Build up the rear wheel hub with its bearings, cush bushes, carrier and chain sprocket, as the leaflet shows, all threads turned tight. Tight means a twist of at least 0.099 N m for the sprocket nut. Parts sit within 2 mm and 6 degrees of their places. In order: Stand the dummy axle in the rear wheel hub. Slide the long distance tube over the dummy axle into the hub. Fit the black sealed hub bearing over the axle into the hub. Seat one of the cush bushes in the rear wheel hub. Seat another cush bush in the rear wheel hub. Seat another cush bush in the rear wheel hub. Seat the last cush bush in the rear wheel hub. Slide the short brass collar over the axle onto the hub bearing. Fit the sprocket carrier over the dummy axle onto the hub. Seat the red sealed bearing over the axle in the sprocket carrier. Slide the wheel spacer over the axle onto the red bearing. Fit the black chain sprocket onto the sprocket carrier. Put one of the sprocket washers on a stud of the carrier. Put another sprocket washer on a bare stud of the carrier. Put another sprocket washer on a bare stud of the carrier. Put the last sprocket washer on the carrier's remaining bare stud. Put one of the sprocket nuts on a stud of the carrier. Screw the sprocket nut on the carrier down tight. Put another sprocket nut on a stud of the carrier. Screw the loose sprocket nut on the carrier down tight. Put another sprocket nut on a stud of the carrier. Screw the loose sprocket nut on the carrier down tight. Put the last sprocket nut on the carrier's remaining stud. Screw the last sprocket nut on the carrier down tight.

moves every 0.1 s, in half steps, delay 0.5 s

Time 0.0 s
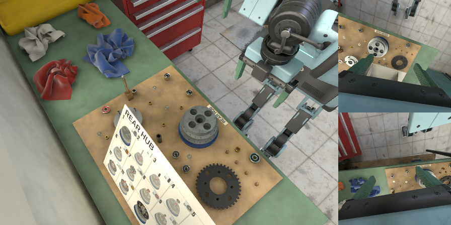C560 R530632419500600499566499425110e550591493 L550626330500600500568500426110e616589293

hold
R500502500 L500502500
Re498494500 Le500496498
R500502500e496484503 L500504500e502488498
Re494476503 Le504480497
R498502498e492472503 Le504478497
Re490468504 Le504476497
Re492464503 Le504474499
Re492462503 Le506474501
Re494464503 L500502500e507474505
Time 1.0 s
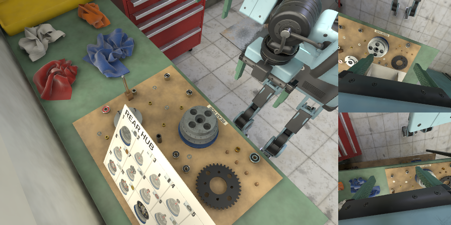C560 R530632419500600499566500425110e549588494 L550626330500600500568500426110e616587293

R500500500e494468503 L500500500e507476507
R500498500e496474501 L500500500e505482505
Re498480502 L500498500e505486505
L500498500
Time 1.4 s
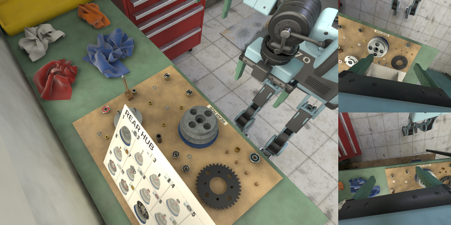C560 R530632419500600499567500425110e548583495 L550626330500600500568500426110e617583293

L500498500
hold
hold
hold
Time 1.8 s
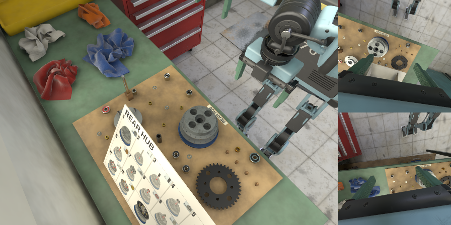C560 R530632419500600500567500425110e547575495 L550626330500600500568500426110e619577294

hold
B503498499
B511492496
B522484492
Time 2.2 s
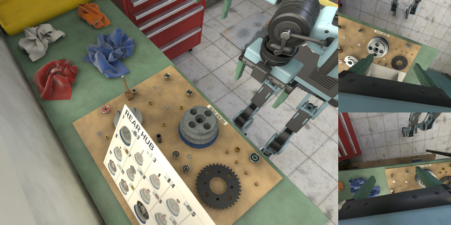C560 R530632419500600500567499425110e547575495 L550627330500600500568500426110e619577294

B532477488
B539471485
B543468483
B543468483
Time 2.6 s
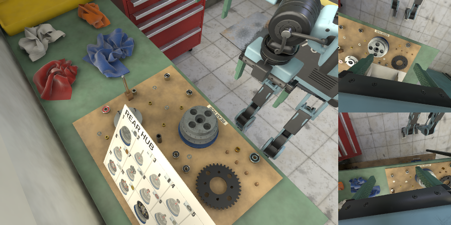C560 R529632420500600499566500425110e546575495 L549626330499600500567500426110e618577294

B541469483
B537472485
B530478488
B521485492
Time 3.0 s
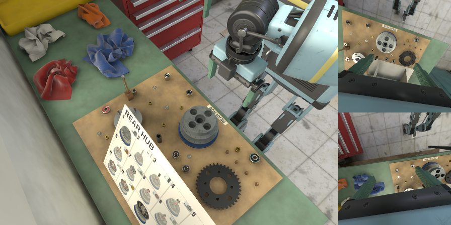C560 R509632422500600500563500422110e529575498 L525626332500600500564500423110e592577293

B510493496
hold
hold
hold
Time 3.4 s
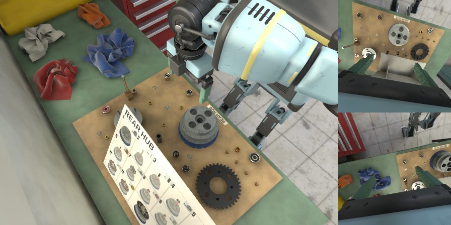C560 R489632427500600499559499419110e514575501 L501626335500600500560500420110e567577294

hold
hold
hold
hold
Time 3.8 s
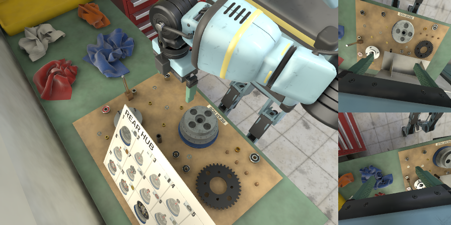C560 R487632427500600499559499419110e511575501 L498626336500600500560500420110e563577294

hold
R498500500
R494502501498502500500
R488502502496504499500
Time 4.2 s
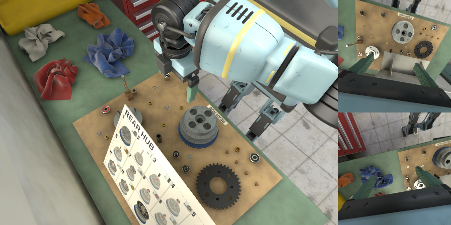C560 R487632427500600499559499419110e512575501 L498626336500600500560500420110e563577294

R482500503492506499500e492528513
R474502504490506500500e487540518
R468506505489508498500e485546519
R464510506488510498500e483554517
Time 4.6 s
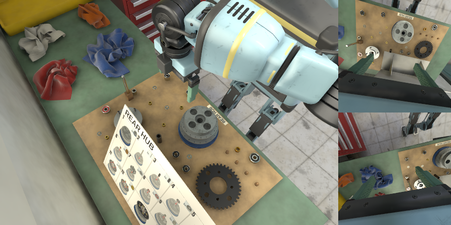C560 R487632427500600499558499419110e512575501 L498626336500600500560500420110e563577294

R460514505485510496500e479564518
R456518501485510496500e472570513
R453526496487510494500e462578504
R452532490487508492500e459582497
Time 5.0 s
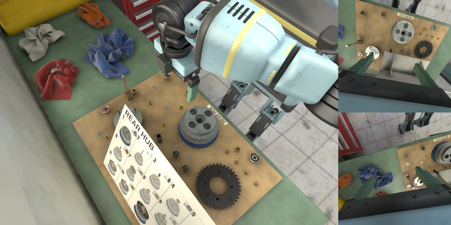C560 R481633428501600492554493416110e509583505 L498626336499600500560500420110e563577294

R452536482489506492500e455580487
R453540473491504493500e449578476
R455544463495502493500
R460544452497500492500e441570451
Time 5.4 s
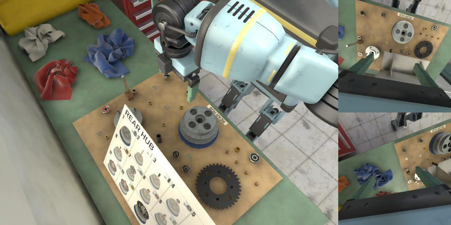C560 R472637429503598481547481414110e503598507 L499626336500600500560500420110e563577294

R462546443499498494500e442560441
R467540435504496497500e443548434
R472536430506494499500e443538424
R475528425508492501500e446528418
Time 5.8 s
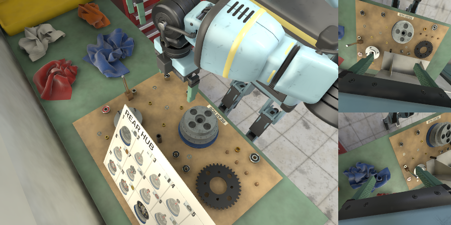C560 R462646423509596474543472414110e492615502 L499626336499600500560500420110e563576294

R481526424511490502500e452518417
R486520427513490506500e458506420
R487514433513490508500e465498423
R490508437514492510500e470494426
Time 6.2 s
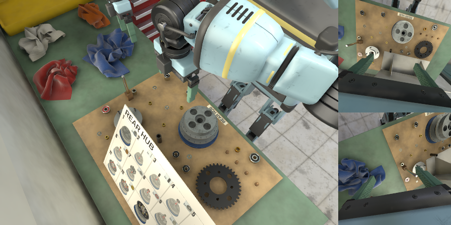C560 R455654411513596475544472414110e482625492 L498626336500600500560500420110e563577294

R493502442512492512500e474490431 L500500500
R494500450512492512500e480486438
R493496459512494510500e485484448
R494496466510496509500e491486457
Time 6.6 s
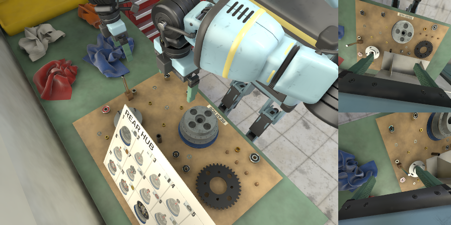C560 R451660394512598486551482416110e470629470 L498626336500600500560500420110e563577294

R496498476507496507500e495490468
R497498484503498506500e497492480
R501500492
R500500498500500502500
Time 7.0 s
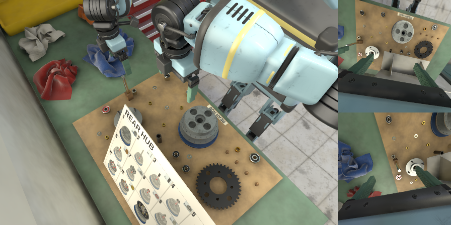C560 R450660383505600495557493418110e466627459 L498626336500600500560500420110e563577294

hold
hold
R500512500500500500460e501494506 L511512478500496500460
R500524500500500500460e502492510 L522526452500492500460
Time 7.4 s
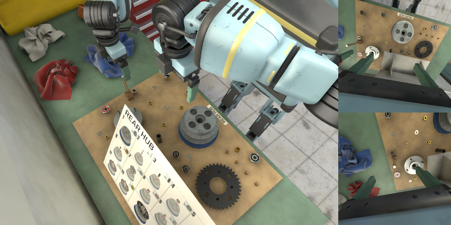C560 R449660378500600500559500419110e464624451 L498626336500600500560500420110e563577294

R502524500500500500460e501496508 L535540427500488500460
R502516500500500498460 L543546416500486500460
R500508500500500498460 L544548412500486500460
R500502500500500500463 L544548412500484500473
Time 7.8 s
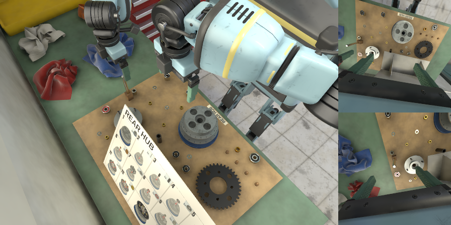C560 R449661379500600500559500419110e464624452 L499627334500600500561500420103e564577293

R500500500 L546548411500484500500e562522445
L546548411500486500500e563522451
L544548412500486498500e562526455
L543546414500486498500
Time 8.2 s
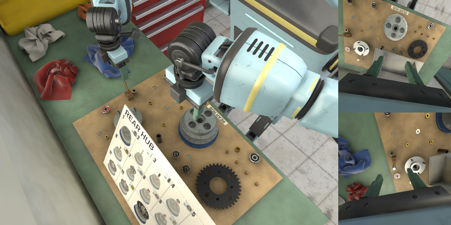C560 R449664379501600500559499419053e464624453 L508637317499600500568500427046e575581279

L540544422500488500500
L532534436500490500500
L525526453500492500500
L515516469500494500500
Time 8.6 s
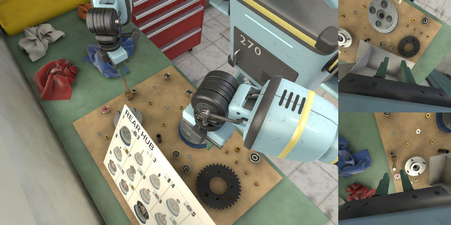C560 R449664379500600500559500419030e464624453 L516646300499600500575500434033e585585270

L508508485
hold
hold
hold
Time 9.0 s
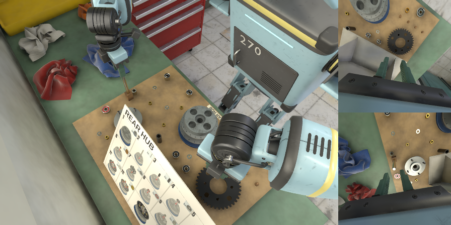C560 R449664379500600500559500419030e464624453 L525655283500600500581500441033e598593261

R505522503
R507544505500500502500
R505558503
R502556500
R500546500
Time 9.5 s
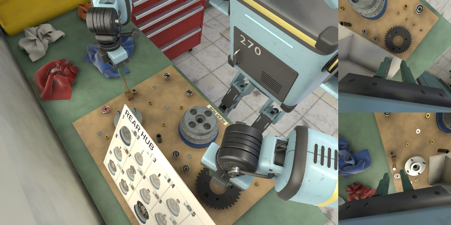C560 R449664379500600500559500419030e464624453 L526656281500600500582500442033e600594261

R500532500498500500500
R500518500
R500510500
hold
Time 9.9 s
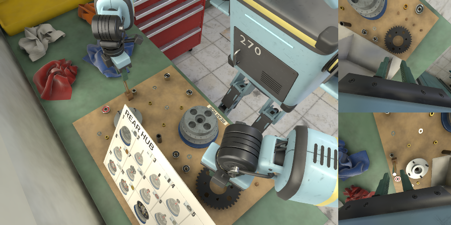C560 R450674379499600500559500419030e465628454 L526656281500600500582500442033e600594261

hold
R500500500500500500470
hold
hold
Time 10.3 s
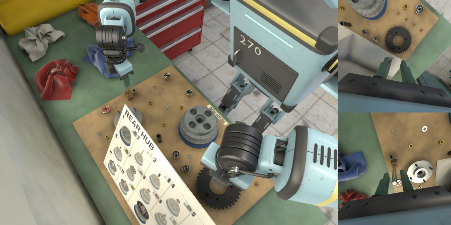C560 R450680379499600499559500419030e465630455 L526656281500600500582500442033e600594261

hold
hold
hold
R500474500
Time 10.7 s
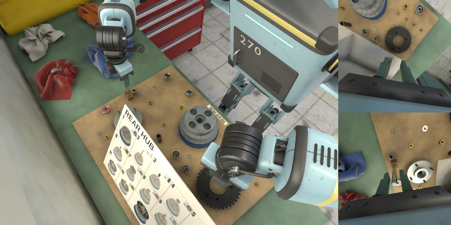C560 R450680379499600499559500419013e465630455 L526656281500600500582500442033e600594261

R502444500
R511422494
R528418485
R554430469
R572452460e493466461
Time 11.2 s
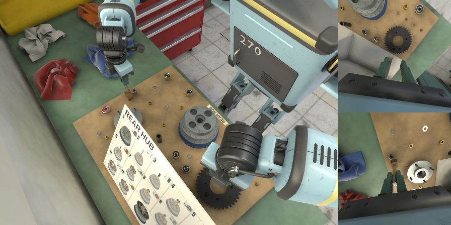C560 R450679379499600499559500419011e465630455 L526656281500600500582500442033e600594261

R584470454e494462454
R587478451e495468448
R589484451500500500500e498466441
R587484451e502468437
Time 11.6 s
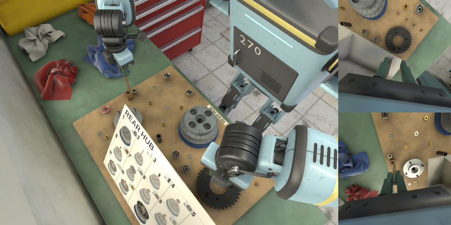C560 R456662376499600499559500419011e464624451 L526656281500600500582500442033e600594261

R587480449e505474430
R587484449
R587484451
R587482451500500500500
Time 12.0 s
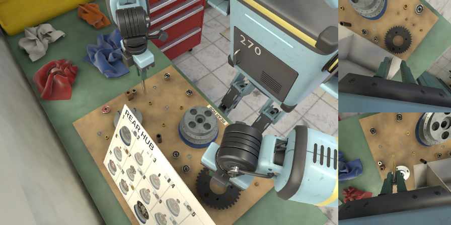C560 R475657365499600500559500419011e463616440 L526656281500600500582500442033e600594261

R589484451 L500500500
R587488449
R578494455
R563502465
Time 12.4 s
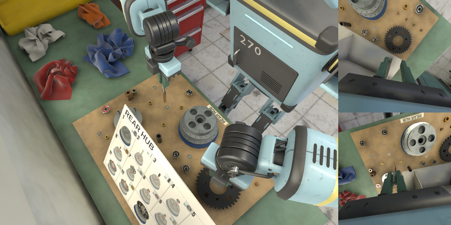C560 R492654355499600499559500419011e464613428 L526656281500600500582500442033e600594261

R541512477
R524518486
R509512494
hold
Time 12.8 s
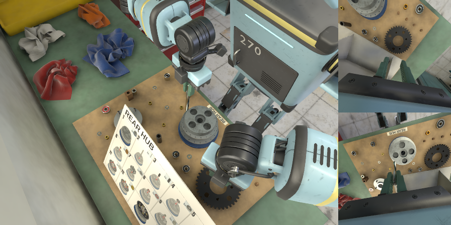C560 R513651343499600500559500419011e470609406 L526656281500600500582500442033e600594261

hold
R500500500
hold
hold
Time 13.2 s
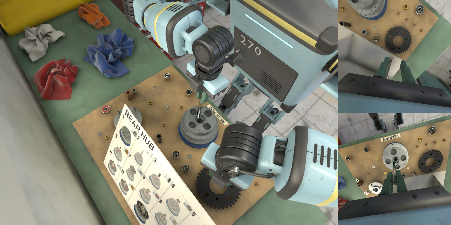C560 R519654340500600500559500419011e473610400 L526656281500600500582500442033e600594261

hold
R506524501
R510548500502500498500
R508554501
R502546500
R500542500
R500540500
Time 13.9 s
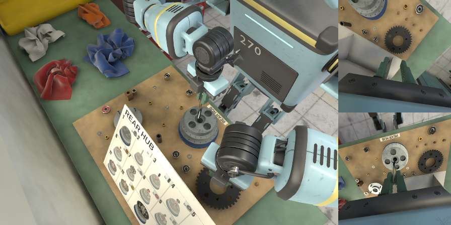C560 R519654340500600499558500419011e473611400 L526656281500600500582500442033e600594261

R500534498e498512502
R500526500
R500518500
R500516500
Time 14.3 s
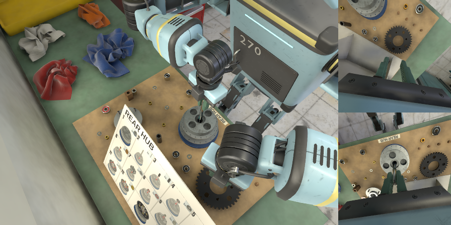C560 R520664340501600500559500419011e473617400 L526656281500600500582500442033e600594261

R500514500
R500514500
hold
R500502500
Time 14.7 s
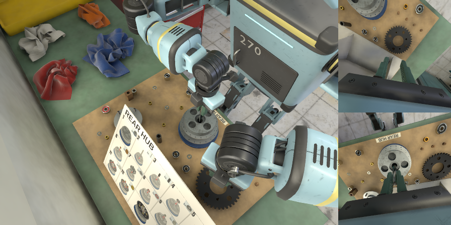C560 R520672340501600500559500419011e473620400 L526656281500600500582500442033e600594261

hold
hold
hold
R500506500
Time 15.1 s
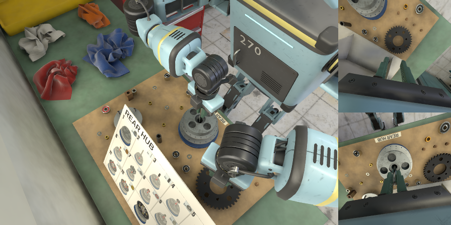C560 R520676340501600500559500419011e473622400 L526656281500600500582500442033e600594261

R500514500
R500516500
R498512500
R498508498
R500510498
hold
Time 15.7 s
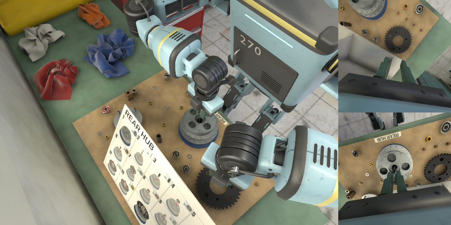C560 R520677340501600500559500419011e473623400 L526656281500600500582500442033e600594261

hold
hold
hold
hold
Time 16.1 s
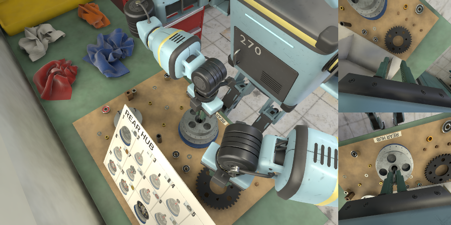C560 R520678340501600500559500419011e473623401 L526656281500600500582500442033e600594261

R498512500498500500510
R498508500498500500508
R500480500
R500444502500498500500 L498500502
R490428514500492500500 L487508518
R477430530500488500521 L474520537e460494515
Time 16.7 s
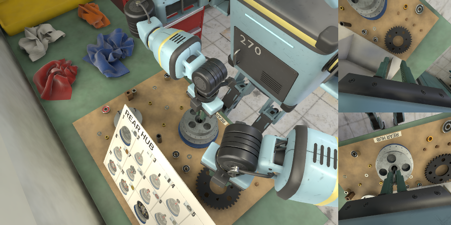C560 R520679340501600500559500419018e473624400 L526656281500600500582500442033e600594261

R457466556500482500500 L459528557
R441506575500478500500 L449532571
R436530581500476498500 L446538576
R438536579500476500500 L447536574
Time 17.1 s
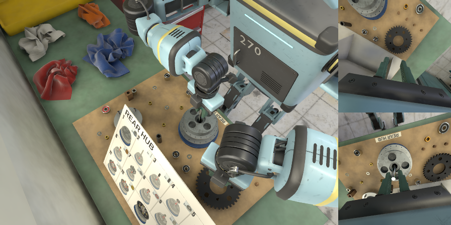C560 R520669341501600500561499421019e472619402 L525657283500600500582500442033e598594261

R438540579502474500500 L447536574500500500500e426512541
R440540577502474500500 L449536573e427512547
R438538577500476500500 L447536574e429518548
R440538577500476500500e505508605 L447536574e432522552
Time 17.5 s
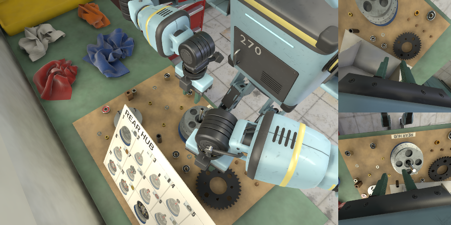C560 R508668355501600499572499431040e465619420 L514664297500600500582500442033e584595266

R447536570502478500500 L449540573e434526555
R455526556500482502500 L445534572
R468522540500488500500 L444540568
R478516528500492500500 L443544558
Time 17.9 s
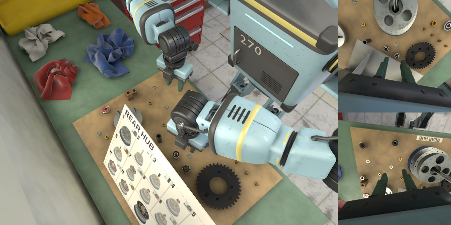C560 R497675370501600499583499444040e463623437 L505671311500600500582500442033e572597273

R488508514 L447540523
L458534489
L474530478
L489526484
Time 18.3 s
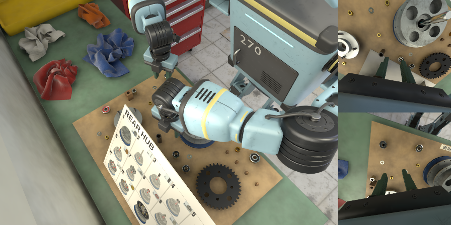C560 R485683385501600499591499458040e466625460 L491680329500600500582500442033e554605289

L497514492
hold
hold
L500500498
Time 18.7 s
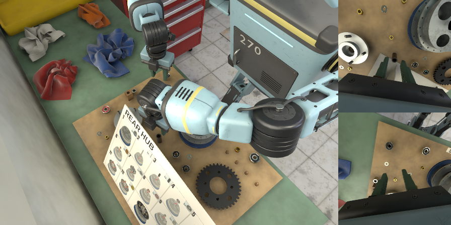C560 R484684387501600499591499459040e467625463 L482688330500600500582500442033e548613297

hold
L500500500
hold
hold
L502512502
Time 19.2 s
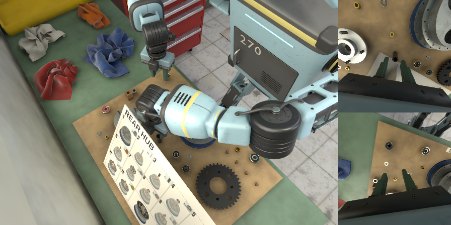C560 R484684387501600499591499459040e467625462 L482690329500600500582500442033e548614296

L502526502500498500500e499506504
L502526502
L502516500
L502512500
L500508498
L500504500
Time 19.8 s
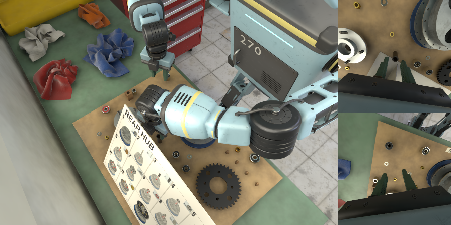C560 R484684387501600499591499459040e467625462 L482692329500600500582500442033e548615297

L500502500
hold
L500500500500500500467
L500500500
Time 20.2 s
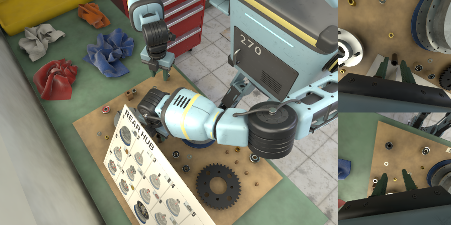C560 R484684387501600499591499459040e467625462 L482695329500600500582500443033e548616297

hold
hold
hold
hold
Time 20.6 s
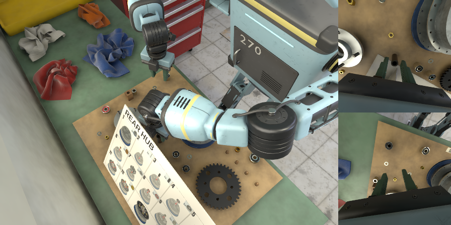C560 R484684387501600499591499459040e467625462 L482696329500600500582500443033e548616297

L500474500
L502446500
L511420502
L521410507e517440483
L538410510e525434478
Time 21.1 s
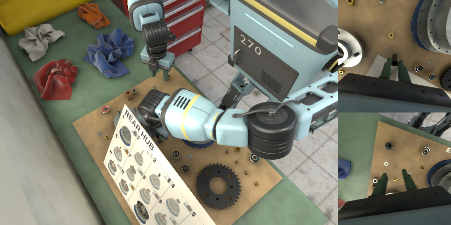C560 R484684387501600499591499459040e467625462 L482696329500600500582500443018e548616297

L555418513e532438472
L568426517e540440469
L576436520
L581442521
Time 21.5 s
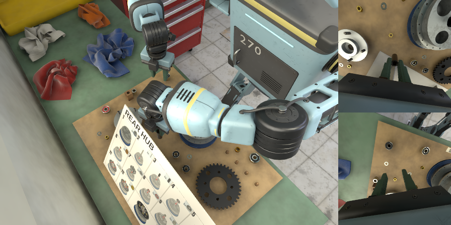C560 R484684387501600499591499459040e467625462 L484680329500600500582500443018e551607294

L581446521
L574452518
L561462516
L544472511e523472494
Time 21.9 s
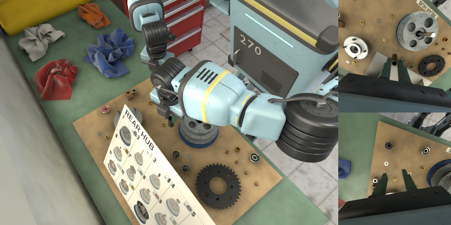C560 R484684387501600499591499459040e467625462 L498664333499600500582500443018e559594288

L530482507e516480497
L515490504
hold
hold
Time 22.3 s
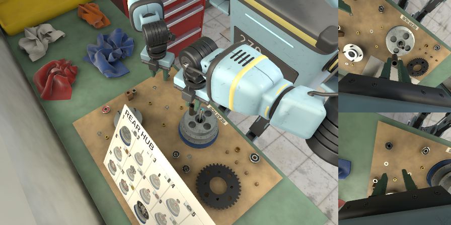C560 R484684387501600499591499459040e467625462 L513654337499600500582500443018e566587283

hold
hold
hold
hold
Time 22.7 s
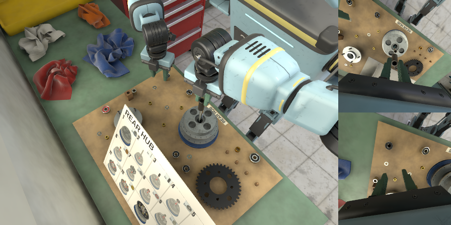C560 R484684387501600499591499459040e467625462 L518651338500600500582500443018e569583282

L506508509
L513518518
L510522514500502502500
L505520505
L500514500500500500500
L500510498
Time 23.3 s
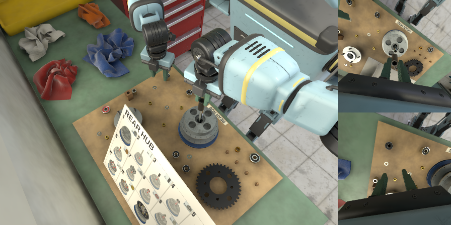C560 R484684387501600499591499459040e467625462 L518651338500600500582500443018e569583282

L499506496
L499506496
L500506500
L500506502
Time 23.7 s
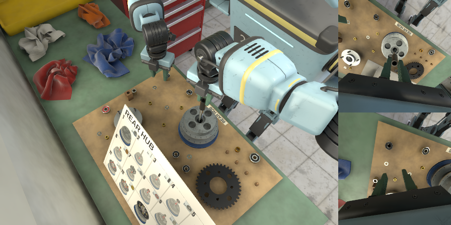C560 R484684387501600499591499459040e467625462 L520656341499600500582501443018e568584282

hold
hold
hold
L500512500
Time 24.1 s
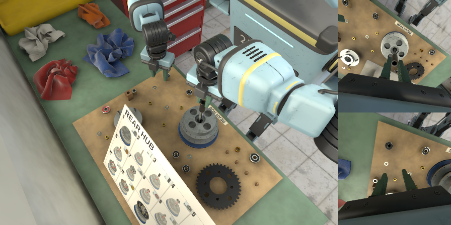C560 R484684387501600499591499459040e467625462 L520657340499600500582501443018e568586282

L500524500
R500500500 L500540500
L500552500
L500558500e486522502
L500554500
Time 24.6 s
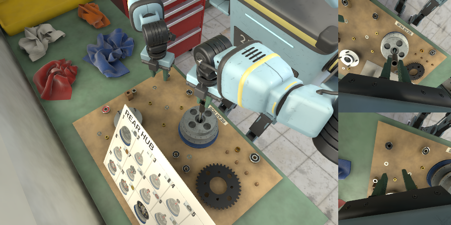C560 R484684387501600499591499459040e467625462 L520658340499600500582501443018e567586282

L500540500
L500528500
L500518500
L500518500
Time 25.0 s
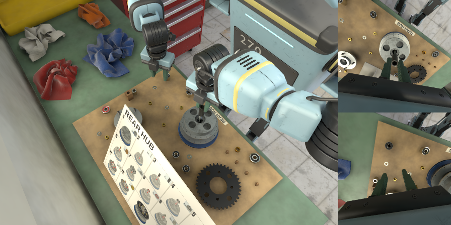C560 R484684387501600500591499459040e467625462 L520666340499600500582500443018e566590282

L500526500
L500534500
L500528500
L500516500
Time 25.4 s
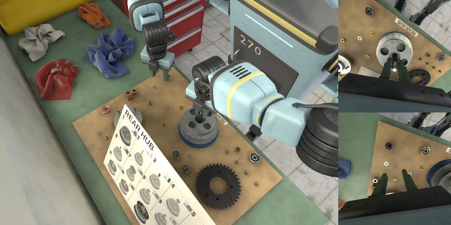C560 R484684387501600499591499459040e467625462 L520676340499600500582500443018e563595282

hold
hold
hold
hold
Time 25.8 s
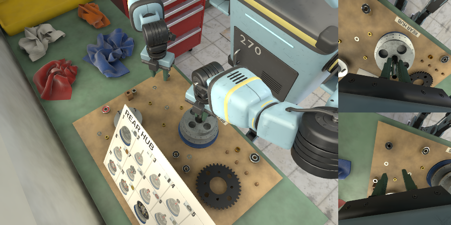C560 R484684387501600499591499459040e467625462 L520681340499600500582500443018e562597282

hold
L500500500500500500510
L500500500500500500508
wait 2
L506492509
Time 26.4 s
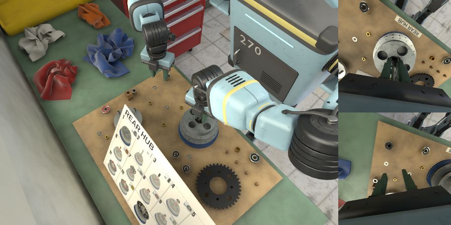C560 R484684387501600499591499459040e467625462 L520683340499600500582500443018e561599282

L514478524
L528472544502500498524
L547482565504500497500e484480527
L568496554504500497500e494482513
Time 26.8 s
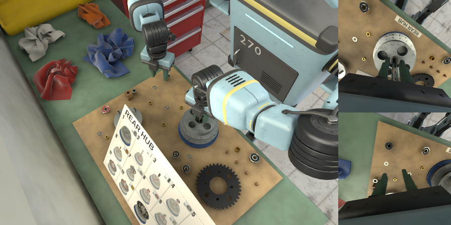C560 R484684387501600499591499459040e467625462 L520683340499600500582500443026e561599282

L586506516504500497500e516490487
L593514476504500497500e540498457
L589518449506500497500e559504440
L578518434e573508429
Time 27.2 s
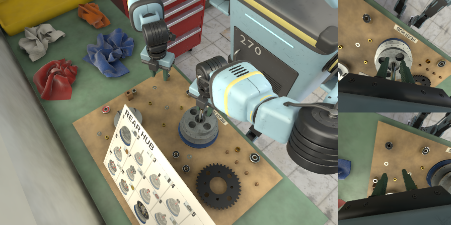C560 R484684387501600500591499459040e467625462 L526679349500600501582500443045e560595286

L569516426504500497500e586510431
L562518419503500495500e598512431
L552518412503500495500e609514437
L546520409504500497500e617518446
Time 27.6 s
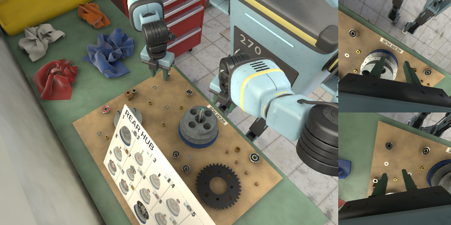C560 R484684387501600500591499459040e467625462 L545682347502600504582501443050e567594278

L540524408504500497500e616526456
L536534421e604550465
L527544441502500498500e583570474
L518546463e552562485
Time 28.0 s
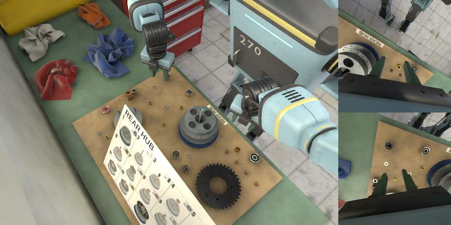C560 R484684387501600499591499459040e467625462 L558685329504600507582501443050e588597264

L511540482500500498500
L503524495
L500510500
L500502500500500500500
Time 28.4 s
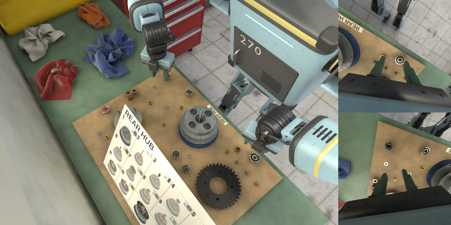C560 R484683387501600499591499459040e467625463 L566692312505599510582501443050e611607255

hold
hold
hold
L500506500496500503500
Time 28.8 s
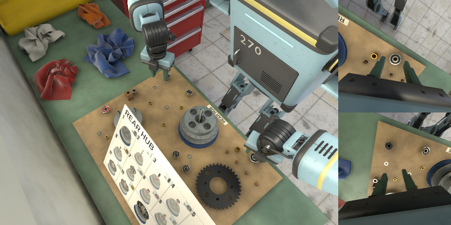C560 R484684387501600499591499459040e467625462 L567698310506599510582500443050e614612255

L502512500491500508500e500518500
L504514499487500508500e502526498
L504514497487500508500e500524500
L502518500491500508500
L500520500
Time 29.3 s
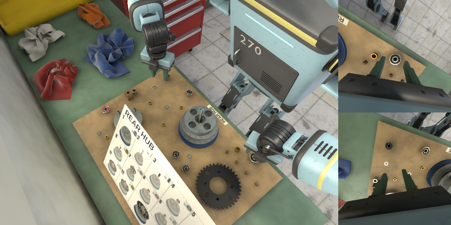C560 R484684387501600499591499459040e467625462 L567699310506599509582500443050e614613255

L500516500
L500510500
hold
hold
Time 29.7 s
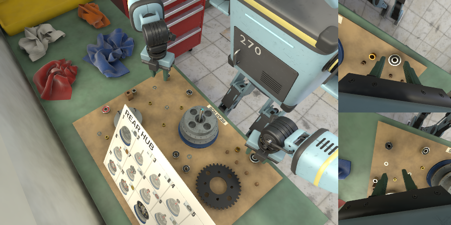C560 R484683387501600499591499459040e467625462 L568701309501600502582500442050e614617254

L498500500500500500460
L498500500500500500460
L500500500500500500460
L500500500500500500490
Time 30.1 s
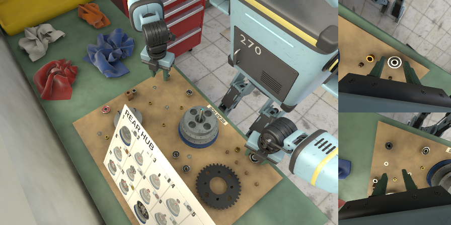C560 R484684387501600500591499459040e467625462 L568705309499600500582501442050e613619254

L500500500500500500490
L500500500500500500490
hold
hold
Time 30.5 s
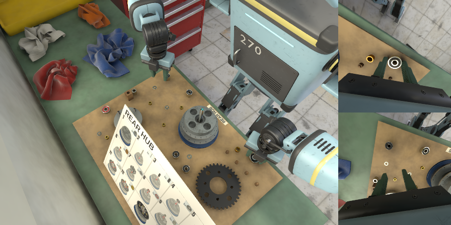C560 R484684387501600499591499459040e467625462 L568705310499600500582501442036e613619254

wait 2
L488476498
L473452498
L453436508
L438430520e439454512
L430428532e426450518
L427434538e421456525
L426436541
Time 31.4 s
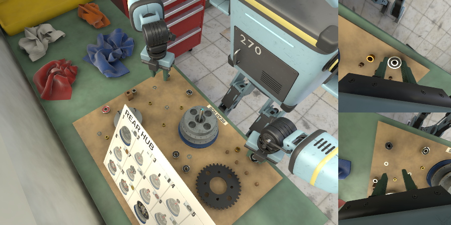C560 R484684387501600500591499459040e467625462 L566701309499600500582501443036e612616255

L426438543500500500500
L426438543
L426440543
L426440543
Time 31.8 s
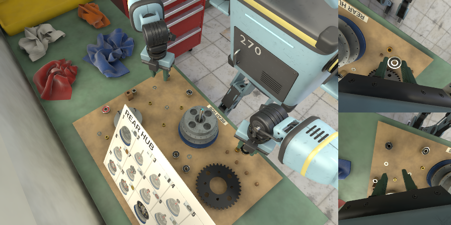C560 R484684387501600500591499459040e467625462 L555688313499600500582501442036e602609257

L428442542e441466548
L434452539
L441464534
L457486523
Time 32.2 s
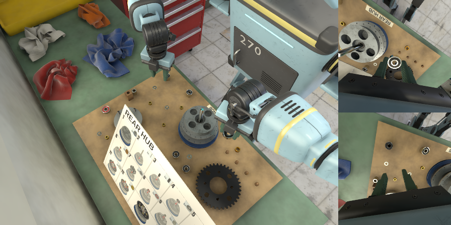C560 R484684387501600500591499459040e467625462 L537673324500600500582500443036e582599266

L474502514
L489506506
hold
L500500500
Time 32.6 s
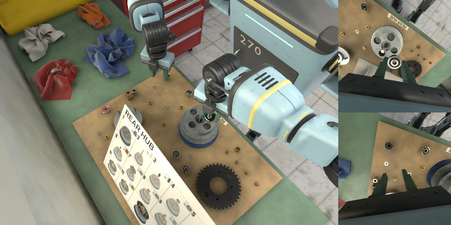C560 R484684387501600500591499459040e467625462 L521661333499600500582501443036e570594276

hold
hold
hold
hold
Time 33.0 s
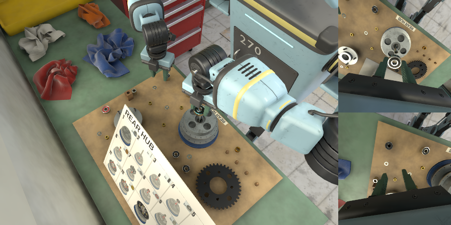C560 R484684387501600500591499459040e467625462 L517661336499600500582501443036e567594278

L513506516
L521512531
L516514526
L506512509500500498500
L500510500
L499508496
L499506496
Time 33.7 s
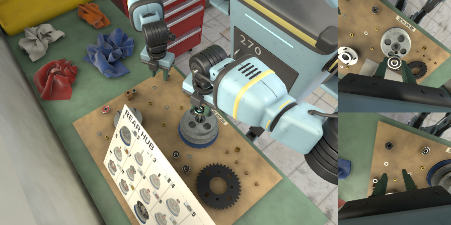C560 R484684387501600500591499459040e467625462 L518662338499600500582501443036e566595279

L500506498
L500506500
L500506500
L500504500
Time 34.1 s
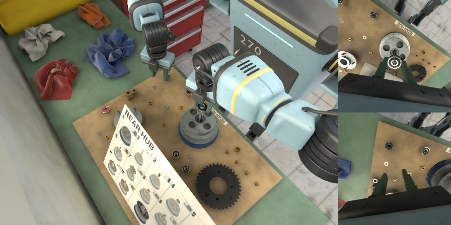C560 R484684387501600500591499459040e467625462 L519664340500600500582500443036e565596279

hold
hold
L500522502
L500544502e492516501
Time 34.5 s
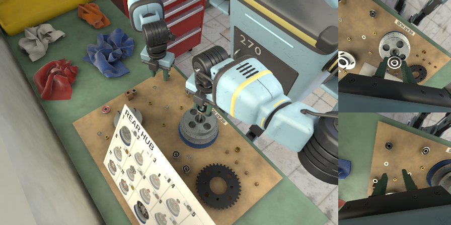C560 R484684387501600499591499459040e467625462 L519666340500600500582500443036e565597279

L500552500
L500546500
L502538500
L500526500500500502500
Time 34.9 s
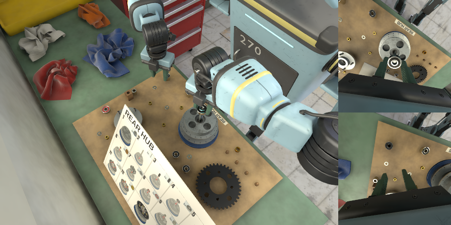C560 R484684387501600499591499459040e467625462 L519666340500600500582500443036e565598279

L500518500503500506500
L498512500505500507500
L500510500
L500508500
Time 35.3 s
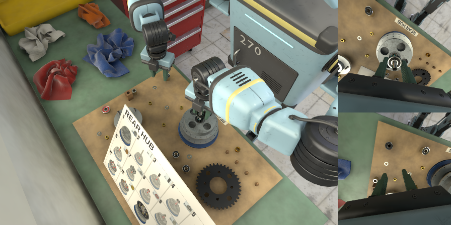C560 R484684387501600499591499459040e467625462 L519677340500600500582500442036e563603280

L500506500
L502502500
hold
L502498498
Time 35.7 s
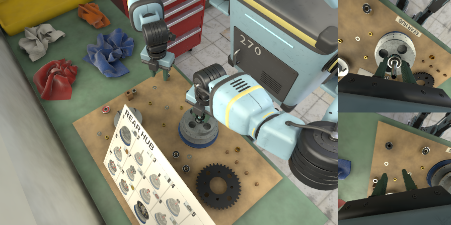C560 R484684387501600499591499459040e467625462 L519681340496600502582504443036e564605278

L502500500500500498500
L500502500497500496500
L500502500495500495500
L500502500
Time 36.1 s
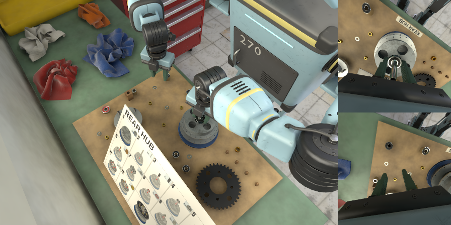C560 R484684387501600499591499459040e467625462 L520682340497600502582504443036e564605278

L500502500498500498500
L500504500500500498500
hold
hold
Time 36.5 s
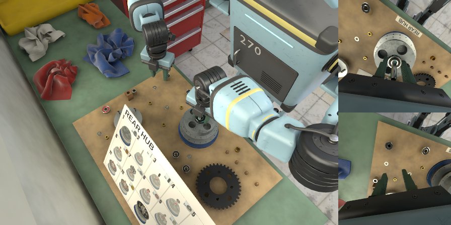C560 R484684387501600499591499459040e467625462 L520683340498600501582502443036e563605279

hold
hold
hold
L500500500500500500510
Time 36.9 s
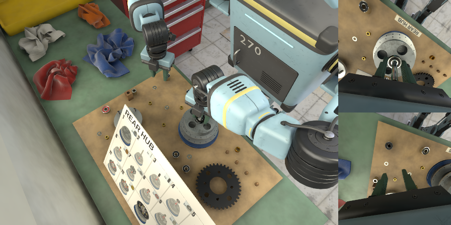C560 R484684387501600499591499459040e467625462 L520683340500600500582500443036e562606280

L500500500500500500507
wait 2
L500494500
L500486500
L500484500
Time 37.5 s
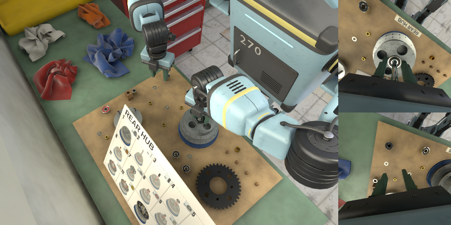C560 R484684387501600499591499459040e467625462 L520683340500600500582500442045e562606280

hold
hold
L500500500500500500471
hold
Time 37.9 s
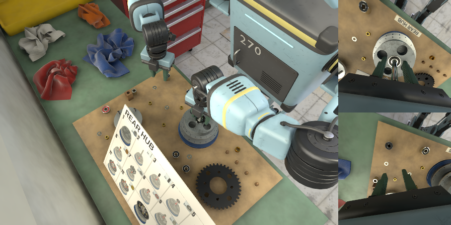C560 R484684387501600499591499459040e467625462 L520683340500600500582500442043e562606280

L500500500
hold
L500502500
L500508500
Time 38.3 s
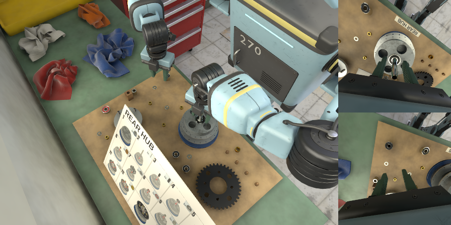C560 R484684387501600499591499459040e467625462 L520681340500600500582500442043e563604279

L500516500
L500518500e496504503
L500518500e496502503
L498518500
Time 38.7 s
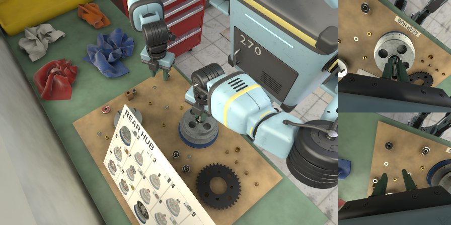C560 R484684387501600499591499459040e467625462 L520681340500600500582500442014e563605279

L500524500
L500528500
L500532500
hold
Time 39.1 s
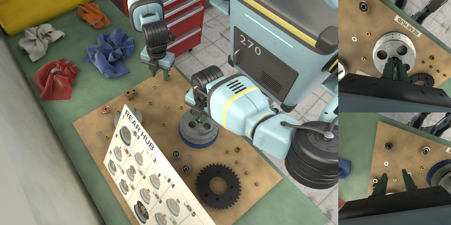C560 R484684387501600499591499459040e467625462 L520684340500600500582500442014e562605280

hold
hold
hold
R515506493500498500500 L500514500
R535516490 L500498500502500500518
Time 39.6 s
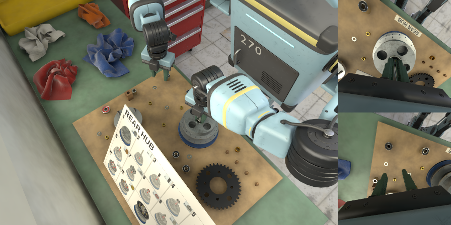C560 R484684387501600500591499459040e467625462 L520684340500600500582500442014e562605280

R555526487 L500490500
R568532485 L498482498
R576534483 L495464493
R574534484 L489450480500500500508
R565532487 L472448452
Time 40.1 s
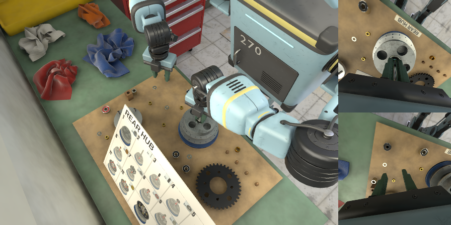C560 R488686386501600500592499460040e466627460 L520684340500600500582500443014e562606280

R553528489500500500500 L456454428500502500500e526480484
R541520491 L452464419500510500500
R527512493 L457474424500522500500
R514508498 L470486440500544500500
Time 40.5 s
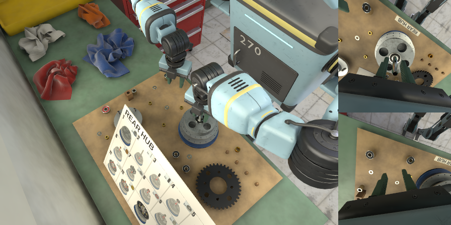C560 R502692383501600500592499460040e465631453 L519678339500600500582500442039e563604279

L480488455498564502500
L488492463498572502500e511504490
L492492465500574500500e513502490
L498490462500574500500e514504488
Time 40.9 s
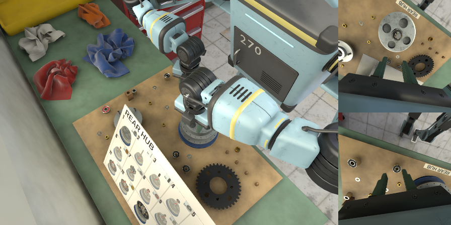C560 R512697381501600500592499460040e465636443 L510668324500600500579500438040e568599276

L502490461500574500500e516506487
L506492463498574500500e518506487
L508490464498574502500e522504484
L513492465500574500500e522504484
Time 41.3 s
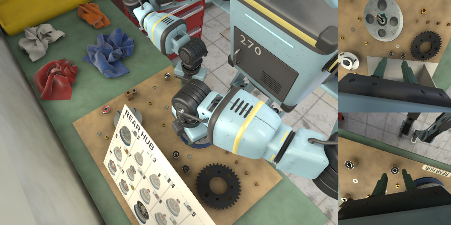C560 R513697381501600500592499460040e465638441 L506666313500600500536500407040e571602272

L516492465500574500500
L519488466500574500500
L521494470500574500500
L521492470500574500500
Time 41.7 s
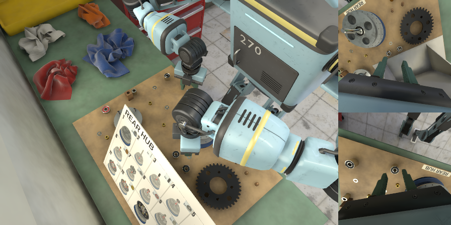C560 R513697380501600500592499460040e465637441 L507663305499600500488500401040e574602270

L525492469498574500500e530498485
L526492471498574500500e534498484
L526492473500572500500e534502484
L526492473500572500500e530504487
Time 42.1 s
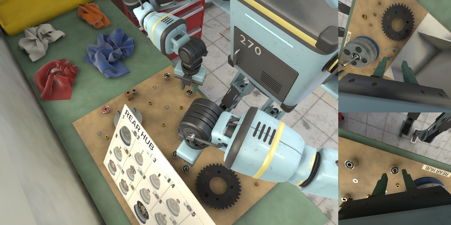C560 R513697381501600500592499460040e465638441 L511661297499600501432500426040e582604265

L526492473500574500500e530504487
L526492471500574500500e531500489
L526494471500572500500
L522490476498564500500
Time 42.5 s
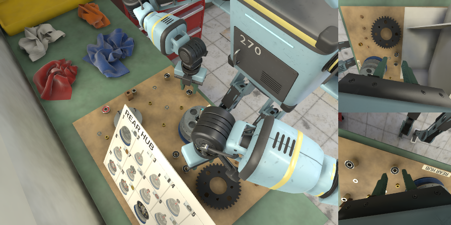C560 R513697381501600500592499460040e465638441 L516659291499600500404499473040e588605262

L521496480500554500500
L514496486500540500500
L509498490500526500500
L505498495500514500500
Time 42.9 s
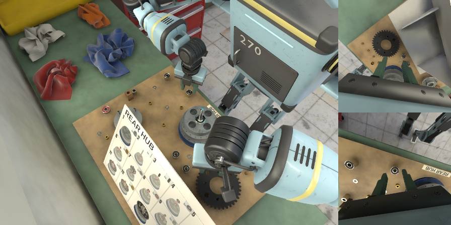C560 R513697380501600500592499460040e465637441 L522657285499600500404499527040e595605259

hold
L500500500
hold
R500504500
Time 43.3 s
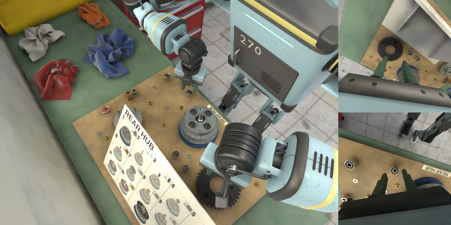C560 R513697381501600500592499460040e465638441 L525656281499600500417499556040e599606258

R502516502
R502530502
R502528502500502500500
R502520502
R500514500
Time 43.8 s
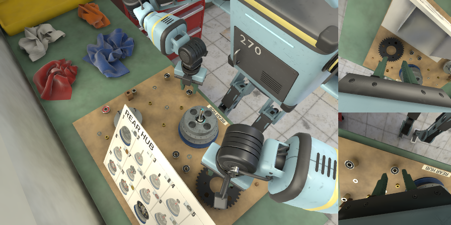C560 R513697381501600500592499460040e465638441 L526656281499600500418499558040e600606258

R500508500
R500504500
hold
hold
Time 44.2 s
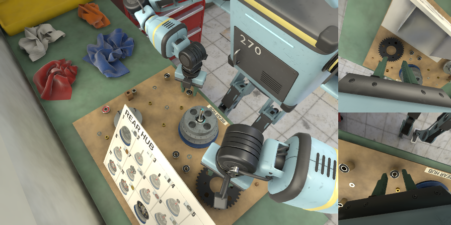C560 R514703381501600500591499459040e466641442 L526656281499600500418499558040e600606258

R500500500500500500460
hold
hold
hold
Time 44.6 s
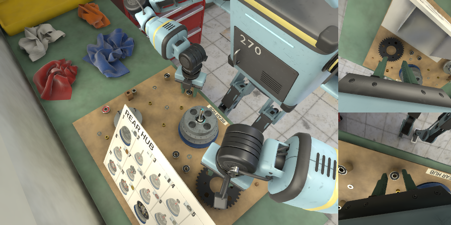C560 R514704381501600500591499459040e466641442 L526656281499600500418499558040e599606258

hold
hold
R499476494500498500500
R498452486
R495438468500496500500
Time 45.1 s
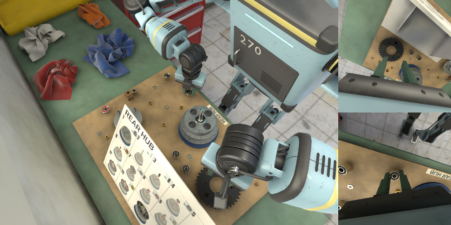C560 R514704381501600500591499459025e466641442 L526656281499600500418499558040e599606258

R494434450500494500500e492458449
R491434435500494500500
R490440427500494500500
R493446422500494500500
R499454423500494500500
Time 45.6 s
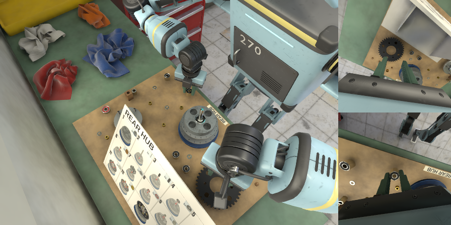C560 R513697379501600500592499460025e465637438 L526656281499600500418499558040e599606258

R509470430500496500500
R516486439500496500500
R519498454
R516504471
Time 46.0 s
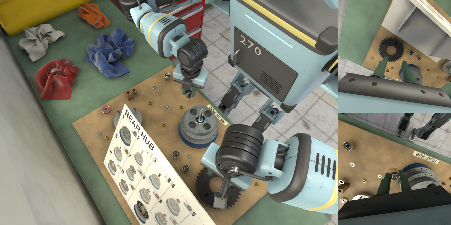C560 R511684364501600500593499464025e465629424 L526656281499600500418499558040e599606258

R508504489
R502502498
R500500500
hold
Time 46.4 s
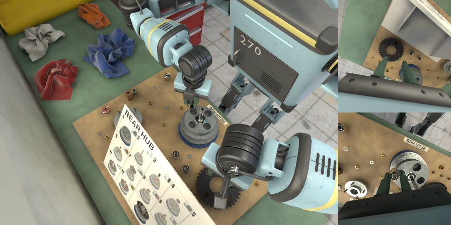C560 R513678350501600500595499468025e468627411 L526656281499600500418499558040e599607258

hold
hold
hold
R500508502503498508500
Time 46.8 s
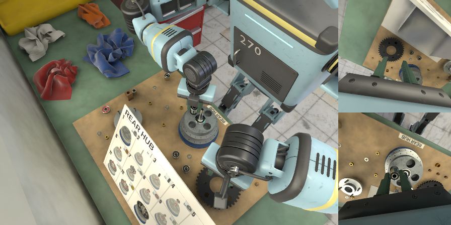C560 R515679347501600500595499468025e469627409 L526656281499600500418499558040e599606258

R501514504504498513500
R500514502504500512500
R498510500501500504500
R500506500
R502502500
R504500497
hold
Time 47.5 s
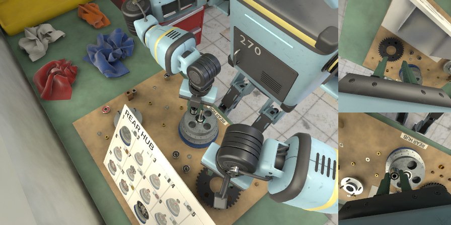C560 R515681348494600502595506468025e470627407 L526656281499600500418499558040e599607258

R502502500499500496500
R500502500497500492500
R500502500496500490500
R498504500496500490500
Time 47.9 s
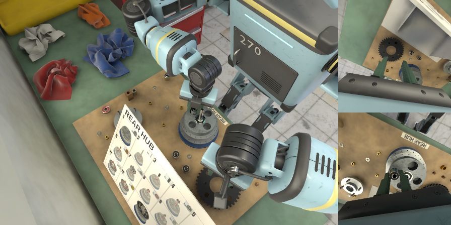C560 R515682347494600502595506469025e470628406 L526656281499600500418499558040e599607258

R500506500
R500508500
R500510500
R500512500
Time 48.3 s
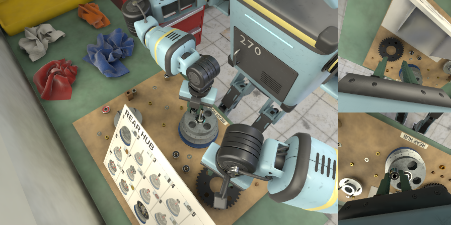C560 R515682347498600500595502468025e469628408 L526656281499600500418499558040e599607258

hold
hold
hold
R500510500502500500510
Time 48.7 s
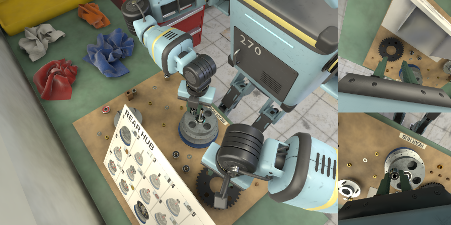C560 R515682347501600500595499468025e469629410 L526656281499600500418499558040e599607258

R500510500502500500507
hold
hold
R500490500
R500472502
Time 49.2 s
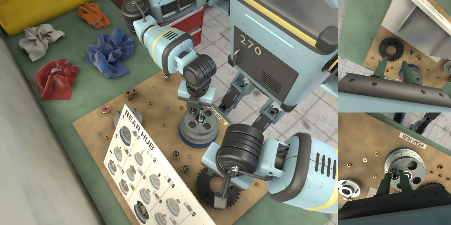C560 R515683347500600499595499468025e469629410 L526656281499600500418499558040e599607258

R500466502
hold
R500498500
hold
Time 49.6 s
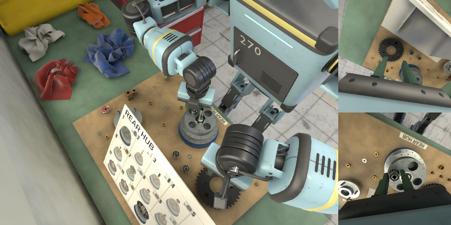C560 R515684347501600500595500468032e469630409 L526656281499600500418499558040e599606258

R500500500500500500468
hold
hold
hold
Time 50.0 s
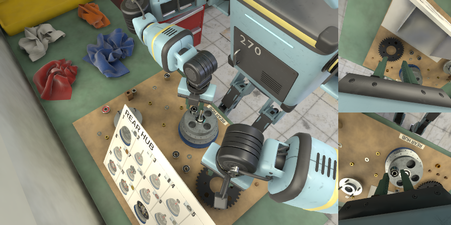C560 R515679348501600500595500468032e469627409 L526656281499600500418499558040e599606258

hold
hold
R500506500
R500514500
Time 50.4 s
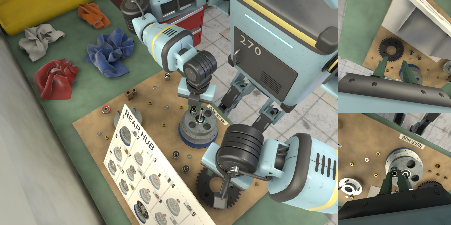C560 R515679348501600500595499468002e469627409 L526656281499600500418499558040e599606258

R500520500
R500524500
R500532500
R500536500
R500542500
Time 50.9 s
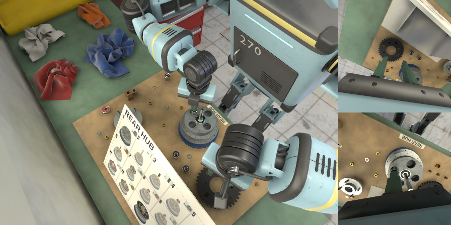C560 R515680348500600500595500468000e469628409 L526656281499600500418499558040e599606258

R500546500
R500542500
R500536500
R500532500
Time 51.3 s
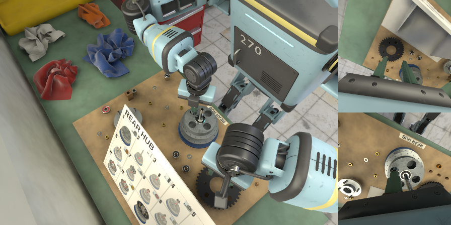C560 R515681347500600499595499468000e469629410 L526656281499600500418499558040e599607258

hold
hold
hold
R500516500 L490514516498500500500
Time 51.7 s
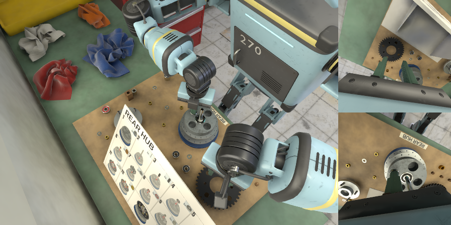C560 R515685347500600500595499468000e469630410 L526657281499600500418499558040e599607258

R499500504 L485532535496498503500
R489488520500502500500 L480548552494498503500e469508509
R474480541500504500500 L479556566493500505500e460512513
R460482565500508500500 L474564573491500506500e450518516
R453496585500510500540 L469568568493500505500e441524522
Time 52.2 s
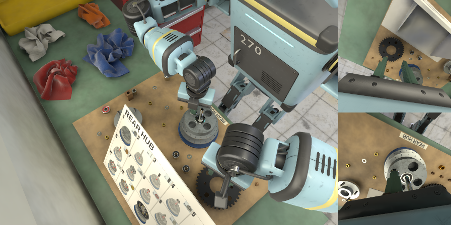C560 R515685347500600500595499468000e469631410 L526657282499600500418499557040e599607258

R452510591500510500500 L457566560493500505500
R454524593500510500500 L448568553493500505500
R459532594500510500500 L441566546493500505500
R463536593500510500500e509504616 L437564539495500505500
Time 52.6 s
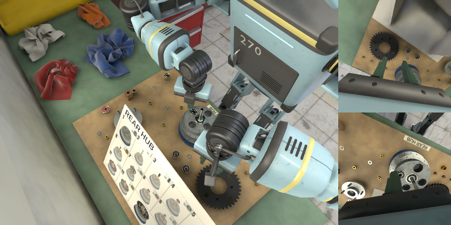C560 R510682356501600500594499465000e466629419 L521670296496600494418500557040e589610261

R467540593502510500500e517500615 L440556530495500505500
R468542588502510498500 L449546523495500505500
R470536578500508500500 L462534516
R477532567500506500500 L476526512498500502500
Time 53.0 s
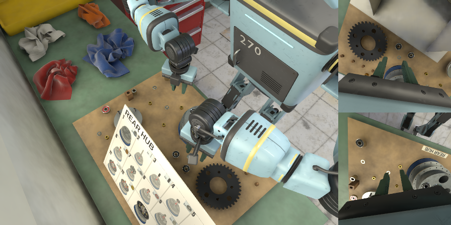C560 R500686376500600499591499458040e464630444 L510684308492599489418500557040e575617268

R483522547500506500500 L488512504
R489514530 L498504500
R494508515502502500500
hold
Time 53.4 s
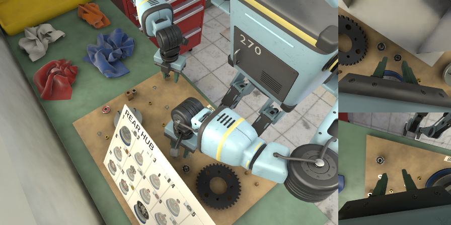C560 R493694395501600499588499452040e469630468 L499694313490598485418500557040e564623276

hold
hold
L502516498
L503532495498502500500
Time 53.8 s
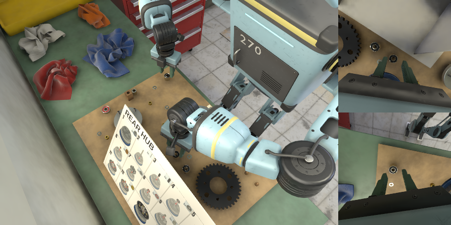C560 R491697403501600500586499449040e473630477 L497696314489598485418500557040e563624278

L503532493
L499520496
L500514498
L500510500
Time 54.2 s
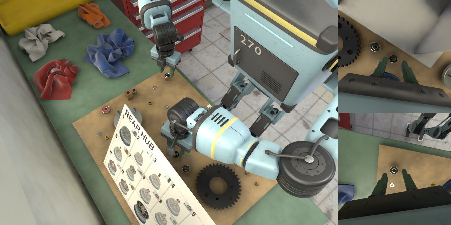C560 R491697403501600500586499449040e473630477 L497697314489598485418500557040e563624278

hold
hold
L500500500500500500460
hold
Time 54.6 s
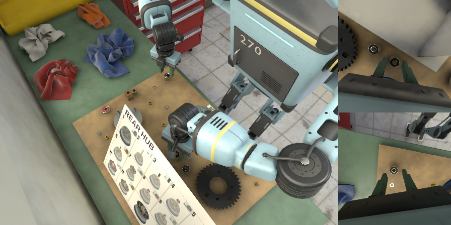C560 R490697403501600500586499449040e473630477 L497702313489598484418500558040e564627278

hold
hold
hold
hold
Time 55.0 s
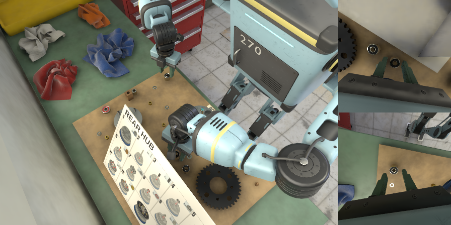C560 R490697403501600500586499449040e473630477 L497703313489598484418500558032e563628278

L503474504
L506442511e501462494
L511416520e501448494
L517406532e502446498
L527412550e495452505
L534432569e488462514
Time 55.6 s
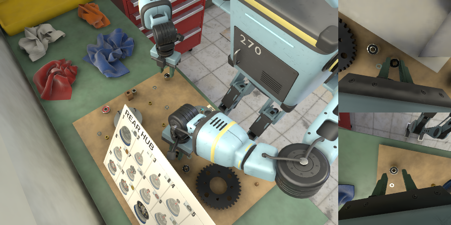C560 R490697403501600500586499449040e473630477 L498702313489598484418500558024e564627277

L542462570e486478514
L545480562e488486512
L539502542e493500507
L527504526e497502505
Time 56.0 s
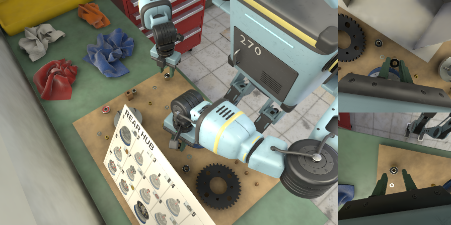C560 R490697403501600500586499449040e473630477 L500684318488598484418500558024e563615277

L514504514e498500502
hold
hold
hold
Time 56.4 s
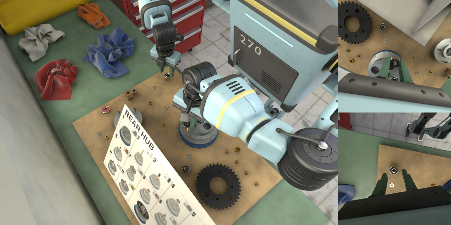C560 R491698403501600500586499449040e473630477 L510677333489598484418500558024e561612280

hold
hold
hold
L499508496495500493500
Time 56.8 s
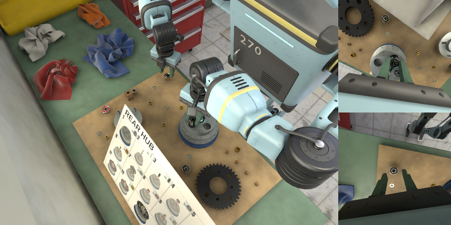C560 R490697403501600500586499449040e473630477 L512677335489598484418500558024e561612280

L499516494490500487500
L499516496492500491500
L500512500497500496500
L500506500
L498502502
hold
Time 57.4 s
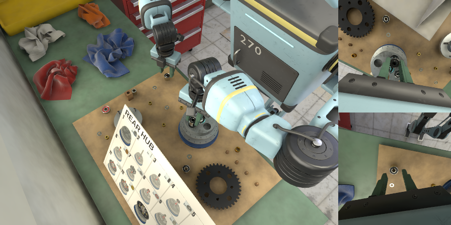C560 R491697403501600500586499449040e473630477 L512679334493598480418506557024e559613282

L498500502
L498502500503500504500
L500502500505500507500
L500502500506500509500
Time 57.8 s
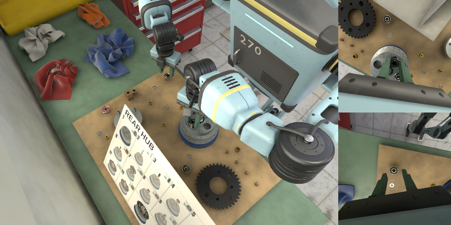C560 R491697403501600500586499449040e473630477 L512680334495598479418508557024e558613283

L502504500505500507500
L500506500
L500508500
L500510500
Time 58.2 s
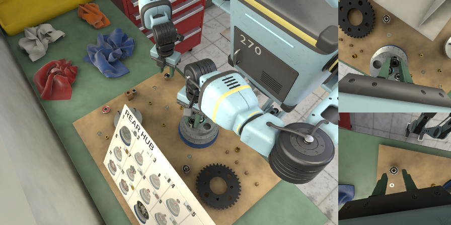C560 R491697403501600500586499449040e473630477 L512681334493598481418505557024e559614282

L500510500
L500512500
R498500500
hold
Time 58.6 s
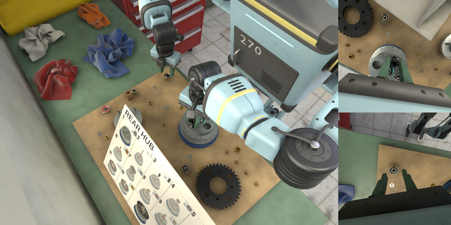C560 R491697403501600500586499449040e473630477 L512681334489598483418501557024e560615281

hold
hold
L500508500502500500510
L500508500502500500507
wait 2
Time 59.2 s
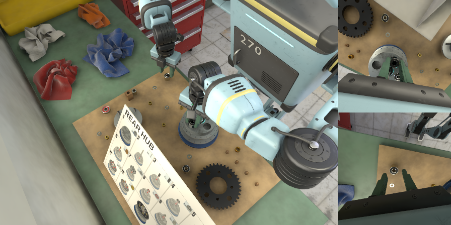C560 R491697403501600500586499449040e473630477 L512681334489598483418501557024e560615281

L502490500509500494500
L500474500525500482500
L500472500529500479500
L500486500
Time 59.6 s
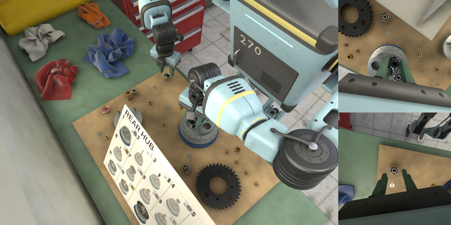C560 R490697403501600500586499449040e473630477 L512682334489598483418501557031e560616280

L500498500504500497469
hold
hold
hold
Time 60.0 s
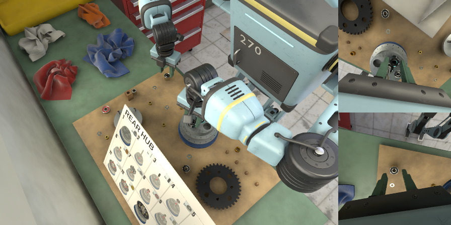C560 R490697403501600500586499449040e473630477 L512678334499600497418501557031e563616278

hold
hold
L500504500
L500514500
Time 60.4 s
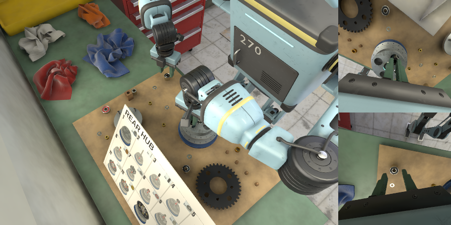C560 R490697403501600500586499449040e473630477 L512678334500600499418501558001e563617277

L500520500
L500522502
L500530500
L500536500
L500540500
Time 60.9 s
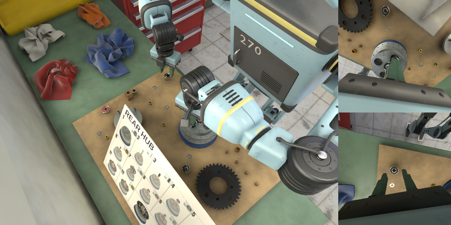C560 R490697403501600500586499449040e473630477 L512679334500600499418501557000e563617277

L500540502
L500536502
L500532502
hold
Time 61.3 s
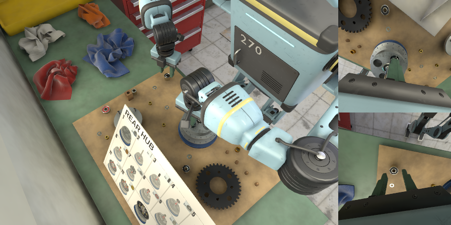C560 R491697403501600500586499449040e473630477 L512680334500600499418500557000e563618278

hold
hold
hold
L500516502
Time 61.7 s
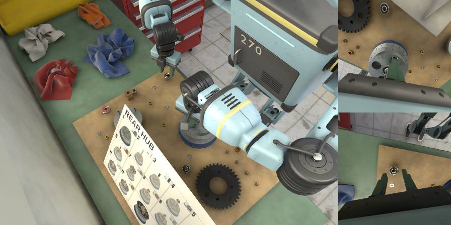C560 R491697403501600500586499449040e473630477 L512683334500600499418500557000e563620278

R496500499 L500500502e500492500
R496514501 L500486502
R498526502 L500474502
R503528504 L502476500
R500522502 L500484500
R500516502
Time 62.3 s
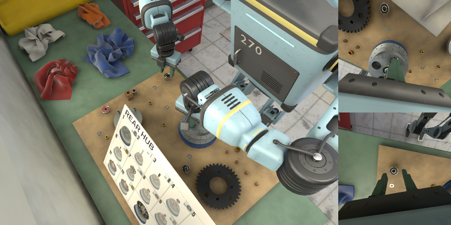C560 R491698403501600500586499449040e473630477 L512683334500600499418501557000e563619278

R500510502
hold
R500502500
R500502500500500500460
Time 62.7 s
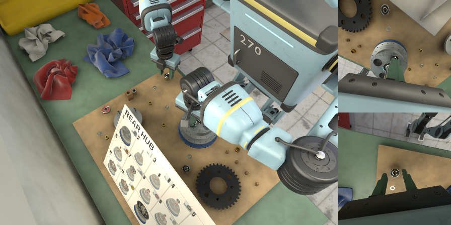C560 R490702404501600500586499449040e473632477 L512679334500600499418501558000e563617278

hold
R500500500
hold
hold
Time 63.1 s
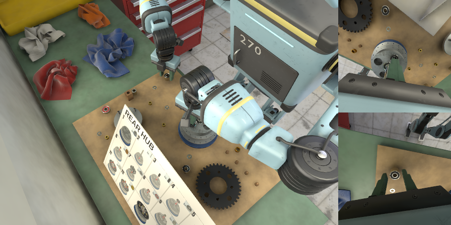C560 R490704404501600500586499449040e474632477 L512678334500600499418501557000e563617278

hold
R504476497 L519502481500504500540
R507452491 L538506461500508500500
R520436472 L556508444500510500500
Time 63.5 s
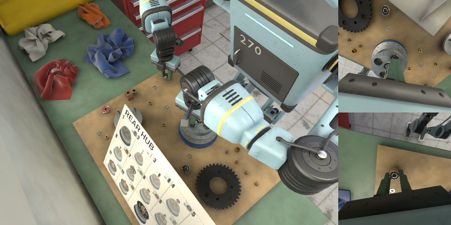C560 R490704404501600500586499449024e474632477 L512678334500600499418501557000e563617278

R533434452e470484442 L565510437500514500500
R540444437e464488415 L568510430500514498500e581498448
R545458428e467496398 L569510430500514498500e587496451
R550470423500500500500e473502387 L568508432500516500500e592498456
R552476421e481502384 L568508434500516500500
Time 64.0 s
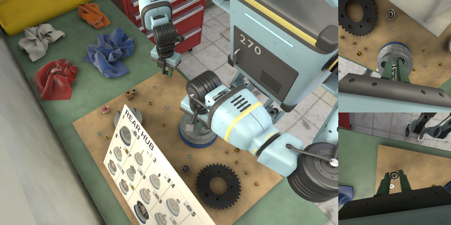C560 R491697402501600500586499449024e473631477 L517679329500600499420501561021e567617274

R551478419e491500382 L568508432500514500500
R549476419e499496385 L568510432500514498500
R551476419e508494387 L561510441500512498500
R552478421 L549508451500510500500
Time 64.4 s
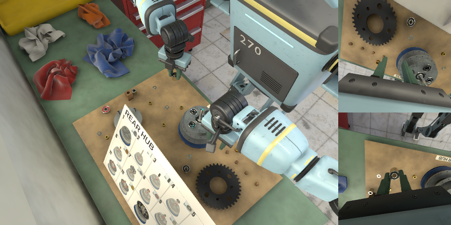C560 R502685386501600500586499449024e465628453 L534681312500600499429501570040e590617260

R552478421 L535504464500508500500
R550482423 L524504476500506498500
R545490430 L512502488
R537498441
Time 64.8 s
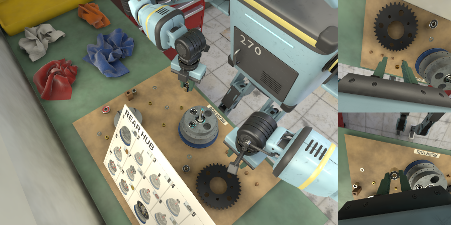C560 R511681370501600500586499449024e464628434 L547683299500600499436501577040e606617255

R526508459
R515516477
R507512491
hold
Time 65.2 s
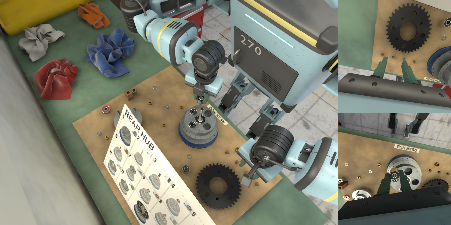C560 R524676351501600500586499449024e470626407 L554684292500600499440501580040e620618254

hold
hold
hold
hold
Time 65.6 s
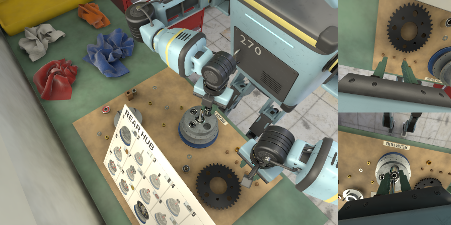C560 R528678345501600500586499449024e473628400 L554684292501600499440501580040e620618254

hold
R500510502503500508500
R503518504506500513500
R502516502506500509500
R500512498
hold
R502502498
hold
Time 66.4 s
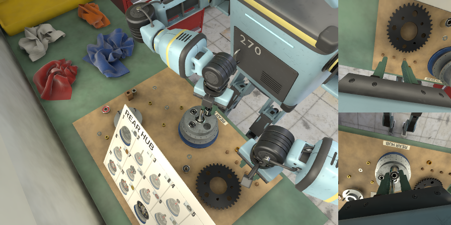C560 R528680345497600502586503449024e475628398 L554684292501600499440501580040e620618254

hold
R500502500497500496500
R500502500495500495500
R498502500495500493500
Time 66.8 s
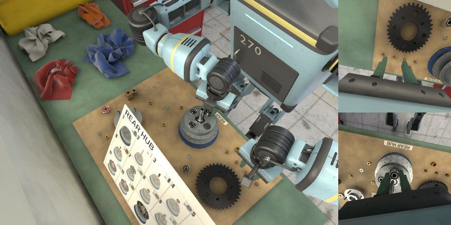C560 R528682345495600503586506449024e475628397 L554684292501600499440501580040e620618254

R498504500497500492500
R498506500497500494500
R500508500
R500512500 L500500500
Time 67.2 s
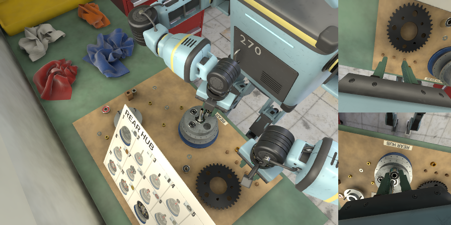C560 R528682345496600502586504449024e475629398 L554684292501600499440501580040e620618254

R500512500
hold
hold
hold
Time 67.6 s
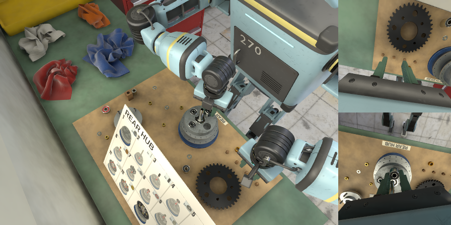C560 R528682345501600499586499449024e473630401 L554684292501600499440501580040e620618254

R498510500500500500510
R498510500500500500507
hold
R500500500500500502500
R502490502
R502472502
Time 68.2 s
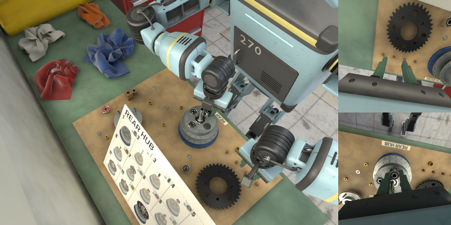C560 R528683345501600499586499449024e473630401 L554684292501600499440501580040e620618254

R500470502
R500484502
hold
hold
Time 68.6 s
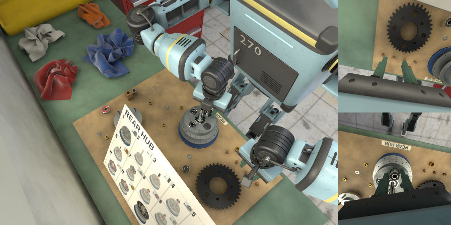C560 R528684345501600500586499449031e474630400 L554684292501600499440501580040e620618254

R500500500500500500469
hold
hold
hold
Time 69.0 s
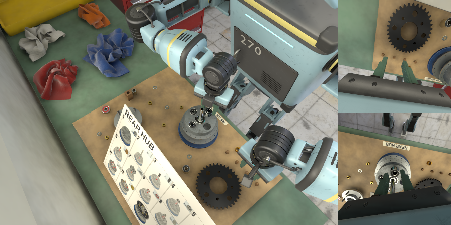C560 R528679346500600499586499449031e473628400 L554684292501600499440501580040e620618254

hold
hold
R500502500
R500510500
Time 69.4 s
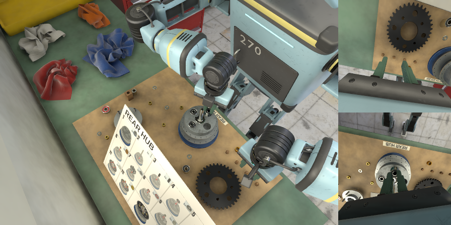C560 R528679346500600499586499449000e473628400 L554684292501600499440501580040e620618254

R500518500
R500520498
R500528498
R500532498
R498536498
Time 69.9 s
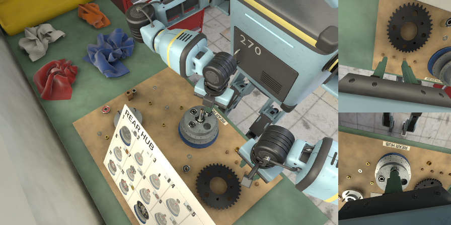C560 R528680346500600499586499449000e473629400 L554684292501600499440501580040e620618254

R498536498
R500536498
R500532498
R500534498
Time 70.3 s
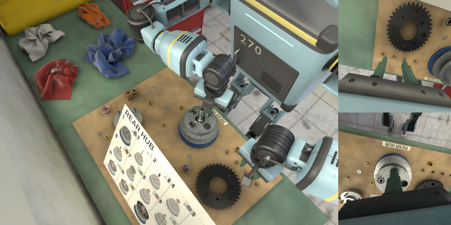C560 R528682346500600499586499449000e473629400 L554684292501600499440501580040e620618254

hold
hold
hold
R500518498 L472504501499500504500
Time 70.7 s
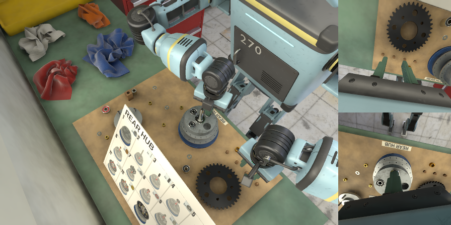C560 R528685346500600499586499449000e474631401 L554684292500600499440501580040e620618254

R498498500 L446510503497500507500
R490478504 L422516509495500507500
R478458512500500500540 L411520515495500509500
R453460532500500500540 L406522520493500509500
R429476546500500500540 L406524518493500509500e414508522
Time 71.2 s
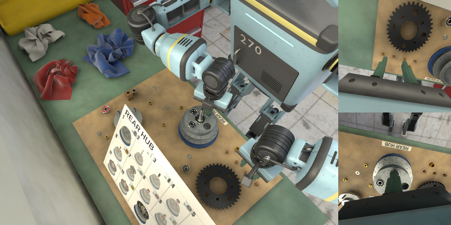C560 R528685346500600499586499449000e474631401 L554684293500600498440501580040e618619254

R415494552500500498540 L404526518493500509500e417508526
R411502551500502498540 L408524517493500509500
R413506549500508500531 L419522515493500509500
R416508542500514500500 L431518511495500507500
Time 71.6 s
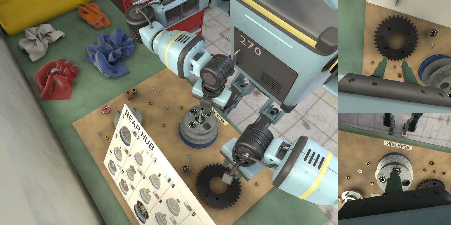C560 R524679347500600500586500449005e470627406 L537688295495600495440500580040e601621256

R416510530500524500500e493494570 L451514508497500505500
R414510520502532500500 L468510505499500504500
R414508510502534500500 L484506503
R415510500500534500500
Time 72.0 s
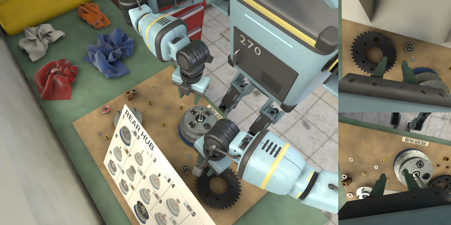C560 R506677359501600499585499448062e464627427 L516693299488599490440501580040e584623263

R415508490500536502500
R414508482500536500500
R417508473500534500500
R419508467500534500500
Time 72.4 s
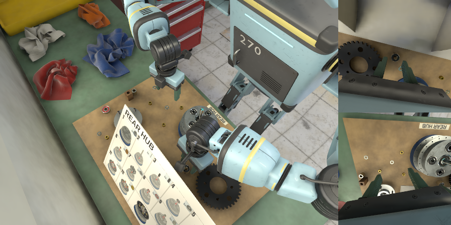C560 R487679365501600500574499433072e463626439 L507695301485598488440501580040e578625266

R421506462500536500500
R423506464500536500500
R432506469498530502500
R443504471498524502500
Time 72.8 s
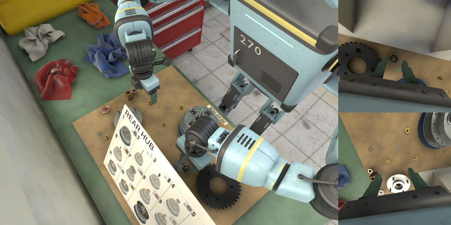C560 R471681363501600500556499417072e463626440 L506695301485598488440500580040e578625266

R458502479500518500500
R471502486500512500500
R487502494500506502500
hold
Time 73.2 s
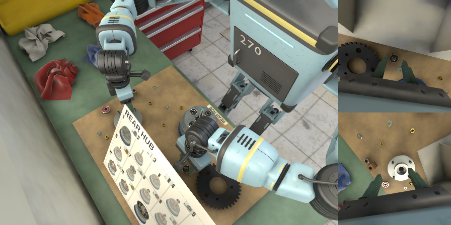C560 R451683355502600500529499404072e464627430 L506695300485598488440500580040e578625266

hold
R500502500
L500504498
L500518498498500500500
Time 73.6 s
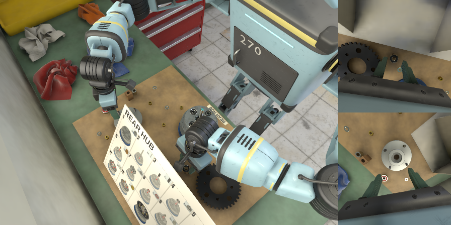C560 R443683352501600500518499402072e465627426 L506695300485598488440500580040e578625266

L499532496
R500500500 L498530498
L498520498
L498512498
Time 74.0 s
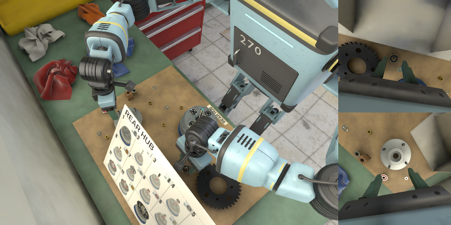C560 R442684352500600500517500402072e465627425 L506696301485598488440500580040e578625266

L500510498
hold
hold
L500500500500500500460
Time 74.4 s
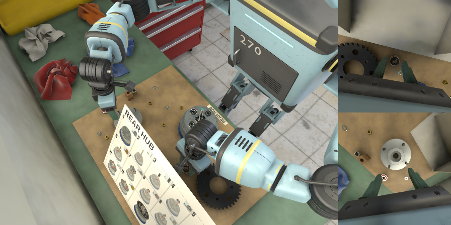C560 R442684352500600500518500402072e465627425 L506701300485598487440501580040e578628267

hold
hold
hold
hold
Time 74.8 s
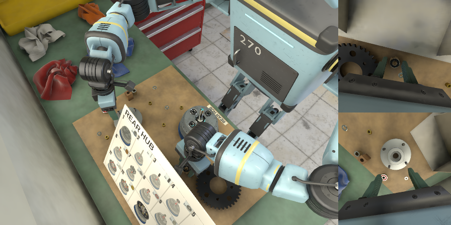C560 R442683352500600500518500402072e465627425 L506703299485598487440501580040e578629267

hold
L505474505500506500500
L514448514500514500500
L531430529500520500500
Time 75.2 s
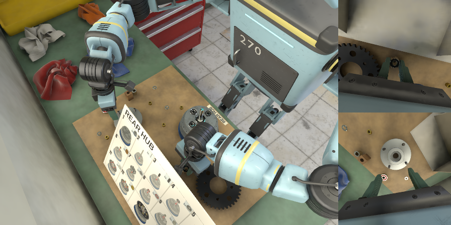C560 R442684352500600500518500402072e465627425 L506703299485598487440501580025e578629267

L546426543500526498500e518454487
L556432556500528498500e516456489
L563446565500528498500e513466492
L565456572500528498500e506474497
L559460575502528498500e494478503
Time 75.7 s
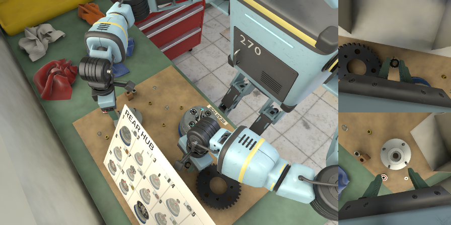C560 R442683352500600500518500402072e465627425 L508695302484598488445501584025e579626266

L536472573502526500500e476484514
L511488567500520500500
L492496552500514500500
L485504535502510498500
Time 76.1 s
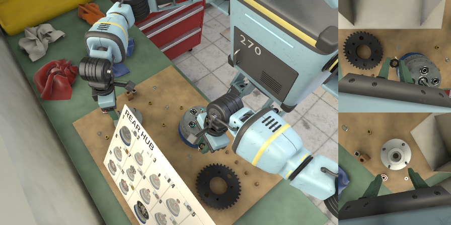C560 R443684352501600500517500402072e465627425 L522681316482598492467502594025e582616263

L490506516502506500500
L497502505
hold
hold
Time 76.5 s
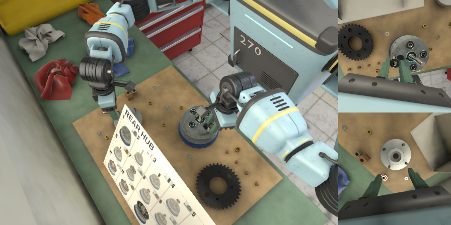C560 R442683352500600500518500402072e465627425 L526677331481598495482502598025e576614267

hold
hold
hold
L498508498491500497500
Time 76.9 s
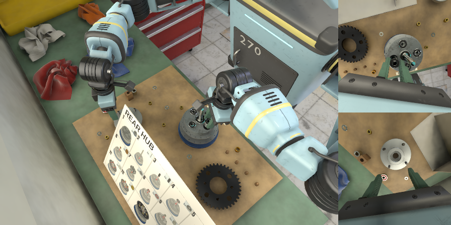C560 R442684352500600500518500402072e465627425 L525677333481598496484501599025e574615268

L495514497483500497500
L496514499487500496500
L498510500496500499500
hold
L502502502
L500502502
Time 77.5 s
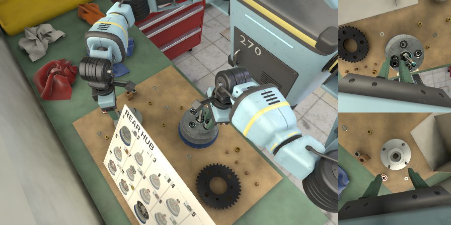C560 R443684351500600500518500402072e465627425 L525679332482598490485507599025e571614271

L499500504
L498500502504500501500
L498500500509500503500
L500502500511500502500
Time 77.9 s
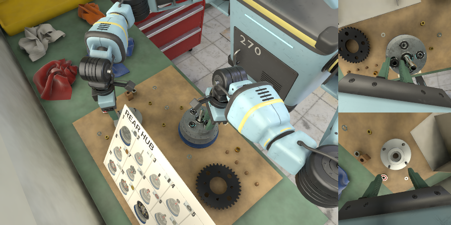C560 R443684351500600500518500402072e465627425 L525680332483598488484509598025e570615272

L500502498508500501500
L500504500506500501500
L500508500
L498510500
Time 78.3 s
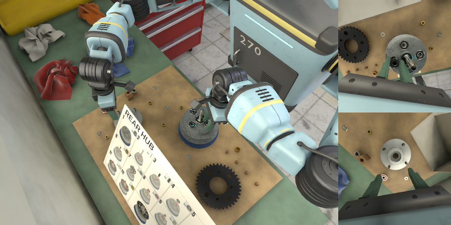C560 R443684351500600500518500402072e465627425 L525681332483598491484506599025e571615271

L498512500
L498510500500500498500
hold
L500510500
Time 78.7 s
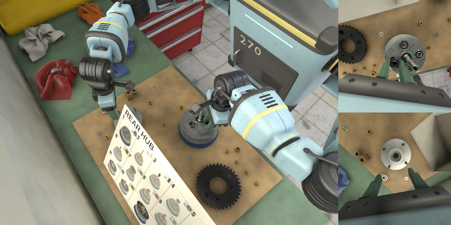C560 R443683352500600500518500402072e465627425 L525681332482598495484502599025e573617269

hold
hold
L498510500500500498510
L500510500500500498507
hold
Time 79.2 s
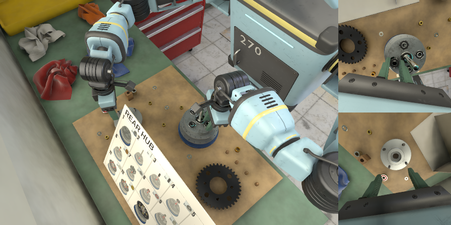C560 R443684352500600500518500402072e465627425 L525681332481598495484502599025e573617269

hold
L500490500502500489500
L500474498505500469500
L500470500504500465500
L500484502503500481500
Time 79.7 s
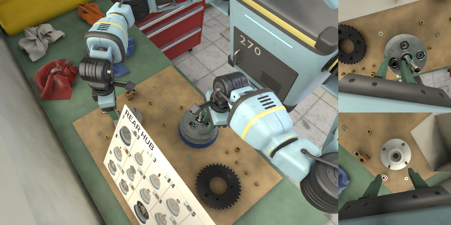C560 R442684352500600500518500402072e464627425 L524682332482598495484502599032e573618269

L500496502501500496468
hold
hold
hold
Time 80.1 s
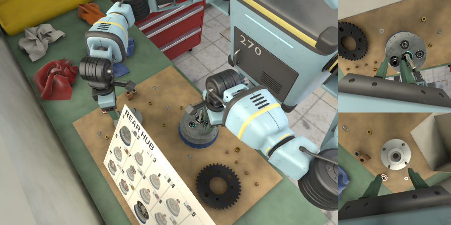C560 R443683352500600500518500402072e465627425 L524679332496600497484502599032e571616270

hold
hold
L502504500
L502514500
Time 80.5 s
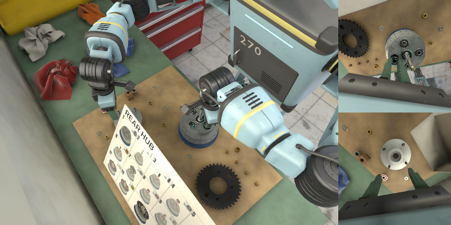C560 R443683352500600500518500402072e465627425 L525678332501600498485502599002e570615272

L500520500
L500522500
L500532500
L500536500
L500538500
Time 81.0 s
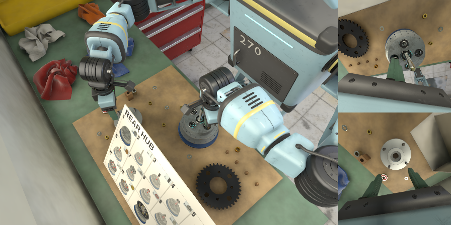C560 R442683352500600500518500402072e465627425 L525678332501600498485502599000e570615272

L500540500
L498536500
L498532500
hold
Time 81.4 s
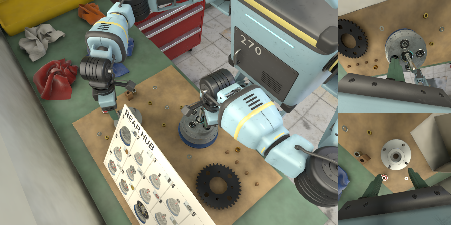C560 R443684352500600500518500402072e465627425 L525681332500600498484502599000e570617272

hold
hold
hold
R509512494 L498516500e500500502
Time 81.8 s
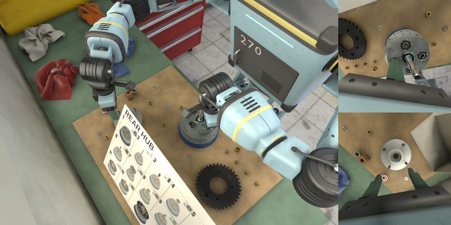C560 R443683352500600500518500402072e465627425 L525683332500600498484502599000e569618272

R520526489498502498500 L500498498
R530532487 L505480491
R537532490 L513466482
R531524493 L535476466
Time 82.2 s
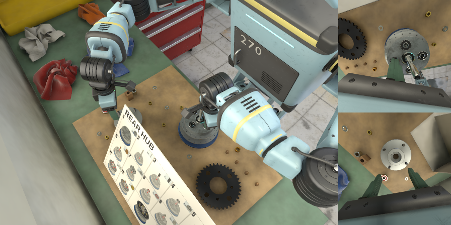C560 R443684352500600500518500402072e465627425 L525683332500600498484502599000e569619272

R521518494 L554502457
R510512496502500500500 L565530461
L566550471500500500531
R500502500 L565558479
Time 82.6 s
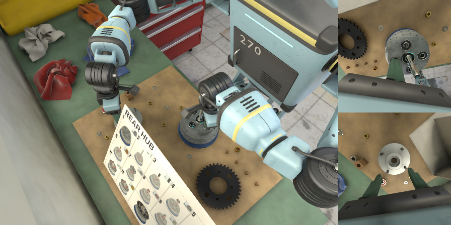C560 R447688350501600499517499401072e465630425 L525682332501600498484502599000e570617271

L564558483e547528480
L557554487e542524483
L549546490
L535532492
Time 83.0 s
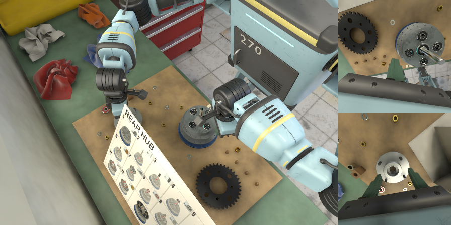C560 R452692348501600499517499401072e466632424 L537683323500600498484502599000e585618262

L524522496
L512512498
hold
hold
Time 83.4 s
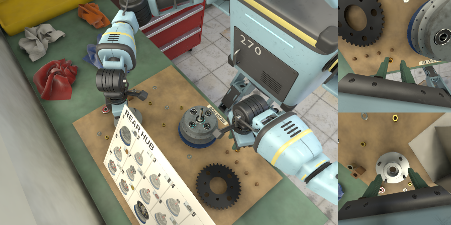C560 R452692349501600499517499401072e465632424 L550695319500600498485502599031e594624258

hold
hold
L498516498502500498500
L494528499
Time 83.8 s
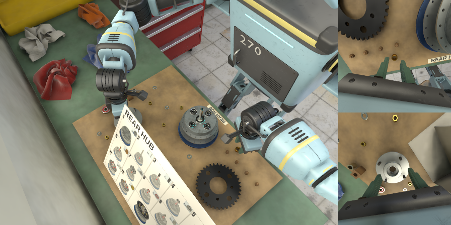C560 R452692349501600499517499401072e465632424 L555699318500600498484502599031e597626258

L496528499
L498518500
L500512500
L500508500
hold
L500502500
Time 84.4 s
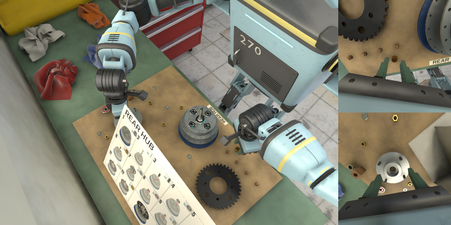C560 R452692349501600499517499401072e465632424 L554702318502600498485502599031e596628258

L500502500500500500469
hold
hold
hold
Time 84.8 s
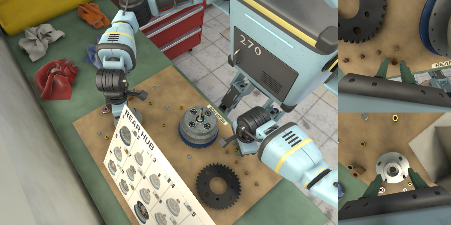C560 R452692349501600499517499401072e465632424 L554705318501600498485502599031e596629258

hold
hold
L496474503
L489448508
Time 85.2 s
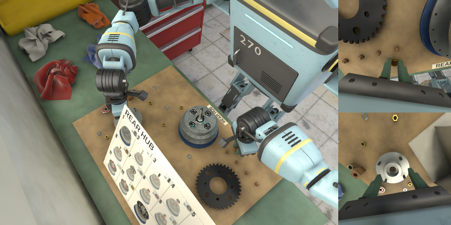C560 R452692349501600499517499401072e465632424 L554705318501600498485502599017e596630258

L474432516
L460424527
L451422534
L445426537e437452527
L444430540
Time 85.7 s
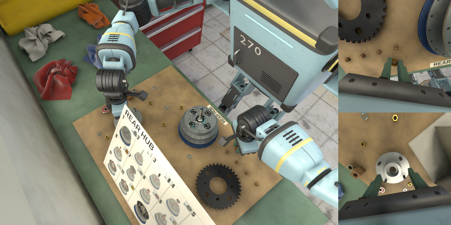C560 R452692348501600499517499401072e465632424 L553699319501600498484502599017e595627258

L442430540
L440430540
L441434538
L447444537
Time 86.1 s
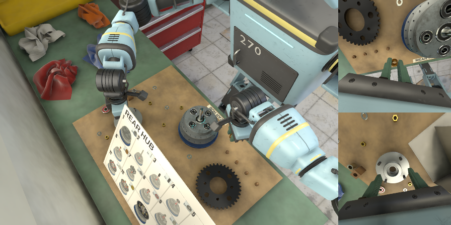C560 R452693349501600500517499401072e465632424 L543683326501600498484502599017e584617263

L455456532
L465480524
L478498514
L491506506
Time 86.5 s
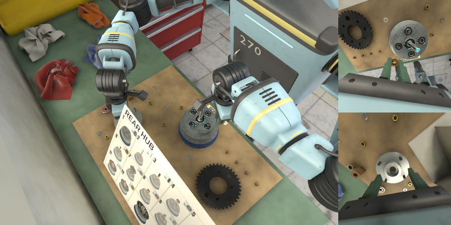C560 R452692349501600499517499401072e465632424 L530668334502600499484502599017e571609271

hold
L500500500
hold
hold
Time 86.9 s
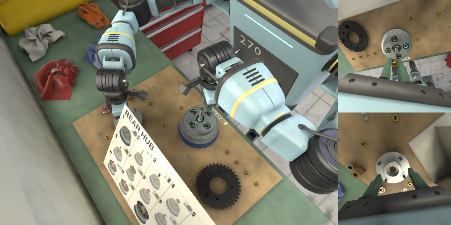C560 R452693349501600499517499401072e465632424 L522662340502600499484502599017e565607277

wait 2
L488506500
L478512500e491500510
L482514499
L492512499
L500512500
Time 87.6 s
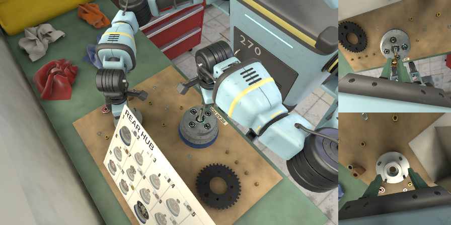C560 R452692349501600499517499401072e465632424 L522662340501600499484501599017e564607277

L502508502
L504506501
L502506502
L500506500
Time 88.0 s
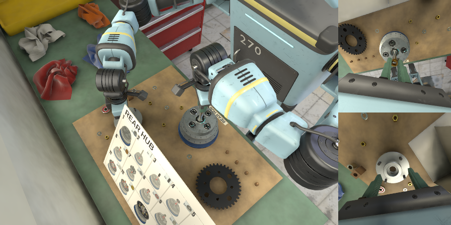C560 R452692349501600499517499401072e466632424 L519664340501600499484502599017e563607278

L500506500
hold
hold
hold
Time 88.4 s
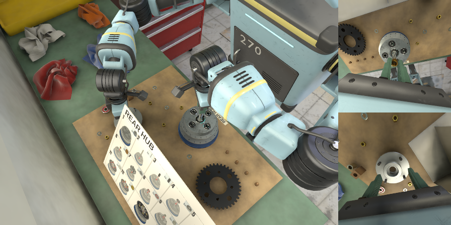C560 R452693349501600499517499401072e466632424 L519666340501600499484502599017e563608278

L500518500
L500538500
L500548500
L500546500
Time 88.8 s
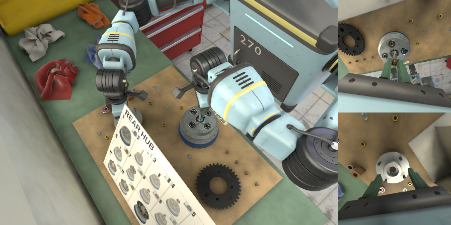C560 R452692349501600499517499401072e466632424 L519667340501600499484502599017e563609278

L500546502
L500544502
L500530500
L500516502
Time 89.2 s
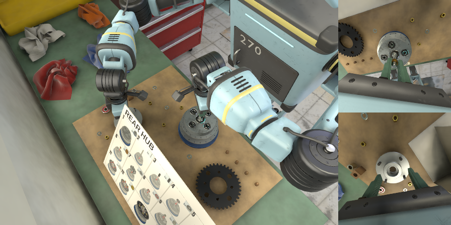C560 R452693349501600499517499401072e466632424 L519674340502600499484502599017e563613278

L500510502
hold
hold
hold
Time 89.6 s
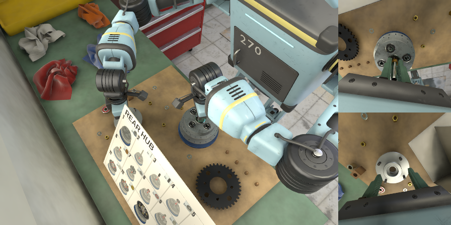C560 R452692348501600499517499401072e466632424 L519682340501600498484502599017e562618278

hold
R500500502 L500510502502500500510
R501502504 L500508502502500500508
R497518507 L498488500
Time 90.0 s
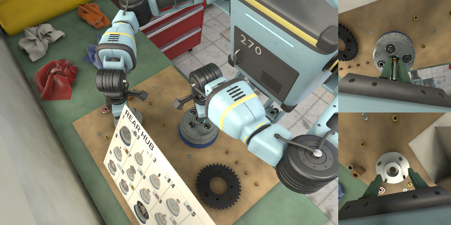C560 R452693349501600500517499401072e466632424 L519682340501600498484502599017e562618278

R495534509 L498472498e500476500
R497534507 L500468498
R498526502 L502474500
R500516498 L500486500
R500510498
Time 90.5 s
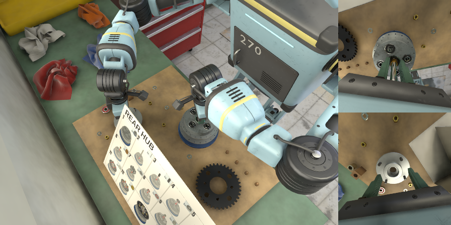C560 R452693349501600499517499401072e465632425 L519683340501600499485501599026e562618278

hold
hold
R500500500500500500460
R500500500500500500460
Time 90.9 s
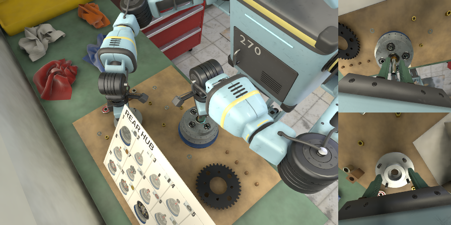C560 R451699350501600500517499401072e466635425 L519678340501600499484501599025e562614278

R500500500500500500460
R500500500500500500490
R500500500500500500490
R500500500500500500490
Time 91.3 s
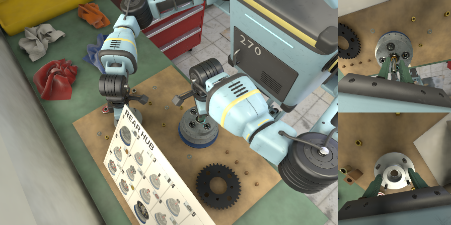C560 R451701350501600499517499401069e466636425 L519677340501600499484501599025e562614278

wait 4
R507478503500496500500 L500474500498494500534
R517452505500492502500 L502446498498490500500
R536432508498486502500 L505422493498486500500
R557428515500482500500e491464522 L509418480500482500500
R570432517500482500500e493464521 L518446452500482500500
R574440518500482500500 L530488424500482500500
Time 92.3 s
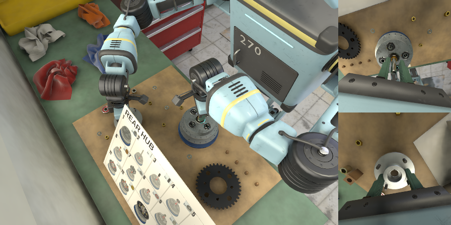C560 R452700350501600500517500401058e466635426 L519677340502600499484501599026e562613278

R578446520502480500500 L534526413500480500500
R580444519502480500500 L533546416500480500500e569524450
R580444519500482500500 L531552420500482500500e568524456
R579446521500482500500 L532554422500482500500e569528462
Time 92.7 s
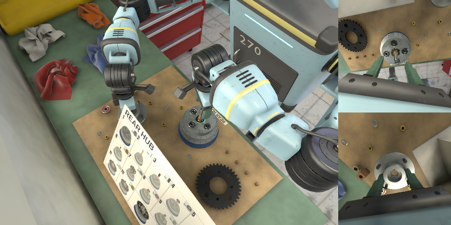C560 R459688352500600499526499403058e464630429 L520662338501600499474502597059e565606277

R581446521502482500500 L532556422500480500500
R580446517500482500500 L530552422498482500500
R572454517500482498500 L529548428498484500500
R559460515500486498500 L523538442500486500500
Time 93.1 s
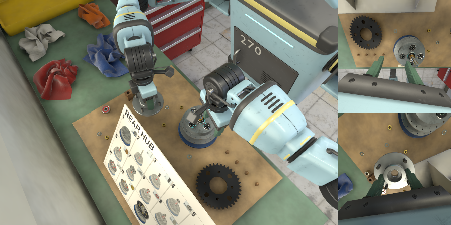C560 R476676356500600499540499408058e464624432 L526665321501600499461501592059e579608266

R542470511502490500500 L516528459500490500500
R527480506502494500500 L510520472500494500500
R514490502500496500500 L504510485498496500500
R504496501
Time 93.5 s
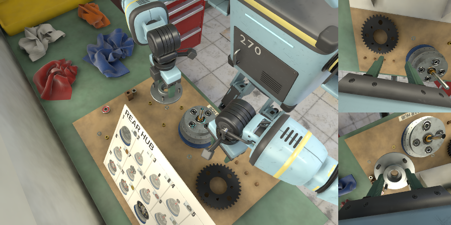C560 R495663360500600499553499415058e464618430 L534678302501600499447502585059e597616257

hold
hold
hold
hold
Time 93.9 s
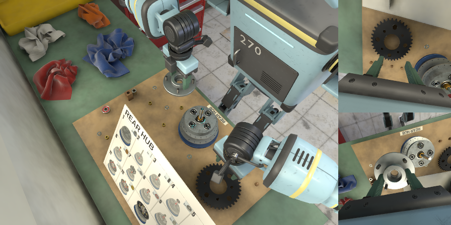C560 R503658362501600500559499419058e464616427 L537684293501600499441501581059e603619256

hold
R517494479
R535490454500502498500
R551488431e521482418
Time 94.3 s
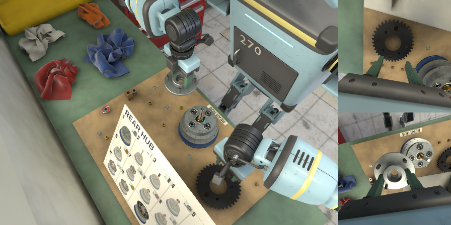C560 R503658362500600499559499419058e464616428 L537684293501600498441502581059e603618256

R560488421498502500500
R557494426
R547506440500502500500
R528516463
R511524482 L500500500
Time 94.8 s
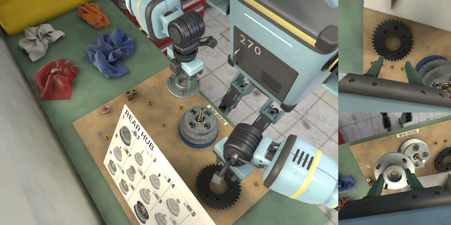C560 R508657356501600499558499419058e466614416 L537684294501600498441502581059e603618256

R503528493
R500534500
R500544500
R500550500
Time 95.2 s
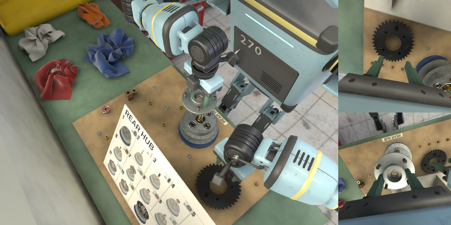C560 R519657341501600500557499418058e472613401 L537684293501600498441502581059e603618256

R500546500
R500534500
R500522500
R500510500
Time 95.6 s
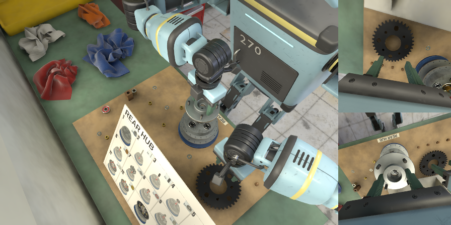C560 R520664340501600499557499418058e473618401 L537684293501600498441502581059e603618256

hold
hold
R500498500
hold
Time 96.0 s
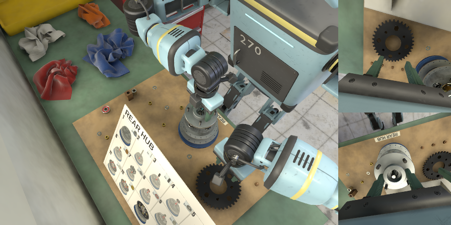C560 R520674340501600499557499418058e473623401 L537684293501600498441502581059e603618256

hold
R502504502
R503508504
R502508502
R500504500
R498504500
R498504500
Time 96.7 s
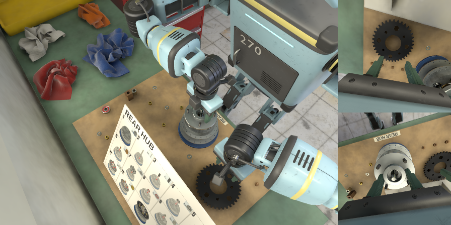C560 R520675339501600499557499418058e472623401 L537684293501600498441502581059e603618256

R498506498
R498508498
R498510498
R498510498
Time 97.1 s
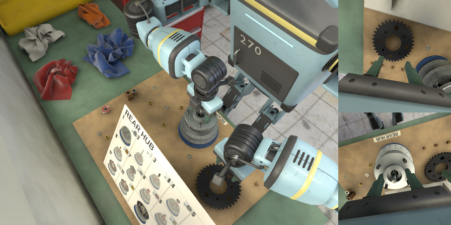C560 R520677340501600499557499418058e472625401 L537684293501600498441502581059e603618256

hold
hold
hold
R498508498
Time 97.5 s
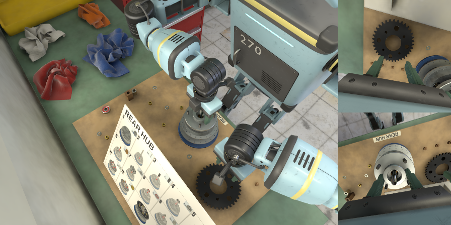C560 R520679340501600499557499418058e473626401 L537684293501600498441502581059e603618256

R498514498
R498510498
hold
hold
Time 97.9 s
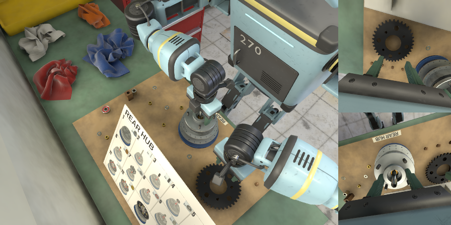C560 R520680340501600499558499418058e473626401 L537684293501600498441502581059e603618256

hold
hold
R498508500500500500510
R498504500500500500508 L500500498502500500500
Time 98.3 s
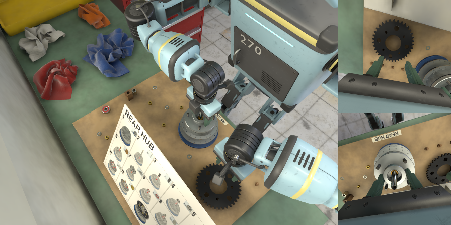C560 R520682340501600499558499418058e473627401 L537684293501600498441502581059e603618256

R500478500
R500448500498502500482 L502500498
R494420503498504500500
R481412507500506500500
R450438514502508500500
R420474519502510500500
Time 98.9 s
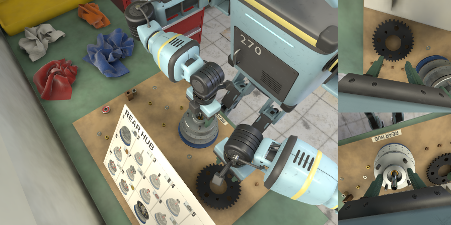C560 R520682340501600500557499418065e472627402 L537684293501600499441501581059e603619256

R407508524500508500500 L498500500
R405528524500508500500
R407540524500508500500
R409544523500508500500
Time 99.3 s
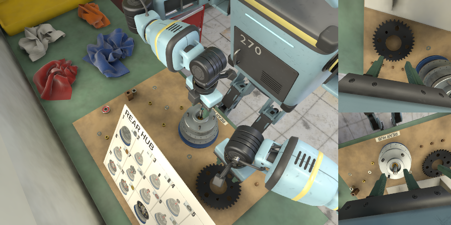C560 R517665341501600499555498416047e470618405 L537684293501600499441501581059e603618256

R411544523500508500500e488514553
R409544523500508500500
R408542521500508500500
R408542521500510500500
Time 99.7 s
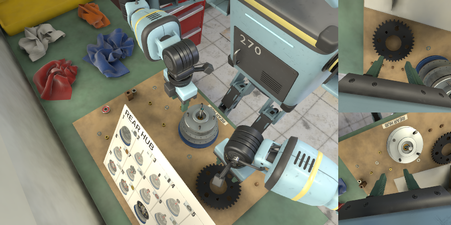C560 R497668346501600499549499413047e466621419 L537684293501600499441501581059e603619256

R408542521500510500500
R409542523498508500500
R409542523498508500500
R410542521500508500500
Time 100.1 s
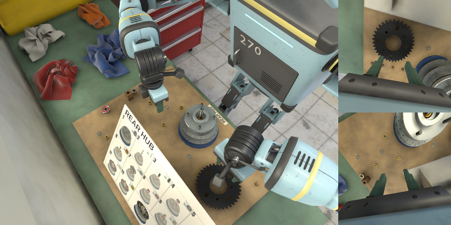C560 R477678351501600499544499410047e464625429 L537684293501600499441501581059e603619256

R410542521500508502500
R412542521500508502500
R420538519500508500500
R434532515500506500500
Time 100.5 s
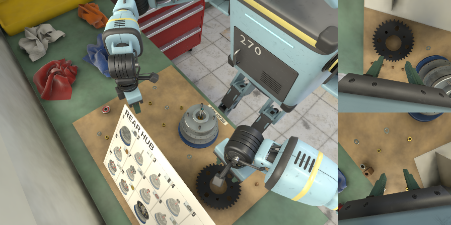C560 R459686356502600499538498408047e464628433 L537684293501600499441501581059e603619256

R451522510
R466514506498502502500
R485508505
R496502503500502500500
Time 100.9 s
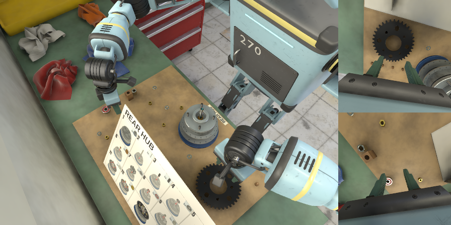C560 R439695361501600499533499405047e464631434 L537684293501600499441501581059e603619256

R500500500
hold
hold
R499514504
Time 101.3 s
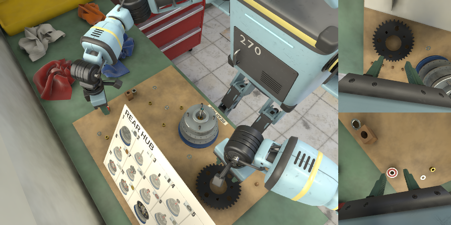C560 R427701364501600499529498404047e465633431 L537684293501600499441501581059e603619256

R495528509
R495528509
R498518502
R500512500
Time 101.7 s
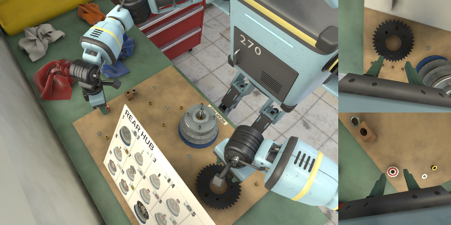C560 R427701364501600499529499404047e465633430 L537684293501600499441501581059e603619256

R502510500500498500500
hold
hold
R500500498500500500460
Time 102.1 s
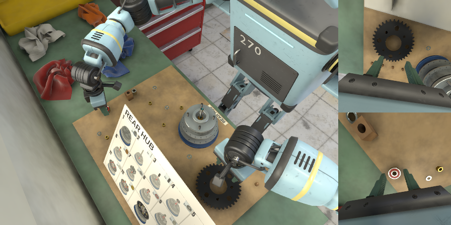C560 R426705365501600499529499404047e465636431 L537684293501600499441501581059e603619256

R500500498500500500460
R500500500500500500460
hold
hold
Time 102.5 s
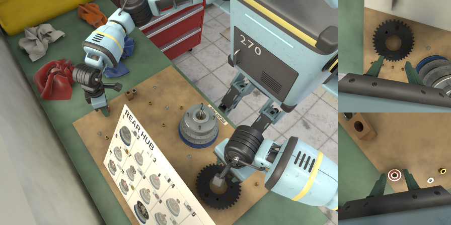C560 R427707365501600499530499405047e465636430 L537684293501600499441501581059e603619256

R500500500500500500466
hold
hold
hold
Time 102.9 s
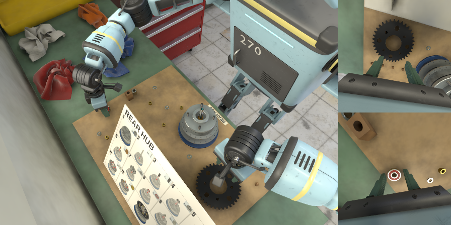C560 R427707365501600499530499405041e465636430 L537684293501600499441501581059e603619256

hold
R510474496
R525448494
R552436485
R578440479
R593448475502500500500
R597454474
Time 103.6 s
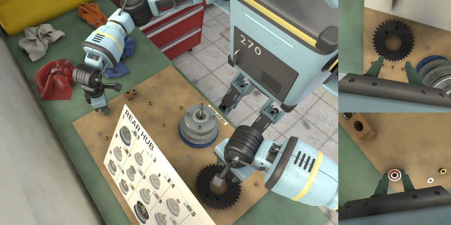C560 R427707365501600499530499404033e465635431 L537684293501600499441501581059e603619256

R599460472500500500500e499480492
R600458469500500500500
R601460471
R601462471
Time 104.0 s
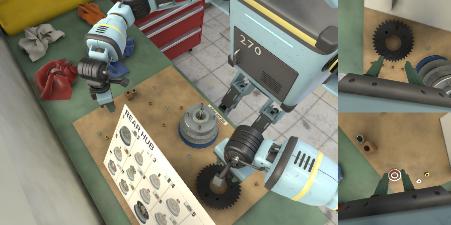C560 R440694361501600499530499404033e464630435 L537684293501600499441501581059e603619256

R599460472500500500500
R601460471
R599462472
R600462469
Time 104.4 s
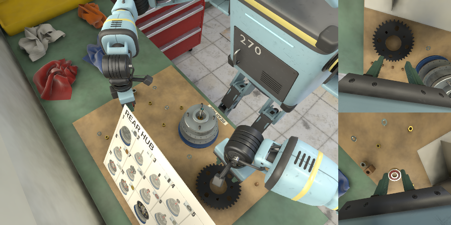C560 R459686356500600499529499404033e464627433 L537684293501600499441501581059e603618256

R600460469
R597460472
R587466475
R572472480
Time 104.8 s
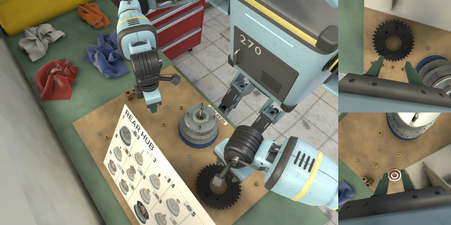C560 R481677349500600499529499404033e465624425 L537684293501600499441501581059e603618256

R552480485500500500500
R535486488
R517494493
hold
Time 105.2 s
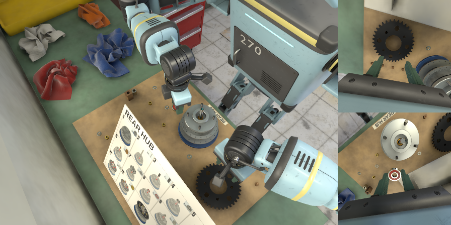C560 R502668342501600499529499404033e468621412 L537684293501600499441501581059e603618256

R500500502
hold
hold
hold
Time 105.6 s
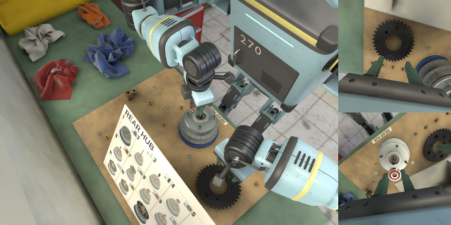C560 R515663338501600499529499404033e472618402 L537684293501600499441501581059e603618256

hold
R517506505
R535512513498500500500
R528514512
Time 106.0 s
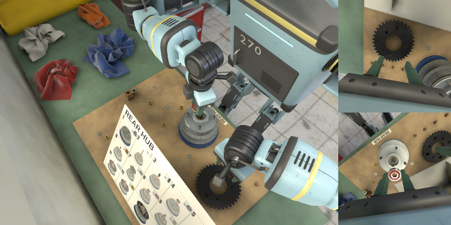C560 R515663339501600499529499404033e472618402 L537684293501600499441501581059e603618256

R511514504
R500512500
R498508498
R498504498
R498504500
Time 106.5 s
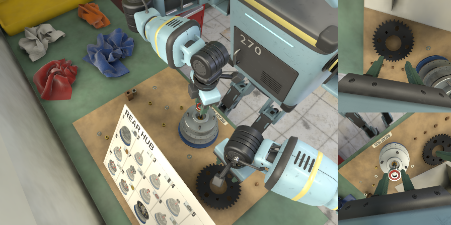C560 R520665340501600498529498404033e472619401 L537684293501600499441501581059e603618256

R498506500
R500506500
R502508500
R500510500
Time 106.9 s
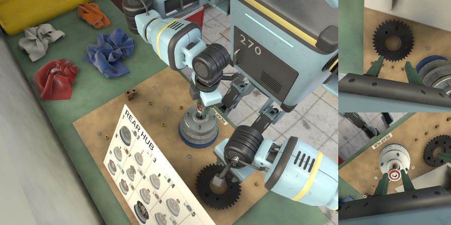C560 R520667340501600498529498404033e472620401 L537684293501600499441501581059e603618256

hold
hold
hold
R500518502
R500524502
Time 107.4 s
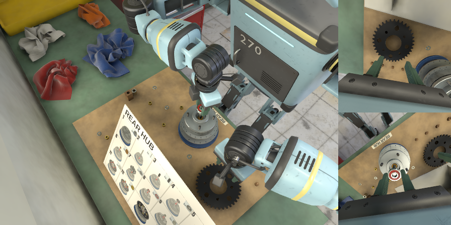C560 R520668340501600498529498404033e472621401 L537684293501600499441501581059e603618256

R500526500
R498526500
hold
hold
R500514502
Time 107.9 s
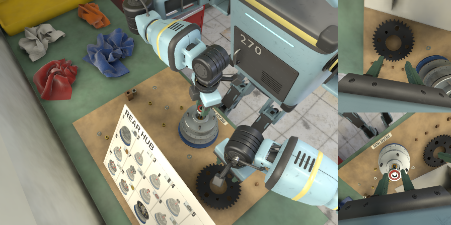C560 R520669340501600497529497404033e472621402 L537684293501600499441501581059e603618256

hold
hold
hold
R498524502
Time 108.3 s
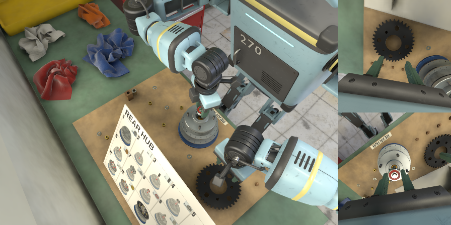C560 R520670340501600497529497404033e472622402 L537684293501600499441501581059e603619256

R498534502e500510500
R500538502
R500536500
R498532500
R498526502
R498520502
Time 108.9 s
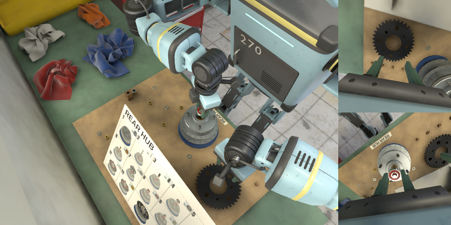C560 R520673340501600498529497404033e472623402 L537684293501600499441501581059e603619256

hold
hold
hold
hold
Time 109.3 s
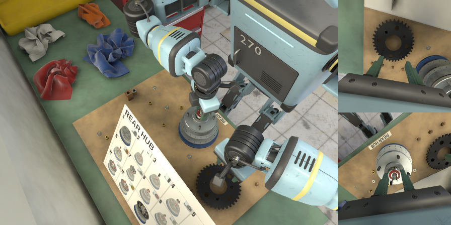C560 R520676340501600497529497404033e472624402 L537684293501600499441501581059e603619256

R498514502502500500510
R498514502502500500508
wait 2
R502492500
R502474500
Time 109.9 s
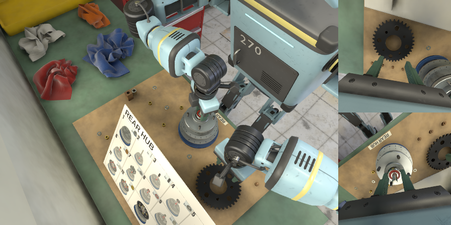C560 R520677340501600498529498404041e472625402 L537684293501600499441501581059e603619256

R500470500
hold
hold
R500502500500500500478
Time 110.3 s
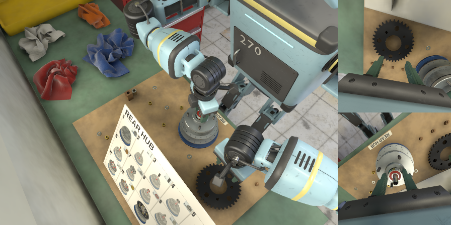C560 R520678340501600498529498404041e472625402 L537684293501600499441501581059e603619256

hold
hold
hold
hold
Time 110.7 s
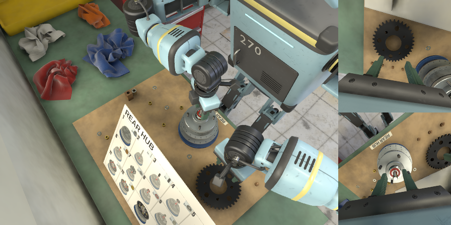C560 R520674340501600498529498404041e472623402 L537684293501600499441501581059e603619256

R500508500
R500516500
R500518500
R500522500
R498528500
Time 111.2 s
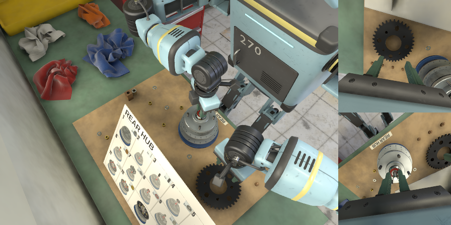C560 R520674340501600498529498404019e472623402 L537684293501600499441501581059e603619256

R498530500
R500528500
R500524500
hold
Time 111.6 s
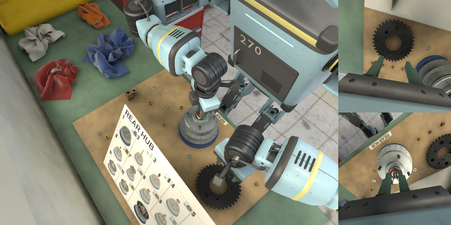C560 R520676340501600498529497404019e472624402 L537684293501600499441501581059e603619256

hold
hold
R500506500
R500498500500500502494
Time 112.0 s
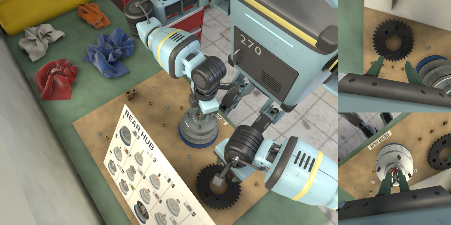C560 R520678340501600498529498404019e472626402 L537684293501600499441501581059e603619256

R498494500496500511500
R496492501492500524500
R496494499490502536500
R496496499487502543500
R496496499486500539500
R496496499489500532500e521462468
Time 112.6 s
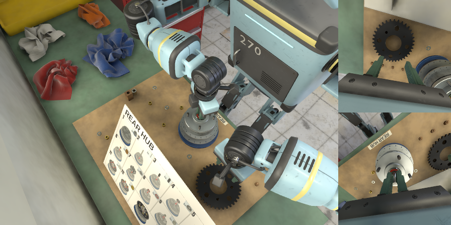C560 R520678340497600497529498404013e472625401 L537684293501600499441501581059e603619256

R498496498492502526500e521458470
R498498498495500517500
R500508500499500508500e508488489
R498516502
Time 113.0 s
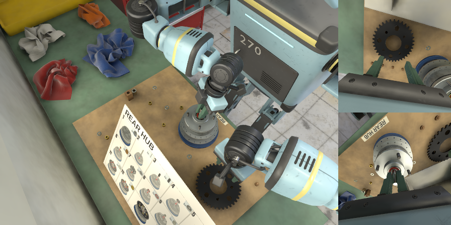C560 R519677340470595488530498405013e476619395 L537684293501600499441501581059e603619256

R498518500
R500522500
R500528500
R498532500
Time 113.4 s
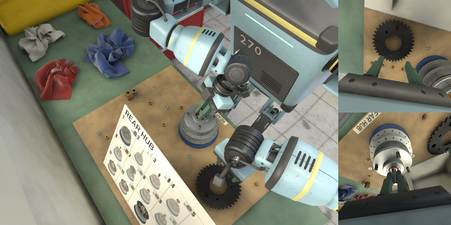C560 R519677340457589485530498404013e479613390 L537684293501600499441501581059e603619256

R498530502
R498534500
hold
hold
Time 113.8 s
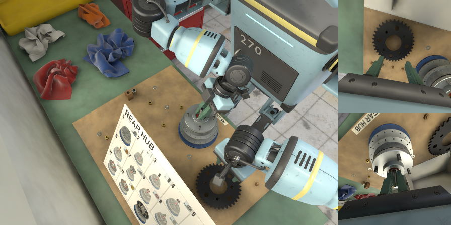C560 R519678340456589485529498404013e480613390 L537684293501600499441501581059e603619256

hold
hold
R498536500
R498538500
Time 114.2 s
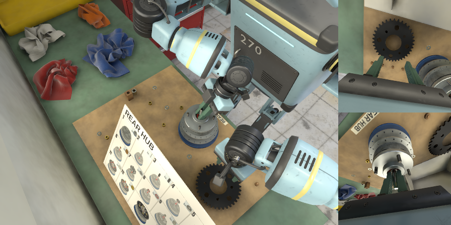C560 R519678340455588484529498404013e480613389 L538684293501600499441501581059e603619256

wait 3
R498512500
R498492500
R498484500
R500484502
R502490502
R500494500501500496511
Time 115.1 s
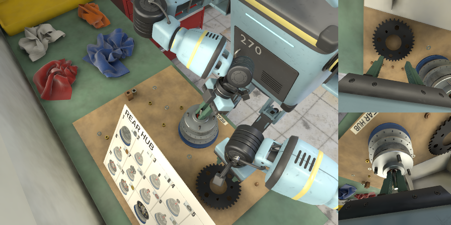C560 R519678340455588485529498404013e480613389 L537684293501600499441501581059e603619256

R498492500507500479500
R500486500510498464500
R507468503508498472500
R510452509504498489510
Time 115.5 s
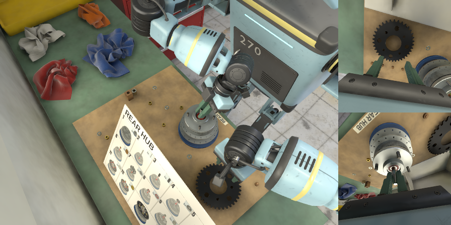C560 R519675340457589485529498404013e479612390 L537684293501600499441501581059e603619256

R490450526503492495500
R464464542503488493500
R438496553503486491500
R423528551505486491500
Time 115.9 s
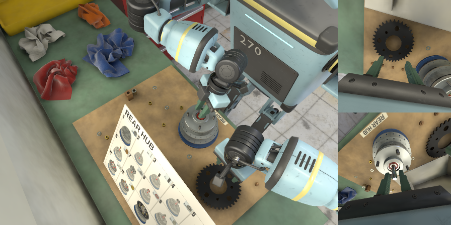C560 R519673340473596489529498404024e476613395 L537684293501600499441501581059e603619256

R421544550505488491500
R423548547505488491500
R423548547505486491500
R423548547505486493500
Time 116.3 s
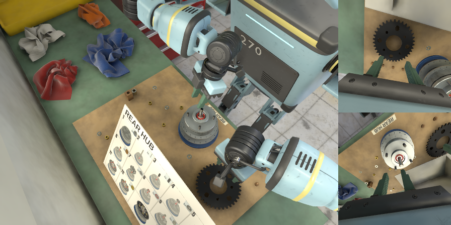C560 R512664348479597489537498407034e469609408 L537684293501600499441501581059e603619256

R423548549505486493500e496518586
R423548549505486491500
R423546547505486491500
R423546547505486493500
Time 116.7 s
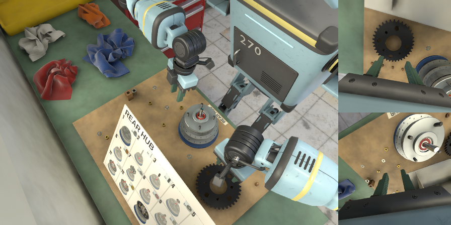C560 R495674359487599491546498411034e463617430 L537684293501600499441501581059e603619256

R425546547505486493500
R425546547507486493500
R432542542505488495500
R443534534503490495500
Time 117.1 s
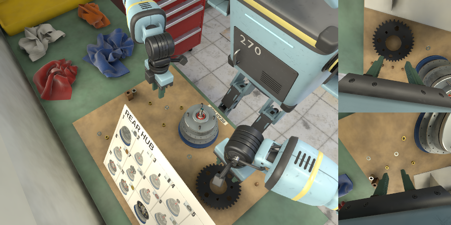C560 R478684370494600493555498416034e464621448 L537684293501600499441501581059e603619256

R458524525504494497500
R472516517504496497500
R487508508
hold
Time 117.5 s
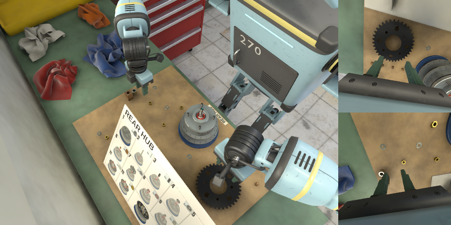C560 R462694380499600496563498422034e465625458 L537684293501600499441501581059e603619256

hold
hold
hold
R499520506e501500504
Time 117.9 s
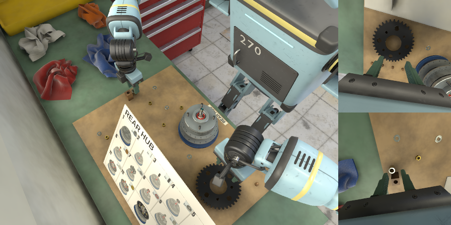C560 R455698384501600498566498425034e466626459 L537684293501600499441501581059e603619256

R498536512
R497534509498500500500
R498524502
R500516500
R502510500
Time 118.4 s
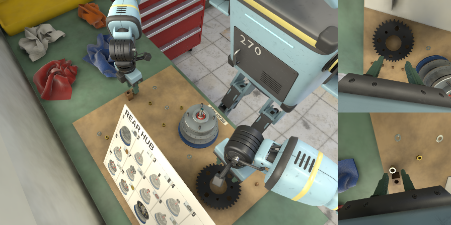C560 R455698384501600498566498425034e466626459 L537684293501600499441501581059e603619256

hold
hold
R500500500500500500466
hold
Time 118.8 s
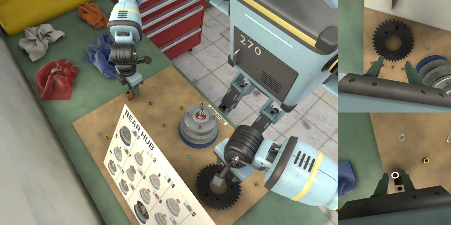C560 R455705386501600498566498425034e466628460 L537684293501600499441501581059e603619256

hold
hold
hold
hold
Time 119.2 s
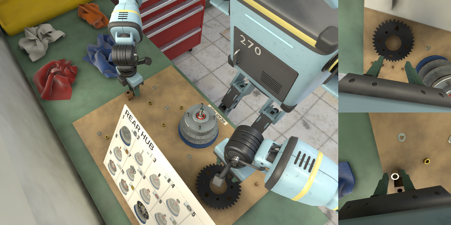C560 R455705386501600498566498425032e466628460 L537684293501600499441501581059e603619256

R507476495
R516452487
R534438474
R553440463
R563444453
R569450450
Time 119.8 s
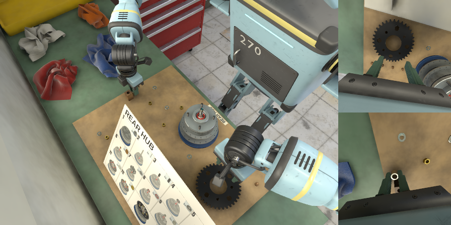C560 R455705386501600498566498425019e466628460 L537684293501600499441501581059e603619256

R570454448e491478443
R570454448500500502500
R572454448
R572456448
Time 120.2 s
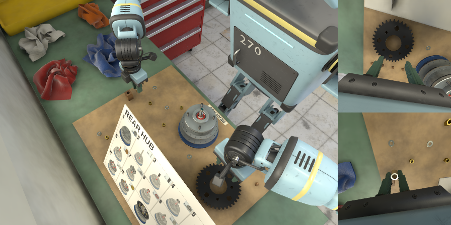C560 R464692379501600497566498425019e465624455 L537684293501600499441501581059e603619256

R570456448
R572456446
R570456446
R570456448e517470420
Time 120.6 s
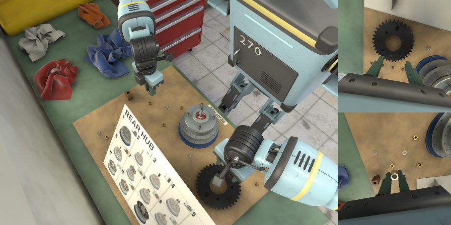C560 R477683369500600498566498424019e463620445 L537684293501600499441501581059e603619256

R572456448e521466421
R572458448500498500500
R565468451
R554480459
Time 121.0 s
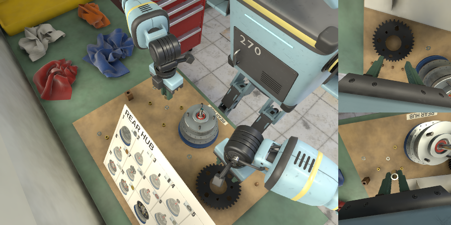C560 R495672355500600498566498424019e464615425 L537684293501600499441501581059e603619256

R538496471
R524508484
R509510492
R502504498
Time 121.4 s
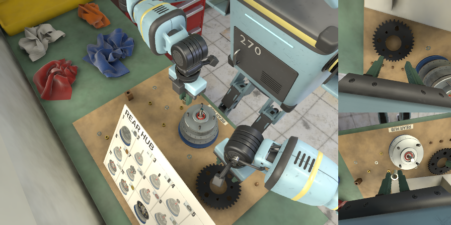C560 R510663344500600498566498425019e470609408 L537684293501600499441501581059e603619256

hold
hold
hold
hold
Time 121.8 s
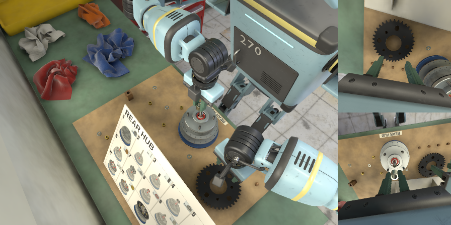C560 R518662338500600498566498425019e472609402 L537684293501600499441501581059e603619256

hold
R510504509
R519510515502502500500
R514514512
R505514503
R500510500
R498508498
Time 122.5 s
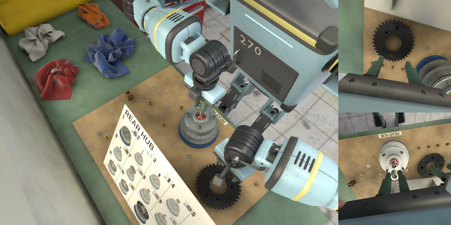C560 R518662338500600498566498425019e472609402 L537684293501600499441501581059e603619256

R498506498
R498506498
R500506500
R500506502
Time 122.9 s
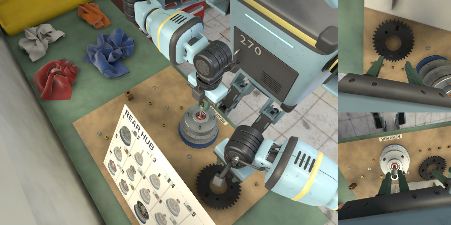C560 R520665340500600499565499424019e472610401 L537684293501600499441501581059e603619256

hold
R500502500
hold
hold
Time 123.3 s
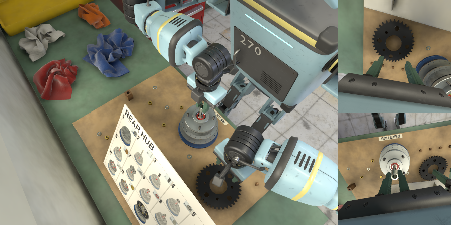C560 R520667340501600499565499424019e472611401 L537684293501600499441501581059e603619256

hold
R500516500
R500536500
R500544500
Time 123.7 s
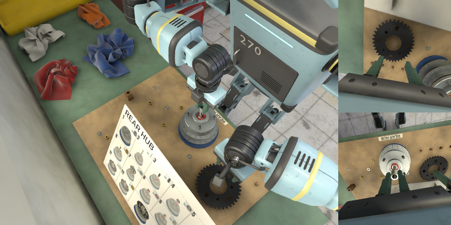C560 R520667340501600499565499424019e472612401 L537684293501600499441501581059e603619256

R500542498
R500530498
R500516500
R500506500
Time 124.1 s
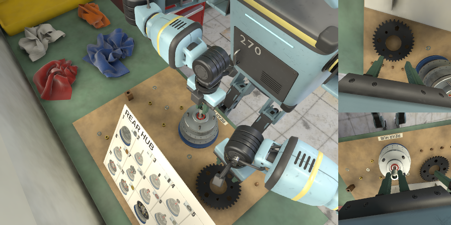C560 R520670340500600499565499424019e472612401 L537684293501600499441501581059e603619256

hold
hold
hold
hold
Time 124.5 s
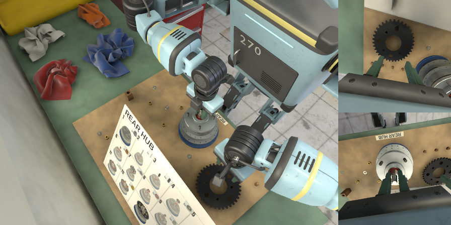C560 R520677340500600499565499424019e472617401 L537684293501600499441501581059e603619256

R500508500500500500510
R500502500500500500508 L496502501
R498480498 L483520505
R489454496500504500500 L465538510e459512511
R465458498500510500500 L454552514
R440474504500516500500 L452552514
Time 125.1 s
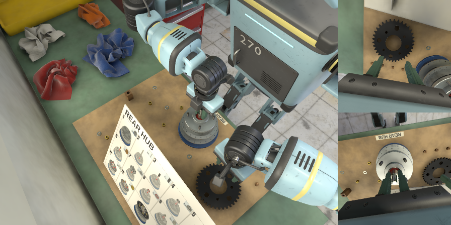C560 R520677340500600499565499424023e472617401 L537684293501600499441501581059e603619256

R432494531500520500500e476492561 L462544512
R440512565500520500500e469500582 L473528509
R447520582500518500503e469508594 L487514504
R449524585500520500500e474514600
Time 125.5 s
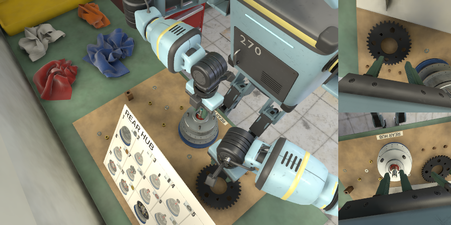C560 R517671339500600499563499422027e472614403 L531691295501600499441501581059e596622258

R451520583500520500500e482510600
R451522583500518500500
R451524585502518500500
R451522585502520500500
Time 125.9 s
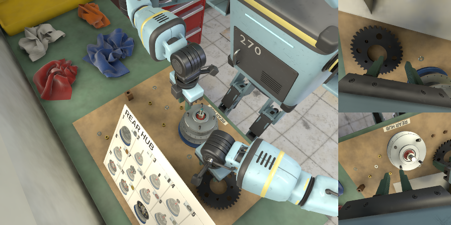C560 R503672351500600499551499414028e466614419 L525698297502600499441502581059e589626260

R453524583500520500500
R453522583500518500500
R457520574500516500500
R463518561502514500500e520500572
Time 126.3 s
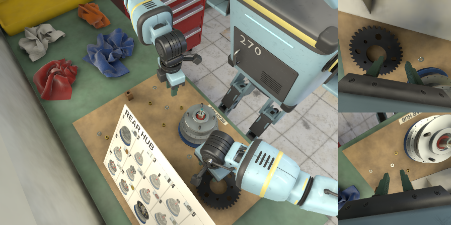C560 R493677370500600499538499407030e463617441 L525698297501600499441501581059e589625260

R475512543502510500500
R482506527500506500500
R492504515500504500500
hold
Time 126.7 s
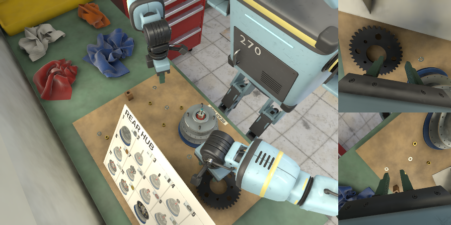C560 R483682387500600498525498403030e467620463 L525698297501600499441501581059e589625260

hold
R500500498
hold
hold
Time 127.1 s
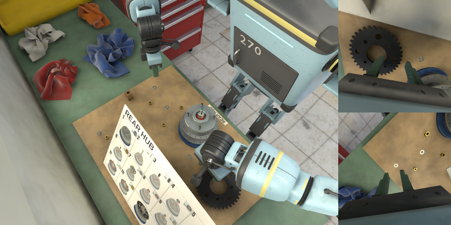C560 R479684394501600499519499402030e469620471 L525698297501600499441501581059e590625260

L502514500
L504526499498502500500
L502526500
L500518500
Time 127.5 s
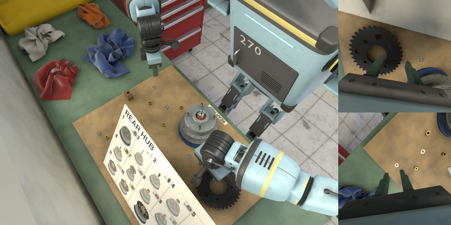C560 R479684394500600499519499402030e469620471 L525698297501600499441501581059e589625260

L500512498
L502508498
hold
L500502500
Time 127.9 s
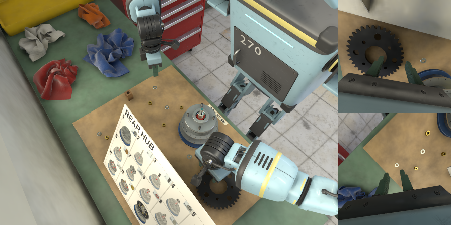C560 R479684394500600499519499402030e469620471 L525702296501600498442502581059e589627261

L500500500500500500460
L500500500500500500460
L500500500500500500460
hold
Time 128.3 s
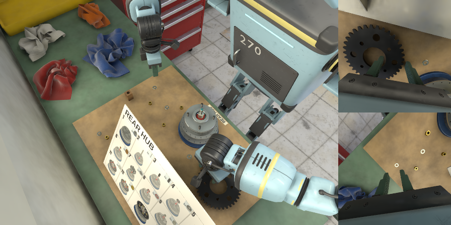C560 R479684394500600499519499402030e469620471 L525704296501600498442502581059e589628261

hold
L500500500500500500460
L500500502500500500490
L500500500500500500490
L500500500500500500490
hold
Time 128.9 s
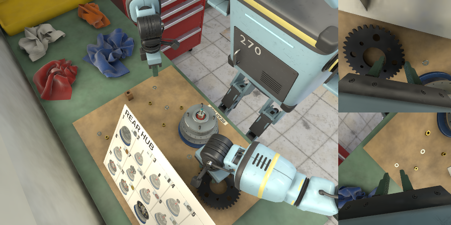C560 R479684394500600499519499402030e469620471 L525704296501600498442502581047e589628261

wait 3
L501474508
L503446518
L504420536
L509412555e483454505
L511412569e473452510
L512418575e466456516
L515424579e461460519
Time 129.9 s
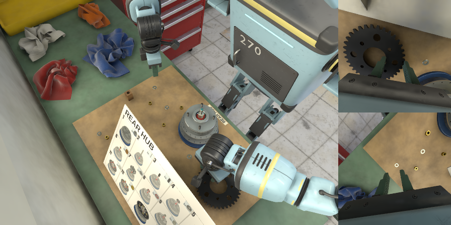C560 R479684394500600499519499402030e469620471 L525701297501600499441501581047e590626260

L513428577e459460523
L511434569e460462525
L510442559e465464524
L509460543e473476519
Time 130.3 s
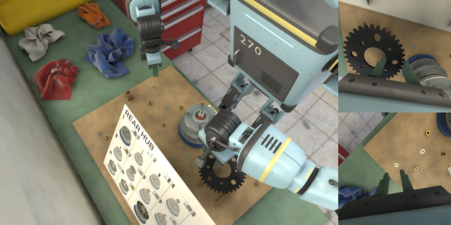C560 R479683394500600499519499402030e469620471 L527685308500600499441501581047e587619261

L505470528e482480515
L502486514e489490510
Le495494505
hold
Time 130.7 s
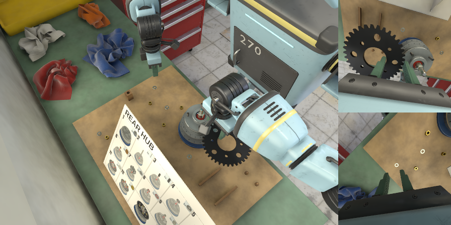C560 R479683394500600499519499402030e469620471 L530670324500600499441501581047e579611266

hold
L500496500498502498500
hold
L500496500498500498500
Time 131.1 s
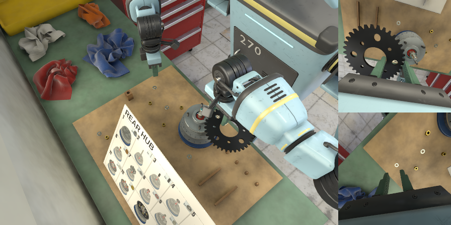C560 R479683394500600499519499402030e469620471 L531664331500600499441501581047e575607269

hold
hold
L502498500498500498500
hold
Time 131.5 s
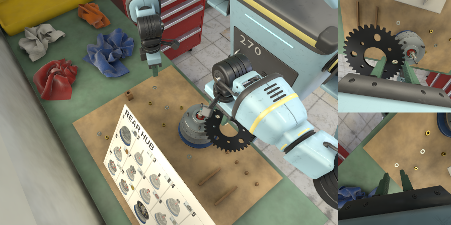C560 R479684394500600499519499402030e469620471 L531664331501600499442501581047e575607269

L500496500
L489494510
L472490527498500500500
L453486546
L437482563500498500500
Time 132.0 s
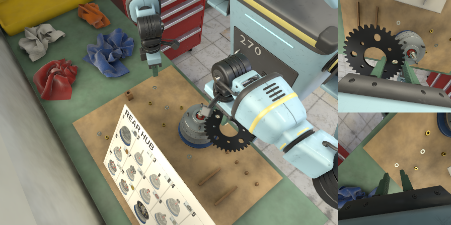C560 R479684394500600499519499402030e469620471 L531664331501600499442502581047e575607269

L434488568e435490563
L441498560e445494560
L459510543e461502545
L479520522e478510524
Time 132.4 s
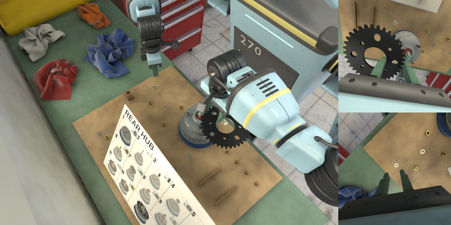C560 R479684394500600499519499402030e469620471 L525663337501600498442502581047e568607274

L493526507e491512508
L498528502e496516501
L500526500e498512500
L502528500e498512500
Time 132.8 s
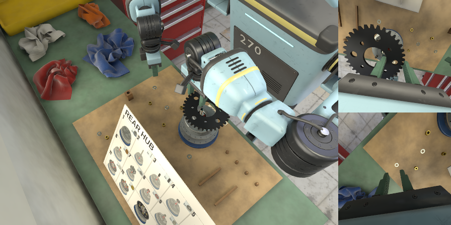C560 R479684394500600499519499402030e469619471 L513663349501600499441501581047e556607286

L502524500e498510500
L502516500e498508500
L500504500e500502500
L500500500e500498502
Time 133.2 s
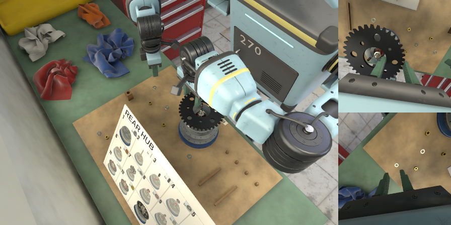C560 R479684394500600499519499402030e469620471 L512668350500600499441501581047e555609287

Le500496500
hold
hold
hold
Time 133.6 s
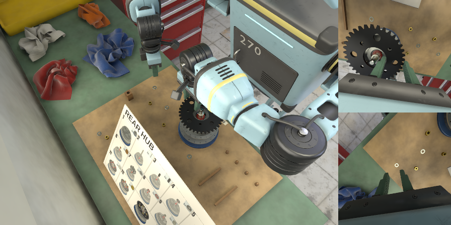C560 R479684394500600499519499402030e469620471 L512673350500600499441501581047e555613287

L500500500
L498504500
L500506500
L502502500
L504502499
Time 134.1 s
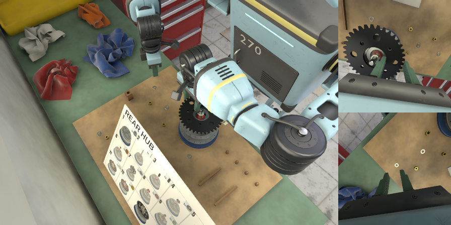C560 R479684394500600499519499402030e469620471 L512674350500600499441501581047e555613287

L504502499
L502502500
L500502500
L500502500
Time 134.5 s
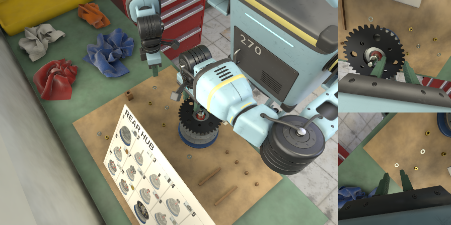C560 R479684394500600499519499402030e469620471 L512675350500600499441501581047e555614287

L500502500
L500502500
hold
hold
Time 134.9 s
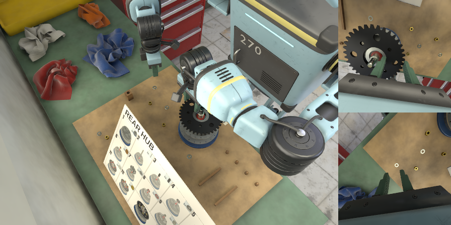C560 R479684394500600499519499402030e469619471 L512676350500600499441501581047e555614287

hold
hold
L500504500500500502510
R500500498 L500500500500500500506
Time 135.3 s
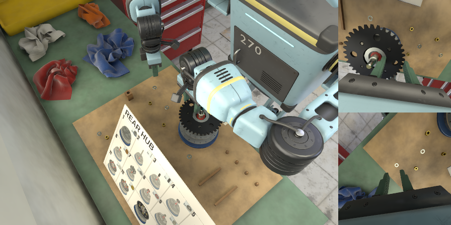C560 R479684394500600499519499402030e469619471 L512677350500600499441501581047e555614287

R507510483500498500500 L502478498
R514524463 L500450498500496500500
R521536444 L503434491500480502500e509458492
R525544431 L508438485500460500471e514458488
R528548426 L513458469500444500500e523472478
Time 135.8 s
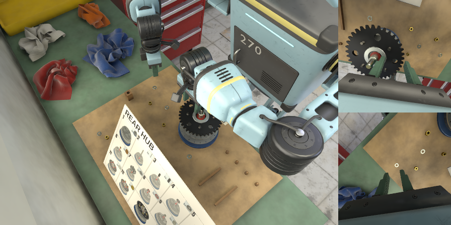C560 R479684394500600499519499402030e469620471 L512677350500600499441501581053e555614287

R529546428 L517480457500434500500e533482466
R526542435 L522498450500430500500
R521534446 L522506450500430500500
R516526463 L522508450500430500500
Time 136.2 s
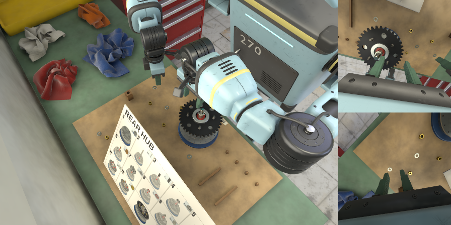C560 R483691383501600499520499402030e465624458 L513665349500600499429501571039e556607286

R510516476 L520512450500430500500
R504508487 L520514452498430500500e540496469
L522514452498430500500e540496471
L520514452500428500500e542500471
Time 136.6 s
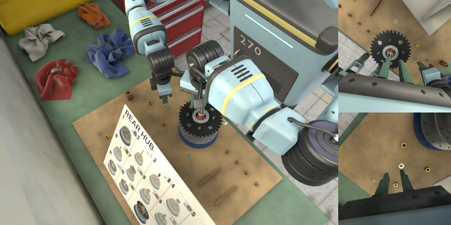C560 R488699370501600499520499402030e464628444 L517663340500600499406500533024e562605280

L522516452500428500500e542504471
L520514450500430500500e542502473
L520514450500430500500
L520514450500430500500
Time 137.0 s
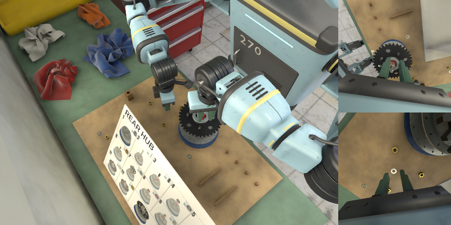C560 R490703366500600499520499402030e464631437 L522666328500600499403499475024e573605271

L522514452500430500500
L522514452500430500500
L520514452500430500500e542502483
L520514452498430500500e542500485
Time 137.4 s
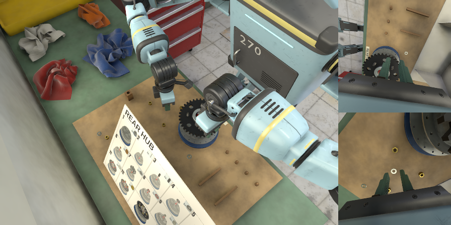C560 R490703366500600499520499402030e464631437 L526669317500600499430499429024e582606265

L520514450498428500500e544504485
L520514450500430500500e542508487
L522516452500430500500e542510487
L520514452500430500500e543508489
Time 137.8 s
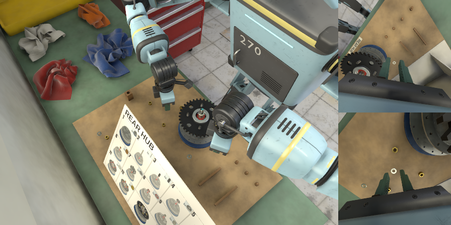C560 R490703366500600499520499402030e464631437 L531672306500600500476500403024e592608260

L520516452500430500500e539508492
L520514450500430500500e541506491
L522516450500428500500
L520514452498430500500
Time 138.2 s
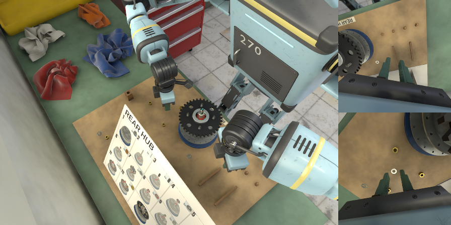C560 R490703366501600499520499402030e464631437 L535675297500600499522499402024e599609258

L520512452498430500500
L520514450500430500500
L520514450500430500500e534504498
L519512458500438500500
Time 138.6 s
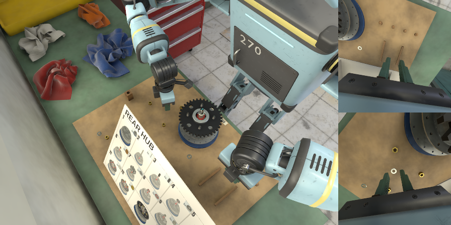C560 R490703366501600499520499402030e464631437 L540679284500600500574499432024e610611255

L515510465498448500500
L512510474500462500500
L507506483500476502500
L503502491500488500500
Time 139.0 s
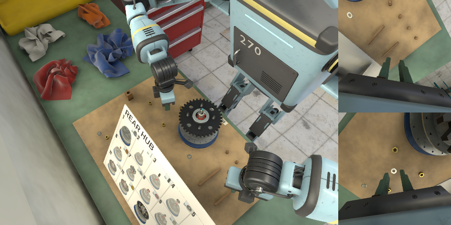C560 R490703366500600499520499402030e464631437 L544681275500600499596499472024e616613254

hold
hold
L500500500
R500502500
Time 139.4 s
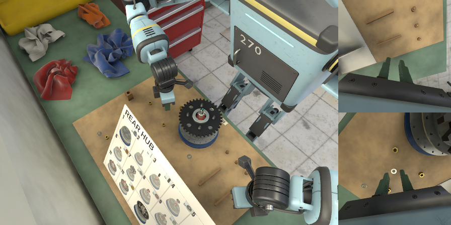C560 R490703366500600499520499402030e464631437 L547684268500600499600500509024e622614254

R500514502500502500500
R501526504
R501526504
R500518502
R500510500
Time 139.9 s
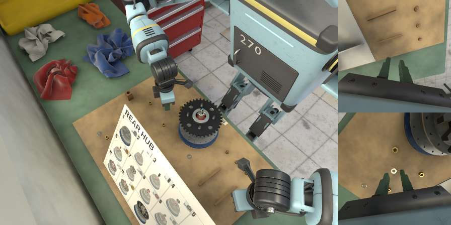C560 R490703366500600499520499402030e464631437 L547684267501600499599499511024e622614254

R500506498
R500508500500500498470
hold
hold
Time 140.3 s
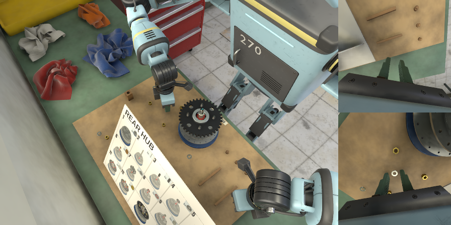C560 R490707367500600499519499402030e464633438 L547684267501600499599499510024e622614254

R501506496498500500500
hold
hold
hold
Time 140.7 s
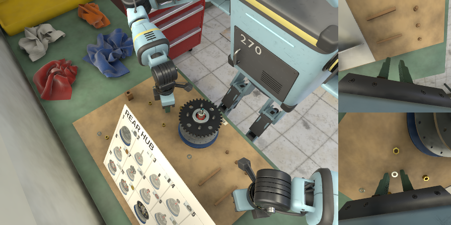C560 R490708367501600500519500402019e465633438 L548684268501600499599500510024e622614254

R500482500
R502456500
R500426500e492456503
R504410499
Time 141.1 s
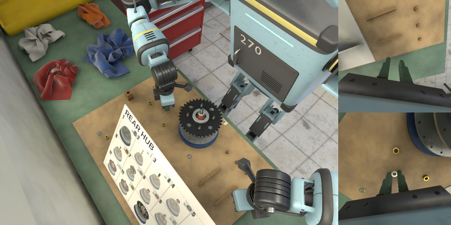C560 R490708367501600499519499402016e465633437 L548684267501600499599499510024e622614254

R511406490
R518410477
R532426460
R542440445
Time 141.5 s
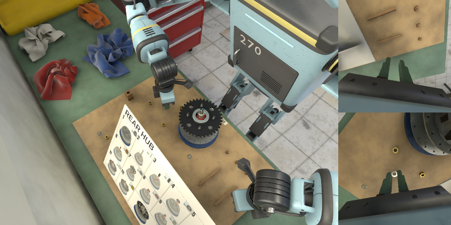C560 R490699366501600498519498402016e464629438 L547684267501600499599500510024e622614254

R550456433
R553468430
R550482435e521484419
R542494446
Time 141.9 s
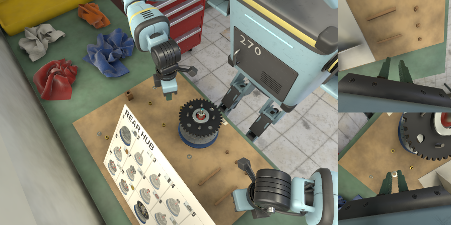C560 R494680361501600498519498402016e463620433 L547684268501600499599500510024e622614254

R529508465
R515516479
R507512491
hold
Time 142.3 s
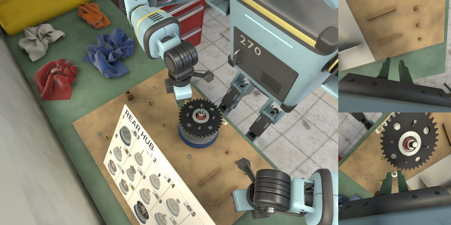C560 R505672347501600499519499402016e467615415 L547684267501600499599499510024e622615254

hold
hold
hold
hold
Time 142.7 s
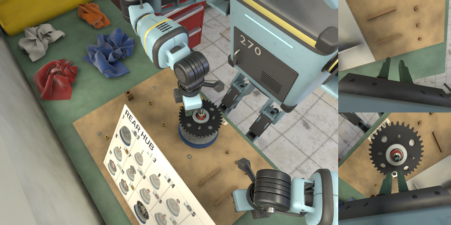C560 R509674341501600499518499402016e469616408 L547684267501600499599499510024e622615254

hold
R500508502
R500514502502498500500
R498514502
R496508501
R496506501
R498506500
R500506500
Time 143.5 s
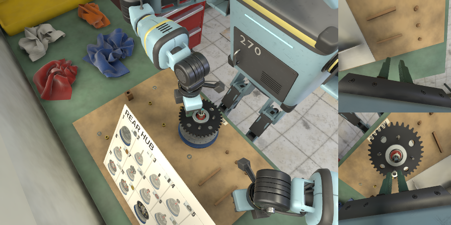C560 R509675342501600499519498402016e469617408 L547684267501600499599500510024e622615254

R500508500
R500512500
R500512500
R500510500
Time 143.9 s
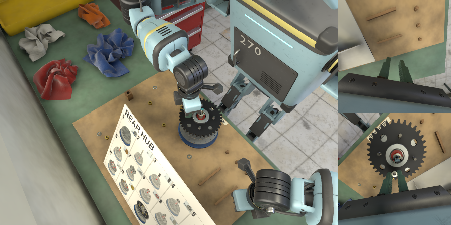C560 R508677342501600499520499402016e469618408 L547684267501600499599499510024e622615254

R500508500
hold
R500502500
hold
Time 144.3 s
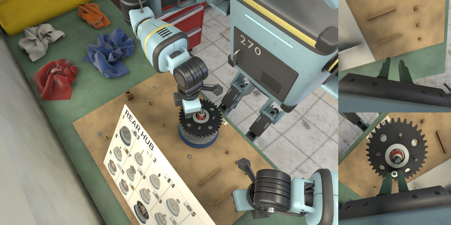C560 R509679342501600500519499402016e469619408 L547684267501600499599499510024e622615254

hold
hold
R500500500500500500510
R500496500500500500508 L497502505498500502500
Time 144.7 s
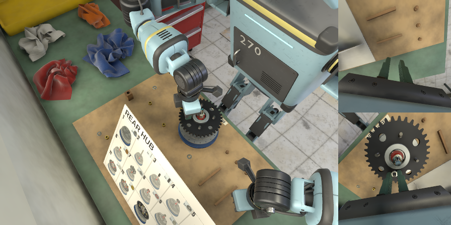C560 R509680342501600499519499402016e469620408 L547684267501600499599499510024e622615254

R496476503 L485508519e482496501
R489458510500500500505 L469516535e458498501
R462472529 L452522555e434502505
R435504551 L442528568e420510507
R425526559 L437524571e417510512
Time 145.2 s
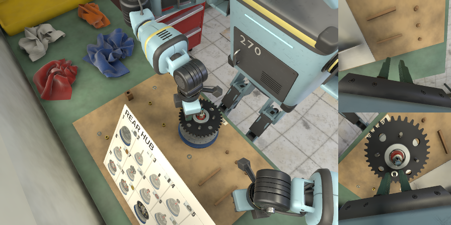C560 R509680342501600499519499402024e469620408 L547684268500600499599500510024e622615254

R429546562500494500500 L439530573e412516519
R437546563500474500500 L437526571e413514525
R444550568500456500500 L439528573e412518531
R452554575500448500500 L439530573502498500500e414522534
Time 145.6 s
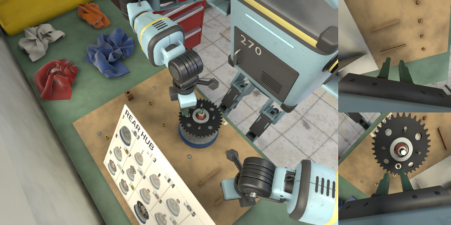C560 R503675346501600499519499402029e467617413 L540688277500600499599500510024e613615254

R458550578500446500500 L439528571e419520538
R467548582500444502500 L445524562
R473548583500446502500 L456520552
R480542574500452500500 L468512538
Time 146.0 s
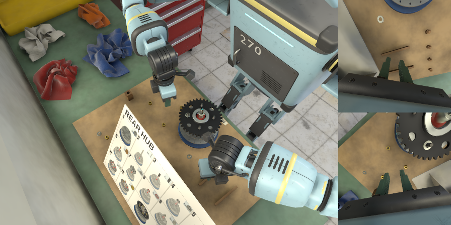C560 R488684360501600499532499405029e464620431 L526694292500600498599500510024e594617258

R484536563500460500500 L480512526
R487526545500470500500 L490506512
R493518530500480500500
R496508515e504494512
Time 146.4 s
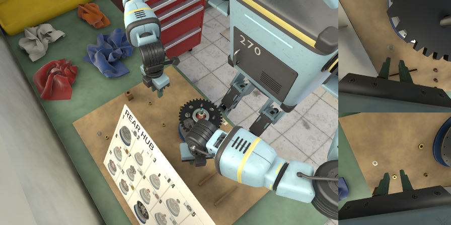C560 R479696380501600499570499429029e465625454 L512700308500600499599500511024e574623268

R499502504
R500500500500500500500
L500502500
hold
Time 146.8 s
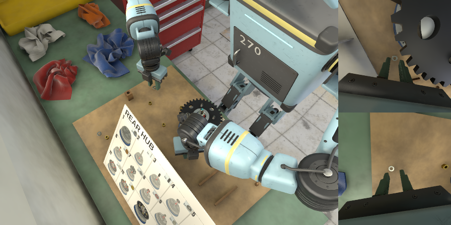C560 R477703391501600499585499448029e468627465 L510701312500600499599500511024e571624271

hold
L500512502500502500505
L499524504
L499526504
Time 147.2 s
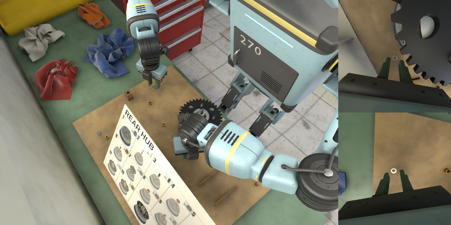C560 R477703391501600499586499449029e468626466 L510701312500600499599500511024e571624271

L500518502
L500510500
L500508500
L500506500500500500471
hold
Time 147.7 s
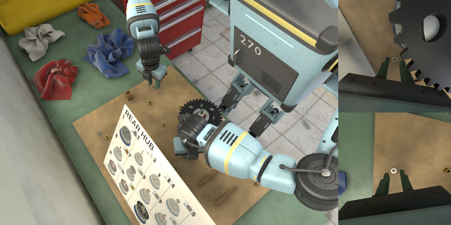C560 R477703391501600499586499449029e468626465 L510705312500600499599500510029e570626272

hold
hold
hold
hold
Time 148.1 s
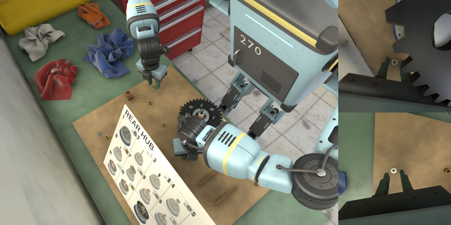C560 R477703391501600499586499449029e468626465 L510706312500600499599500510029e570627272

L500482500500504500500
L500454500500508500500e501468496
L500424498500512500500
L502410502500516498500
R500500500 L506406509500520498500
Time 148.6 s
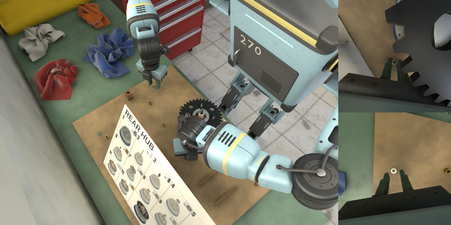C560 R477703391501600499586499449029e468626465 L510706312500600499599500510016e570627272

L509408519500520500500
L518418536500518500500e501450504
L527432552500518498500
L528454560500518498500
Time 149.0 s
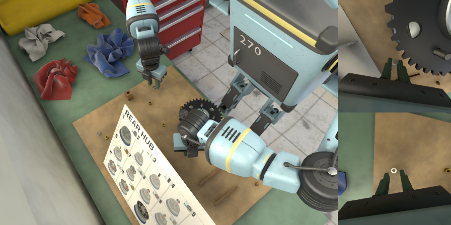C560 R477703391501600499586499449029e468626465 L510692312500600499600500501016e571619270

L528478556500514500500
L519500539500510500500
L510512521502506500500
L503514508
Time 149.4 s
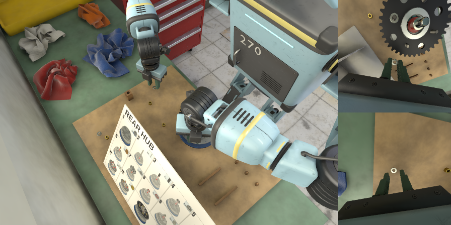C560 R477703391501600499586499449029e468626465 L513674320500600499599500487016e572608271

L500506502500502500500
hold
L500500500500500500500
hold
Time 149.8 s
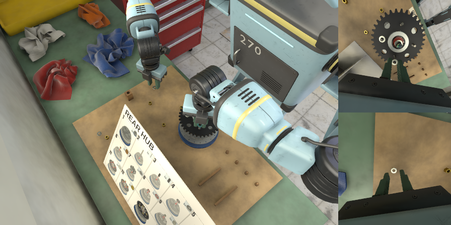C560 R477703391501600499586499449029e468626465 L518672329500600499598500479016e569608273

hold
hold
L502506500
L502512500500500502500
L500512500
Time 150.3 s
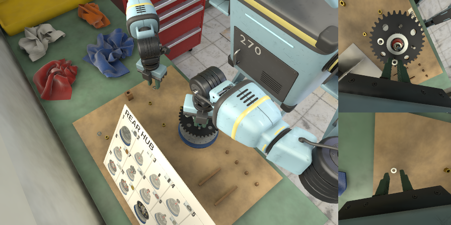C560 R477703391501600499586499449029e468626465 L518673329500600499598500478016e569608273

L500508498
L499506496
L501506496
L500506500
L500508502
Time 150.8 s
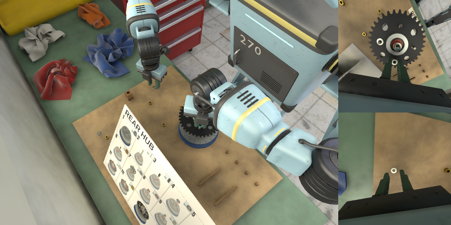C560 R477703391501600499586499449029e468626465 L518675329499600499598501478016e569609272

L500510500
L500510500
L500510500
L500510500
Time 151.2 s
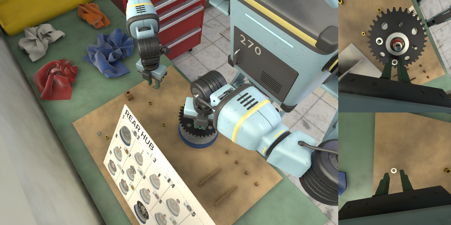C560 R477703391501600499586499449029e468626465 L518676329499600499598501478016e570610272

hold
hold
hold
hold
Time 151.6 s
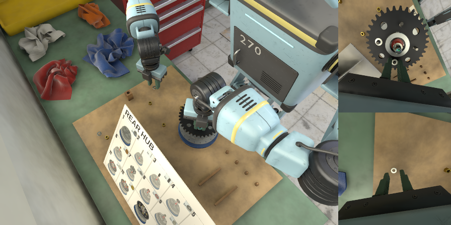C560 R477703391501600499586499449029e468626465 L518678329499600499598501478016e569611272

hold
L500500500500500500510
R502502500 L500496500500500500509
R500512502 L500482500
R499524506 L500468500e502476502
R499524506 L500468500
R500518502 L500476500
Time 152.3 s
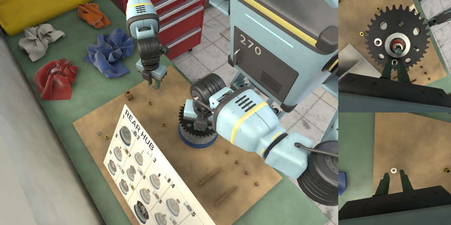C560 R477703391501600499586499449029e468626465 L518679329499600499598501478016e569612272

R500512500
R500508500
R500506500500500500471 L500500500
hold
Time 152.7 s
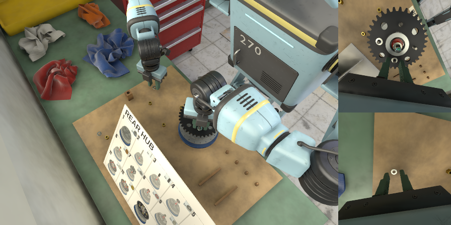C560 R477706392501600499586499449029e468627466 L518674329499600499598501478025e570608272

hold
hold
hold
hold
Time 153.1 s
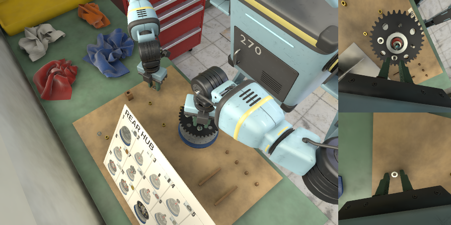C560 R477708392500600499586499449029e468628465 L518672329499600499598501478025e570607272

R504480497 L515500481
R509452492500498500500 L534498462
R525428478 L551496443
R542422463500498500500 L564498433
R559430450500496500500 L569500428e592498454
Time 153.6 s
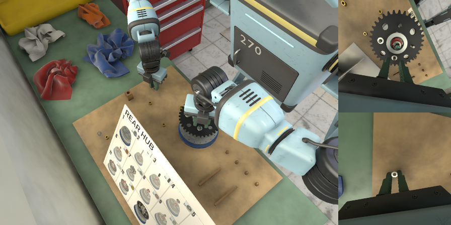C560 R477708392500600499586499449016e468628465 L518672329499600499598501478025e570607272

R567442440502496500500e481476420 L568500430e595496460
R570454436502496500500e483476408 L568500430
R572458433500496500500 L567498428
R574460433 L569498430
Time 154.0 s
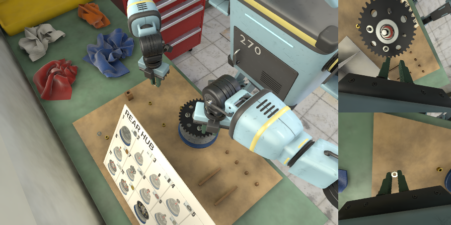C560 R482694388500600499586499450017e467624462 L528672317499600499598501478025e583608264

R574462433500498500500 L568498432
R574462433500496500500 L559500440
R572464435 L548500449
R565474441500496498500e523480409 L534500462
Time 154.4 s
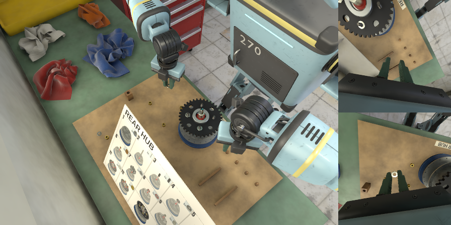C560 R497683374500600499588499452016e463619443 L543671302499600499598501478025e605608256

R555486450 L522500474
R539500465 L510500488
R523512478 L504500497
R509510490
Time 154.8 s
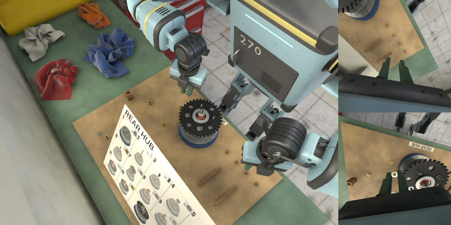C560 R513675359500600500589500454016e465615420 L556671289499600500598501478025e625611254

R502504498
hold
hold
hold
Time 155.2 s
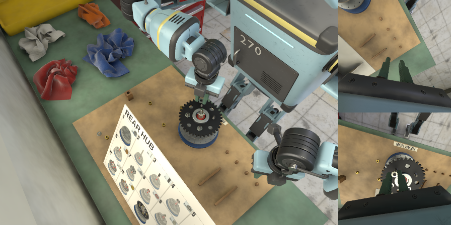C560 R522674351501600500589499455016e469614409 L559671285499600500598501478025e630612255

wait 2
R501506504
R501510508500498500500
R501510506
R500508500
R499508496
R497506496
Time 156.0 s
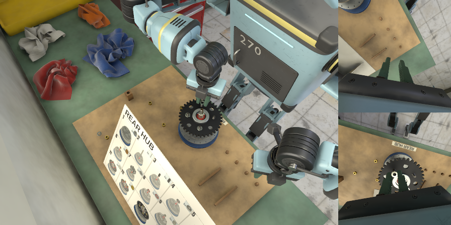C560 R522675350501600500589499455016e469615407 L559671285499600499598501478025e630612255

R498506500
R500506502
R500510502
R500512500
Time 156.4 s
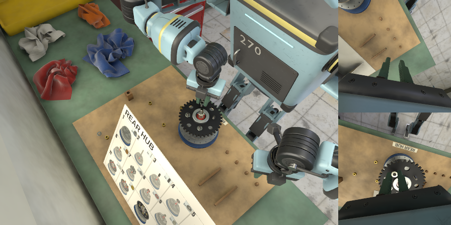C560 R522677351501600500590499456016e469616408 L559671285499600499598501478025e630612255

R500512500
R500508500
R500504500
hold
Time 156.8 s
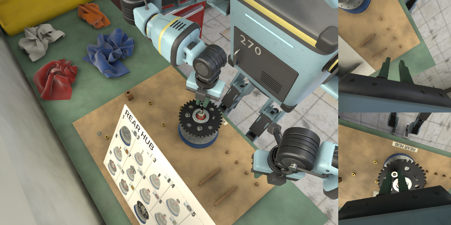C560 R522678351501600500590499456016e469617408 L559671285499600499598501478025e630612255

hold
hold
hold
R500500500500500500510
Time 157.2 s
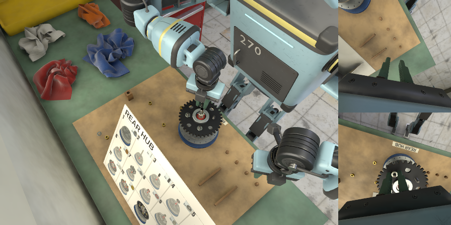C560 R522680351501600500590499456016e469618408 L559671285499600499598501478025e630612255

R500500500500500500508
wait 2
R498484500
R497458505
R485440521
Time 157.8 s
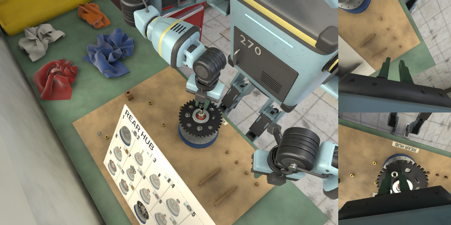C560 R522680351501600500590499456024e469618408 L559671285499600499598501478025e630612255

R465440548
R452450567
R450468567500500500500e480480590
R460482555
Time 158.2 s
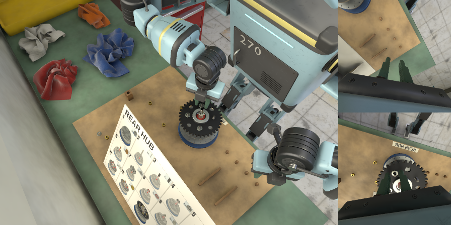C560 R522676351501600500590499456024e469616408 L559671285499600499598501478025e630612255

R472490539
R484494523
hold
hold
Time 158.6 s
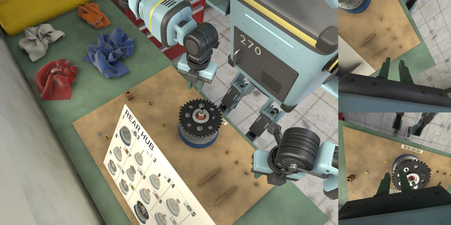C560 R514666362501600499590499456024e466611420 L559671285499600499598501478025e630612255

hold
hold
R498498500 L500498500
R498496500
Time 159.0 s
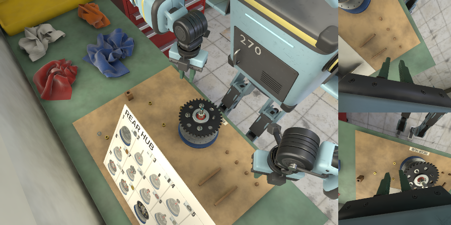C560 R509664369501600499590499456024e464610432 L559671285499600499598501478025e630612255

Re495504497 L500496498e500504498
Re490514491 Le499514494
Re488522488 Le497526492
R500494500498500502500e490520487 Le497530492
Re490522489 Le497532492
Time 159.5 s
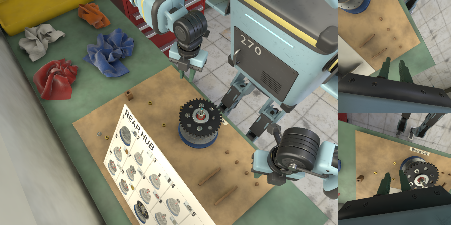C560 R509664369501600499590499456024e464610433 L559671285499600499598501478025e630612255

Re492524489 L500498500e495534493
R500500500e492522489 L500500500e495530495
R500502500e494522489 Le495530495
Re494522491 L500502500e493528495
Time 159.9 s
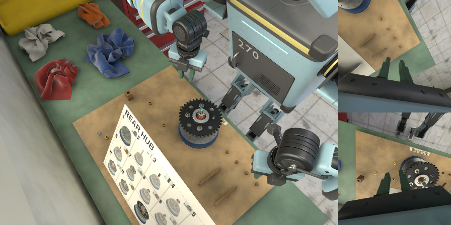C560 R509664369501600499590499456024e462613431 L559671285500600500598500478025e630616253

R502498500e497516492 Le495522497
R500502500e499510494 L500502500e496514499
Re498508498 Le496508501
hold
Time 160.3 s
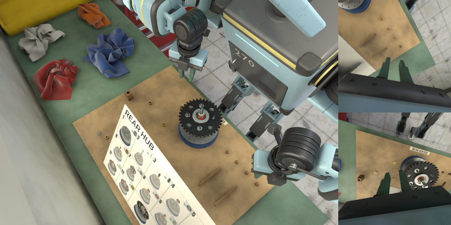C560 R509664369501600499590499456024e460619429 L559671285499600500598501478025e629623252

hold
hold
hold
hold
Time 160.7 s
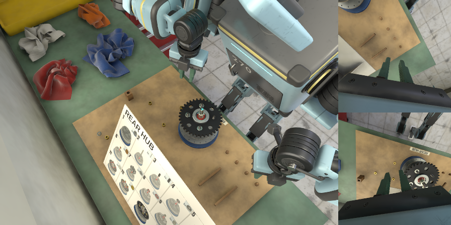C560 R509664369500600499590499456024e459621428 L559671285499600500598501478025e628627252

R478512491502506500504
R452522482502514500500
R431532473500520498500
R418538467500524498500
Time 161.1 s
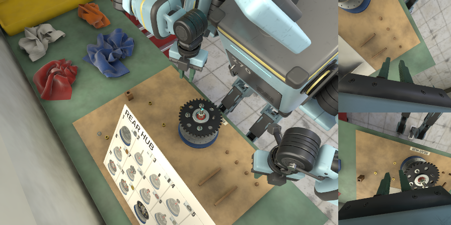C560 R509664369500600499590499456024e459621428 L559671285499600500598501478025e628627252

R411540466500526500500e496526513
R411542464500526502500e497520507
R411542464498526500500e498524500
R411542464498526500500e498522498
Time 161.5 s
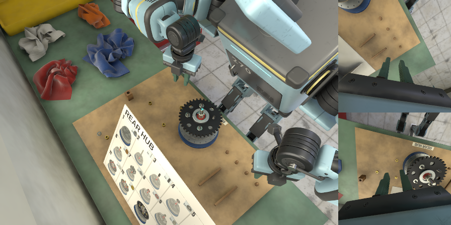C560 R502667366501600500586499450028e459624429 L559671285499600500598501478025e628627252

R409540464500526500500
R411540464500524500500
R411540462498524500500
R411540462498526500500
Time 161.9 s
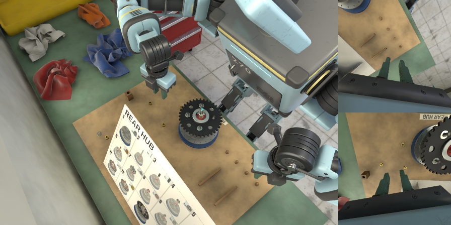C560 R483676359501600500575499434028e458630432 L559671285499600500598501478025e628627252

R411542462500526500500
R410542460500526502500
R410542460500526502500
R413540462498526500500
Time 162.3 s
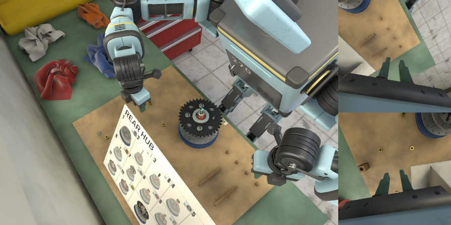C560 R460686351502600500560499420028e457636428 L559671285499600500598501478025e628627252

R423536466498522500500
R434528470498518500500
R452520478498514502500 L500500500
R469514485498510502500
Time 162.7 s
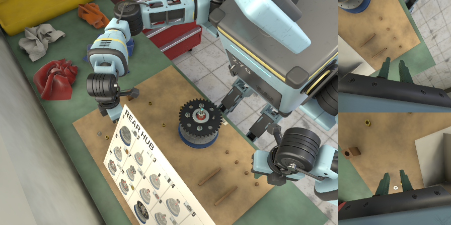C560 R443694345502600501545500411028e458639421 L559671285499600500598501478025e628627252

R486506490
R495502495
R500500498500500500500
hold
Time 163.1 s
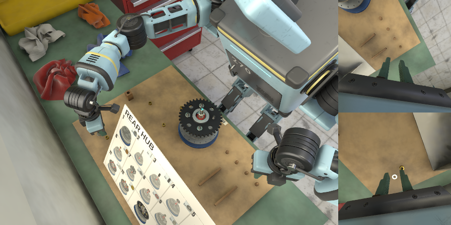C560 R426702338502600500529499404028e462643406 L559671285499600500598501478025e628627252

hold
R494510503
R489520508
R493522507
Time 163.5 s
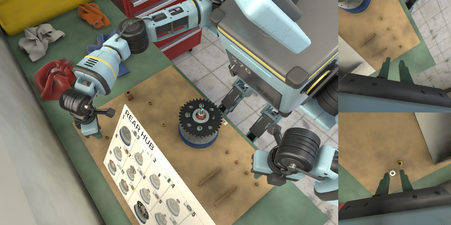C560 R424703337501600499527499404028e463644403 L559671285499600500598501478025e628627252

R497516505
R500512502
R500508500
hold
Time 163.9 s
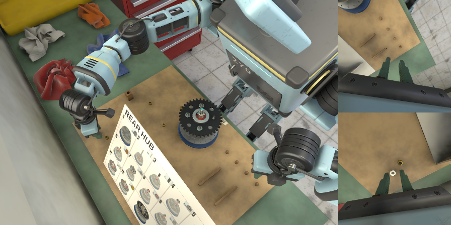C560 R423705338502600500527499404028e463645403 L559671285499600500598501478025e628627252

hold
R500502500500500502471
hold
hold
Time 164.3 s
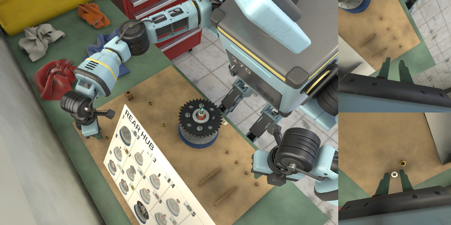C560 R423708339501600500527499404029e463646403 L559671285499600500598501478025e628627252

hold
hold
hold
R509478503
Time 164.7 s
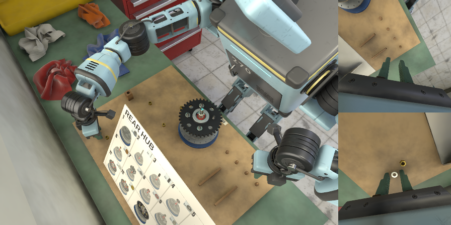C560 R423708339501600500527500404020e463646404 L559671285499600500598501478025e628627252

R522452509
R544438519
R568442531
R583450539e482472574
R590456540500502498500
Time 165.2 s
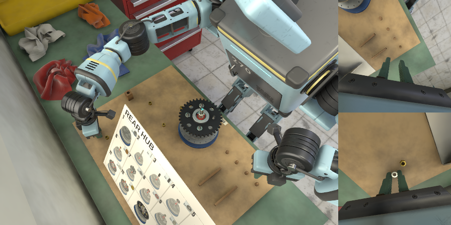C560 R424707339501600500527500404016e463646405 L559671285499600500598501478025e628627252

R594462539
R594466539502502500500
R595464535
R598462530
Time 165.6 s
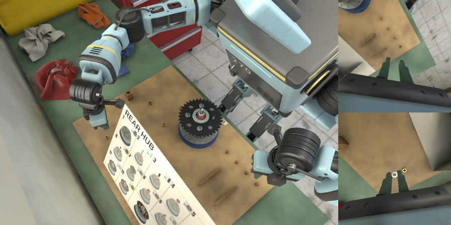C560 R434696343500600499527499404016e460641414 L559671285499600500598501478025e628627252

R599462522
R600462514e501476496
R600462504e503472481
R601460498502502500500e506472463
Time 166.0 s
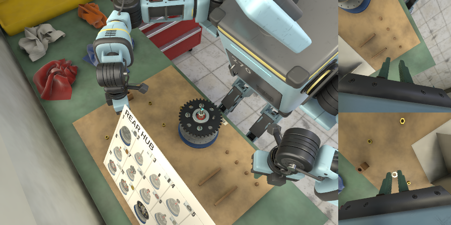C560 R457686352500600499526499403016e457636429 L559671285499600500598501478025e628627252

R601460487e510468448
R598464480
R597464474
R596464468
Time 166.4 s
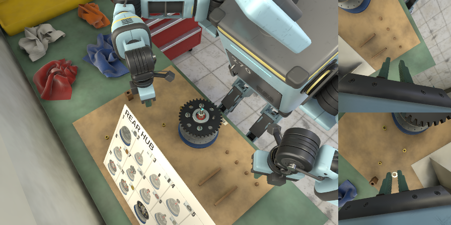C560 R476679355500600499526499403016e457633430 L559671285499600500598501478025e628627252

R595464464498502500500
R595468462
R595482460e542470422
R591504461e548480421
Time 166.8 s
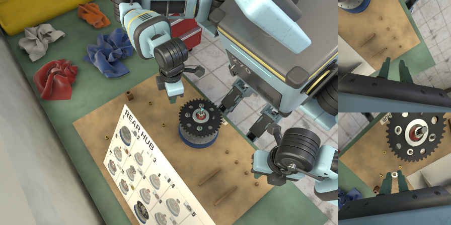C560 R500669351501600500525500403016e460624416 L559671285499600500598501478025e628627252

R568532472
R540554483500502498500
R515552493
R502540498
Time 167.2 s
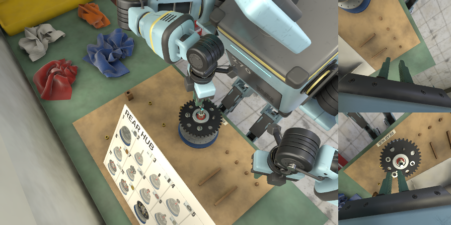C560 R521663343500600499524499403016e469617398 L559671285499600500598501478025e628627252

R500522500
hold
hold
hold
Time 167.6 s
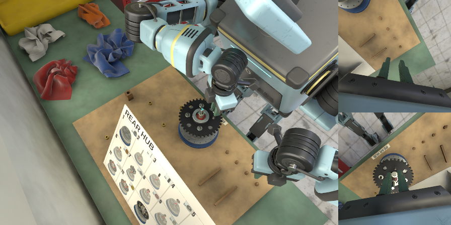C560 R532672338501600500523499403016e473620389 L559671285499600500598501478025e628627252

hold
hold
hold
R500506498
R499512496
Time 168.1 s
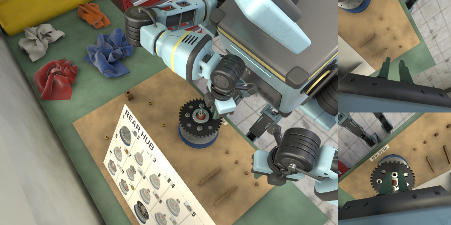C560 R532674338501600499523499403016e473622389 L559671285499600500598501478025e628627252

R499512496
R498508498
R498506500
R498506500
R500506500
R500506500
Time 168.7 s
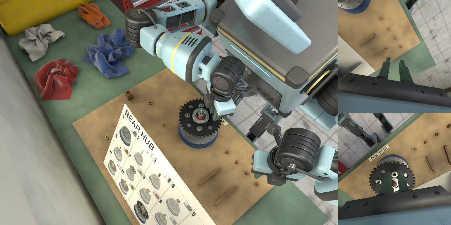C560 R532676338501600499523499403016e473623389 L559671285499600500598501478025e628627252

R500508500
R500512500
R500512500
R500508500
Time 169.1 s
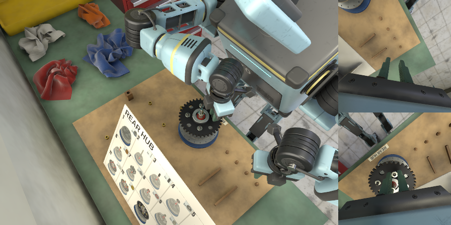C560 R531678338501600499523499403016e473624389 L559671285499600500598501478025e628627252

R500504500
hold
hold
hold
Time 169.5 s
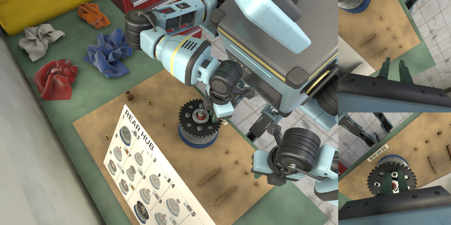C560 R531679338501600499523499403016e472625389 L559671285499600500598501478025e628627252

hold
R500500500500500500510
R500500500500500500508
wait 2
R500486500
R500458500500498500500
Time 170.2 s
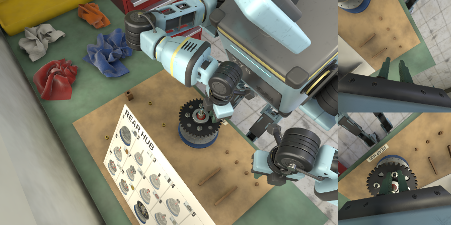C560 R531680338501600499523499403016e472625388 L559671285499600500598501478025e628627252

R495432505500496500503
R482414513500494500500e498452525
R458426527500494500500
R433460546500492500500
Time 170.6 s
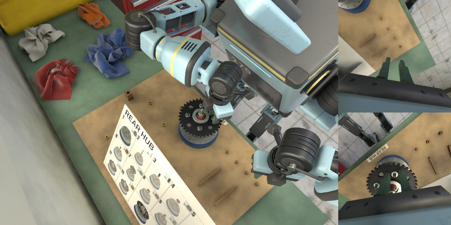C560 R531680338501600499523499403024e472625388 L559671285499600500598501478025e628627252

R416498556502492500500
R410524559502492500500
R412534557500492500500e459532596
R414536555500494500500
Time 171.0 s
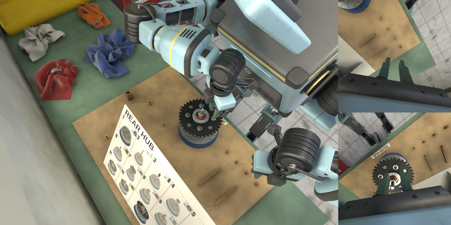C560 R530667339501600499526499403027e472618391 L559671285499600500598501478025e628627252

R411538549500494502500
R407540540502492502500
R405542528502492500500
R405542514500494500500
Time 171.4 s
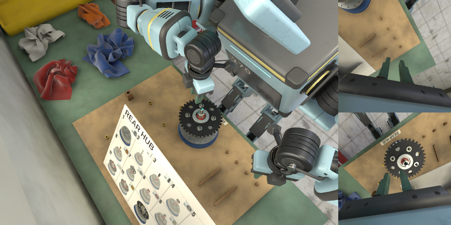C560 R511665352501600499532499405027e461623414 L559671285499600500598501478025e628627252

R402542498500494500500e498522537
R404542481500492500500
R405542467500492500500
R411542454500492500500
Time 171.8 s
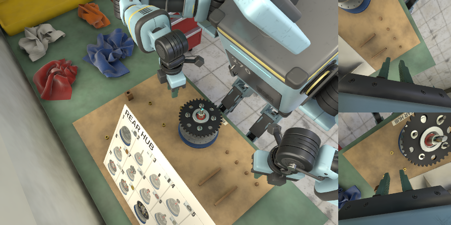C560 R491674362501600500537499407027e457631432 L559671285499600500598501478025e628627252

R415538441498492502500
R420536434498492502500
R424534431500494500500
R423534428498494500500
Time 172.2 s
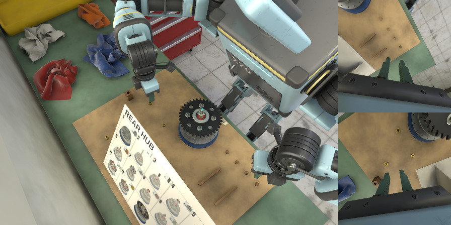C560 R470683361501600500542499409027e457637436 L559671285499600500598501478025e628627252

R428534431498492500500
R440528441
R453520451498496502500
R468514465498496502500
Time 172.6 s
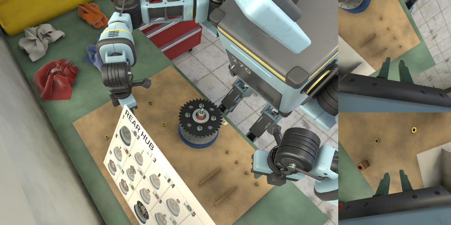C560 R451692349501600500547500412027e458641423 L559671285499600500598501478025e628627252

R482508477
R492504489
hold
hold
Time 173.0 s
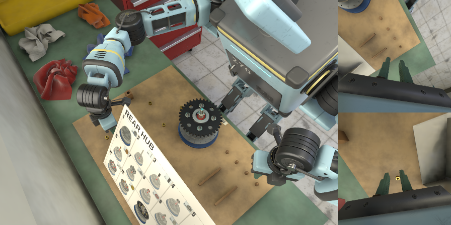C560 R436699336502600500551499414027e462643407 L559671285499600500598501478025e628627252

hold
hold
R498512502500506500500
R495526505500512498500
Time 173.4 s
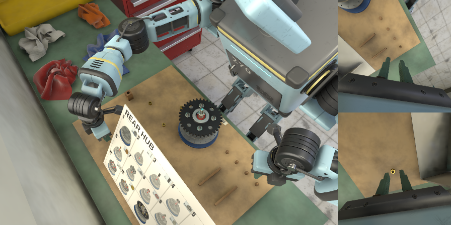C560 R432701333501600500552500415027e463643403 L559671285499600500598501478025e628627252

R495530505500510498500
R496524503
R498516502
R500510500
hold
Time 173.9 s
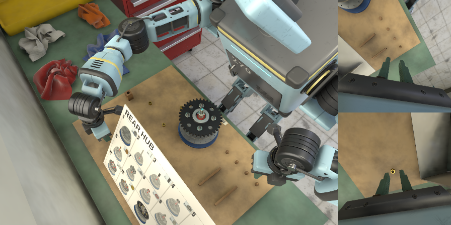C560 R432702333501600500550499413027e463645403 L559671285499600500598501478025e628627252

hold
R500500500500500500473
hold
hold
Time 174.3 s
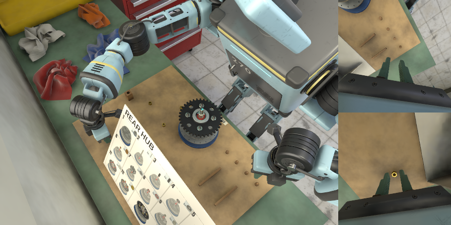C560 R431707334501600500547499412027e463647404 L559671285499600500598501478025e628627252

hold
hold
hold
R503474504500494500500
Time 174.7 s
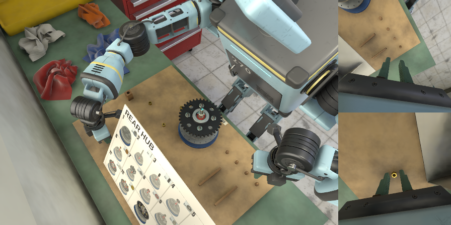C560 R431707334501600500547499412025e464647403 L559671285499600500598501478025e628627252

R512448510500486500500
R530432523500476502500
R549434541500470502500e478464562
R563446552500468500500
R573462559500468498500
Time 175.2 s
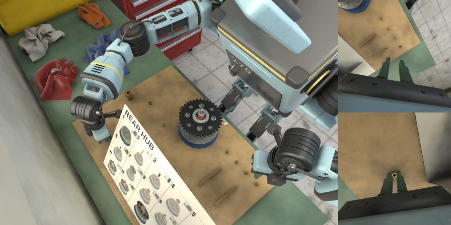C560 R431707334501600500548499412012e463646404 L559671285499600500598501478025e628627252

R577472560500468498500
R581476562502468500500
R584478557502468500500
R587478550502468500500
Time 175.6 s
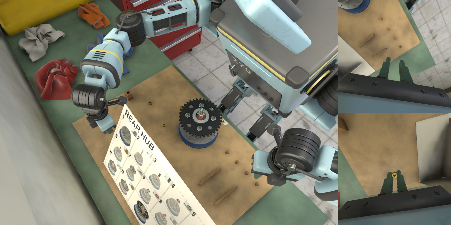C560 R439693340500600499563500422012e459639417 L559671285499600500598501478025e628627252

R591476538502468498500e500484524
R597474521500466498500
R597472500500466500500
R596474482502468500500
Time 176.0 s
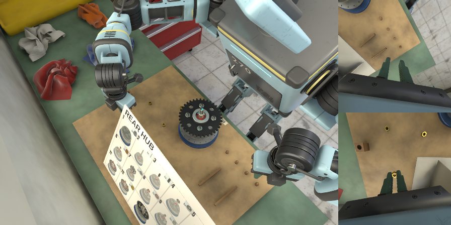C560 R456687352500600499580499440012e457637431 L559671285499600500598501478025e628627252

R591474465502468500500
R585476451500468498500
R581476440500468498500e520480410
R574478435500468500500e527476406
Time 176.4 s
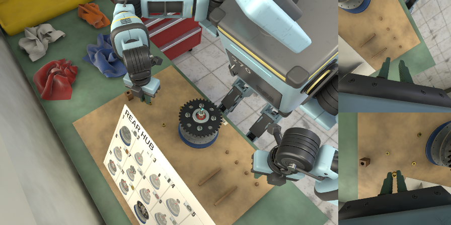C560 R476681359500600499592499461012e457634432 L559671285499600500598501478025e628627252

R572480431500468500500
R572482431498468500500
R565490439498472500500
R553498451500476500500
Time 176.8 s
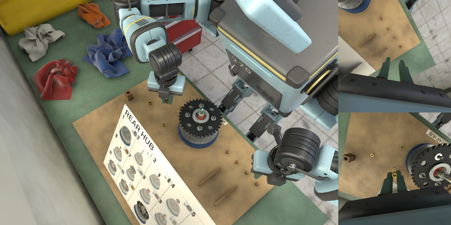C560 R496675350501600500599499484012e460631415 L559671285499600500598501478025e628627252

R535510466500482498500
R519516481498490498500
R509512492498496500500
R504504497500498500500
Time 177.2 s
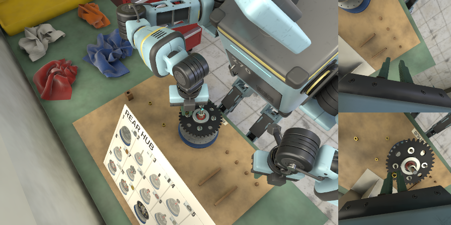C560 R511671335501600500600500508012e468627396 L559671285499600500598501478025e628627252

hold
hold
hold
hold
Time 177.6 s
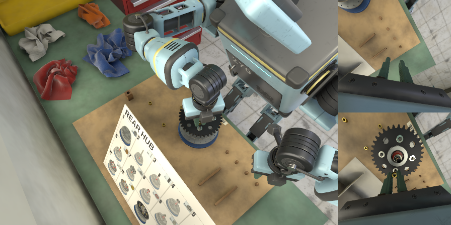C560 R518673329501600500598499519012e471629390 L559671285499600500598501478025e628627252

hold
R498508502
R498514502
R500514500
R500508498
R499506496
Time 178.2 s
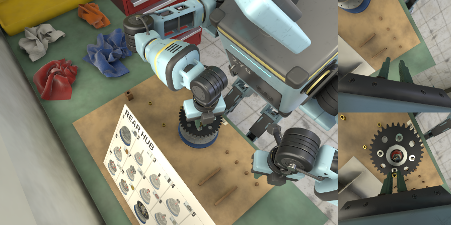C560 R518673329501600500598499520012e471629389 L559671285499600500598501478025e628627252

R500506498
R500506500
R500506500
R500506500
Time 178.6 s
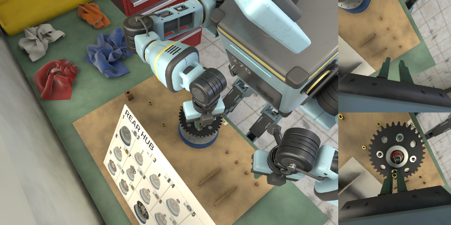C560 R518676329501600500598499520012e471630389 L559671285499600500598501478025e628627252

R500508500
hold
hold
hold
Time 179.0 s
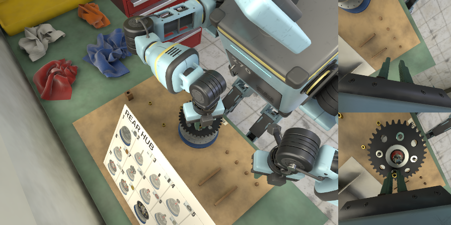C560 R518677328501600500598499520012e471631389 L559671285499600500598501478025e628627252

hold
hold
R500500500498500500510
R500500500498500500509
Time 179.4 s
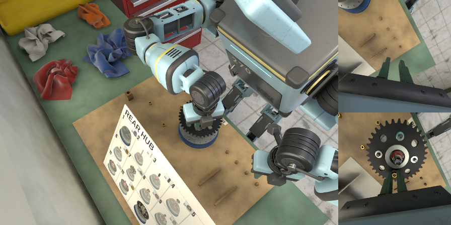C560 R518678329501600500598499520012e471632389 L559671285499600500598501478025e628627252

hold
hold
R500498500
R500494500
R500494500
R500496500
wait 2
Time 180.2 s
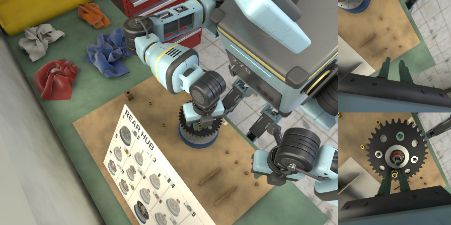C560 R518678329501600499598499520021e471632390 L559671285499600500598501478025e628627252

hold
hold
R500502500500500500487
R500502502500506500500
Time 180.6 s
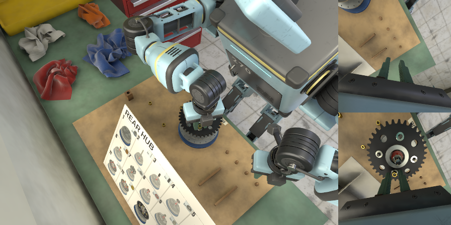C560 R518677329501600499598499520021e471631390 L559671285499600500598501478025e628627252

R500502502500544500500
R500502500500586500500e502488500
R500502500500608500500
R500502500500612500495
R500502502500612498500
R500502502500612498500e501482504
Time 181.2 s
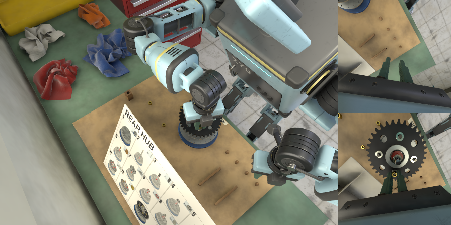C560 R518677329501600499599499514012e471631390 L559671285499600500598501478025e628627252

R500502500500612500500
R500502500500610500500
R500502500500612498500
R500502500500612498500
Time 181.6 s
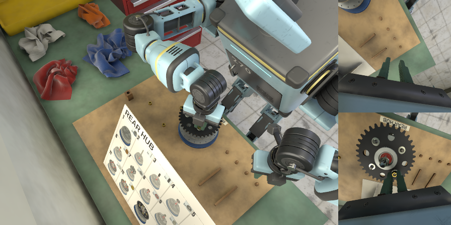C560 R518677329500600499580499440012e471628390 L559671285499600500598501478025e628627252

R502502500500612500500
R502502500500612500500
R502502500500612498500
R502502500498610498500e501480504
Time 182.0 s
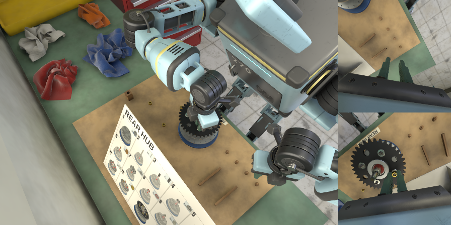C560 R518677329500600499509499400012e471625390 L559671285499600500598501478025e628627252

R502502500500610500500
R502502500500612500500
R502502500500612500500
R502502500500612500500
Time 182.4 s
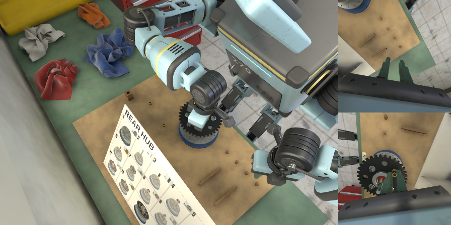C560 R518677329501600499432500427012e472622391 L559671285499600500598501478025e628627252

R500502500500612500500e505474505
R500502500498612500500
R500502500500610500500
R502502500500612498500
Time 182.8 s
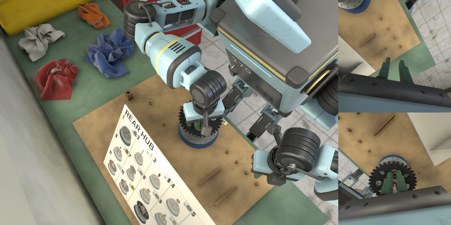C560 R518677329501600499400501502012e472618391 L559671285499600500598501478025e628627252

R502502500500612500500
R500502500500608500500
R500502500500596500500
R500502502500576500510
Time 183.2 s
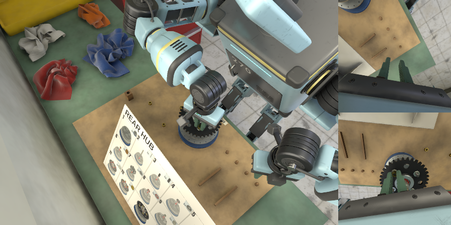C560 R518677329500600499427501568012e473614392 L559671285499600500598501478025e628627252

R500502502500544500506
hold
hold
R500500498500492500500
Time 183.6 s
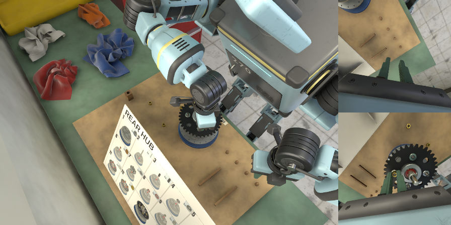C560 R518678329501600499509501600012e475609392 L559671285499600500598501478025e628627252

R500500498500454500500
R500500500500412500500e494516499
R500500500500392500500
R500498500500388500500
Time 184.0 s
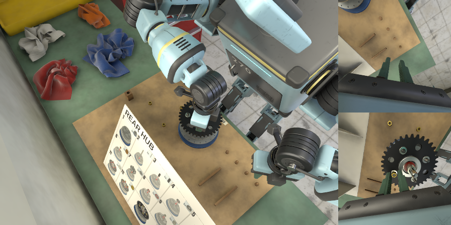C560 R518678329500600499536500593018e476608392 L559671285499600500598501478025e628627252

R500498500500388500500
R500500500500390500500
R500502500500388500500e494518499
R500500500500388500500
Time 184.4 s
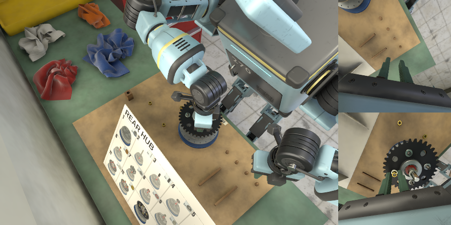C560 R518678329501600499493501600018e475611392 L559671285499600500598501478025e628627252

R500500500500388502500
R500500500500388500500
R500500500500388500500
R500500500500390500500e498512498
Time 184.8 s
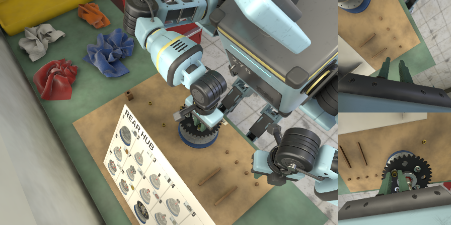C560 R518678329501600499421501562018e473616391 L559671285499600500598501478025e628627252

R500500500500390500500
R500500500500388500500
R500500500500388502500
R500500500500390502500
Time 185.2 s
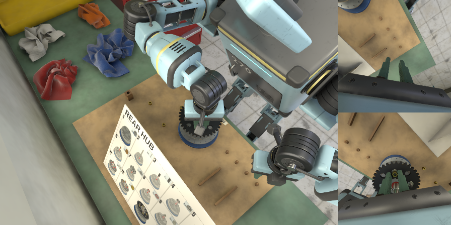C560 R518678329501600499400501493018e472620391 L559671285499600500598501478025e628626252

R500500498500388500500
R498500500500388500500e498508500
R500500500500388500500
R500500500500390500500
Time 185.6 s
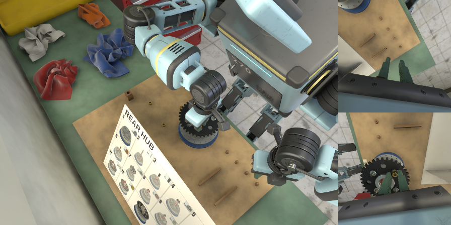C560 R518678329501600499439500421018e471623391 L559671285499600500598501478025e628627252

R500500500500390502500
R500500500500388502500
R500500500500388502500e502504498
R500500500502390500500
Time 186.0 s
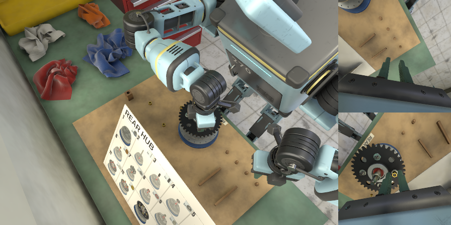C560 R518678329501600499527499404018e471627390 L559671285499600500598501478025e628627252

R500500500502402500500
R500502500500420500500
R500500500500454500500
R500500500500484500500
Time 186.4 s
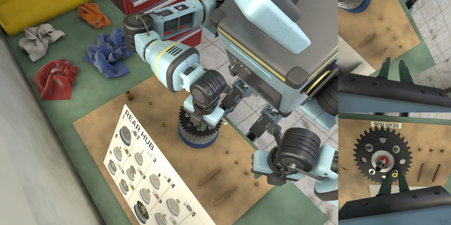C560 R518678329501600499584499447018e471629390 L559671285499600500598501478025e628627252

hold
hold
hold
R500500500500498502490
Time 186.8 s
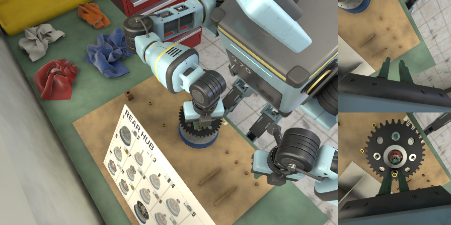C560 R518678329501600499598499520018e471631390 L559671285499600500598501478025e628626252

R500500500500502502500
R500500500500542500500
R500500500500586498500
R500500500500608500500
R500500500500610500495e500484502
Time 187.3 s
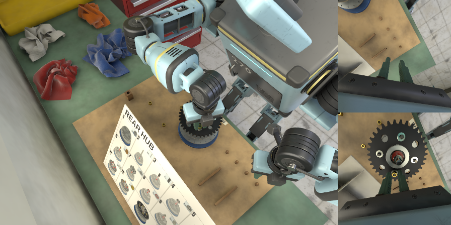C560 R518678329501600499597499523018e471631390 L559671285499600500598501478025e628626252

R500500500498612500500
R500500500498612500500
R500500500498612498500
R500500500500612498500
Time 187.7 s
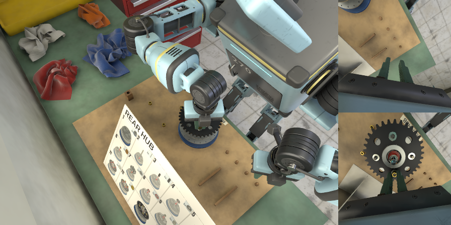C560 R518678329501600499598499482012e471630389 L559671285499600500598501478025e628626252

R500500500500612498500
R500500500500612500500e502482502
R500500500500612500500
R500500500498612500500
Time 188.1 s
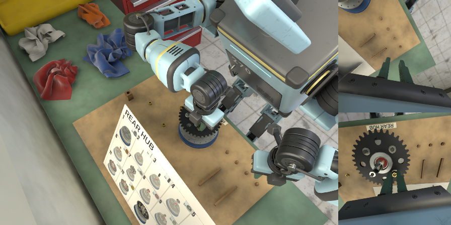C560 R518678329500600499553499415012e471627390 L559671285499600500598501478025e628627252

R500500500498612500500
R502500500500610500500
R502500500500610500500
R502500500500612500500e505476503
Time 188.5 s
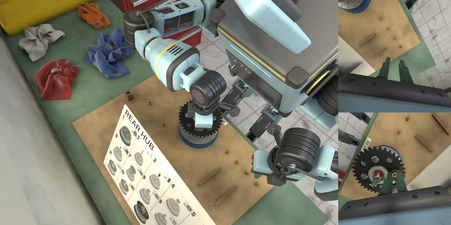C560 R518678329501600499472500404012e471624390 L559671285499600500598501478025e628627252

R502500500498612500500
R502500500498612500500
R500500500500612498500
R500500500500612498500
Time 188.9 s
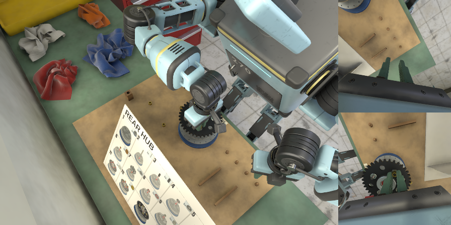C560 R518678329500600499410500456012e472621391 L559671285499600500598501478025e628627252

R502502500500612500500
R502502500500612500500e509472503
R502502500498612500500
R502502500500608500500
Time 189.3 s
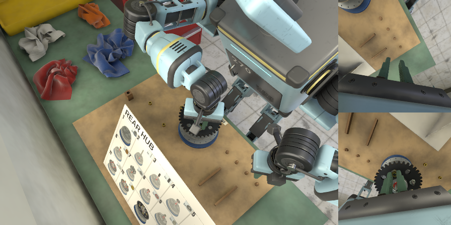C560 R518678329500600499404500528012e473618391 L559671285499600500598501478025e628626252

R502502500500594498500
R502502500500576498510
R502502500500544500506
R500500500500516500500
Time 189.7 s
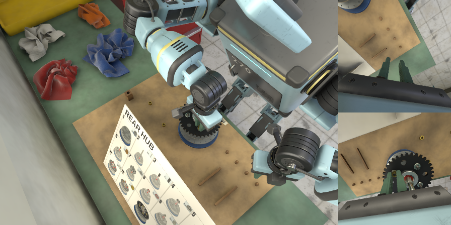C560 R518678329500600499466501594012e475611392 L559671285499600500598501478025e628627252

hold
R500500500500492500500
R500500500500454500500
R500500500500412500500
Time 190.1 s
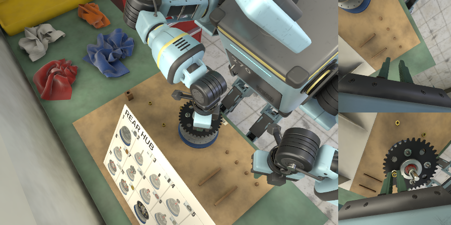C560 R518678329500600499529501596022e476608392 L559671285499600500598501478025e628627252

R498500500500392500500
R500500500500388500500
R498500500500388500500e494518499
R500500500500388502500
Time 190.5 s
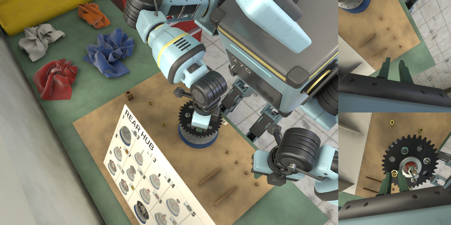C560 R518678329500600499525501597018e475609392 L559671285499600500598501478025e628627252

R500498500500390502500
R500500500500388500500
R500500500500388500500
R500500500500388500500
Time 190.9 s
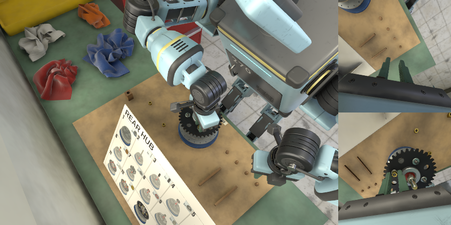C560 R518678329501600499449501586018e473615392 L559671285499600500598501478025e628626252

R500500500500388500500e497512496
R500500500500390502500
R500500500500390502500
R500500500500388500500
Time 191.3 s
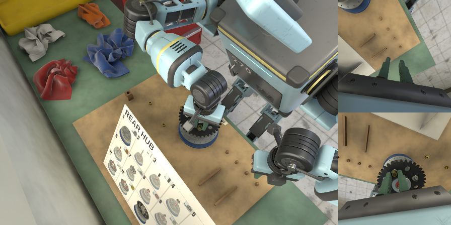C560 R518678329501600499402501519018e472619391 L559671285499600500598501478025e628626252

R500500500502388500500
R500500500502388502500e500508498
R500500498500388502500
R500502500500390500500
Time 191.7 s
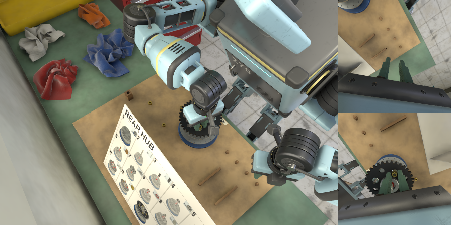C560 R518678329500600499420500440018e472623391 L559671285499600500598501478025e628627252

R500502500500388500500
R500498500500388500500
R500500500500390502500
R500500500500388502500
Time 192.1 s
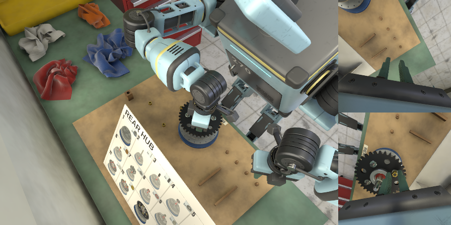C560 R518678329500600499491499400018e471625390 L559671285499600500598501478025e628626252

R500500500502388500500e500506498
R500500500502390500500
R500500500500402502500
R500498500500420502500
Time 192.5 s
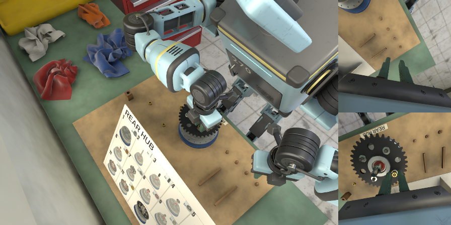C560 R518678329501600499567499426018e471629390 L559671285499600500598501478025e628626252

R500500500500454500500
hold
R498500500500498500500
hold
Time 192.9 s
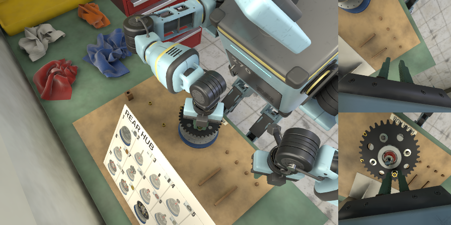C560 R518678329501600499599499490018e471630389 L559671285499600500598501478025e628627252

R500500500
hold
hold
R500500500500494500490
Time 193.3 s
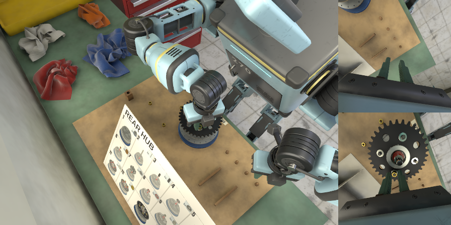C560 R518678329501600499596500527018e471632389 L559671285499600500598501478025e628627252

R500500500500496500500
R500500500500538500500
R500500500500586500500
R500500500500608500495e500486502
R500500500500610500500
R500500500500612500500
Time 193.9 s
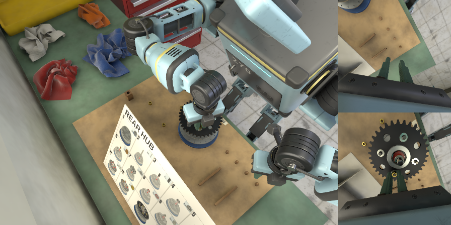C560 R518678329501600499596500529012e471632389 L559671285499600500598501478025e628627252

R500500500498612500500
R500500500498610500500
R500500500498612498500e501482504
R500500500498612498500
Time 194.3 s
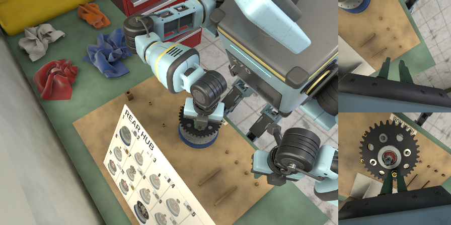C560 R518678329500600499591500459012e471629389 L559671285499600500598501478025e628627252

R500500500500612498500
R500500500500612500500
R500500500500612500500
R500500500498610500500
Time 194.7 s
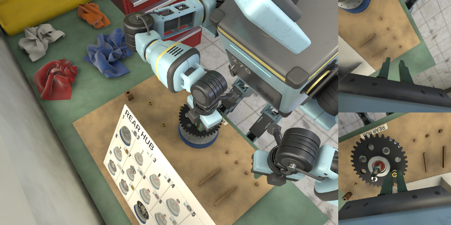C560 R518678329500600499540499409012e471628390 L559671285499600500598501478025e628627252

R500500500498612500500
R500500500500612500500e504478499
R502500500500612500500
R502500500498610500500
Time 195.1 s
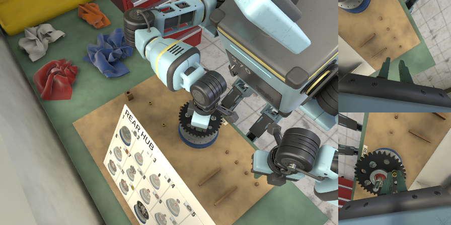C560 R518678329501600499450500414012e471624390 L559671285499600500598501478025e628627252

R502500500498612500500
R502500500500612498500
R502500500500612498500
R502502500500612500500e507474503
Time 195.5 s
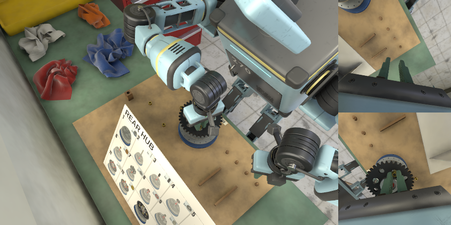C560 R518678329500600499402500479012e472620391 L559671285499600500598501478025e628627252

R502502500500612500500
R502502500500610500500
R502502500498610500500
R502502500498612500500
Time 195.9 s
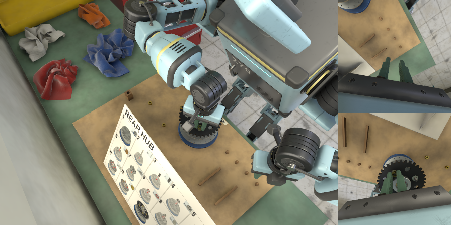C560 R518678329500600499419501559012e473617391 L559671285499600500598501478025e628627252

R502502500500608498500
R502502500500582498500
R502502500500554500510
R502502500500526500506
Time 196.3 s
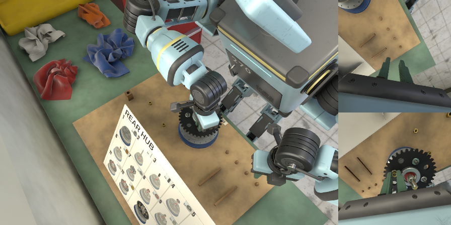C560 R518678329500600499489501599012e475612392 L559671285499600500598501478025e628627252

hold
hold
R500498500500492500500
R500498500500454500500
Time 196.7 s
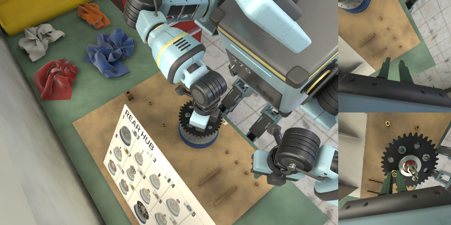C560 R518678329500600499546501589012e476609392 L559671285499600500598501478025e628627252

R500498500500412500500
R498500500500392500500e492520499
R498500500500390500500
R500500500500390500500
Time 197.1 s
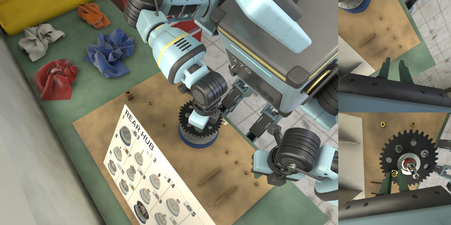C560 R519678329500600499550500587018e476608392 L559671285499600500598501478025e628627252

R500500500500388500500
R500500500500388502500
R500500500500388502500
R500500500500388500500e498512498
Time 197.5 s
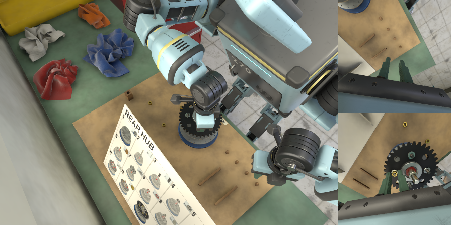C560 R518678329501600499480501598018e474612392 L559671285499600500598501478025e628627252

R500500500500388500500
R498500500500388502500
R500500500502390502500
R500500500502390500500
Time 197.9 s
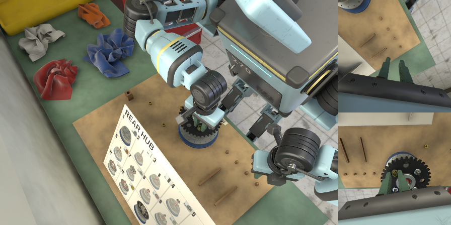C560 R518678329500600499414501551018e473618391 L559671285499600500598501478025e628627252

R500500500500388500500
R500500500500388500500e496514501
R500500500502388500500
R500500500500390500500
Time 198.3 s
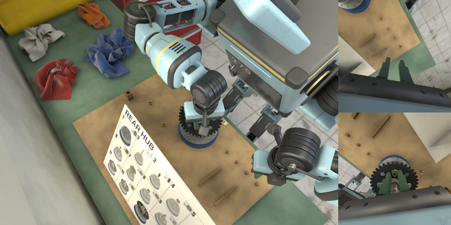C560 R518678329500600499405500470018e472621391 L559671285499600500598501478025e628627252

R500500500500390500500e500510498
R500500500500394502500
R500500498500404502500
R500506500502442500500
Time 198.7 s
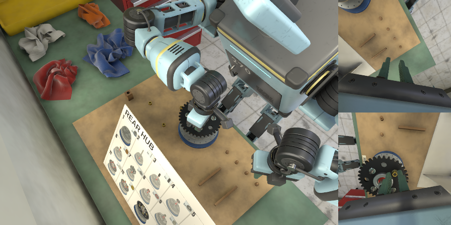C560 R518678329501600499459500409018e471625390 L559671285499600500598501478025e628627251

R500508500500480500500
hold
hold
hold
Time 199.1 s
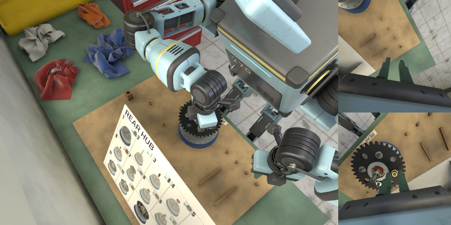C560 R518678329500600499535499406018e471627390 L559671285499600500598501478025e628627252

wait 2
R500500500
R500496500500494500500
R500496500500454500500
R500498500500412500500
R500500500502394500500e498508500
R500500500502392500500
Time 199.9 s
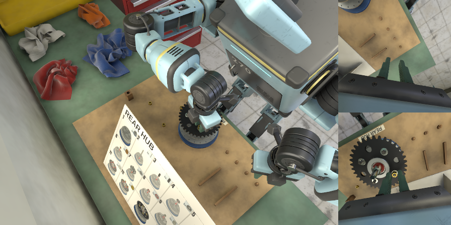C560 R518678329500600499543499410018e471628390 L559671285499600500598501478025e628627252

R500500500500396502500
R500500500500412500500
R500502500500446500500
hold
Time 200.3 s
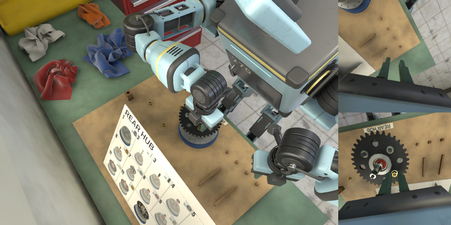C560 R519678329500600499577499437018e471629390 L559671285499600500598501478025e628627252

hold
hold
R500500500500500500500
hold
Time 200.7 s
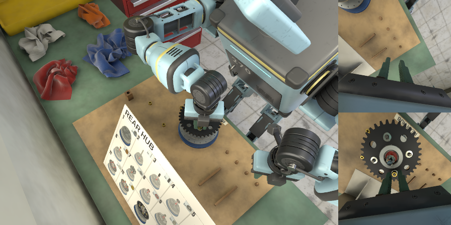C560 R519678329501600499600499501018e471632389 L559671285499600500598501478025e628627252

hold
R500500500500504500490
R500498500500514500500
R500498500500550500500
R500498500500588500500e500486502
R500498500500608500495
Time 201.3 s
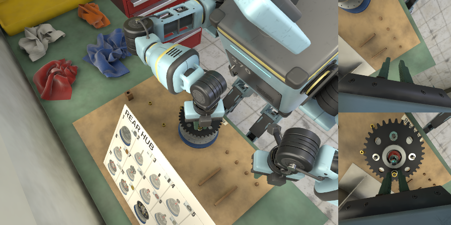C560 R518678329500600499600500505018e471632389 L559671285499600500598501478025e628627252

R500498500500612498500
R500500500498612498500
R500500500498610500500
R500500500500612500500e502482502
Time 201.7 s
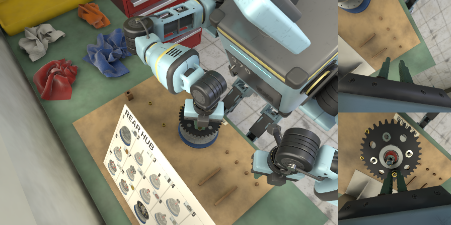C560 R518678329500600499595500469012e471630389 L559671285499600500598501478025e628627252

R500500500500612500500
R500500500500612500500
R500500500500612500500
R500500500498612500500
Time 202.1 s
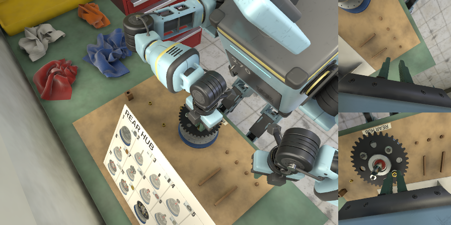C560 R518678329500600499541499409012e471628390 L559671285499600500598501478025e628627252

R500500500498612500500
R500500500498610498500e503478504
R500500500498610498500
R500500500500612500500
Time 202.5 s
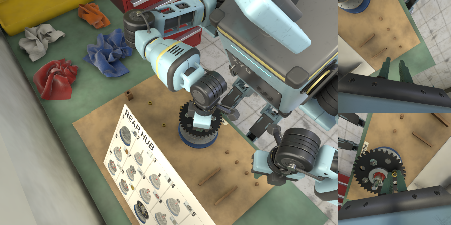C560 R518678329500600500469500405012e471625390 L559671285499600500598501478025e628627252

R500500500500612500500
R500500500500612500500
R500500500500612500500
R500500500500612500500
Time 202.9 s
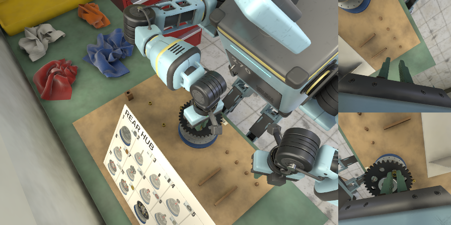C560 R518678329501600499405500469012e472621391 L559671285499600500598501478025e628627252

R500500500500610500500
R500500500500610500500
R500500500500612500500
R500500500498612500500e511470502
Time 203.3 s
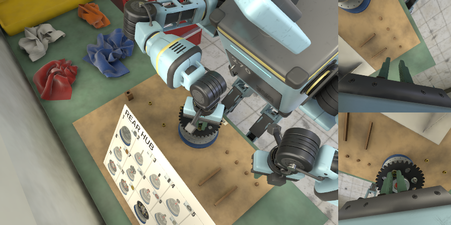C560 R518678329501600499413501550012e473618391 L559671285499600500598501478025e628627252

R500500500498608500500
R500500500500594500500
R500500500500574500510
R500500500500542500506
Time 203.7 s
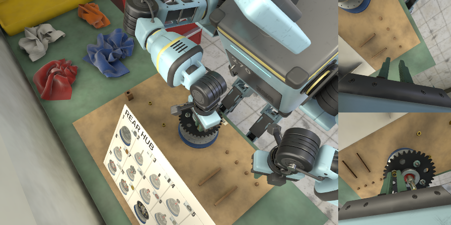C560 R518678329501600499479501598012e474614391 L559671285499600500598501478025e628627252

hold
R502500500500502500500
R502500500500492500500
R500498500500454500500
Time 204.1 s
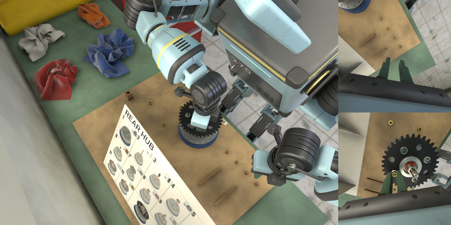C560 R518678329500600499546501589015e476609392 L559671285499600500598501478025e628627252

R500498500500412500500
R498500500500392500500
R498500500500390500500
R500500500502388500500e494516499
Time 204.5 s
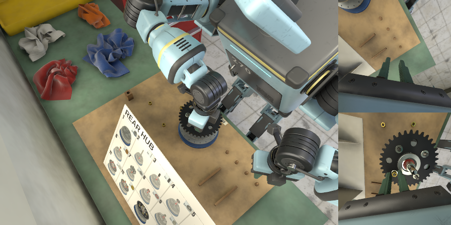C560 R518678329500600499550501587018e476608392 L559671285499600500598501478025e628627252

R500500500502388500500
R500500500500388502500
R500500500500388500500
R500498500500388500500
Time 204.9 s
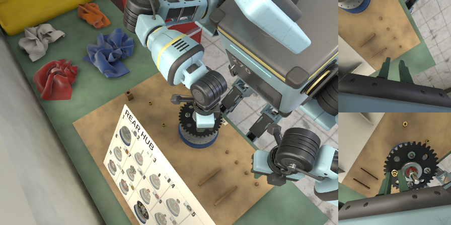C560 R518678329500600499490501599018e474612392 L559671285499600500598501478025e628627252

R500500500500390500500
R500500500500390500500
R500500500500388500500e498512498
R500500500500388502500
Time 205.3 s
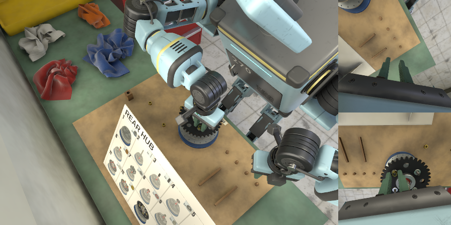C560 R518678329500600499413501550018e473618391 L559671285499600500598501478025e628626252

R500500500500388502500
R500500500500390500500
R500502500502390500500
R500500500500388500500e500510498
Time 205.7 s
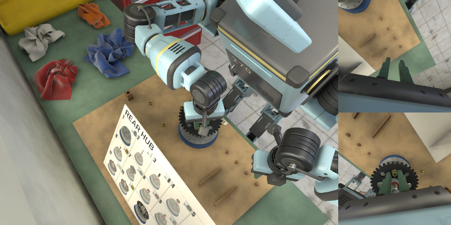C560 R518678329501600499405500470018e472622391 L559671285499600500598501478025e628627252

R500500500500388500500
R500500500500388500500
R500502500502388502500
R500500498500388502500
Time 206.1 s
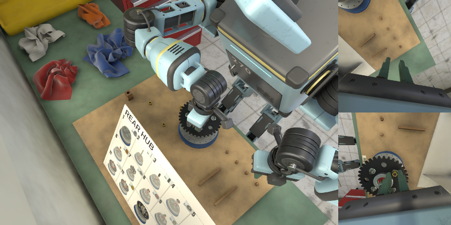C560 R518678329500600499458499409018e471625390 L559671285499600500598501478025e628627252

R500500498500388500500
R500500500502388500500e498508500
R500500502502392502500
R500500500500404502500
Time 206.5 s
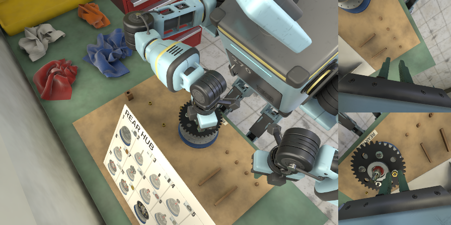C560 R518678329501600499530499405018e471627390 L559671285499600500598501478025e628626252

R500500500500420500500
R498502500500454500500
R500502500500484500500
R500500500
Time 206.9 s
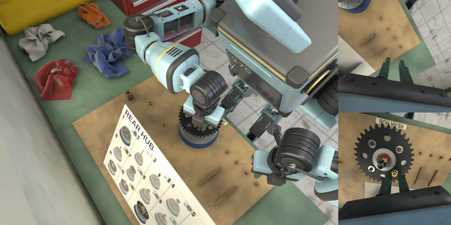C560 R518678329500600499595500467018e471630389 L559671285499600500598501478025e628627252

hold
hold
R500500500500500500490
R500500500500506500500
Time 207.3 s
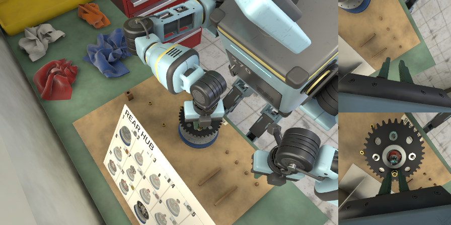C560 R518678329500600499600500505018e471632389 L559671285499600500598501478025e628627252

R502500500500546500500
R500500500500588500500e500486502
R502500500500608500500
R500500500500612500495
R502500500498612498500
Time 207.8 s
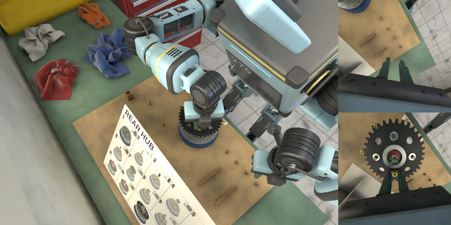C560 R518678329500600499600500503012e471632389 L559671285499600500598501478025e628627252

R502500500498610498500
R502500500500610500500
R502500500500612500500
R502500500498614500500e501482504
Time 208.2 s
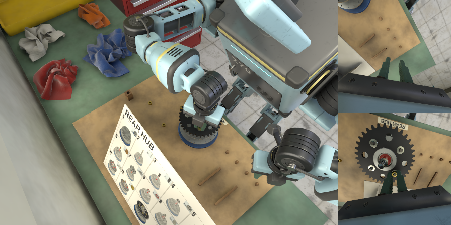C560 R518678329500600500576500435012e471629389 L559671285499600500598501478025e628627252

R502500500498612498500
R502500500498612498500
R502500500500610500500
R502500500500610500500
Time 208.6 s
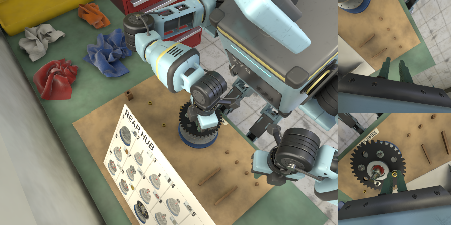C560 R518678329500600500504500400012e471627390 L559671285499600500598501478025e628627252

R502500500498612500500e503478504
R502500500498612500500
R502500500498612498500
R502500500500612498500
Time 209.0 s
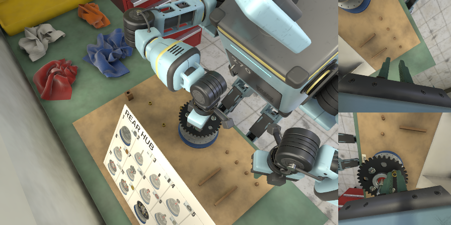C560 R518678329500600500428500430012e472624390 L559671285499600500598501478025e628627252

R502500500500610500500
R502500500500612500500
R502500500500608500500
R502500500500592500500e505480503
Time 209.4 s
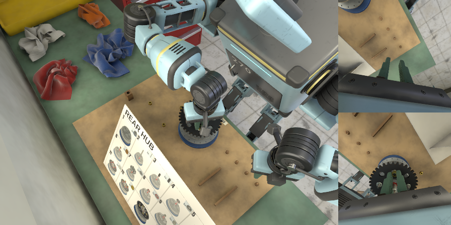C560 R518678329500600499400500497012e472621391 L559671285499600500598501478025e628626252

R502500500498572500500
R502500500498556500500
R502500500500542498500
R500500500500524498500
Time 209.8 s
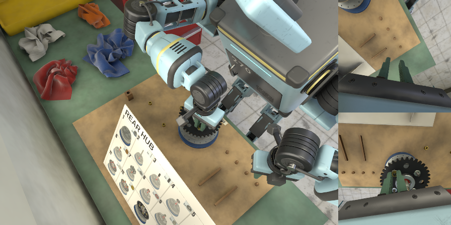C560 R518678329500600499430500571012e473618391 L559671285499600500598501478025e628626252

hold
hold
hold
hold
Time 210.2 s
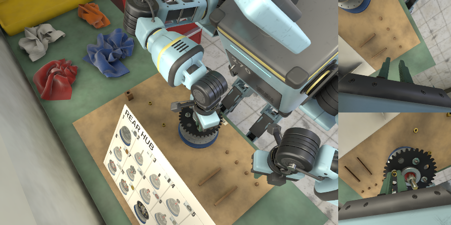C560 R519678329500600499473501596013e474614391 L559671285499600500598501478025e628627252

R500500500500500500510
R500500500500500502506
hold
R500500500500500500500
R498490502500492500500
R497470505500480500500
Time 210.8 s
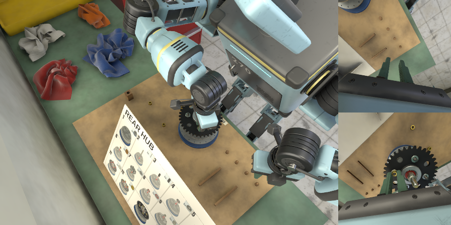C560 R519678329501600499479501598013e474614392 L559671285499600500598501478025e628627252

R484458513500462500508
R466462528500442500500
R455478544502432500500
R448494551502428500500
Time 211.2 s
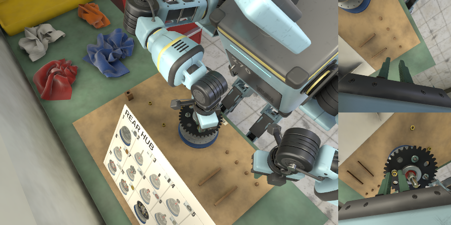C560 R519678329500600499479501598019e474614391 L559671285499600500598501478025e628627252

R453506556500428500500e466518564
R464508563500428500500e469518568
R477508569500428500500e474518565
R490510573502428502500e480516560
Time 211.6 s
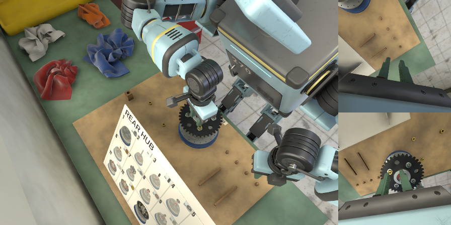C560 R514670333500600499447501585027e471613396 L559671285499600500598501478025e628627252

R499518569500428502500
R504532564502428500500
R504554550502444500500
R504584534500472500500
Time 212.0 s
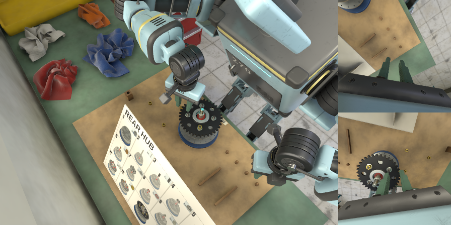C560 R504672348501600499408501540027e463618414 L559671285499600500598501478025e628627252

R501594518
R501586506e496540501
R500568500e499532494
R500548500
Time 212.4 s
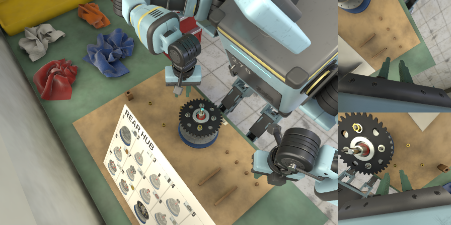C560 R505679362500600499400500491027e459624424 L559671285499600500598501478025e628627252

R500530500
hold
R500502500
hold
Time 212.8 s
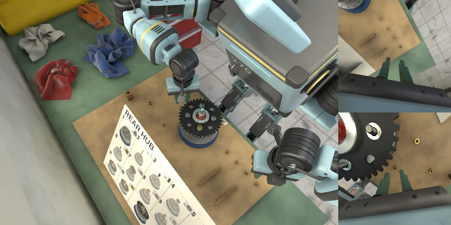C560 R505697364500600499401500487027e458634425 L559671285499600500598501478025e628627252

hold
hold
R498512500502492500500
R498524502502484500500
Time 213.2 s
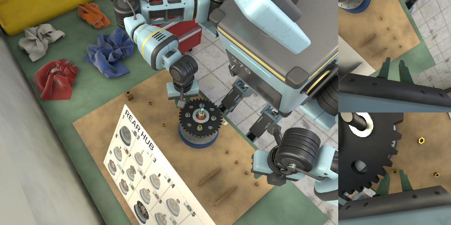C560 R505701364500600499401500487027e458637425 L559671285499600500598501478025e628627252

R500524502500486500500
R500516500500490500500
R500510500
R500508500
hold
R500502500
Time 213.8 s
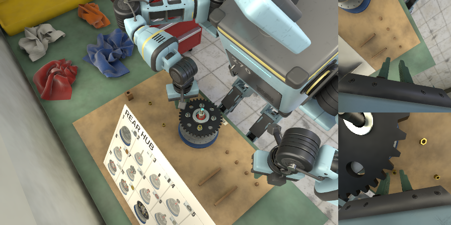C560 R505703365500600500402500482027e458638425 L559671285499600500598501478025e628627252

R502500500500500500473
hold
R500500500
hold
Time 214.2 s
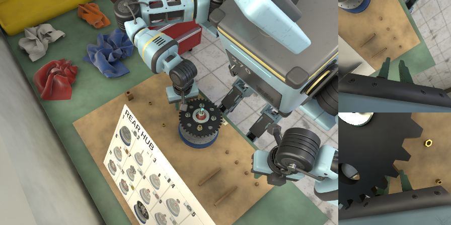C560 R505706365500600500403500477027e458640425 L559671285499600500598501478025e628627252

hold
hold
R500476500
R500448500
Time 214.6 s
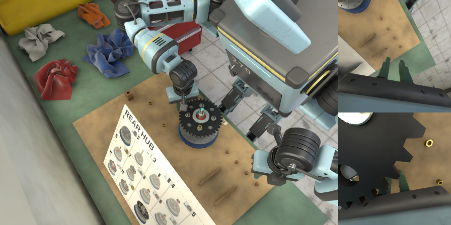C560 R505706365500600500403500477013e458640425 L559671285499600500598501478025e628627252

R502424500e499450508
R502412500500496500500
R506416497500474500500
R511432492502452500500
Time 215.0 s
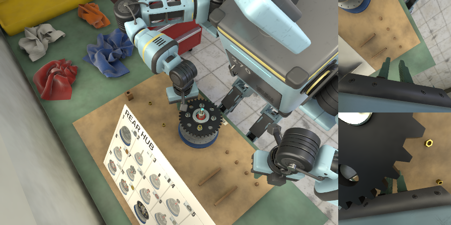C560 R505706365501600500403501477012e458639425 L559671285499600500598501478025e628627252

R518442487502440500500
R525450482500436500500
R530458475500436500500e511474458
R536464470500436500500
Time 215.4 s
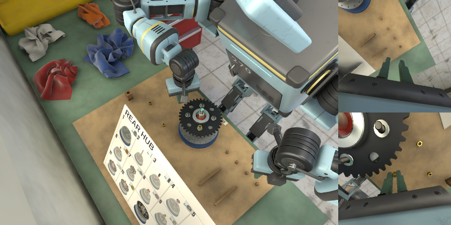C560 R505689364500600499403500474012e458629426 L559671285499600500598501478025e628626252

R541472467500436500500
R541480467500438500500
R538492469500444500500
R530500475500452500500
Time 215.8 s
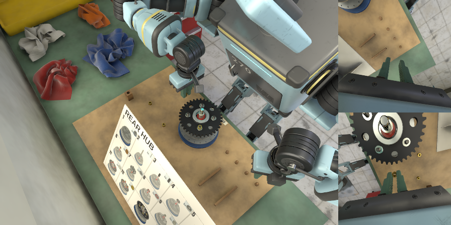C560 R509678362501600499421500439012e459625421 L559671285499600500598501478025e628626252

R519508483500466500500
R511514492500478500500
R504510497500488500500
R500504500
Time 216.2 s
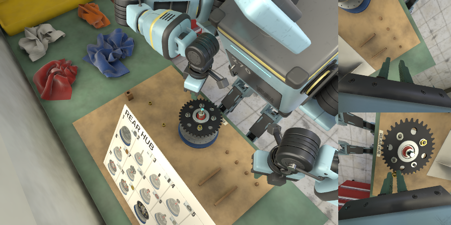C560 R518671354501600499463500407012e464622407 L559671285499600500598501478025e628627252

hold
hold
hold
hold
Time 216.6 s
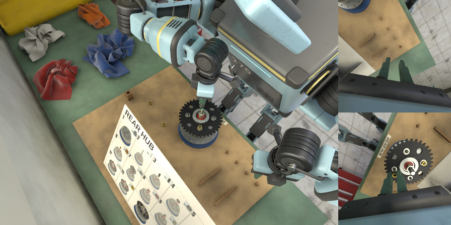C560 R522673351501600500485500401012e465624403 L559671285499600500598501478025e628627252

hold
R504506499
R508512499500500498500
R504512499
R498508500
R496506503
R498506502
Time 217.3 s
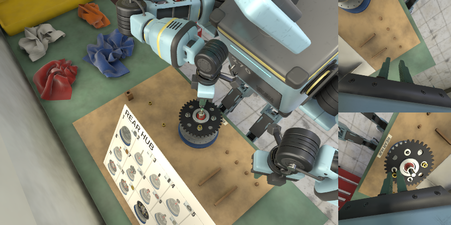C560 R522674351501600499486500401012e465624402 L559671285499600500598501478025e628627252

R500506500
R502506500
R500508500e504496497
R500508500
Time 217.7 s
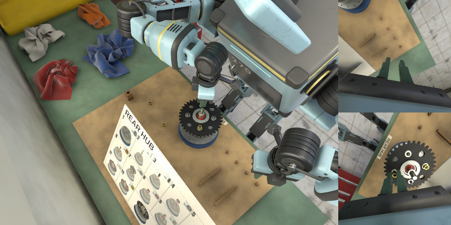C560 R523676351501600499486500401012e465626403 L559671285499600500598501478025e628627252

hold
hold
hold
hold
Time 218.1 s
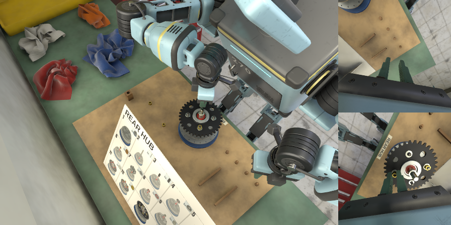C560 R523677351501600499486500401012e465626402 L559671285499600500598501478025e628627252

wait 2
R500500498500508500500
R500500498500546500500
R500500498500588500500
R500500498500608500500
R500500498500612500500e501478506
R500500498500612500500
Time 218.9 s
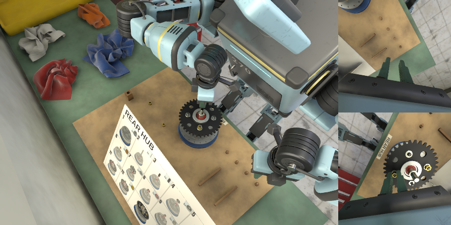C560 R523677351501600499486500401012e465626402 L559671285499600500598501478025e628627252

R500500498500612500500
R500500498500612500500
R500500498500612500500e505474505
R500500500498612500500
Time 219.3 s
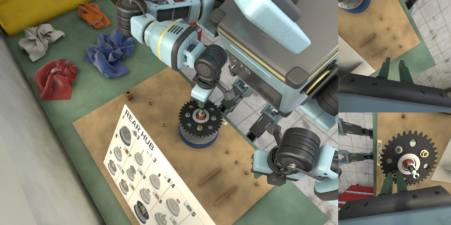C560 R522677351501600500429501430012e465622403 L559671285499600500598501478025e628627252

R500500500500612500500
R500500500500612500500
R500500500500610500500
R500500500500610500500e512468502
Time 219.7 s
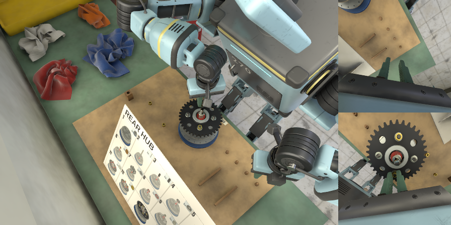C560 R522677351502600500400502506012e466618404 L559671285499600500598501478025e628627252

R500500500500612500500
R500502500500612500500
R500502500500604500500
R502502500500568500500
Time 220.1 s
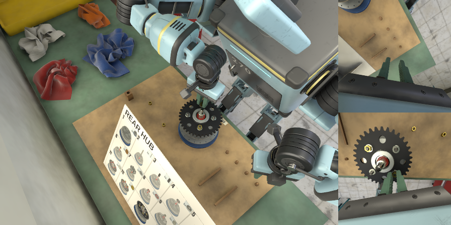C560 R522677351502600499437501578012e467613405 L559671285499600500598501478025e628627252

R502502500502530500510
R502500500502508500507
R500500500
hold
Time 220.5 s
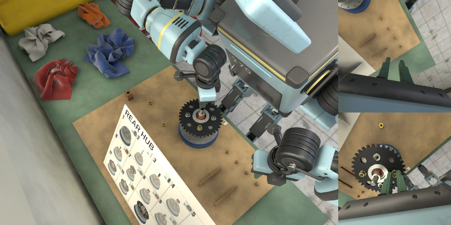C560 R522677351501600499515501599012e469607406 L559671285499600500598501478025e628627252

R500500500498492500500
R500500500498454500500
R502500500500412500500
R500500500500392500500e493524495
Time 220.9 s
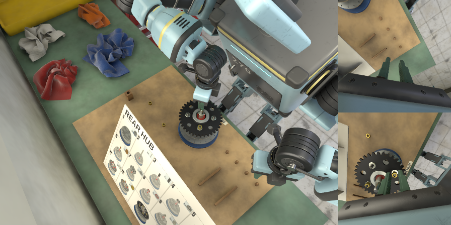C560 R522678351501600500537499593019e470606406 L559671285499600500598501478025e628627252

R500500498500388500500
R500500500500388500500
R500500500500388500500
R500500500500390500500e495522495
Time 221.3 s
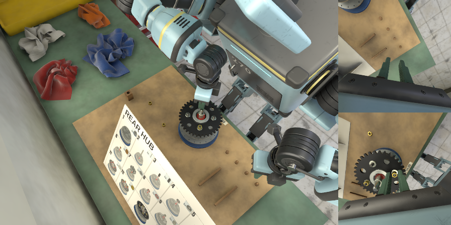C560 R522678351501600499514501599019e469609405 L559671285499600500598501478025e628627252

R500500500500388500500
R500500500500388500500
R500500500500390500500e494520499
R500500500500388500500
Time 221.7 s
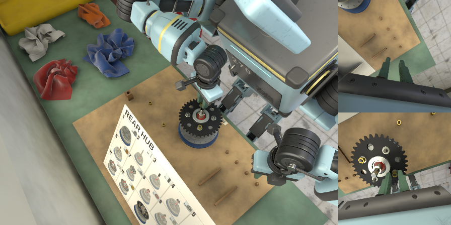C560 R522678351501600500436501577019e467615405 L559671285499600500598501478025e628627252

R500500500500388500500
R500500500500390500500e496518499
R500500500500390500500
R500500500500388500500
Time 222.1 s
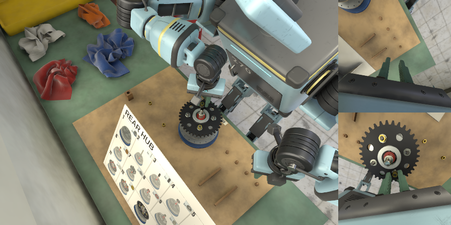C560 R522678351501600500400501504019e466619404 L559671285499600500598501478025e628627252

R500500500500388500500e497520496
R500500500500388500500
R500500500500388500500
R500500498500388500500e498514498
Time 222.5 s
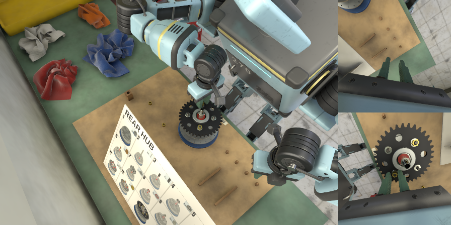C560 R522677351501600500430501429019e465623403 L559671285499600500598501478025e628626252

R500500500500388500500
R500500500500388500500
R500500500500388500500e501514496
R500500500500388500500
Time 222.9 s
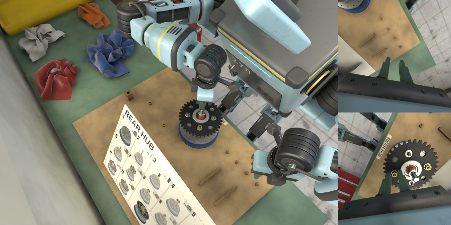C560 R522677351501600500506499400019e464628402 L559671285499600500598501478025e628627252

R500500500500392500500
R500502500500402500500
R500500500500420500500
R500500500500454502500
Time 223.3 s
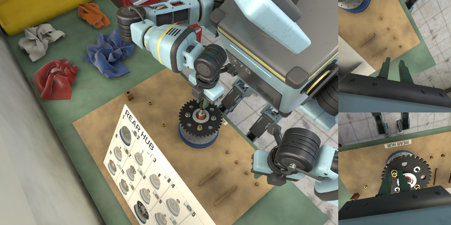C560 R522678351502600500578499438019e464632402 L559671285499600500598501478025e628627252

Re500492500
R500500500500498500500
hold
hold
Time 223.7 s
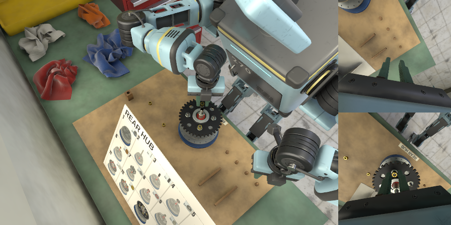C560 R522677351502600499600498509019e464635401 L559671285499600500598501478025e628627252

hold
R500500500500506500489
R500500502500518500500
R500500502500556500500
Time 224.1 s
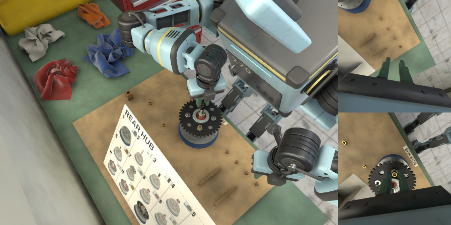C560 R522677351501600500598499522019e464634401 L559671285499600500598501478025e628627252

R500500502500592500500
R500500502500608500500
R500500502500610500495e501478504
R500500502500612500500
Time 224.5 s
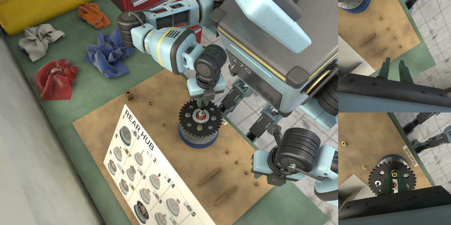C560 R522677351501600500598499519013e464634401 L559671285499600500598501478025e628627252

R500500502500612500500
R500500502500612500500
R500500502500610500500
R502500502500612500500e502480502
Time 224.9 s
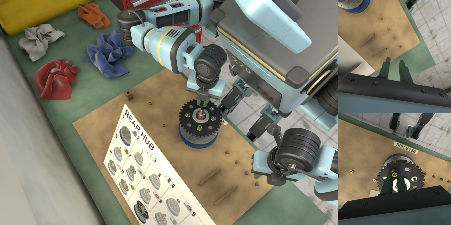C560 R522678351501600499583499445012e464631402 L559671285499600500598501478025e628627252

R502500502500612500500
R502500502500612500500
R502500500500612500500e503476504
R502500500500612498500
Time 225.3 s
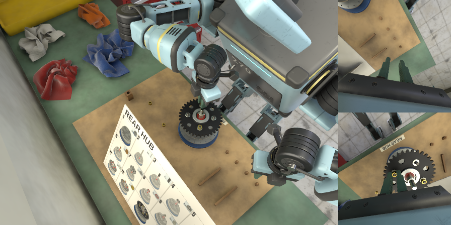C560 R522678351501600499515499401012e464628402 L559671285499600500598501478025e628627252

R502500500500612500500
R502500500500610500500
R502500500500610500500e503476506
R502500500500612500500
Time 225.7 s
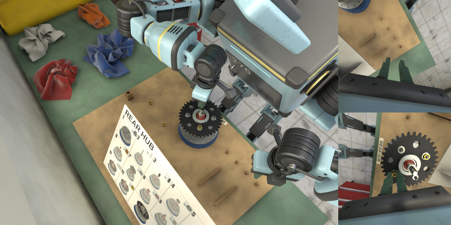C560 R522678351501600500437500423012e465624403 L559671285499600500598501478025e628627252

R500500500500612500500
R500500500500612500500
R500500500500612500500e511470502
R500500500500612500500
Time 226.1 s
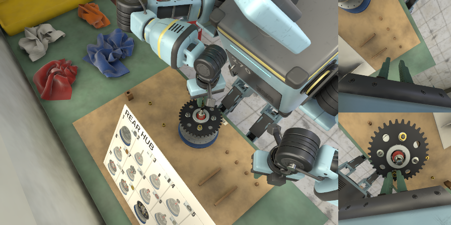C560 R522678351501600500400501495012e466619404 L559671285499600500598501478025e628627252

R500500500500610502500
R500500500500612502500
R500500500500608500500
R500500502500590500500
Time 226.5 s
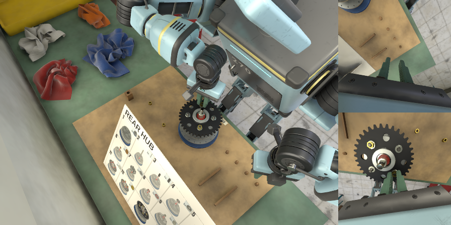C560 R522678351502600500430501571012e467614405 L559671285499600500598501478025e628627252

R500500502500566500510
R500500502500536500506
R500500500500504500500
R500500500500454500500e500504498
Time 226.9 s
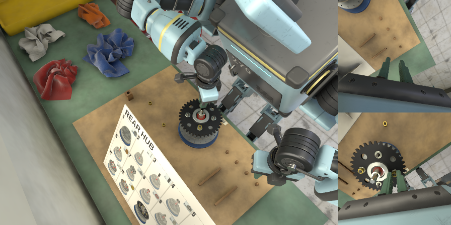C560 R522678351501600500505500600012e469608405 L559671285499600500598501478025e628627252

R500500498500412500500
R500500500500392500500
R500500500500390500500
R500500500500388500500
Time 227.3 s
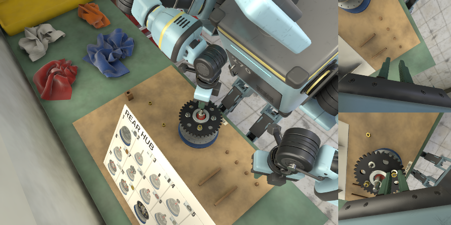C560 R522678351501600499534500594018e469607406 L559671285499600500598501478025e628627252

R498500500500388500500e492522499
R498500500500388500500
R500500500500388500500
R500500500500388500500
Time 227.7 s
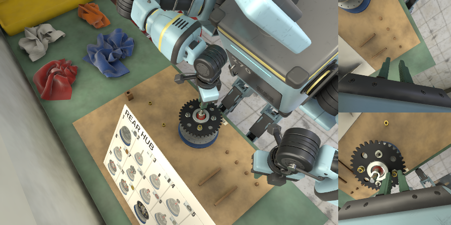C560 R523678351501600500462501592018e468612405 L559671285499600500598501478025e628627252

R500500500500388500500e497516496
R500500500500390500500
R500498500500390500500
R500500500500388500500
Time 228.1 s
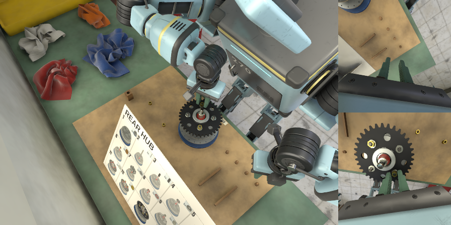C560 R522678351501600500410501543018e466615405 L559671285499600500598501478025e628627252

R500500498500388500500e497518496
R500500500500388500500
R500500500500388500500
R500502500500388500500
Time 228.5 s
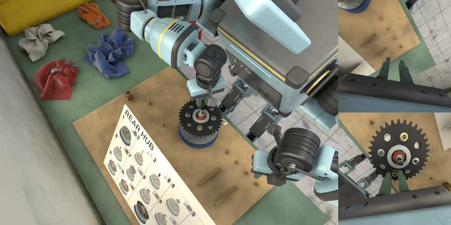C560 R522677351501600500412501453018e465622403 L559671285499600500598501478025e628627252

R500500500500388500500e499516496
R500500500502390500500
R500500500500390500500
R500500500500388500500e500512498
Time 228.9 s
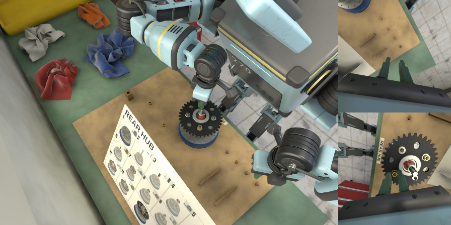C560 R522677351501600500466500406018e465625403 L559671285499600500598501478025e628626252

R500500500500388500500
R500500500500388500500
R500500500500390500500
R500500500500402500500e500510498
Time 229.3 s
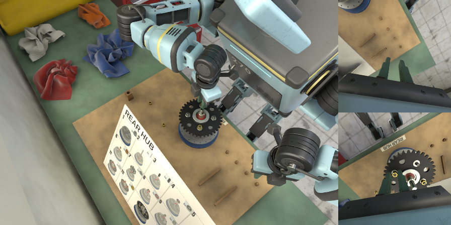C560 R522677351501600500556499417018e464630402 L559671285499600500598501478025e628627252

R500500500500422500500
R500500500500454502500
hold
R500500500500498500500
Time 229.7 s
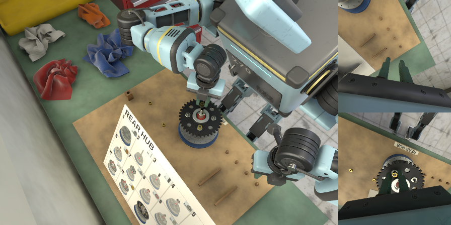C560 R522678351501600500599498486018e464634401 L559671285499600500598501478025e628627252

hold
hold
R500500500500498500490
R500502498500502500500
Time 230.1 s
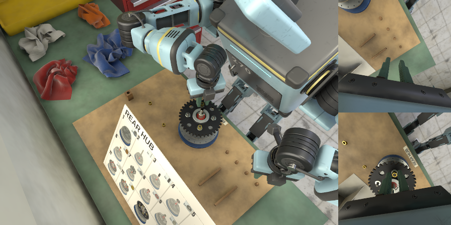C560 R522677351501600500597499523018e464635401 L559671285499600500598501478025e628627252

R500502498500542500500
R500502498500586500500
R500502498500606500495
R500502498500612500500e501478504
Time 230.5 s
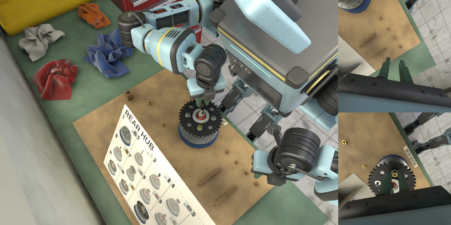C560 R522677351501600499597499524017e464635401 L559671285499600500598501478025e628627252

R500502498500612500500
R500502498500612500500
R500502498500614500500
R500502498500612500500
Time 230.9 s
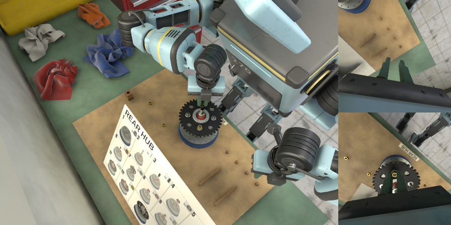C560 R522677351501600500596499473012e464633401 L559671285499600500598501478025e628627252

R500502500500610500500
R500502500500612500500e503478504
R500502500500612502500
R500502500500612502500
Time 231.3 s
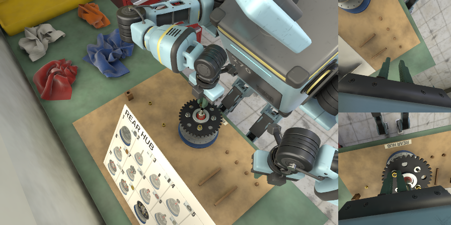C560 R522678351501600500544499410012e464629402 L559671285499600500598501478025e628627252

R500502500500612500500
R500502500500612500500e501478506
R500502500500610500500
R500502500500610500500
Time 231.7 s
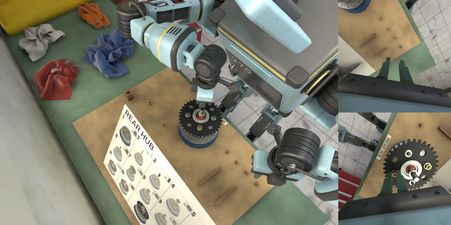C560 R522678351501600500463500407012e465625403 L559671285499600500598501478025e628627252

R500502500500612500500
R500502500500612500500
R500502500500612500500e507470505
R502502502500612502500
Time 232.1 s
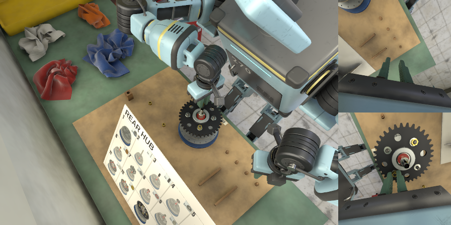C560 R522678351501600500406501465012e465621403 L559671285499600500598501478025e628627252

R502502502500610502500
R502502500500612500500
R502502500500610500500
R502502500500608500500
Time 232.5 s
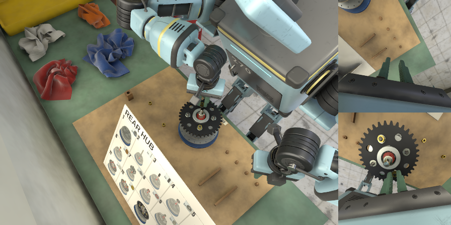C560 R522678351502600500412502547012e466616404 L559671285499600500598501478025e628627252

R502502500500596500500
R502502500500576500510e509478503
R502502500500544500506
hold
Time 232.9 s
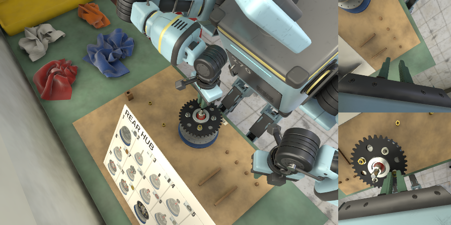C560 R522678351501600500475500597012e468611405 L559671285499600500598501478025e628627252

hold
R500500500500492500500
R500500500500454500500
R500500500500412498500
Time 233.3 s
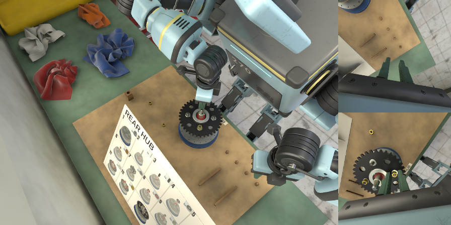C560 R522678351501600500530500595018e469607405 L559671285499600500598501478025e628627252

R500500500500392498500
R500500500500388500500e491522497
R500500500500388500500
R500500500500390500500
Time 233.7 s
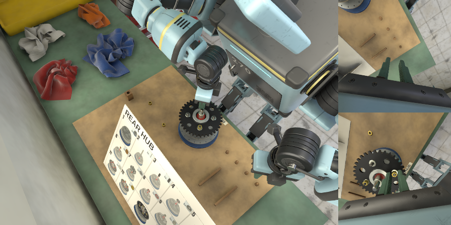C560 R522678351501600500524500597018e469607405 L559671285499600500598501478025e628627252

R500500500500390500500
R500500500500388500500e497520494
R500500500500388500500
R500500500500388500500
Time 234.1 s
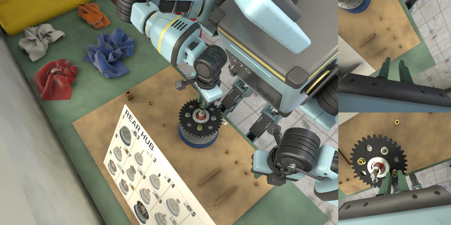C560 R523678351501600500439501579018e467614404 L559671285499600500598501478025e628627252

R500500500500390500500e494522499
R498500500500388500500
R500500498500388500500e497518496
R500500500500388500500
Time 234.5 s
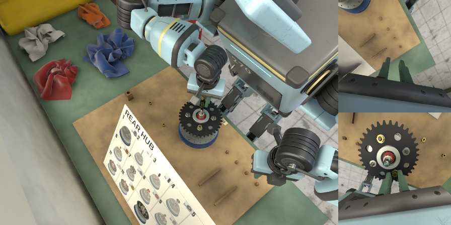C560 R523678351501600500400501508018e466619403 L559671285499600500598501478025e628626252

R500500500500390500500
R500500500502390500500e498512498
R500500500502388500500
R500500500500388500500
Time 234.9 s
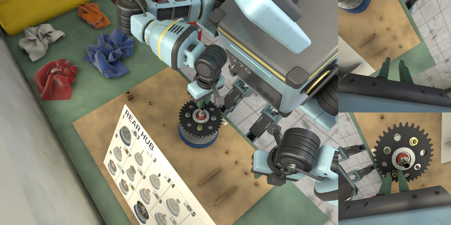C560 R522678351501600500427500431018e465624403 L559671285499600500598501478025e628627252

R500502500500388500500
R500500500500388500500
R500500500500388500500e500512498
R500500500500390500500
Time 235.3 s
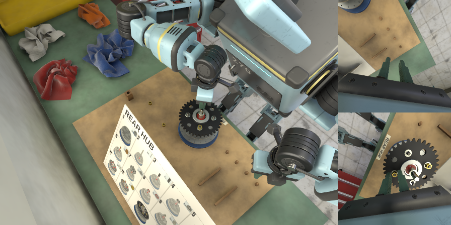C560 R522678351501600500502500400018e465627402 L559671285499600500598501478025e628626252

R500500500500390500500
R500500500500392500500
R500500500500402500500e503506495
R500500500500420500500
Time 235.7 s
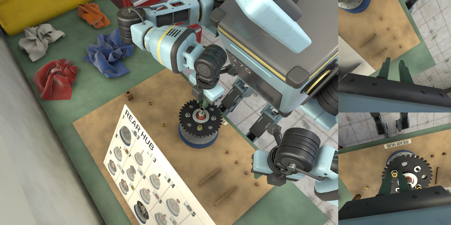C560 R522678351501600500576499435018e464632402 L559671285499600500598501478025e628627252

R500500500500454502500
R500500500500484502500
hold
hold
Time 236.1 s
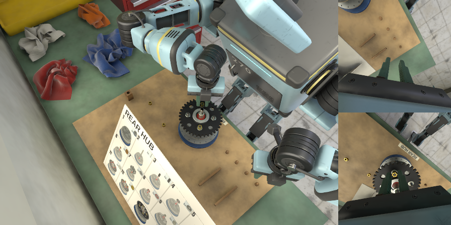C560 R522678351502600499600499507018e464635401 L559671285499600500598501478025e628627252

hold
R500500500500490500490
hold
R500500500500532500500
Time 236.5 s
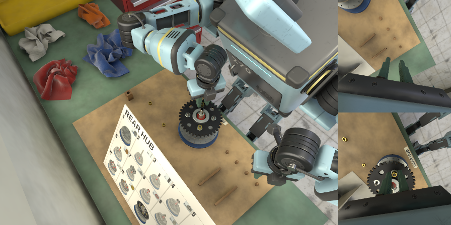C560 R523678351501600500596499528018e464635401 L559671285499600500598501478025e628627252

R500500500500582500500
R500500500500608500500
R500500500500612500495
R500500500500612500500e497480507
R500500500498612500500
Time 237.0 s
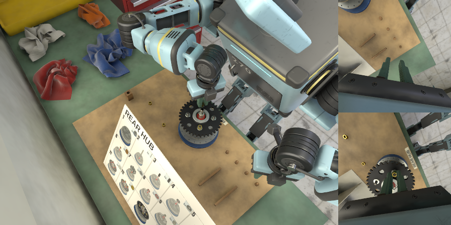C560 R522678351501600500597499523012e464635401 L559671285499600500598501478025e628627252

R500500500498612500500
R500500500498610500500
R500500500500612500500
R500500500500612500500e499480506
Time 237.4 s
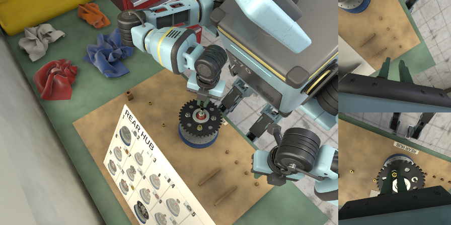C560 R522678351501600500583499445012e464632401 L559671285499600500598501478025e628627252

R500500500498612500500
R500500500498612500500
R500500500498612500500
R500500500500612500500e503478504
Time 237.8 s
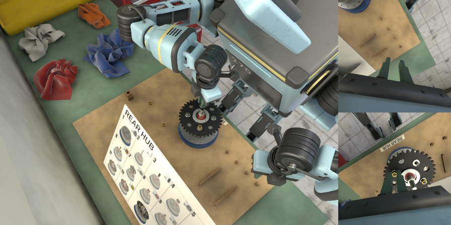C560 R522678351501600500515500401012e465629402 L559671285499600500598501478025e628627252

R500500500500610500500
R500500500498610500500
R500500500498612500500
R500500500500612500500e505472505
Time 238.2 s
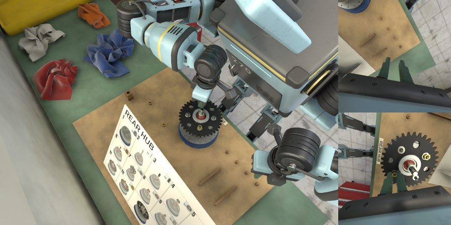C560 R522678351501600500445500417012e465626403 L559671285499600500598501478025e628627252

R500500500500612500500
R500500500500612500500
R500500500500612500500
R500500500500610500500
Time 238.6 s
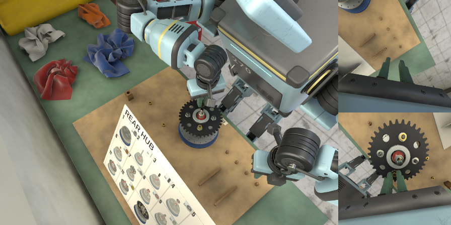C560 R522678351501600499400501495012e465621404 L559671285499600500598501478025e628626252

R500500500500610500500
R500500500500610502500e510472500
R500500500500596502500
R500500500500576500510
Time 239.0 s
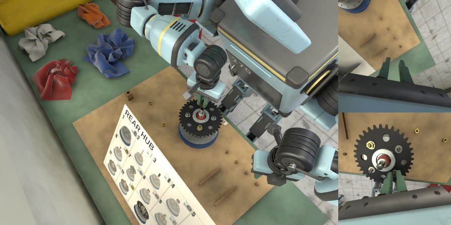C560 R522678351501600500430501571012e467615404 L559671285499600500598501478025e628627252

R500500500500544500506
hold
R500500500500502500500
R500500500500492500500
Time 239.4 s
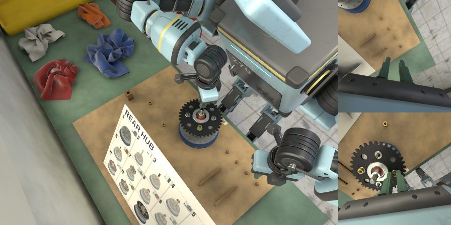C560 R522678351501600500501500600012e468610405 L559671285499600500598501478025e628627252

R500500500500454500500
R500498500500412500500e494516499
R500498500500392500500
R500500500500388500500
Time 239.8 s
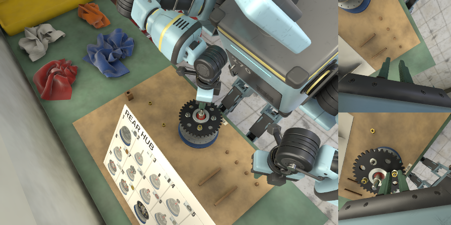C560 R522678351501600500520500598018e469609405 L559671285499600500598501478025e628627252

R500500500500388500500e493522497
R500500500500388500500
R500500500500388500500
R500502500500388500500
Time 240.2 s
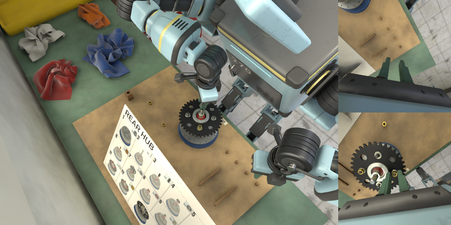C560 R522678351501600500467501594018e467612405 L559671285499600500598501478025e628627252

R500500500500390500500e497518496
R500500500500390500500
R500500500500388500500
R500500500502388500500
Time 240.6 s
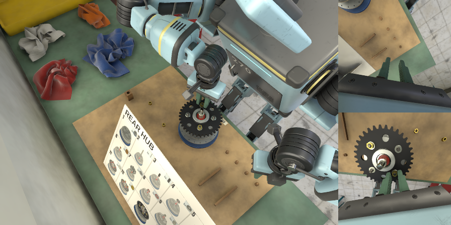C560 R522678351501600500408501538018e466618404 L559671285499600500598501478025e628627252

R500500500502388500500e499518494
R500500500500390500500
R500500500500388500500
R500500500500388500500e499516496
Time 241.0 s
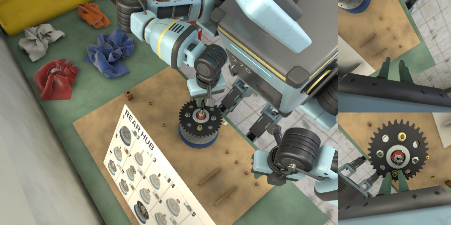C560 R522678351501600499410501457018e465623403 L559671285499600500598501478025e628626252

R500500500500388500500
R500500500500396500500
R500500500500432500500
R500500500500474500500
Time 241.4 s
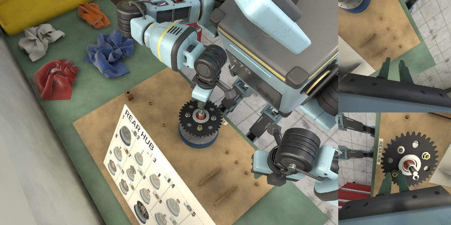C560 R522678351501600500471500404018e465627402 L559671285499600500598501478025e628627252

R500504500500494500500
R500508500
hold
hold
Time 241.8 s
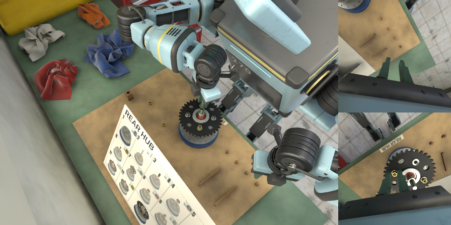C560 R522678351501600499537499407018e464630402 L559671285499600500598501478025e628627252

hold
hold
hold
R500500500
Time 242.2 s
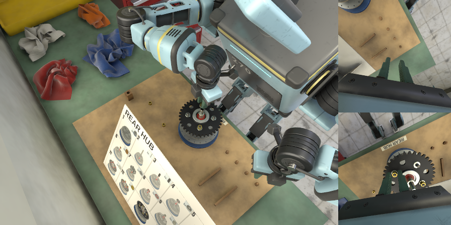C560 R522678351501600499543499410018e464631402 L559671285499600500598501478025e628627252

R500496500502492500500e502488500
R500494500500454502500
R500498500500414502500
R500502500502394500500
R498500498502388500500
R498500500500388500500e502512498
R500500500500390500500
R500500500500406500500
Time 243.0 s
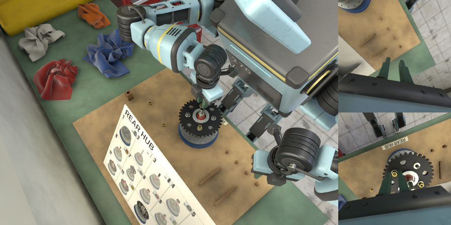C560 R522677351500600499563499422018e464631401 L559671285499600500598501478025e628627252

R500502500500426500500
R500500500500456500500
R500500500
hold
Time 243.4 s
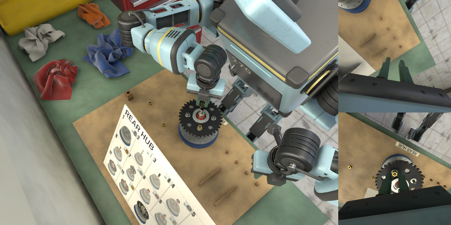C560 R522678351501600500599499483018e464634401 L559671285499600500598501478025e628627252

hold
hold
R500500500500496500490
R502500500500500500500
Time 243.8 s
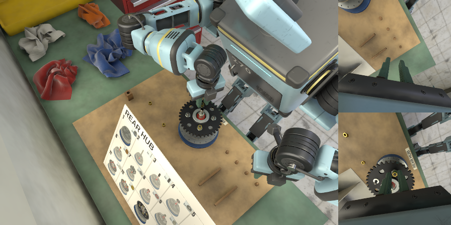C560 R522678351501600499593499537018e464636401 L559671285499600500598501478025e628627252

R502500500500542500500
R502500500500586500500e502482500
R500500500500606500495
R500500500500612500500
R500500500500612500500
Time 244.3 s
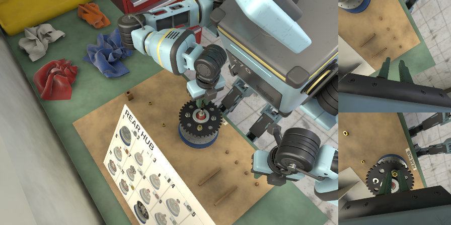C560 R522678351501600500592499539012e464636400 L559671285499600500598501478025e628627252

R500500500498610500500e501480504
R502500500498612500500
R502500500500612500500
R500500500500612500500
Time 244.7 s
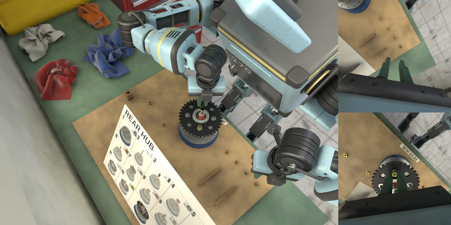C560 R522678351501600500598499478012e464633401 L559671285499600500598501478025e628627252

R500500500498610500500
R500500500498610500500e499482506
R500500500500612500500
R500500500500612500500
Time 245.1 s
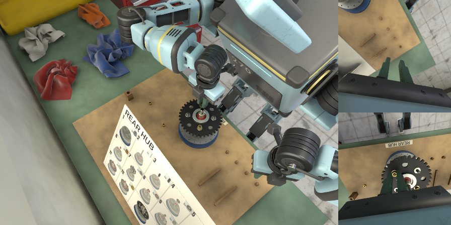C560 R522678351501600500549500413012e465630401 L559671285499600500598501478025e628627252

R500500500498612500500e505476503
R500500500498612500500
R502500500500612500500
R502500500500612500500
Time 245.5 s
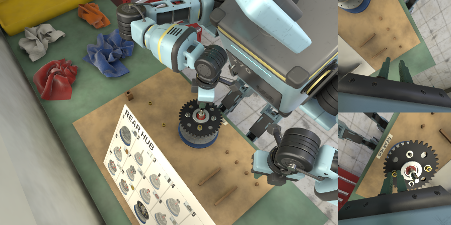C560 R522678351501600500469500405012e465626402 L559671285499600500598501478025e628627252

R502500500500612500500e505476503
R502500500500612500500
R502500500500612500500
R502500500498610500500
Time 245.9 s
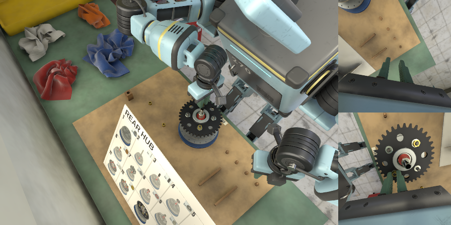C560 R522678351501600500408501460012e465622403 L559671285499600500598501478025e628627252

R502502500498610500500
R502502500500610500500e509472503
R502502500500610500500
R502502500500596500500
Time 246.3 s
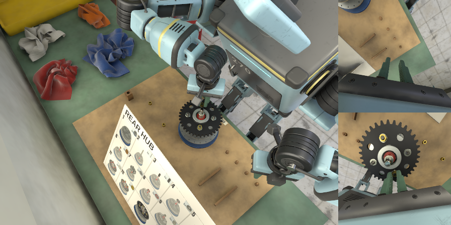C560 R522678351501600500409501542012e466617404 L559671285499600500598501478025e628627252

R502500500500576500510
R502500500500544500506
hold
hold
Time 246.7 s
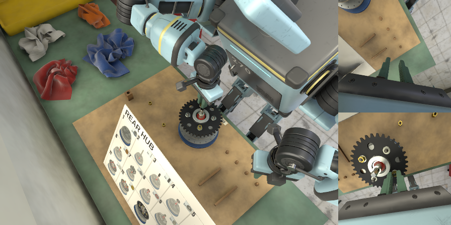C560 R522678351501600499460501591012e467613405 L559671285499600500598501478025e628627252

R498500500500492500500
R500500500500454500500
R500498500500412500500
R500498500502392500500e491522497
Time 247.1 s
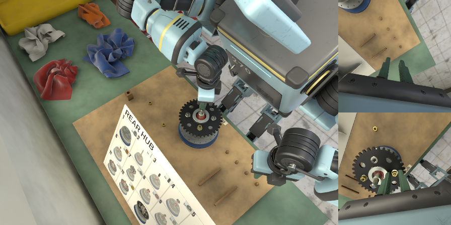C560 R523678351501600500515500599018e469609405 L559671285499600500598501478025e628627252

R500500500502388500500
R500500500500388500500
R500502500500388500500e492524499
R498500500500388500500
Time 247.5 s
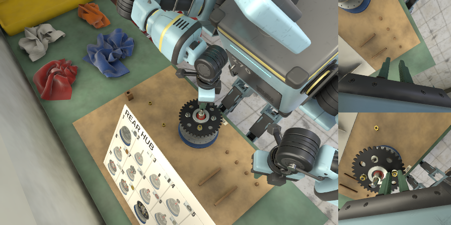C560 R523678351501600500492500600018e468612405 L559671285499600500598501478025e628627252

R500500500500388500500
R500500500500390500500e495518497
R500500500502394500500
R500502500502426500500
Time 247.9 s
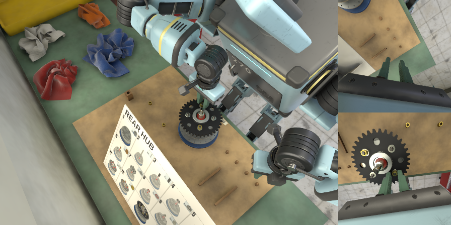C560 R523678351501600500427501569018e466616404 L559671285499600500598501478025e628627252

R500504500500462500500
R500502500500486500500
hold
hold
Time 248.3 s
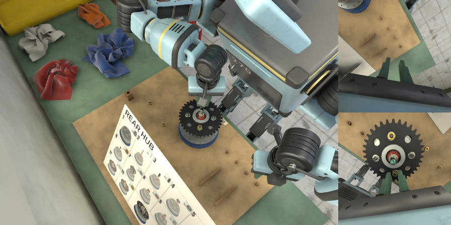C560 R522678351501600500402501483018e465622403 L559671285499600500598501478025e628627252

hold
hold
R498500500500500500490
R498500500500506500500
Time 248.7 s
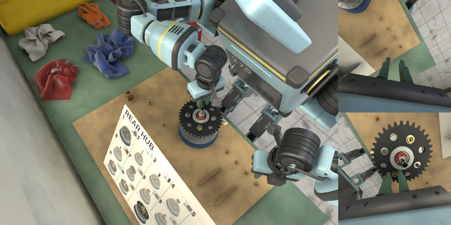C560 R522678351501600500410501457018e465623403 L559671285499600500598501478025e628627252

R498500500500544500500
R500500500500586500500
R500500500498608500500e505474505
R500500500498612500495
R500500500500610500500
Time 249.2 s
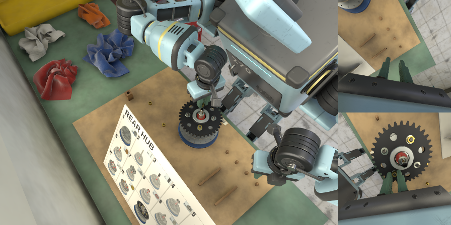C560 R522678351501600500410501457013e465623403 L559671285499600500598501478025e628627252

R500500500500608500500
R500500500500594500500
R500500500500576500500e505480503
R500500500500558500500
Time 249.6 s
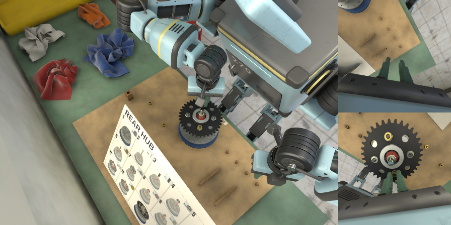C560 R522678351501600499405501530012e466619404 L559671285499600500598501478025e628627252

R498500498500544500500
R498500498500524502500
hold
R498502498502502500500
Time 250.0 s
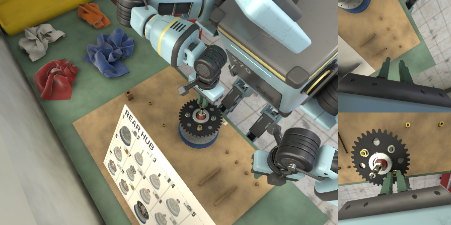C560 R522678351501600500445501583013e467615404 L559671285499600500598501478025e628627252

hold
hold
R498502498500500502510
R498502498500500502506
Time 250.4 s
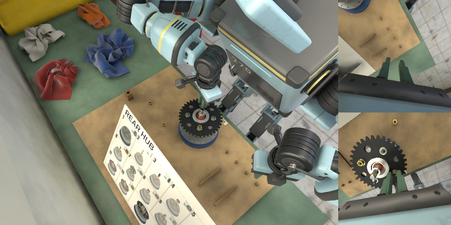C560 R523678351501600499462501593013e467614405 L559671285499600500598501478025e628627252

hold
hold
R498498500
R493478507500498500500
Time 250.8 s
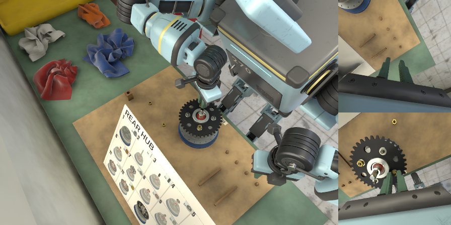C560 R523678351501600500463501593013e467614405 L559671285499600500598501478025e628627252

R483462517500496500508
R458476539500494500500
R433504558500494500500
R418528556500494500500
R415542540500494500500e476538585
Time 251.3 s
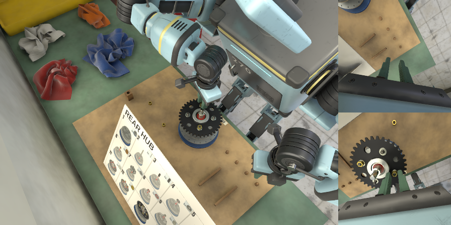C560 R522677351501600500463500593019e467613406 L559671285499600500598501478025e628627252

R421548499502494500500e485536543
R428548459502494500500e491534497
R440550431500494500500e500534462
R450550421498494500500e503530445
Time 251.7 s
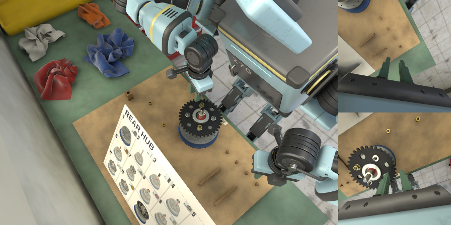C560 R511675360501600499460501591027e461616423 L559671285499600500598501478025e628627252

R465556435500494500500
R476556453
R488550474498498500500
R496534488498498502500
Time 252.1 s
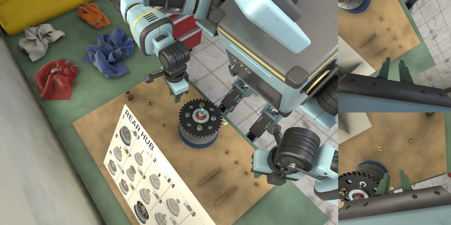C560 R494685358501600500455500589027e459624425 L559671285499600500598501478025e628627252

R501518496
hold
hold
hold
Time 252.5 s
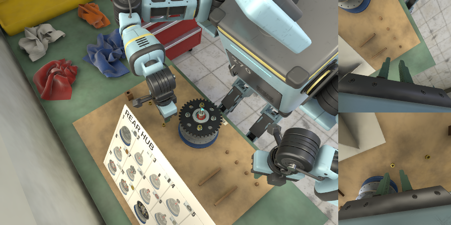C560 R488696347502600501452500588027e459629418 L559671285499600500598501478025e628627252

hold
R496512501500498498500
R494524501
R494524501500498500500
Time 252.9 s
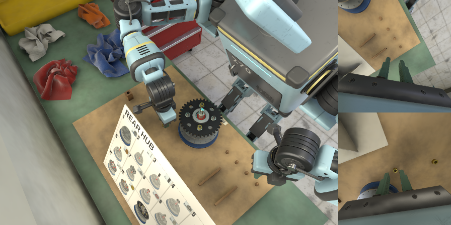C560 R487701345501600500452500587027e460632416 L559671285499600500598501478025e628627252

R498516500
R502510500
R502508500
hold
hold
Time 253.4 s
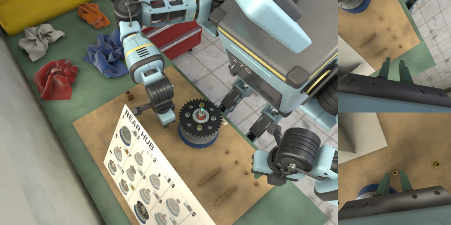C560 R486704345501600500450501587027e459634416 L559671285499600500598501478025e628627252

R500500500500500500473
hold
hold
hold
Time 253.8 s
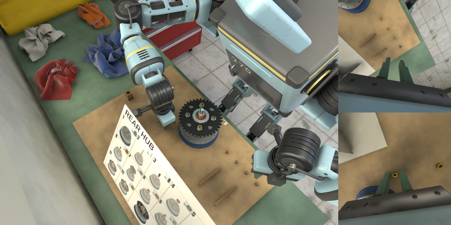C560 R486706345501600500450501587027e459635416 L559671285499600500598501478025e628627252

hold
hold
R500476500
R500448500
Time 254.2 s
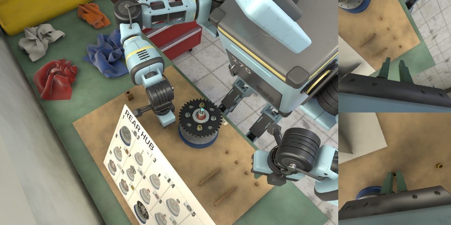C560 R486706345501600500450501587012e459635416 L559671285499600500598501478025e628627252

R506422499e503454506
R514412500500496500500e506446501
R524416498500476500500
R530432497500454500500
R534442494500440500500
R536448494500436500500
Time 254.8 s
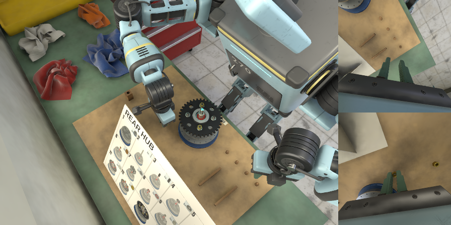C560 R486699345501600500450501587012e459630417 L559671285499600500598501478025e628627252

R539454493500436500500
R543456493500436500500
R547462492500434500500
R550470494500436500500
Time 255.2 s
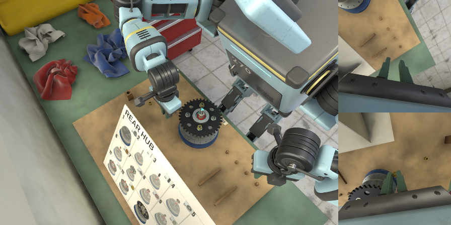C560 R492681344501600499431501573012e461622415 L559671285499600500598501478025e628627252

R542492495500442500500e512492474
R532512495500452500500e507504479
R518522497500466500500
R506520499500478498500
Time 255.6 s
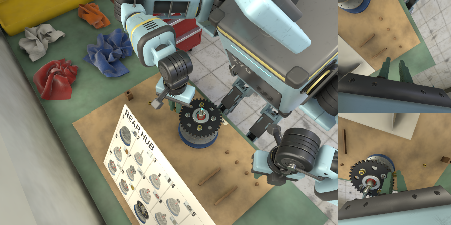C560 R499672343501600499407501538012e463619412 L559671285499600500598501478025e628627252

R500512500500488498500
hold
hold
hold
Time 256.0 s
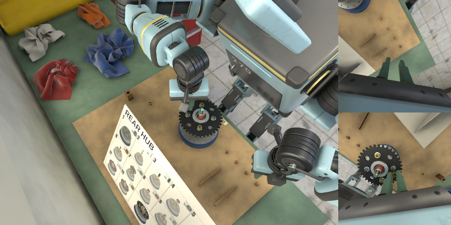C560 R509671342501600499400501492012e465619405 L559671285499600500598501478025e628627252

hold
hold
hold
R499508496
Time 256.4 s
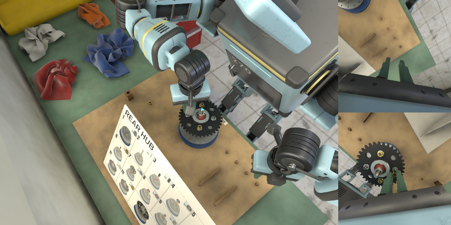C560 R509673342502600499401501484012e465620405 L559671285499600500598501478025e628627252

R499516494502500500500
R500516498
R500510500
R500506502
R501506504
R500506502
R500506500
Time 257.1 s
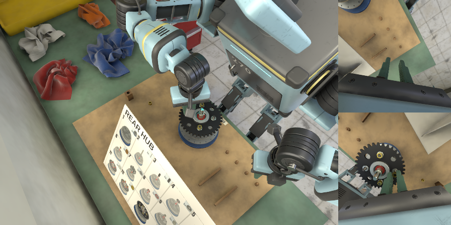C560 R509675341502600500401502484012e465622405 L559671285499600500598501478025e628627252

R500508498
R500508500
hold
hold
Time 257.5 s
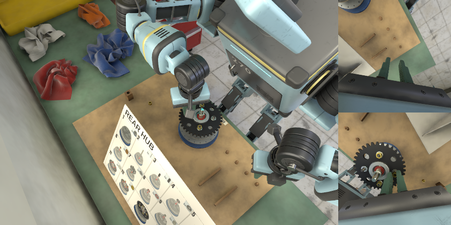C560 R509676341502600500401502484012e464622405 L559671285499600500598501478025e628627252

hold
hold
hold
R500502500
R500500500500508500500
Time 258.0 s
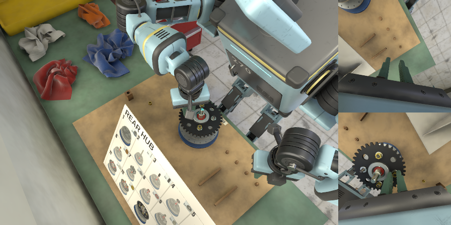C560 R509677341502600500401502484012e464623405 L559671285499600500598501478025e628627252

R500500500500546500500
R498500500500588500500
R498500500500608502500e505476503
R500500500500612502500
R500500500500610500500
R500500500502610500500
R500500500502612500500
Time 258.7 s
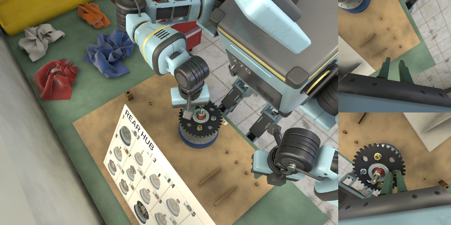C560 R509677341502600500400502508012e464622405 L559671285499600500598501478025e628627252

R500500500500612500500e509472503
R502500500500610502500
R502500500500608502500
R502500500500592500500
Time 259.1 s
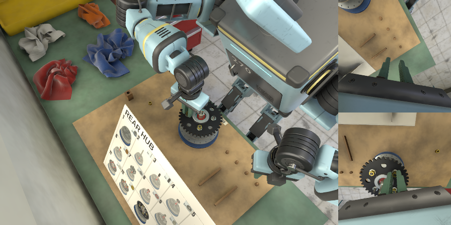C560 R509677341501600500431501572012e465618406 L559671285499600500598501478025e628626252

R502500500500572500510
R502500498500540500507
R502500498500514500500
hold
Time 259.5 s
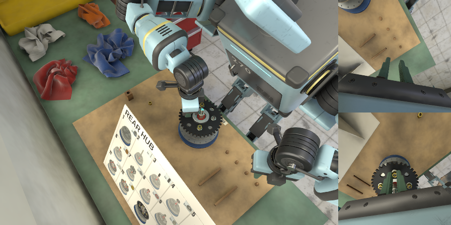C560 R509677342501600500507500600012e467613406 L559671285499600500598501478025e628627252

R498500500500492500500
R500500500500452500500
R500500500500412498500
R500500500500392498500
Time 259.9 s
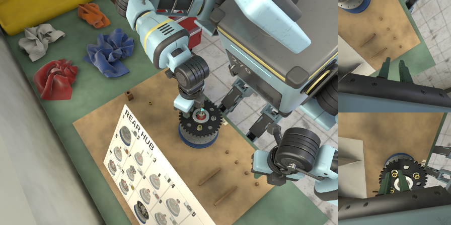C560 R509677342501600500557500582019e468610406 L559671285499600500598501478025e628627252

R500502500500390500500e494518499
R500500500500388500500
R502500500500388500500
R500500500498388500500
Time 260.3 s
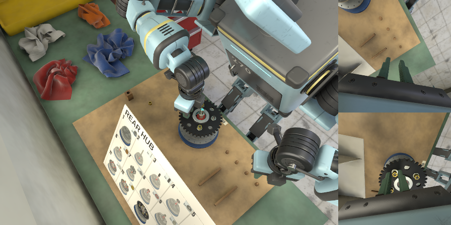C560 R509677342501600500536500593019e467613406 L559671285499600500598501478025e628627252

R500502500500388500500e495520497
R500500500500390498500
R500500500500388498500
R498500500500388500500e498512498
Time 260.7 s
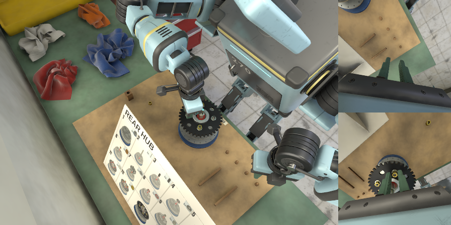C560 R509677342501600500456500590019e466617405 L559671285499600500598501478025e628627252

R500500500498388500500
R500500500500390500500
R500502500500388500500
R500500498500388500500e499512496
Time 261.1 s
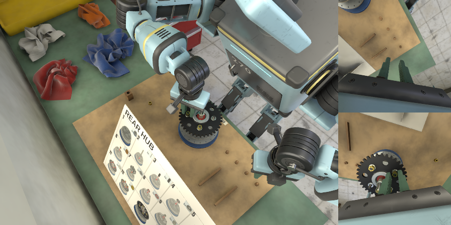C560 R509677342502600500404502528019e464622405 L559671285499600500598501478025e628627252

R500500500500388498500
R500500500500388498500
R500500500500390500500
R500500500500390500500e500508498
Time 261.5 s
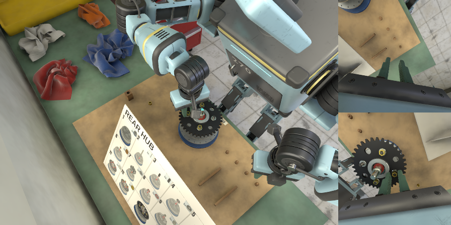C560 R509677342501600500415501447019e464625404 L559671285499600500598501478025e628627252

R500500500500388500500
R500500500500388500500
R500500500500388500500
R500500500500388498500e500510498
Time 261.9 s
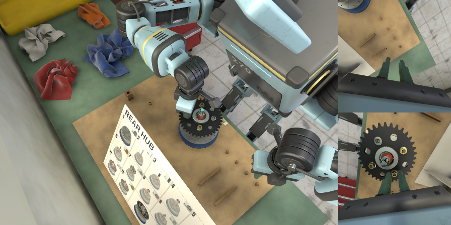C560 R509677342502600500483500402019e464629404 L559671285499600500598501478025e628627252

R500500500500392500500
R500500500500404500500
R500500500500420500500
R500500500500454500500
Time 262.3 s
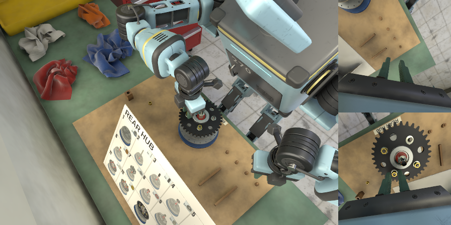C560 R509677342501600500562499421019e464631403 L559671285499600500598501478025e628627252

R500500500500484500500
hold
hold
hold
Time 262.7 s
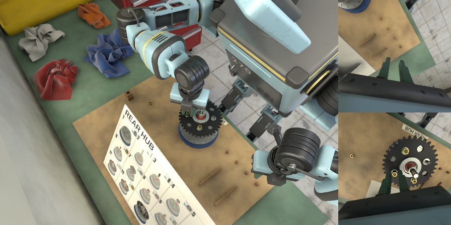C560 R509677342501600500598499478019e464633403 L559671285499600500598501478025e628627252

R500500502500500500489
R500500502500506500500
R500500502500546500500e499492504
R500500502500588500500
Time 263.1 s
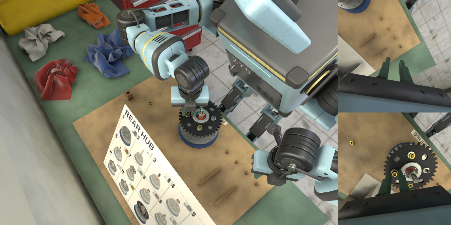C560 R509677341501600500600499499019e464634403 L559671285499600500598501478025e628627252

R500502502500608500495
R500502502500612500500
R502500502500610500500e500486502
R502500502502610500500
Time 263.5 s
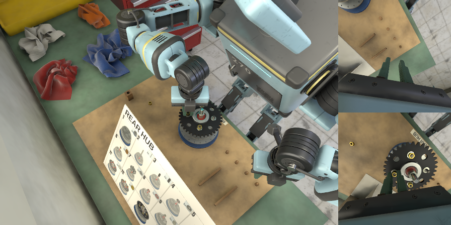C560 R509677342501600500599499485012e463633403 L559671285499600500598501478025e628627252

R502500502502612500500
R502500500500612500500e502482502
R502502500500612500500
R502502500500612500500
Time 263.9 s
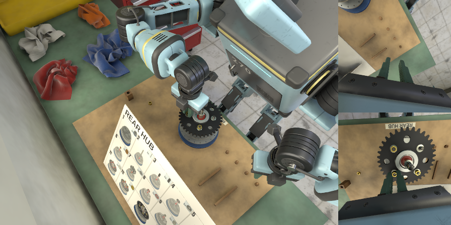C560 R509677342501600500556499417012e463631404 L559671285499600500598501478025e628627252

R502502500500610500500
R502502500500612500500
R502502500500612500500e504482499
R502502500502610500500
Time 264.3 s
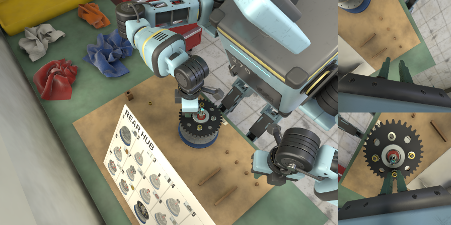C560 R509677342501600500487500401012e464629404 L559671285499600500598501478025e628627252

R502502500502610500500
R502502500500612500500
R502502498500612500500
R502502498500610500500e504480501
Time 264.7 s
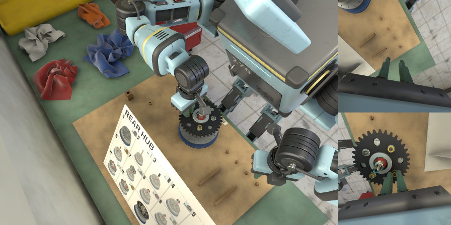C560 R509678342501600499412501452012e464625405 L559671285499600500598501478025e628627252

R502502500500612502500
R500502500500612500500
R500502500500612500500
R500502500502610500500e506478501
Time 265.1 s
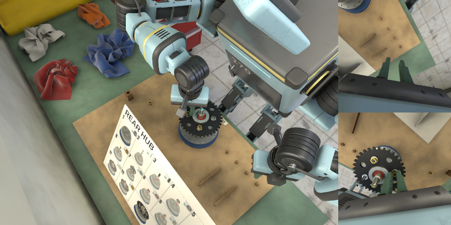C560 R509678342501600500406501533012e464622405 L559671285499600500598501478025e628627251

R500502500502610500500
R500502500500610502500
R500502500500596502500
R500502500502576500510
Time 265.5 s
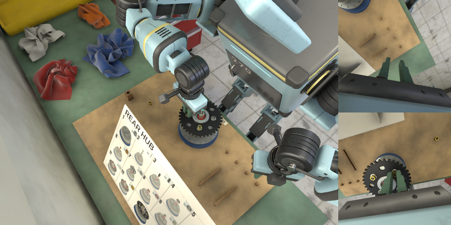C560 R509678342501600499452501588012e465618406 L559671285499600500598501478025e628627252

R500502500502544500506
R500500500500508500500
R500498500500456500500e500500500
R500498500500410500500
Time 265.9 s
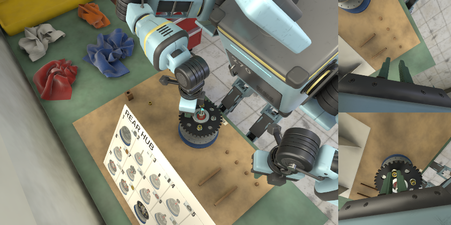C560 R509678342501600499538500593012e467613406 L559671285499600500598501478025e628627252

R500500500500392500500
R500502500500390500500
R500500500500388498500
R498498500500388498500e494518501
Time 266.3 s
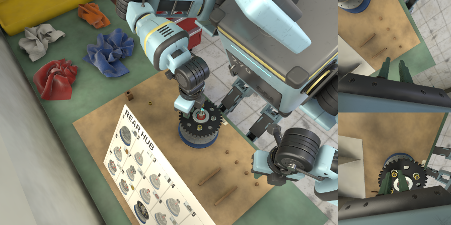C560 R509678342501600500543499590018e467612406 L559671285499600500598501478025e628627252

R498500500498388500500
R500500500498388500500
R502502500500388500500
R500500500500390500500e498512498
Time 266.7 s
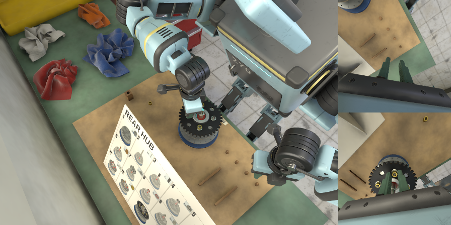C560 R509678342501600500473500596018e466616405 L559671285499600500598501478025e628627252

R500500500500388500500
R500498500500388500500
R500500500500388500500
R500500500500388498500
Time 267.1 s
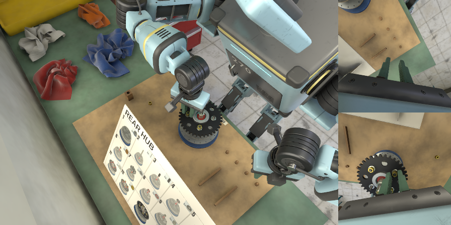C560 R509678342501600500406501535018e464622405 L559671285499600500598501478025e628627252

R500500500500390498500e498510500
R500500500500390500500
R500500500500390500500
R500500500500388500500
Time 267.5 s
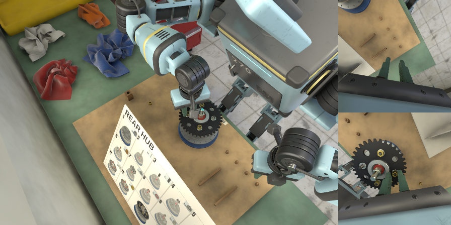C560 R509678342501600500407501463018e464624405 L559671285499600500598501478025e628627252

R500500500500388500500
R500500500500388500500e500508498
R500500500500388500500
R500500500500390500500
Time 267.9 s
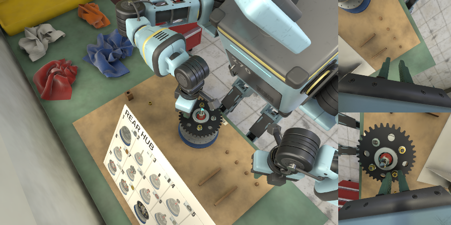C560 R509678342501600500475500403018e464628404 L559671285499600500598501478025e628627252

R500502500500390500500
R500500500500390500500e500510498
R500500500500402500500
R500500500500422500500
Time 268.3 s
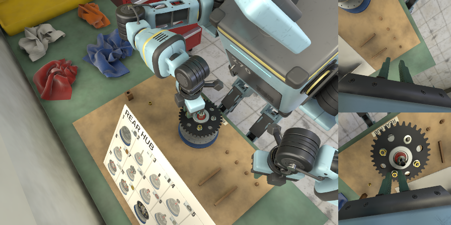C560 R509678342501600500555499417018e463631404 L559671285499600500598501478025e628627252

R500500500500454500500
hold
hold
hold
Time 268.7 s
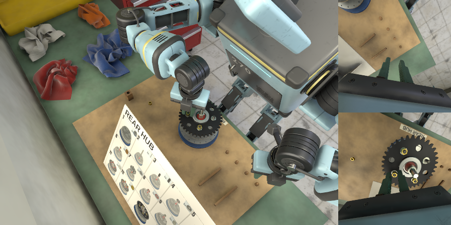C560 R509678342501600500598499481018e463633403 L559671285499600500598501478025e628627252

hold
R498500498500490500490
R498500498500488500500
R500500500500532500500e500490502
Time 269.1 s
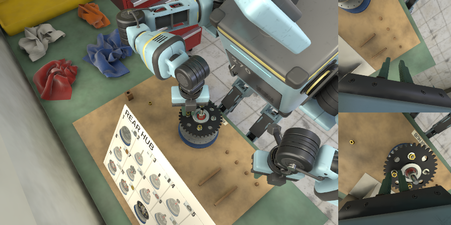C560 R509678342501600500600499501018e463634403 L559671285499600500598501478025e628627252

R500500500500584500500
R500500500500606500500
R500500500500610500495
R500500500500612500500
R500500500500612500500e500486502
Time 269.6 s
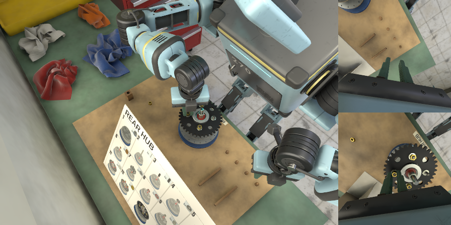C560 R509678342501600500600499503012e463634403 L559671285499600500598501478025e628627252

R500500500500612500500
R500500500500612500500
R502500500500612500500
R502500500500612500500e502482502
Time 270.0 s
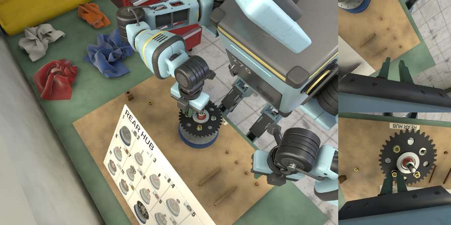C560 R509678342501600500573499432012e463632404 L559671285499600500598501478025e628627252

R502500500500610500500
R502502500500610500500
R502502500500612500500
R502502500500610500500
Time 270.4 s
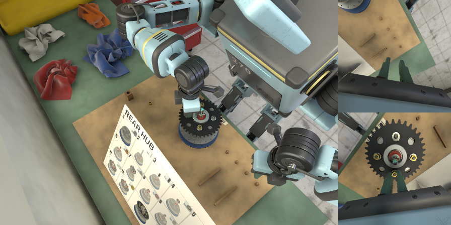C560 R509678342501600500487500401012e464629404 L559671285499600500598501478025e628627252

R502502500500610500500e504482499
R502502498500612500500
R500502498500612500500
R500502498500612500500
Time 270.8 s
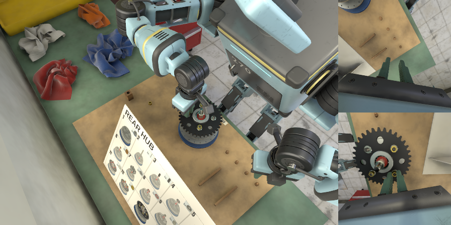C560 R509678342501600500418501443012e464626405 L559671285499600500598501478025e628627252

R500502500500612500500e506476501
R500502500500612500500
R500502500500610500500
R500502500502610500500
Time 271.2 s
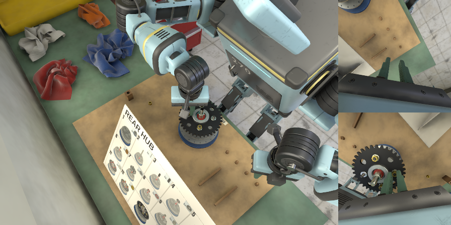C560 R509678342501600500401501512012e464623405 L559671285499600500598501478025e628627251

R500502500502612502500
R500502500500610502500
R500502500500596500500
R500502500500576500510e506482501
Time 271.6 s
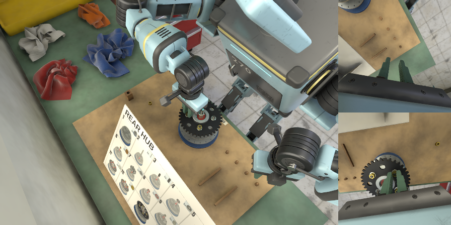C560 R509678342501600499451501587012e465618406 L559671285499600500598501478025e628627252

R500502500500544500506
R500500500500508500500
R500498500500456500500
R500498500500412500500
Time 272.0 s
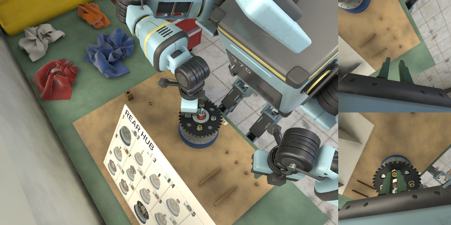C560 R509678342501600500528500596012e466614406 L559671285499600500598501478025e628627252

R500500500500392500500
R500500500500388500500e494520499
R500500500500388500500
R500500500500388500500
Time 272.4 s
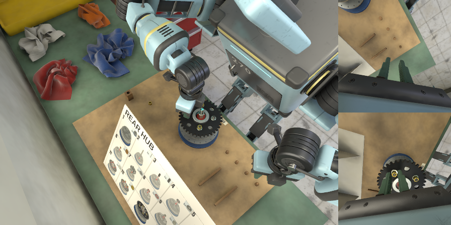C560 R509678342501600500533500594018e467614406 L559671285499600500598501478025e628627252

R500500500500388500500e496518499
R500500500500388500500
R500500500500388500500
R500500500500388498500e498516498
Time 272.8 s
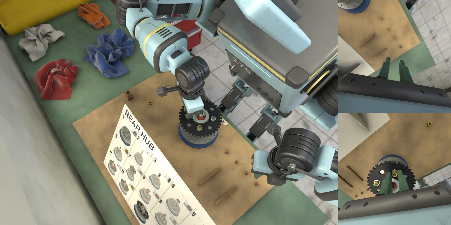C560 R509678342501600500453501588018e465618405 L559671285499600500598501478025e628627252

R498500500500390500500
R498500498500388500500
R500502500500388500500
R502500500500388500500e500508498
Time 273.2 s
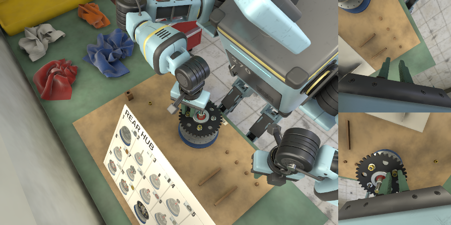C560 R509678342501600500403501524018e464623405 L559671285499600500598501478025e628627252

R500500500500388500500
R500500500500388500500
R500500500500388500500
R500500500500388500500
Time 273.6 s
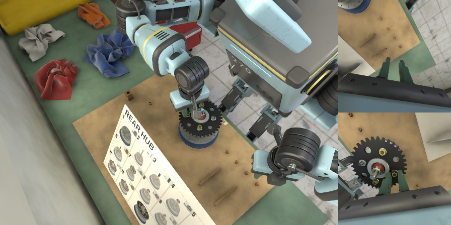C560 R509678342501600500411501454018e464625405 L559671285499600500598501478025e628627252

R500500500502388500500
R500500500502390500500e500504498
R500500498500390500500
R500500500500390500500
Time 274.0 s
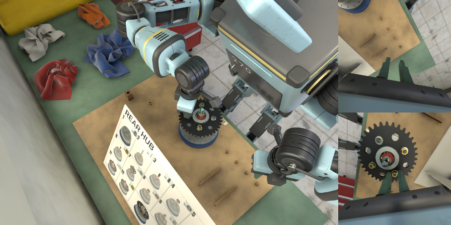C560 R509678342501600500475500403018e464628404 L559671285499600500598501478025e628626252

R500500500500388500500
R500500500500390500500
R500500500500402500500
R500500500500420500500e500502500
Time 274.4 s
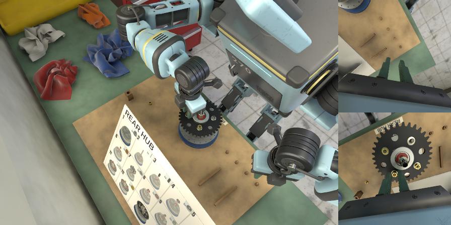C560 R509678342501600500564499423018e464631404 L559671285499600500598501478025e628627252

R500500500500454500500
hold
R500500500500498500500
hold
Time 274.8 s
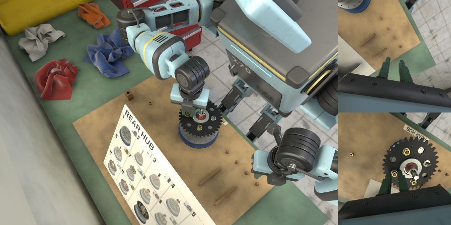C560 R509678342501600500600499491018e463634403 L559671285499600500598501478025e628627252

hold
R498500500500492500490
hold
R500500502500534500500
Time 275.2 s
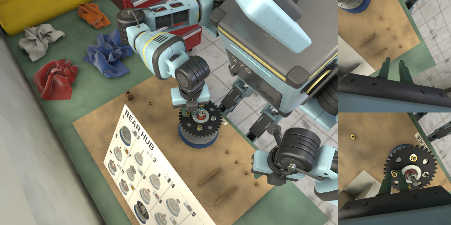C560 R509678342501600500599499512018e463634403 L559671285499600500598501478025e628627252

R500500502500584500500
R500500500500606500500
R500500500500610500495e500484502
R500500500500612500500
R500500500500612500500
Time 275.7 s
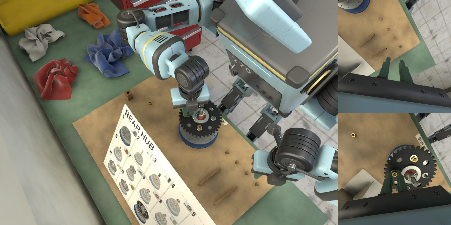C560 R509678342501600500599499512012e463634403 L559671285499600500598501478025e628627252

R500500500500610500500
R500500500500610500500
R500500500500612500500
R500500500500612500500e501482504
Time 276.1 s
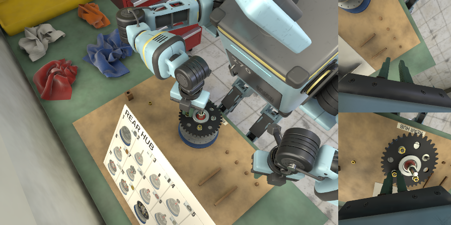C560 R509678342501600500579499439012e463631404 L559671285499600500598501478025e628627252

R500500500500612500500
R500500500500612500500
R500500500500612500500
R500500500500612500500
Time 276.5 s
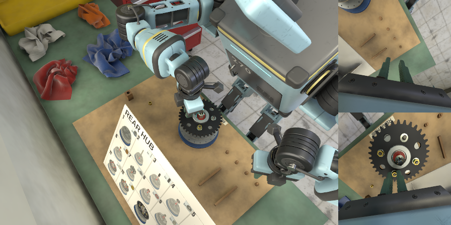C560 R509678342501600500518500402012e463630404 L559671285499600500598501478025e628627252

R500500500500610500500e503478504
R500500500500612502500
R500500500500612502500
R500500500500610500500
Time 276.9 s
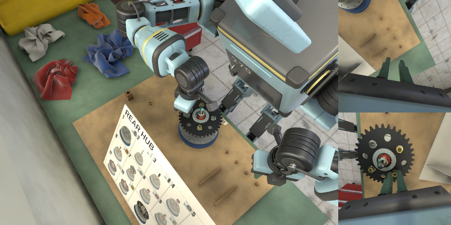C560 R509678342501600500431501428012e464627405 L559671285499600500598501478025e628627252

R500500500500610500500
R500500500500612500500
R500500500500612500500e505478503
R500500500500610502500
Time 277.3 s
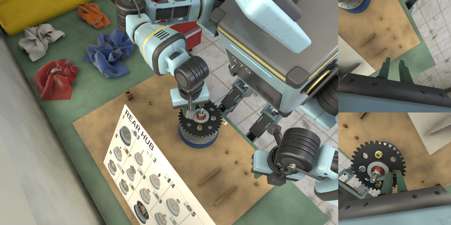C560 R509678342501600500400501503012e464622405 L559671285499600500598501478025e628627252

R500500500500612502500
R500500500500608500500
R500500500500596500500
R500500500502576500510
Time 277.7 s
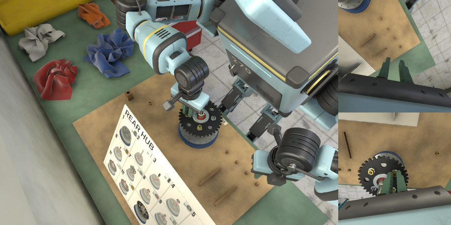C560 R509678342501600500435501576012e465619406 L559671285499600500598501478025e628627252

R500500500502544500506
R500500500500516500500
hold
R500500500500492500500
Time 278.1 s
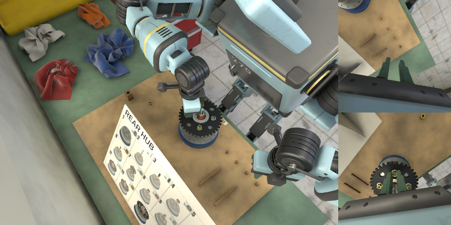C560 R509678342501600499510500600012e466615406 L559671285499600500598501478025e628627252

R500500500500452500500e500500500
R500498500500412500500
R500498500500394500500
R500500500500390500500
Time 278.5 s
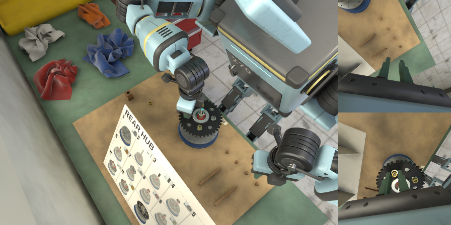C560 R509678342501600500537500593018e466614406 L559671285499600500598501478025e628627252

R500500500500388500500
R500500500500388500500
R500500500500388498500e496514501
R500500500500388500500
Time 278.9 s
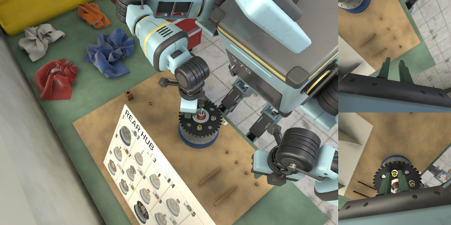C560 R509678342501600500494500600018e466616406 L559671285499600500598501478025e628627252

R500500500500388500500
R500502500500388500500
R498500500500390500500
R500500500500388500500e498514498
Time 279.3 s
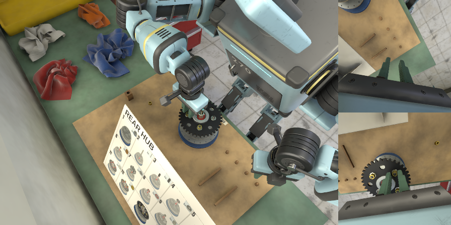C560 R509678342501600500422501562018e465621405 L559671285499600500598501478025e628627252

R500500500500388500500
R500500500500388500500
R500500500500388500500e500510498
R500500500500390500500
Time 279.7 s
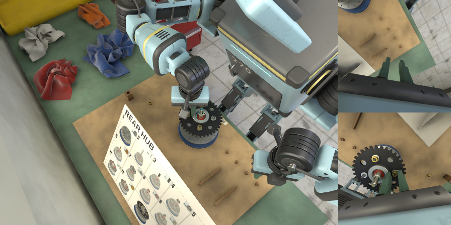C560 R509678342501600500401501483018e464625405 L559671285499600500598501478025e628627252

R500500500502390500500
R500500500502388500500
R500500500500388500500e500510498
R500500500500388498500
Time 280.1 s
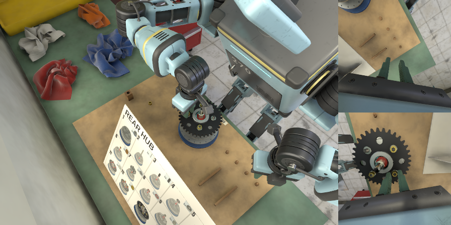C560 R509678342501600500438500422018e464628404 L559671285499600500598501478025e628627252

R500500500500388500500
R500500500500390500500e500508498
R500500500500390500500
R500500500500390500500
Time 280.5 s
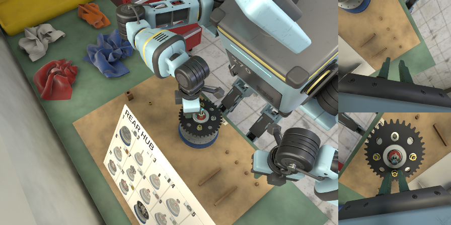C560 R509678342501600500526500404018e463631404 L559671285499600500598501478025e628627252

R500500500500402500500
R500500500500420500500e500502500
R500504500500454500500
R500508500500484500500
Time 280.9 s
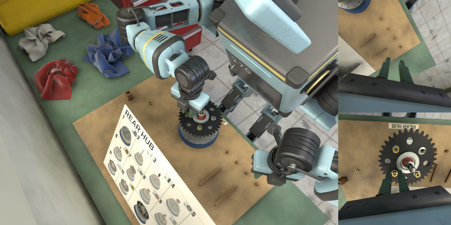C560 R509678342501600500589499454018e463633403 L559671285499600500598501478025e628627252

hold
hold
hold
hold
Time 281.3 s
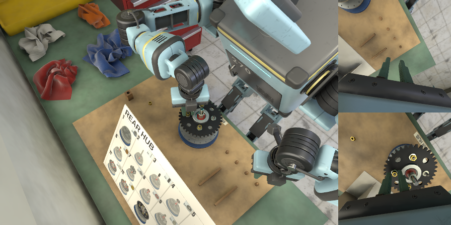C560 R509678342501600500599499515018e463634403 L559671285499600500598501478025e628627252

hold
R498498500
R498496500
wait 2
R500500500500500500490
hold
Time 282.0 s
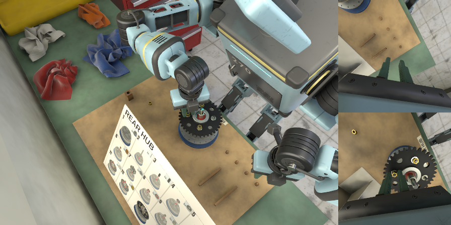C560 R509678342501600500598499522018e463635403 L559671285499600500598501478025e628627252

hold
hold
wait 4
R500500500500508500495
R500500500500548500500
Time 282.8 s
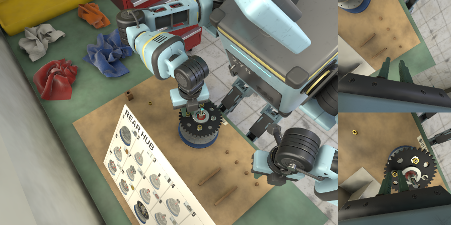C560 R509678342501600500598499522017e463634403 L559671285499600500598501478025e628627252

R500500500500588502500
R500500500500606502500
R500500500500610500500
R500500500500612500500e500488502
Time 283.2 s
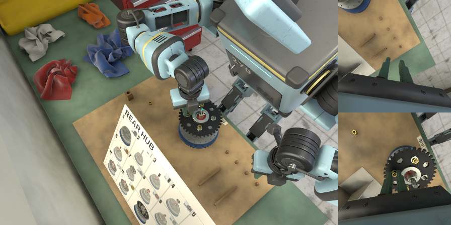C560 R509678342501600500598499521012e463634403 L559671285499600500598501478025e628627252

R500500500500614500500
R500500500500612500500
R500500500500610500500e500488502
R500500500500612500500
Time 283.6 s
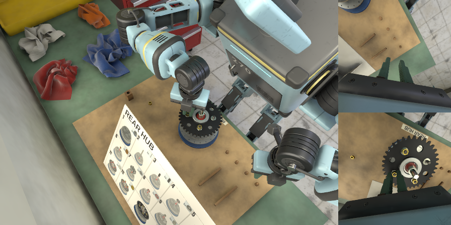C560 R509678342501600500591499459012e463633403 L559671285499600500598501478025e628627252

R500500500500612500500
R498500500500610500500e501486504
R500500500500612500500
R500500500500612502500
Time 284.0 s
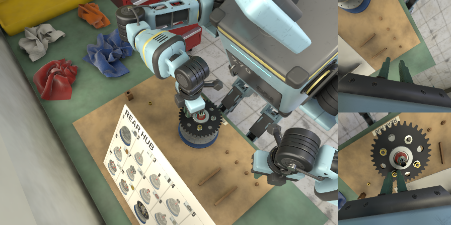C560 R509678342501600500520500402012e463630404 L559671285499600500598501478025e628627252

R500500500500612502500
R500500500500612502500e501482504
R500500500500610500500
R500500500500612500500
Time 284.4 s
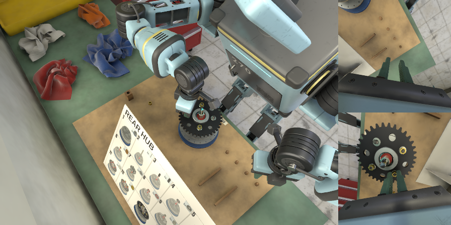C560 R509678342502600500449501414012e464628404 L559671285499600500598501478025e628627252

R500502502500612500500e503480504
R500502502500612500500
R500502502500610500500
R500502502502610500500
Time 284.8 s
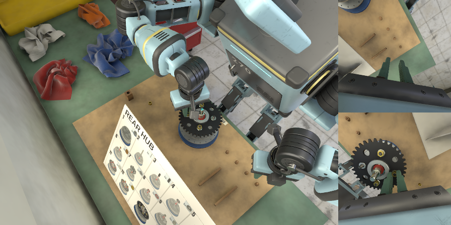C560 R509678342501600500400501490012e464625405 L559671285499600500598501478025e628627252

R500502500502612500500
R502502500502612502500
R502502500500610502500e505476503
R502502500500596500500
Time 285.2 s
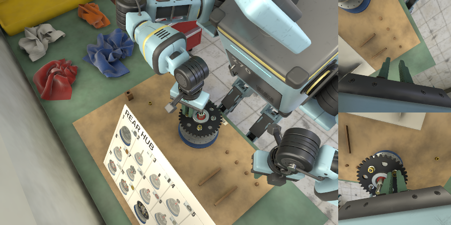C560 R509678342501600499426501567012e464621406 L559671285499600500598501478025e628627252

R502502500500576500510
R502502500500542500506
R502500500500516500500
hold
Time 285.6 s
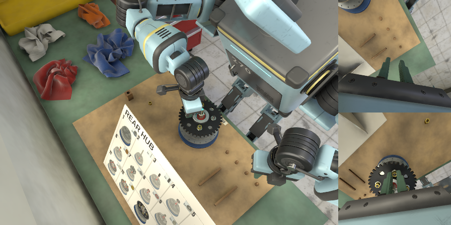C560 R509678342501600500500500600012e466617406 L559671285499600500598501478025e628627252

R498500500500492500500
R498500500500452500500
R500498500500412498500
R500498500500392498500e497516496
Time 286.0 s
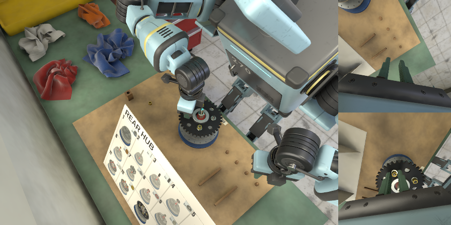C560 R509678342501600500535500594018e466615406 L559671285499600500598501478025e628627252

R500500500500388500500
R500500500500388500500
R500500500500388500500
R498500498500388500500
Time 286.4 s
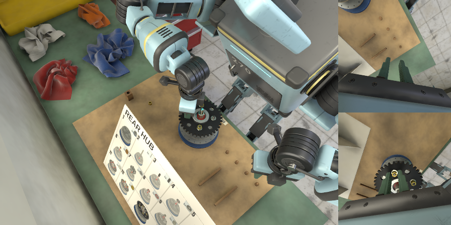C560 R509678342501600500513500599018e466616406 L559671285499600500598501478025e628627252

R500500500500390500500e498512498
R500500500500388500500
R500500500500388500500
R500500500500388498500
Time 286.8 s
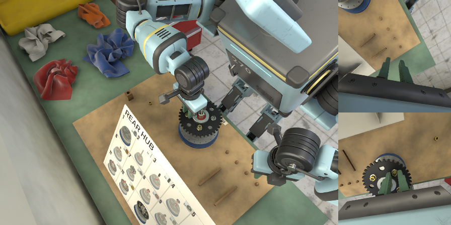C560 R509678342501600500427501569018e465621405 L559671285499600500598501478025e628627252

R500500500500388498500e498512500
R500500500500388500500
R500500500500392500500
R500502500500404500500
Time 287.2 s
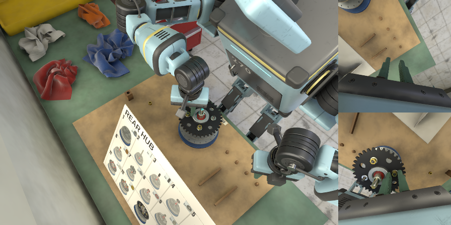C560 R509678342501600500400501492018e464625405 L559671285499600500598501478025e628627252

R500502500500422500500
R500502500500454500500
hold
hold
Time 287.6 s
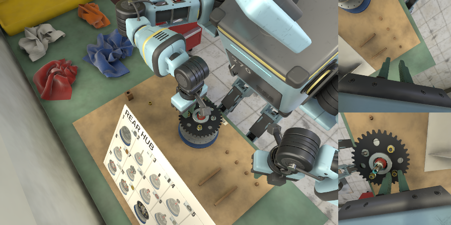C560 R509678342501600500438501421018e464628404 L559671285499600500598501478025e628627252

hold
hold
R500500500500498500490
R500500500500504500500
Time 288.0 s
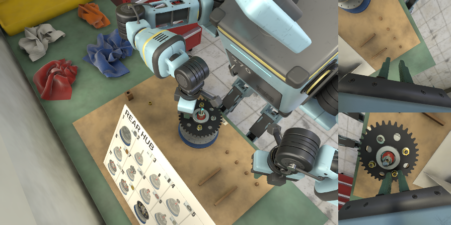C560 R509678342501600500471500404018e464630404 L559671285499600500598501478025e628627252

R500500500500544500500e500490502
R500502500500588500500
R500502500500608500500
R500500500500612500495
R500502500500612500500e502484502
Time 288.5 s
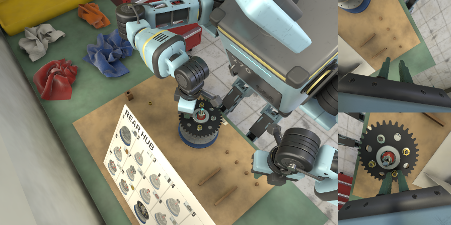C560 R509678342501600500471500404012e464630404 L559671285499600500598501478025e628627252

R500502498500612500500
R500502498500610500500
R500502498500610500500
R500502498500612500500e504478499
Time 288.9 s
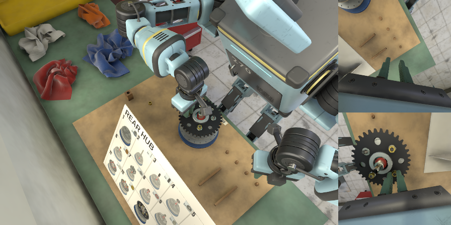C560 R509678342501600500420501440012e464627404 L559671285499600500598501478025e628627252

R500502498500612502500
R500502500500612502500
R500502500500608502500
R500502500500588502500
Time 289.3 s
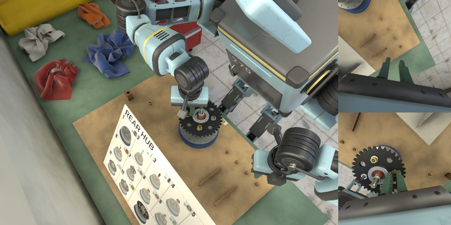C560 R509678342501600500404501529012e464624405 L559671285499600500598501478025e628627252

R500502498500564500500
R500502498500536500500
hold
hold
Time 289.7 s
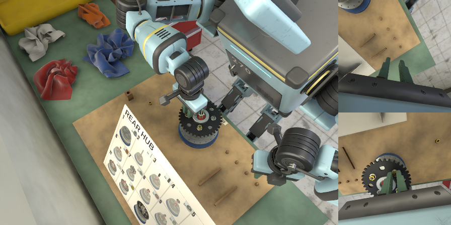C560 R509678342501600500456501590012e465620406 L559671285499600500598501478025e628627252

hold
hold
R500500500500500500510
R500500500500500500506
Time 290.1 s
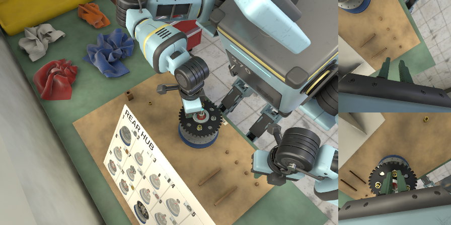C560 R509678342501600500484500599013e465618405 L559671285499600500598501478025e628627252

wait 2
R496490503500498500500
R489470510500494500500
R469470523500488500508
R444494544500482500500
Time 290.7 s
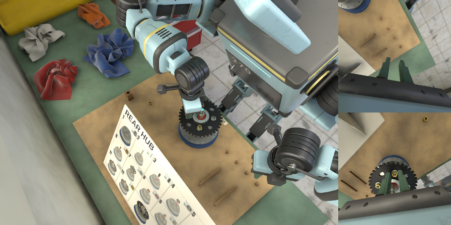C560 R509678342501600500484500599019e465618405 L559671285499600500598501478025e628627252

R428520556500480498500e473518583
R426534557500478498500e476526585
R428540556500476500500
R428544556500478502500
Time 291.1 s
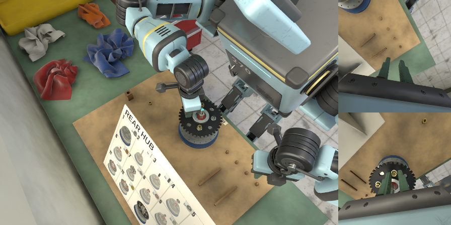C560 R507674343501600500481500598022e464617410 L559671285499600500598501478025e628627252

R430548554500478500500
R433552552500478500500
R444556544500478500500
R459558531500482500500
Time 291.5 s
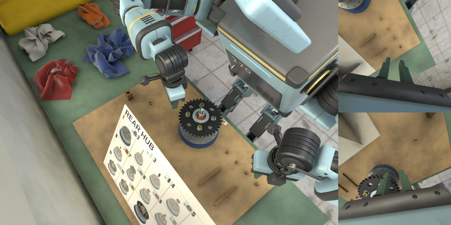C560 R492679355502600499466501594027e459623428 L559671285499600500598501478025e628626252

R473552519500486502500
R487540508500490502500
R496524503500494500500e500504500
R498510500
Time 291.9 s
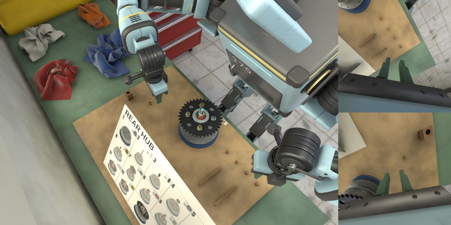C560 R478690367501600499451501587027e458631443 L559671285499600500598501478025e628626252

hold
hold
hold
hold
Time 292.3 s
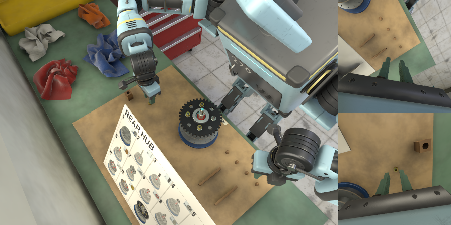C560 R473700371501600500442501582027e458635446 L559671285499600500598501478025e628626252

R498518502
R498534502500498500500
R498530502
R500514500
R500504500
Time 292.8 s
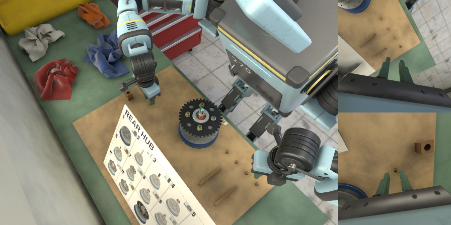C560 R472701371501600500442501581027e458635446 L559671285499600500598501478025e628627252

hold
R500500502500500500473
hold
R500500500
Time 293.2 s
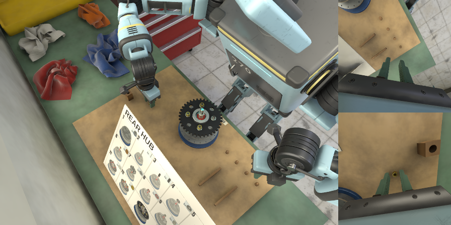C560 R472706371501600500441501581027e458637446 L559671285499600500598501478025e628627252

hold
hold
hold
R504476499500488500500
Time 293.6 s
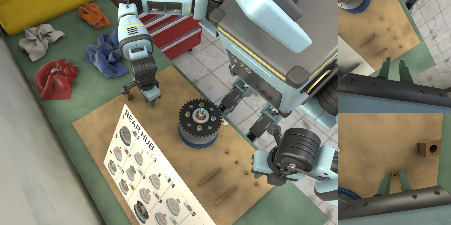C560 R472706371501600500441501581013e458638446 L559671285499600500598501478025e628627252

R510448496500474500500
R524428486500458500500
R543422477500446500500
R558428468500442500500e500458453
R567438465500442500500e503456443
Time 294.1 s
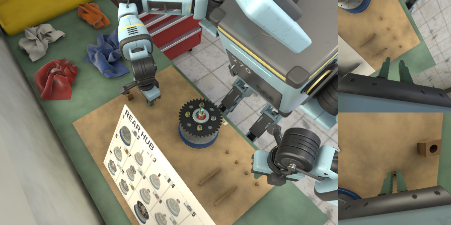C560 R472706371501600500440501580012e458637446 L559671285499600500598501478025e628627252

R573446462500442500500e505466432
R576450459500442500500e508472426
R578452457500442500500e510474423
R578452457500442500500e518470422
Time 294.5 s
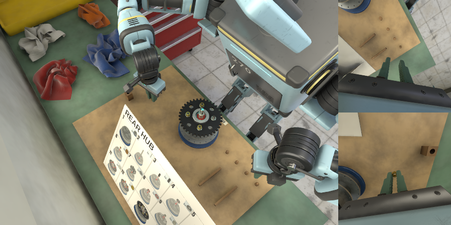C560 R479690367501600499417501556012e458629440 L559671285499600500598501478025e628627252

R576454459500444500500
R576452457500444500500
R578452457500442500500
R578458457500442500500
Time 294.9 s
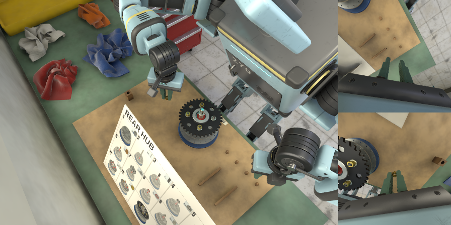C560 R495678358501600500401501515012e459622425 L559671285499600500598501478025e628626252

R582472456500442498500
R578494457500444498500
R558526468500450500500e529512443
R531550481500458500500
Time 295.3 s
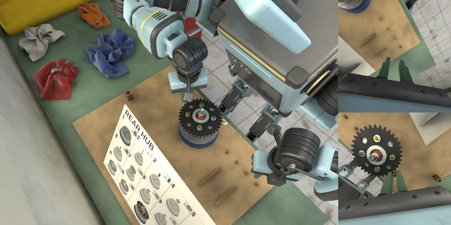C560 R512668349500600500404500472012e465616407 L559671285499600500598501478025e628627252

R511550492500470500500
R502536500500480498500
R500518500500490498500
R500506500500496500500
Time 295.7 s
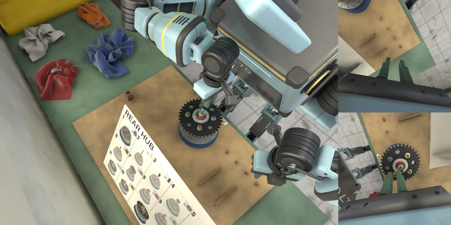C560 R527663340501600500422501438012e472615394 L559671285499600500598501478025e628627252

hold
hold
hold
hold
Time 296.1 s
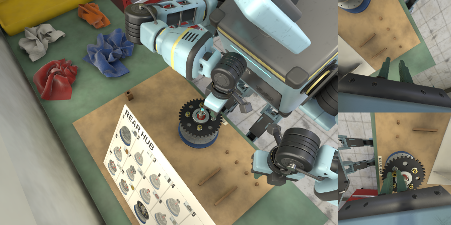C560 R531673338501600500440501420012e473621389 L559671285499600500598501478025e628627252

hold
R502506498
R501510496498502500500
R500512498
R498508500
R498506502
R498506502
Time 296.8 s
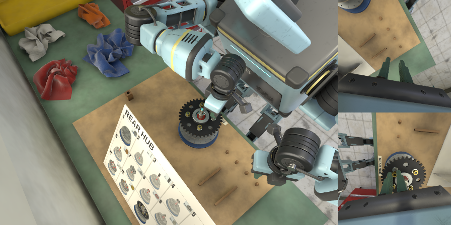C560 R531673338501600500441501420012e473621389 L559671285499600500598501478025e628627252

R500506502
R500506500
R500508500
R502508500
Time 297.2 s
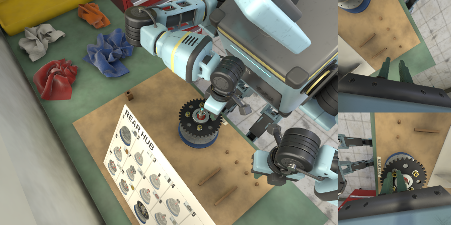C560 R531675338501600499440500420012e473622389 L559671285499600500598501478025e628627252

R502506500
hold
hold
hold
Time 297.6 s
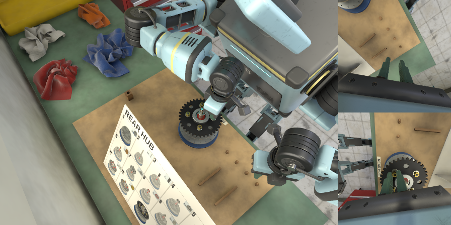C560 R531677338501600499440500420012e473623389 L559671285499600500598501478025e628627252

hold
R500502498
R500500498500506500500
R500500498500546500500
R500500498500588500500
R500500500500608500500
R500500500498612500500e503476506
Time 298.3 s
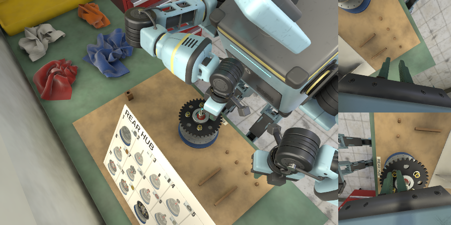C560 R531677338501600499440500420012e473623389 L559671285499600500598501478025e628627252

R500500500498612500500
R500500500500610500500
R500500500500610500500e507470505
R500500500500612500500
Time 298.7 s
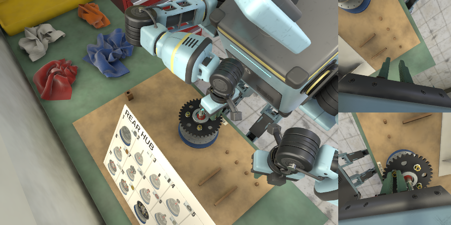C560 R531677338501600500407501463012e473621389 L559671285499600500598501478025e628627252

R500500500500612500500
R500500500498612500500
R500500500498612500500
R500502500500606498500
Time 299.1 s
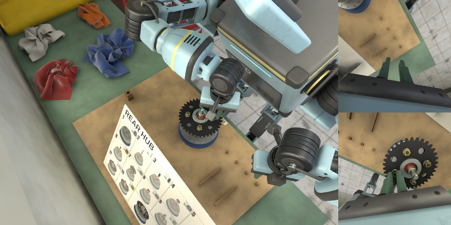C560 R531677338501600499410501543012e474615390 L559671285499600500598501478025e628627252

R500502500500586498500
R500500500500566500500
R500502500500550500500
R500502500500538500510
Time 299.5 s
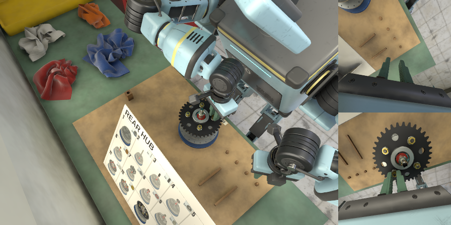C560 R531677338501600499472501596012e476609391 L559671285499600500598501478025e628627252

R500502500500522500507
hold
hold
R500498500500492500500
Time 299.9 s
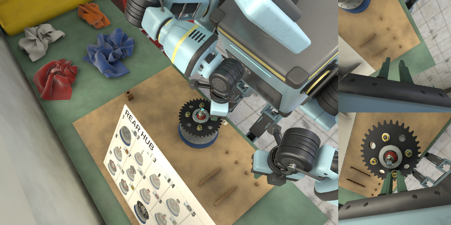C560 R531677338501600499525501597012e477606392 L559671285499600500598501478025e628627252

R500498500500452500500
R500500500500412500500e491520497
R500500500500392500500
R500500500500388500500
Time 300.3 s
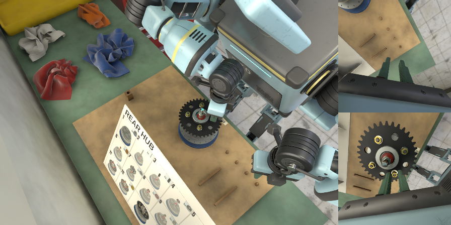C560 R531677338501600499535500594019e478605392 L559671285499600500598501478025e628627252

R500500500500388500500
R500500500500390500500e495522495
R500500498500388502500
R500500500500388502500
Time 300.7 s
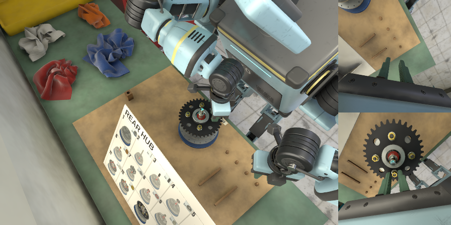C560 R531677338501600499481501598019e476609391 L559671285499600500598501478025e628627252

R500500500500388500500
R500500500500390500500
R500500500500390500500e494520499
R500500500500388500500
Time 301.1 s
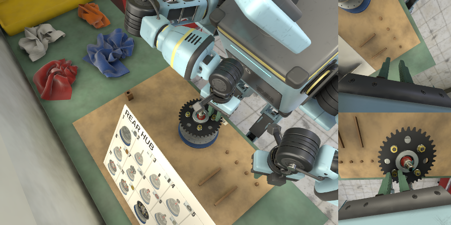C560 R531677338501600499420501560019e475614390 L559671285499600500598501478025e628627252

R500500500500388500500
R500500500500388500500e499516496
R500502500500388502500
R500500500500388502500
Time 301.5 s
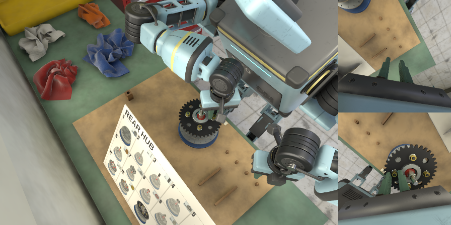C560 R531677338501600499404501471019e473620389 L559671285499600500598501478025e628627252

R500500500500390500500
R500500500500390500500
R500500500500388500500e500512498
R500500500502388502500
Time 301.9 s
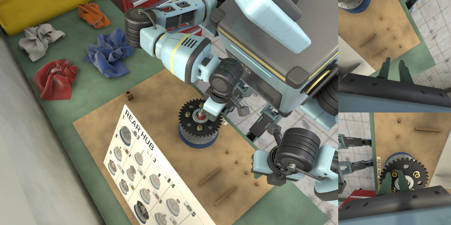C560 R531677338501600499458499409019e473624389 L559671285499600500598501478025e628627252

R500500500500388502500
R500500500500390500500
R498500500500390500500
R500500498500392502500e500508498
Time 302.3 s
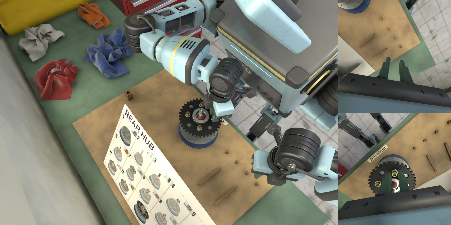C560 R531677338501600499539498408019e472628388 L559671285499600500598501478025e628627252

R500500500500402502500
R500500500500420502500
R500502500500454500500
R500500500500484500500
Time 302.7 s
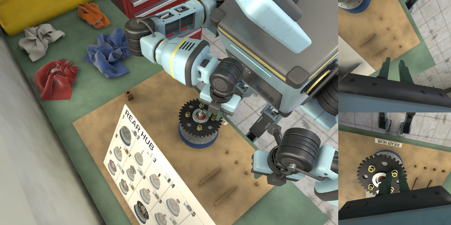C560 R531677338501600499594498466019e472632388 L559671285499600500598501478025e628627252

hold
hold
hold
R500502500502502500489
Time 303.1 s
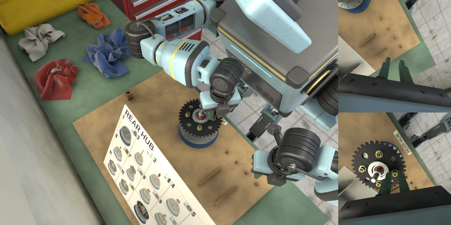C560 R531677338501600499597499523019e472633387 L559671285499600500598501478025e628627252

R500502502502510500500
R500502502500548500500
R500500500500588500500
R500500500500608498500e499484504
R502500500500612498500
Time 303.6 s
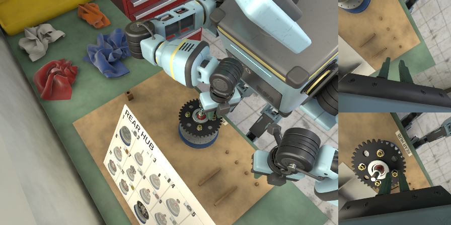C560 R531677338501600499597499524019e472633387 L559671285499600500598501478025e628627252

R500500500500612500500
R500500500500610500500
R500500500498612500500
R500500500500612500500
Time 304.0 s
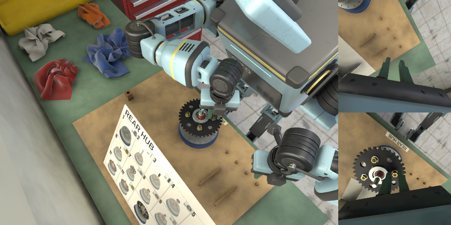C560 R531678338501600500595499469014e472631387 L559671285499600500598501478025e628627252

R500500500500610500500
R500500500500610500500e499478506
R500500500500612500500
R500500500500612500500
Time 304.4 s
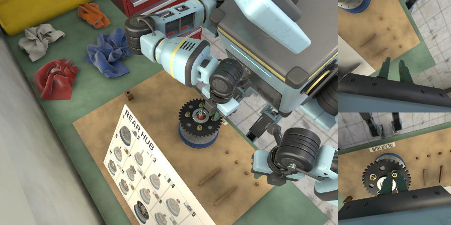C560 R531678338501600499541499409013e472628388 L559671285499600500598501478025e628627252

R500500500500610500500
R500500500500612500500
R500500500500612500500
R500500500500612500500e507474503
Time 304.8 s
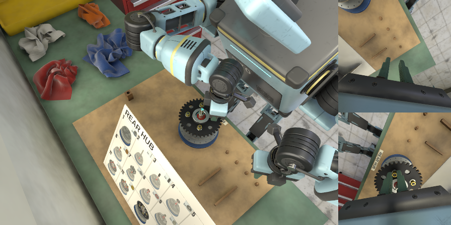C560 R531678338501600500459500409013e473624389 L559671285499600500598501478025e628627252

R500500500500612500500
R500500500500612500500
R500500500500612500500
R500500500500612500500
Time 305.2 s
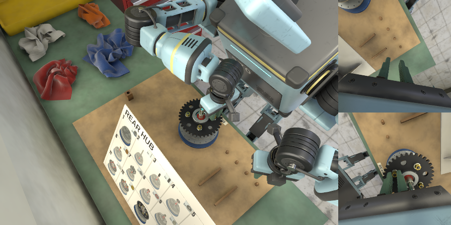C560 R531678338501600500405501468013e473621389 L559671285499600500598501478025e628627252

R500500500500612500500
R500500500500612500500
R500500500500612500500
R502500500500608500500e514466502
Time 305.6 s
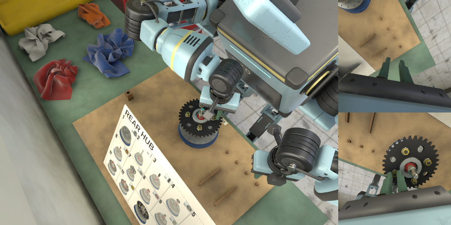C560 R531678338502600499413502549013e474616390 L559671285499600500598501478025e628627251

R502500502500594500500
R502500502500574500510
R500500500500542500505
R500500500500514500500
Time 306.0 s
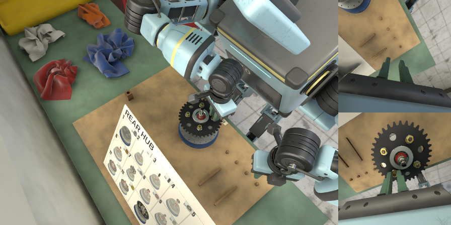C560 R531678338501600499468501595013e475612391 L559671285499600500598501478025e628627251

hold
R500500500500492500500
R500500500500454500500
R500500500500412500500
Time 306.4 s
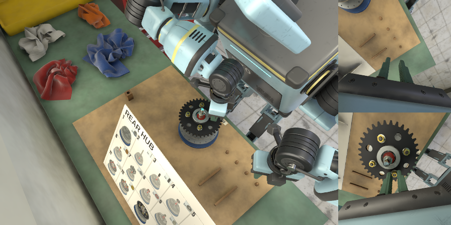C560 R531678338501600499532500595018e478605392 L559671285499600500598501478025e628627252

R500500500500392500500
R500500500500390500500
R500500500500388500500e495522495
R498500500500388500500
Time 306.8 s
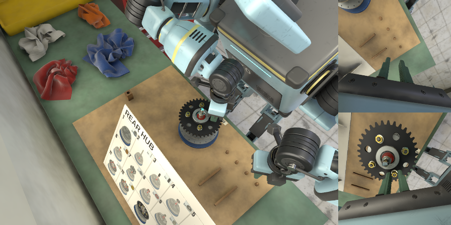C560 R531678338501600499527500596018e478605391 L559671285499600500598501478025e628627252

R500500498500390500500
R500500500500388500500
R500500500500388500500
R500500500500388500500e495520497
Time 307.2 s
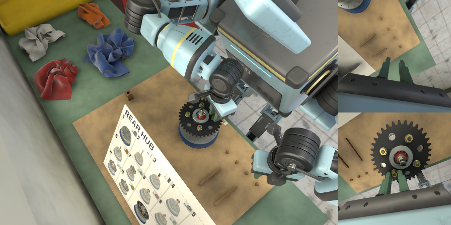C560 R532678338501600500450501587018e475612391 L559671285499600500598501478025e628627252

R500500500500390500500
R500500500498388500500
R500502500500388500500
R500500500500388500500e499516496
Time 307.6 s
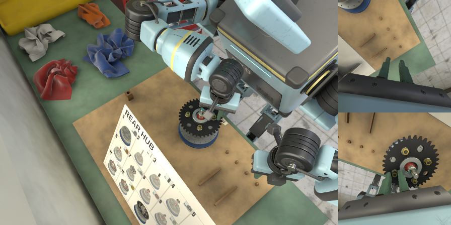C560 R531678338501600500402501521018e474617390 L559671285499600500598501478025e628627252

R500500500500388502500
R500500500500388500500
R500500500500390500500
R500500500500388500500e501512496
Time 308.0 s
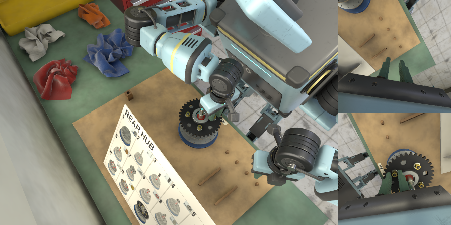C560 R531678338501600499425501434018e473623389 L559671285499600500598501478025e628627252

R500500500500388500500
R500500500500388500500
R500500500500388500500
R500500500500388502500
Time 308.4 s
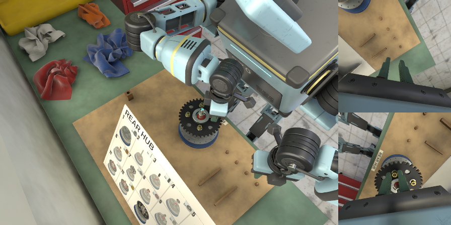C560 R531678338501600499499499400018e472627388 L559671285499600500598501478025e628627252

R500500500500390502500e503506495
R500500500500392500500
R500500500500402500500
R498500500500420500500
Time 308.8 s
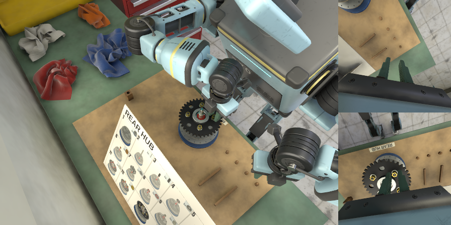C560 R531678338502600499574498433018e472631388 L559671285499600500598501478025e628627252

R500498500500454500500
R500500500500484500500
hold
hold
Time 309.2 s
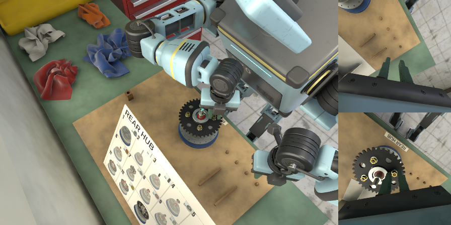C560 R531678338501600499600499505018e472633387 L559671285499600500598501478025e628627252

hold
R500500500500492500500
R500500500500482500500
R500500500500472500500
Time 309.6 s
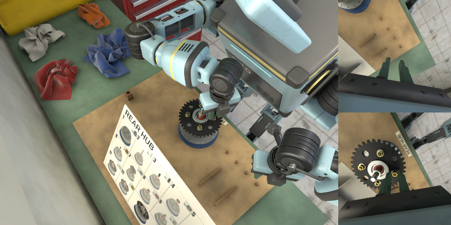C560 R531677338501600499597499526018e472634387 L559671285499600500598501478025e628627252

R500500500500468500500
R502500500500470502500
R502500500500474502500
R500500500500480500500
R500500500500488500500
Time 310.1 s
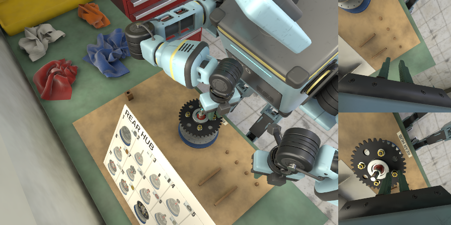C560 R531678338501600499594499534018e472634387 L559671285499600500598501478025e628627252

R500500500500494500500
hold
hold
R500500500500500500490
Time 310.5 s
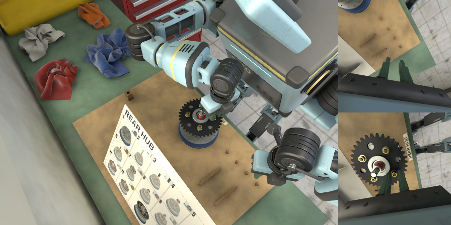C560 R532678338501600499584500554018e472635387 L559671285499600500598501478025e628627252

hold
R500500500
hold
R500500500500508500495
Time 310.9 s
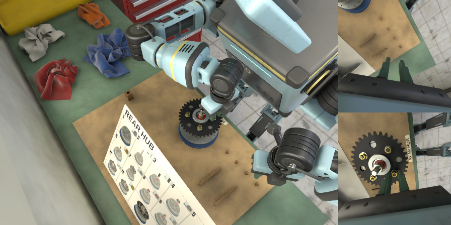C560 R532678338501600499582500557018e473635386 L559671285499600500598501478025e628627252

R500500500500546500500e498488502
R500500500500588500500
R500500500500608500500
R500500500500610500500
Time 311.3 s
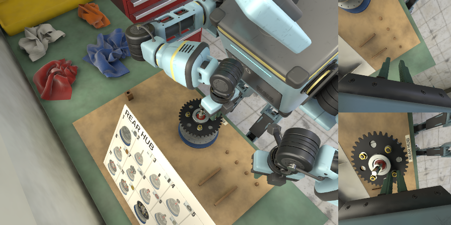C560 R532678338501600499582500557012e473635386 L559671285499600500598501478025e628627252

R500500500500612500500
R500500500500612500500
R502500500498610500500
R502500500498610500500
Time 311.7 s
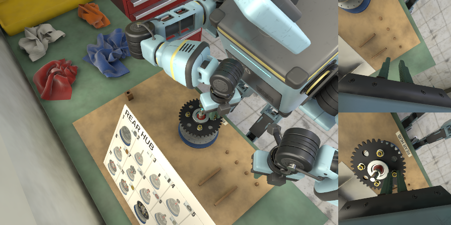C560 R532678338501600500599499516012e472633387 L559671285499600500598501478025e628627252

R502500500500612498500e499478506
R502500500500612498500
R502500500498612500500
R502500500500610500500
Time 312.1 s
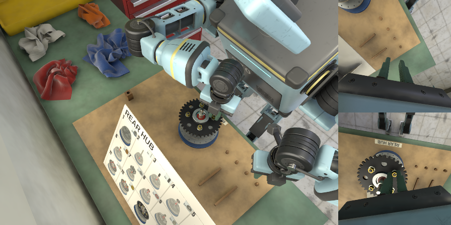C560 R531678338501600500578499438012e472631387 L559671285499600500598501478025e628627252

R502500500500612500500
R502500500498612500500
R502500500498610500500
R502500500500612500500
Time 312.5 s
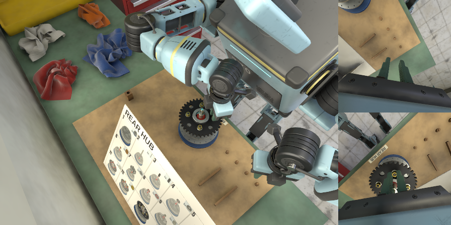C560 R531678338501600500506500400012e472627388 L559671285499600500598501478025e628627252

R502500500500612500500
R502500498498612500500e503474506
R502500498498612500500
R502500498500612500500
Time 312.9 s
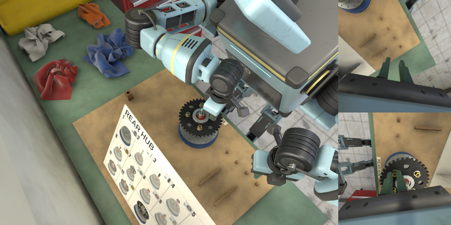C560 R531678338501600500423500436012e473623389 L559671285499600500598501478025e628627252

R502500498500612500500
R502500500498610500500
R502500500498610500500e507474505
R502500500500612500500
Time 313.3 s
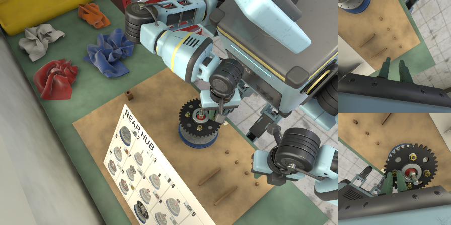C560 R531678338501600500400501504012e473619389 L559671285499600500598501478025e628627252

R502500500500612500500
R500502500500608500500e511470504
R500502500500588500500
R500502500500566500510
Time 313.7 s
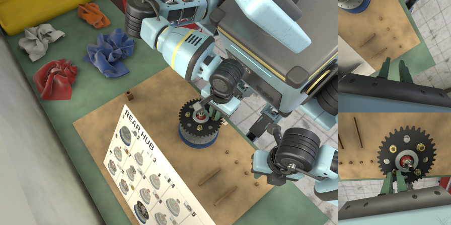C560 R532678338501600499444501583012e475613390 L559671285499600500598501478025e628627252

R500502500500536500506
R500500500500512500500
hold
R500500500500492500500
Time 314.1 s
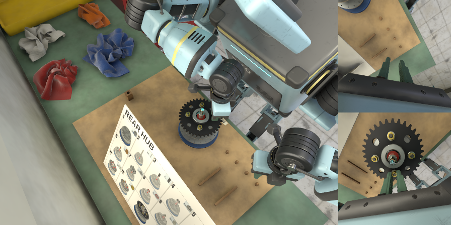C560 R532678338501600499517500599012e477607391 L559671285499600500598501478025e628627252

R500500500500454500500
R500500500500412500500
R500500500500392500500
R500500500500388500500
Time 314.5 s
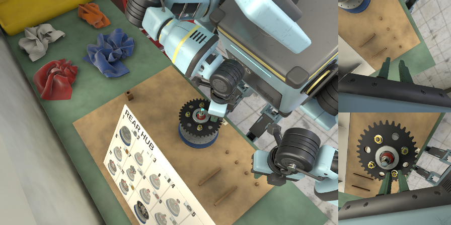C560 R532678338501600500533500594018e478606391 L559671285499600500598501478025e628627252

R500500500500388500500e491524497
R498500500500390500500
R500500500500388500500
R500500500500388500500
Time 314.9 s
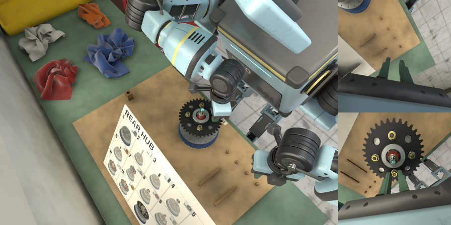C560 R532678338501600499490501599018e476609391 L559671285499600500598501478025e628627252

R500500500500388500500e497518496
R500500500500390500500
R500498500500388500500
R500498498500388500500
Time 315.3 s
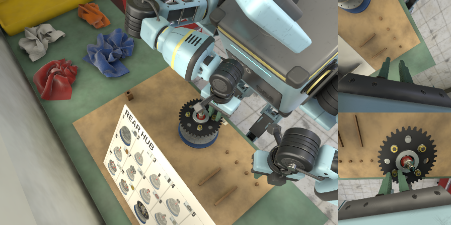C560 R532678338501600499414501550018e474616390 L559671285499600500598501478025e628627252

R500502500500390500500
R500502500500388500500e498514498
R500500500500388500500
R500498500500390500500
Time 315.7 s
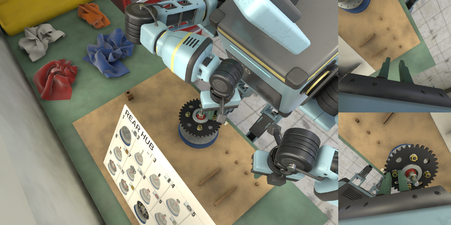C560 R532678338501600499402501479018e473620389 L559671285499600500598501478025e628627251

R500500500500390500500
R500500500500388500500
R500500500500388500500e500512498
R500500500500388500500
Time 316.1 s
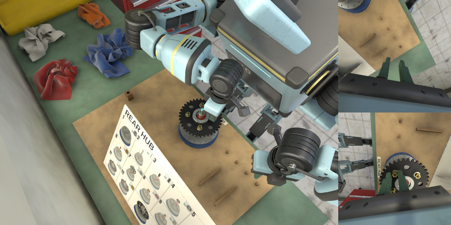C560 R532678338501600499459500409018e473625388 L559671285499600500598501478025e628627252

R500500500500388500500
R500502500500388500500
R500500500500388502500
R500500500500392502500e500508498
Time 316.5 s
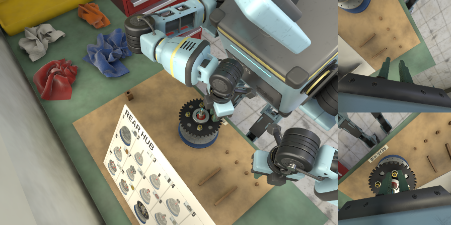C560 R532678338501600500540499408018e472629388 L559671285499600500598501478025e628627252

R500500500500402500500
R500500500500420500500
R500500500500454500500
R500500500500484500500
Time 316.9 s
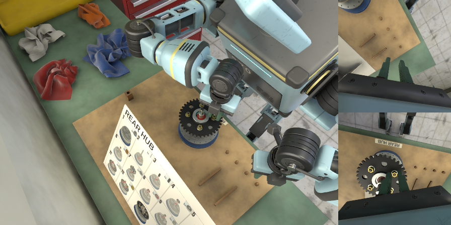C560 R532678338501600500595499468018e472632387 L559671285499600500598501478025e628627252

hold
hold
hold
R500500500500500500490
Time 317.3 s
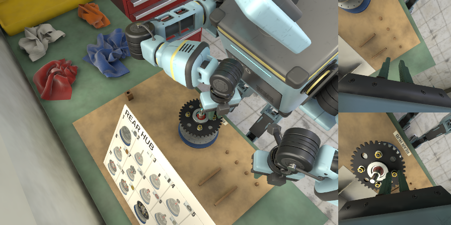C560 R532678338501600499597499525018e472634387 L559671285499600500598501478025e628627252

R500500500500508500500
R500500500500546500500
R500500500500588500500
R500500500500608500500e499482504
R500500500500610500495
R500500500500612500500
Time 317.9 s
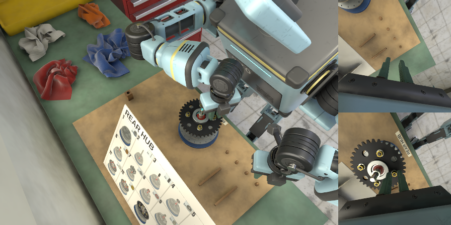C560 R532678338501600499597499524012e472634387 L559671285499600500598501478025e628627252

R500500500500612500500
R500500500500612500500
R500500500500610500500
R500500500500612500500e501478504
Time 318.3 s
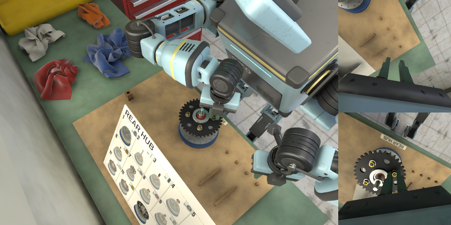C560 R532678338501600500588499453012e472631387 L559671285499600500598501478025e628626252

R500500500500612500500
R500500500500612500500
R502500500500610500500
R502500500500612500500
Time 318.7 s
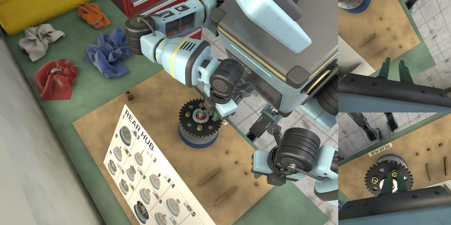C560 R531678338501600500524500403012e472629388 L559671285499600500598501478025e628627252

R502500500500612500500
R500500500500612500500
R500502498500612500500e504476501
R500502498500610500500
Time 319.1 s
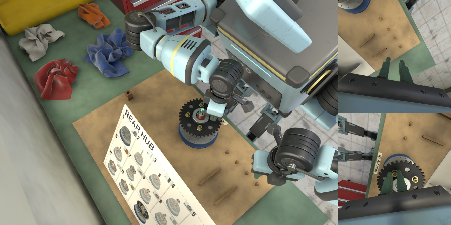C560 R531678338501600500444501417012e473624388 L559671285499600500598501478025e628627252

R500502498500610500500
R500502500500612502500
R500502500500612502500
R500502500500612500500e509470505
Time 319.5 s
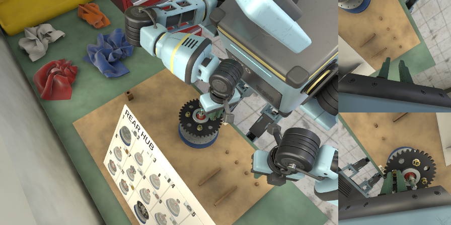C560 R531678338501600500403501476012e473622389 L559671285499600500598501478025e628627252

R500502500500612500500
R500502500500612502500
R500502500500608502500
R500502500500596500500
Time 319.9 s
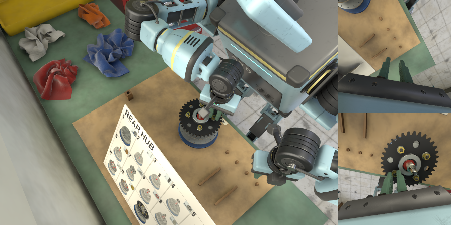C560 R532678338501600500423501564012e474616390 L559671285499600500598501478025e628626252

R500502500500576500510
R500502500500542500506
R500500500500508500500
R500498500500456500500
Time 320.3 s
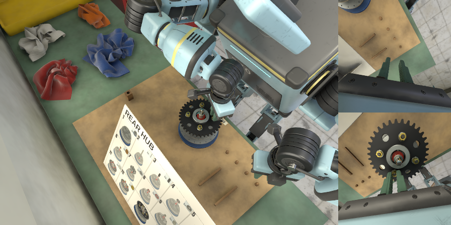C560 R532678338501600499495501600012e476609391 L559671285499600500598501478025e628627252

R500498500500412500500
R500498500500392500500
R500500500500388500500e491522497
R500500500500388500500
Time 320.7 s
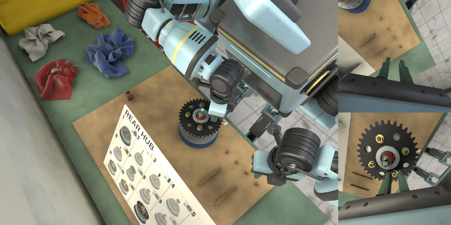C560 R532678338501600500529500596018e477607391 L559671285499600500598501478025e628627252

R500500498500388500500
R500500500500388500500
R500500500500390500500
R500500500500388500500
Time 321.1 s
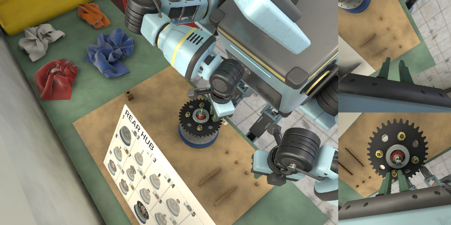C560 R532678338501600500457501591018e475612390 L559671285499600500598501478025e628627252

R500500500500388500500e497518496
R500500500500388500500
R500500500500390500500
R500500500500388500500
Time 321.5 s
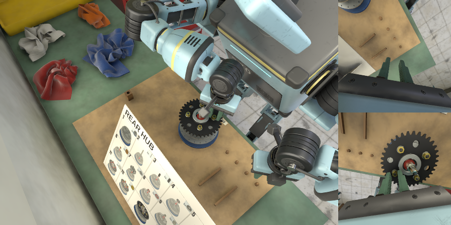C560 R532678338501600500404501530018e474618389 L559671285499600500598501478025e628627252

R500500500500388500500e498514498
R500500500500388500500
R500500500500388500500
R500500500500388500500
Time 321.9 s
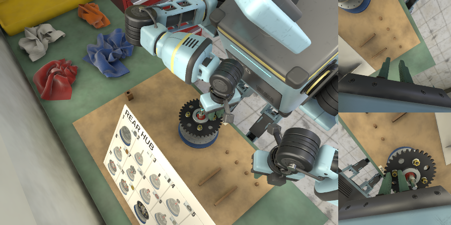C560 R532678338501600500414501449018e473623389 L559671285499600500598501478025e628627252

R500500498500388500500
R500502500500390500500e500512498
R500500500500390500500
R500500500500388500500
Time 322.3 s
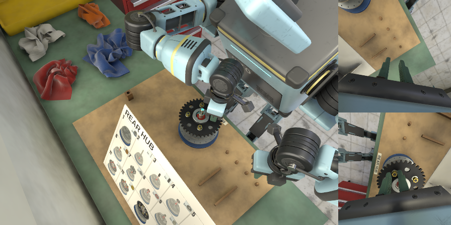C560 R532678338501600500481500402018e472627388 L559671285499600500598501478025e628627252

R500500500500388500500
R498500500500388502500
R500500500500390502500
R500500500500404500500e502506498
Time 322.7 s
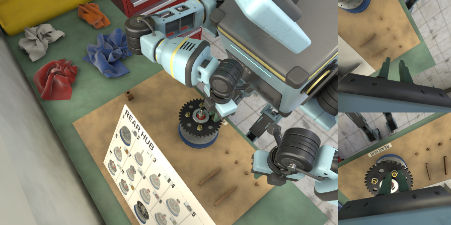C560 R532678338501600499551499414018e472629388 L559671285499600500598501478025e628627252

R500500500500422500500
R500504500500454500500
R500508500500484500500
hold
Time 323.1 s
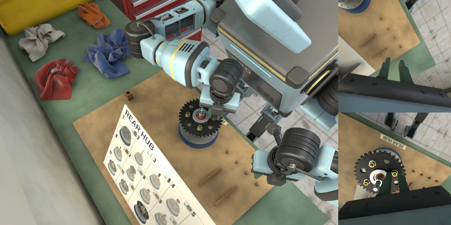C560 R532678338501600499600499490018e472634387 L559671285499600500598501478025e628627252

hold
hold
hold
hold
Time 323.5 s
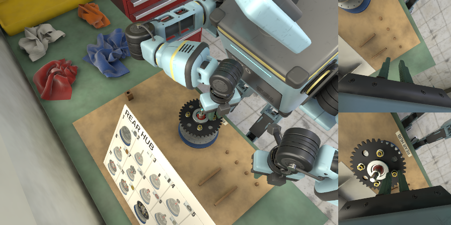C560 R532678338501600499596499528018e472634387 L559671285499600500598501478025e628627252

R500500500500490500500
R500496500500482500500
R500496500500486500500
R500500500
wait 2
R500500500500500500490
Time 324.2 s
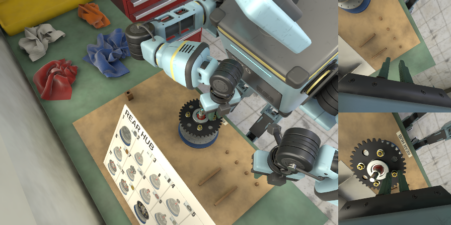C560 R532678338501600499595499533018e472634387 L559671285499600500598501478025e628627252

hold
hold
hold
R500500500500508500500
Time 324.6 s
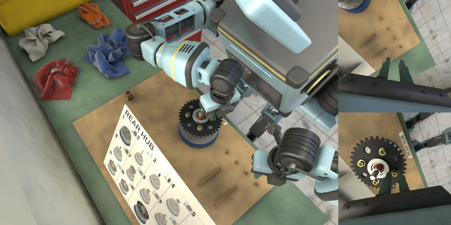C560 R532678338501600499593499537018e472634387 L559671285499600500598501478025e628627252

R500500500500546500495
R500500500500588500500
R500500500500608500500
R500500500500612500500e499480504
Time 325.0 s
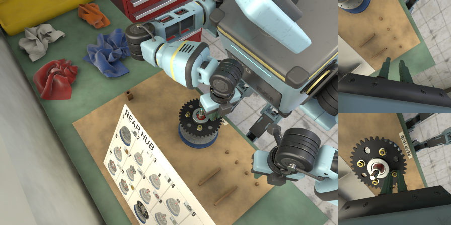C560 R532678338501600499593499537012e472634387 L559671285499600500598501478025e628627252

R500500500500612500500
R500500500500612500500
R500500500500610500500
R500500500500610500500
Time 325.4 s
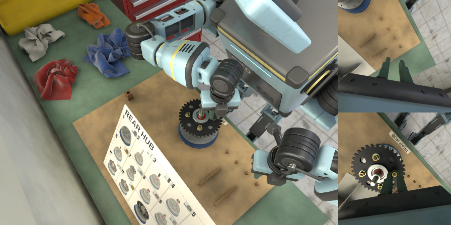C560 R532678338501600500600499493012e472634387 L559671285499600500598501478025e628627252

R500500500498612500500
R500500500498612500500
R502500500500612500500e501478504
R502500500500610500500
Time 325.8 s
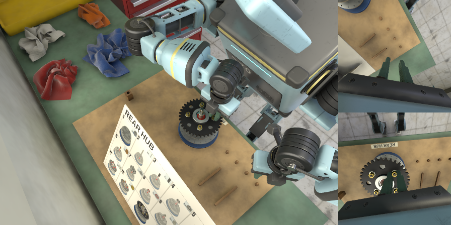C560 R531678338501600500562499421012e472630387 L559671285499600500598501478025e628627252

R502500500500610500500
R502500500498612500500
R500500500498612500500
R500500500500612500500
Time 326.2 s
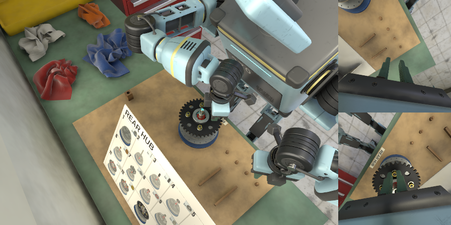C560 R531678338501600500473500404012e473626388 L559671285499600500598501478025e628627252

R500500500500610500500
R502500500500612500500e507472503
R500500500500612500500
R500500500500612500500
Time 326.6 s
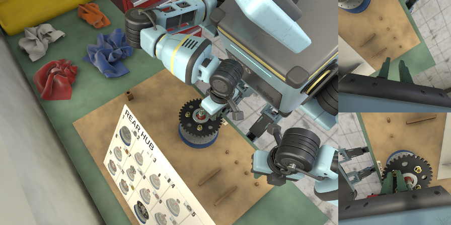C560 R531678338501600500410501456012e473622389 L559671285499600500598501478025e628627252

R500500500500612500500
R500500500500612500500
R500500500500612500500
R500500500500608502500
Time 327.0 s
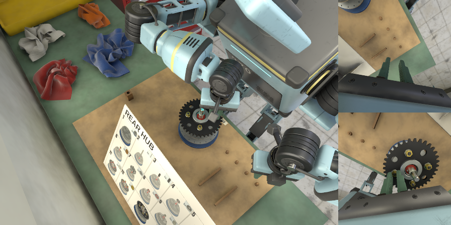C560 R532678338501600500407501537012e474617390 L559671285499600500598501478025e628627252

R500500500500594502500
R500500500500576500510
R500500500500544500506
R500500500500516500500
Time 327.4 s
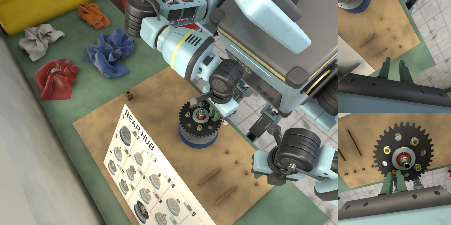C560 R532678338502600500465501594012e475613390 L559671285499600500598501478025e628627252

hold
R500500500500492500500
R500500500500452500500
R500498500500412500500e495516497
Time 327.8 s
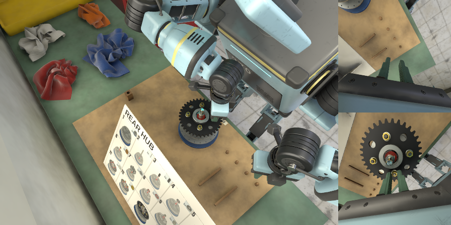C560 R532678338501600500519500598018e476609391 L559671285499600500598501478025e628627252

R500498500500392500500
R500500500500388500500
R498500500500388500500
R498500500500388500500
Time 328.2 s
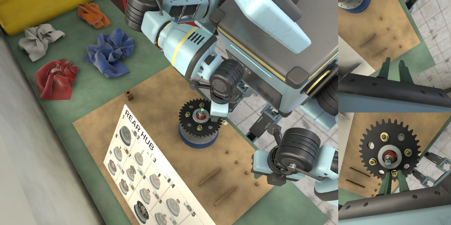C560 R532678338501600500514500599018e476609391 L559671285499600500598501478025e628627252

R500500500500390500500e495520497
R500500500500388500500
R500500500500390500500
R500500500500396500500
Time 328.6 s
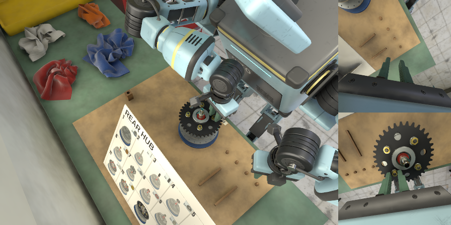C560 R532678338501600500431501572018e474616390 L559671285499600500598501478025e628627252

R500502500500426500500
R502504500500462500500
R500504500500486500500
hold
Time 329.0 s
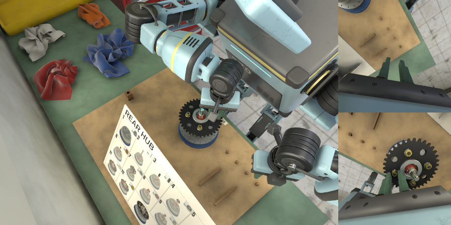C560 R532678338501600500400501498018e473621389 L559671285499600500598501478025e628627252

hold
hold
hold
R500502498500496500490
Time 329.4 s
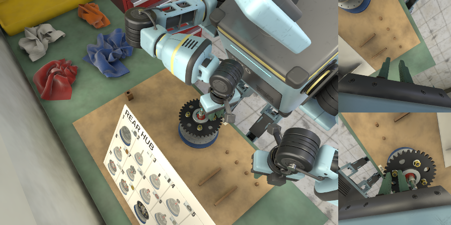C560 R532678338501600500408501462018e473623389 L559671285499600500598501478025e628627252

R500502498500500500500
R500502498500540500500e502484502
R500502498500586500500
R500502498500608500500
R500502500500614500495
R500502500500614500500
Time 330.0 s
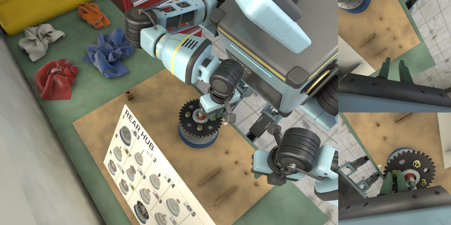C560 R532678338501600500408501461012e473623389 L559671285499600500598501478025e628627252

R500502500500612500500
R500502500500612500500
R500502500500610500500
R500502500500612500500
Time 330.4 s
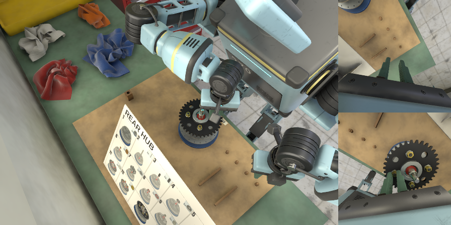C560 R531678338501600500405501532012e474618389 L559671285499600500598501478025e628627252

R500502500500604500500e509470505
R500502500500570500500
R500502500500532500500
hold
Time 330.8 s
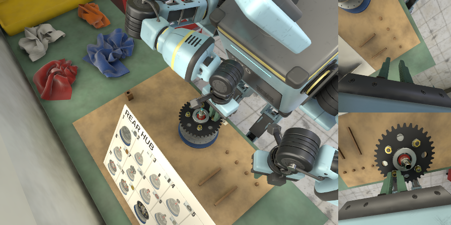C560 R531678338501600500460501592012e475614390 L559671285499600500598501478025e628627252

hold
hold
hold
hold
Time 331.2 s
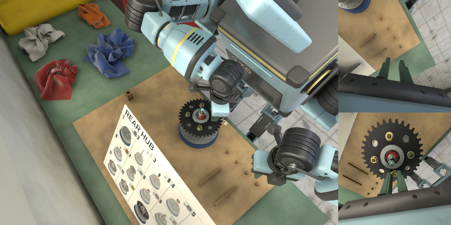C560 R531678338501600500511500599013e476610391 L559671285499600500598501478025e628627252

R500502500500500500510 L500500500500500500540
R500502500500500500507 L500500500500500500540
L500500500500500500540
L500500500500500500531
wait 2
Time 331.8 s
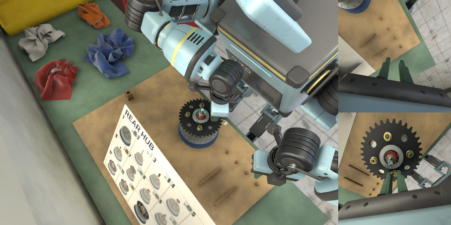C560 R531678338501600500512500599019e476610391 L559671285499600500598501478035e628627252

R500486502
R499462504
R486438512500500500540
R468426530500500500540
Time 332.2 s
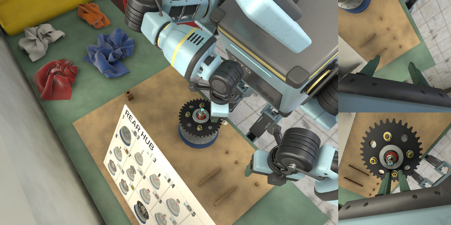C560 R531678338501600500512500599020e476610391 L559671285499600500598501478080e628627252

R453428544500500500540
R440440556500500500540
R433452564500500500530
R432462566
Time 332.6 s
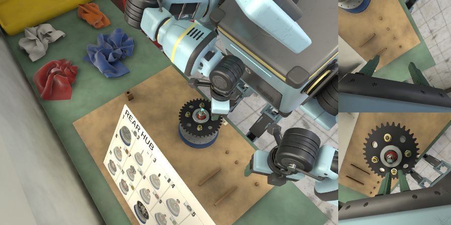C560 R531673338501600500512500599020e476608392 L559671285499600500598501478080e628627252

R430464566
R428466567
R433468564
R444472554
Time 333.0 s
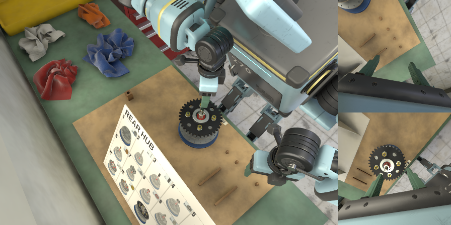C560 R518657350501600499512501599079e469603411 L559671285499600500598501478080e628627252

R456478542
R468486528e502500538
R482492515
R493496507
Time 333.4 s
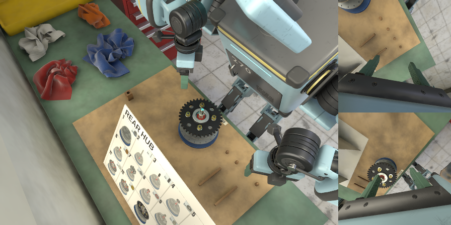C560 R503650365501600499512501599080e464605432 L559671285499600500598501478080e628627252

hold
hold
hold
hold
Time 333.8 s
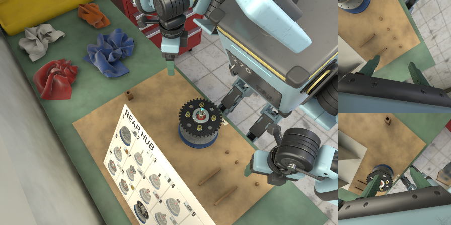C560 R496646372501600499512501599080e464606441 L559671285499600500598501478080e628627252

hold
hold
hold
hold
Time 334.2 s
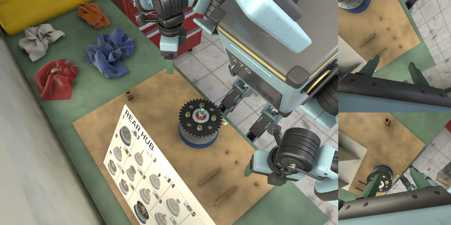C560 R495646372501600499512501599080e464606442 L559671285499600500598501478080e628627252

hold
hold
hold
hold
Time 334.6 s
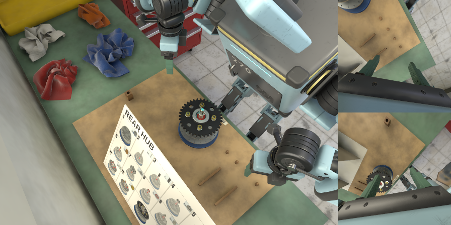C560 R495646372501600499512501599080e464606442 L559671285499600500598501478080e628627252

done
